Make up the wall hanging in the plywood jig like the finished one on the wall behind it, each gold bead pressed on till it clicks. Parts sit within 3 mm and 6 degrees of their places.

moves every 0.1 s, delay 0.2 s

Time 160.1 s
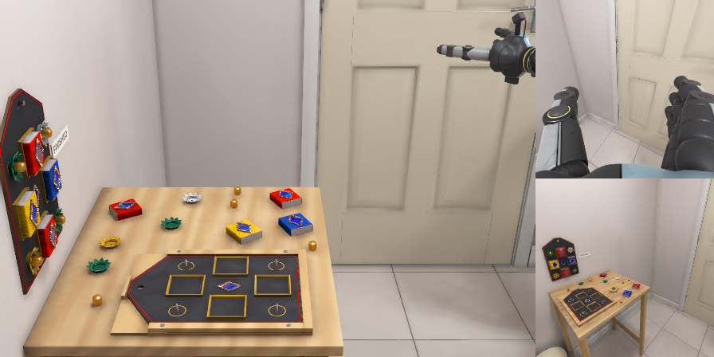C526 R634610669456507589590503544152t500408676i530590678m500590678r470590678e642493593

hold
B503500500
B509500500
B519500500
B529500500
B538500500
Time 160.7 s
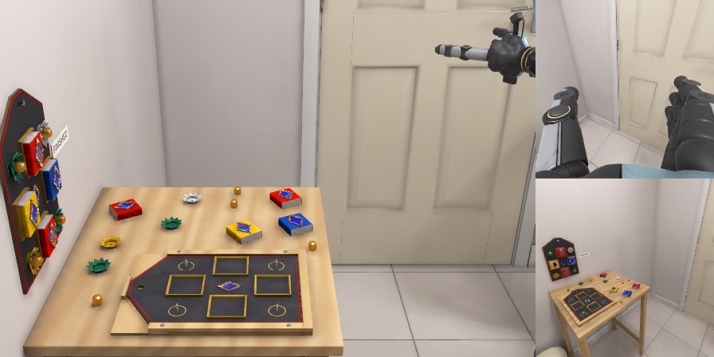C526 R632610668456507589590503544152t500408676i530590678m500590678r470590678e640493593

B545500499
B552500499
B558500499
B563500500
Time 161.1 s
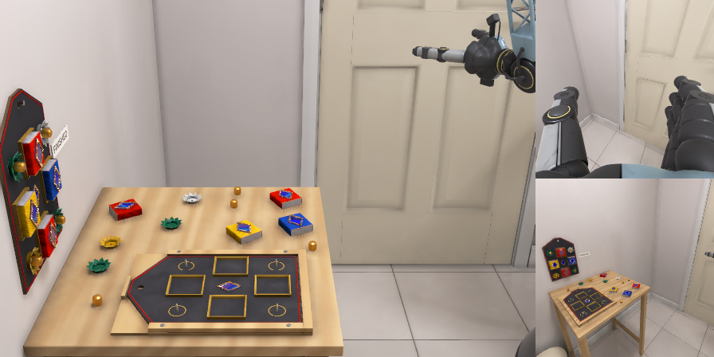C526 R615610664456507589590503544152t500408676i530590678m500590678r470590678e625493589

B567500500
B569500499
B570500499
B569500499
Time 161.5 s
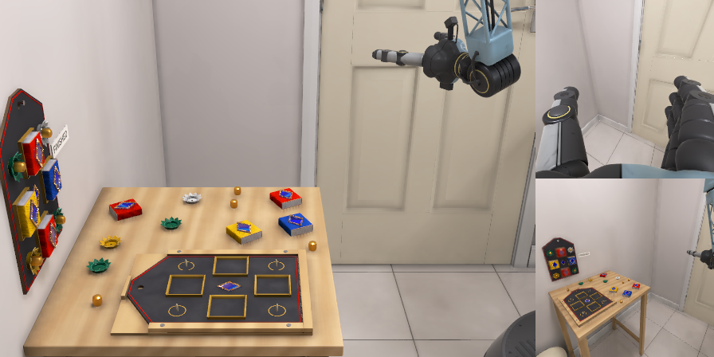C526 R589610657456507590590503544152t500408676i530590678m500590678r470590678e600493582

B567500500
B563500500
B558500500
B553500499
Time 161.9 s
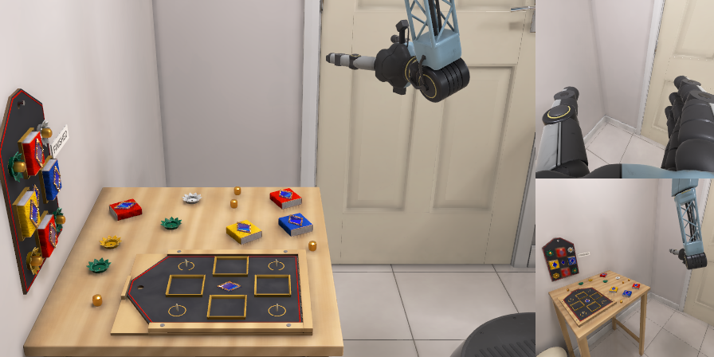C526 R560610649456507590590503544152t500408676i530590678m500590678r470590678e571493575

B546500499
B538500499
B529500500
B519500500
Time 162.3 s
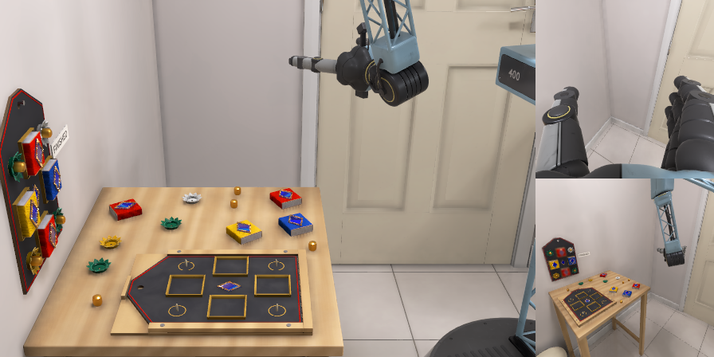C526 R539610644456507590590503543152t500408676i530590678m500590678r470590678e548493569

B510500500
hold
hold
hold
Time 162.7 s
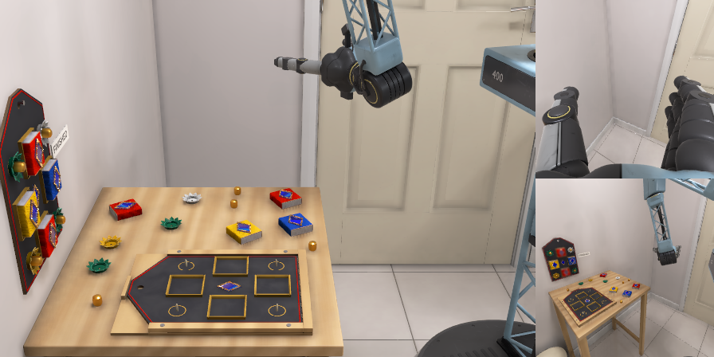C526 R532610642457507590590503543152t500408676i530590678m500590678r470590678e540493567

Ri500503499r500503499
Ri500513494r500513494
Ri500521490r500521490
Ri500528482r500528482
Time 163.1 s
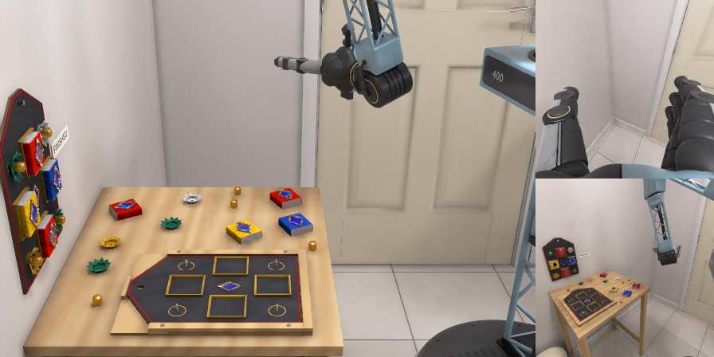C526 R533610642456507590590503544152t500408676i530591678m500590678r470591678e540493567

Ri500521485r500521485
Ri500512490r500512490
hold
Ri500508494r500508494
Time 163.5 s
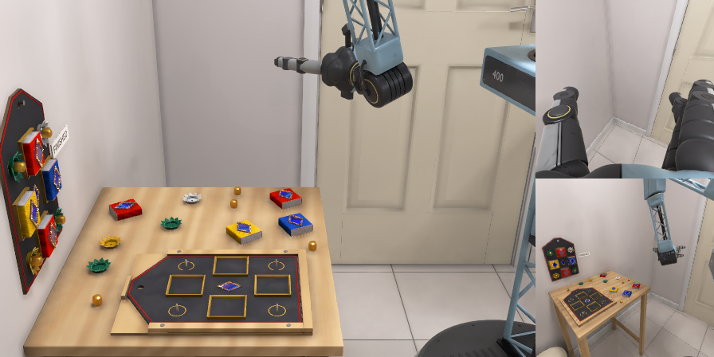C526 R533610642456507590590503544152t500407676i530616665m500590678r470616665e540493567

Ri500507494r500507494
R498501498500501500500t500504500m500496500
R496503496499503500500t500507500m500493500
R492505491497505499500t500510500m500490500
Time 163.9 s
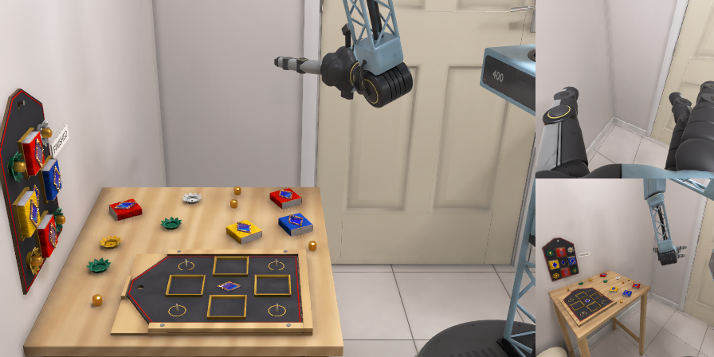C526 R533610642457507590590503543152t500407676i530623659m500590678r470623659e540493567

R487506486495507498500t500511500m500490500
R481506481493509497500t500510499m500490499
R476507476490511496500t500508499m500489499e515479490
R473507472489513496500t500507499m500489499e515479492
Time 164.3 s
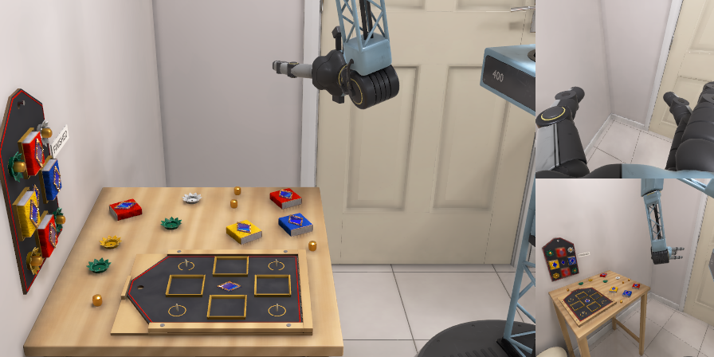C526 R528612638464512593593504535136t500419676i530624657m500578679r470624657e541490564

R472508471488514497500t500506500m500489500e512483494
R470508470487513497500t500507500m500489500e510487496
R470507471487513498500t500507500m500489500e507491500
R471506472487514499500t500508500m500489500e503496503
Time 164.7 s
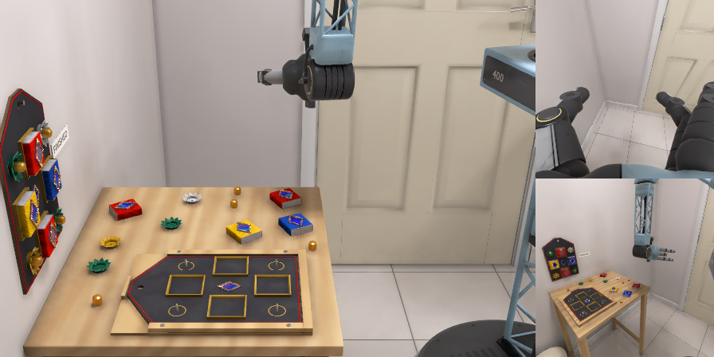C526 R517616626484528594599503516115t500427676i530624657m500565678r470624657e546483559

R471507472487514499500t500509500m500488500e500500506
R471508472487513500500t500509500m500488498
R471508472487513501500t500509500m500488493
R472507473487513502500t500509500m500488488
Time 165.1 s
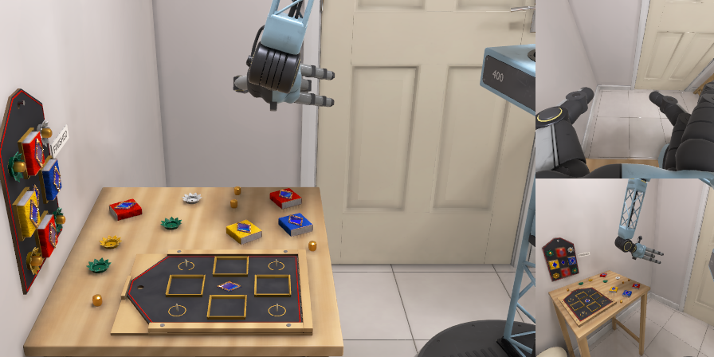C526 R505620613504546589600502495093t500435676i530624657m500552678r470624657e547481560

R472507473488514502500t500509500m500489485
R472507473488514502500t500509500m500496493
R472508473488513503500t500509498m500496494
R473508474488513504500t500510492m500498497e490516514
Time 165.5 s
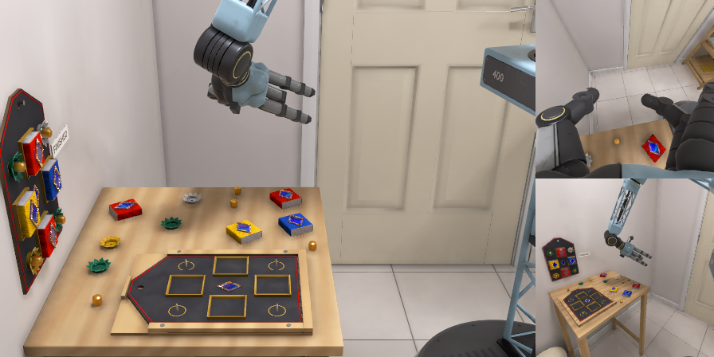C526 R493623601519562576596502474068t500445676i530624657m500536664r470624657e544485563

R473508475488514505500t500511488
R473509475489514505500t500512484
R473509474489514506500t500511491m500496498
R474510473489514506500t500511499i500497502m500485494r500497502
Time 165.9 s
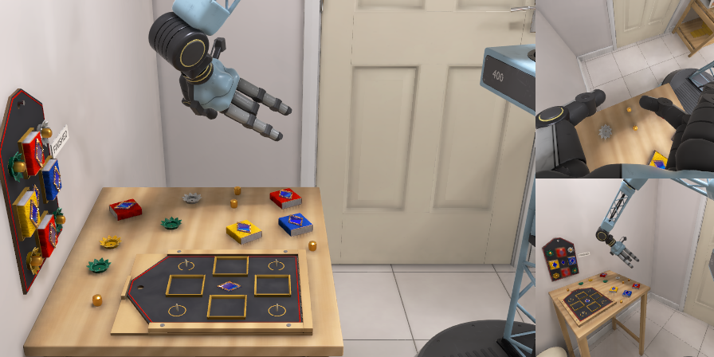C526 R480627588529575559589501454053t500457668i530624657m500533660r470624657e540492567

R474510475490514507500t500497501i500500499m500501500r500500499
R474511475490513507500t500498497i500501499r500501499
R474510474490513508500t500497497
R474510474491514509500
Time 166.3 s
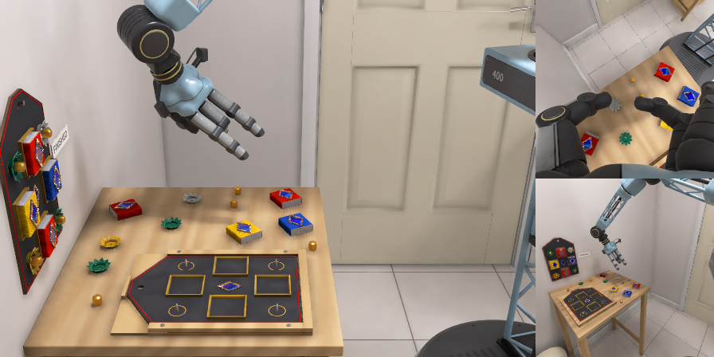C526 R469631576532586540578501437038t500466662i530622658m500527658r470622658e536500570

R474511474491514509500t500500499
R474513473491514510500
R475513474492514510500
R475513474493514510500
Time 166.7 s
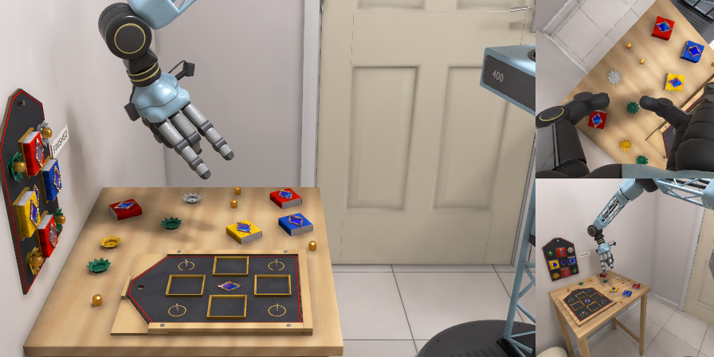C526 R456635563527594521563500422046t500464659i530625657m500533660r470625657e532507571

R475514473493514511500
R475516473493513511500
R476516473494513512500
R476518473495514512500
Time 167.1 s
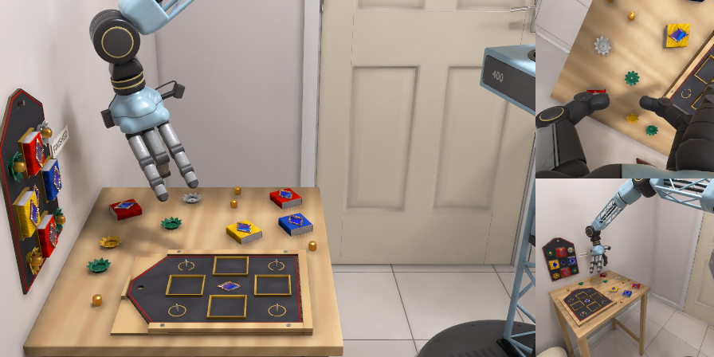C526 R445641551516599507546499411046t500464658i530625657m500534660r470625657e530512571

R476519472495514512500e496510494
R477521473496513512500
R478524475497512512500
R482525478498511510500
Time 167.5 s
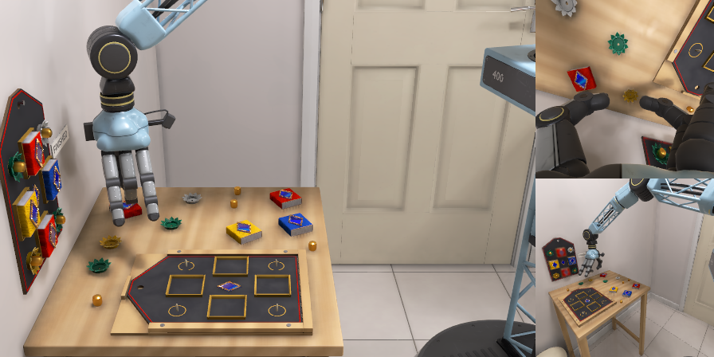C526 R433648539499600498527498404046t500464658i530625657m500534660r470625657e528517568

R487526484498508508500
R492523491499505506500
R497519496500503503500
R499513499
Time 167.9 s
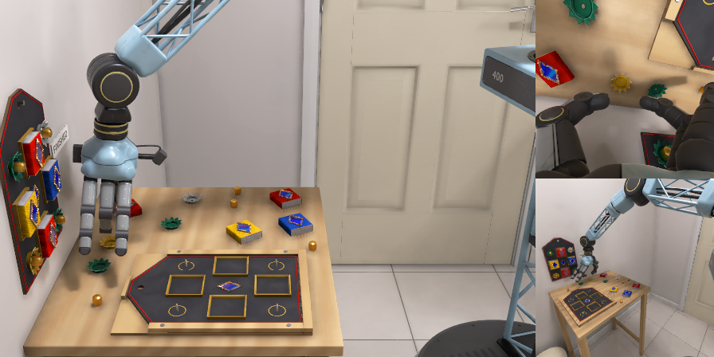C526 R425658530486599495513497401046t500464658i530625657m500534660r470625657e525523561

R500509500500500501500
R501505501
R501502500
hold
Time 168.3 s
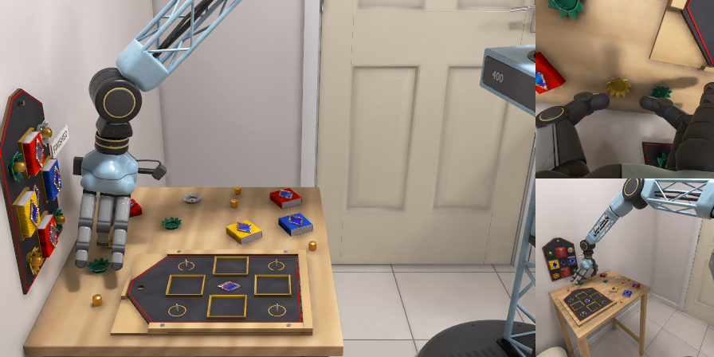C526 R424663529484599495511497401046t500464658i530625657m500534660r470625657e524526559

hold
R501501501
R502502504
R503503507
R502504506
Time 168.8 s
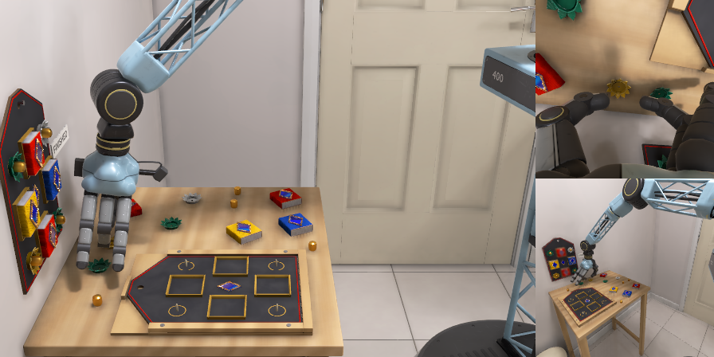C526 R425664529484599496511497401046t500464658i530625657m500534660r470625657e524527559

R502505504
R501508501
R501510501
R500510500
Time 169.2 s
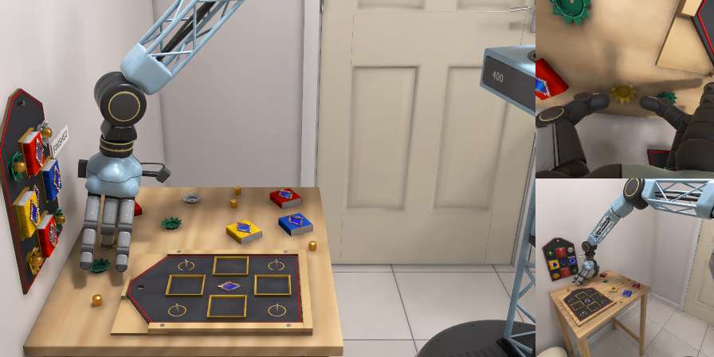C526 R425666532484599495511497401046t500464658i530625657m500534660r470625657e524527561

R500508500
hold
R500502500
hold
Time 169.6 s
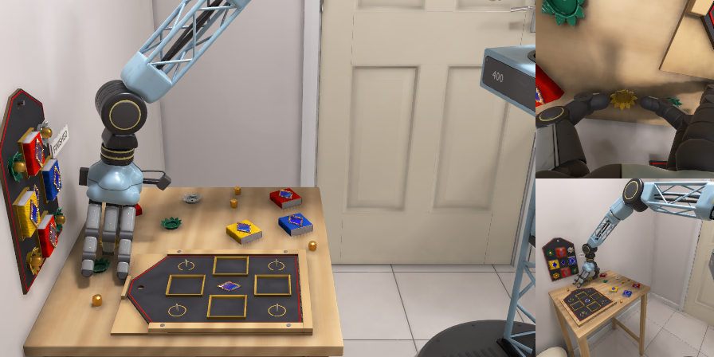C526 R425670532484599495511497401046t500464658i530625657m500534660r470625657e523530560

hold
hold
R500501500
R500502500
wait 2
Rt500503500m500499500
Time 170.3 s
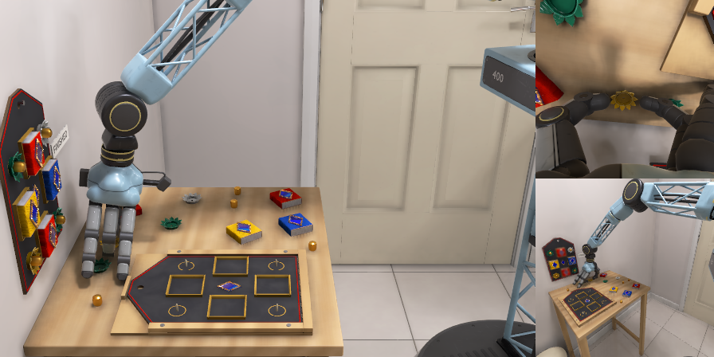C526 R425670532484599496511498401046t500465657i530625657m500534660r470625657e523530560

Rt500506500m500495500
hold
Rt500505500m500495500
Rm500495500
Rt500499500m500499500
Rt500499500i500496503m500498499r500496504
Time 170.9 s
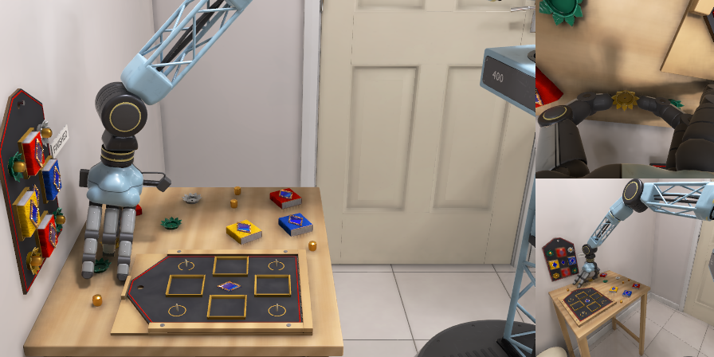C526 R425670532484599496511497401037t500469657i530625657m500529660r470625657e523530560

Ri500494505m500498499r500493506
Rt500501500i500493506m500497499r500493506
Ri500492506r500495504
Rt500502500r500495504
Ri500492506r500495503
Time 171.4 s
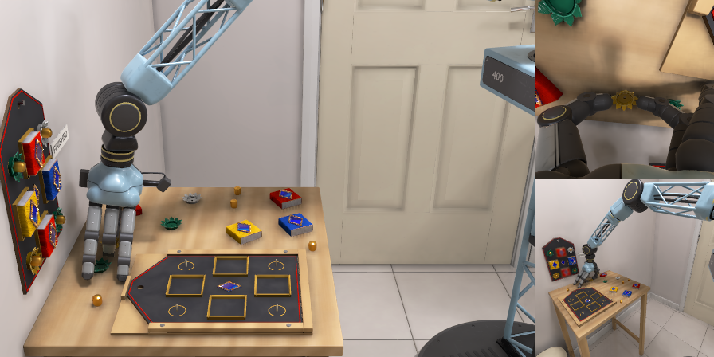C526 R425670531484599495511497401036t500469657i530621660m500528660r470619662e523530560

R500501501i500492506r500496503
Rr500497502
R500497501m500498500r500497502
R501493500r500498501
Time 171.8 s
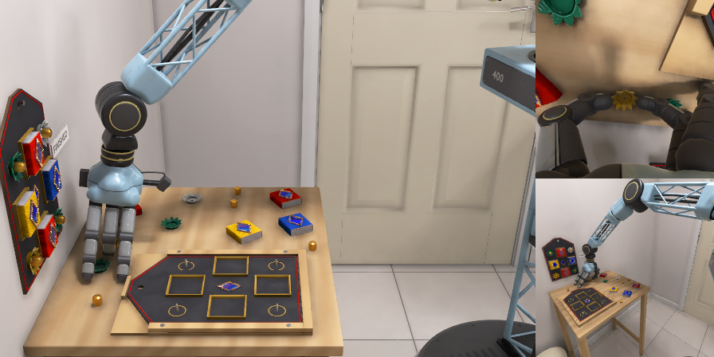C526 R425670531484599495511497401035t500470657i530619662m500527659r470614666e523531561

R504485498501499500500i500496503
R509478493501497500500r500502499
R519475487501494500500i500502499r500503498
R530476480500491500500
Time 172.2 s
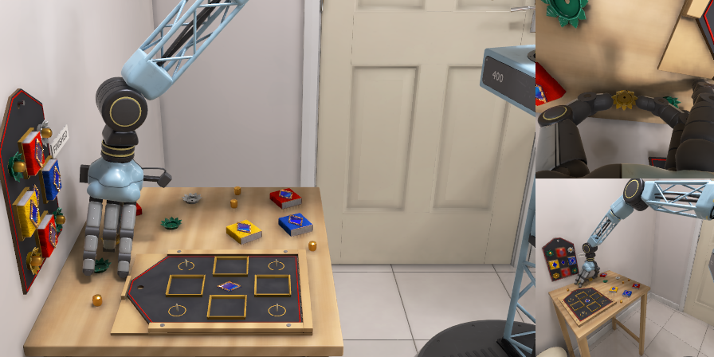C526 R426667531484599495512497401035t500470658i530612667m500527660r470611667e524528561

R538480474500489500500i500502499r500502499
R542483472500488500500i500501499r500502499
R544487470500488499500i500502498r500501499
R544489470500487499500i500502498r500503498
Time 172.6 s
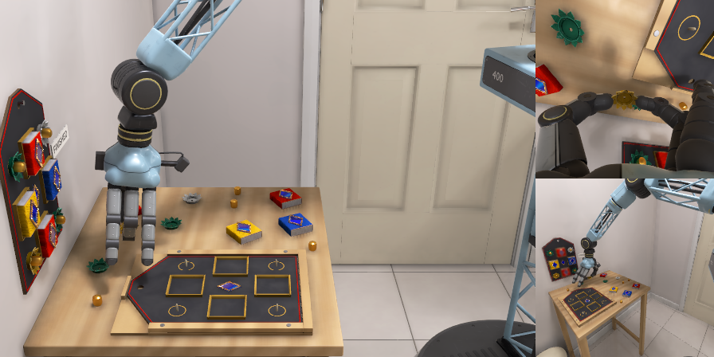C526 R438657523484599494524498403034t500470658i530615665m500527660r470614665e529513560

R544492470500487499500i500501499
R544493470500487499500r500501499
R545495470500487499500r500500499
R545496470500487499500
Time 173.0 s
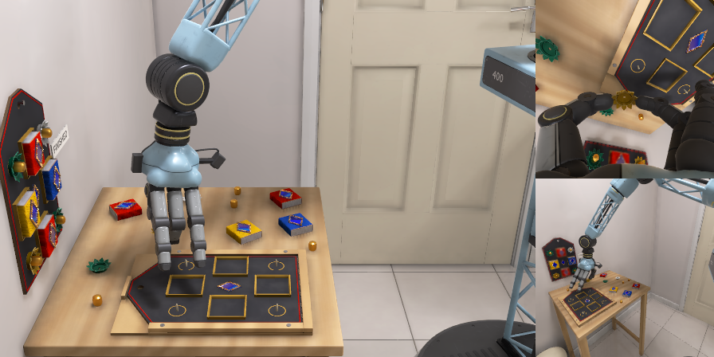C526 R457652510485599491542498409034t500470658i530616664m500527660r470618663e535500556

R545498469500487499500r500499500
R544499469500487499500
R545502470500487499500
R544503471500487500500
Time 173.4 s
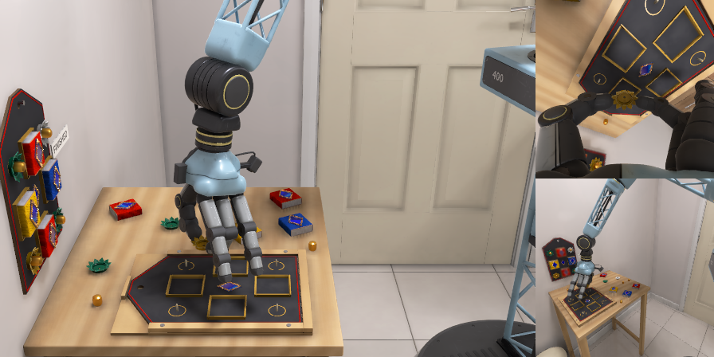C526 R476651497488599489559498419034t500470658i530616664m500527660r470617663e540492550

R542506472499488500500
R538509474499489499500
R531513479500491499500
R523515484500493499500
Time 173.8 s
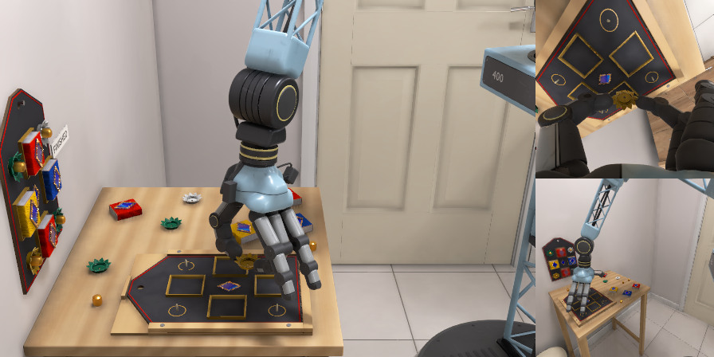C526 R495652484490599486573498432034t500470658i530616664m500527660r470616663e544487541

R514514490500495500500
R507513496
R503510499
R501506499
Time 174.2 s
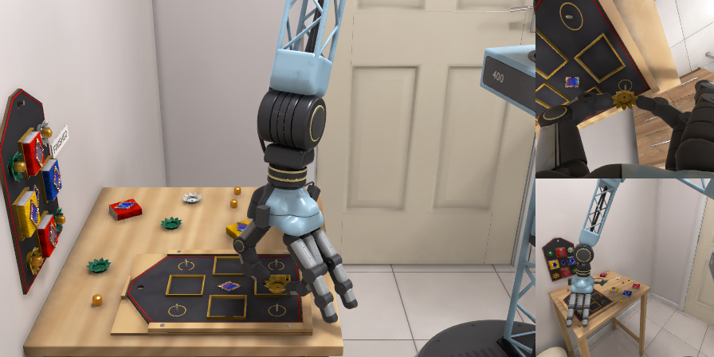C526 R505658476492599485580498440034t500470658i530616664m500527660r470616663e544489533

R500503500
hold
hold
hold
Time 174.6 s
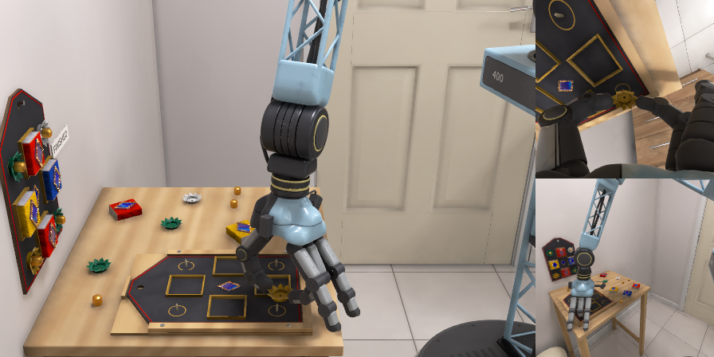C526 R506661476492599485581498441034t500470658i530616664m500527660r470616663e543491530

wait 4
R497501499
R496504497500499500500
R496505497
R497505498500499500500
R499506499
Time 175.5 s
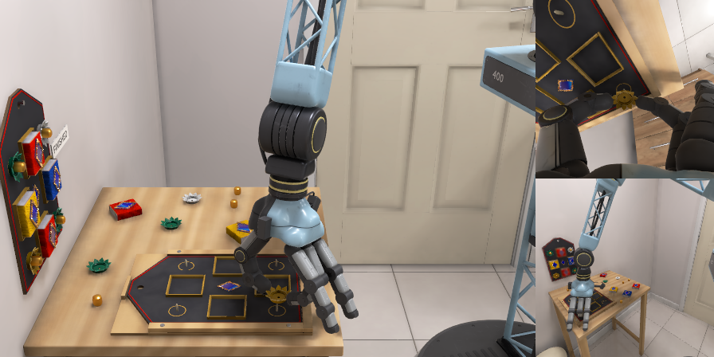C526 R505662475492599485581498441034t500470658i530616664m500527660r470616663e542492530

R500507500
R501507500
R500507500
R500506500
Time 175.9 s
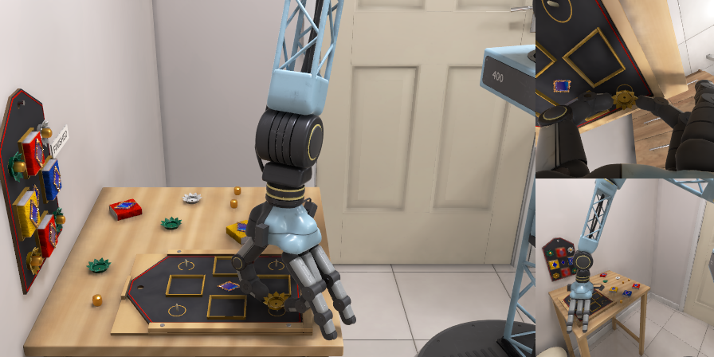C526 R504665475492599485581498442034t500470658i530616664m500527660r470616663e541495530

R500505500
hold
R500501500
hold
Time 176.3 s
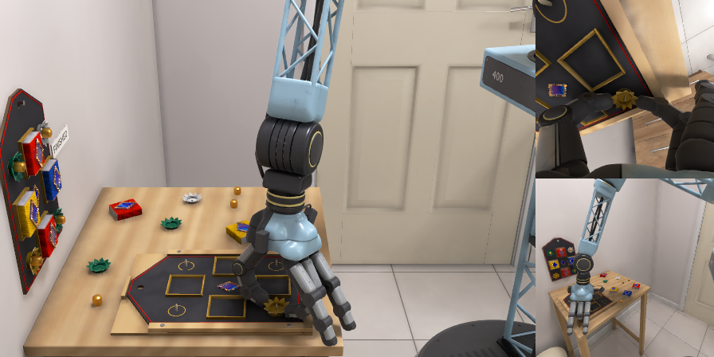C526 R504667475492599485581498442034t500470658i530616664m500527660r470616663e540496528

hold
Rt500501500m500499500
Rt500500501m500499500
Rt500499500m500501500
hold
Rt500498500m500502500
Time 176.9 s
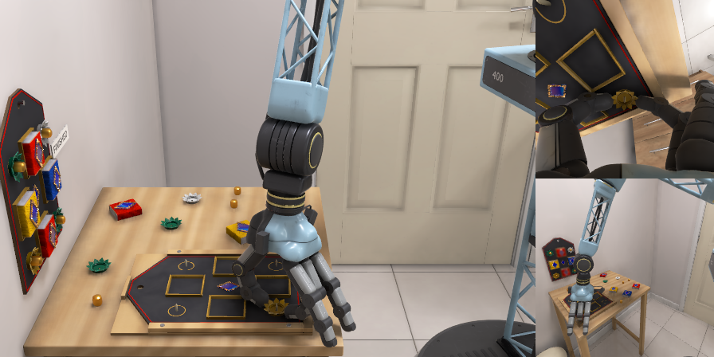C526 R504667475492599485581498442035t500470658i530616664m500528660r470616663e540497528

Rt500498500m500502500
Rt500494500m500505500
Rt500494500
Rt500494500
Rt500495500
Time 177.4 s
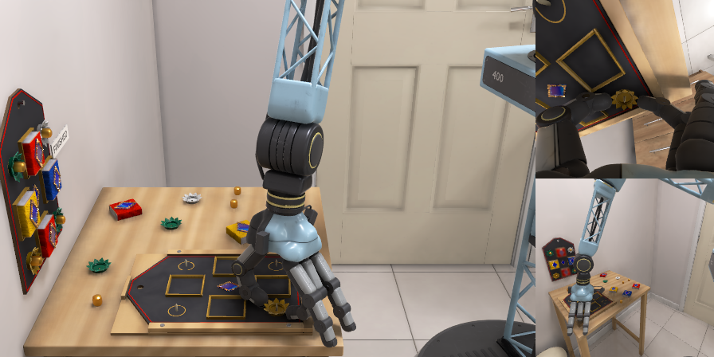C526 R504668475492599485581498442041t500467657i530616664m500531660r470616663e540497528

hold
hold
R500495500
R499489501t500500501
R496481503500501500500t500502501i500503497r500504498
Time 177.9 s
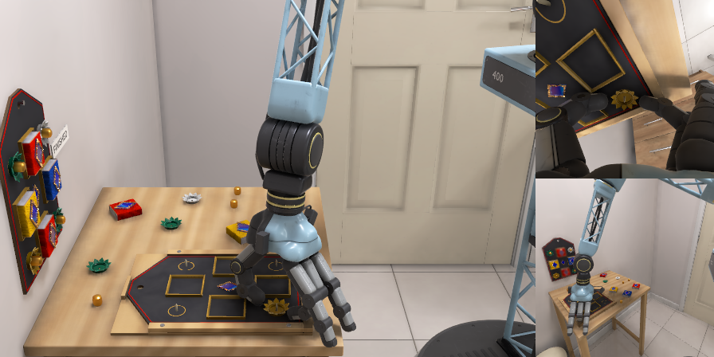C526 R504668475492599485581498442049t500462657i530616664m500533660r470616663e540497528

R490476505500503500500t500503501i500506495r500506496
R476475510499506500500t500503500i500507495r500506495
R463479516499510500500i500506496r500504497
R454484520498513500500r500505496
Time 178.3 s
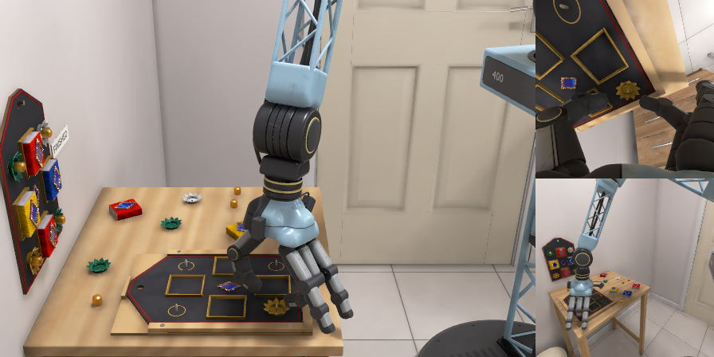C526 R502660476492599485580498440048t500462658i530618662m500533660r470620661e542492532

R452488521498513501500i500501499r500503497
R451491521499513501500r500504496
R450494522499514501500i500502498
R450497522499514502500i500503497
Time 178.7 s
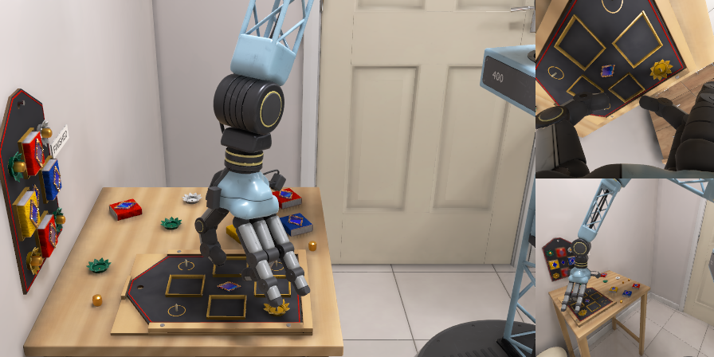C526 R484653484489598485569497428046t500464658i530623659m500533660r470623659e540492544

R450497522499514502500
R451499522499514502500
R450501521499514502500
R451504521500514502500
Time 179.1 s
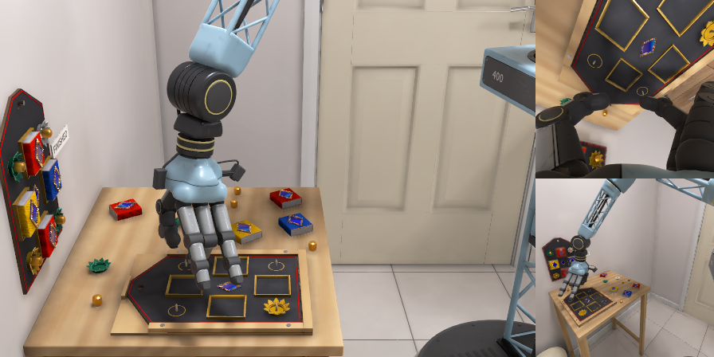C526 R463651493485598486552496415046t500464658i530622659m500533660r470625657e536498550

R451505520500514502500
R454508519500513503500
R458510518500511503500
R466512514500509502500
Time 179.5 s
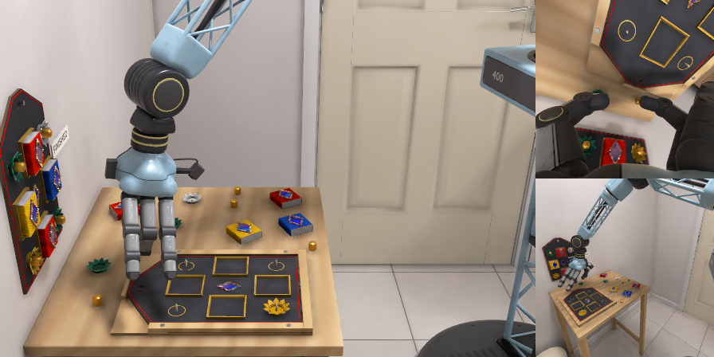C526 R441652503480597489533496406046t500464658i530622659m500533660r470625657e531508551

R474514511500507502500
R484515506500504502500
R493514503500502501500
R497510501
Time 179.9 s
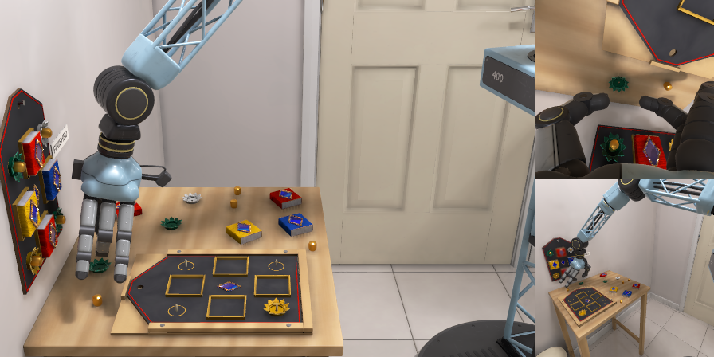C526 R426657510477597492519496402046t500464658i530622659m500533660r470625657e526520550

R500507500
hold
hold
hold
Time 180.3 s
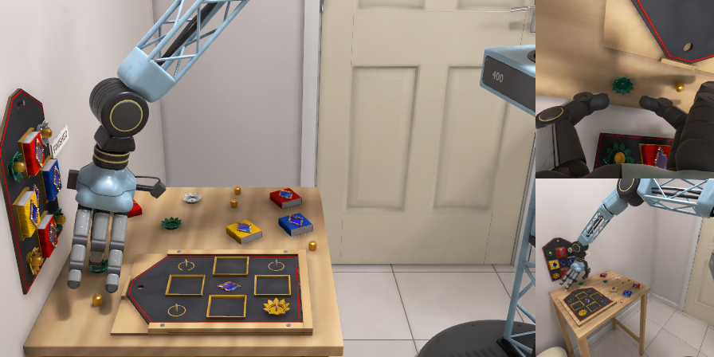C526 R424662511477597492517496402046t500464658i530622659m500533660r470625657e525524550

R501508502500502500500
R502515503500504500500
R502517502
R501513500
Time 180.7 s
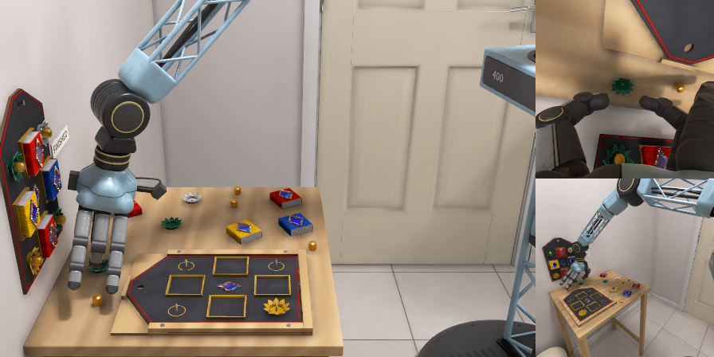C526 R424663511476597493516497401046t500464658i530622659m500533660r470625656e525525549

R500510500
R499507500
R500504500
hold
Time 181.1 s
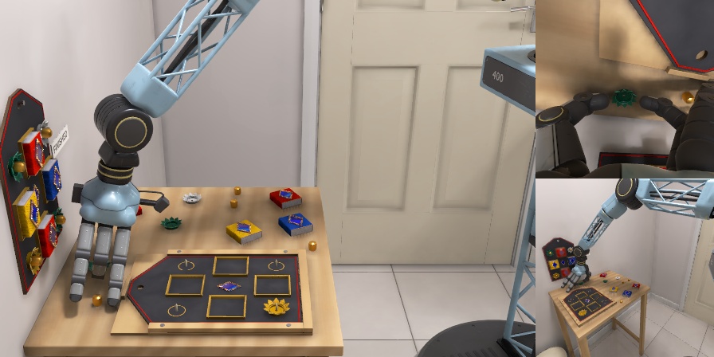C526 R424669511476597493514497401046t500464658i530622659m500533660r470625657e524528548

Ri500502498
Ri500503498
Ri500503497
Ri500503497
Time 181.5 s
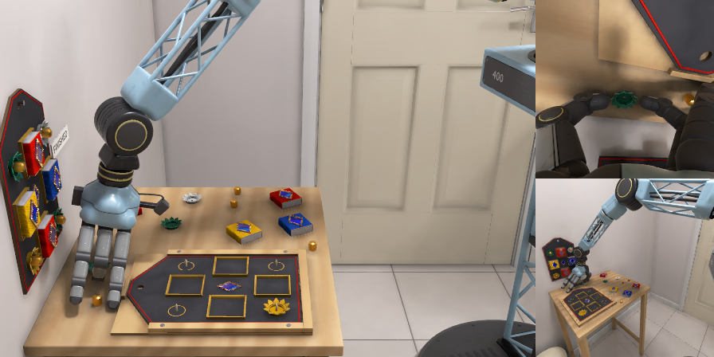C526 R424670511476597493514497401046t500464658i530622659m500533660r470625657e523529548

Rm500498500
R500501500t500504501m500495500
hold
Rm500495500
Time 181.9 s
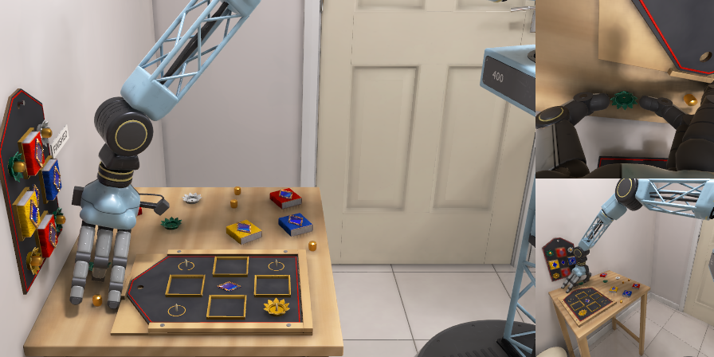C526 R424670511476597493514497401045t500464657i530625657m500533660r470625656e523529548

R500501499t500505500m500495500
Rt500501500i500499501m500499500
Rt500501499i500496504m500497498r500496504
Ri500493506r500493506
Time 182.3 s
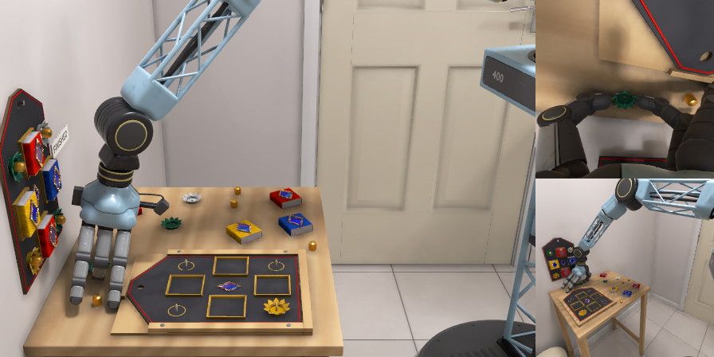C526 R424670511476597493514497401037t500468658i530625656m500528661r470625656e523529548

Rt500502500i500493506m500496499r500493506
Rr500494505
Ri500493505r500493505
hold
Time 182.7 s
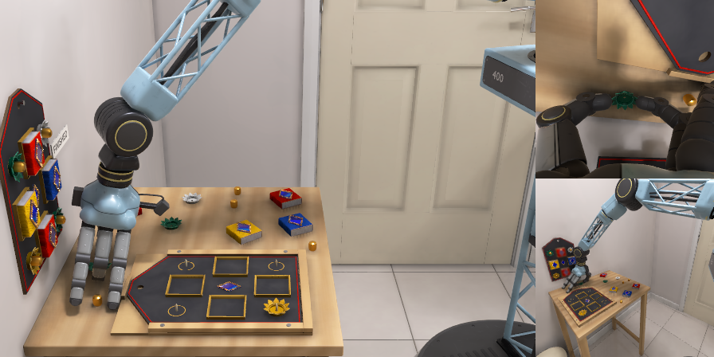C526 R424670511476597493514496401036t500468657i530621660m500527660r470619662e523529548

Rt500503500i500493506m500497499
R500501501i500492506r500496503
R500498501r500498502
R501494501t500502499i500497502r500499501
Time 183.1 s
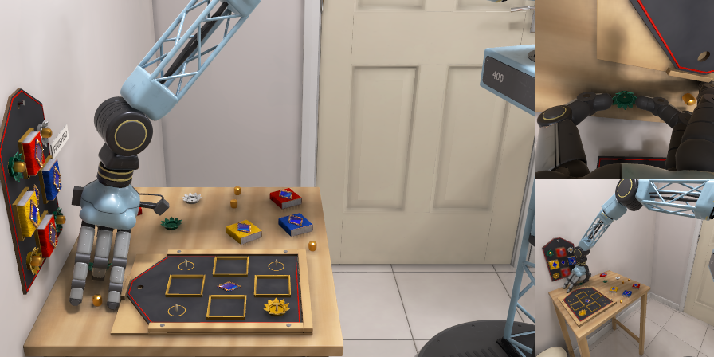C526 R424670511476597493514496401035t500469658i530620661m500527660r470613666e523529548

R504486501501499501500i500496503r500501499
R509479500501497501500r500503498
R522476499500494500500i500499501
R534479499500491500500t500501500
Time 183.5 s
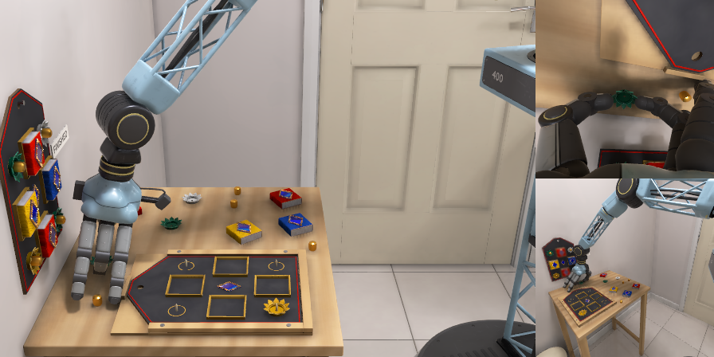C526 R426666511476597493515496401033t500470658i530615665m500526660r470611667e524526549

R542482500500488500500i500501499r500502498
R547485499500486499500r500503497
R550488499500486499500i500501499r500503498
R550490499500486499500r500501499
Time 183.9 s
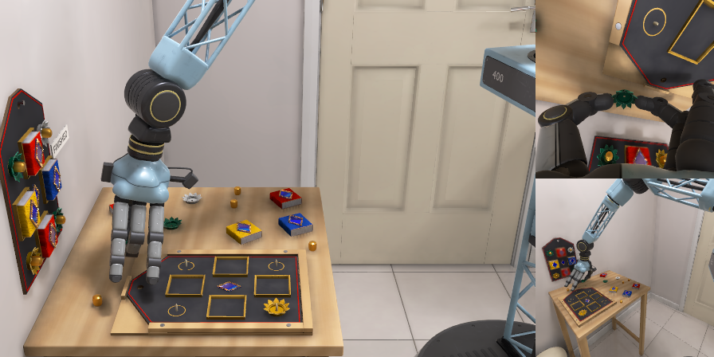C526 R441657511476597489530497405033t500470658i530614665m500526660r470615665e530511553

R551492498500486499500i500501499
R550495499500486499500r500501499
R550496499500486499500
R551497499500486499500
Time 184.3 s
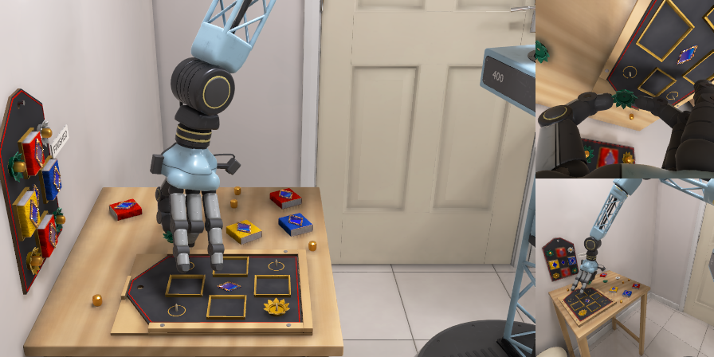C526 R463653510479597485549497413033t500470658i530615665m500526660r470613667e536497558

R551500499500486499500
R550502498500486499500
R547504498500486499500
R543507499500487499500
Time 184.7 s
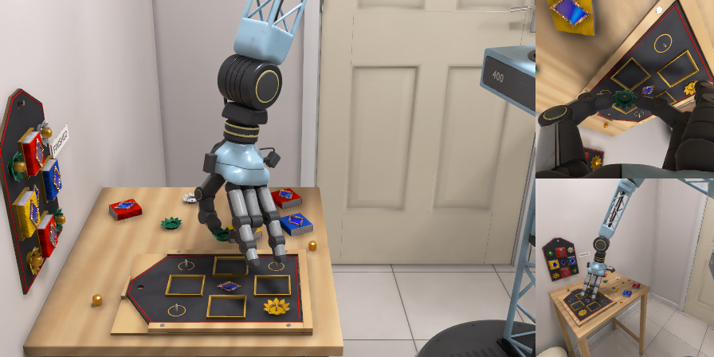C526 R485653509483597481566497425033t500470658i530616664m500526660r470616664e542488560

R535510500500490499500
R527512499500493499500
R517513499500495499500
R509512500
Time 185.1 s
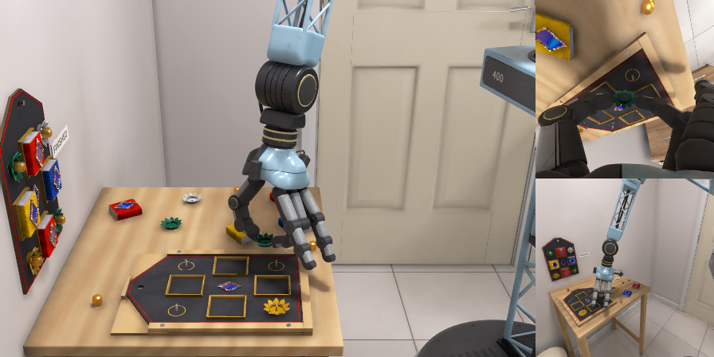C526 R502656508486597478578497437033t500470658i530616664m500526660r470616664e545485559

R503509500
R501506500
R500503500
hold
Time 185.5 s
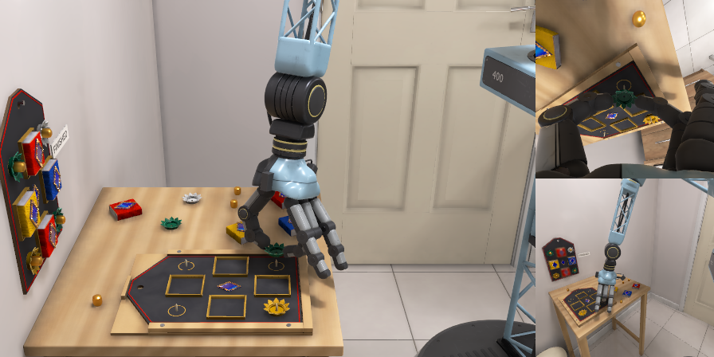C526 R505661508488597478580497440033t500470658i530616664m500526660r470616664e543487556

hold
R499504500500498500500
R498509499
R499509500500499500500
R500507500
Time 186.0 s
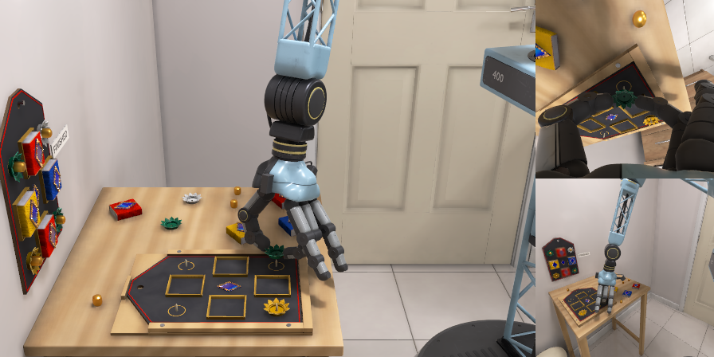C526 R505662508488597478581497441033t500470658i530616664m500526660r470616664e542488556

R501507500
R500508500
R500507500
R500504500
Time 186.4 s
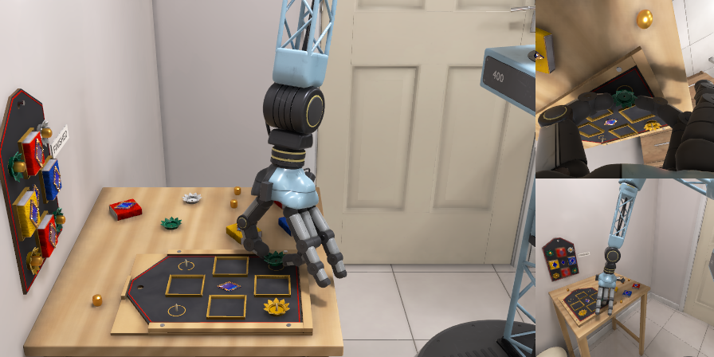C526 R505665508488597478581496442033t500470658i530616664m500526660r470616664e540491554

R500502500
hold
hold
hold
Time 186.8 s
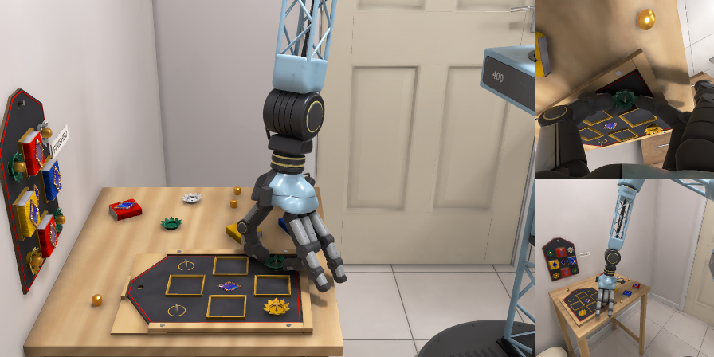C526 R505667508488597478581497442033t500470657i530616664m500526660r470616664e540492553

Rm500499500r500502498
Rt500499500m500499500r500501500
Rm500501500
Rr500501499
Rt500498500m500502500
Rt500498500m500502500
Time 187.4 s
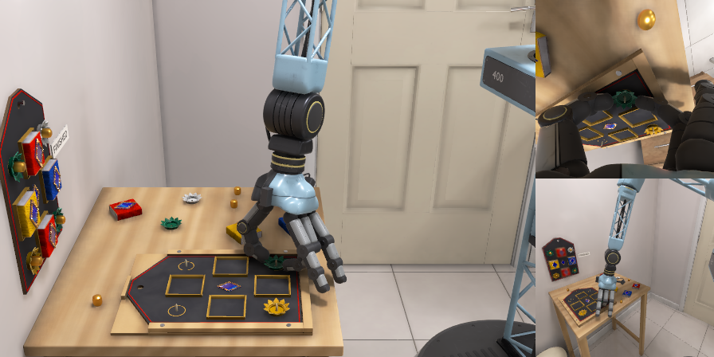C526 R505667508488597478581497442034t500470657i530616664m500527660r470616665e540492552

Rt500494501m500506500r500501500
Rt500493501i500505497r500504497
Rt500492501i500507495r500506495
Ri500507495r500506495
Rt500495501i500504496
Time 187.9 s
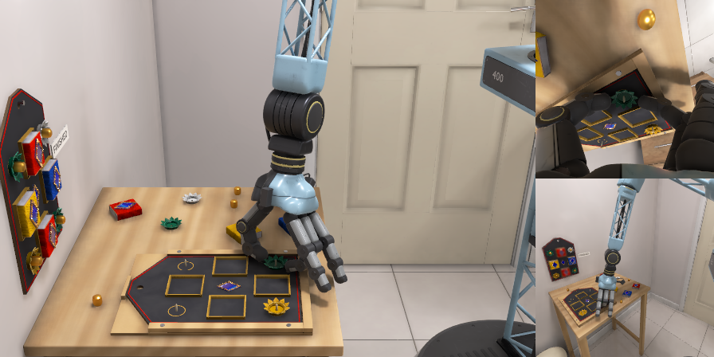C526 R505667508488597478581497442044t500466657i530618662m500532660r470619662e540492552

Ri500502498
Ri500503497r500502498
Ri500503497
Rt500499502i500505496
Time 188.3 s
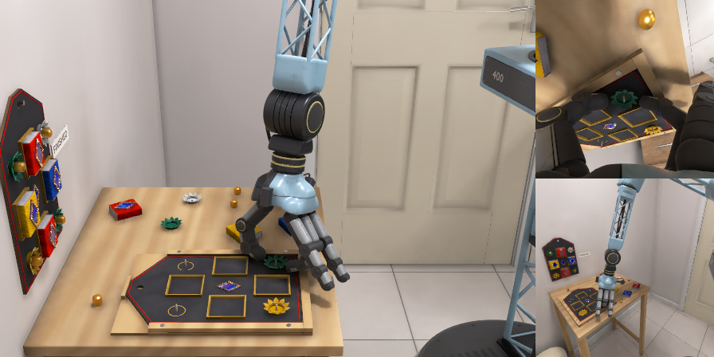C526 R505667508488597478581497442048t500462657i530621660m500533660r470624658e540492552

hold
hold
R500496500t500500502i500501499
R500491500
R498483503t500502500
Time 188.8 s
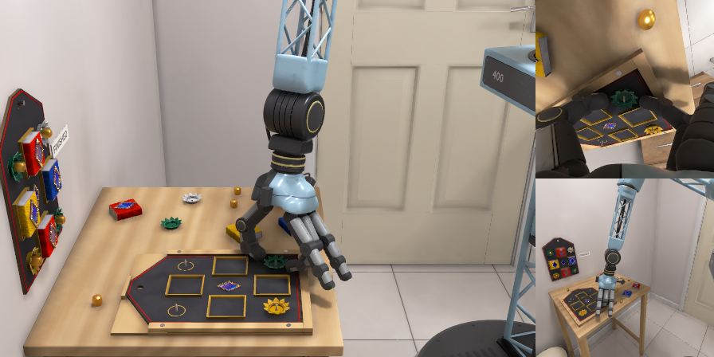C526 R505667508488597478581497442048t500462658i530625657m500533660r470625657e540492552

R495477509501501499500
R487476520502503498500t500502499
R479480531503504497500
R475485538504505496500t500501499
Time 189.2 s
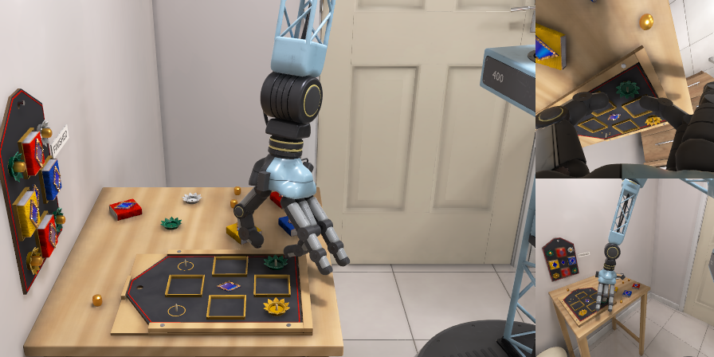C526 R503659511489597479580497441047t500463659i530625657m500533660r470625657e543488558

R473489541505506496500
R472492542505507496500
R472495542505507496500
R472496543505507496500
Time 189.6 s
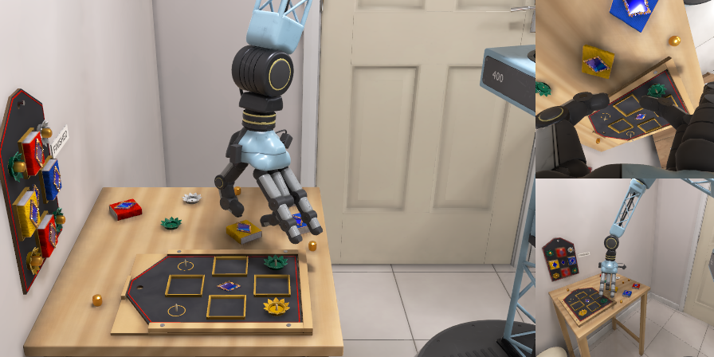C526 R493653527493599486575497434046t500464658i530625657m500533660r470625657e545487576

R472498542505506496500
R472500542505506496500
R472501542505507496500
R472503542505507496500
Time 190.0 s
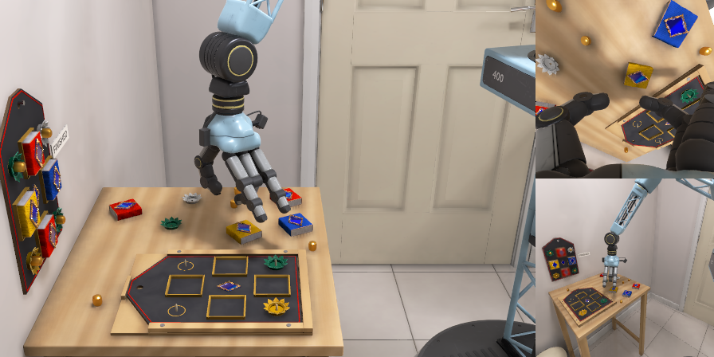C526 R481651546498600494568497427046t500464658i530625657m500533660r470625657e545492586

R472505542505506496500
R474508540504506496500
R477510536504505497500
R481512529503504498500
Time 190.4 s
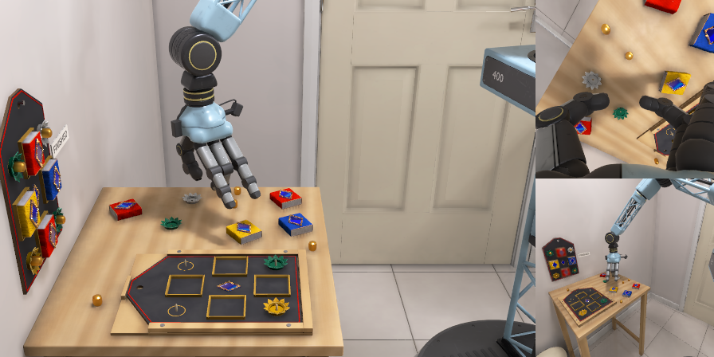C526 R469653565505600500560497420046t500464658i530625657m500533660r470625657e541500592

R486514521503503498500
R491514513502502499500
R495513506501501500500
R499509503501501500500
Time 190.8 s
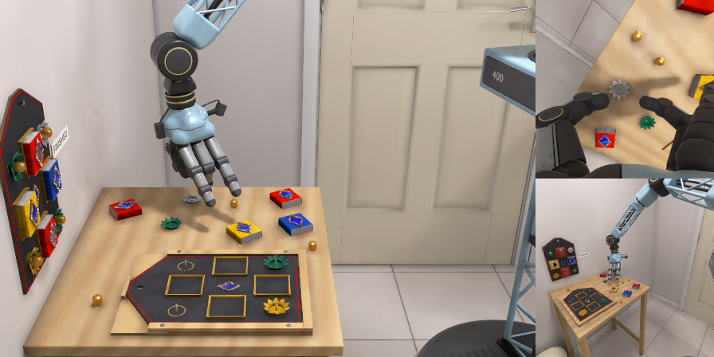C526 R462659576509600503556497417046t500464658i530625657m500533660r470625657e537510595

R499505501
R500503500
hold
hold
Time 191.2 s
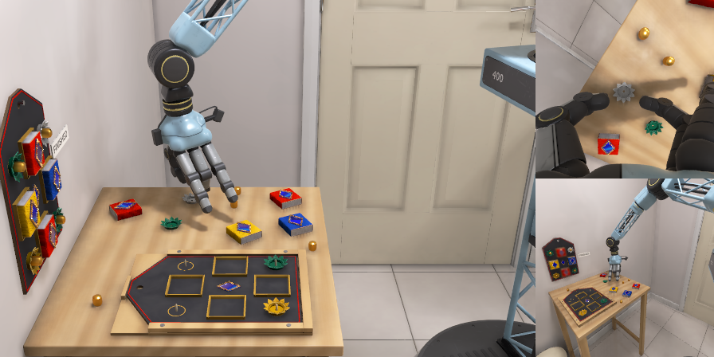C526 R461662577509599504555498416046t500464658i530625657m500533660r470625657e535513594

hold
R500507500
R499514500
R499517500
R500513500
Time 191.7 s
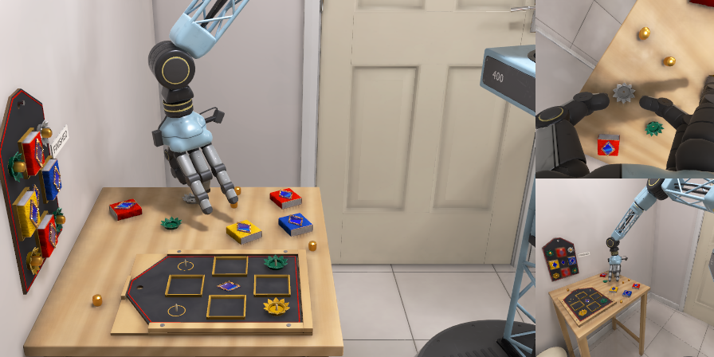C526 R461663578509599504555498416046t500464658i530625657m500533660r470625657e535514594

R500509500
R500507499
R500505499
hold
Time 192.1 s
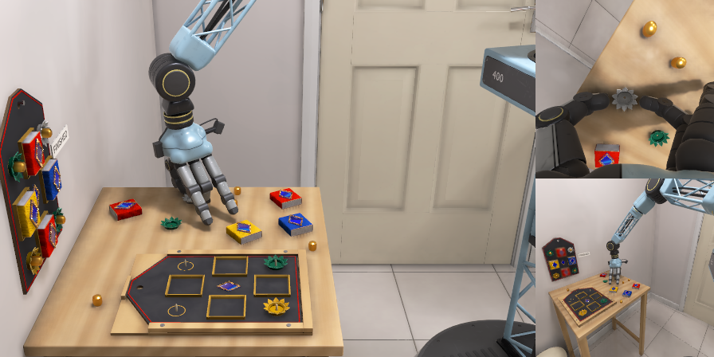C526 R461669578509599504555498416046t500464658i530625657m500533660r470625657e533519594

hold
R500501500t500502500m500497500
Rt500504500m500495500
hold
Rt500504500m500495500
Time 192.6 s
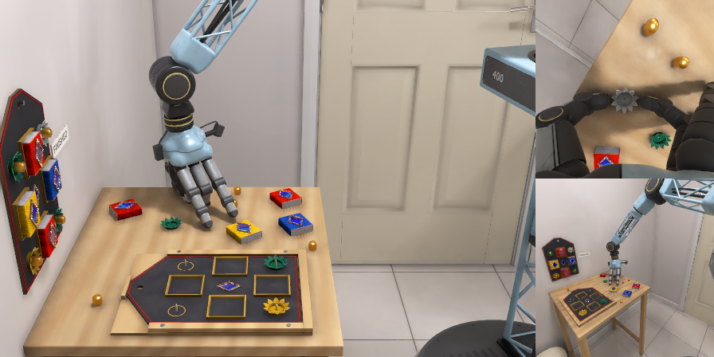C526 R461670578509600504555498416045t500465657i530625657m500533660r470625657e533519594

Rt500505500m500495500
Rm500495500
Rt500500501m500499500
Rt500500499i500496503m500498499r500495504
Ri500494505r500493506
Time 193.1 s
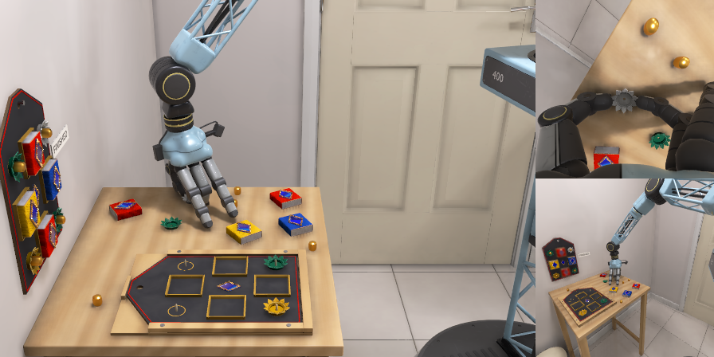C526 R461670577509600504555498416035t500469658i530625657m500527660r470625657e533519594

Rt500502500i500493506m500496499r500493506
Rt500502500i500492506r500492506
Ri500492506
hold
R500499500i500496503r500492505
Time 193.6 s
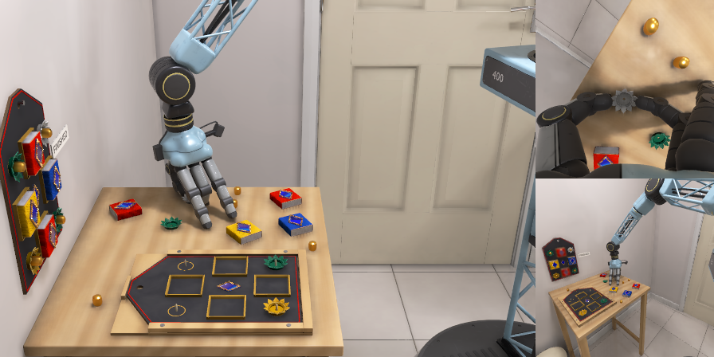C526 R461670577509600504555498416034t500469657i530618663m500527660r470620661e533519594

R500495500i500498501m500498499r500493505
R500489498501501500500i500500499r500495504
R500483494501504500500i500502499r500499501
R501481487500508500500i500503498
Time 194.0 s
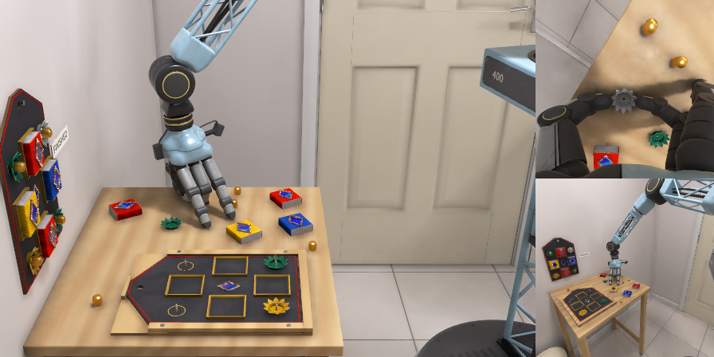C526 R461669577509600503555497416034t500469658i530611667m500526660r470614665e533519594

R501483480500513500500r500502499
R502486475500517500500i500501499r500502499
R502489472500518500500i500502499m500499500r500502499
R502490471500518500500i500502499r500501499
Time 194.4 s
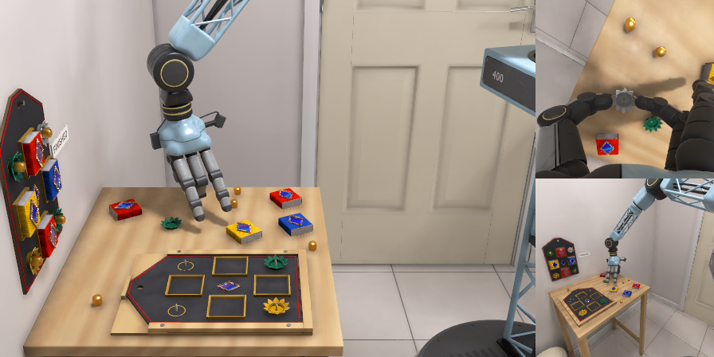C526 R461662572510600502544498410034t500469658i530613666m500526660r470613666e534513591

R502492471500518499500
R501492471500518499500t500501500r500501499
R501493471500519500500
R502495471500519500500
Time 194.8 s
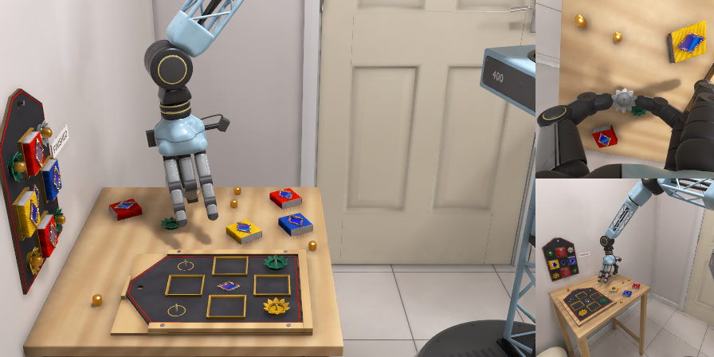C526 R462658560510599500518498402034t500469658i530616665m500527660r470615665e534508582

R503496471500518500500
R502496472500518500500
R502496471500519500500
R502497470499518500500
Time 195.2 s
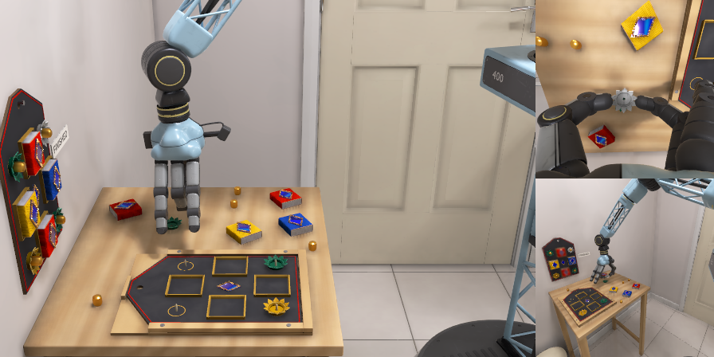C526 R462656547510599497490498401034t500469658i530616665m500527660r470616664e534505573

R502498471500518500500
R502498472500518500500
R502499470500518500500
R502500471500519500500
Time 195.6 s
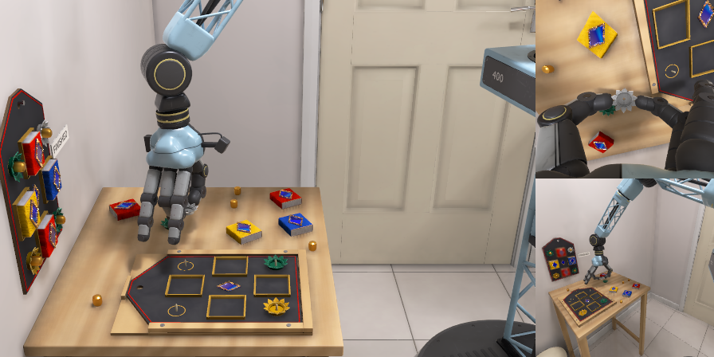C526 R463654535508599495463498407034t500469658i530616665m500527660r470616664e534503564

R502501471500519500500
R502502473500518500500
R502503474500517501500
R501505477500515501500
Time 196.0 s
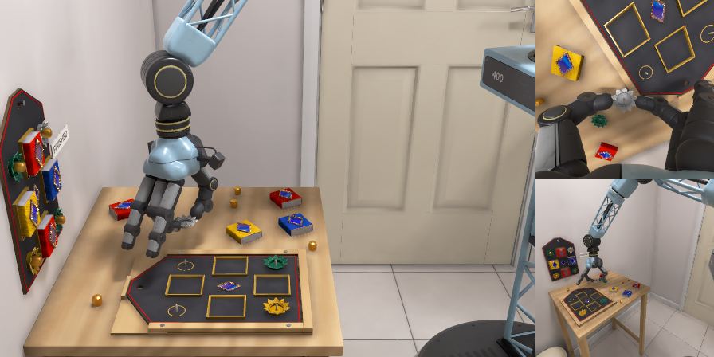C526 R464654522507600493438499422034t500469658i530616665m500527660r470616664e534502554

R501507480500512500500
R501509485499509500500
R501510490499506500500
R501510496500503500500
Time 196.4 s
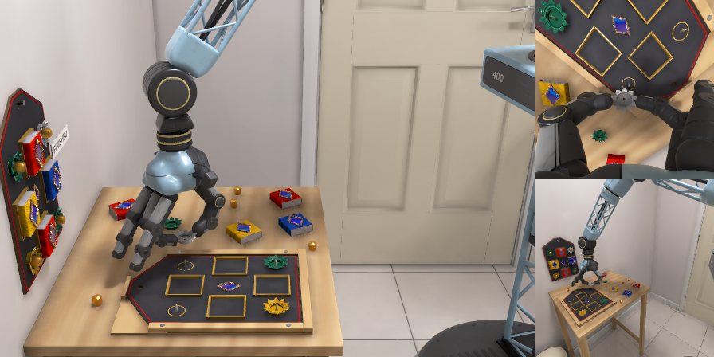C526 R464657512505600492422498438034t500469658i530616665m500527660r470616664e534503545

R500508498
R500505499
hold
hold
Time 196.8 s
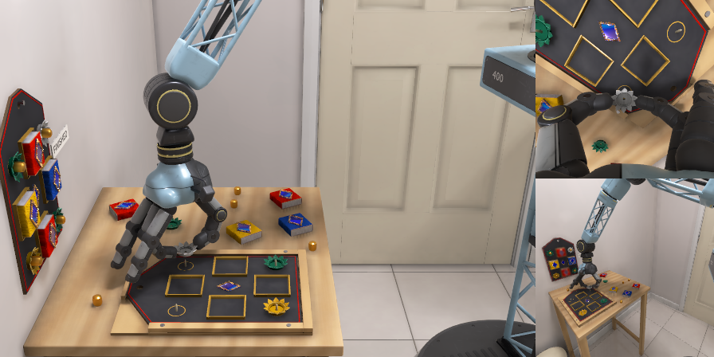C526 R464661509504600491418498443034t500469658i530616665m500527660r470616664e533505542

hold
R500504500
R499509501
R499510500
R499508500
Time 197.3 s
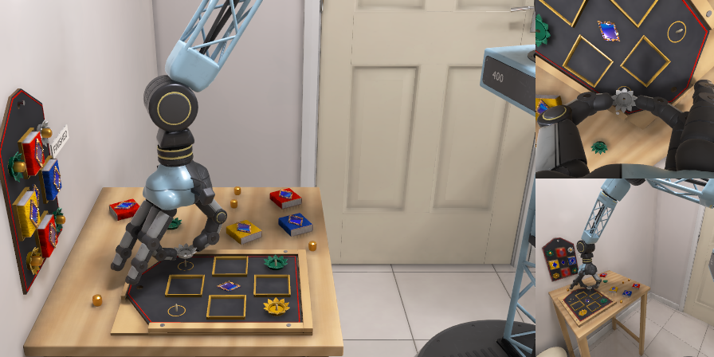C526 R464662509504600491418498443034t500469658i530616665m500527660r470616664e532506542

R500507500
R501507500
R501506500
R500504500
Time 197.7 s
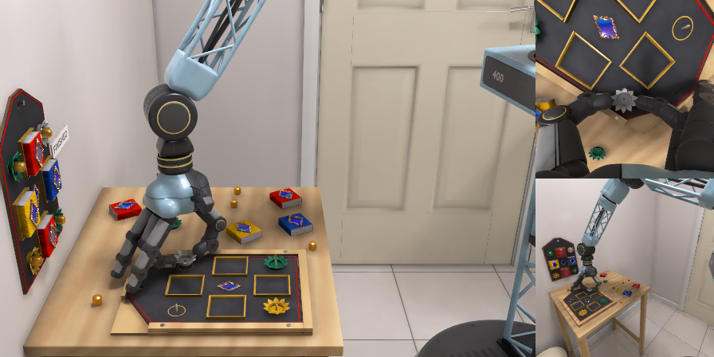C526 R464666509504600491418498443034t500469658i530616665m500527660r470616664e531509542

hold
R500501501
hold
hold
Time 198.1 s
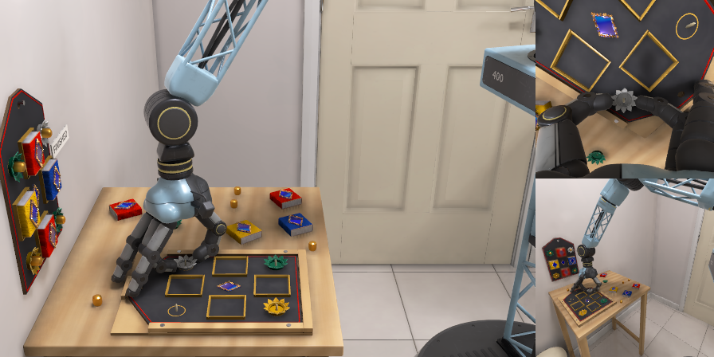C526 R464667509504600491418498442034t500469658i530616665m500527660r470616664e530510541

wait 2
Rt500500501m500499500
Rt500499500m500501500
hold
Rt500498500m500502500
Rt500498500m500502500
Rt500494501i500501500m500506500
Rt500493501i500505496r500504497
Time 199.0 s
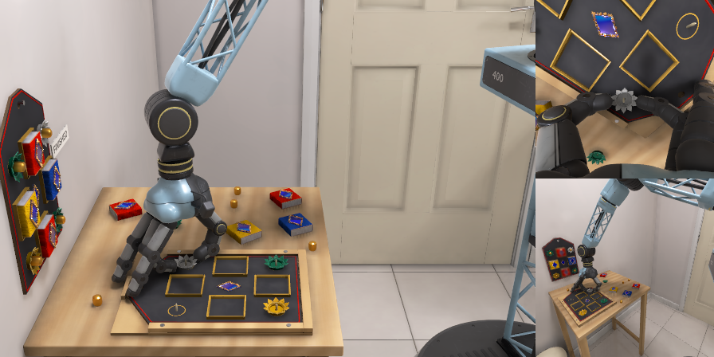C526 R464668509504600491418498442037t500468658i530616665m500528660r470616664e530510542

Ri500506495r500506495
Rt500495500r500507494
Ri500505496r500505495
Ri500505496r500504497
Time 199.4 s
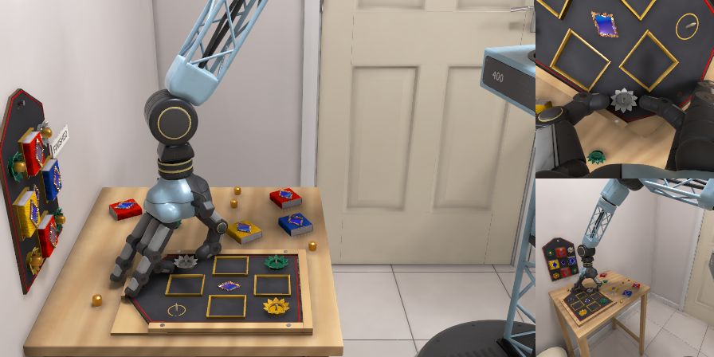C526 R464667509504600491418498442047t500463658i530618663m500533660r470620661e530510542

Ri500505496
Rt500499501i500503497
Rt500500501
R500498500
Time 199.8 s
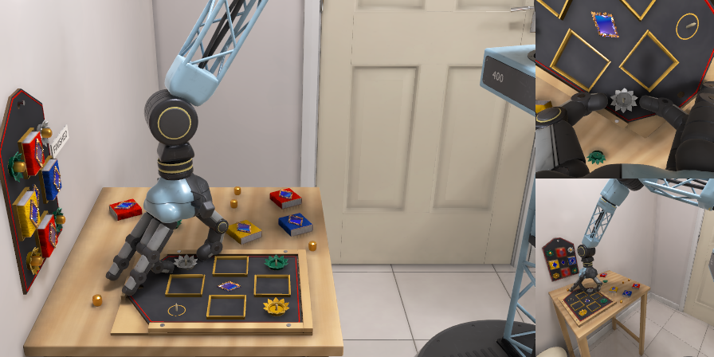C526 R464668509504600491418498442049t500461657i530623659m500534660r470625656e530510542

R500493500t500501501
R499486502t500502500
R498479507t500503500
R495477519501499501500
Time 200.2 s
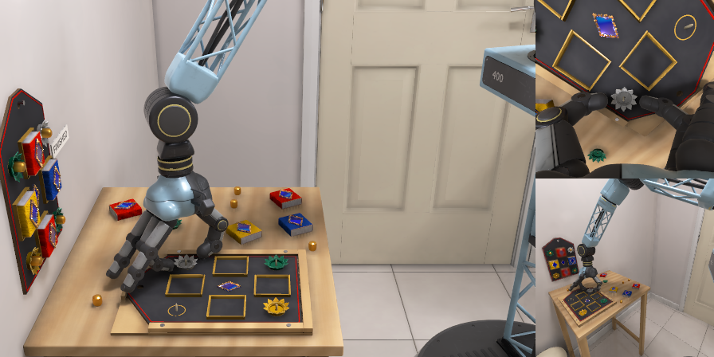C526 R464666509504600491418498442049t500462658i530624657m500534660r470624657e531509542

R490481534502498501500
R487486545502497501500
R486492550502497501500
R485496550503497502500
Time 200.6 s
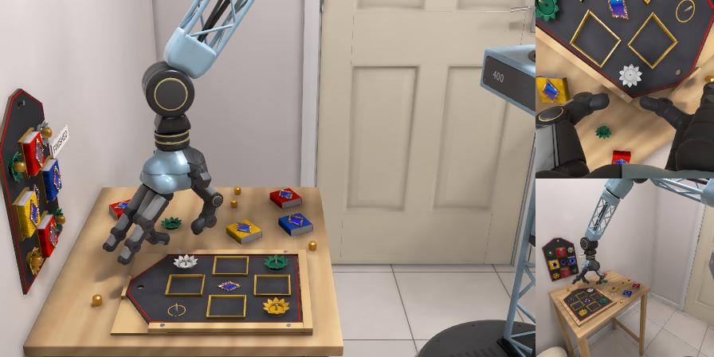C526 R461657519503600493419498441047t500464658i530624657m500534660r470624657e533503546

R486501546503497502500
R488505540502498502500
R491508533502498501500
R494510524
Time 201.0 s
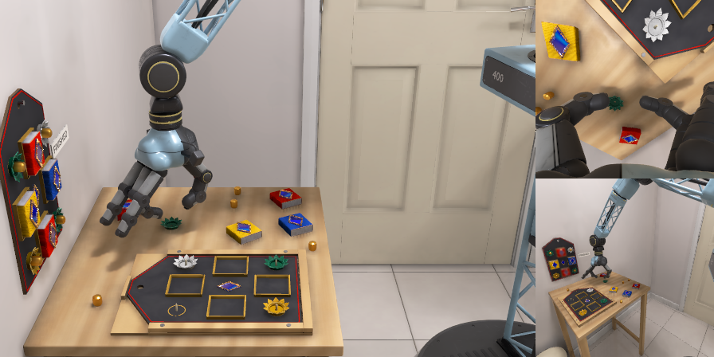C526 R455656540501600496422498437047t500464658i530624657m500534660r470624657e533503556

R496512513501499501500
R498510506
R500507502
R500504501
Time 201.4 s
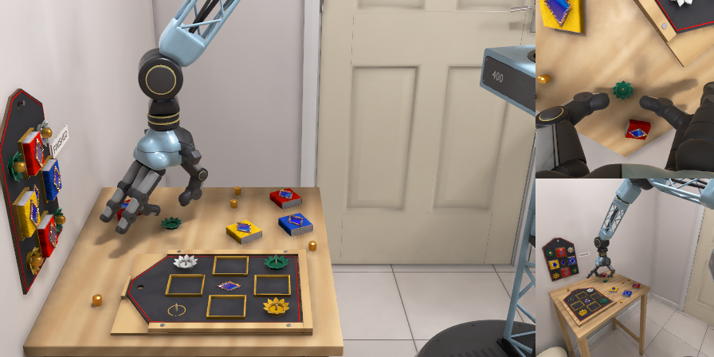C526 R453661549500600498424498435047t500464658i530624657m500534660r470624657e531507561

R500502500
hold
hold
R500500500
hold
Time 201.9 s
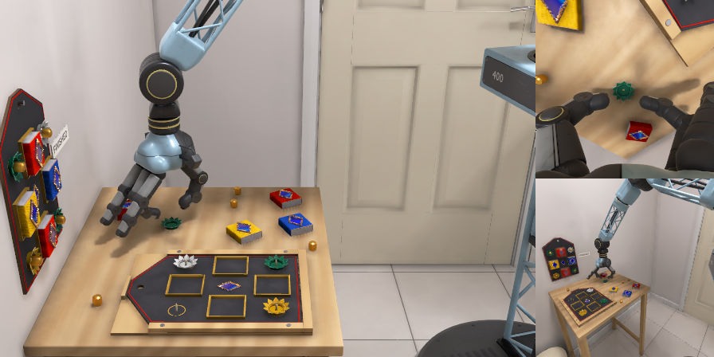C526 R453662549499600498424498436047t500464658i530624657m500534660r470624657e531508561

hold
R499508501
R499515501
R499517501
R499512500
R500509500
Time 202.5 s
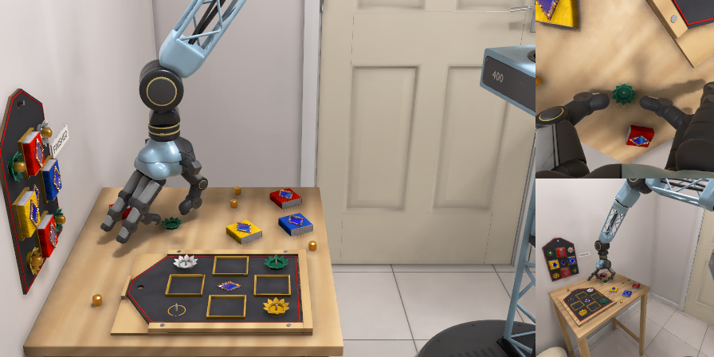C526 R452666550500600498424499436047t500464658i530624657m500534660r470624657e530511561

R500507500
R500505500
hold
R501501500
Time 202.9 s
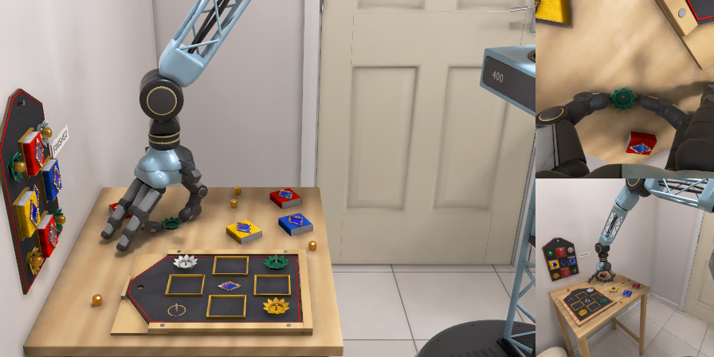C526 R452670550499600498424498436047t500464658i530624657m500534660r470624657e528514561

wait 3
Rt500502500m500496500
Rt500503500m500495500
Rm500495500
Rt500504500m500495500
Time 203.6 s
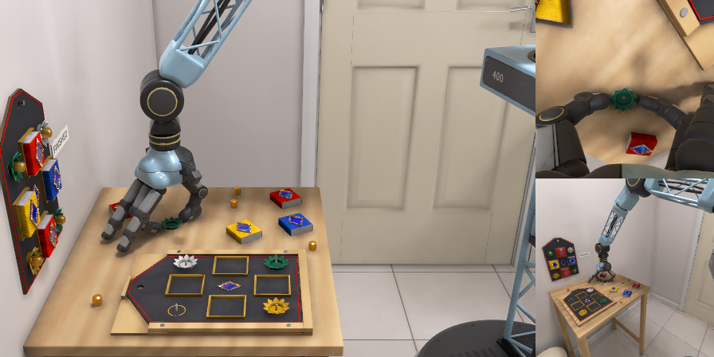C526 R452670550500600498424498436044t500465658i530624657m500532660r470624657e528515561

Rt500506500m500495500
Rm500495500
Rt500501500m500498499
Rt500500499i500495504m500497498r500497502
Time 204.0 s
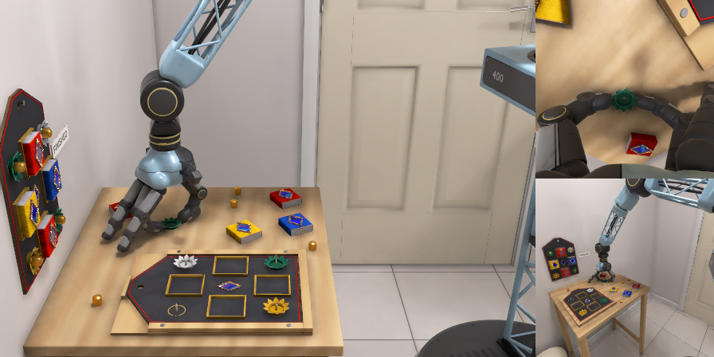C526 R452670550499600498424498436036t500469658i530624657m500528660r470624657e528515561

Ri500493506r500495504
Rt500501499i500493506m500496498r500494505
Rt500502500i500492506m500496499
Ri500493505r500499501
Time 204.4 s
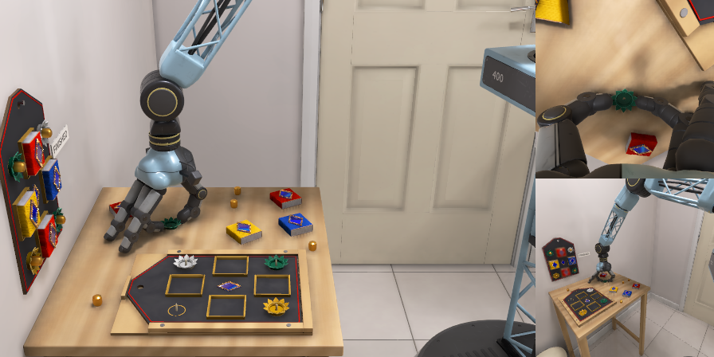C526 R452671550499600498424498436035t500469657i530620661m500527660r470618663e528515561

hold
R500499501i500495503m500498500
R500496501i500496503
R500489498i500498502r500501499
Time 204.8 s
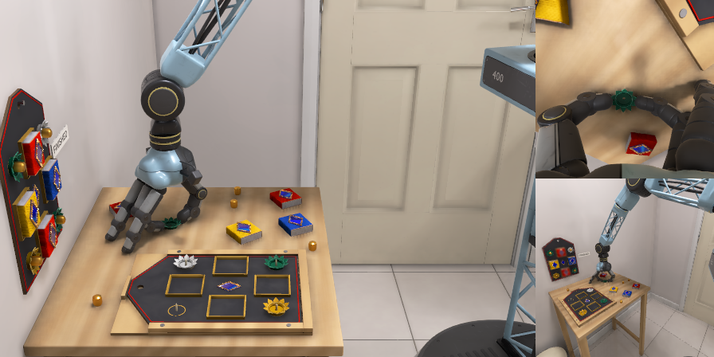C526 R452670550499600498424498436034t500469658i530615665m500526660r470617664e528514561

R501481492i500501500
R503477482t500501499e506483492
R505478469500501500500i500502499r500503498e507483484
R506481458500502500500i500502498m500498499e506485475
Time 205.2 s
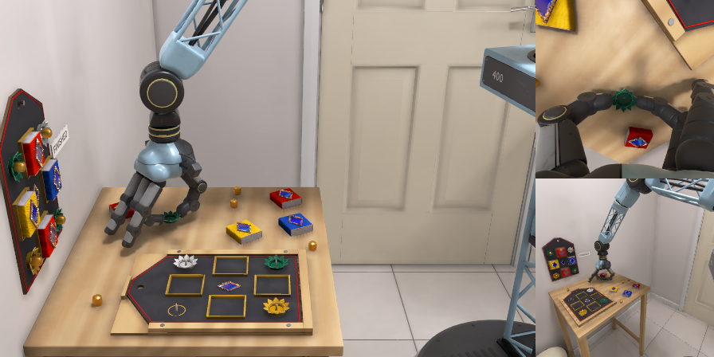C526 R452665548499600498423498436034t500469658i530613666m500527660r470615665e530511561

R508484451t500501500i500502498r500504497
R508486449500501500500i500504497
R508490448500502499500
R508493448500502499500
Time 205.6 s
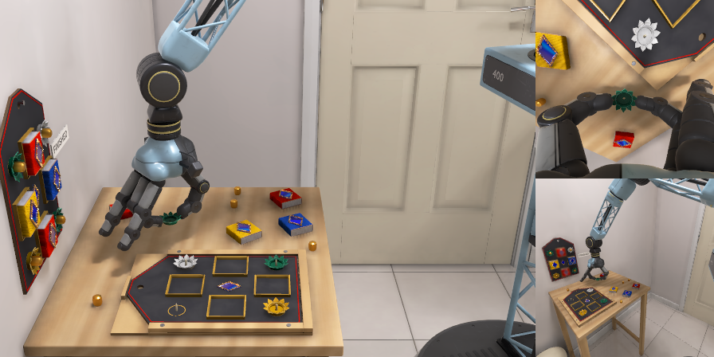C526 R455657529499600498422498437034t500469658i530612667m500526660r470619662e532504551

R508494447
R509495448500501500500
R509498448500502500500
R508501449500502500500
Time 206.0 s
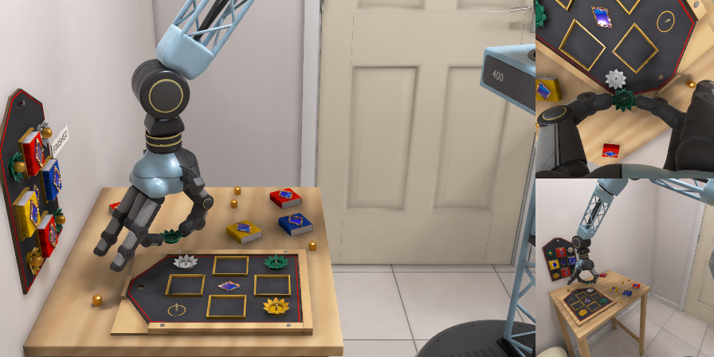C526 R459654506500600498421499439034t500469658i530618663m500526660r470619662e535502537

R508504452
R507506458499501500500
R505509466499501501500
R504511477500501501500
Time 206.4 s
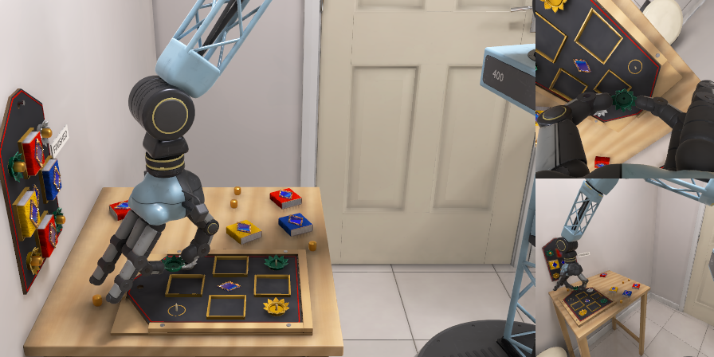C526 R462654485500600499419499441034t500469658i530618663m500526660r470619662e537504523

R502512487
R501511494
R500508499
R500504500
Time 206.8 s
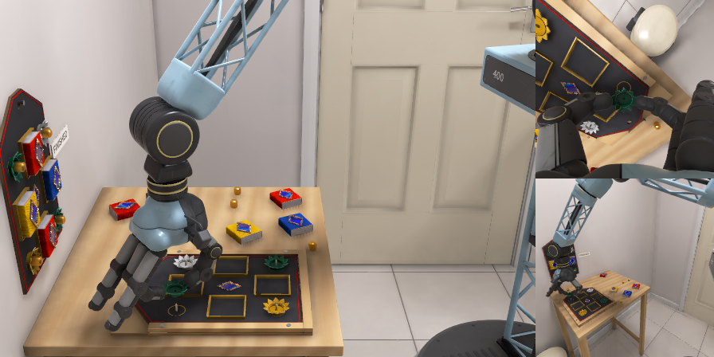C526 R463659476499600499418499442034t500469658i530618663m500526660r470619662e537509516

hold
hold
hold
R501505500
R501509500500501500500
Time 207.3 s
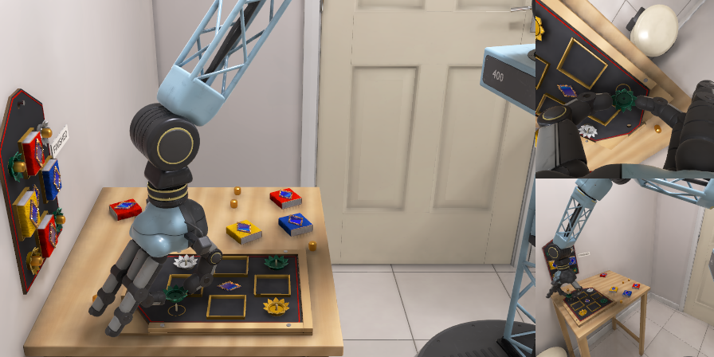C526 R463661476499600498418498442034t500469658i530618663m500526660r470619662e537510515

R501510500
R500508500
R500507500
R500507500
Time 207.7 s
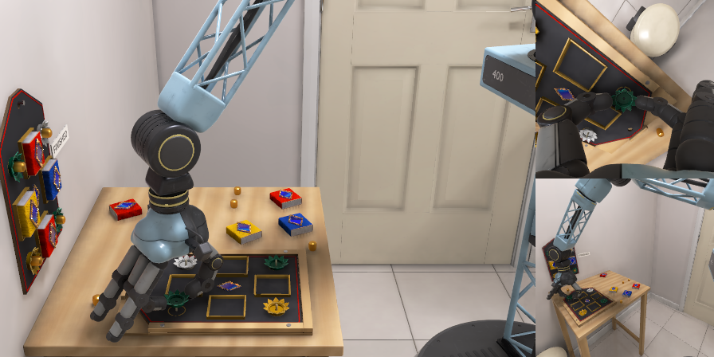C526 R464664476499600499418498443034t500469658i530618663m500526660r470619662e536512514

R500506500
R500504500
R501502500
R501501500
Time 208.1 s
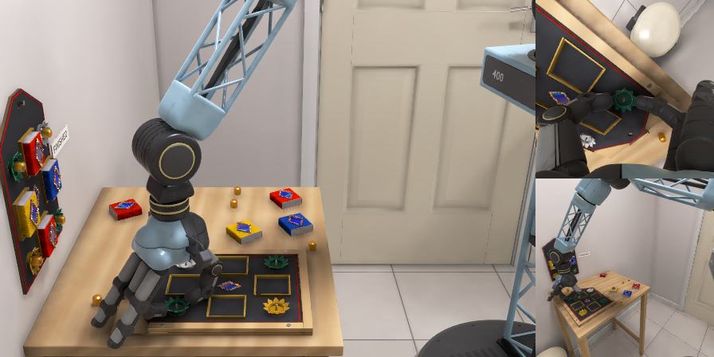C526 R463667476499600499418498443034t500469658i530618663m500526660r470619662e535515514

hold
hold
Rt500501500m500499500
Rt500500501i500501500m500499500
Rt500499500i500501500m500501500
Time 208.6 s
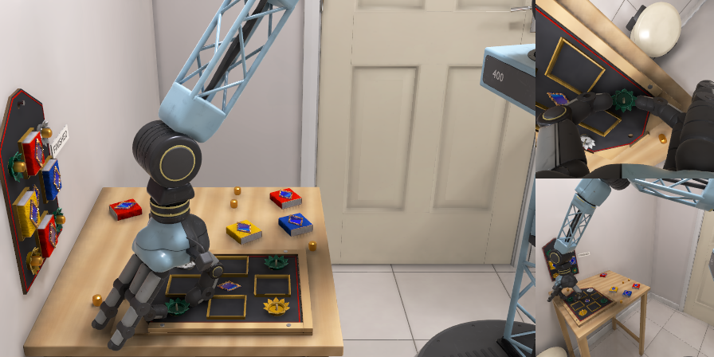C526 R464668476499600499418498443034t500469658i530618663m500526660r470619662e535515514

hold
Rt500498500m500502500
Rt500498500i500499501
Rt500494501m500505500
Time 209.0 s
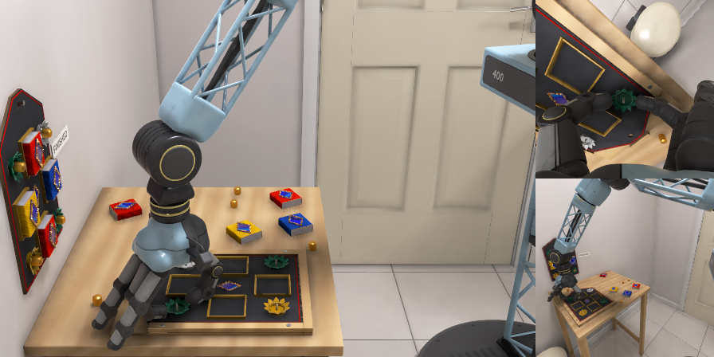C526 R464668476499600499418498443036t500468658i530619662m500527660r470619662e535515514

Rt500493501i500503498m500505500r500503497
Ri500505496r500504496
Rt500495500i500505495r500505495
R500501501r500505496
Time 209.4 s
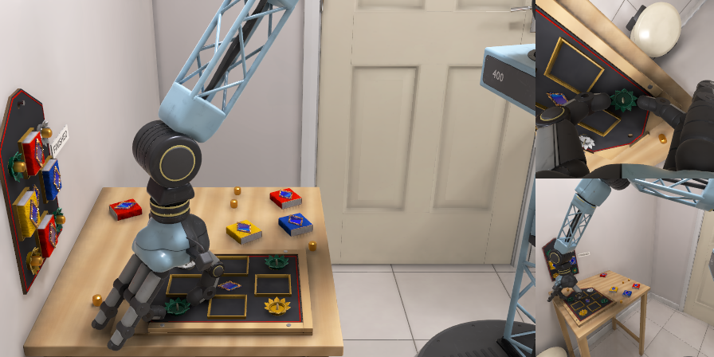C526 R464668476499600499418498443043t500465658i530619662m500531660r470619662e535515514

Ri500503497r500508493
Rt500499500r500505496
Rm500501500r500504496
hold
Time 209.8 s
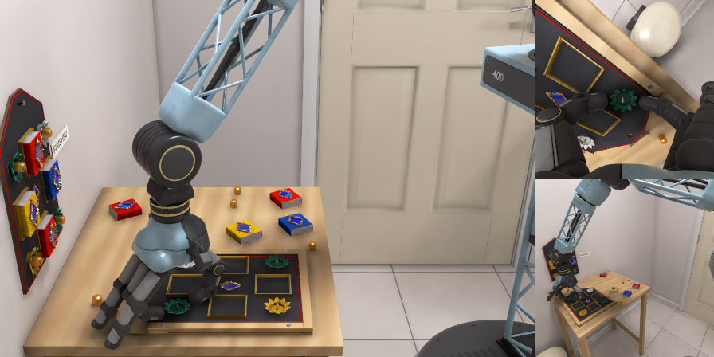C526 R464668476499600499418498443048t500461658i530623658m500533660r470621661e535515514

R500498500t500501501
R500493500
R500486500t500502500
R500478500t500503500
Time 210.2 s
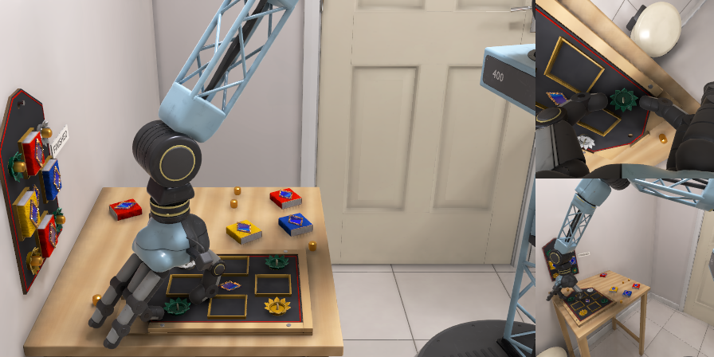C526 R464667476499600499418498443049t500461658i530625657m500533660r470624657e535515514

R500474500
R500475500
R500480500
R500485500
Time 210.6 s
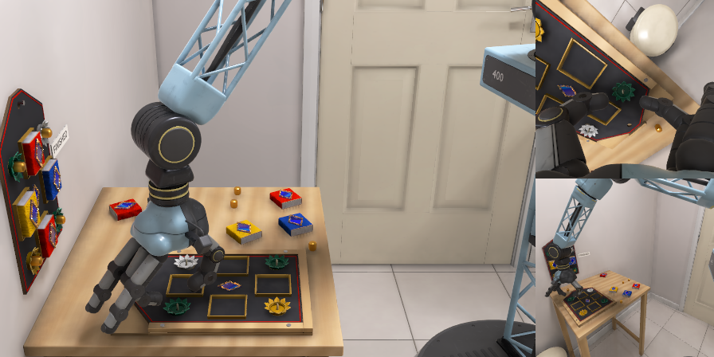C526 R464659476499600498418498443047t500463658i530625657m500534660r470625657e537509515

R500491500
R499496500
hold
hold
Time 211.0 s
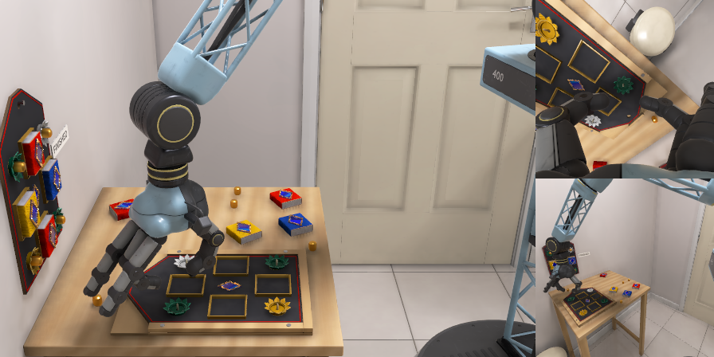C526 R464652476499600498418498443046t500464658i530625657m500534660r470625657e539504516

hold
Rt500513504i500502499m500493503r500487510
Rt500515505m500493504r500483513
Rt500516504m500493504r500483513
Rt500514502m500492503r500482511
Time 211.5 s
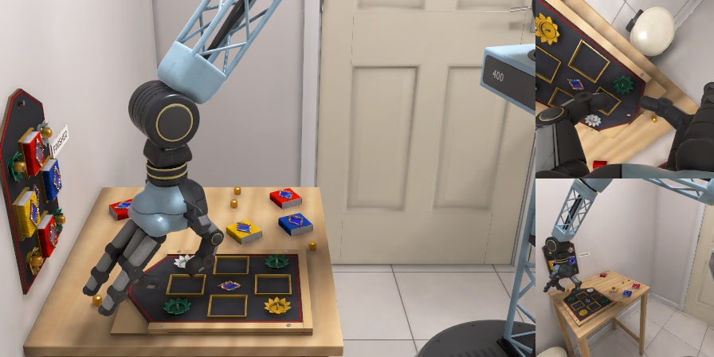C526 R463652476499600498418498443044t500466659i530625656m500533661r470623658e539504516

Rt500509501m500492503r500481510
Rm500492503r500481509
Rt500502501m500492502r500480508
Rt500500501m500492502r500480507
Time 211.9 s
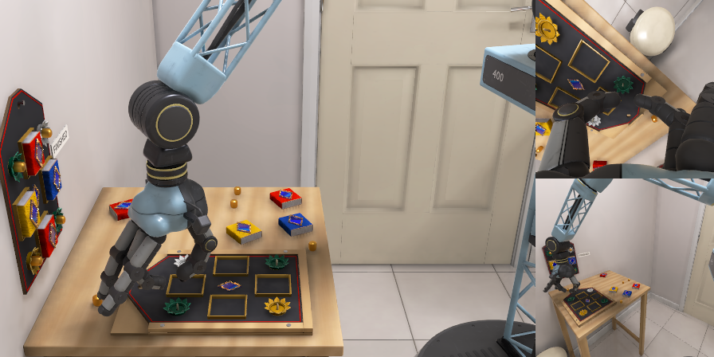C526 R463652476499600498418498443018t500482663i530625657m500524666r470600674e539504516

Rt500499502m500495503r500480506
Rt500499502m500499503r500479505
Rt500499503m500502504r500479504
Rt500499502m500504504r500479503
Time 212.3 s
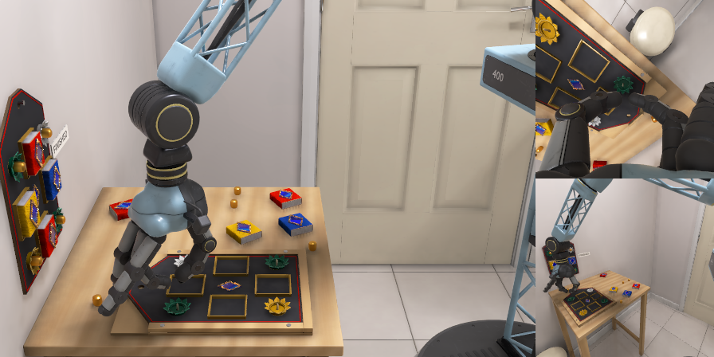C526 R463652476499600498418498443008t500484665i530625657m500515669r470577683e539504516

R500499501t500499502m500504504r500479501
R501494502t500499502m500505504r500479500
R501489504499501499500t500497504m500505504r500479499
R502485512498505499500t500495504m500504503r500480498
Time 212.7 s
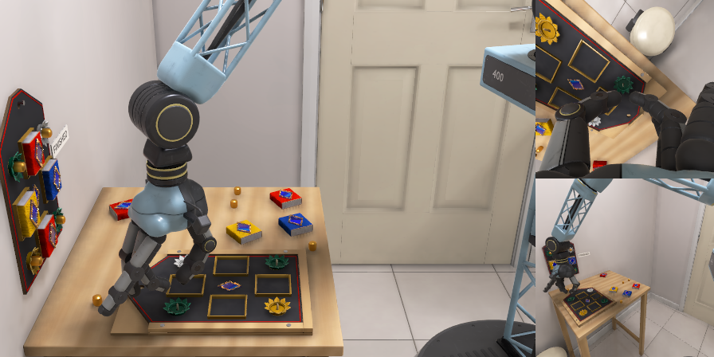C526 R463652476499600498418498443013t500482668i530625657m500519674r470552687e539504516

R504483523497509498500t500494505r500480497
R506482533496513497500t500494504r500480496
R508484541494515496500r500480495
R509488545493517496500r500481494
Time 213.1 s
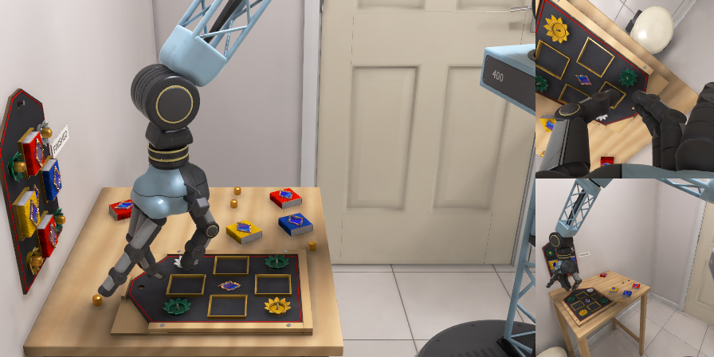C526 R465647481500600496414498449023t500477673i530625657m500524678r470528685e540499521

R509491547493518497500r500481493
R509494547493518497500r500482492
R509496547493518498500r500482491
R509497548492518498500r500486492
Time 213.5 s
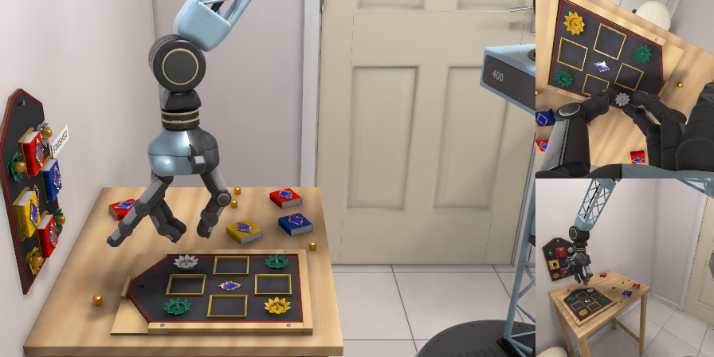C526 R468641500502599486404498472028t500473676i530625657m500524678r470505679e542490538

R510498548492518499500r500490493
R510499547492518499500r500494494
R510500547493517500500r500496495
R509502547493517500500r500497495
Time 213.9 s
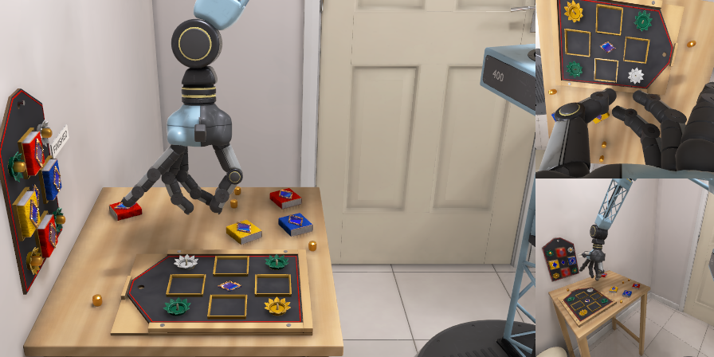C526 R472640520499597475400499499028t500473676i530625657m500524678r470487669e545484557

R509503547492518501500r500497495
R510503545493517501500r500497495
R510504544493517502500r500497495
R509505541494516502500r500497495
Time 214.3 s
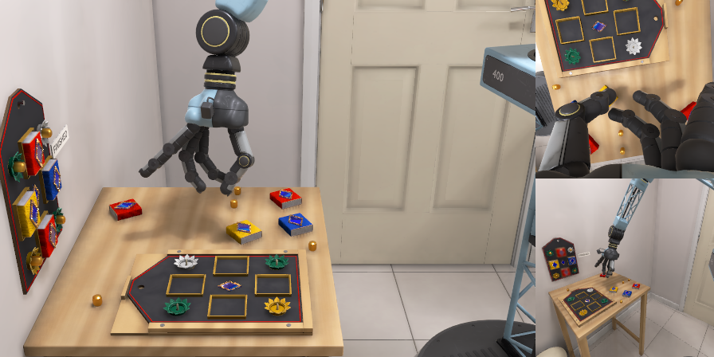C526 R477640540490594466403499525028t500473676i530625657m500524678r470482663e549482578

R509506540494515502500r500497494e517506548
R509507539494515503500r500498494e518508546
R509509540494516504500r500498494e519510547
R509510540494516504500r500498494e521513550
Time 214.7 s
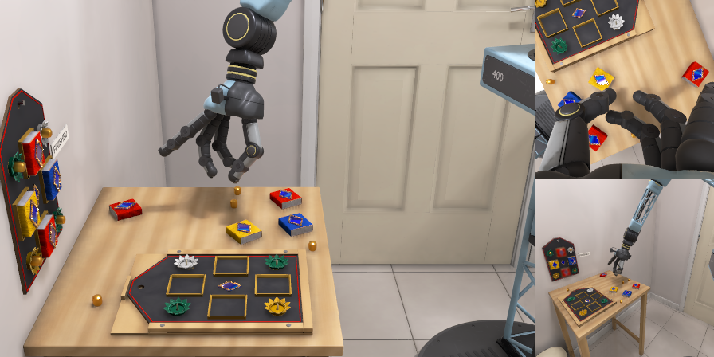C526 R480642558479590461412500548028t500473676i530625657m500524678r470479657e556483599

R509511537495514503500r500498494e523518552
R508513533496513503500r500498494e525524554
R507515529497511504500r500498494e527530556
R507518526497510503500r500499494e528537557
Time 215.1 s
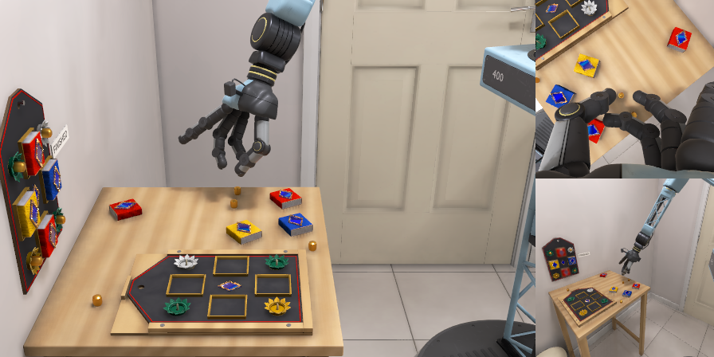C526 R484646574465585461425500567028t500473676i530625657m500524678r470476649e565489620

R504517519497507502500r500499494e523536547
R502515510498504502500r500499494e515530532
R501512503r500499494
R501508500r500499494
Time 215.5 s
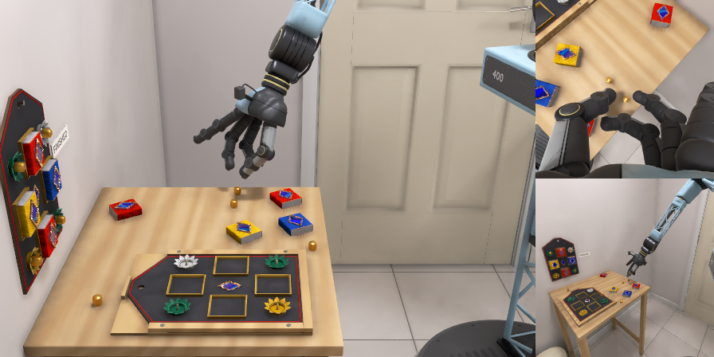C526 R487653586456582463436501577028t500473676i530625657m500524678r470474641e575502642

R500504501r500500494
Rr500500494
Rr500500494
R500500499r500500494
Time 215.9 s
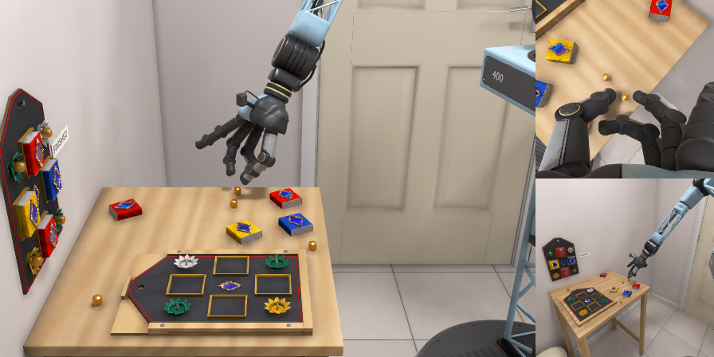C526 R487657587455581463437501577028t500473676i530625657m500524678r470473634e577508646

Rr500500494
Rr500501494
R500500500r500500498
R500506500r500500499
R499514500r500500498
R499517500r500500498
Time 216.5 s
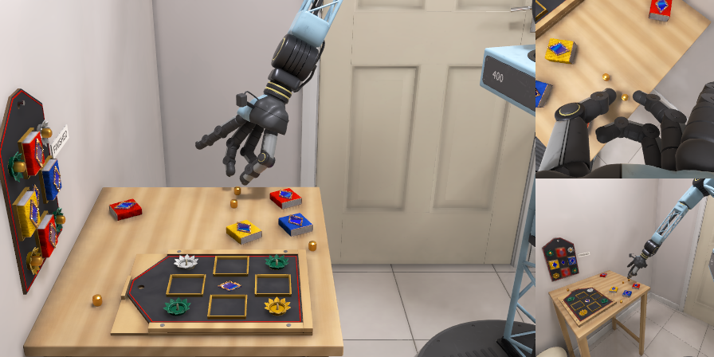C526 R487657586455581463437500578028t500473676i530625657m500524678r470474624e577508647

R499515500
R500511499r500500499
R500508499r500500499
R500505500
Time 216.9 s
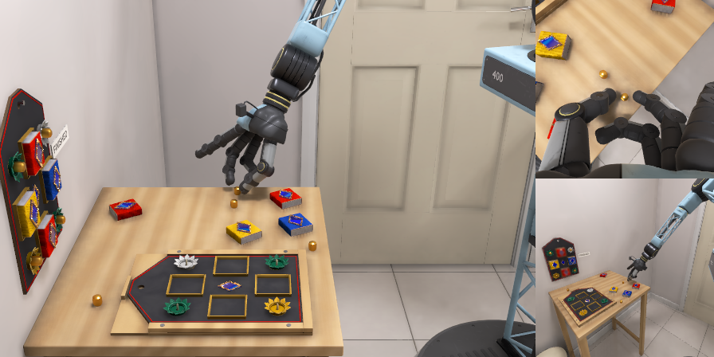C526 R486663587455581463437501577028t500473676i530625657m500524678r470474622e576515649

R500503500r500500499
Rr500500499
hold
Rr500500499
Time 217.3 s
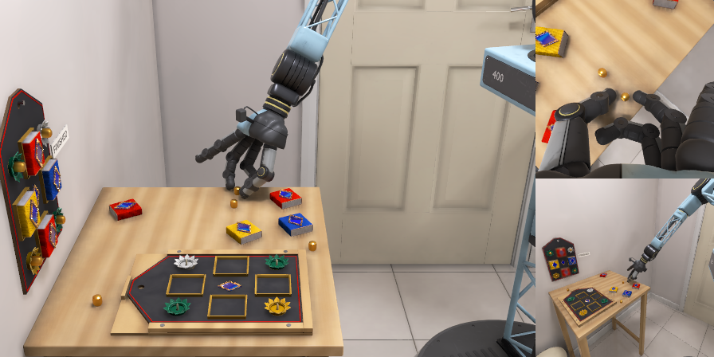C526 R486666586455581462437501577027t500474676i530625657m500524678r470474622e576518650

hold
Rr500500499
R500501500r500500499
R500499500
Rr500500499
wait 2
Rt500502501m500498501
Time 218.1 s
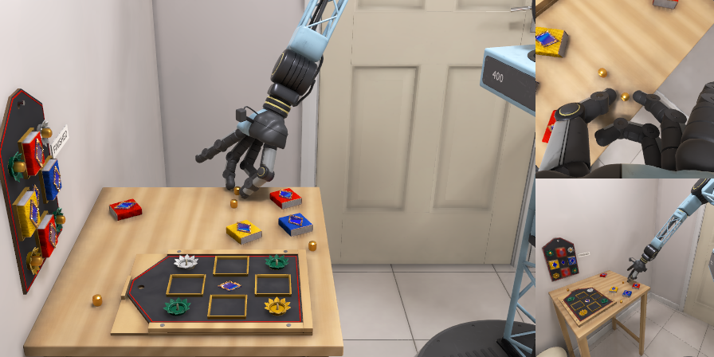C526 R486665586455581463437501578028t500473676i530625657m500524678r470474620e576518650

hold
Rt500503501
Rm500498501
Rt500503501m500498501
Rt500503500m500497500
Rt500504500m500496499
Rt500505499m500496499
Rt500506498m500496499
Rt500507498
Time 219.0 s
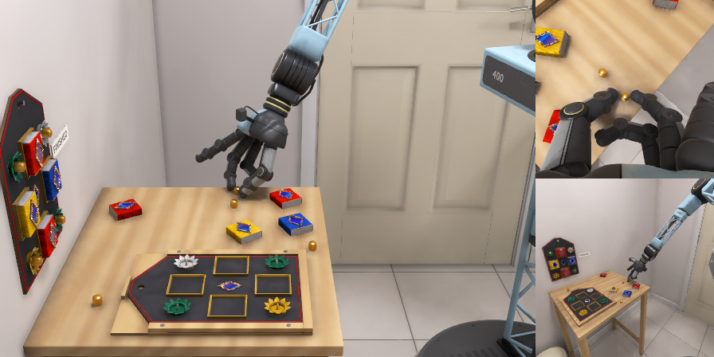C526 R486665586455581463437501577019t500477677i530625657m500519679r470474620e576518650

Rt500507498m500497500
Rt500507498m500497500
R500499500
R500496500m500495499
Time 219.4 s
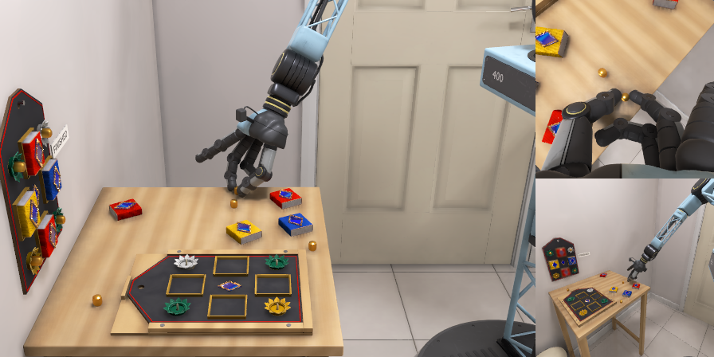C526 R486665586455581463437501578012t500483676i530625657m500518679r470474620e576518650

R500492499t500503499
R501484495500501500500t500501500m500495498
R502477489t500500501
R505475477500502500500t500498501e507487499
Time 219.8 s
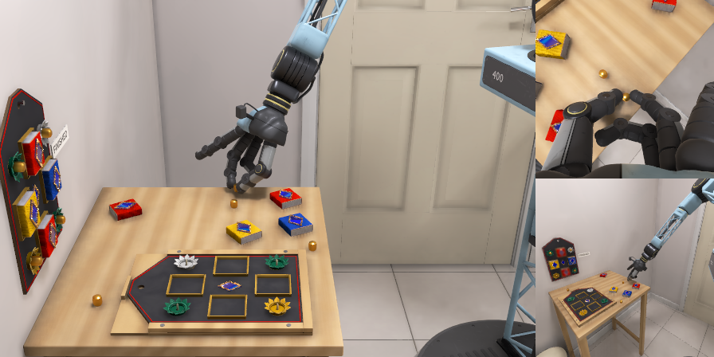C526 R486663586455581463437500578011t500485675i530625657m500519680r470474620e576516650

R507476463500504500500e509501507
R509480454500505500500e506513511
R510483449500505500500t500501499e500521510
R510486446500505500500t500503498m500495498e493527507
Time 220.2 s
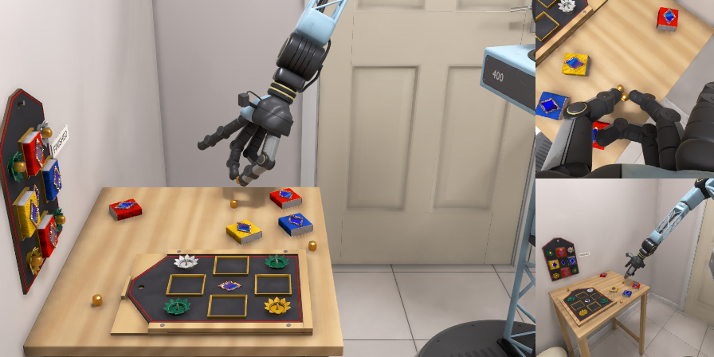C526 R488652574453581465441500581012t500482677i530625657m500517679r470474620e579511650

R510489446500505500500
R510491445500505500500t500504498
R510493444500505500500t500505498e472529490
R510495445500506501500e468531485
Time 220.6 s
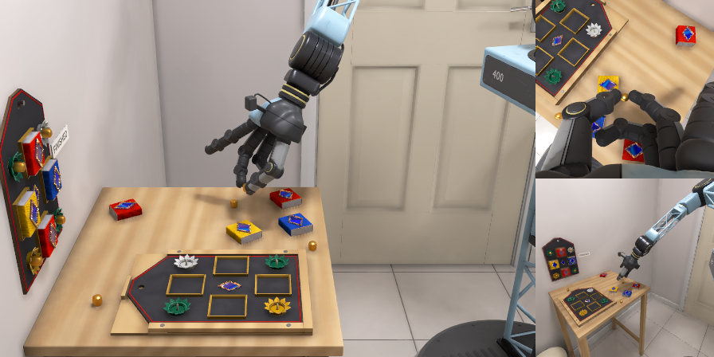C526 R493647551451582469447500585011t500482676i530625657m500516678r470474620e576521652

R510497446500506501500e464528479
R510498444500505500500e460525470
R510499444500505500500e458523463
R511500444500505500500e458522459
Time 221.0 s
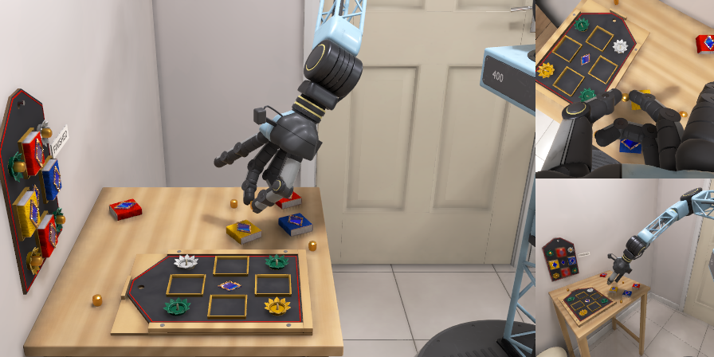C526 R497645528448581474455500589011t500483675i530625657m500517679r470474620e562532645

R511502445500505500500e459522453
R511504445500506500500e460523448
R510506445500506501500e462523445
R509509449500505501500e468524447
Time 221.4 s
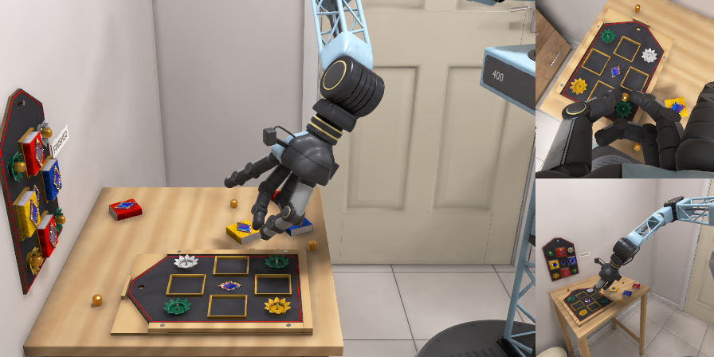C526 R501645504447582478462500592011t500483675i530625657m500517679r470474620e544542627

R509512454500504500500
R507515463500503500500
R506515472500503500500
R504516483
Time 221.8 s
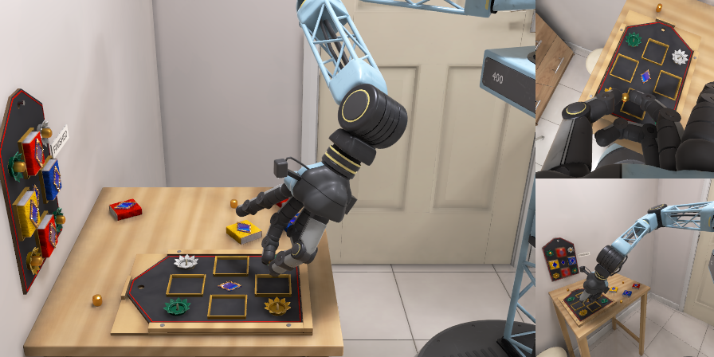C526 R505650482445582482469500595011t500483675i530625657m500517679r470474620e530552604

R502514492e496517492
R500510498e499513500
R500507500e499506499
hold
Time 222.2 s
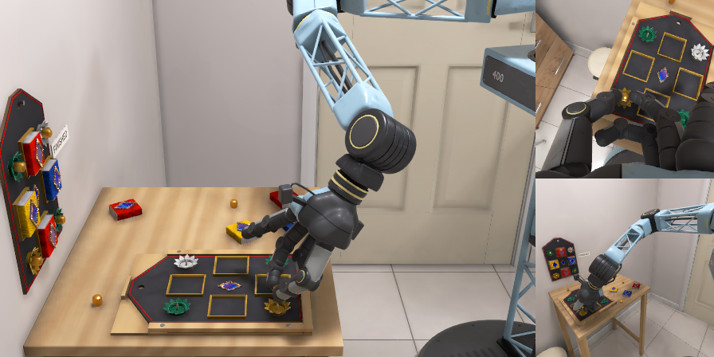C526 R506656476445582483471500596011t500483675i530625657m500517679r470474620e525559593

hold
hold
hold
hold
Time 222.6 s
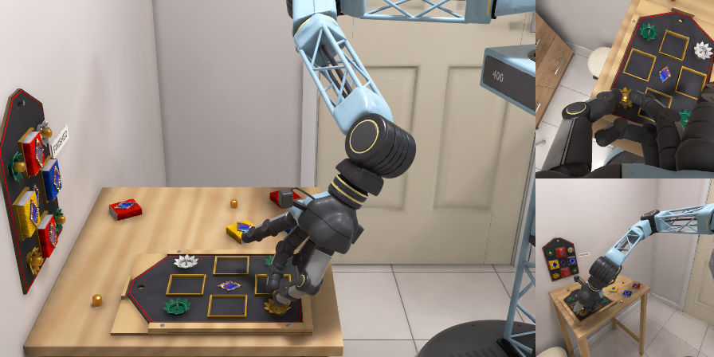C526 R506657476445582483471500596011t500483675i530625657m500517679r470474620e525560593

R500501501
R500502501
R500504501
R500505500
R501505500
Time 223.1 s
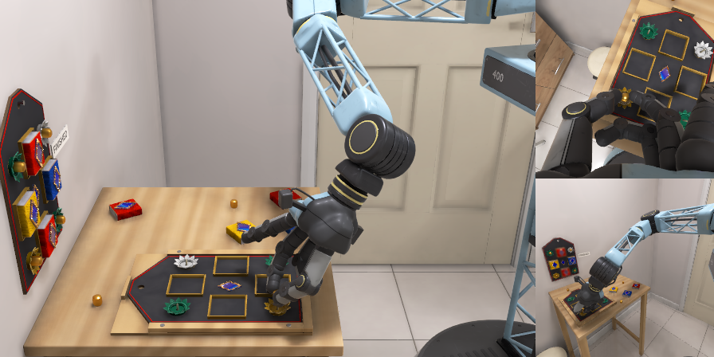C526 R506658476445582483471500596011t500483675i530625657m500517679r470474620e525560593

R501504500
hold
R500501500
hold
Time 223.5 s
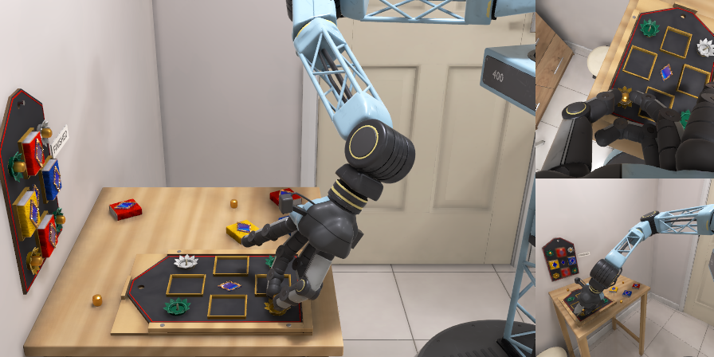C526 R506660476445582483471500596011t500483675i530625657m500517679r470474620e525562593

hold
R500500500
hold
Rt500497499m500502499
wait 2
Rt500497499m500503500
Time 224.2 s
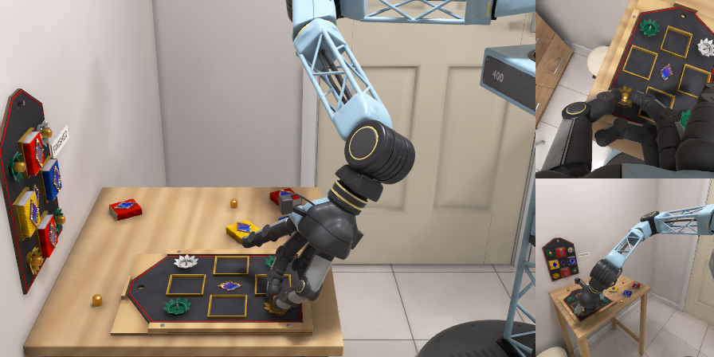C526 R506660476445582483471500596011t500483675i530625657m500518678r470474620e525562593

Rt500495501m500504501
Rt500494501
Rt500494501m500503500
Rt500496501m500503500
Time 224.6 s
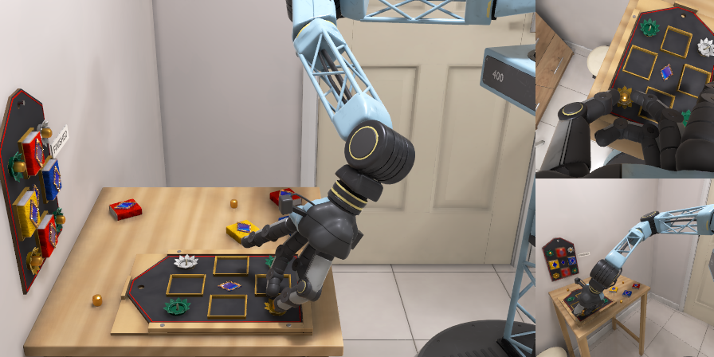C526 R506660476445582483471500596018t500479674i530625657m500520678r470474620e525562593

hold
hold
R500496500
R500491501
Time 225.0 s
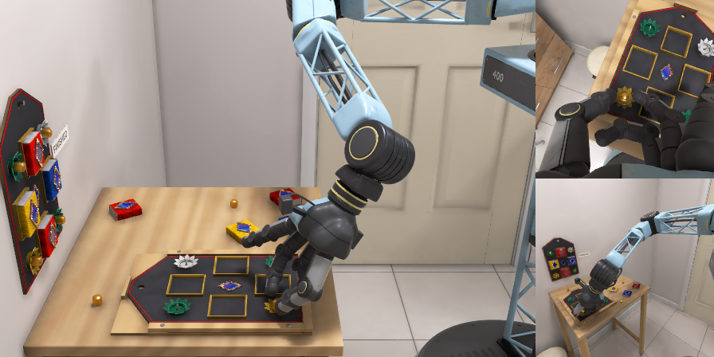C526 R506660476445582483471500596027t500474676i530625657m500524678r470474620e525562593

R499489506
R498491511
R496495515e506497517
R496499515e505500518
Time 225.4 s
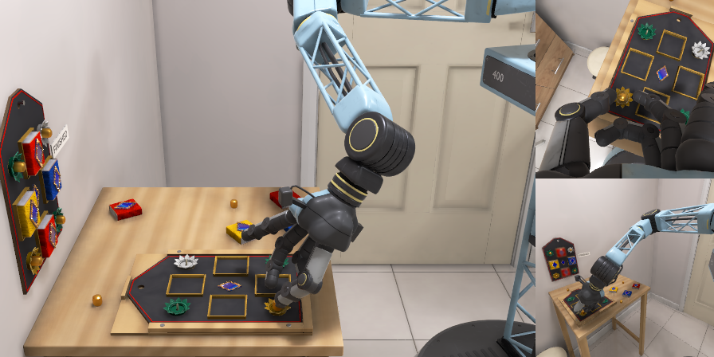C526 R506657478445582483471500596027t500474676i530625657m500524678r470474620e526559594

R498503510e504502511
R500505503e501503504
R500508501e499505500
R500509502e499505500
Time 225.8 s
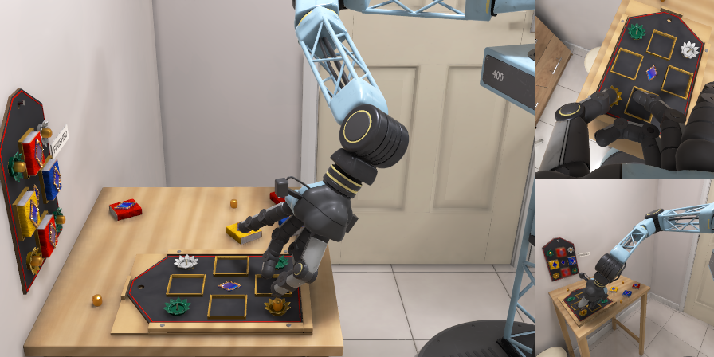C526 R505657483445582483471500596027t500474676i530625657m500524678r470474620e528558600

R500511503t500499500
R500515503
R500518504t500498501
R500521504t500498503
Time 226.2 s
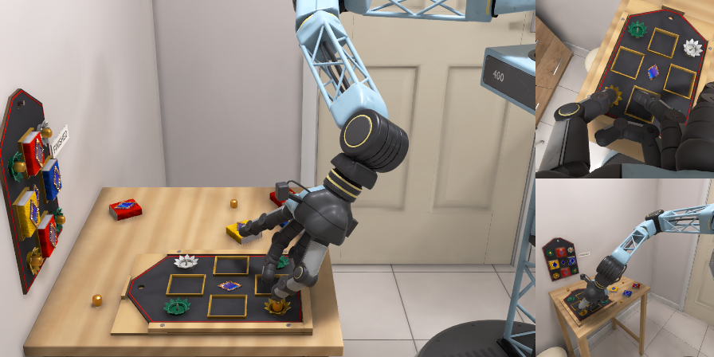C526 R505658483444581481471502596028t500474675i530625657m500524678r470474620e528560601

R500523504t500498504
R500524504t500499505
Rt500499506
hold
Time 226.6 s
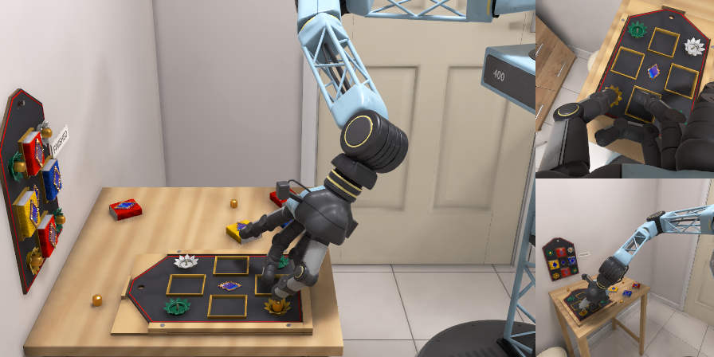C526 R505658483444580479471505595028t500473675i530625657m500524678r470474620e529562603

R499525503507500499500
Rt500498502
Rt500497500
Rt500497498
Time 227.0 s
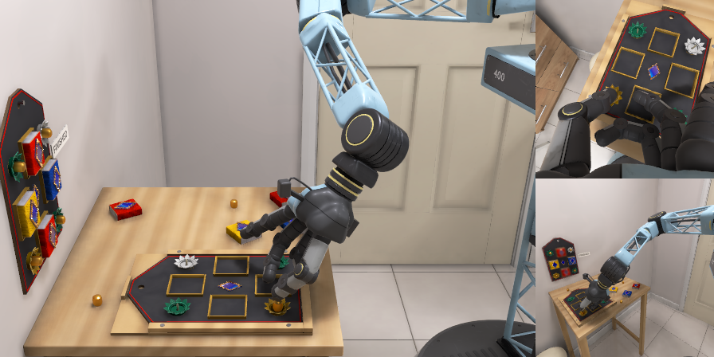C526 R505658483443579477470507595027t500474678i530625657m500524678r470474620e530562605

R498524503t500497497
R499519502t500498497
R500511500
R501498498t500502502e492489483
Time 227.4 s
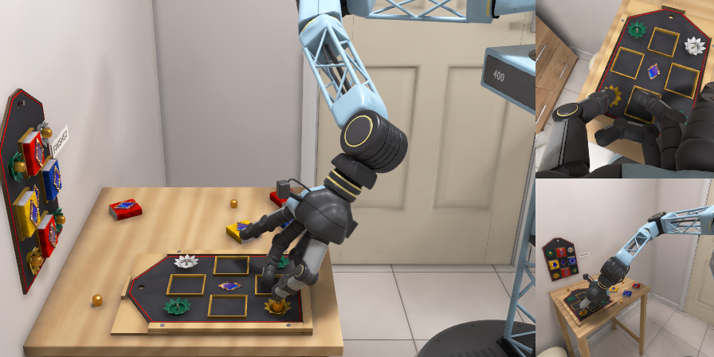C526 R505659483443579477471506595030t500472674i530625657m500524678r470474620e530563605

R503484500t500504505
R507474512504497500500
R512472528503495499500t500504503e514465527
R516481541502493498500e524472545
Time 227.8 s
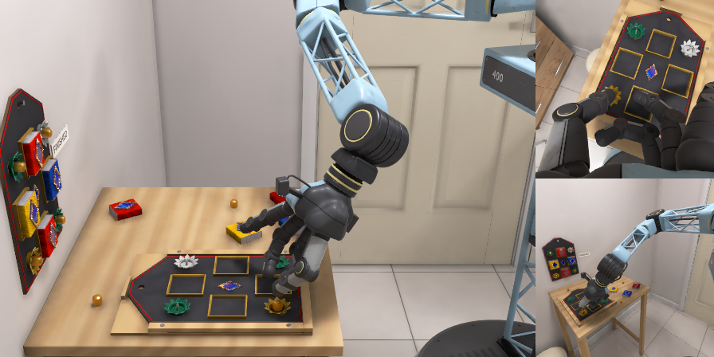C526 R505655484445581481470502595029t500473676i530625657m500524678r470474620e529559603

R519491547502491498500e531477552
R521499550501491498500
R521502549501491497500
R519505546501492497500
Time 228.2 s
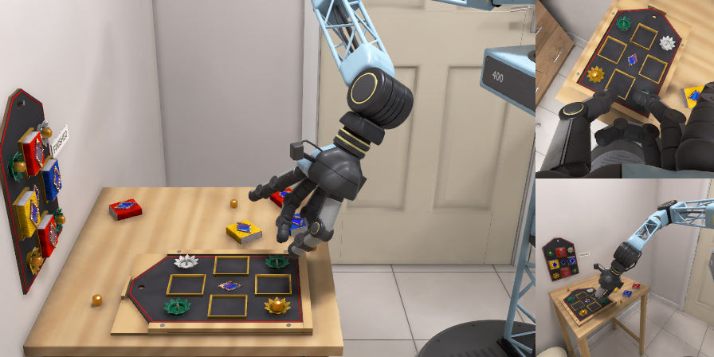C526 R513648501448583478460500592026t500476678i530625657m500524678r470474620e538547619

R517508542501493498500e537487541
R515511535501494498500
R511512528501495498500
R507513517501497499500
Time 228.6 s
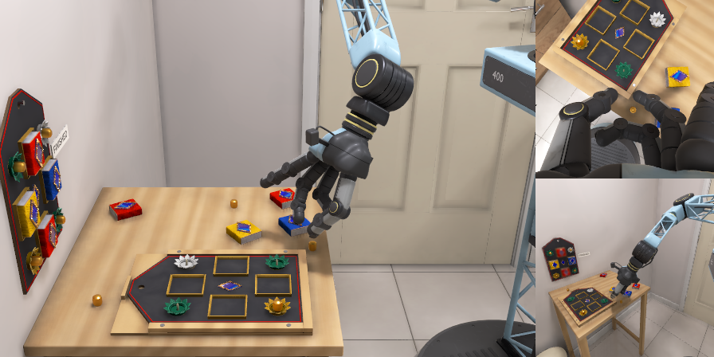C526 R521650520454584473450500586025t500476678i530625657m500524678r470474620e555539639

R504512510
R501510504500499500500
R500507501
hold
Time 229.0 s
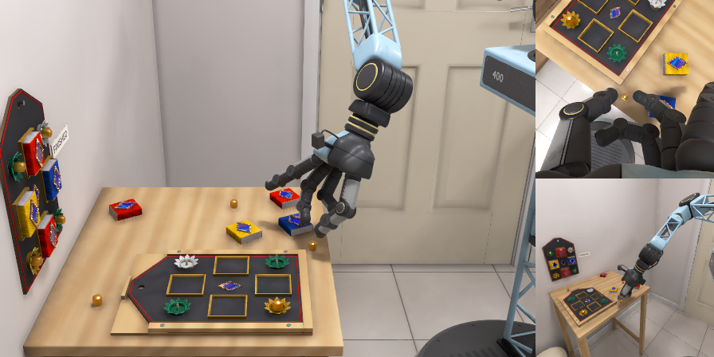C526 R524655527456585472446500584025t500476678i530625657m500525678r470474620e561539646

hold
hold
Rt500498499
hold
Rt500497498
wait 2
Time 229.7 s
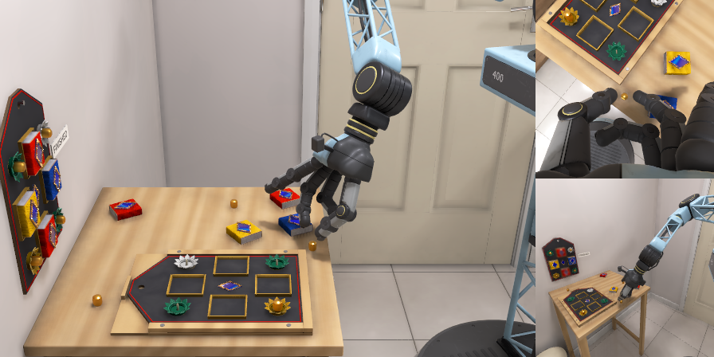C526 R524657527456585471446500584027t500475677i530625657m500525678r470474620e561540646

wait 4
R500509500
R500518500e498521503
R500518500e499524503
R500514501e499515502
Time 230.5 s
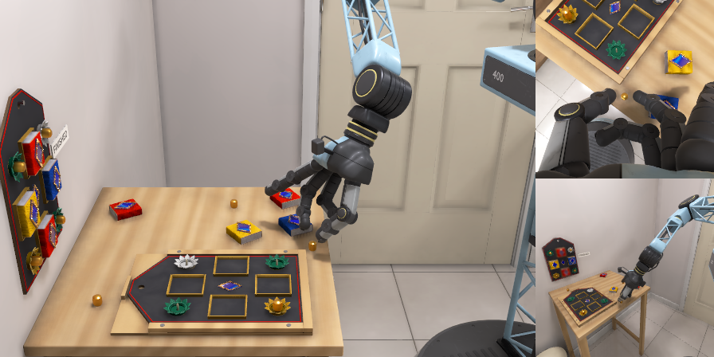C526 R524659527456585471446500584028t500473676i530625657m500525678r470474620e561541646

R500510500e498510499
R500508500e499509499
R501505500
hold
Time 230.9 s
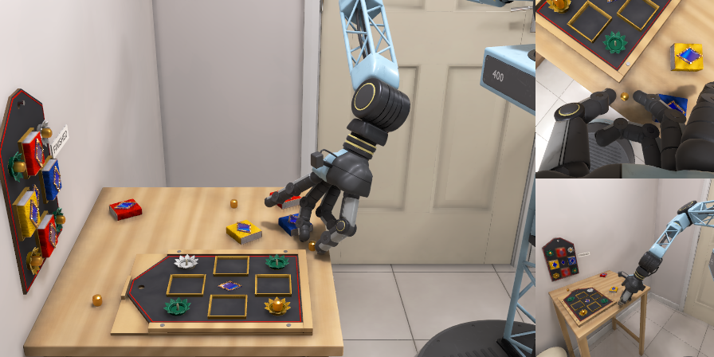C526 R524665527456585471446500584028t500473676i530625657m500525678r470474620e560549647

hold
hold
R500500500
R500499500
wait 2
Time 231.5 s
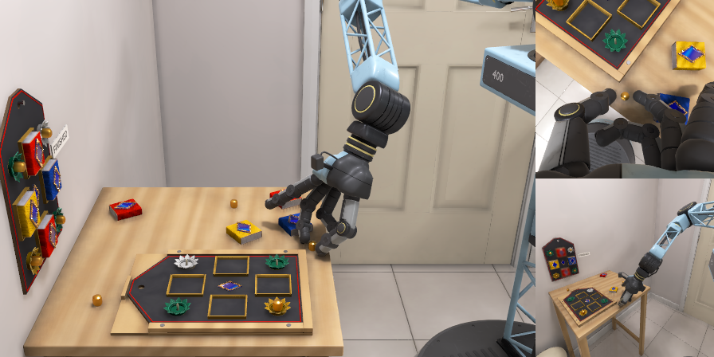C526 R524666527456585471446500584028t500473676i530625657m500525678r470474620e561550647

hold
Rt500502501m500498500
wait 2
Rt500503501m500498501
Rt500504500
Rt500504500m500498500
Rt500504500m500497500
Rt500505500m500497500
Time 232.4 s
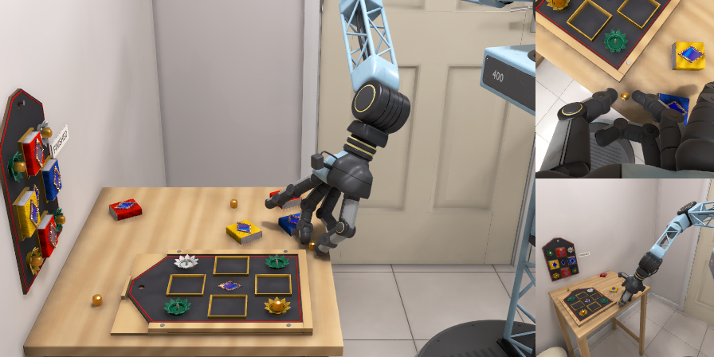C526 R524665527456585471446500584023t500476677i530625657m500522679r470474620e560550647

Rt500505499m500497500
Rt500506499m500497500
Rt500506498m500496499
Rt500503499m500496499
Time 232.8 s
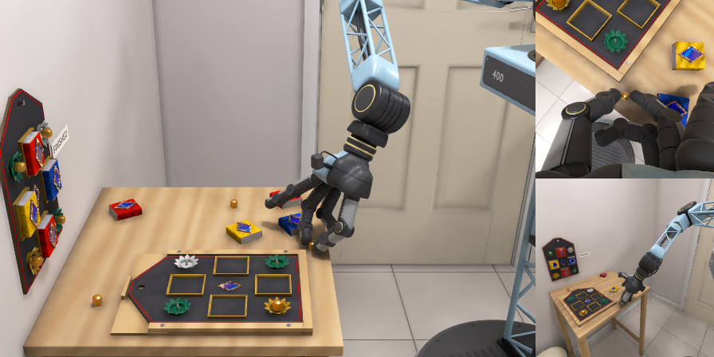C526 R524665527456585471446500584014t500482676i530625657m500519679r470474620e560550647

Rm500495498
R500497500
R500492500t500501499
R498485497500501500500t500500499
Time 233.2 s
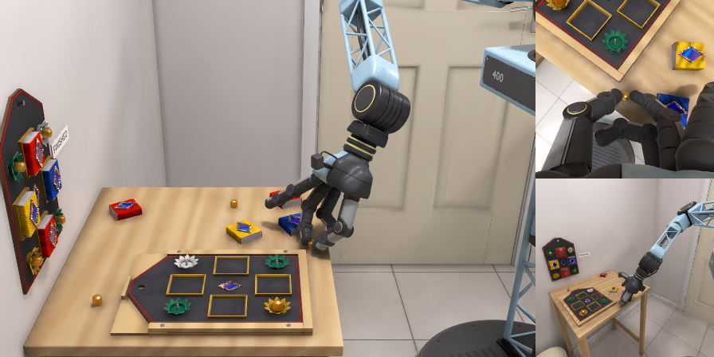C526 R524665527456585471446500584011t500484676i530625657m500518679r470474620e560550647

R494479493500503500500
R486477485500506500500t500501500m500496499e486486484
R478478478500510500500e478494477
R473484472500512500500e471502470
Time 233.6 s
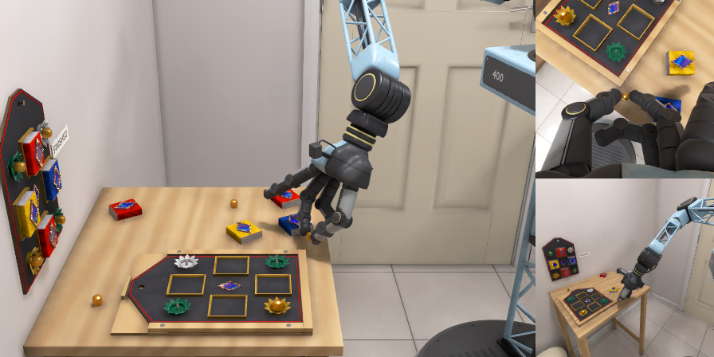C526 R522658525455585473448500586012t500482676i530625657m500517678r470474620e559544645

R473490470500512500500e469509465
R476498473500511500500
R481505479500509500500
R488509487500506501500
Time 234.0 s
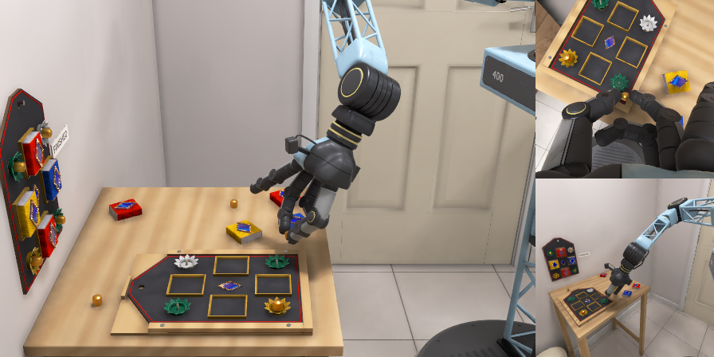C526 R511652514452585481464501593012t500482676i530625657m500517679r470474620e548544633

R495511494
R499509498
R500506500500500500500
hold
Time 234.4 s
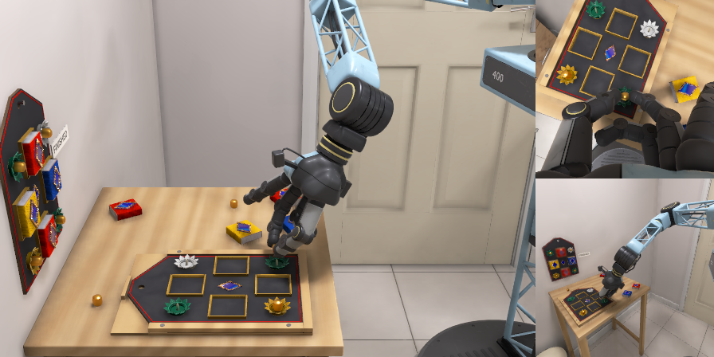C526 R507656509450585484471500596012t500482676i530625657m500517679r470474620e541549625

R500501500
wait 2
R500501500
R501503501
R501504500
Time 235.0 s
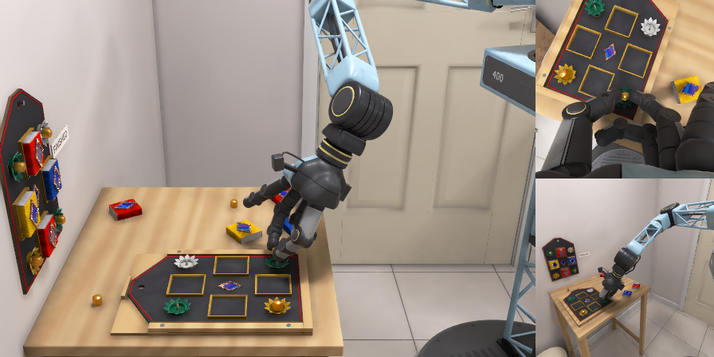C526 R506657509450585484471500596012t500482676i530625657m500517679r470474620e541550624

R501504500e500507500
R500505500
R500504500
R500502500
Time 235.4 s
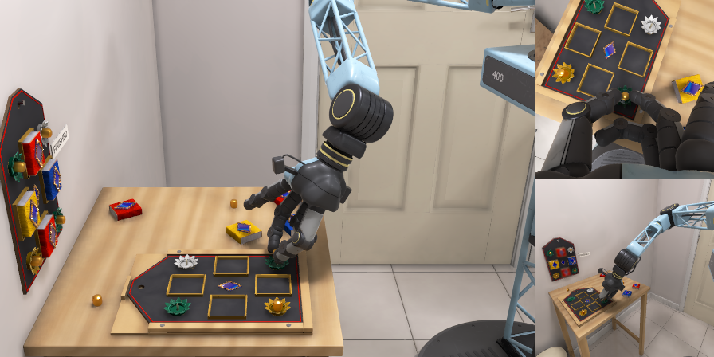C526 R507659509450585484471500596012t500482676i530625657m500517679r470474620e541552624

R500501500
hold
hold
hold
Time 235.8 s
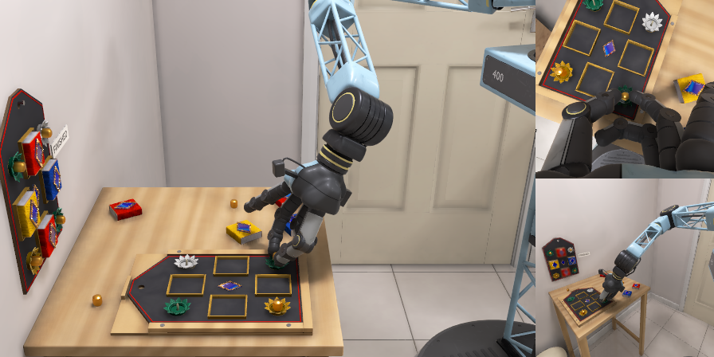C526 R507660509450585484471500596012t500482676i530625657m500517679r470474620e541553624

Rt500498499m500502499
hold
Rt500498499
Rt500497499m500503500
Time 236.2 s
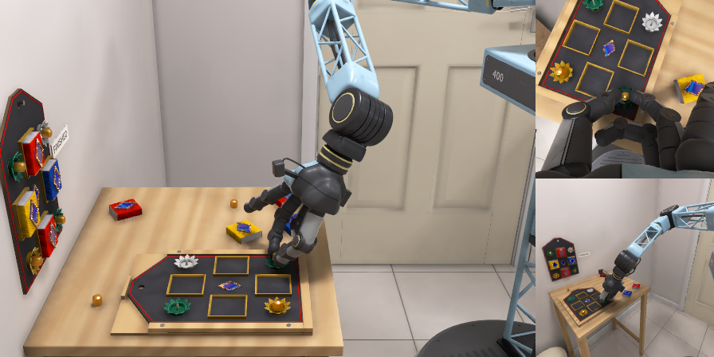C526 R507660509450585484471500596012t500482676i530625657m500517678r470474620e541553624

Rt500496500m500504501
Rt500495500
Rt500495501m500503500
Rt500495501m500503500
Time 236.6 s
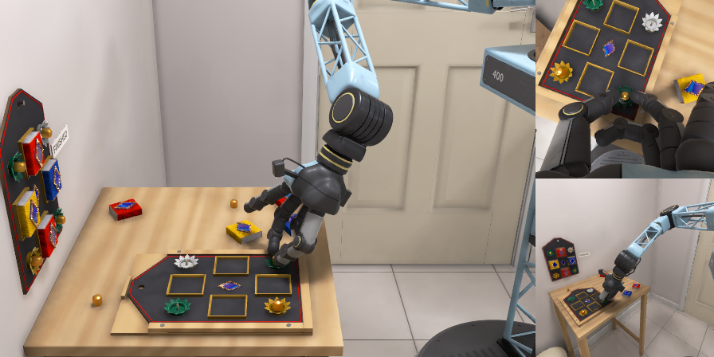C526 R507660509450585484471500596018t500479675i530625657m500520678r470474620e541553624

hold
Rt500498500
hold
hold
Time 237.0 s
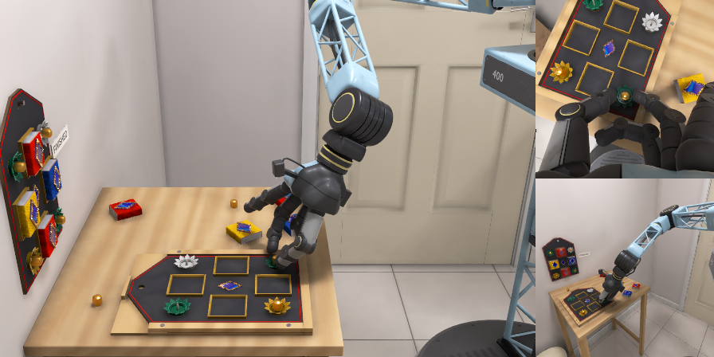C526 R507660509450585484471500596028t500473676i530625657m500524678r470474620e541553624

R500496500
R500491501
R498489505
R497490511
R496495516e511493514
R496499516e511497514
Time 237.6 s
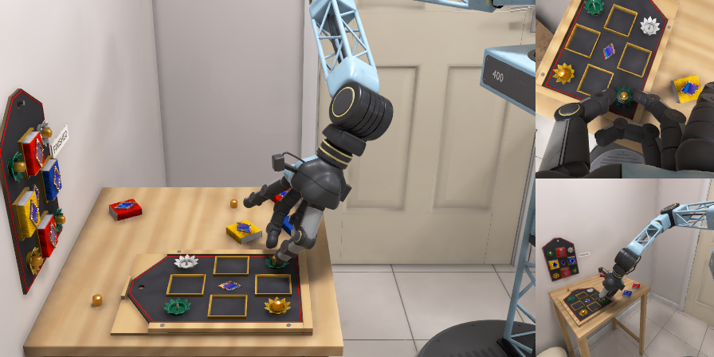C526 R506657510450585484471500596028t500473676i530625657m500524678r470474620e542550625

R497503511e507501509
R499505504
R500507500
R500508500
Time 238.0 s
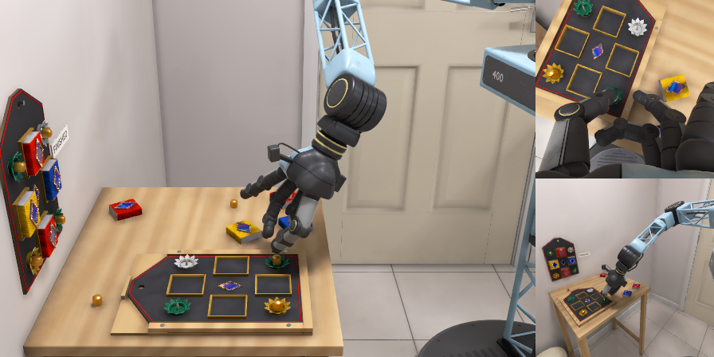C526 R505656516450585484471500596028t500473676i530625657m500524678r470474620e546548631

R500510502
R500513503t500498502
R500516504
R499519504t500497504
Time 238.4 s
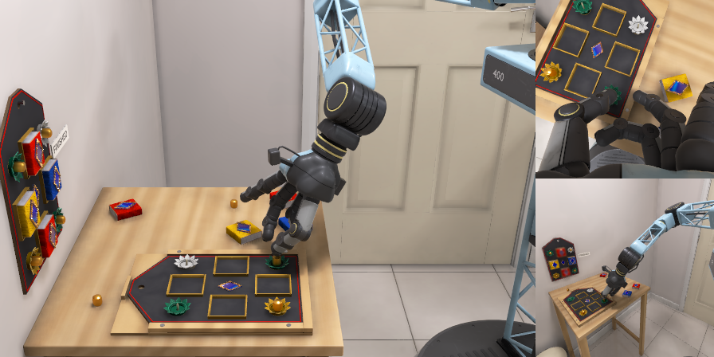C526 R505658516450585483470501595027t500474675i530625657m500524678r470474620e546550631

R499521504t500496505
R499522504t500495506
Rt500494506
Rt500493505
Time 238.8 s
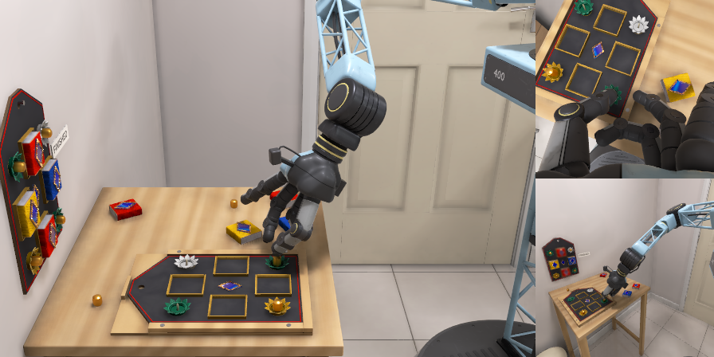C526 R505658516449584480470504595027t500474675i530625657m500524678r470474620e547551633

hold
Rt500492502
Rt500492501
Rt500492500
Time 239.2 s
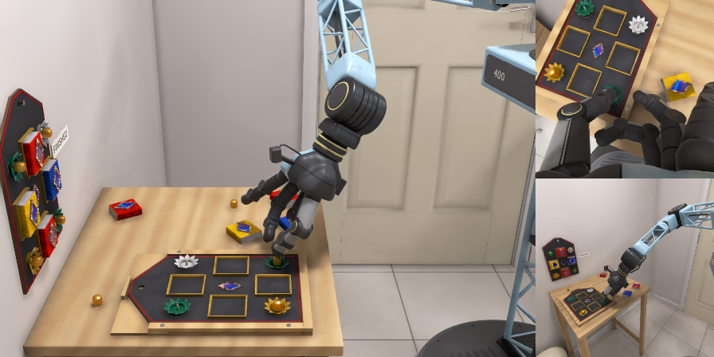C526 R505658516449584479470506595027t500474677i530625657m500524678r470474620e549552635

R498522502t500493500
R499516501t500494500e488504486
R500509500t500496502e488498485
R501497498t500499504e489489485
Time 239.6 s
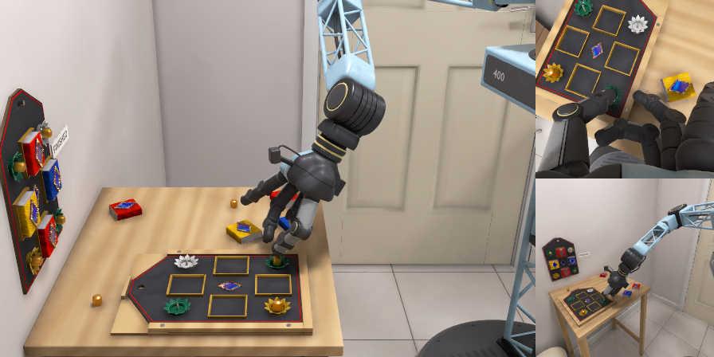C526 R505659517449584479470506595029t500472674i530625657m500524678r470474620e548552635

R501484500t500501506e494479490
R496474511504500501500t500504505e505471502
R490473528502501501500t500504501e519467516
R485482540501501501500t500502498e529474528
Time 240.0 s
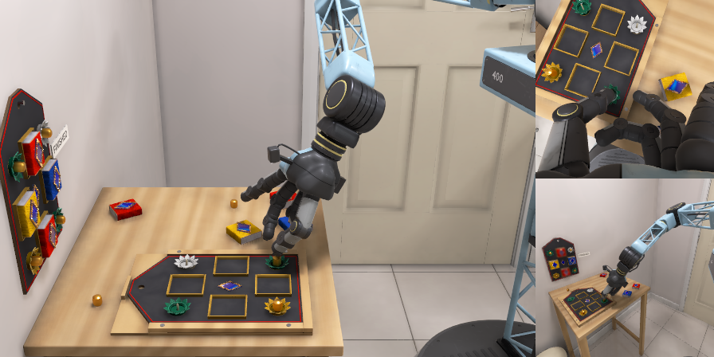C526 R505656517450585483471502596031t500470677i530625657m500524678r470474620e547549633

R482490546500501502500t500501497
R482497548499501502500
R482500548499501502500e534490528
R482503548500501502500e532495526
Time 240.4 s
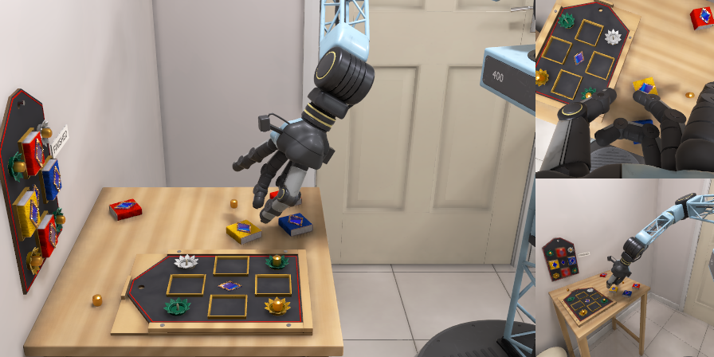C526 R499647532448584485472500596028t500474677i530625657m500524678r470474620e558537642

R483505548500501502500e529497521
R484507545e527498520
R485509541499501502500e522501515
R487512534e517505513
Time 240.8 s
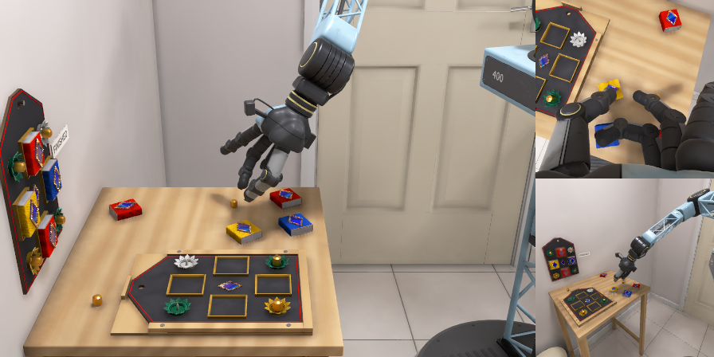C526 R492648553446583485473500596028t500474676i530625657m500524678r470474620e572534653

R490512526500501501500e511508509
R494512516
R497512509
R499510503
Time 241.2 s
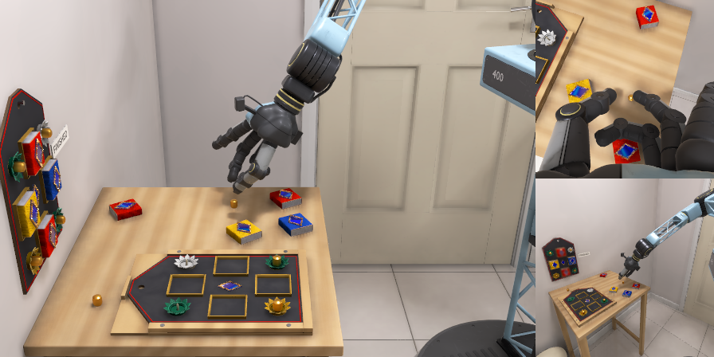C526 R486653568444582485474501597028t500474676i530625657m500524678r470474620e580535659

R500506501
R500503500
hold
hold
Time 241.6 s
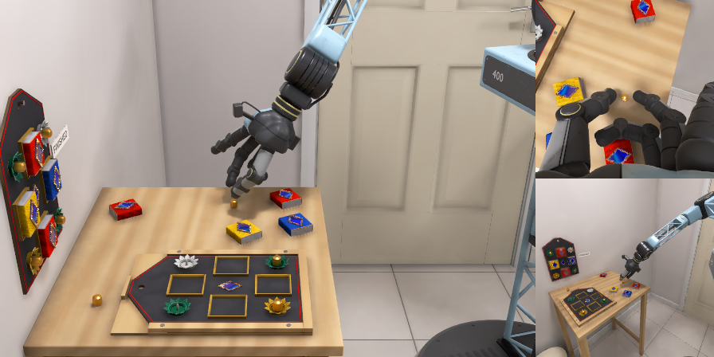C526 R485657570444582485474500597028t500474676i530625657m500524678r470474620e580538660

hold
R500509500
R499517501
R499518501
R500514500e501518504
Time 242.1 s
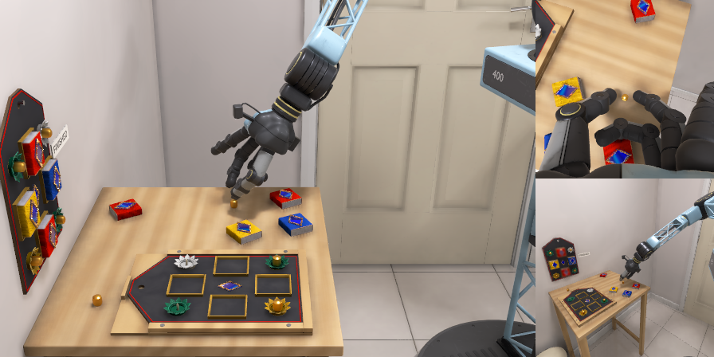C526 R485658570444582485475500597028t500474676i530625657m500524678r470474620e580539660

R501510500e501517502
R500508500e500511501
R500504500e499503500
R500502500
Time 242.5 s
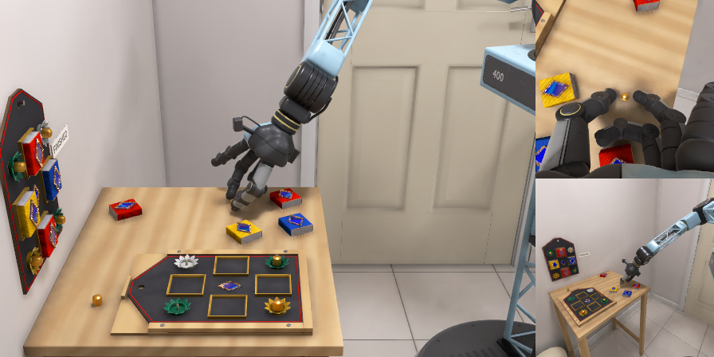C526 R485665571444582485475500597028t500474676i530625657m500524678r470474620e579547661

Rt500499499
R500502500500501500500t500498499
Rt500497499
hold
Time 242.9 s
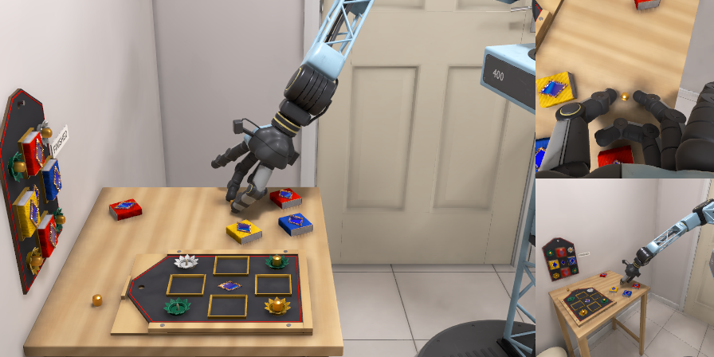C526 R485666571444581485474501597027t500474676i530625657m500524678r470474620e579547661

Rt500497501
R500500499t500499502m500501500
R500499499t500502501
R500499500t500502501
Rt500503501
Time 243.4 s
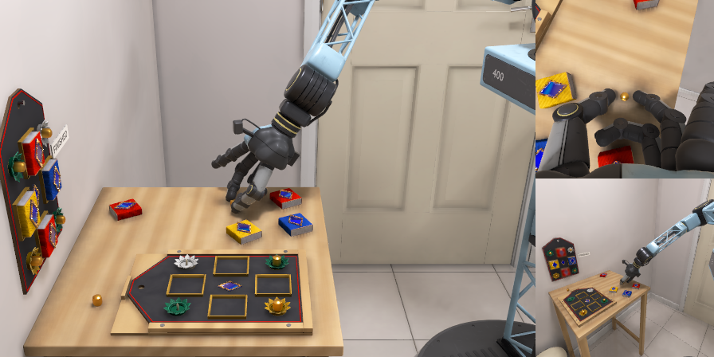C526 R485666571444581485475500597029t500472675i530625657m500524678r470474620e579548661

Rt500501500
Rt500499500
Rt500503499m500498500
Rt500503500
hold
Rt500503501m500498501
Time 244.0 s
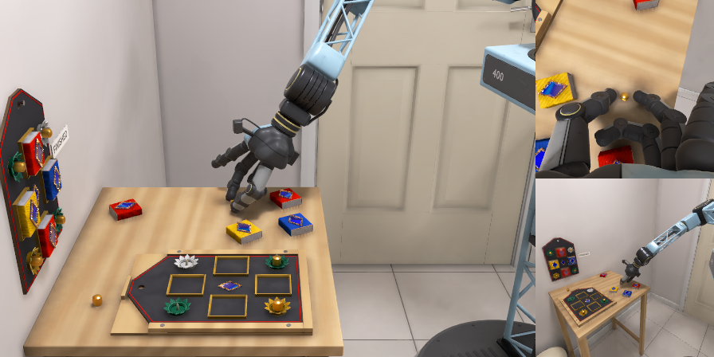C526 R485665571444581485475500597027t500475676i530625657m500524678r470474620e579547661

Rt500503500
Rt500503500m500498500
Rt500504500m500498500
Rt500504500m500497500
Rt500504500
Rt500504500m500497500
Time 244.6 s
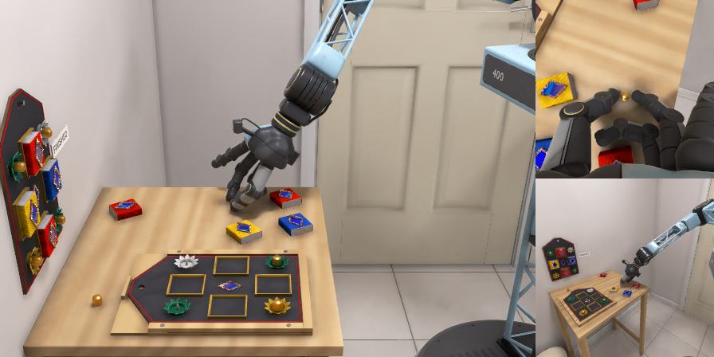C526 R485665571444581485475500597019t500479676i530625657m500522679r470474620e579547661

Rt500505499m500497499
Rt500505499m500497500
Rt500505498m500497499
Rt500503498
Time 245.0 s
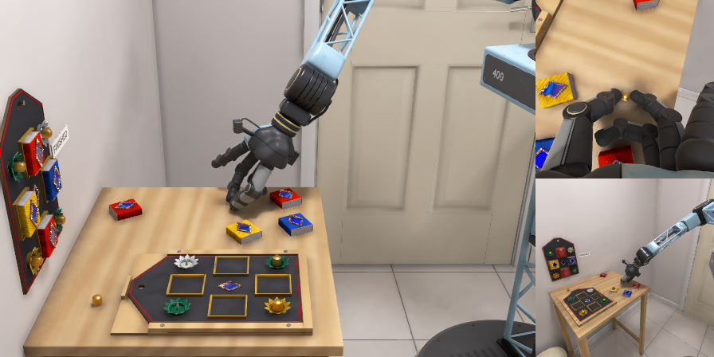C526 R485665571444581485475500597013t500483676i530625657m500519679r470474620e579547661

R500497500t500501498m500496499
R500492499t500499499
R499485494t500497500
R497480488t500497501m500495499
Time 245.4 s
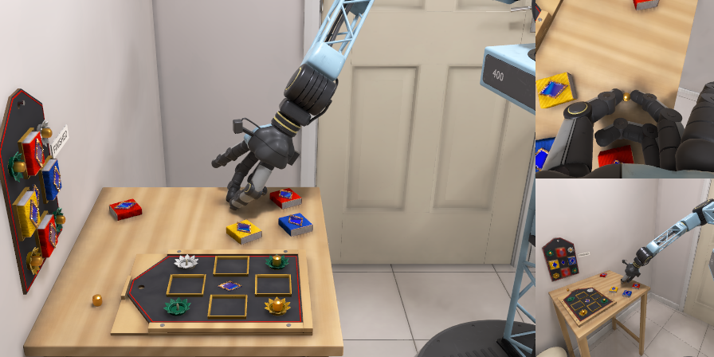C526 R485665571444581485475500597011t500485675i530625657m500520679r470474620e579547661

R492479476500499500500t500497501e485486488
R489481464e476491482
R486484455500499500500e467496474
R485487451501499500500e463499470
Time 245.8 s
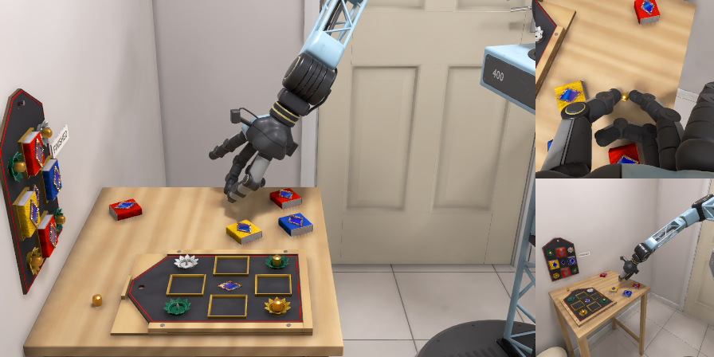C526 R484657565444581485475501597012t500481676i530625657m500517679r470474620e576541658

R484490449500498500500e463502468
R484494449e464505467
R484496449e465507466
R485497449500499501500e466508464
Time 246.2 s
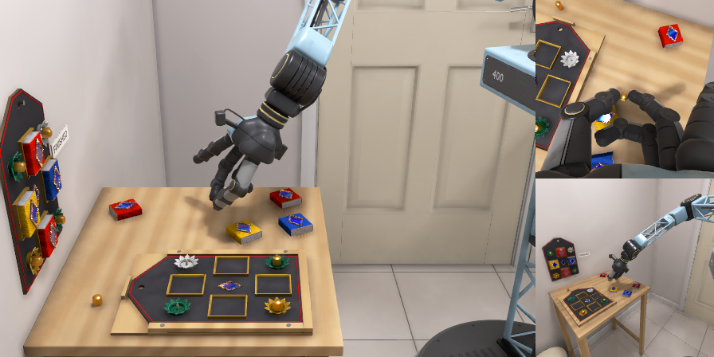C526 R477652545444582484473500596013t500480676i530625657m500516679r470474620e561540646

R486500452e469509465
R487503456500499500500e473510467
R489507463500499500500e478512472
R491508472e483513477
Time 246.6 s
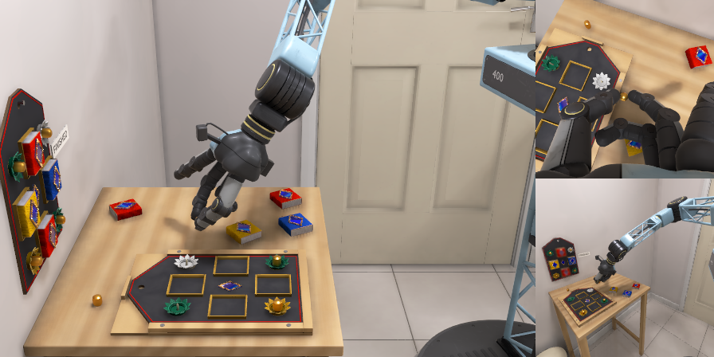C526 R470651523444581484472500596013t500480676i530625657m500516679r470474620e546543630

R494510482
R498511490
R499509496
R500505499
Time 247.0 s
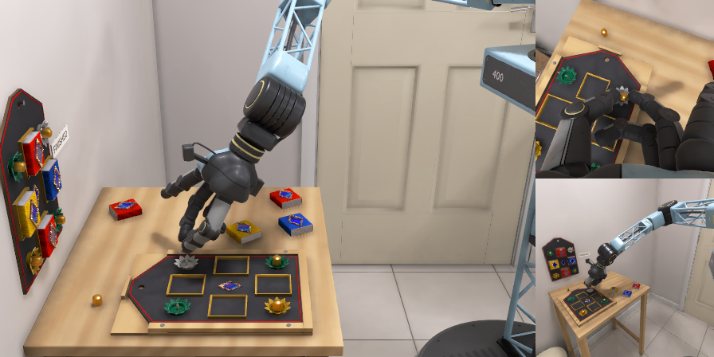C526 R466654511445582483471500596013t500480676i530625657m500516679r470474620e538548620

R500503500
R500501500500499500500
hold
R501500501
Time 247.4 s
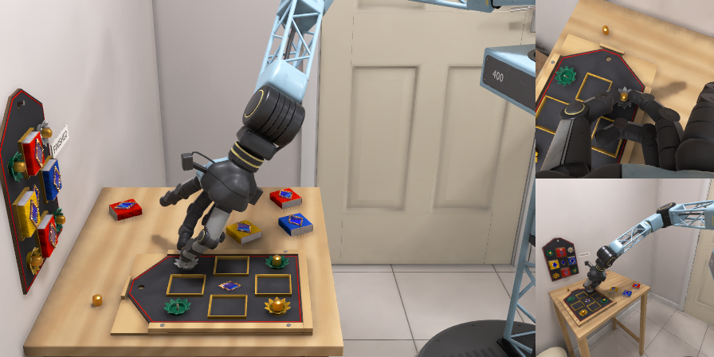C526 R466657509444581483471500596013t500480676i530625657m500516679r470474620e537550619

hold
hold
R500501501
R500502502
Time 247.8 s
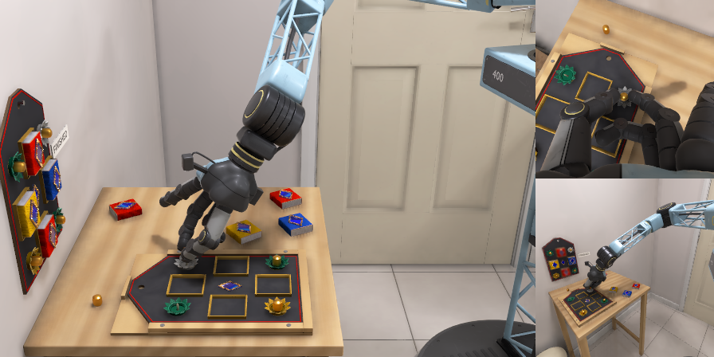C526 R466657510444581483470500595013t500480676i530625657m500516679r470474620e537550619

R500504502
R500505501
R500505500
R500504499
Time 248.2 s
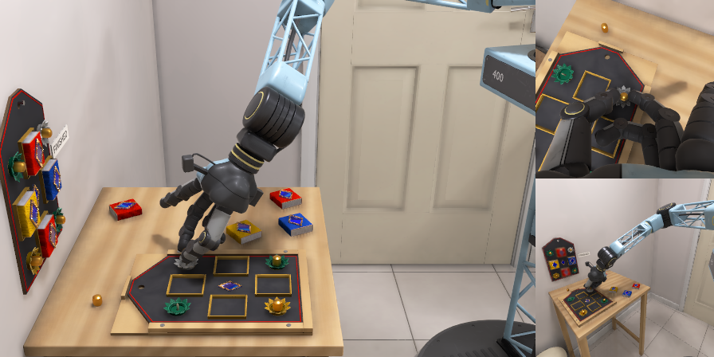C526 R466659510445581483470500595013t500480676i530625657m500516679r470474620e538550619

hold
R500501500
hold
hold
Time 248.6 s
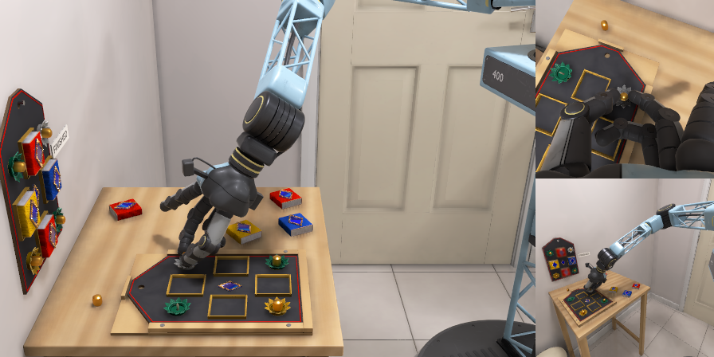C526 R466660510445581483470500595013t500480676i530625657m500516679r470474620e537552619

hold
Rt500498499m500502500
hold
Rt500498499
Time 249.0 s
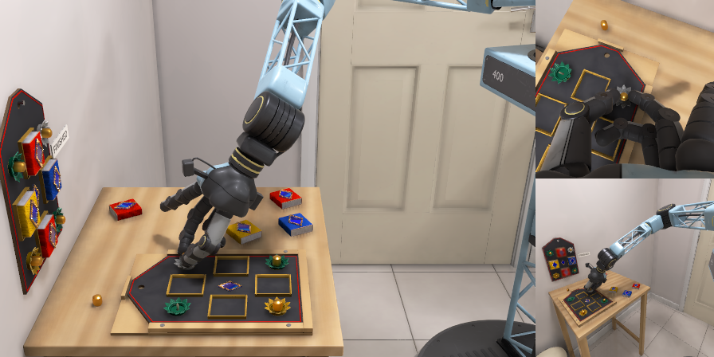C526 R466660510445581483470500595013t500480676i530625657m500516679r470474620e537552619

Rt500497500m500502500
Rt500495500
Rm500502500
hold
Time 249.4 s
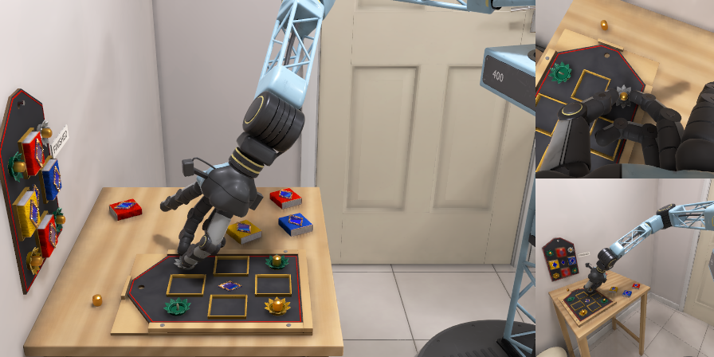C526 R466660510445581483470500595017t500477676i530625657m500518679r470474620e537552619

Rm500502499
hold
Rm500502499
Rm500503500
Rm500503500
Rm500504500
R500496500
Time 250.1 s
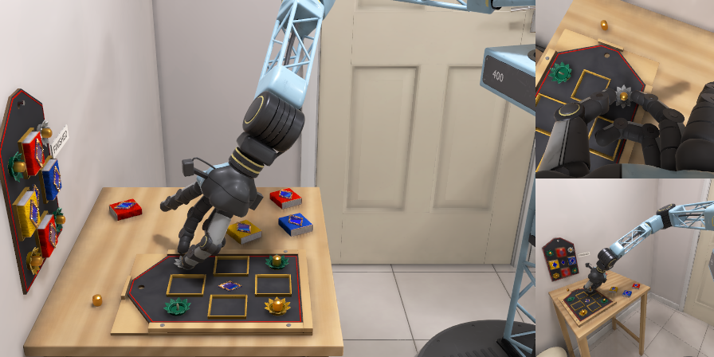C526 R466660510445581483470500595024t500473676i530625657m500521678r470474620e537552619

R500491501e502495503
R499489505e504494506
R497490510
R496495514
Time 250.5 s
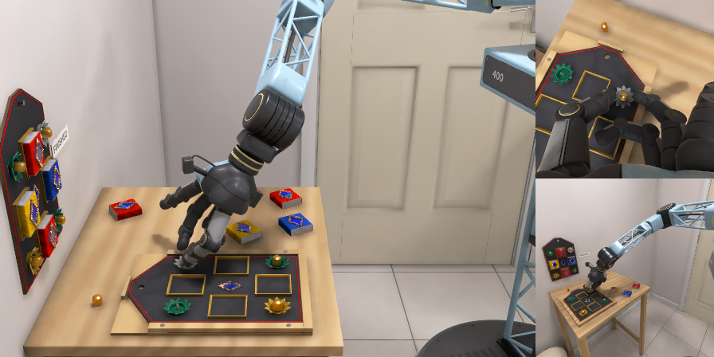C526 R466658510444581483470500596028t500473676i530625657m500525678r470474620e538551619

R496499515
R497503510
R499505504
R500508500
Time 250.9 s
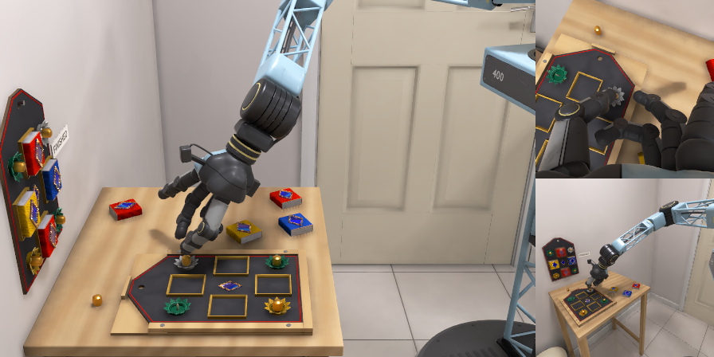C526 R464656516444581483470500596028t500473676i530625657m500525678r470474620e540548623

R500509501
R500511502t500499501
R500515503t500498502e500515501
R500518504t500497503e499514500
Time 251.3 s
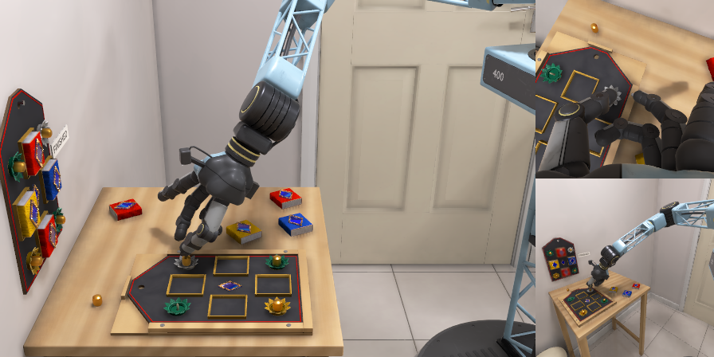C526 R464658517444581482470500595027t500474675i530625657m500525678r470474620e540549623

R500522504
R499524504t500496504
R499526505t500495505
Rt500494505
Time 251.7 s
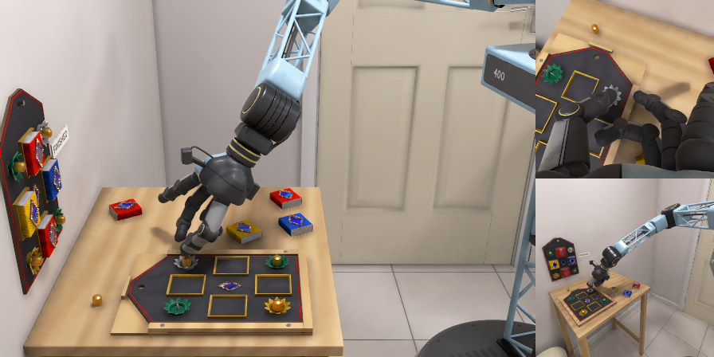C526 R464658517444580480470503595027t500474675i530625657m500525678r470474620e542552625

Rt500494505
hold
Rt500495503
hold
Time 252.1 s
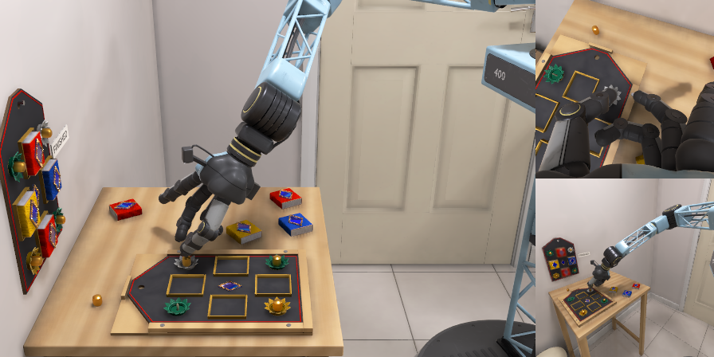C526 R464658517444579478470505595028t500473677i530625657m500525678r470474620e543553627

Rt500496501
R499526502t500497500
R499521501t500498499
R500514500
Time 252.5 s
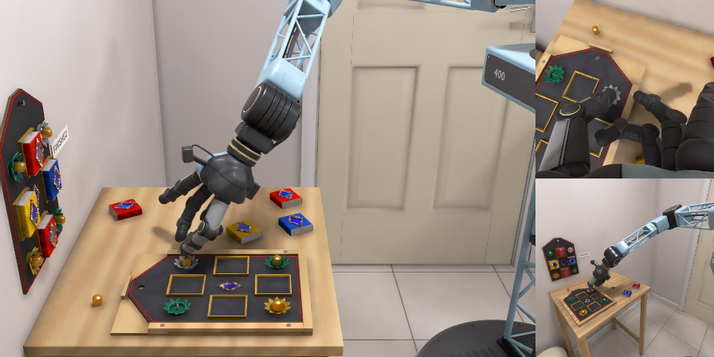C526 R464658517444579477470506595029t500473676i530625657m500525678r470474620e543553627

R500501499t500499501
R499488496t500500502e493483487
R491477487504501500500t500502503
R481471479502503500500t500502501
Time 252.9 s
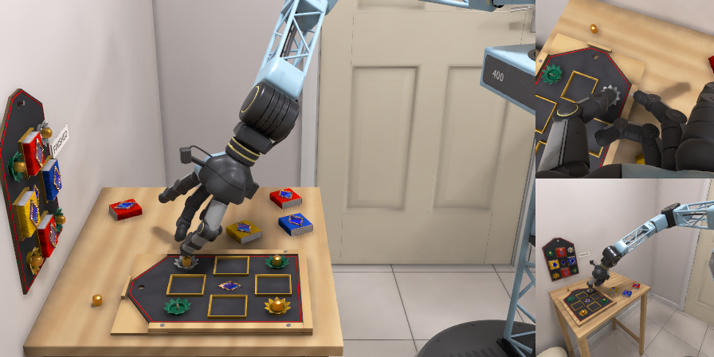C526 R464658517445581481471503596030t500472675i530625657m500525678r470474620e542551626

R470480470502504500500t500501500
R465491466501505500500e477502459
R463499464501505500500e477511457
R464502465500506500500e479512456
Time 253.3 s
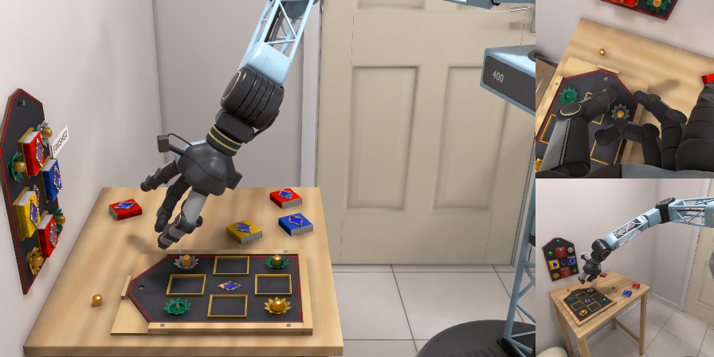C526 R454648507444581485475501597028t500473677i530625657m500525678r470474620e536544615

R466505465500505501500e481515456
R469508468500505501500
R474511475500504501500
R480513481500503501500
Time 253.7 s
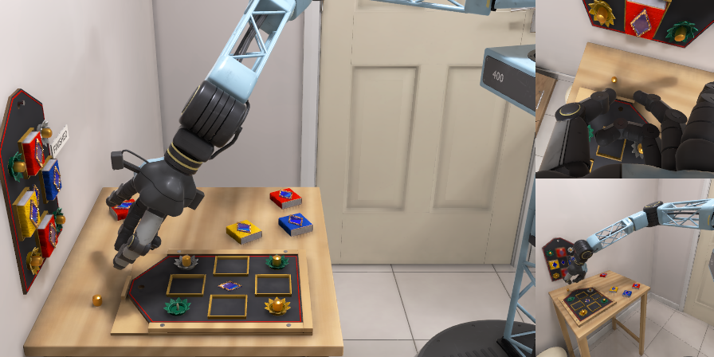C526 R439649492443582490482500598028t500473676i530625657m500525678r470474620e527549596

R487513488
R493512494
R497509498
R499506500
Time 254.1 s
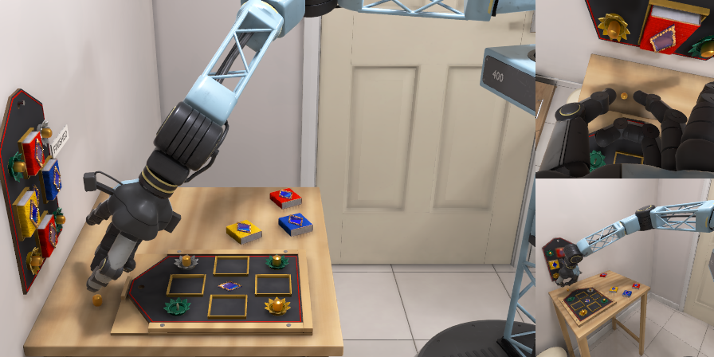C526 R431654485443582492486500599029t500473676i530625657m500525678r470474620e523554583

R500503501
hold
R500501501
hold
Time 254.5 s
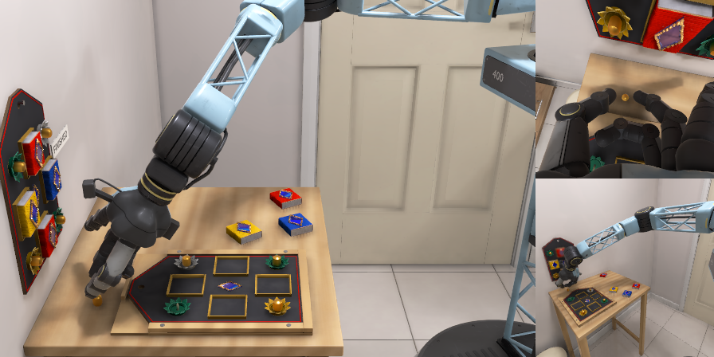C526 R431657484442581492486500599029t500473676i530625657m500525678r470474620e522556582

hold
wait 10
R500509500
R500517500e499514498
R499518500
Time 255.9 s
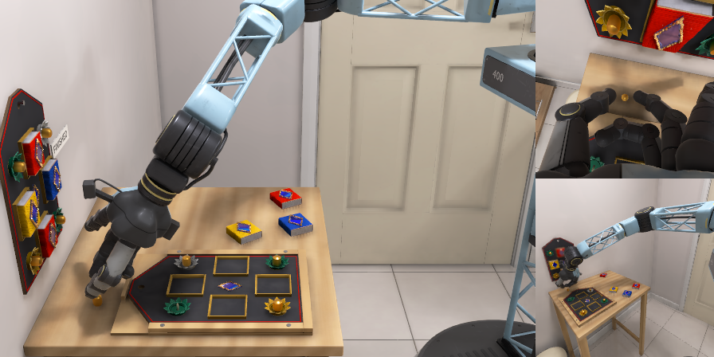C526 R430657485442581492486500599029t500473676i530625657m500525678r470474620e522556582

R499514500
R501510500
R501507500
R500504500
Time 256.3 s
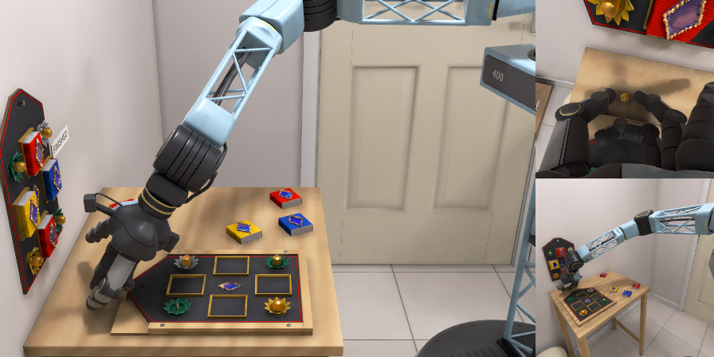C526 R430664485442581492486500599029t500473676i530625657m500525678r470474620e522561581

R500502500
Rt500500499
Rt500499499
hold
hold
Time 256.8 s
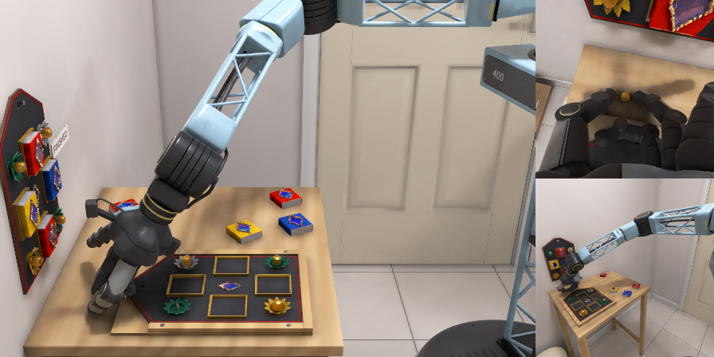C526 R430665485442581491486501599028t500473676i530625657m500525678r470474620e522562581

R500500500
R500499500t500499501
Rt500501501
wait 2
Rt500502501m500498501
Rt500503501
hold
Rt500503501m500498501
Rt500503501
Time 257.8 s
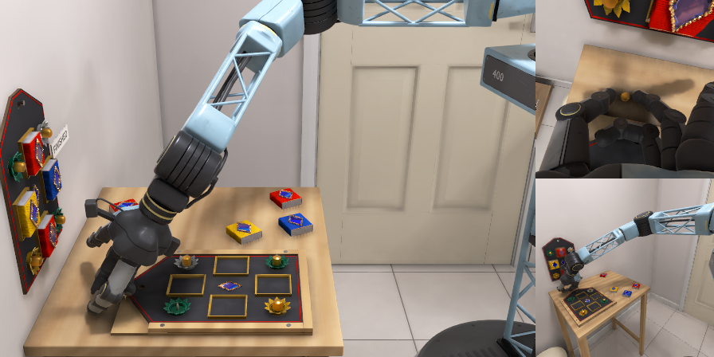C526 R430665485442581492486500599027t500474677i530625657m500524678r470474620e522562581

Rt500504500m500498500
Rt500505500m500497500
Rt500507498m500497500
Rt500508497m500497500
Rt500508497m500497500
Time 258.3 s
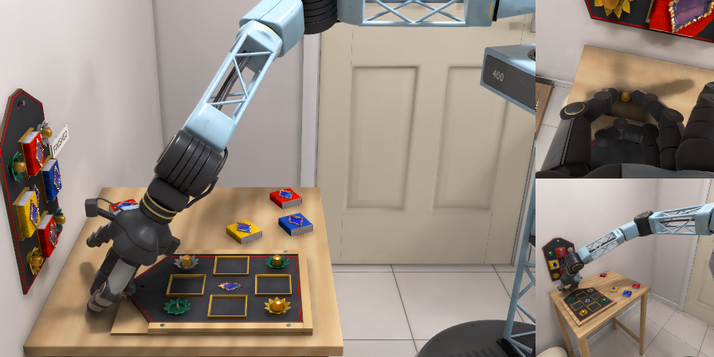C526 R430665485442581491486500599019t500478677i530625657m500521679r470474620e522562581

Rt500508497m500496499
Rm500496499
R500499500t500503499m500495498
R500496500t500501500
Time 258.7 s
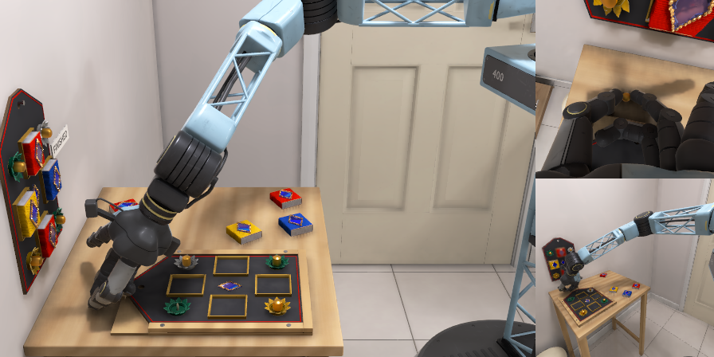C526 R430665485442581492486500599011t500485675i530625657m500520679r470474620e522562581

R501493500t500498501
R504486499t500497501
R509480498500499500500t500496502
R520478496500498500500e503485511
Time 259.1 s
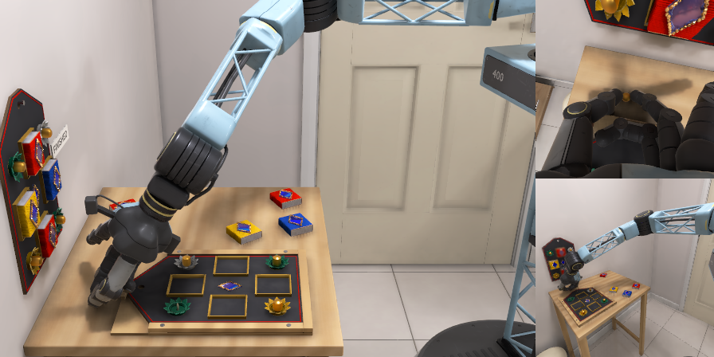C526 R431663485442581492486500599012t500484676i530625657m500519679r470474620e522561582

R532481493500496500500e504486514
R540484491500495500500t500503499m500497500e504485513
R543487490500494499500t500504498e504486512
R543493491500494499500t500505497e503491509
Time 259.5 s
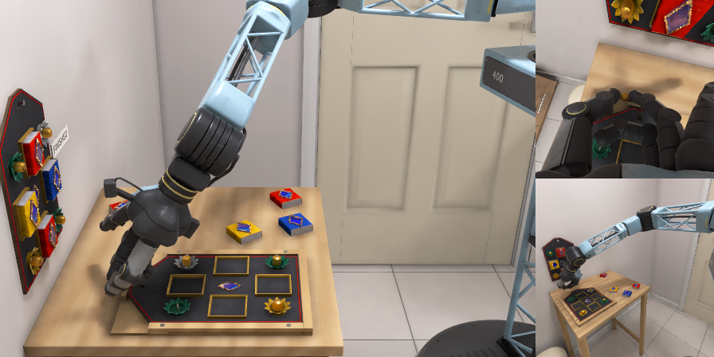C526 R441655482442581489482500598013t500480677i530625657m500517678r470474620e523555586

R540498491500494500500t500505498e503494509
R534503493500495500500t500506498m500496499e502498506
R527507494500496499500t500505498e501503504
R517510496
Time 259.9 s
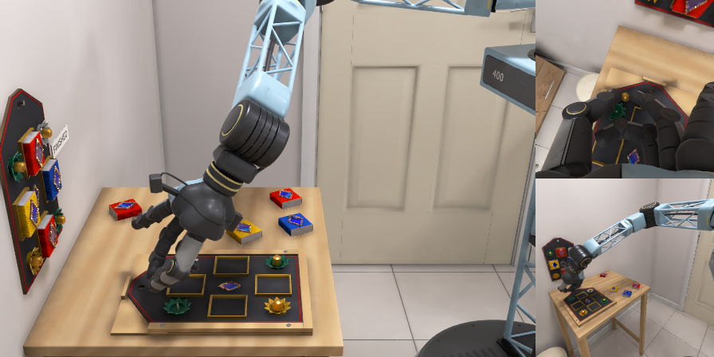C526 R459652478443581484473500596011t500483676i530625657m500518679r470474620e525550590

R509511498
R503509499
R501505500
R500503500
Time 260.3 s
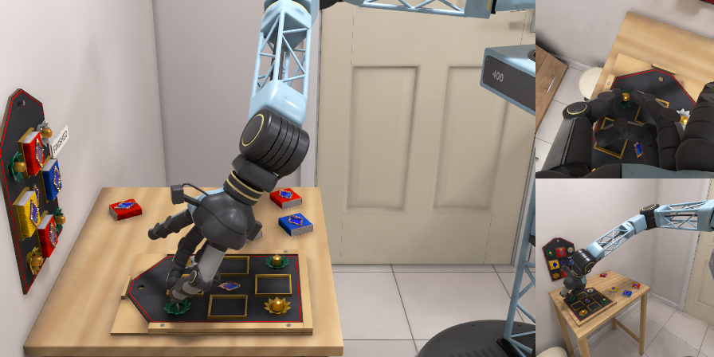C526 R465656477444581483471500596010t500485675i530625657m500518680r470474620e525552591

hold
hold
hold
R500501499
R500503499
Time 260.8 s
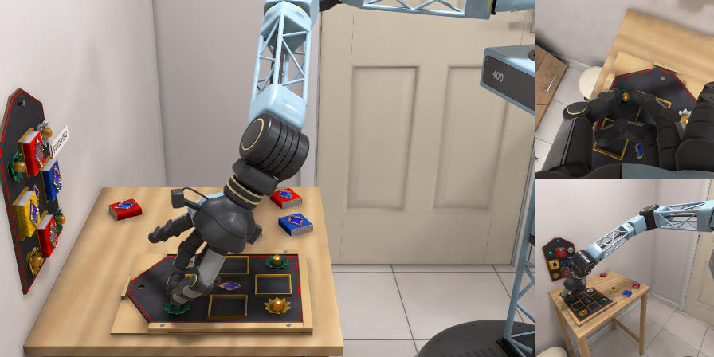C526 R465657477444581483471500596010t500485675i530625657m500518680r470474620e525553591

R500504499
R500504500
R501505500
R501505500
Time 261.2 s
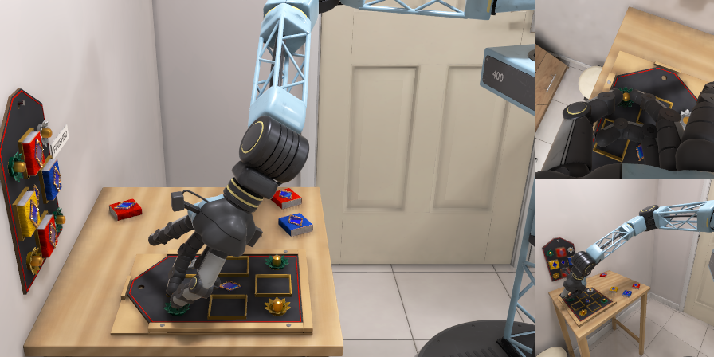C526 R465658476445581483471500596010t500485675i530625657m500518680r470474620e525554590

hold
R500501500
hold
hold
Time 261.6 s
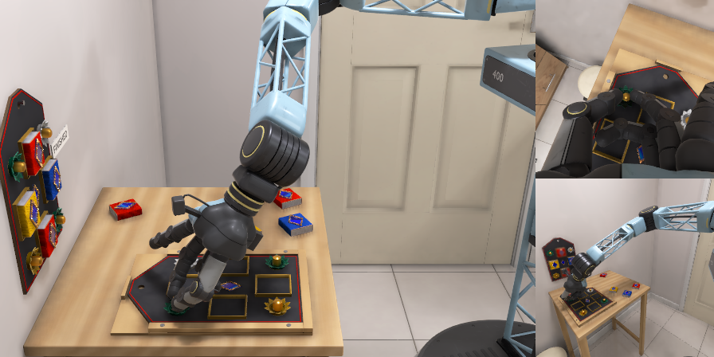C526 R465660476444581483471500596011t500485675i530625657m500519680r470474620e524555590

hold
Rt500498499m500502499
hold
hold
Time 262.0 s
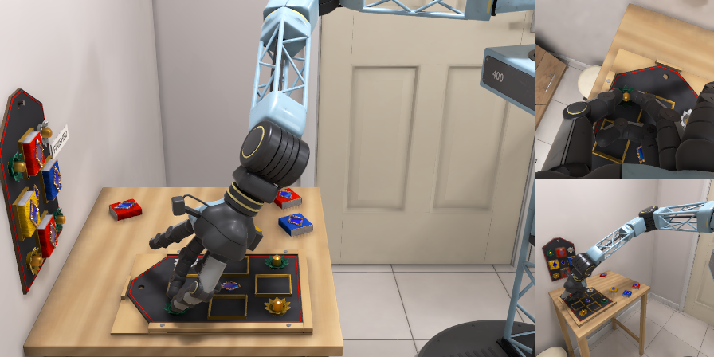C526 R465660476444581483471500596011t500485675i530625657m500519680r470474620e524555590

Rt500497499m500504500
Rt500496500m500503501
Rt500495501m500503500
Rt500494502
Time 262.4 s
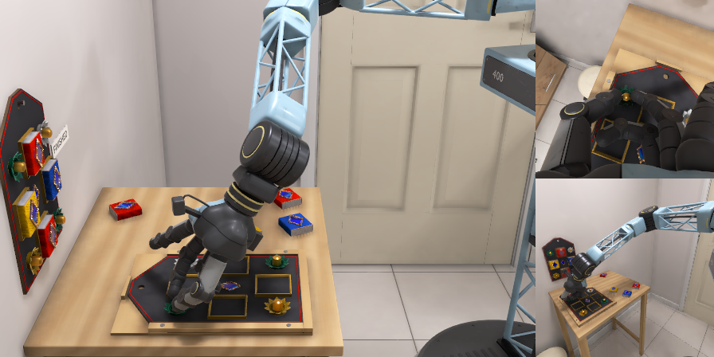C526 R465660476444581483471500596016t500482674i530625657m500522679r470474620e524555590

Rt500493502m500502500
Rm500501499
hold
hold
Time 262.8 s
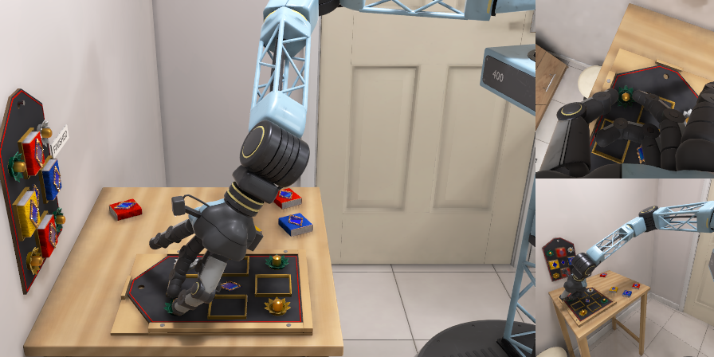C526 R465660476444581483471500596025t500476676i530625657m500524679r470474620e524555590

R500495500
R500491501
R499489505
R497490511e504494512
R496494516
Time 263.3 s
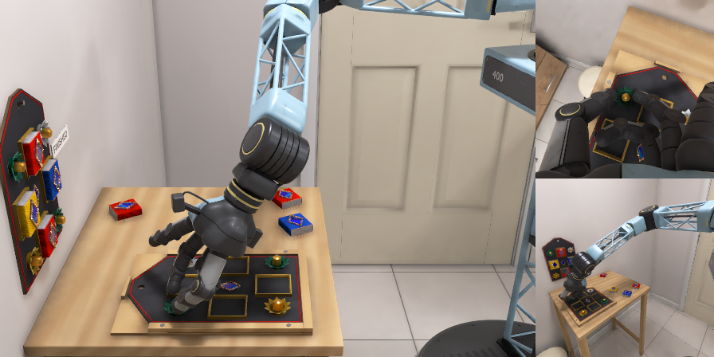C526 R465658476444581483471500596027t500474676i530625657m500524678r470474620e525554590

R496499517
R497503511
R499505504
R500508501
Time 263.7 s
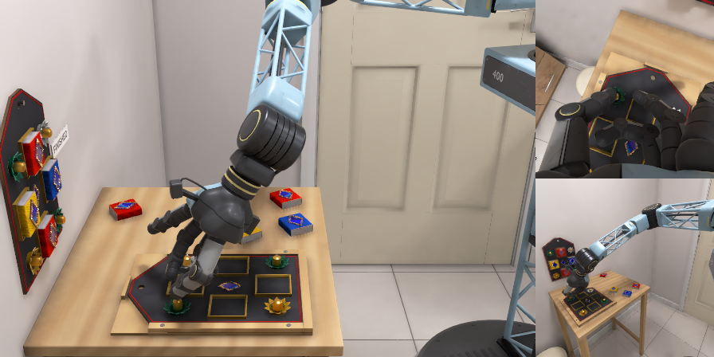C526 R464656482444581483471500596027t500474676i530625657m500524678r470474620e526551595

R500509501
R500512503t500499500
R500516503t500498501
R500520504t500497501e499513499
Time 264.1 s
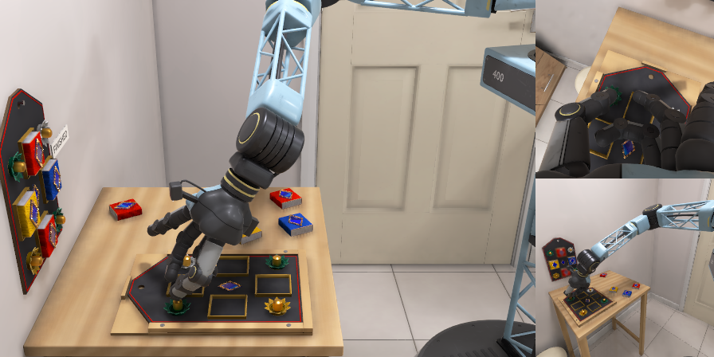C526 R464658483444581482471501596027t500474676i530625657m500524678r470474620e527553596

R500523505t500497502e499513499
R500525505t500497503e498512495
R500526504t500497504e497509493
R500526504t500498505e495508491
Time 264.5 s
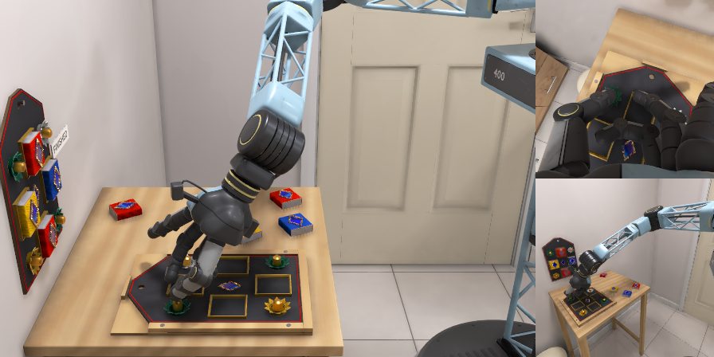C526 R464658483444580480471504596028t500473675i530625657m500524678r470474620e527555598

Rt500499505
Rt500500505
Rt500501504
Rt500501502
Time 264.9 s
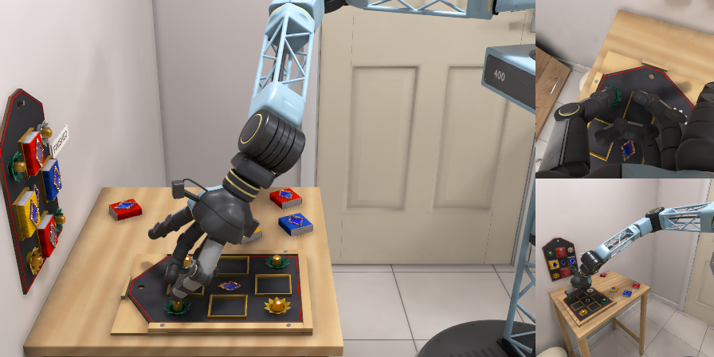C526 R464658484443579477471506595028t500473676i530625657m500524678r470474620e528557600

R499528503t500501500
R499527503t500500498
R499522502t500499496
R499514502t500499496
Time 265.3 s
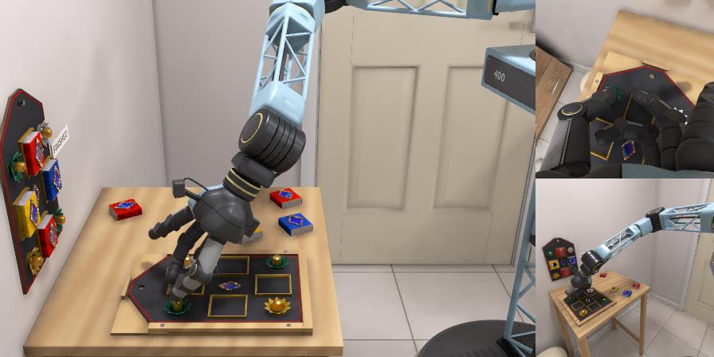C526 R464658484443579477471507595027t500474677i530625657m500524678r470474620e528557601

R500501500t500499497
R500486500t500501500e497479489
R496471509505505500500t500503503e500474495
R490465522503511500500t500501503e503475502
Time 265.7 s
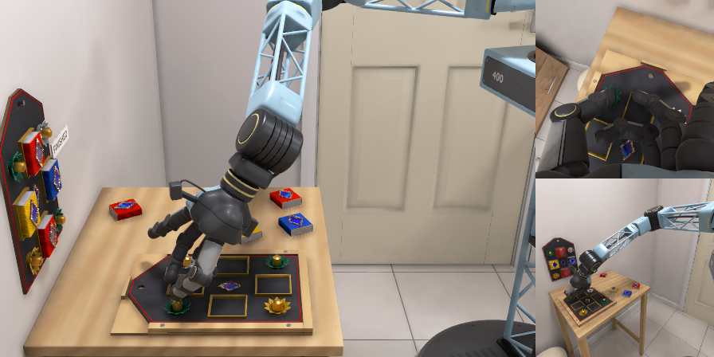C526 R464658484445581481471503596029t500472673i530625657m500524678r470474620e528554599

R485475531501516499500e504483506
R482485535501518499500e504490507
R482492538501519500500e503494505
R482494538501519500500e503498507
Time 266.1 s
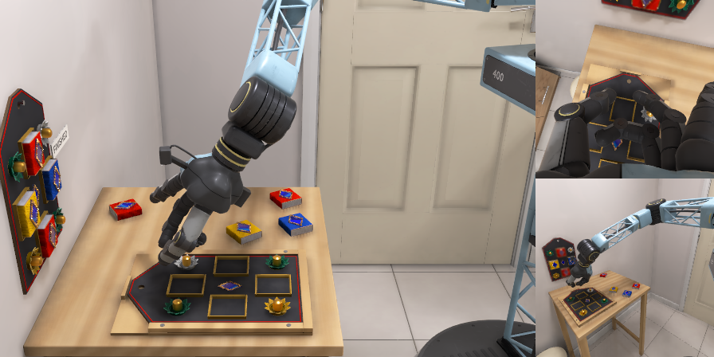C526 R459646494443582493489501599028t500473676i530625657m500524678r470474620e529545600

R481495538500519500500
R481498538500520499500
R481499538501520499500
R482500537501519500500e500503501
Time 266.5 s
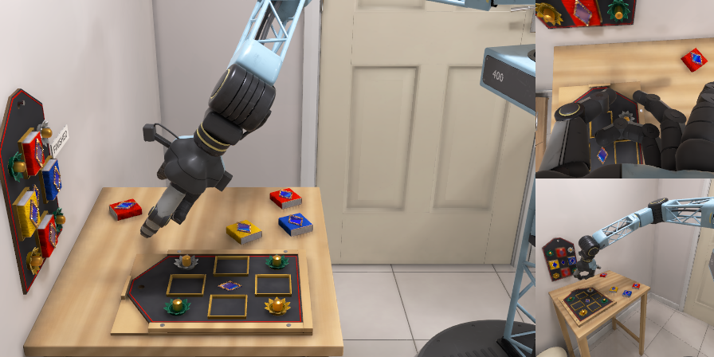C526 R451643511444582509517501599028t500473676i530625657m500524678r470474620e530544603

R482501538501519500500e500507502
R481502538500519500500
R481503538500519500500
R482505538500519500500
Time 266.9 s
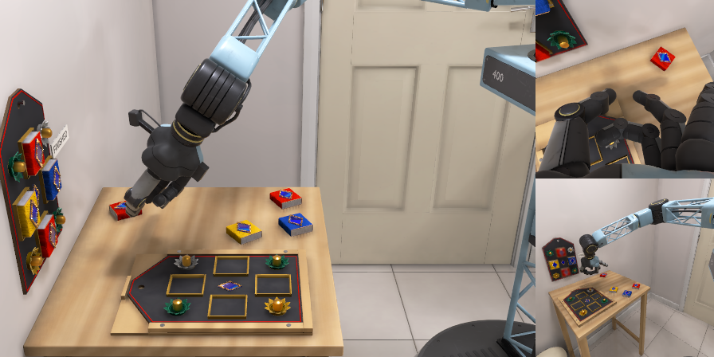C526 R443643528450583525545500589028t500473676i530625657m500524678r470474620e531545604

R482506538500520500500e498511498
R481508537501519500500e497514496
R482510535501518499500
R483511533500517500500
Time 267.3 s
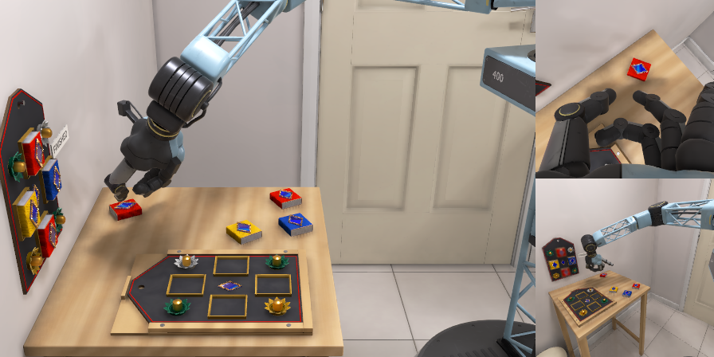C526 R435646545459583537569501573028t500473676i530625657m500524678r470474620e530548604

R486513528500514500500
R489514522500511500500
R493515513500507500500
R496514508501504501500
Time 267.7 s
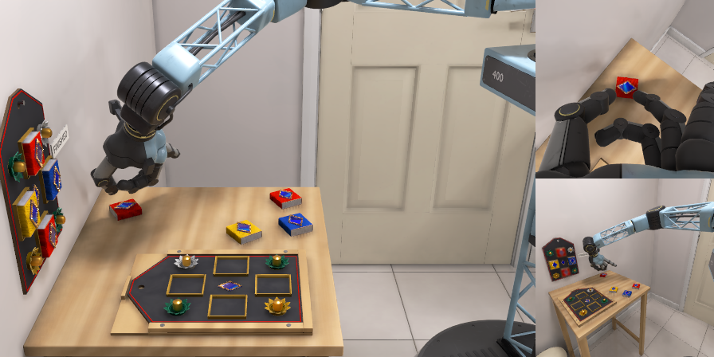C526 R429651559470584546583500555028t500473676i530625657m500524678r470474620e529554602

R499509504
R500506500
R500503499
hold
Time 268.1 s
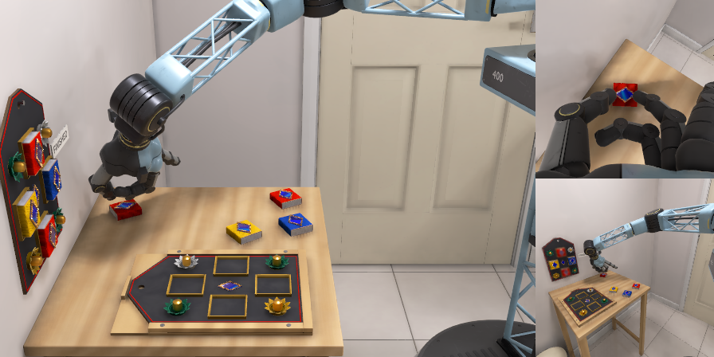C526 R427656562472583548586500550028t500473676i530625657m500524678r470474620e528558600

hold
Rt500486500m500512500
Rt500482500
Rm500513500
Rm500511500
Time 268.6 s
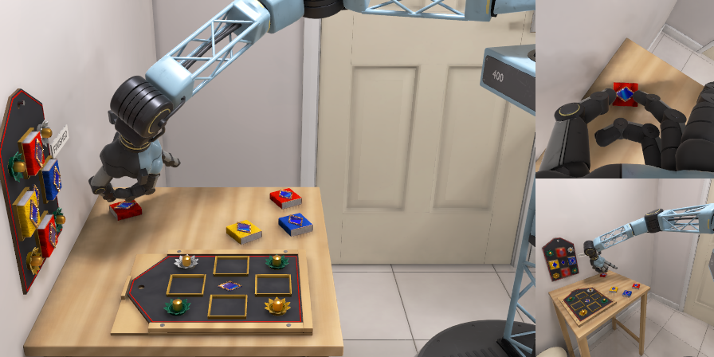C526 R427656562472583548586500551031t500472676i530625657m500526678r470474620e528558600

hold
hold
hold
hold
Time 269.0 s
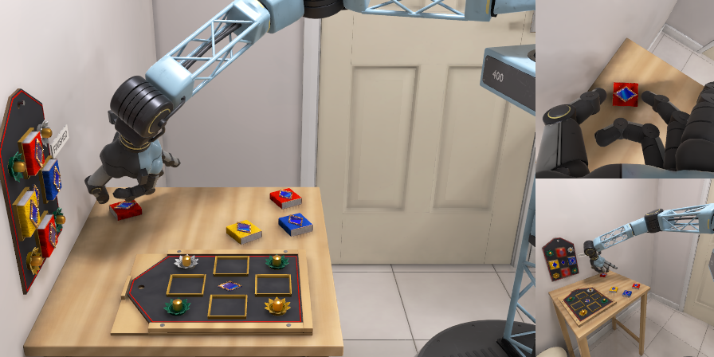C526 R427656562472583548586500551061t500456676i530625657m500541678r470474620e528558600

hold
R499504502
R499508503
R499510503
R499509502e501509501
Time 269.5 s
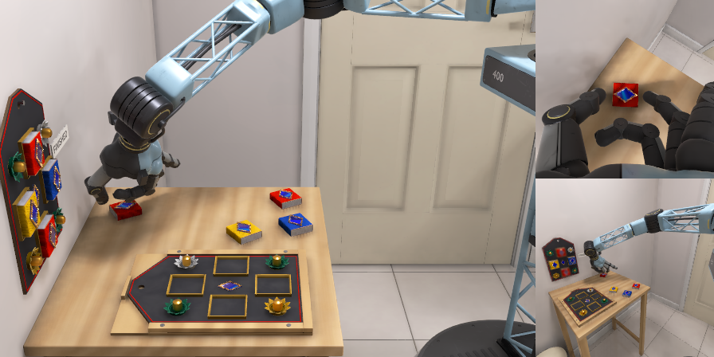C526 R427657562472583548586500551064t500455676i530625657m500542678r470474620e528559600

R499510501
R500512501
R500510500
R501508500
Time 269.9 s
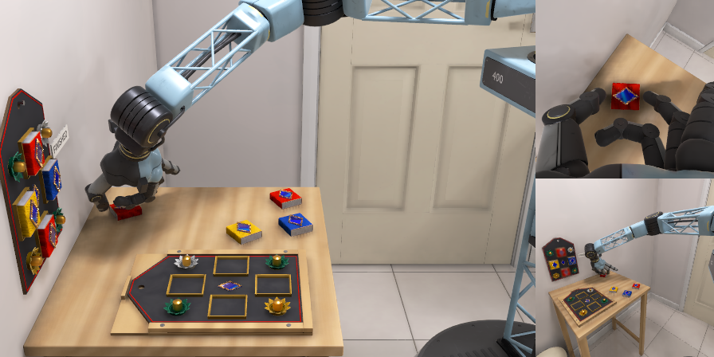C526 R427662563472583548586500550064t500455676i530625657m500542678r470474620e528562600

hold
R500502499
hold
hold
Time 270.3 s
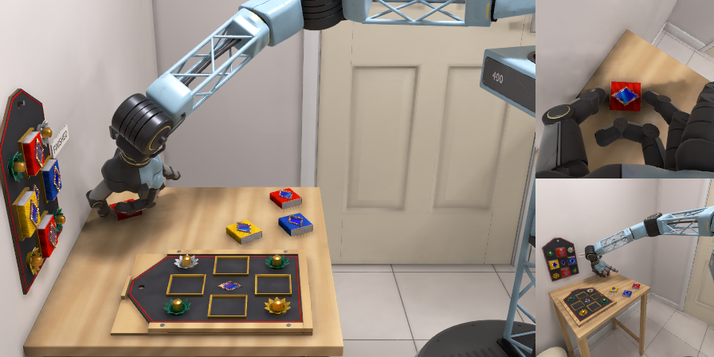C526 R427665563472583548586500551064t500455676i530625657m500542678r470474620e528564599

hold
Rt500504500m500497500
hold
Rt500504500m500497500
Rt500504500m500497500
Rt500504500m500497500
Rt500504500m500497500
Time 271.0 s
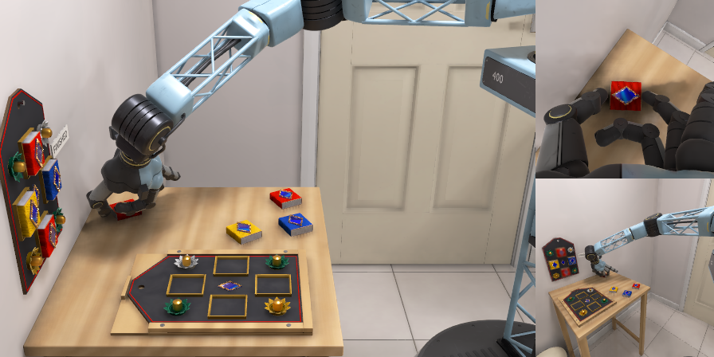C526 R427665563472583548586500551058t500459676i530625657m500540678r470474620e527564599

Rm500497500
Rt500503500m500497500
Rt500504500m500496500
Rt500505499m500496499
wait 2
R500496500
R501491500500499500500
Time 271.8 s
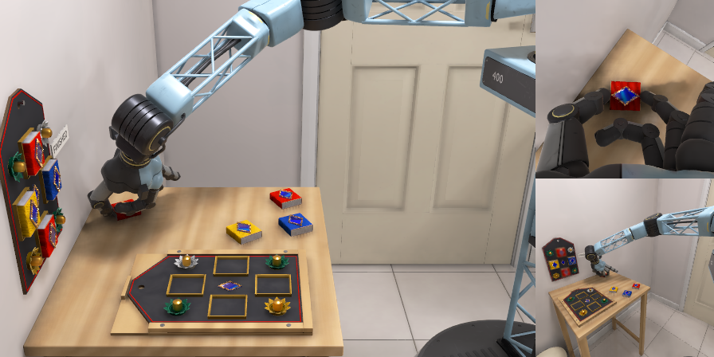C526 R427665563472583548586500551051t500464676i530625657m500537678r470474620e527564599

R502485498500497500500
R504483495500494500500
R507483490500489499500
R509486487500485499500
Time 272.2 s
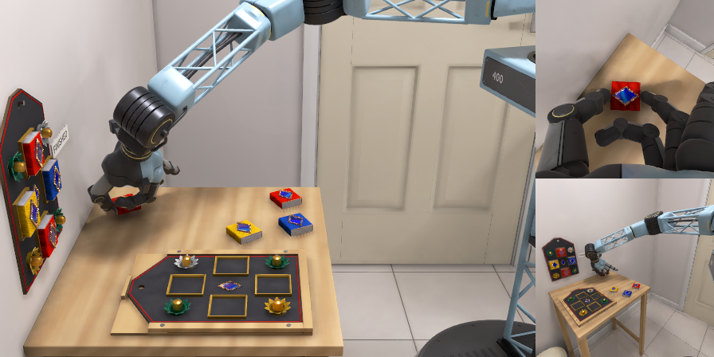C526 R427660562470583547585500553050t500464676i530625657m500537678r470474620e528562600

R511489485499482500500
R511491484499481500500e508489518
R511493483500481500500e509492518
R511494483500481500500
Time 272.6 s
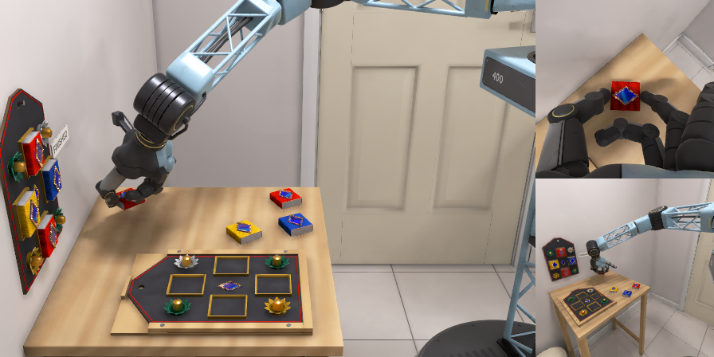C526 R431655556460583539570500572049t500464676i530625657m500537678r470474620e531555606

R511495483499481500500
R511494484499481500500
R511495484500481499500
R511496483500481499500
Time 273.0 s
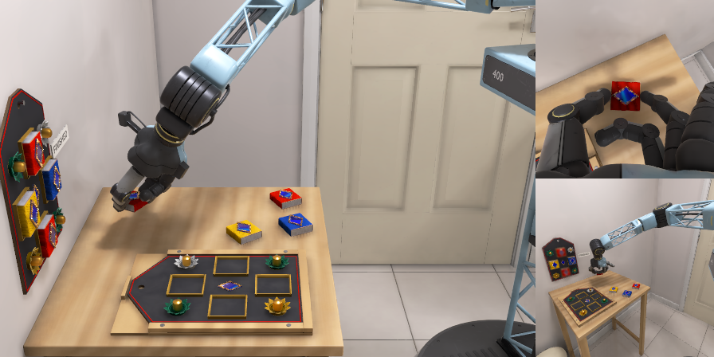C526 R435652548451583526547500588049t500464676i530625657m500537678r470474620e534550613

R511496484499481500500e509497515
R511497484499480500500
R510497484499480500500
R510497483499481500500
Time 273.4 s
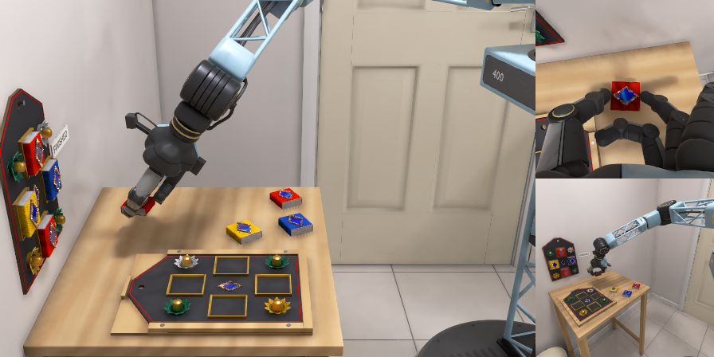C526 R440650541446583511520500598049t500465676i530625657m500537678r470474620e537547618

R511498484500481500500
R510498485500481500500e506496508
R510498483499481499500e506496508
R510498483499481499500e505495506
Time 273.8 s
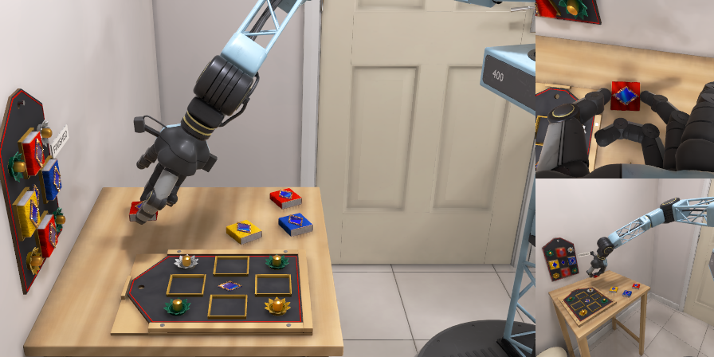C526 R444649533445583495490499600049t500465676i530625657m500537678r470474620e540544622

R510498484499481500500
R510499484499481500500
R509499484500480500500
R509499483500480500500e500490497
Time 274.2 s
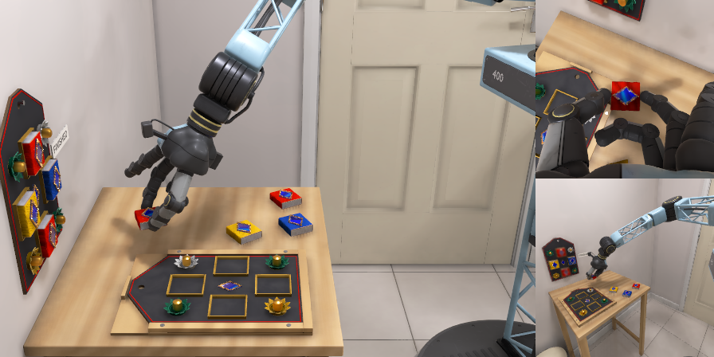C526 R449649525449583479463500593049t500465676i530625657m500537678r470474620e543542625

R510500483499481499500e500494498
R510500484499481499500e500497499
R509500483500481500500e498500497
R509500483500481500500e498506499
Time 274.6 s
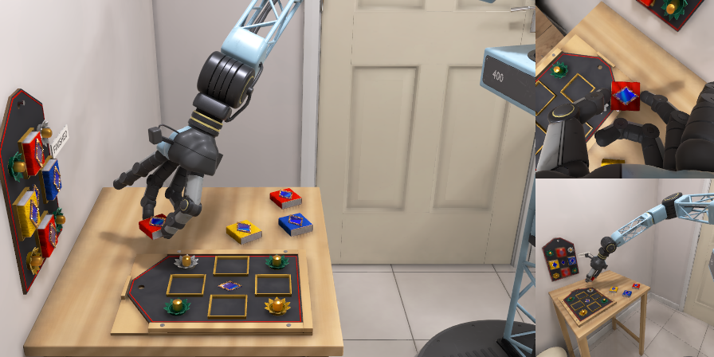C526 R453649518457583465438500578049t500465676i530625657m500537678r470474620e543538624

R510501483500480499500e498516502
R510501483500480499500
R509503483499481500500
R509503482499481500500
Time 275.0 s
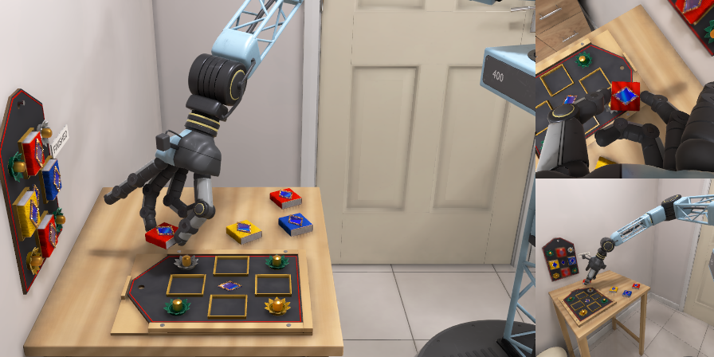C526 R457649510469584455418500557049t500465676i530625657m500537678r470474620e542540623

R509504483500480500500
R509504483500480500500
R509505483500482500500
R508506484500483500500
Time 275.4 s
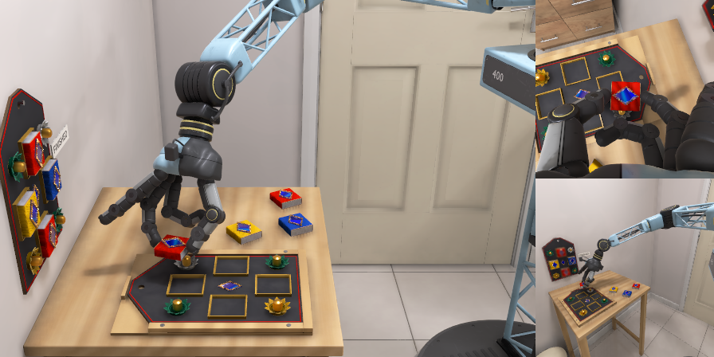C526 R461650502483583448405500531049t500465676i530625657m500537678r470474620e540553624

R507508486500486500500
R505509490499489500500
R504509493499492500500
R502510495500495500500
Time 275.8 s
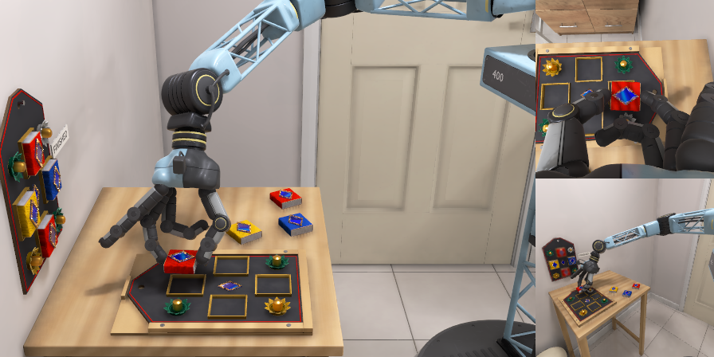C526 R465653496495583445400500508049t500465676i530625657m500537678r470474620e538563620

R501509497
R501506499500499500500
R500503501
hold
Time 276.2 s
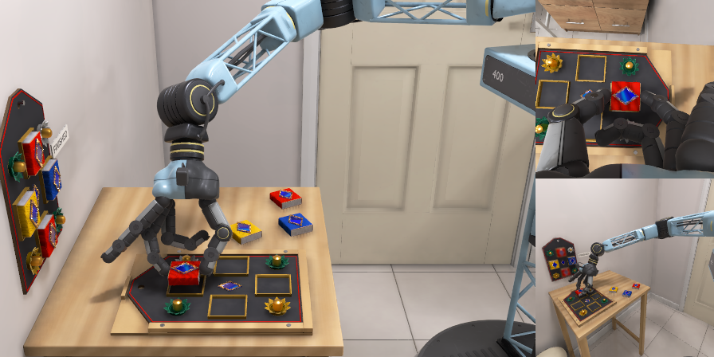C526 R466657494499583445400500502049t500465676i530625657m500537678r470474620e537568618

hold
hold
R501504500
R501509501
R500510501
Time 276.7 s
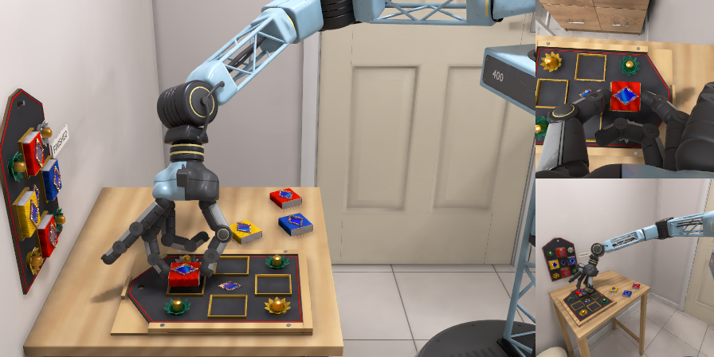C526 R466658494499583444400500501049t500465676i530625657m500537678r470474620e537569618

R500507501
R500505500
R500503500
R500502500
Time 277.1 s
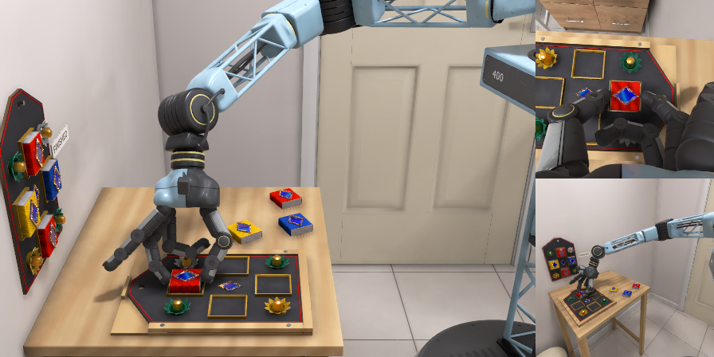C526 R466662495499583444400500501049t500465676i530625657m500537678r470474620e537571618

Rt500497500m500498500
Rt500496501
Rt500496501
hold
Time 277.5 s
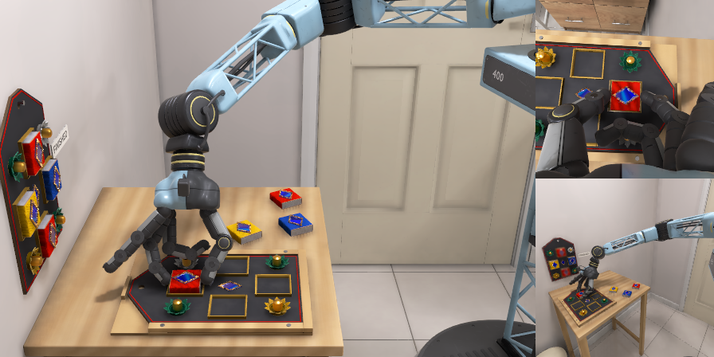C526 R466662495499583444400500501049t500464676i530625657m500536678r470474620e537572617

Rt500501500m500498500
Rt500496500m500504501
hold
Rm500503500
Rt500497500m500502500
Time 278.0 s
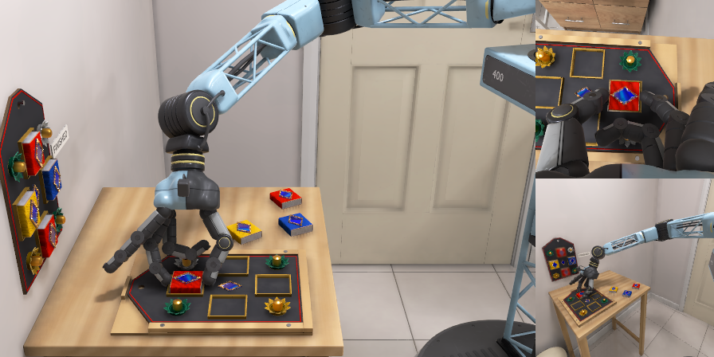C526 R466662495499583444400500501053t500460676i530625657m500537678r470474620e537572617

Rt500497500m500502500
Rm500502500
hold
Rm500502500
hold
Rm500502500
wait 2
R500495500
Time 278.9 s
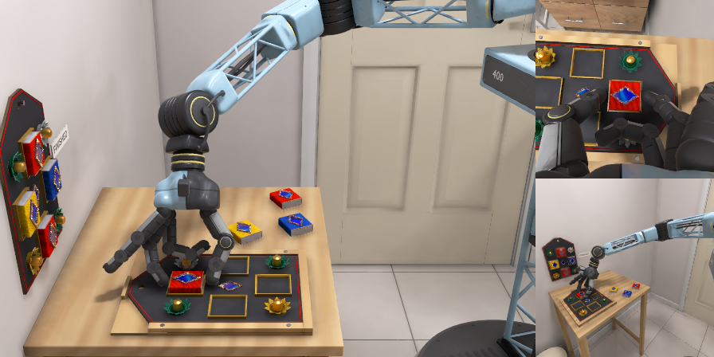C526 R466662495499583444400500501063t500456676i530625657m500542679r470474620e537572617

R501489500
R504481503501502500500
R508475508501505500500
R516476518500510500500
R525481526499515500500
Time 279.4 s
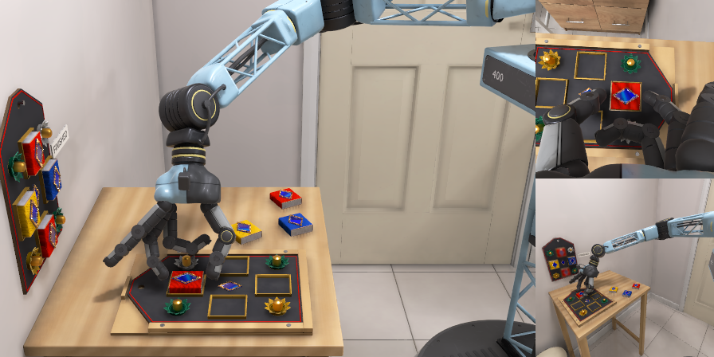C526 R467658495499583445400500503063t500456676i530625657m500542679r470474620e537568619

R530486531499518500500
R531490531500518500500
R529494528500517499500
R527496527500516499500
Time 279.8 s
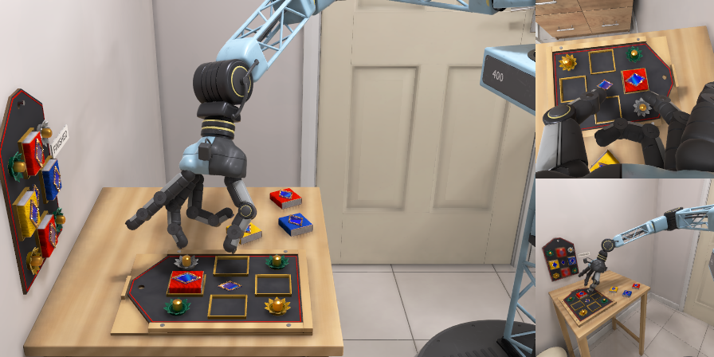C526 R476649505487583446403500523063t500456676i530625657m500542679r470474620e546553631

R526497526500516499500e522474518
R526497527500516500500e525490523
R527499528500517500500e528503528
R529500529500518499500e531514531
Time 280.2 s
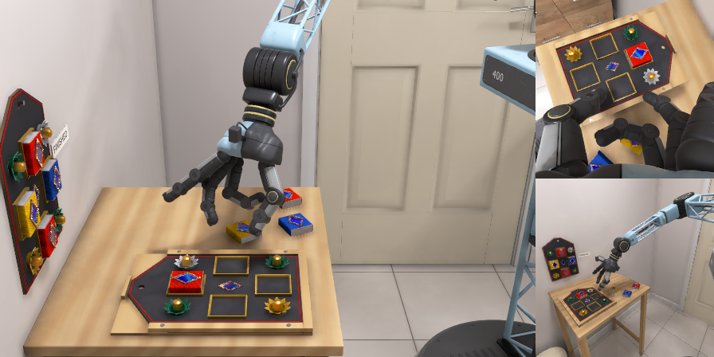C526 R488647517474583451412500547063t500456676i530625657m500542679r470474620e556536640

R530502529500519499500e533524532
R530503530500519500500e536529533
R529504530500518500500e535530528
R528506528501517500500e532529524
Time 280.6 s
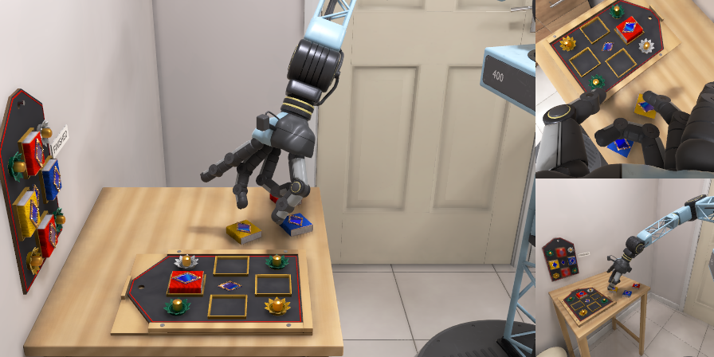C526 R500647530462583459427501568063t500456676i530625657m500542679r470474620e569542653

R525509525501516500500e528530519
R521512521501514499500e522528514
R516513516500510499500
R509514510500506500500
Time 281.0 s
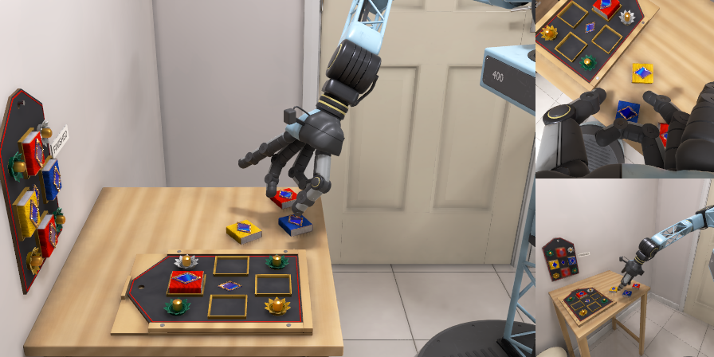C526 R512649542453583470447500585063t500456676i530625657m500542679r470474620e584555664

R505513505501503500500
R503509501
R501505500
hold
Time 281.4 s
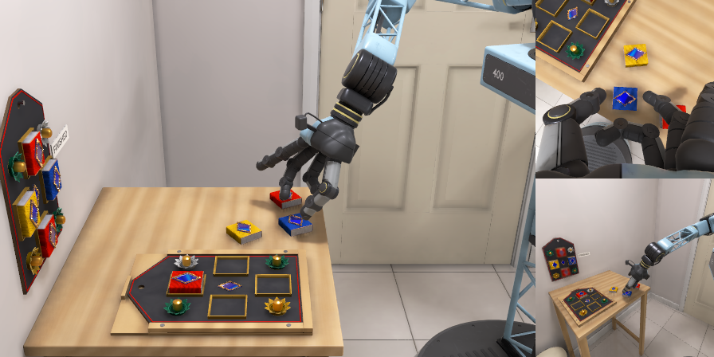C526 R517655547450583475456500590063t500456676i530625657m500542679r470474620e590564667

R500501500
hold
hold
hold
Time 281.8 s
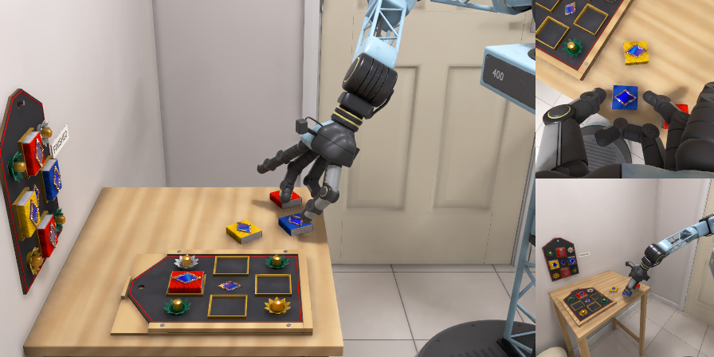C526 R517657547450583476456500590063t500456676i530625657m500542679r470474620e589564667

hold
R500500500
hold
R500500500500501500500
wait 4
R500508501
R500515501e503516501
R501517501
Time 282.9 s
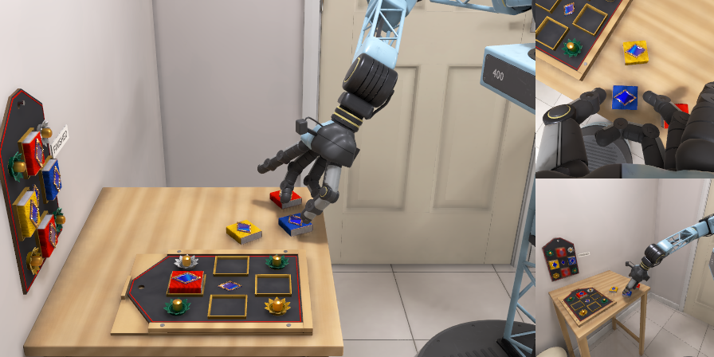C526 R517657547450583476457500590063t500456676i530625657m500542679r470474620e589565667

R501514500
R500510500
R500507500
R500504500
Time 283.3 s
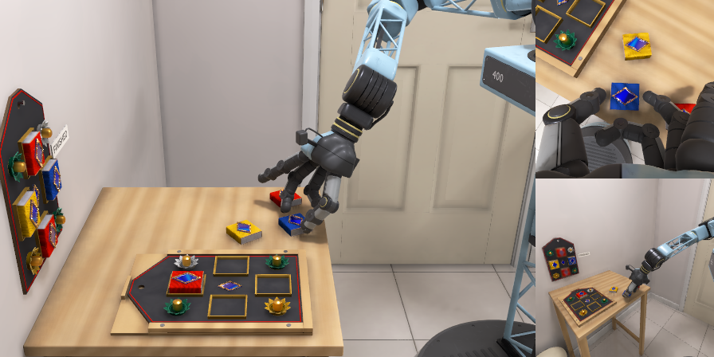C526 R517663548450583476457500590063t500456676i530625657m500542679r470474620e590571667

hold
hold
hold
Rt500505500m500496500
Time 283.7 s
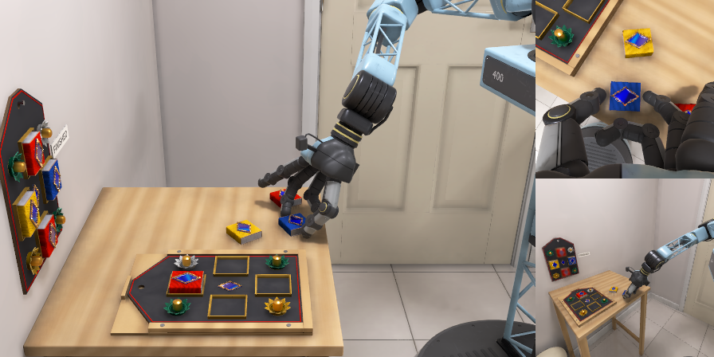C526 R517665548450583476457500590063t500456676i530625657m500542679r470474620e590572667

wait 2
Rt500505500m500496500
Rm500496500
hold
Rt500503499m500496499
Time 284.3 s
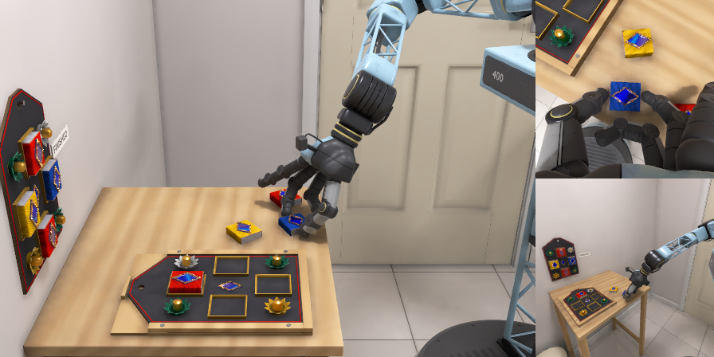C526 R517665548450583476457500590055t500460676i530625657m500539679r470474620e590572667

Rt500504499
hold
Rt500505499m500496499
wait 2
R500496500
R499492499
R497486497500497500500
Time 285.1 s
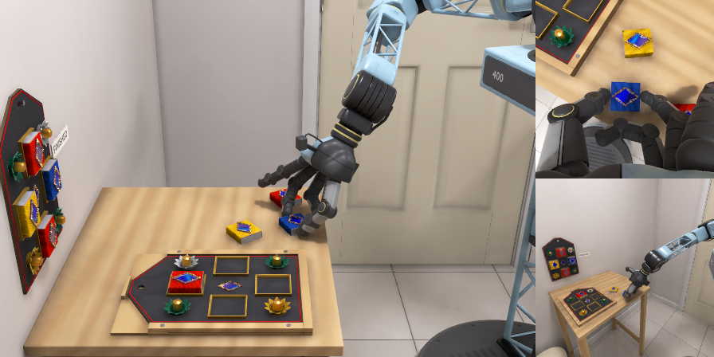C526 R517665548450583476457500590050t500464676i530625657m500537678r470474620e590572667

R494483493500494500500e493477499
R489484488500489500500
R485487483500485499500
R482490479500483499500e474462485
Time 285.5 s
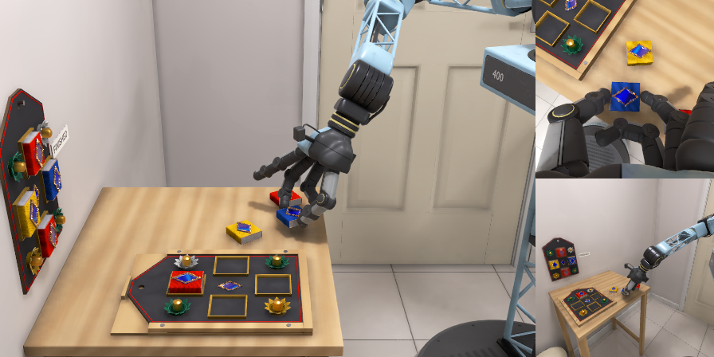C526 R515659545451583473452500587049t500464676i530625657m500536678r470474620e588566666

R481491478500482500500e474462483
R481493479499481500500e472459477
R481494478499481500500e469453471
R481495478500481500500e467452464
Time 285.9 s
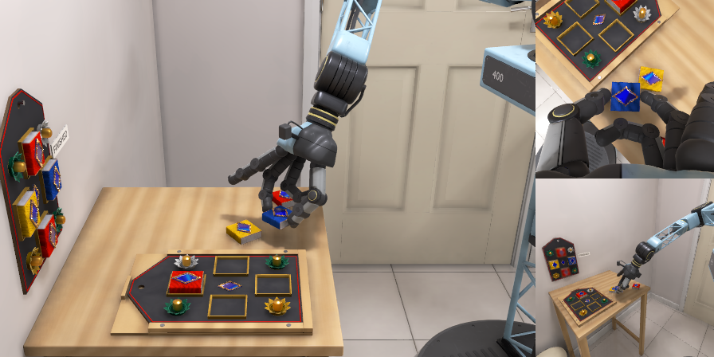C526 R508654536460584462431500572049t500465676i530625657m500536678r470474620e577550660

R481496479500481500500e467450458
R483497482499484500500e471456458
R486497485500487500500e478471467
R487498486500488500500e486498485
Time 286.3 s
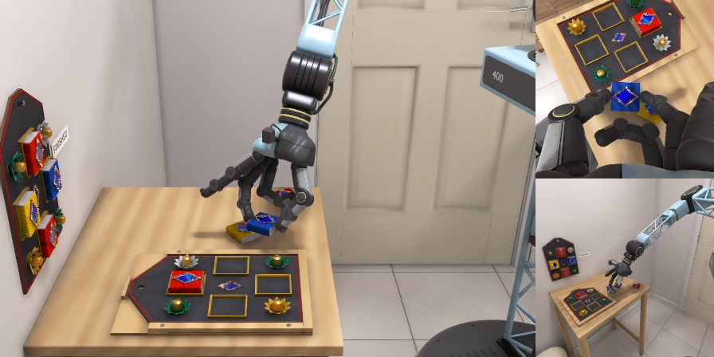C526 R500653527472583452413500550048t500465676i530625657m500536678r470474620e563530645

R486499485500488500500e491522500
R486500484500487500500e493537507
R486501482500485500500e492542506
R485502481500484500500e489543500
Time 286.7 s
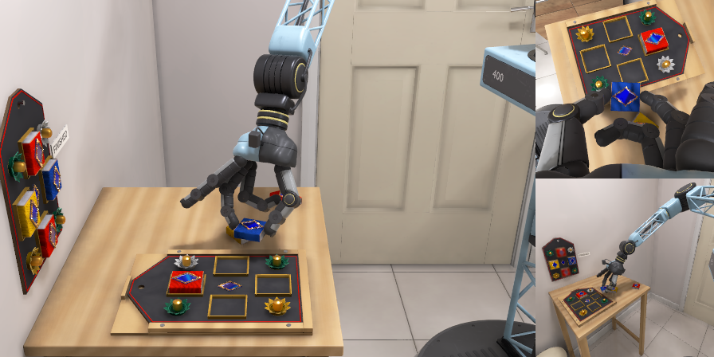C526 R494652520481584448406500534048t500465676i530625657m500536678r470474620e556527637

R484503481499485500500e488540496
R486504484499487500500
R489506488500490500500
R493509491500493500500
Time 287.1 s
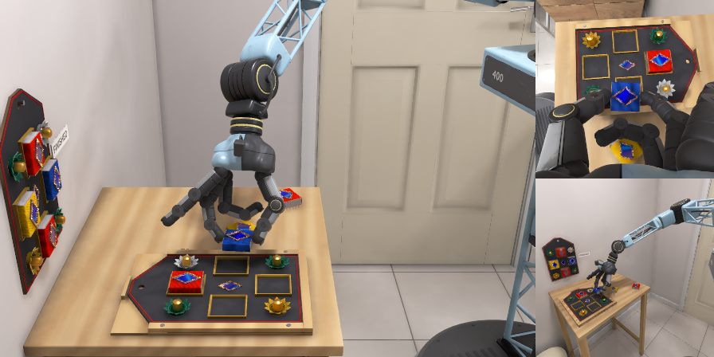C526 R488653512494583445401500512048t500465676i530625657m500536678r470474620e551545637

R496509493500495501500
R498508498
R500505500
R500502500
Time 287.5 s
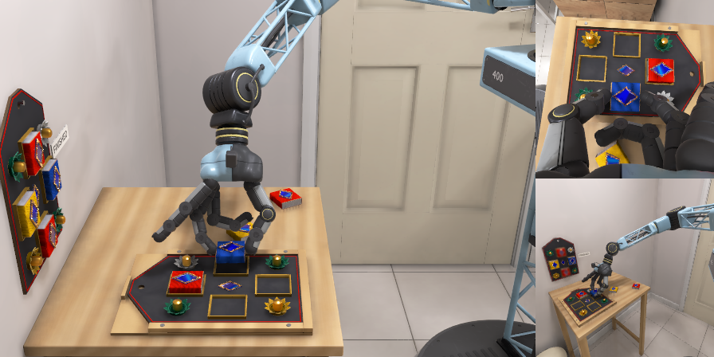C526 R485657509499583445400500501048t500465676i530625657m500536678r470474620e547554633

hold
R500500500
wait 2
R501504499
R501508499
R501509499500501500500
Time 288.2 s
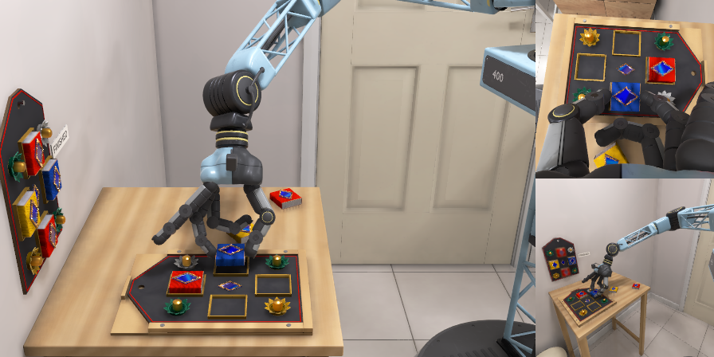C526 R485658509499583445400500502048t500465676i530625657m500536678r470474620e547555633

R500507500
R500505500
R500504500
hold
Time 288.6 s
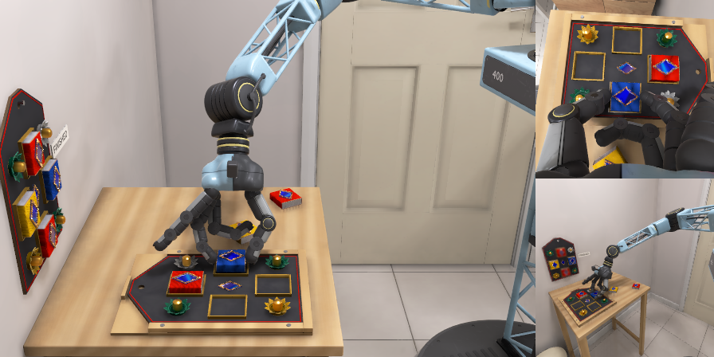C526 R485661509499583445400500502048t500465676i530625657m500536678r470474620e547557633

hold
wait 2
Rt500495500m500503500
hold
Rt500494501m500504501
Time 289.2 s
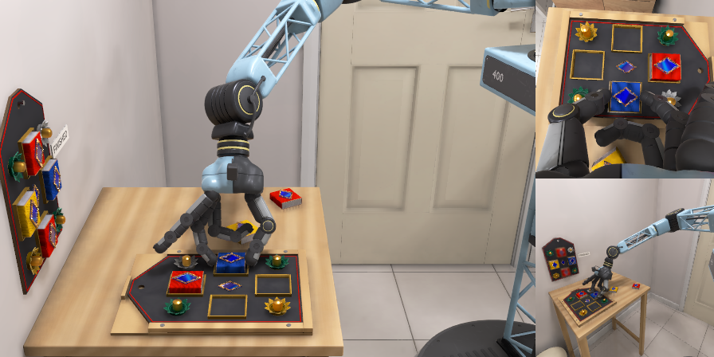C526 R485662509498583445400500502048t500465676i530625657m500536678r470474620e547558633

Rt500495500m500503500
Rt500495500m500503500
hold
Rt500497500m500502500
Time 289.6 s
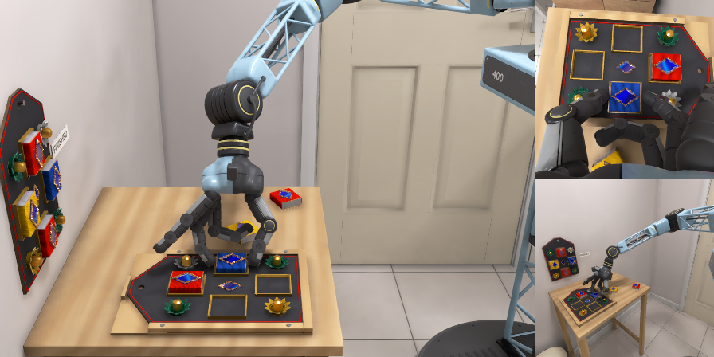C526 R485662509499583445400500502058t500459676i530625657m500540678r470474620e547558633

hold
hold
R500496500
R500490501
R502481504500501499500
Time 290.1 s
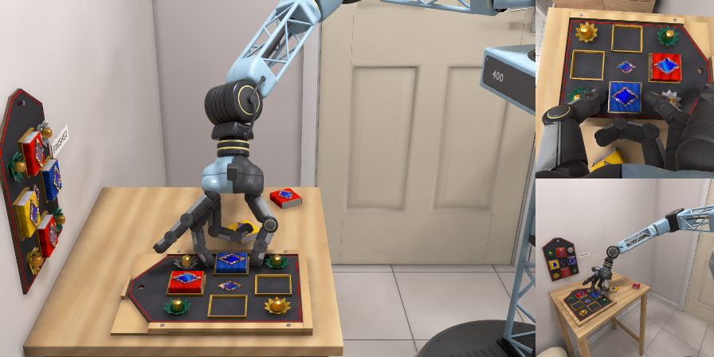C526 R485662509499583445400500502063t500456676i530625657m500542678r470474620e547558633

R504476510500504499500
R509476521500509500500
R514481533500515500500e527459524
R517486539500517500500e529454521
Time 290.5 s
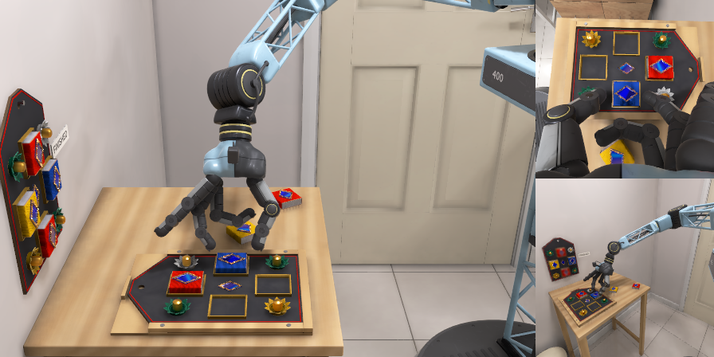C526 R486654512497583445400500507063t500456676i530625657m500542678r470474620e549552635

R517490540500518500500e530453518
R517493539500518500500e528453512
R517495538500517500500e525451505
R515497534500515500500e519453496
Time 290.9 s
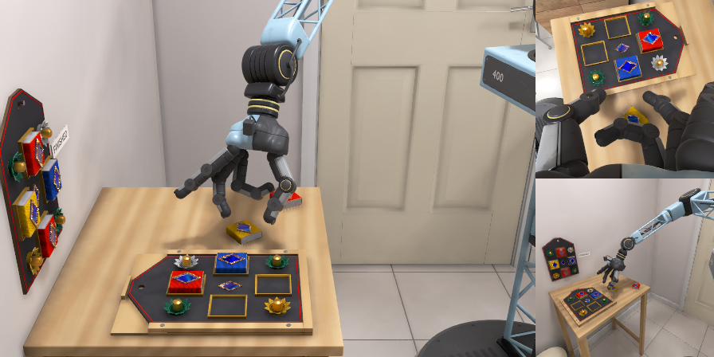C526 R493648528482583448405500533063t500456676i530625657m500542678r470474620e561533644

R513499530500514500500e514458491
R513500527500513499500e518480505
R513500527500513499500e527508526
R512500530500513500500
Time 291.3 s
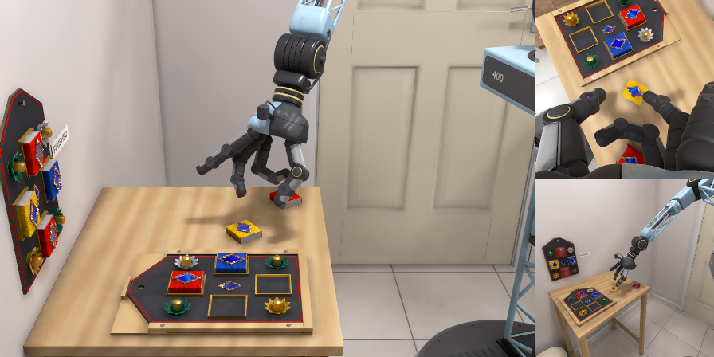C526 R499647543470583453415500553063t500456676i530625657m500542678r470474620e570513643

R512501532500514500500
R515503534501516500500
R516505537501518500500
R515507537500517500500
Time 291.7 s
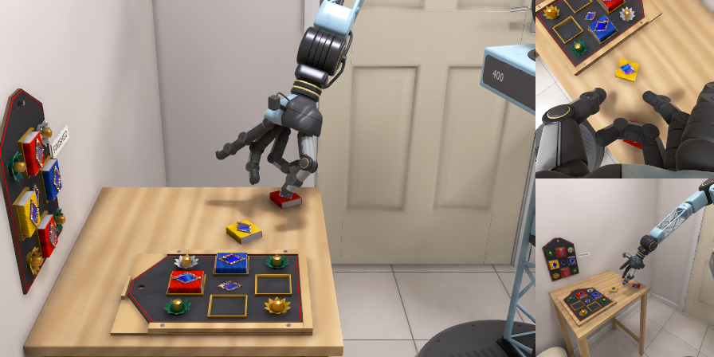C526 R505647556462583460428501569063t500456676i530625657m500542678r470474620e583519656

R513509531500515500500
R511511525500513500500e531530519
R508512519500509500500e524529514
R505513512500505500500e515524509
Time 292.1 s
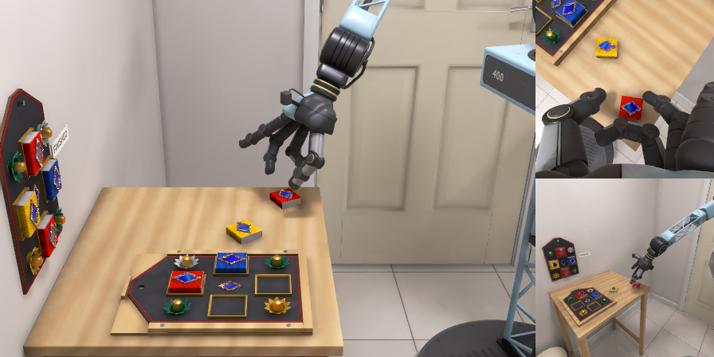C526 R511651571453583470446500584063t500456676i530625657m500542678r470474620e601532669

R503512506501503500500e506516505
R501508502e501511502
R500505500e499505501
hold
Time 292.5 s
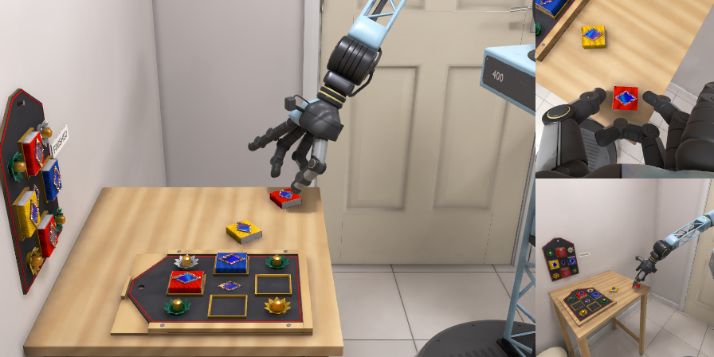C526 R513656576451583474453500588063t500456676i530625657m500542678r470474620e609542673

hold
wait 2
R501508501
R501515502500501500500
R500517502
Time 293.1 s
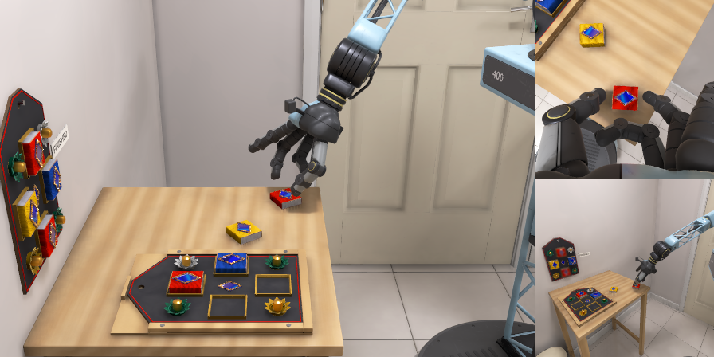C526 R513657576451583474453500588063t500456676i530625657m500542678r470474620e609544673

R500514501
R500510500e501514501
R500507500
R500504500
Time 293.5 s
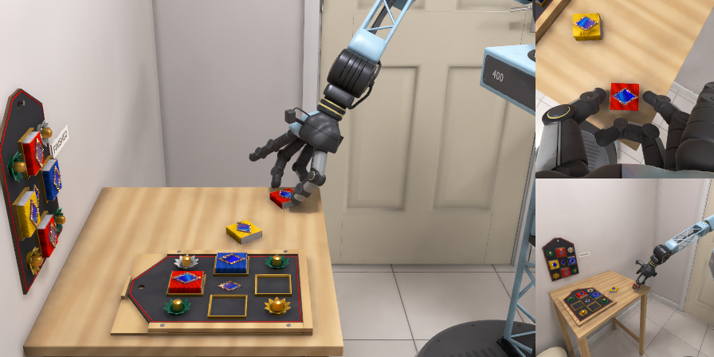C526 R513663577451583474454500589063t500456676i530625657m500542678r470474620e608550674

hold
hold
hold
Rt500504500m500497500
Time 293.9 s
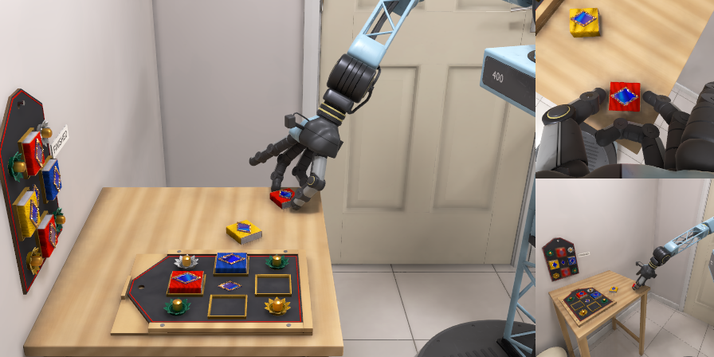C526 R513665577451583474454500589062t500456676i530625657m500542678r470474620e609553674

hold
Rt500504500m500497500
Rt500504500m500497500
Rt500504500m500497500
Rt500504500m500497500
Rm500497500
Rt500503500m500497500
Rt500504500m500496500
Rm500496499
Rt500504499
Rt500504499
hold
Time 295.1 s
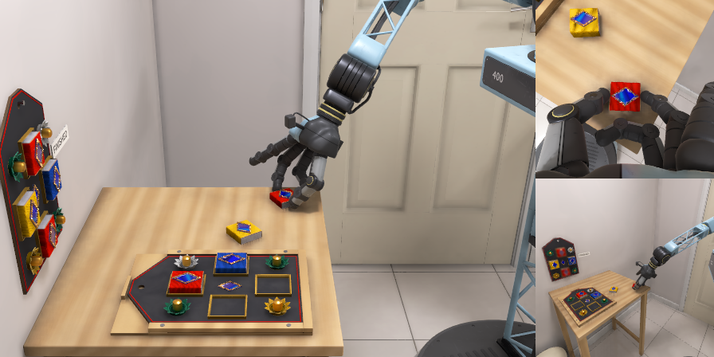C526 R513665577451583475454500589051t500463676i530625657m500537678r470474620e609553674

R500496500
R500492499
R500485495500498500500
R499479488500495500500
R497477476500491500500e479468489
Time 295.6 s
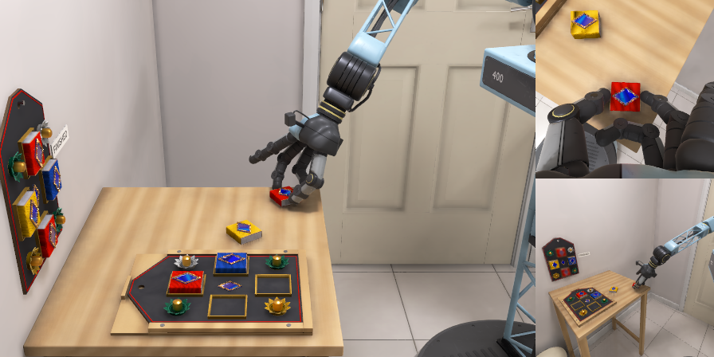C526 R513663576451583475454500589050t500464676i530625657m500537678r470474620e609551674

R495479464500486500500e468467483
R494483455500483500500e458466477
R494487451500482499500e453465472
R494490450499481499500
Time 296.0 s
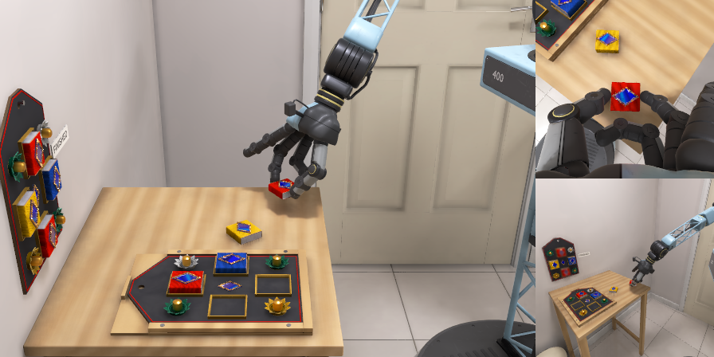C526 R512654567455583468443500582049t500464676i530625657m500537678r470474620e600539670

R494492451499481500500
R494493452500481500500e454467457
R494495452500482500500e459482462
R494497451499482500500e464501471
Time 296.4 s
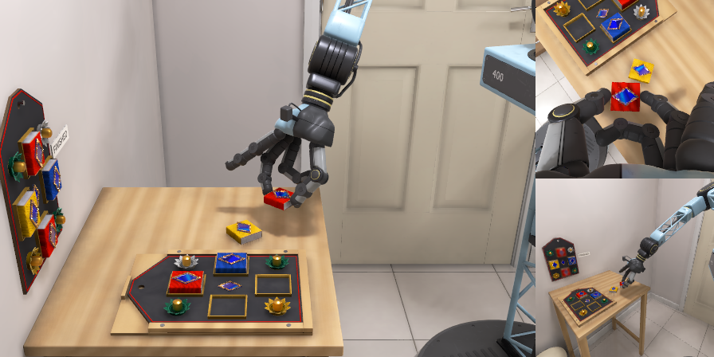C526 R509650545465583457422500563049t500464676i530625657m500537678r470474620e579524655

R494499451499481500500e465507472
R494500451500481500500e465513471
R494502450500481500500e468524477
R495505452500482500500e470536481
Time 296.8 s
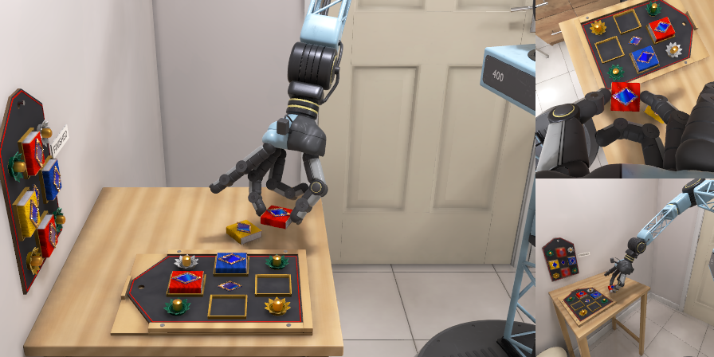C526 R507648524478583449408500539049t500465676i530625657m500537678r470474620e562521641

R495507456499484500500e473539483
R496510463499486500500
R496512471500489500500
R497513482500493500500
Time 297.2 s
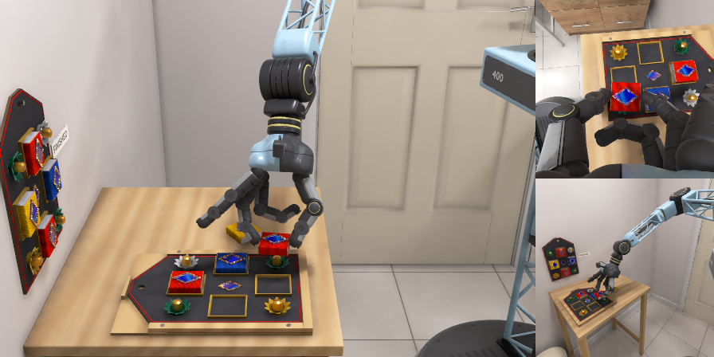C526 R505650503493583445401500514049t500465676i530625657m500537678r470474620e549534631

R499513490500496500500
R500510496
R500506499
R500503500
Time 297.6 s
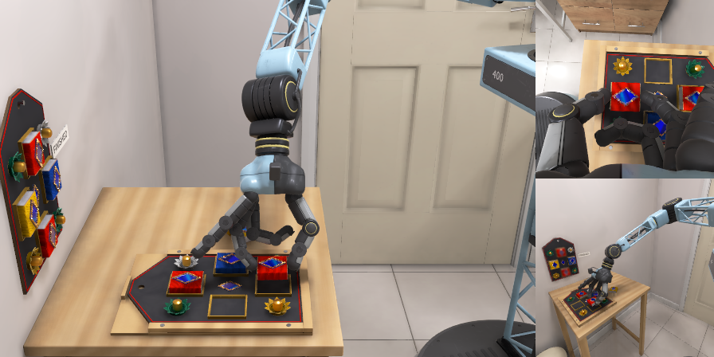C526 R503656494500583445400501501049t500465676i530625657m500537678r470474620e543545626

hold
hold
hold
R500504500500501501500
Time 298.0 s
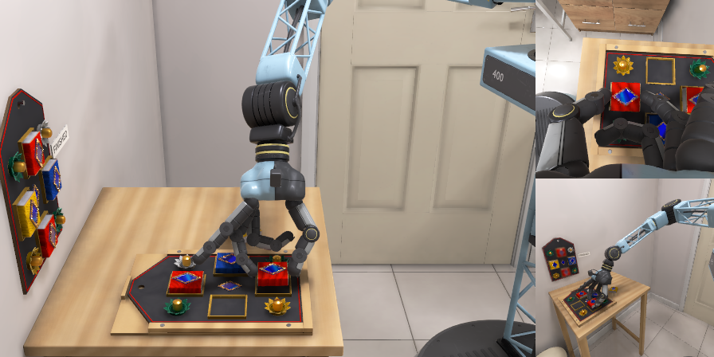C526 R503658494500583445400501501049t500465676i530625657m500537678r470474620e542546625

R501508500
R501509500500501500500
R500506500
R500504500
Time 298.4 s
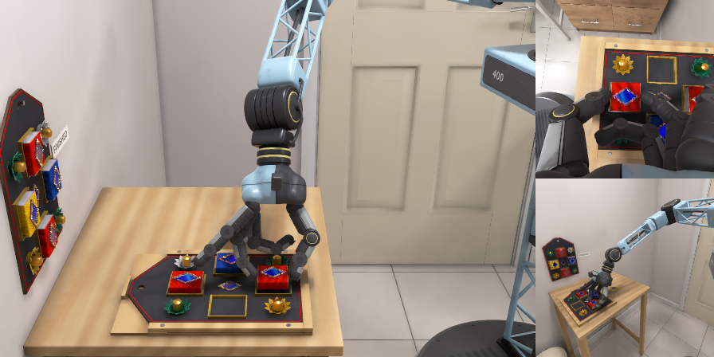C526 R504660494499583445400500502049t500465676i530625657m500537678r470474620e542546625

hold
R500501500
R500501500
hold
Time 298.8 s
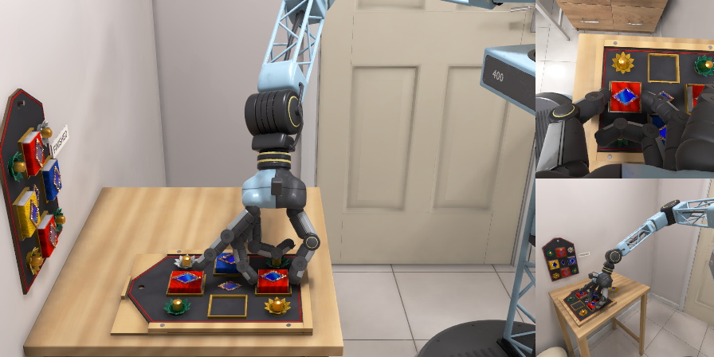C526 R504661494499583445400500503049t500465676i530625657m500537678r470474620e541547624

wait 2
Rt500495500m500503500
Rt500495501
Rt500494501m500504501
Rt500495500m500503500
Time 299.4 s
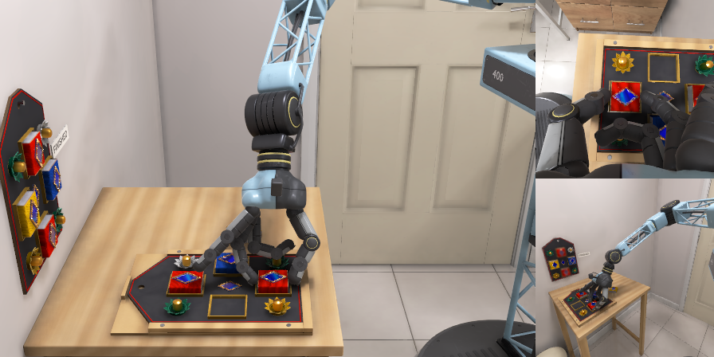C526 R504662494499583445400500503051t500463676i530625657m500537678r470474620e541547624

Rm500503500
Rt500497500
Rt500496500m500502500
hold
Rt500498500
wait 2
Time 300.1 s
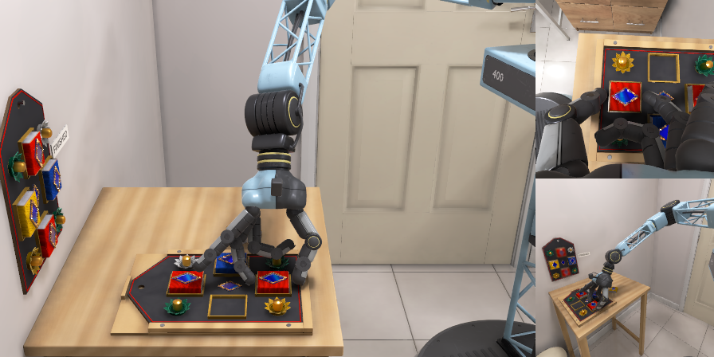C526 R504662494499583445400500503063t500456676i530625657m500542678r470474620e541547624

R500495500
R500489501
R499482504500502500500
R498478509500505500500
R496481518500510500500
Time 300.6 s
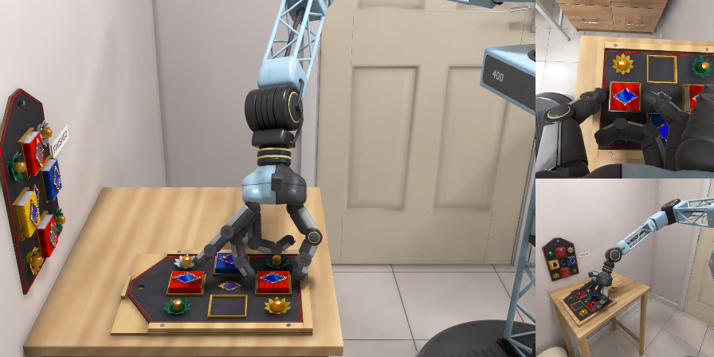C526 R504659494498583445400500503063t500456676i530625657m500542678r470474620e542546625

R494486525500515500500
R493491530500517500500
R492493531500518500500
R492495531500518500500e516476509
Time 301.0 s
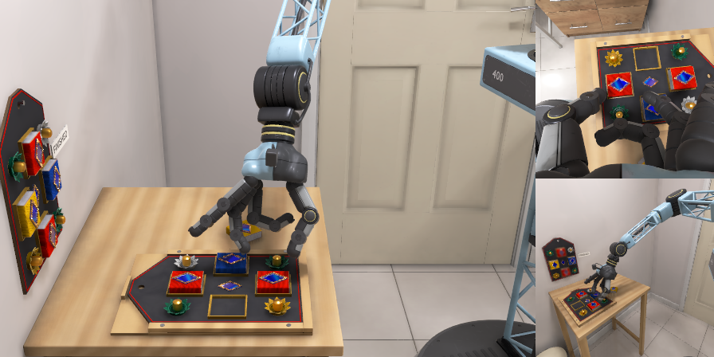C526 R501651503489583446402500520063t500456676i530625657m500542678r470474620e547533628

R492497531500518500500e518493519
R492499531500519500500e519508526
R492499531500519500500e520519529
R492501531500519500500e521526531
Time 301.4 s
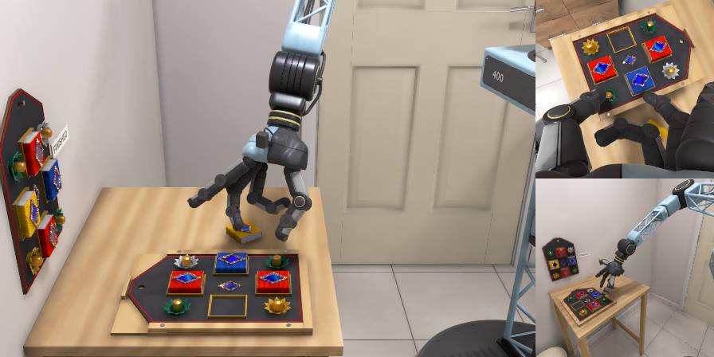C526 R498649516475583451411500546063t500456676i530625657m500542678r470474620e554523633

R492502530500518500500e520528528
R492504529500517500500e519528525
R492505526500516501500e516527520
R494506522500514501500e513524516
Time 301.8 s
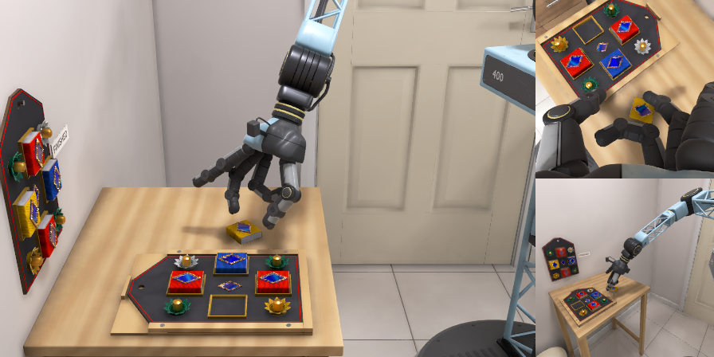C526 R494650530463583459427501568063t500456676i530625657m500542678r470474620e563532645

R495508518501511500500e509520512
R497510512501508500500
R498511508500505500500
R500509503500502500500
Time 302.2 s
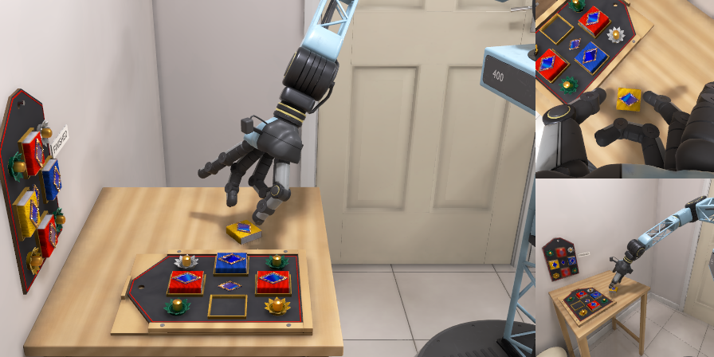C526 R491653539456583467441500581063t500456676i530625657m500542678r470474620e568542652

R500506501
hold
R500501500
hold
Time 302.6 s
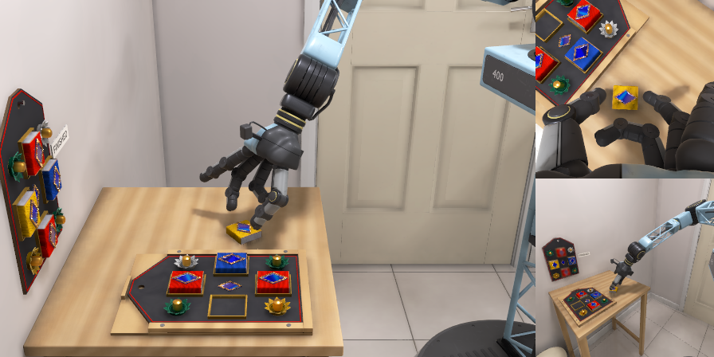C526 R491656541455583468444500583063t500456676i530625657m500542678r470474620e569547654

hold
R500507501
R500515502
R500517501e501518503
R500514501
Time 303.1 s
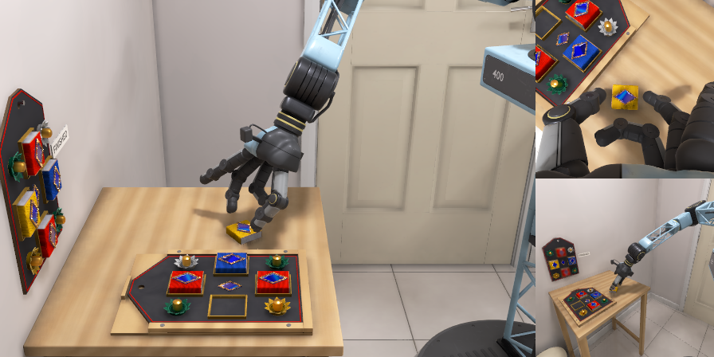C526 R491659541455583469443500582063t500456676i530625657m500542678r470474620e569548654

R500511500
R500507500
R501504500
hold
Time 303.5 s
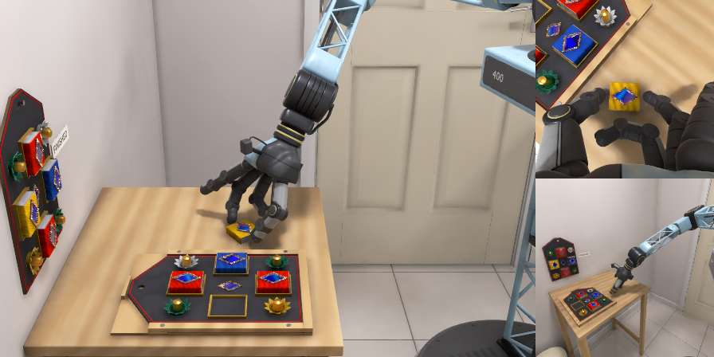C526 R491664541455583468443500582063t500456676i530625657m500542678r470474620e569554654

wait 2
Rt500505500m500497500
hold
Rm500497500
Rt500504500m500497500
Rt500504500m500497500
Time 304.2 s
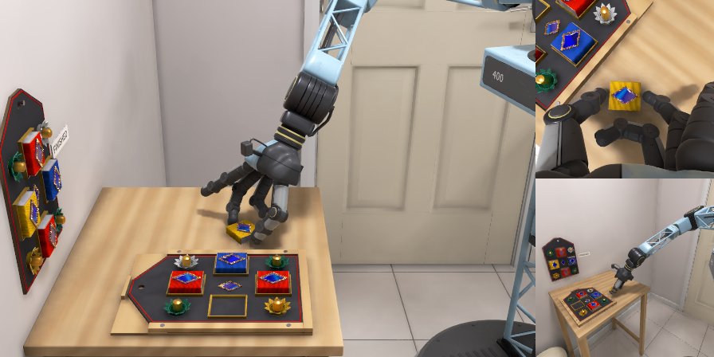C526 R491665541455583469444500583059t500458676i530625657m500541678r470474620e569555654

Rm500497500
Rm500497500
Rt500502500m500496500
Rt500503499m500496499
Rt500504499
Rm500496499
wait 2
R500496500
R500492499
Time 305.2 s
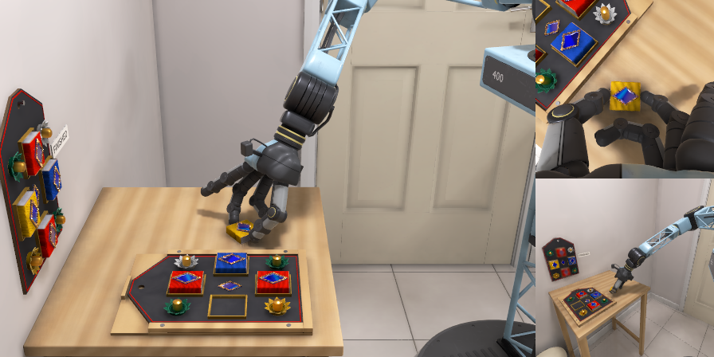C526 R491665541455583469443500583051t500463676i530625657m500537678r470474620e569555654

R499485494500497500500
R498480488500494500500e493477492
R497480478500490500500
R497484468500486500500
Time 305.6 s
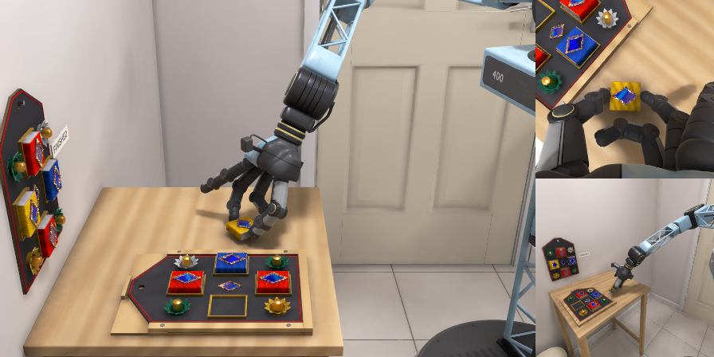C526 R491662540455583468442500582050t500464676i530625657m500537678r470474620e568551653

R495487461500483500500e472465468
R496490459500481499500e470465462
R496492459500481499500e470464457
R495493459500481500500e471467453
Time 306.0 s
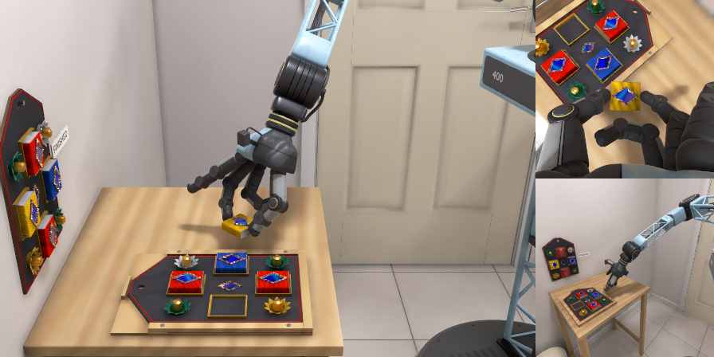C526 R490654527462583460428500569050t500464676i530625657m500537678r470474620e559538644

R495494460500482500500e475476458
R495496463500484500500e480500473
R495498463500483500500e483526487
R496500461499482500500
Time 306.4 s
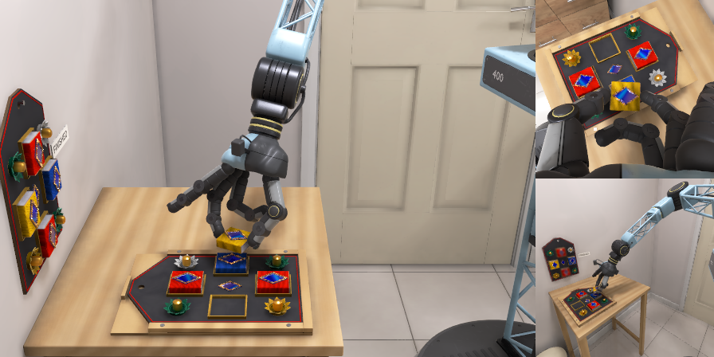C526 R488651509475584451411500546049t500464676i530625657m500536678r470474620e547525625

R496501460499482500500
R497503461499483500500
R497506467500486500500
R497508473500488500500
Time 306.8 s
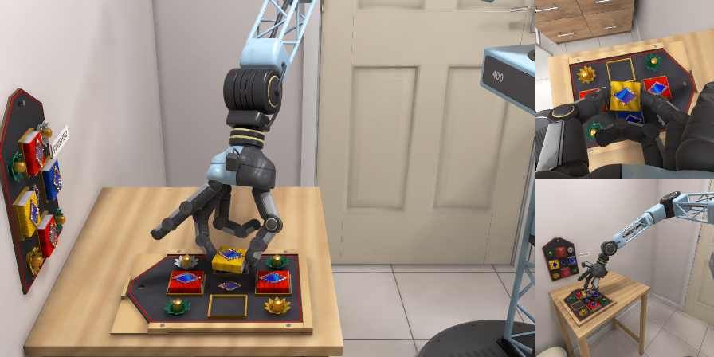C526 R486651492488583446402500522049t500464676i530625657m500536678r470474620e540539620

R498510481500491501500
R498512489499495501500
R499510495
R500506498500500500500
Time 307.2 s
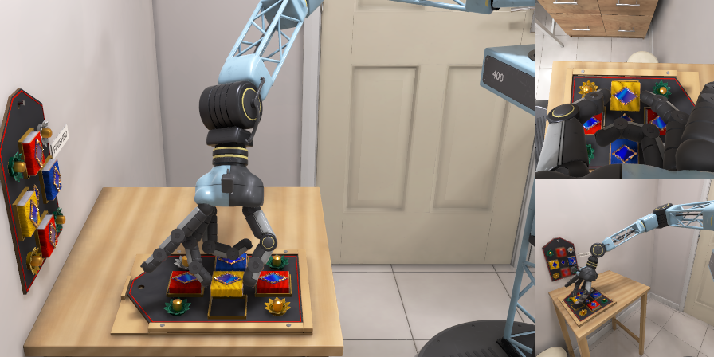C526 R485654480498583445400500504049t500464676i530625657m500536678r470474620e534552613

R500503500
hold
hold
R500500500
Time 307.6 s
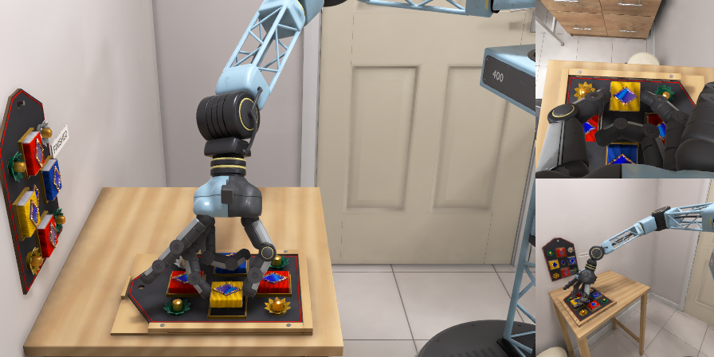C526 R484657479499583445400500502049t500464676i530625657m500536678r470474620e533555611

hold
hold
R500504500500499500500
R500508500
R500509500
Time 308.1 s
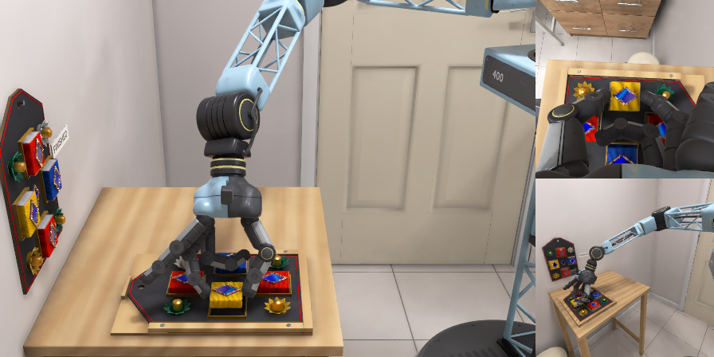C526 R484658479499583445400500502049t500464676i530625657m500536678r470474620e533555611

R500506500
R500504500
R500504500
hold
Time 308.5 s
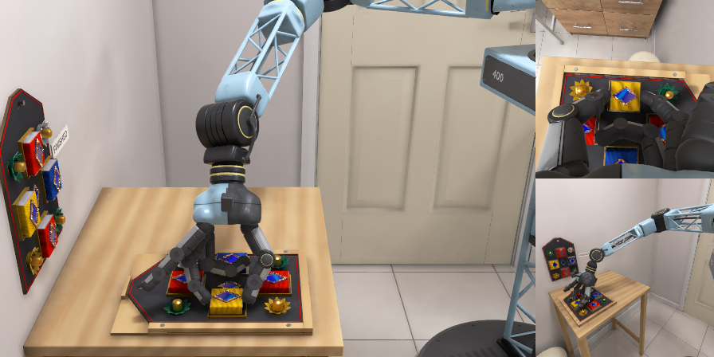C526 R484661479499583445400500501049t500464676i530625657m500536678r470474620e533558611

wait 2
Rt500495500m500503500
Rt500495501
Rt500494501m500504501
Rt500495500m500503500
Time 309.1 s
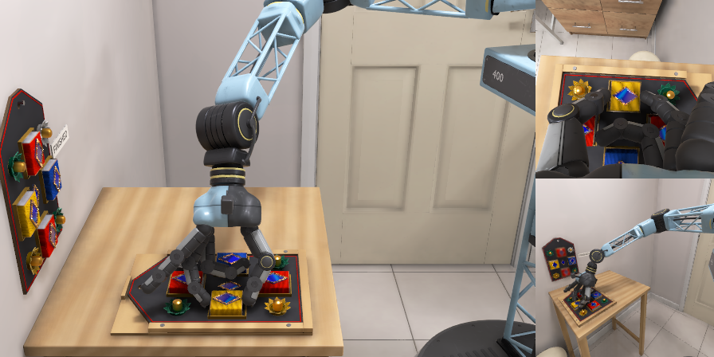C526 R484662479499583445400500501050t500464676i530625657m500537678r470474620e533558611

Rm500503500
Rt500497500
Rt500498500m500502500
Rt500498500
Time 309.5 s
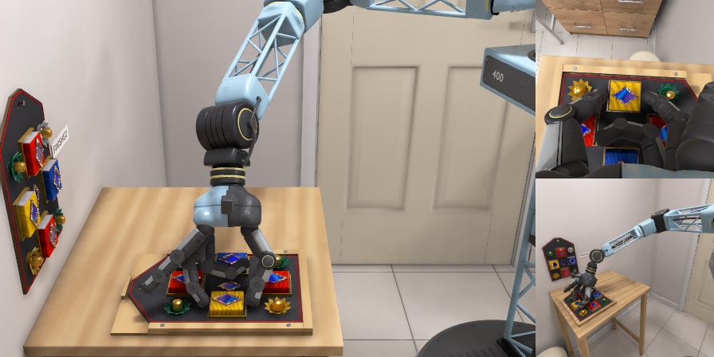C526 R484662479499583445400500501059t500458676i530625657m500540678r470474620e533558611

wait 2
R500496500
R500491500
R500482500
R501475500
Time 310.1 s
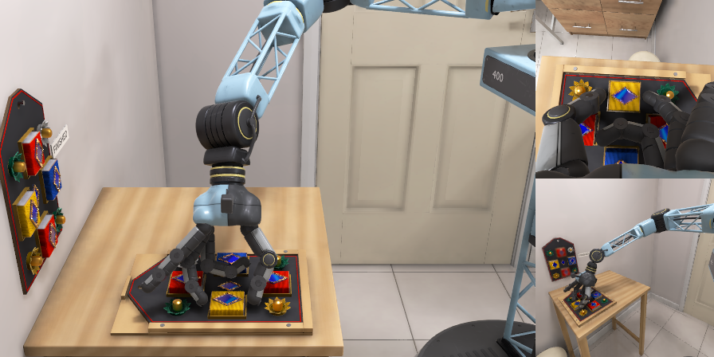C526 R484661479499583445400500501063t500456676i530625657m500542678r470474620e533558611

R504466502
R507461504
R512458505e509469510
R517459508
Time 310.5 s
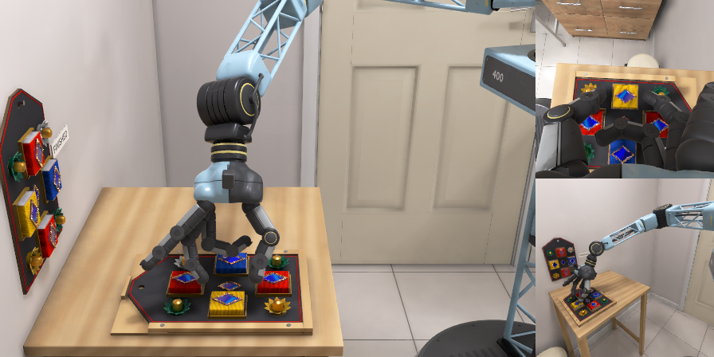C526 R485649480499583445400500501063t500455676i530625657m500542678r470474620e534551613

R522461511
R526466513
R525473512
R523479511
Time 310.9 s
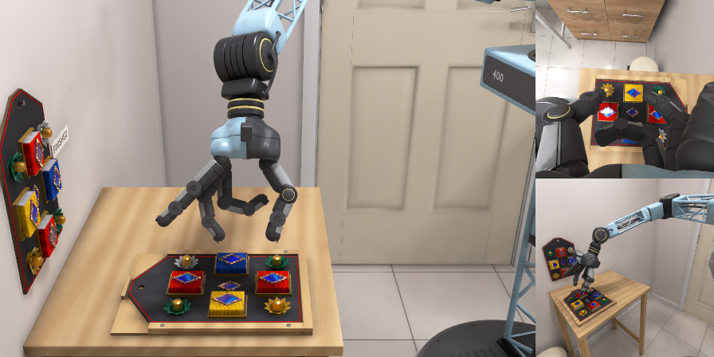C526 R493632484499583445400500502063t500455676i530625657m500542678r470474620e539538619

R518485509
R514490507
R509495504
R505497501
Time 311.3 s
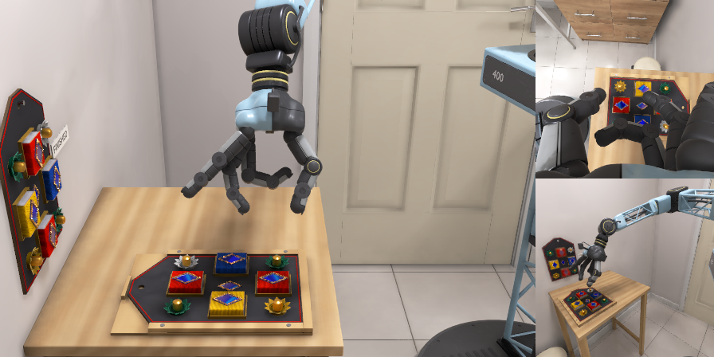C526 R503623488499583445400500501063t500455676i530625657m500542678r470474620e546529625

R502498500
hold
hold
hold
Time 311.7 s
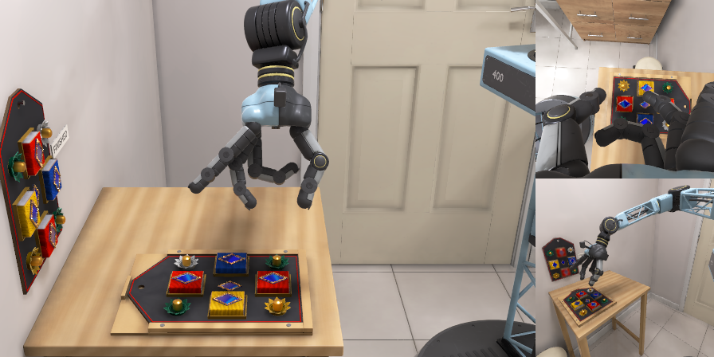C526 R505622489499583445400500501063t500455676i530625657m500542678r470474620e548528627

hold
hold
hold
hold
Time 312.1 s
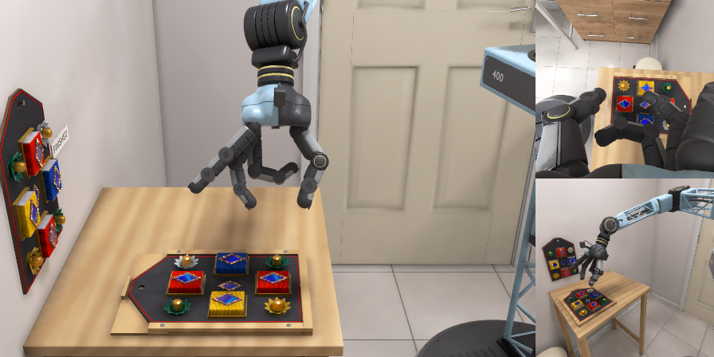C526 R505622489499583445400500501063t500455676i530625657m500542678r470474620e548528627

hold
hold
hold
hold
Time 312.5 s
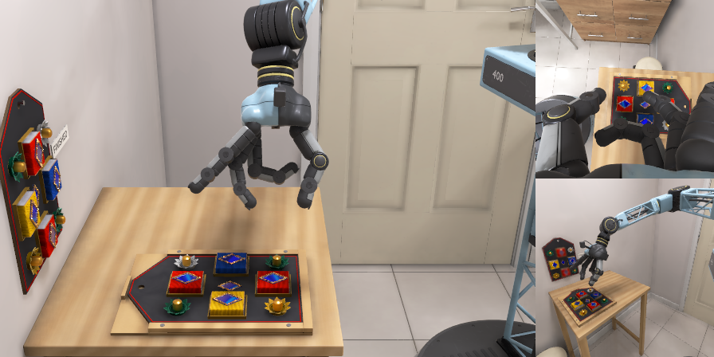C526 R505622489499583445400500501063t500455676i530625657m500542678r470474620e548528627

done
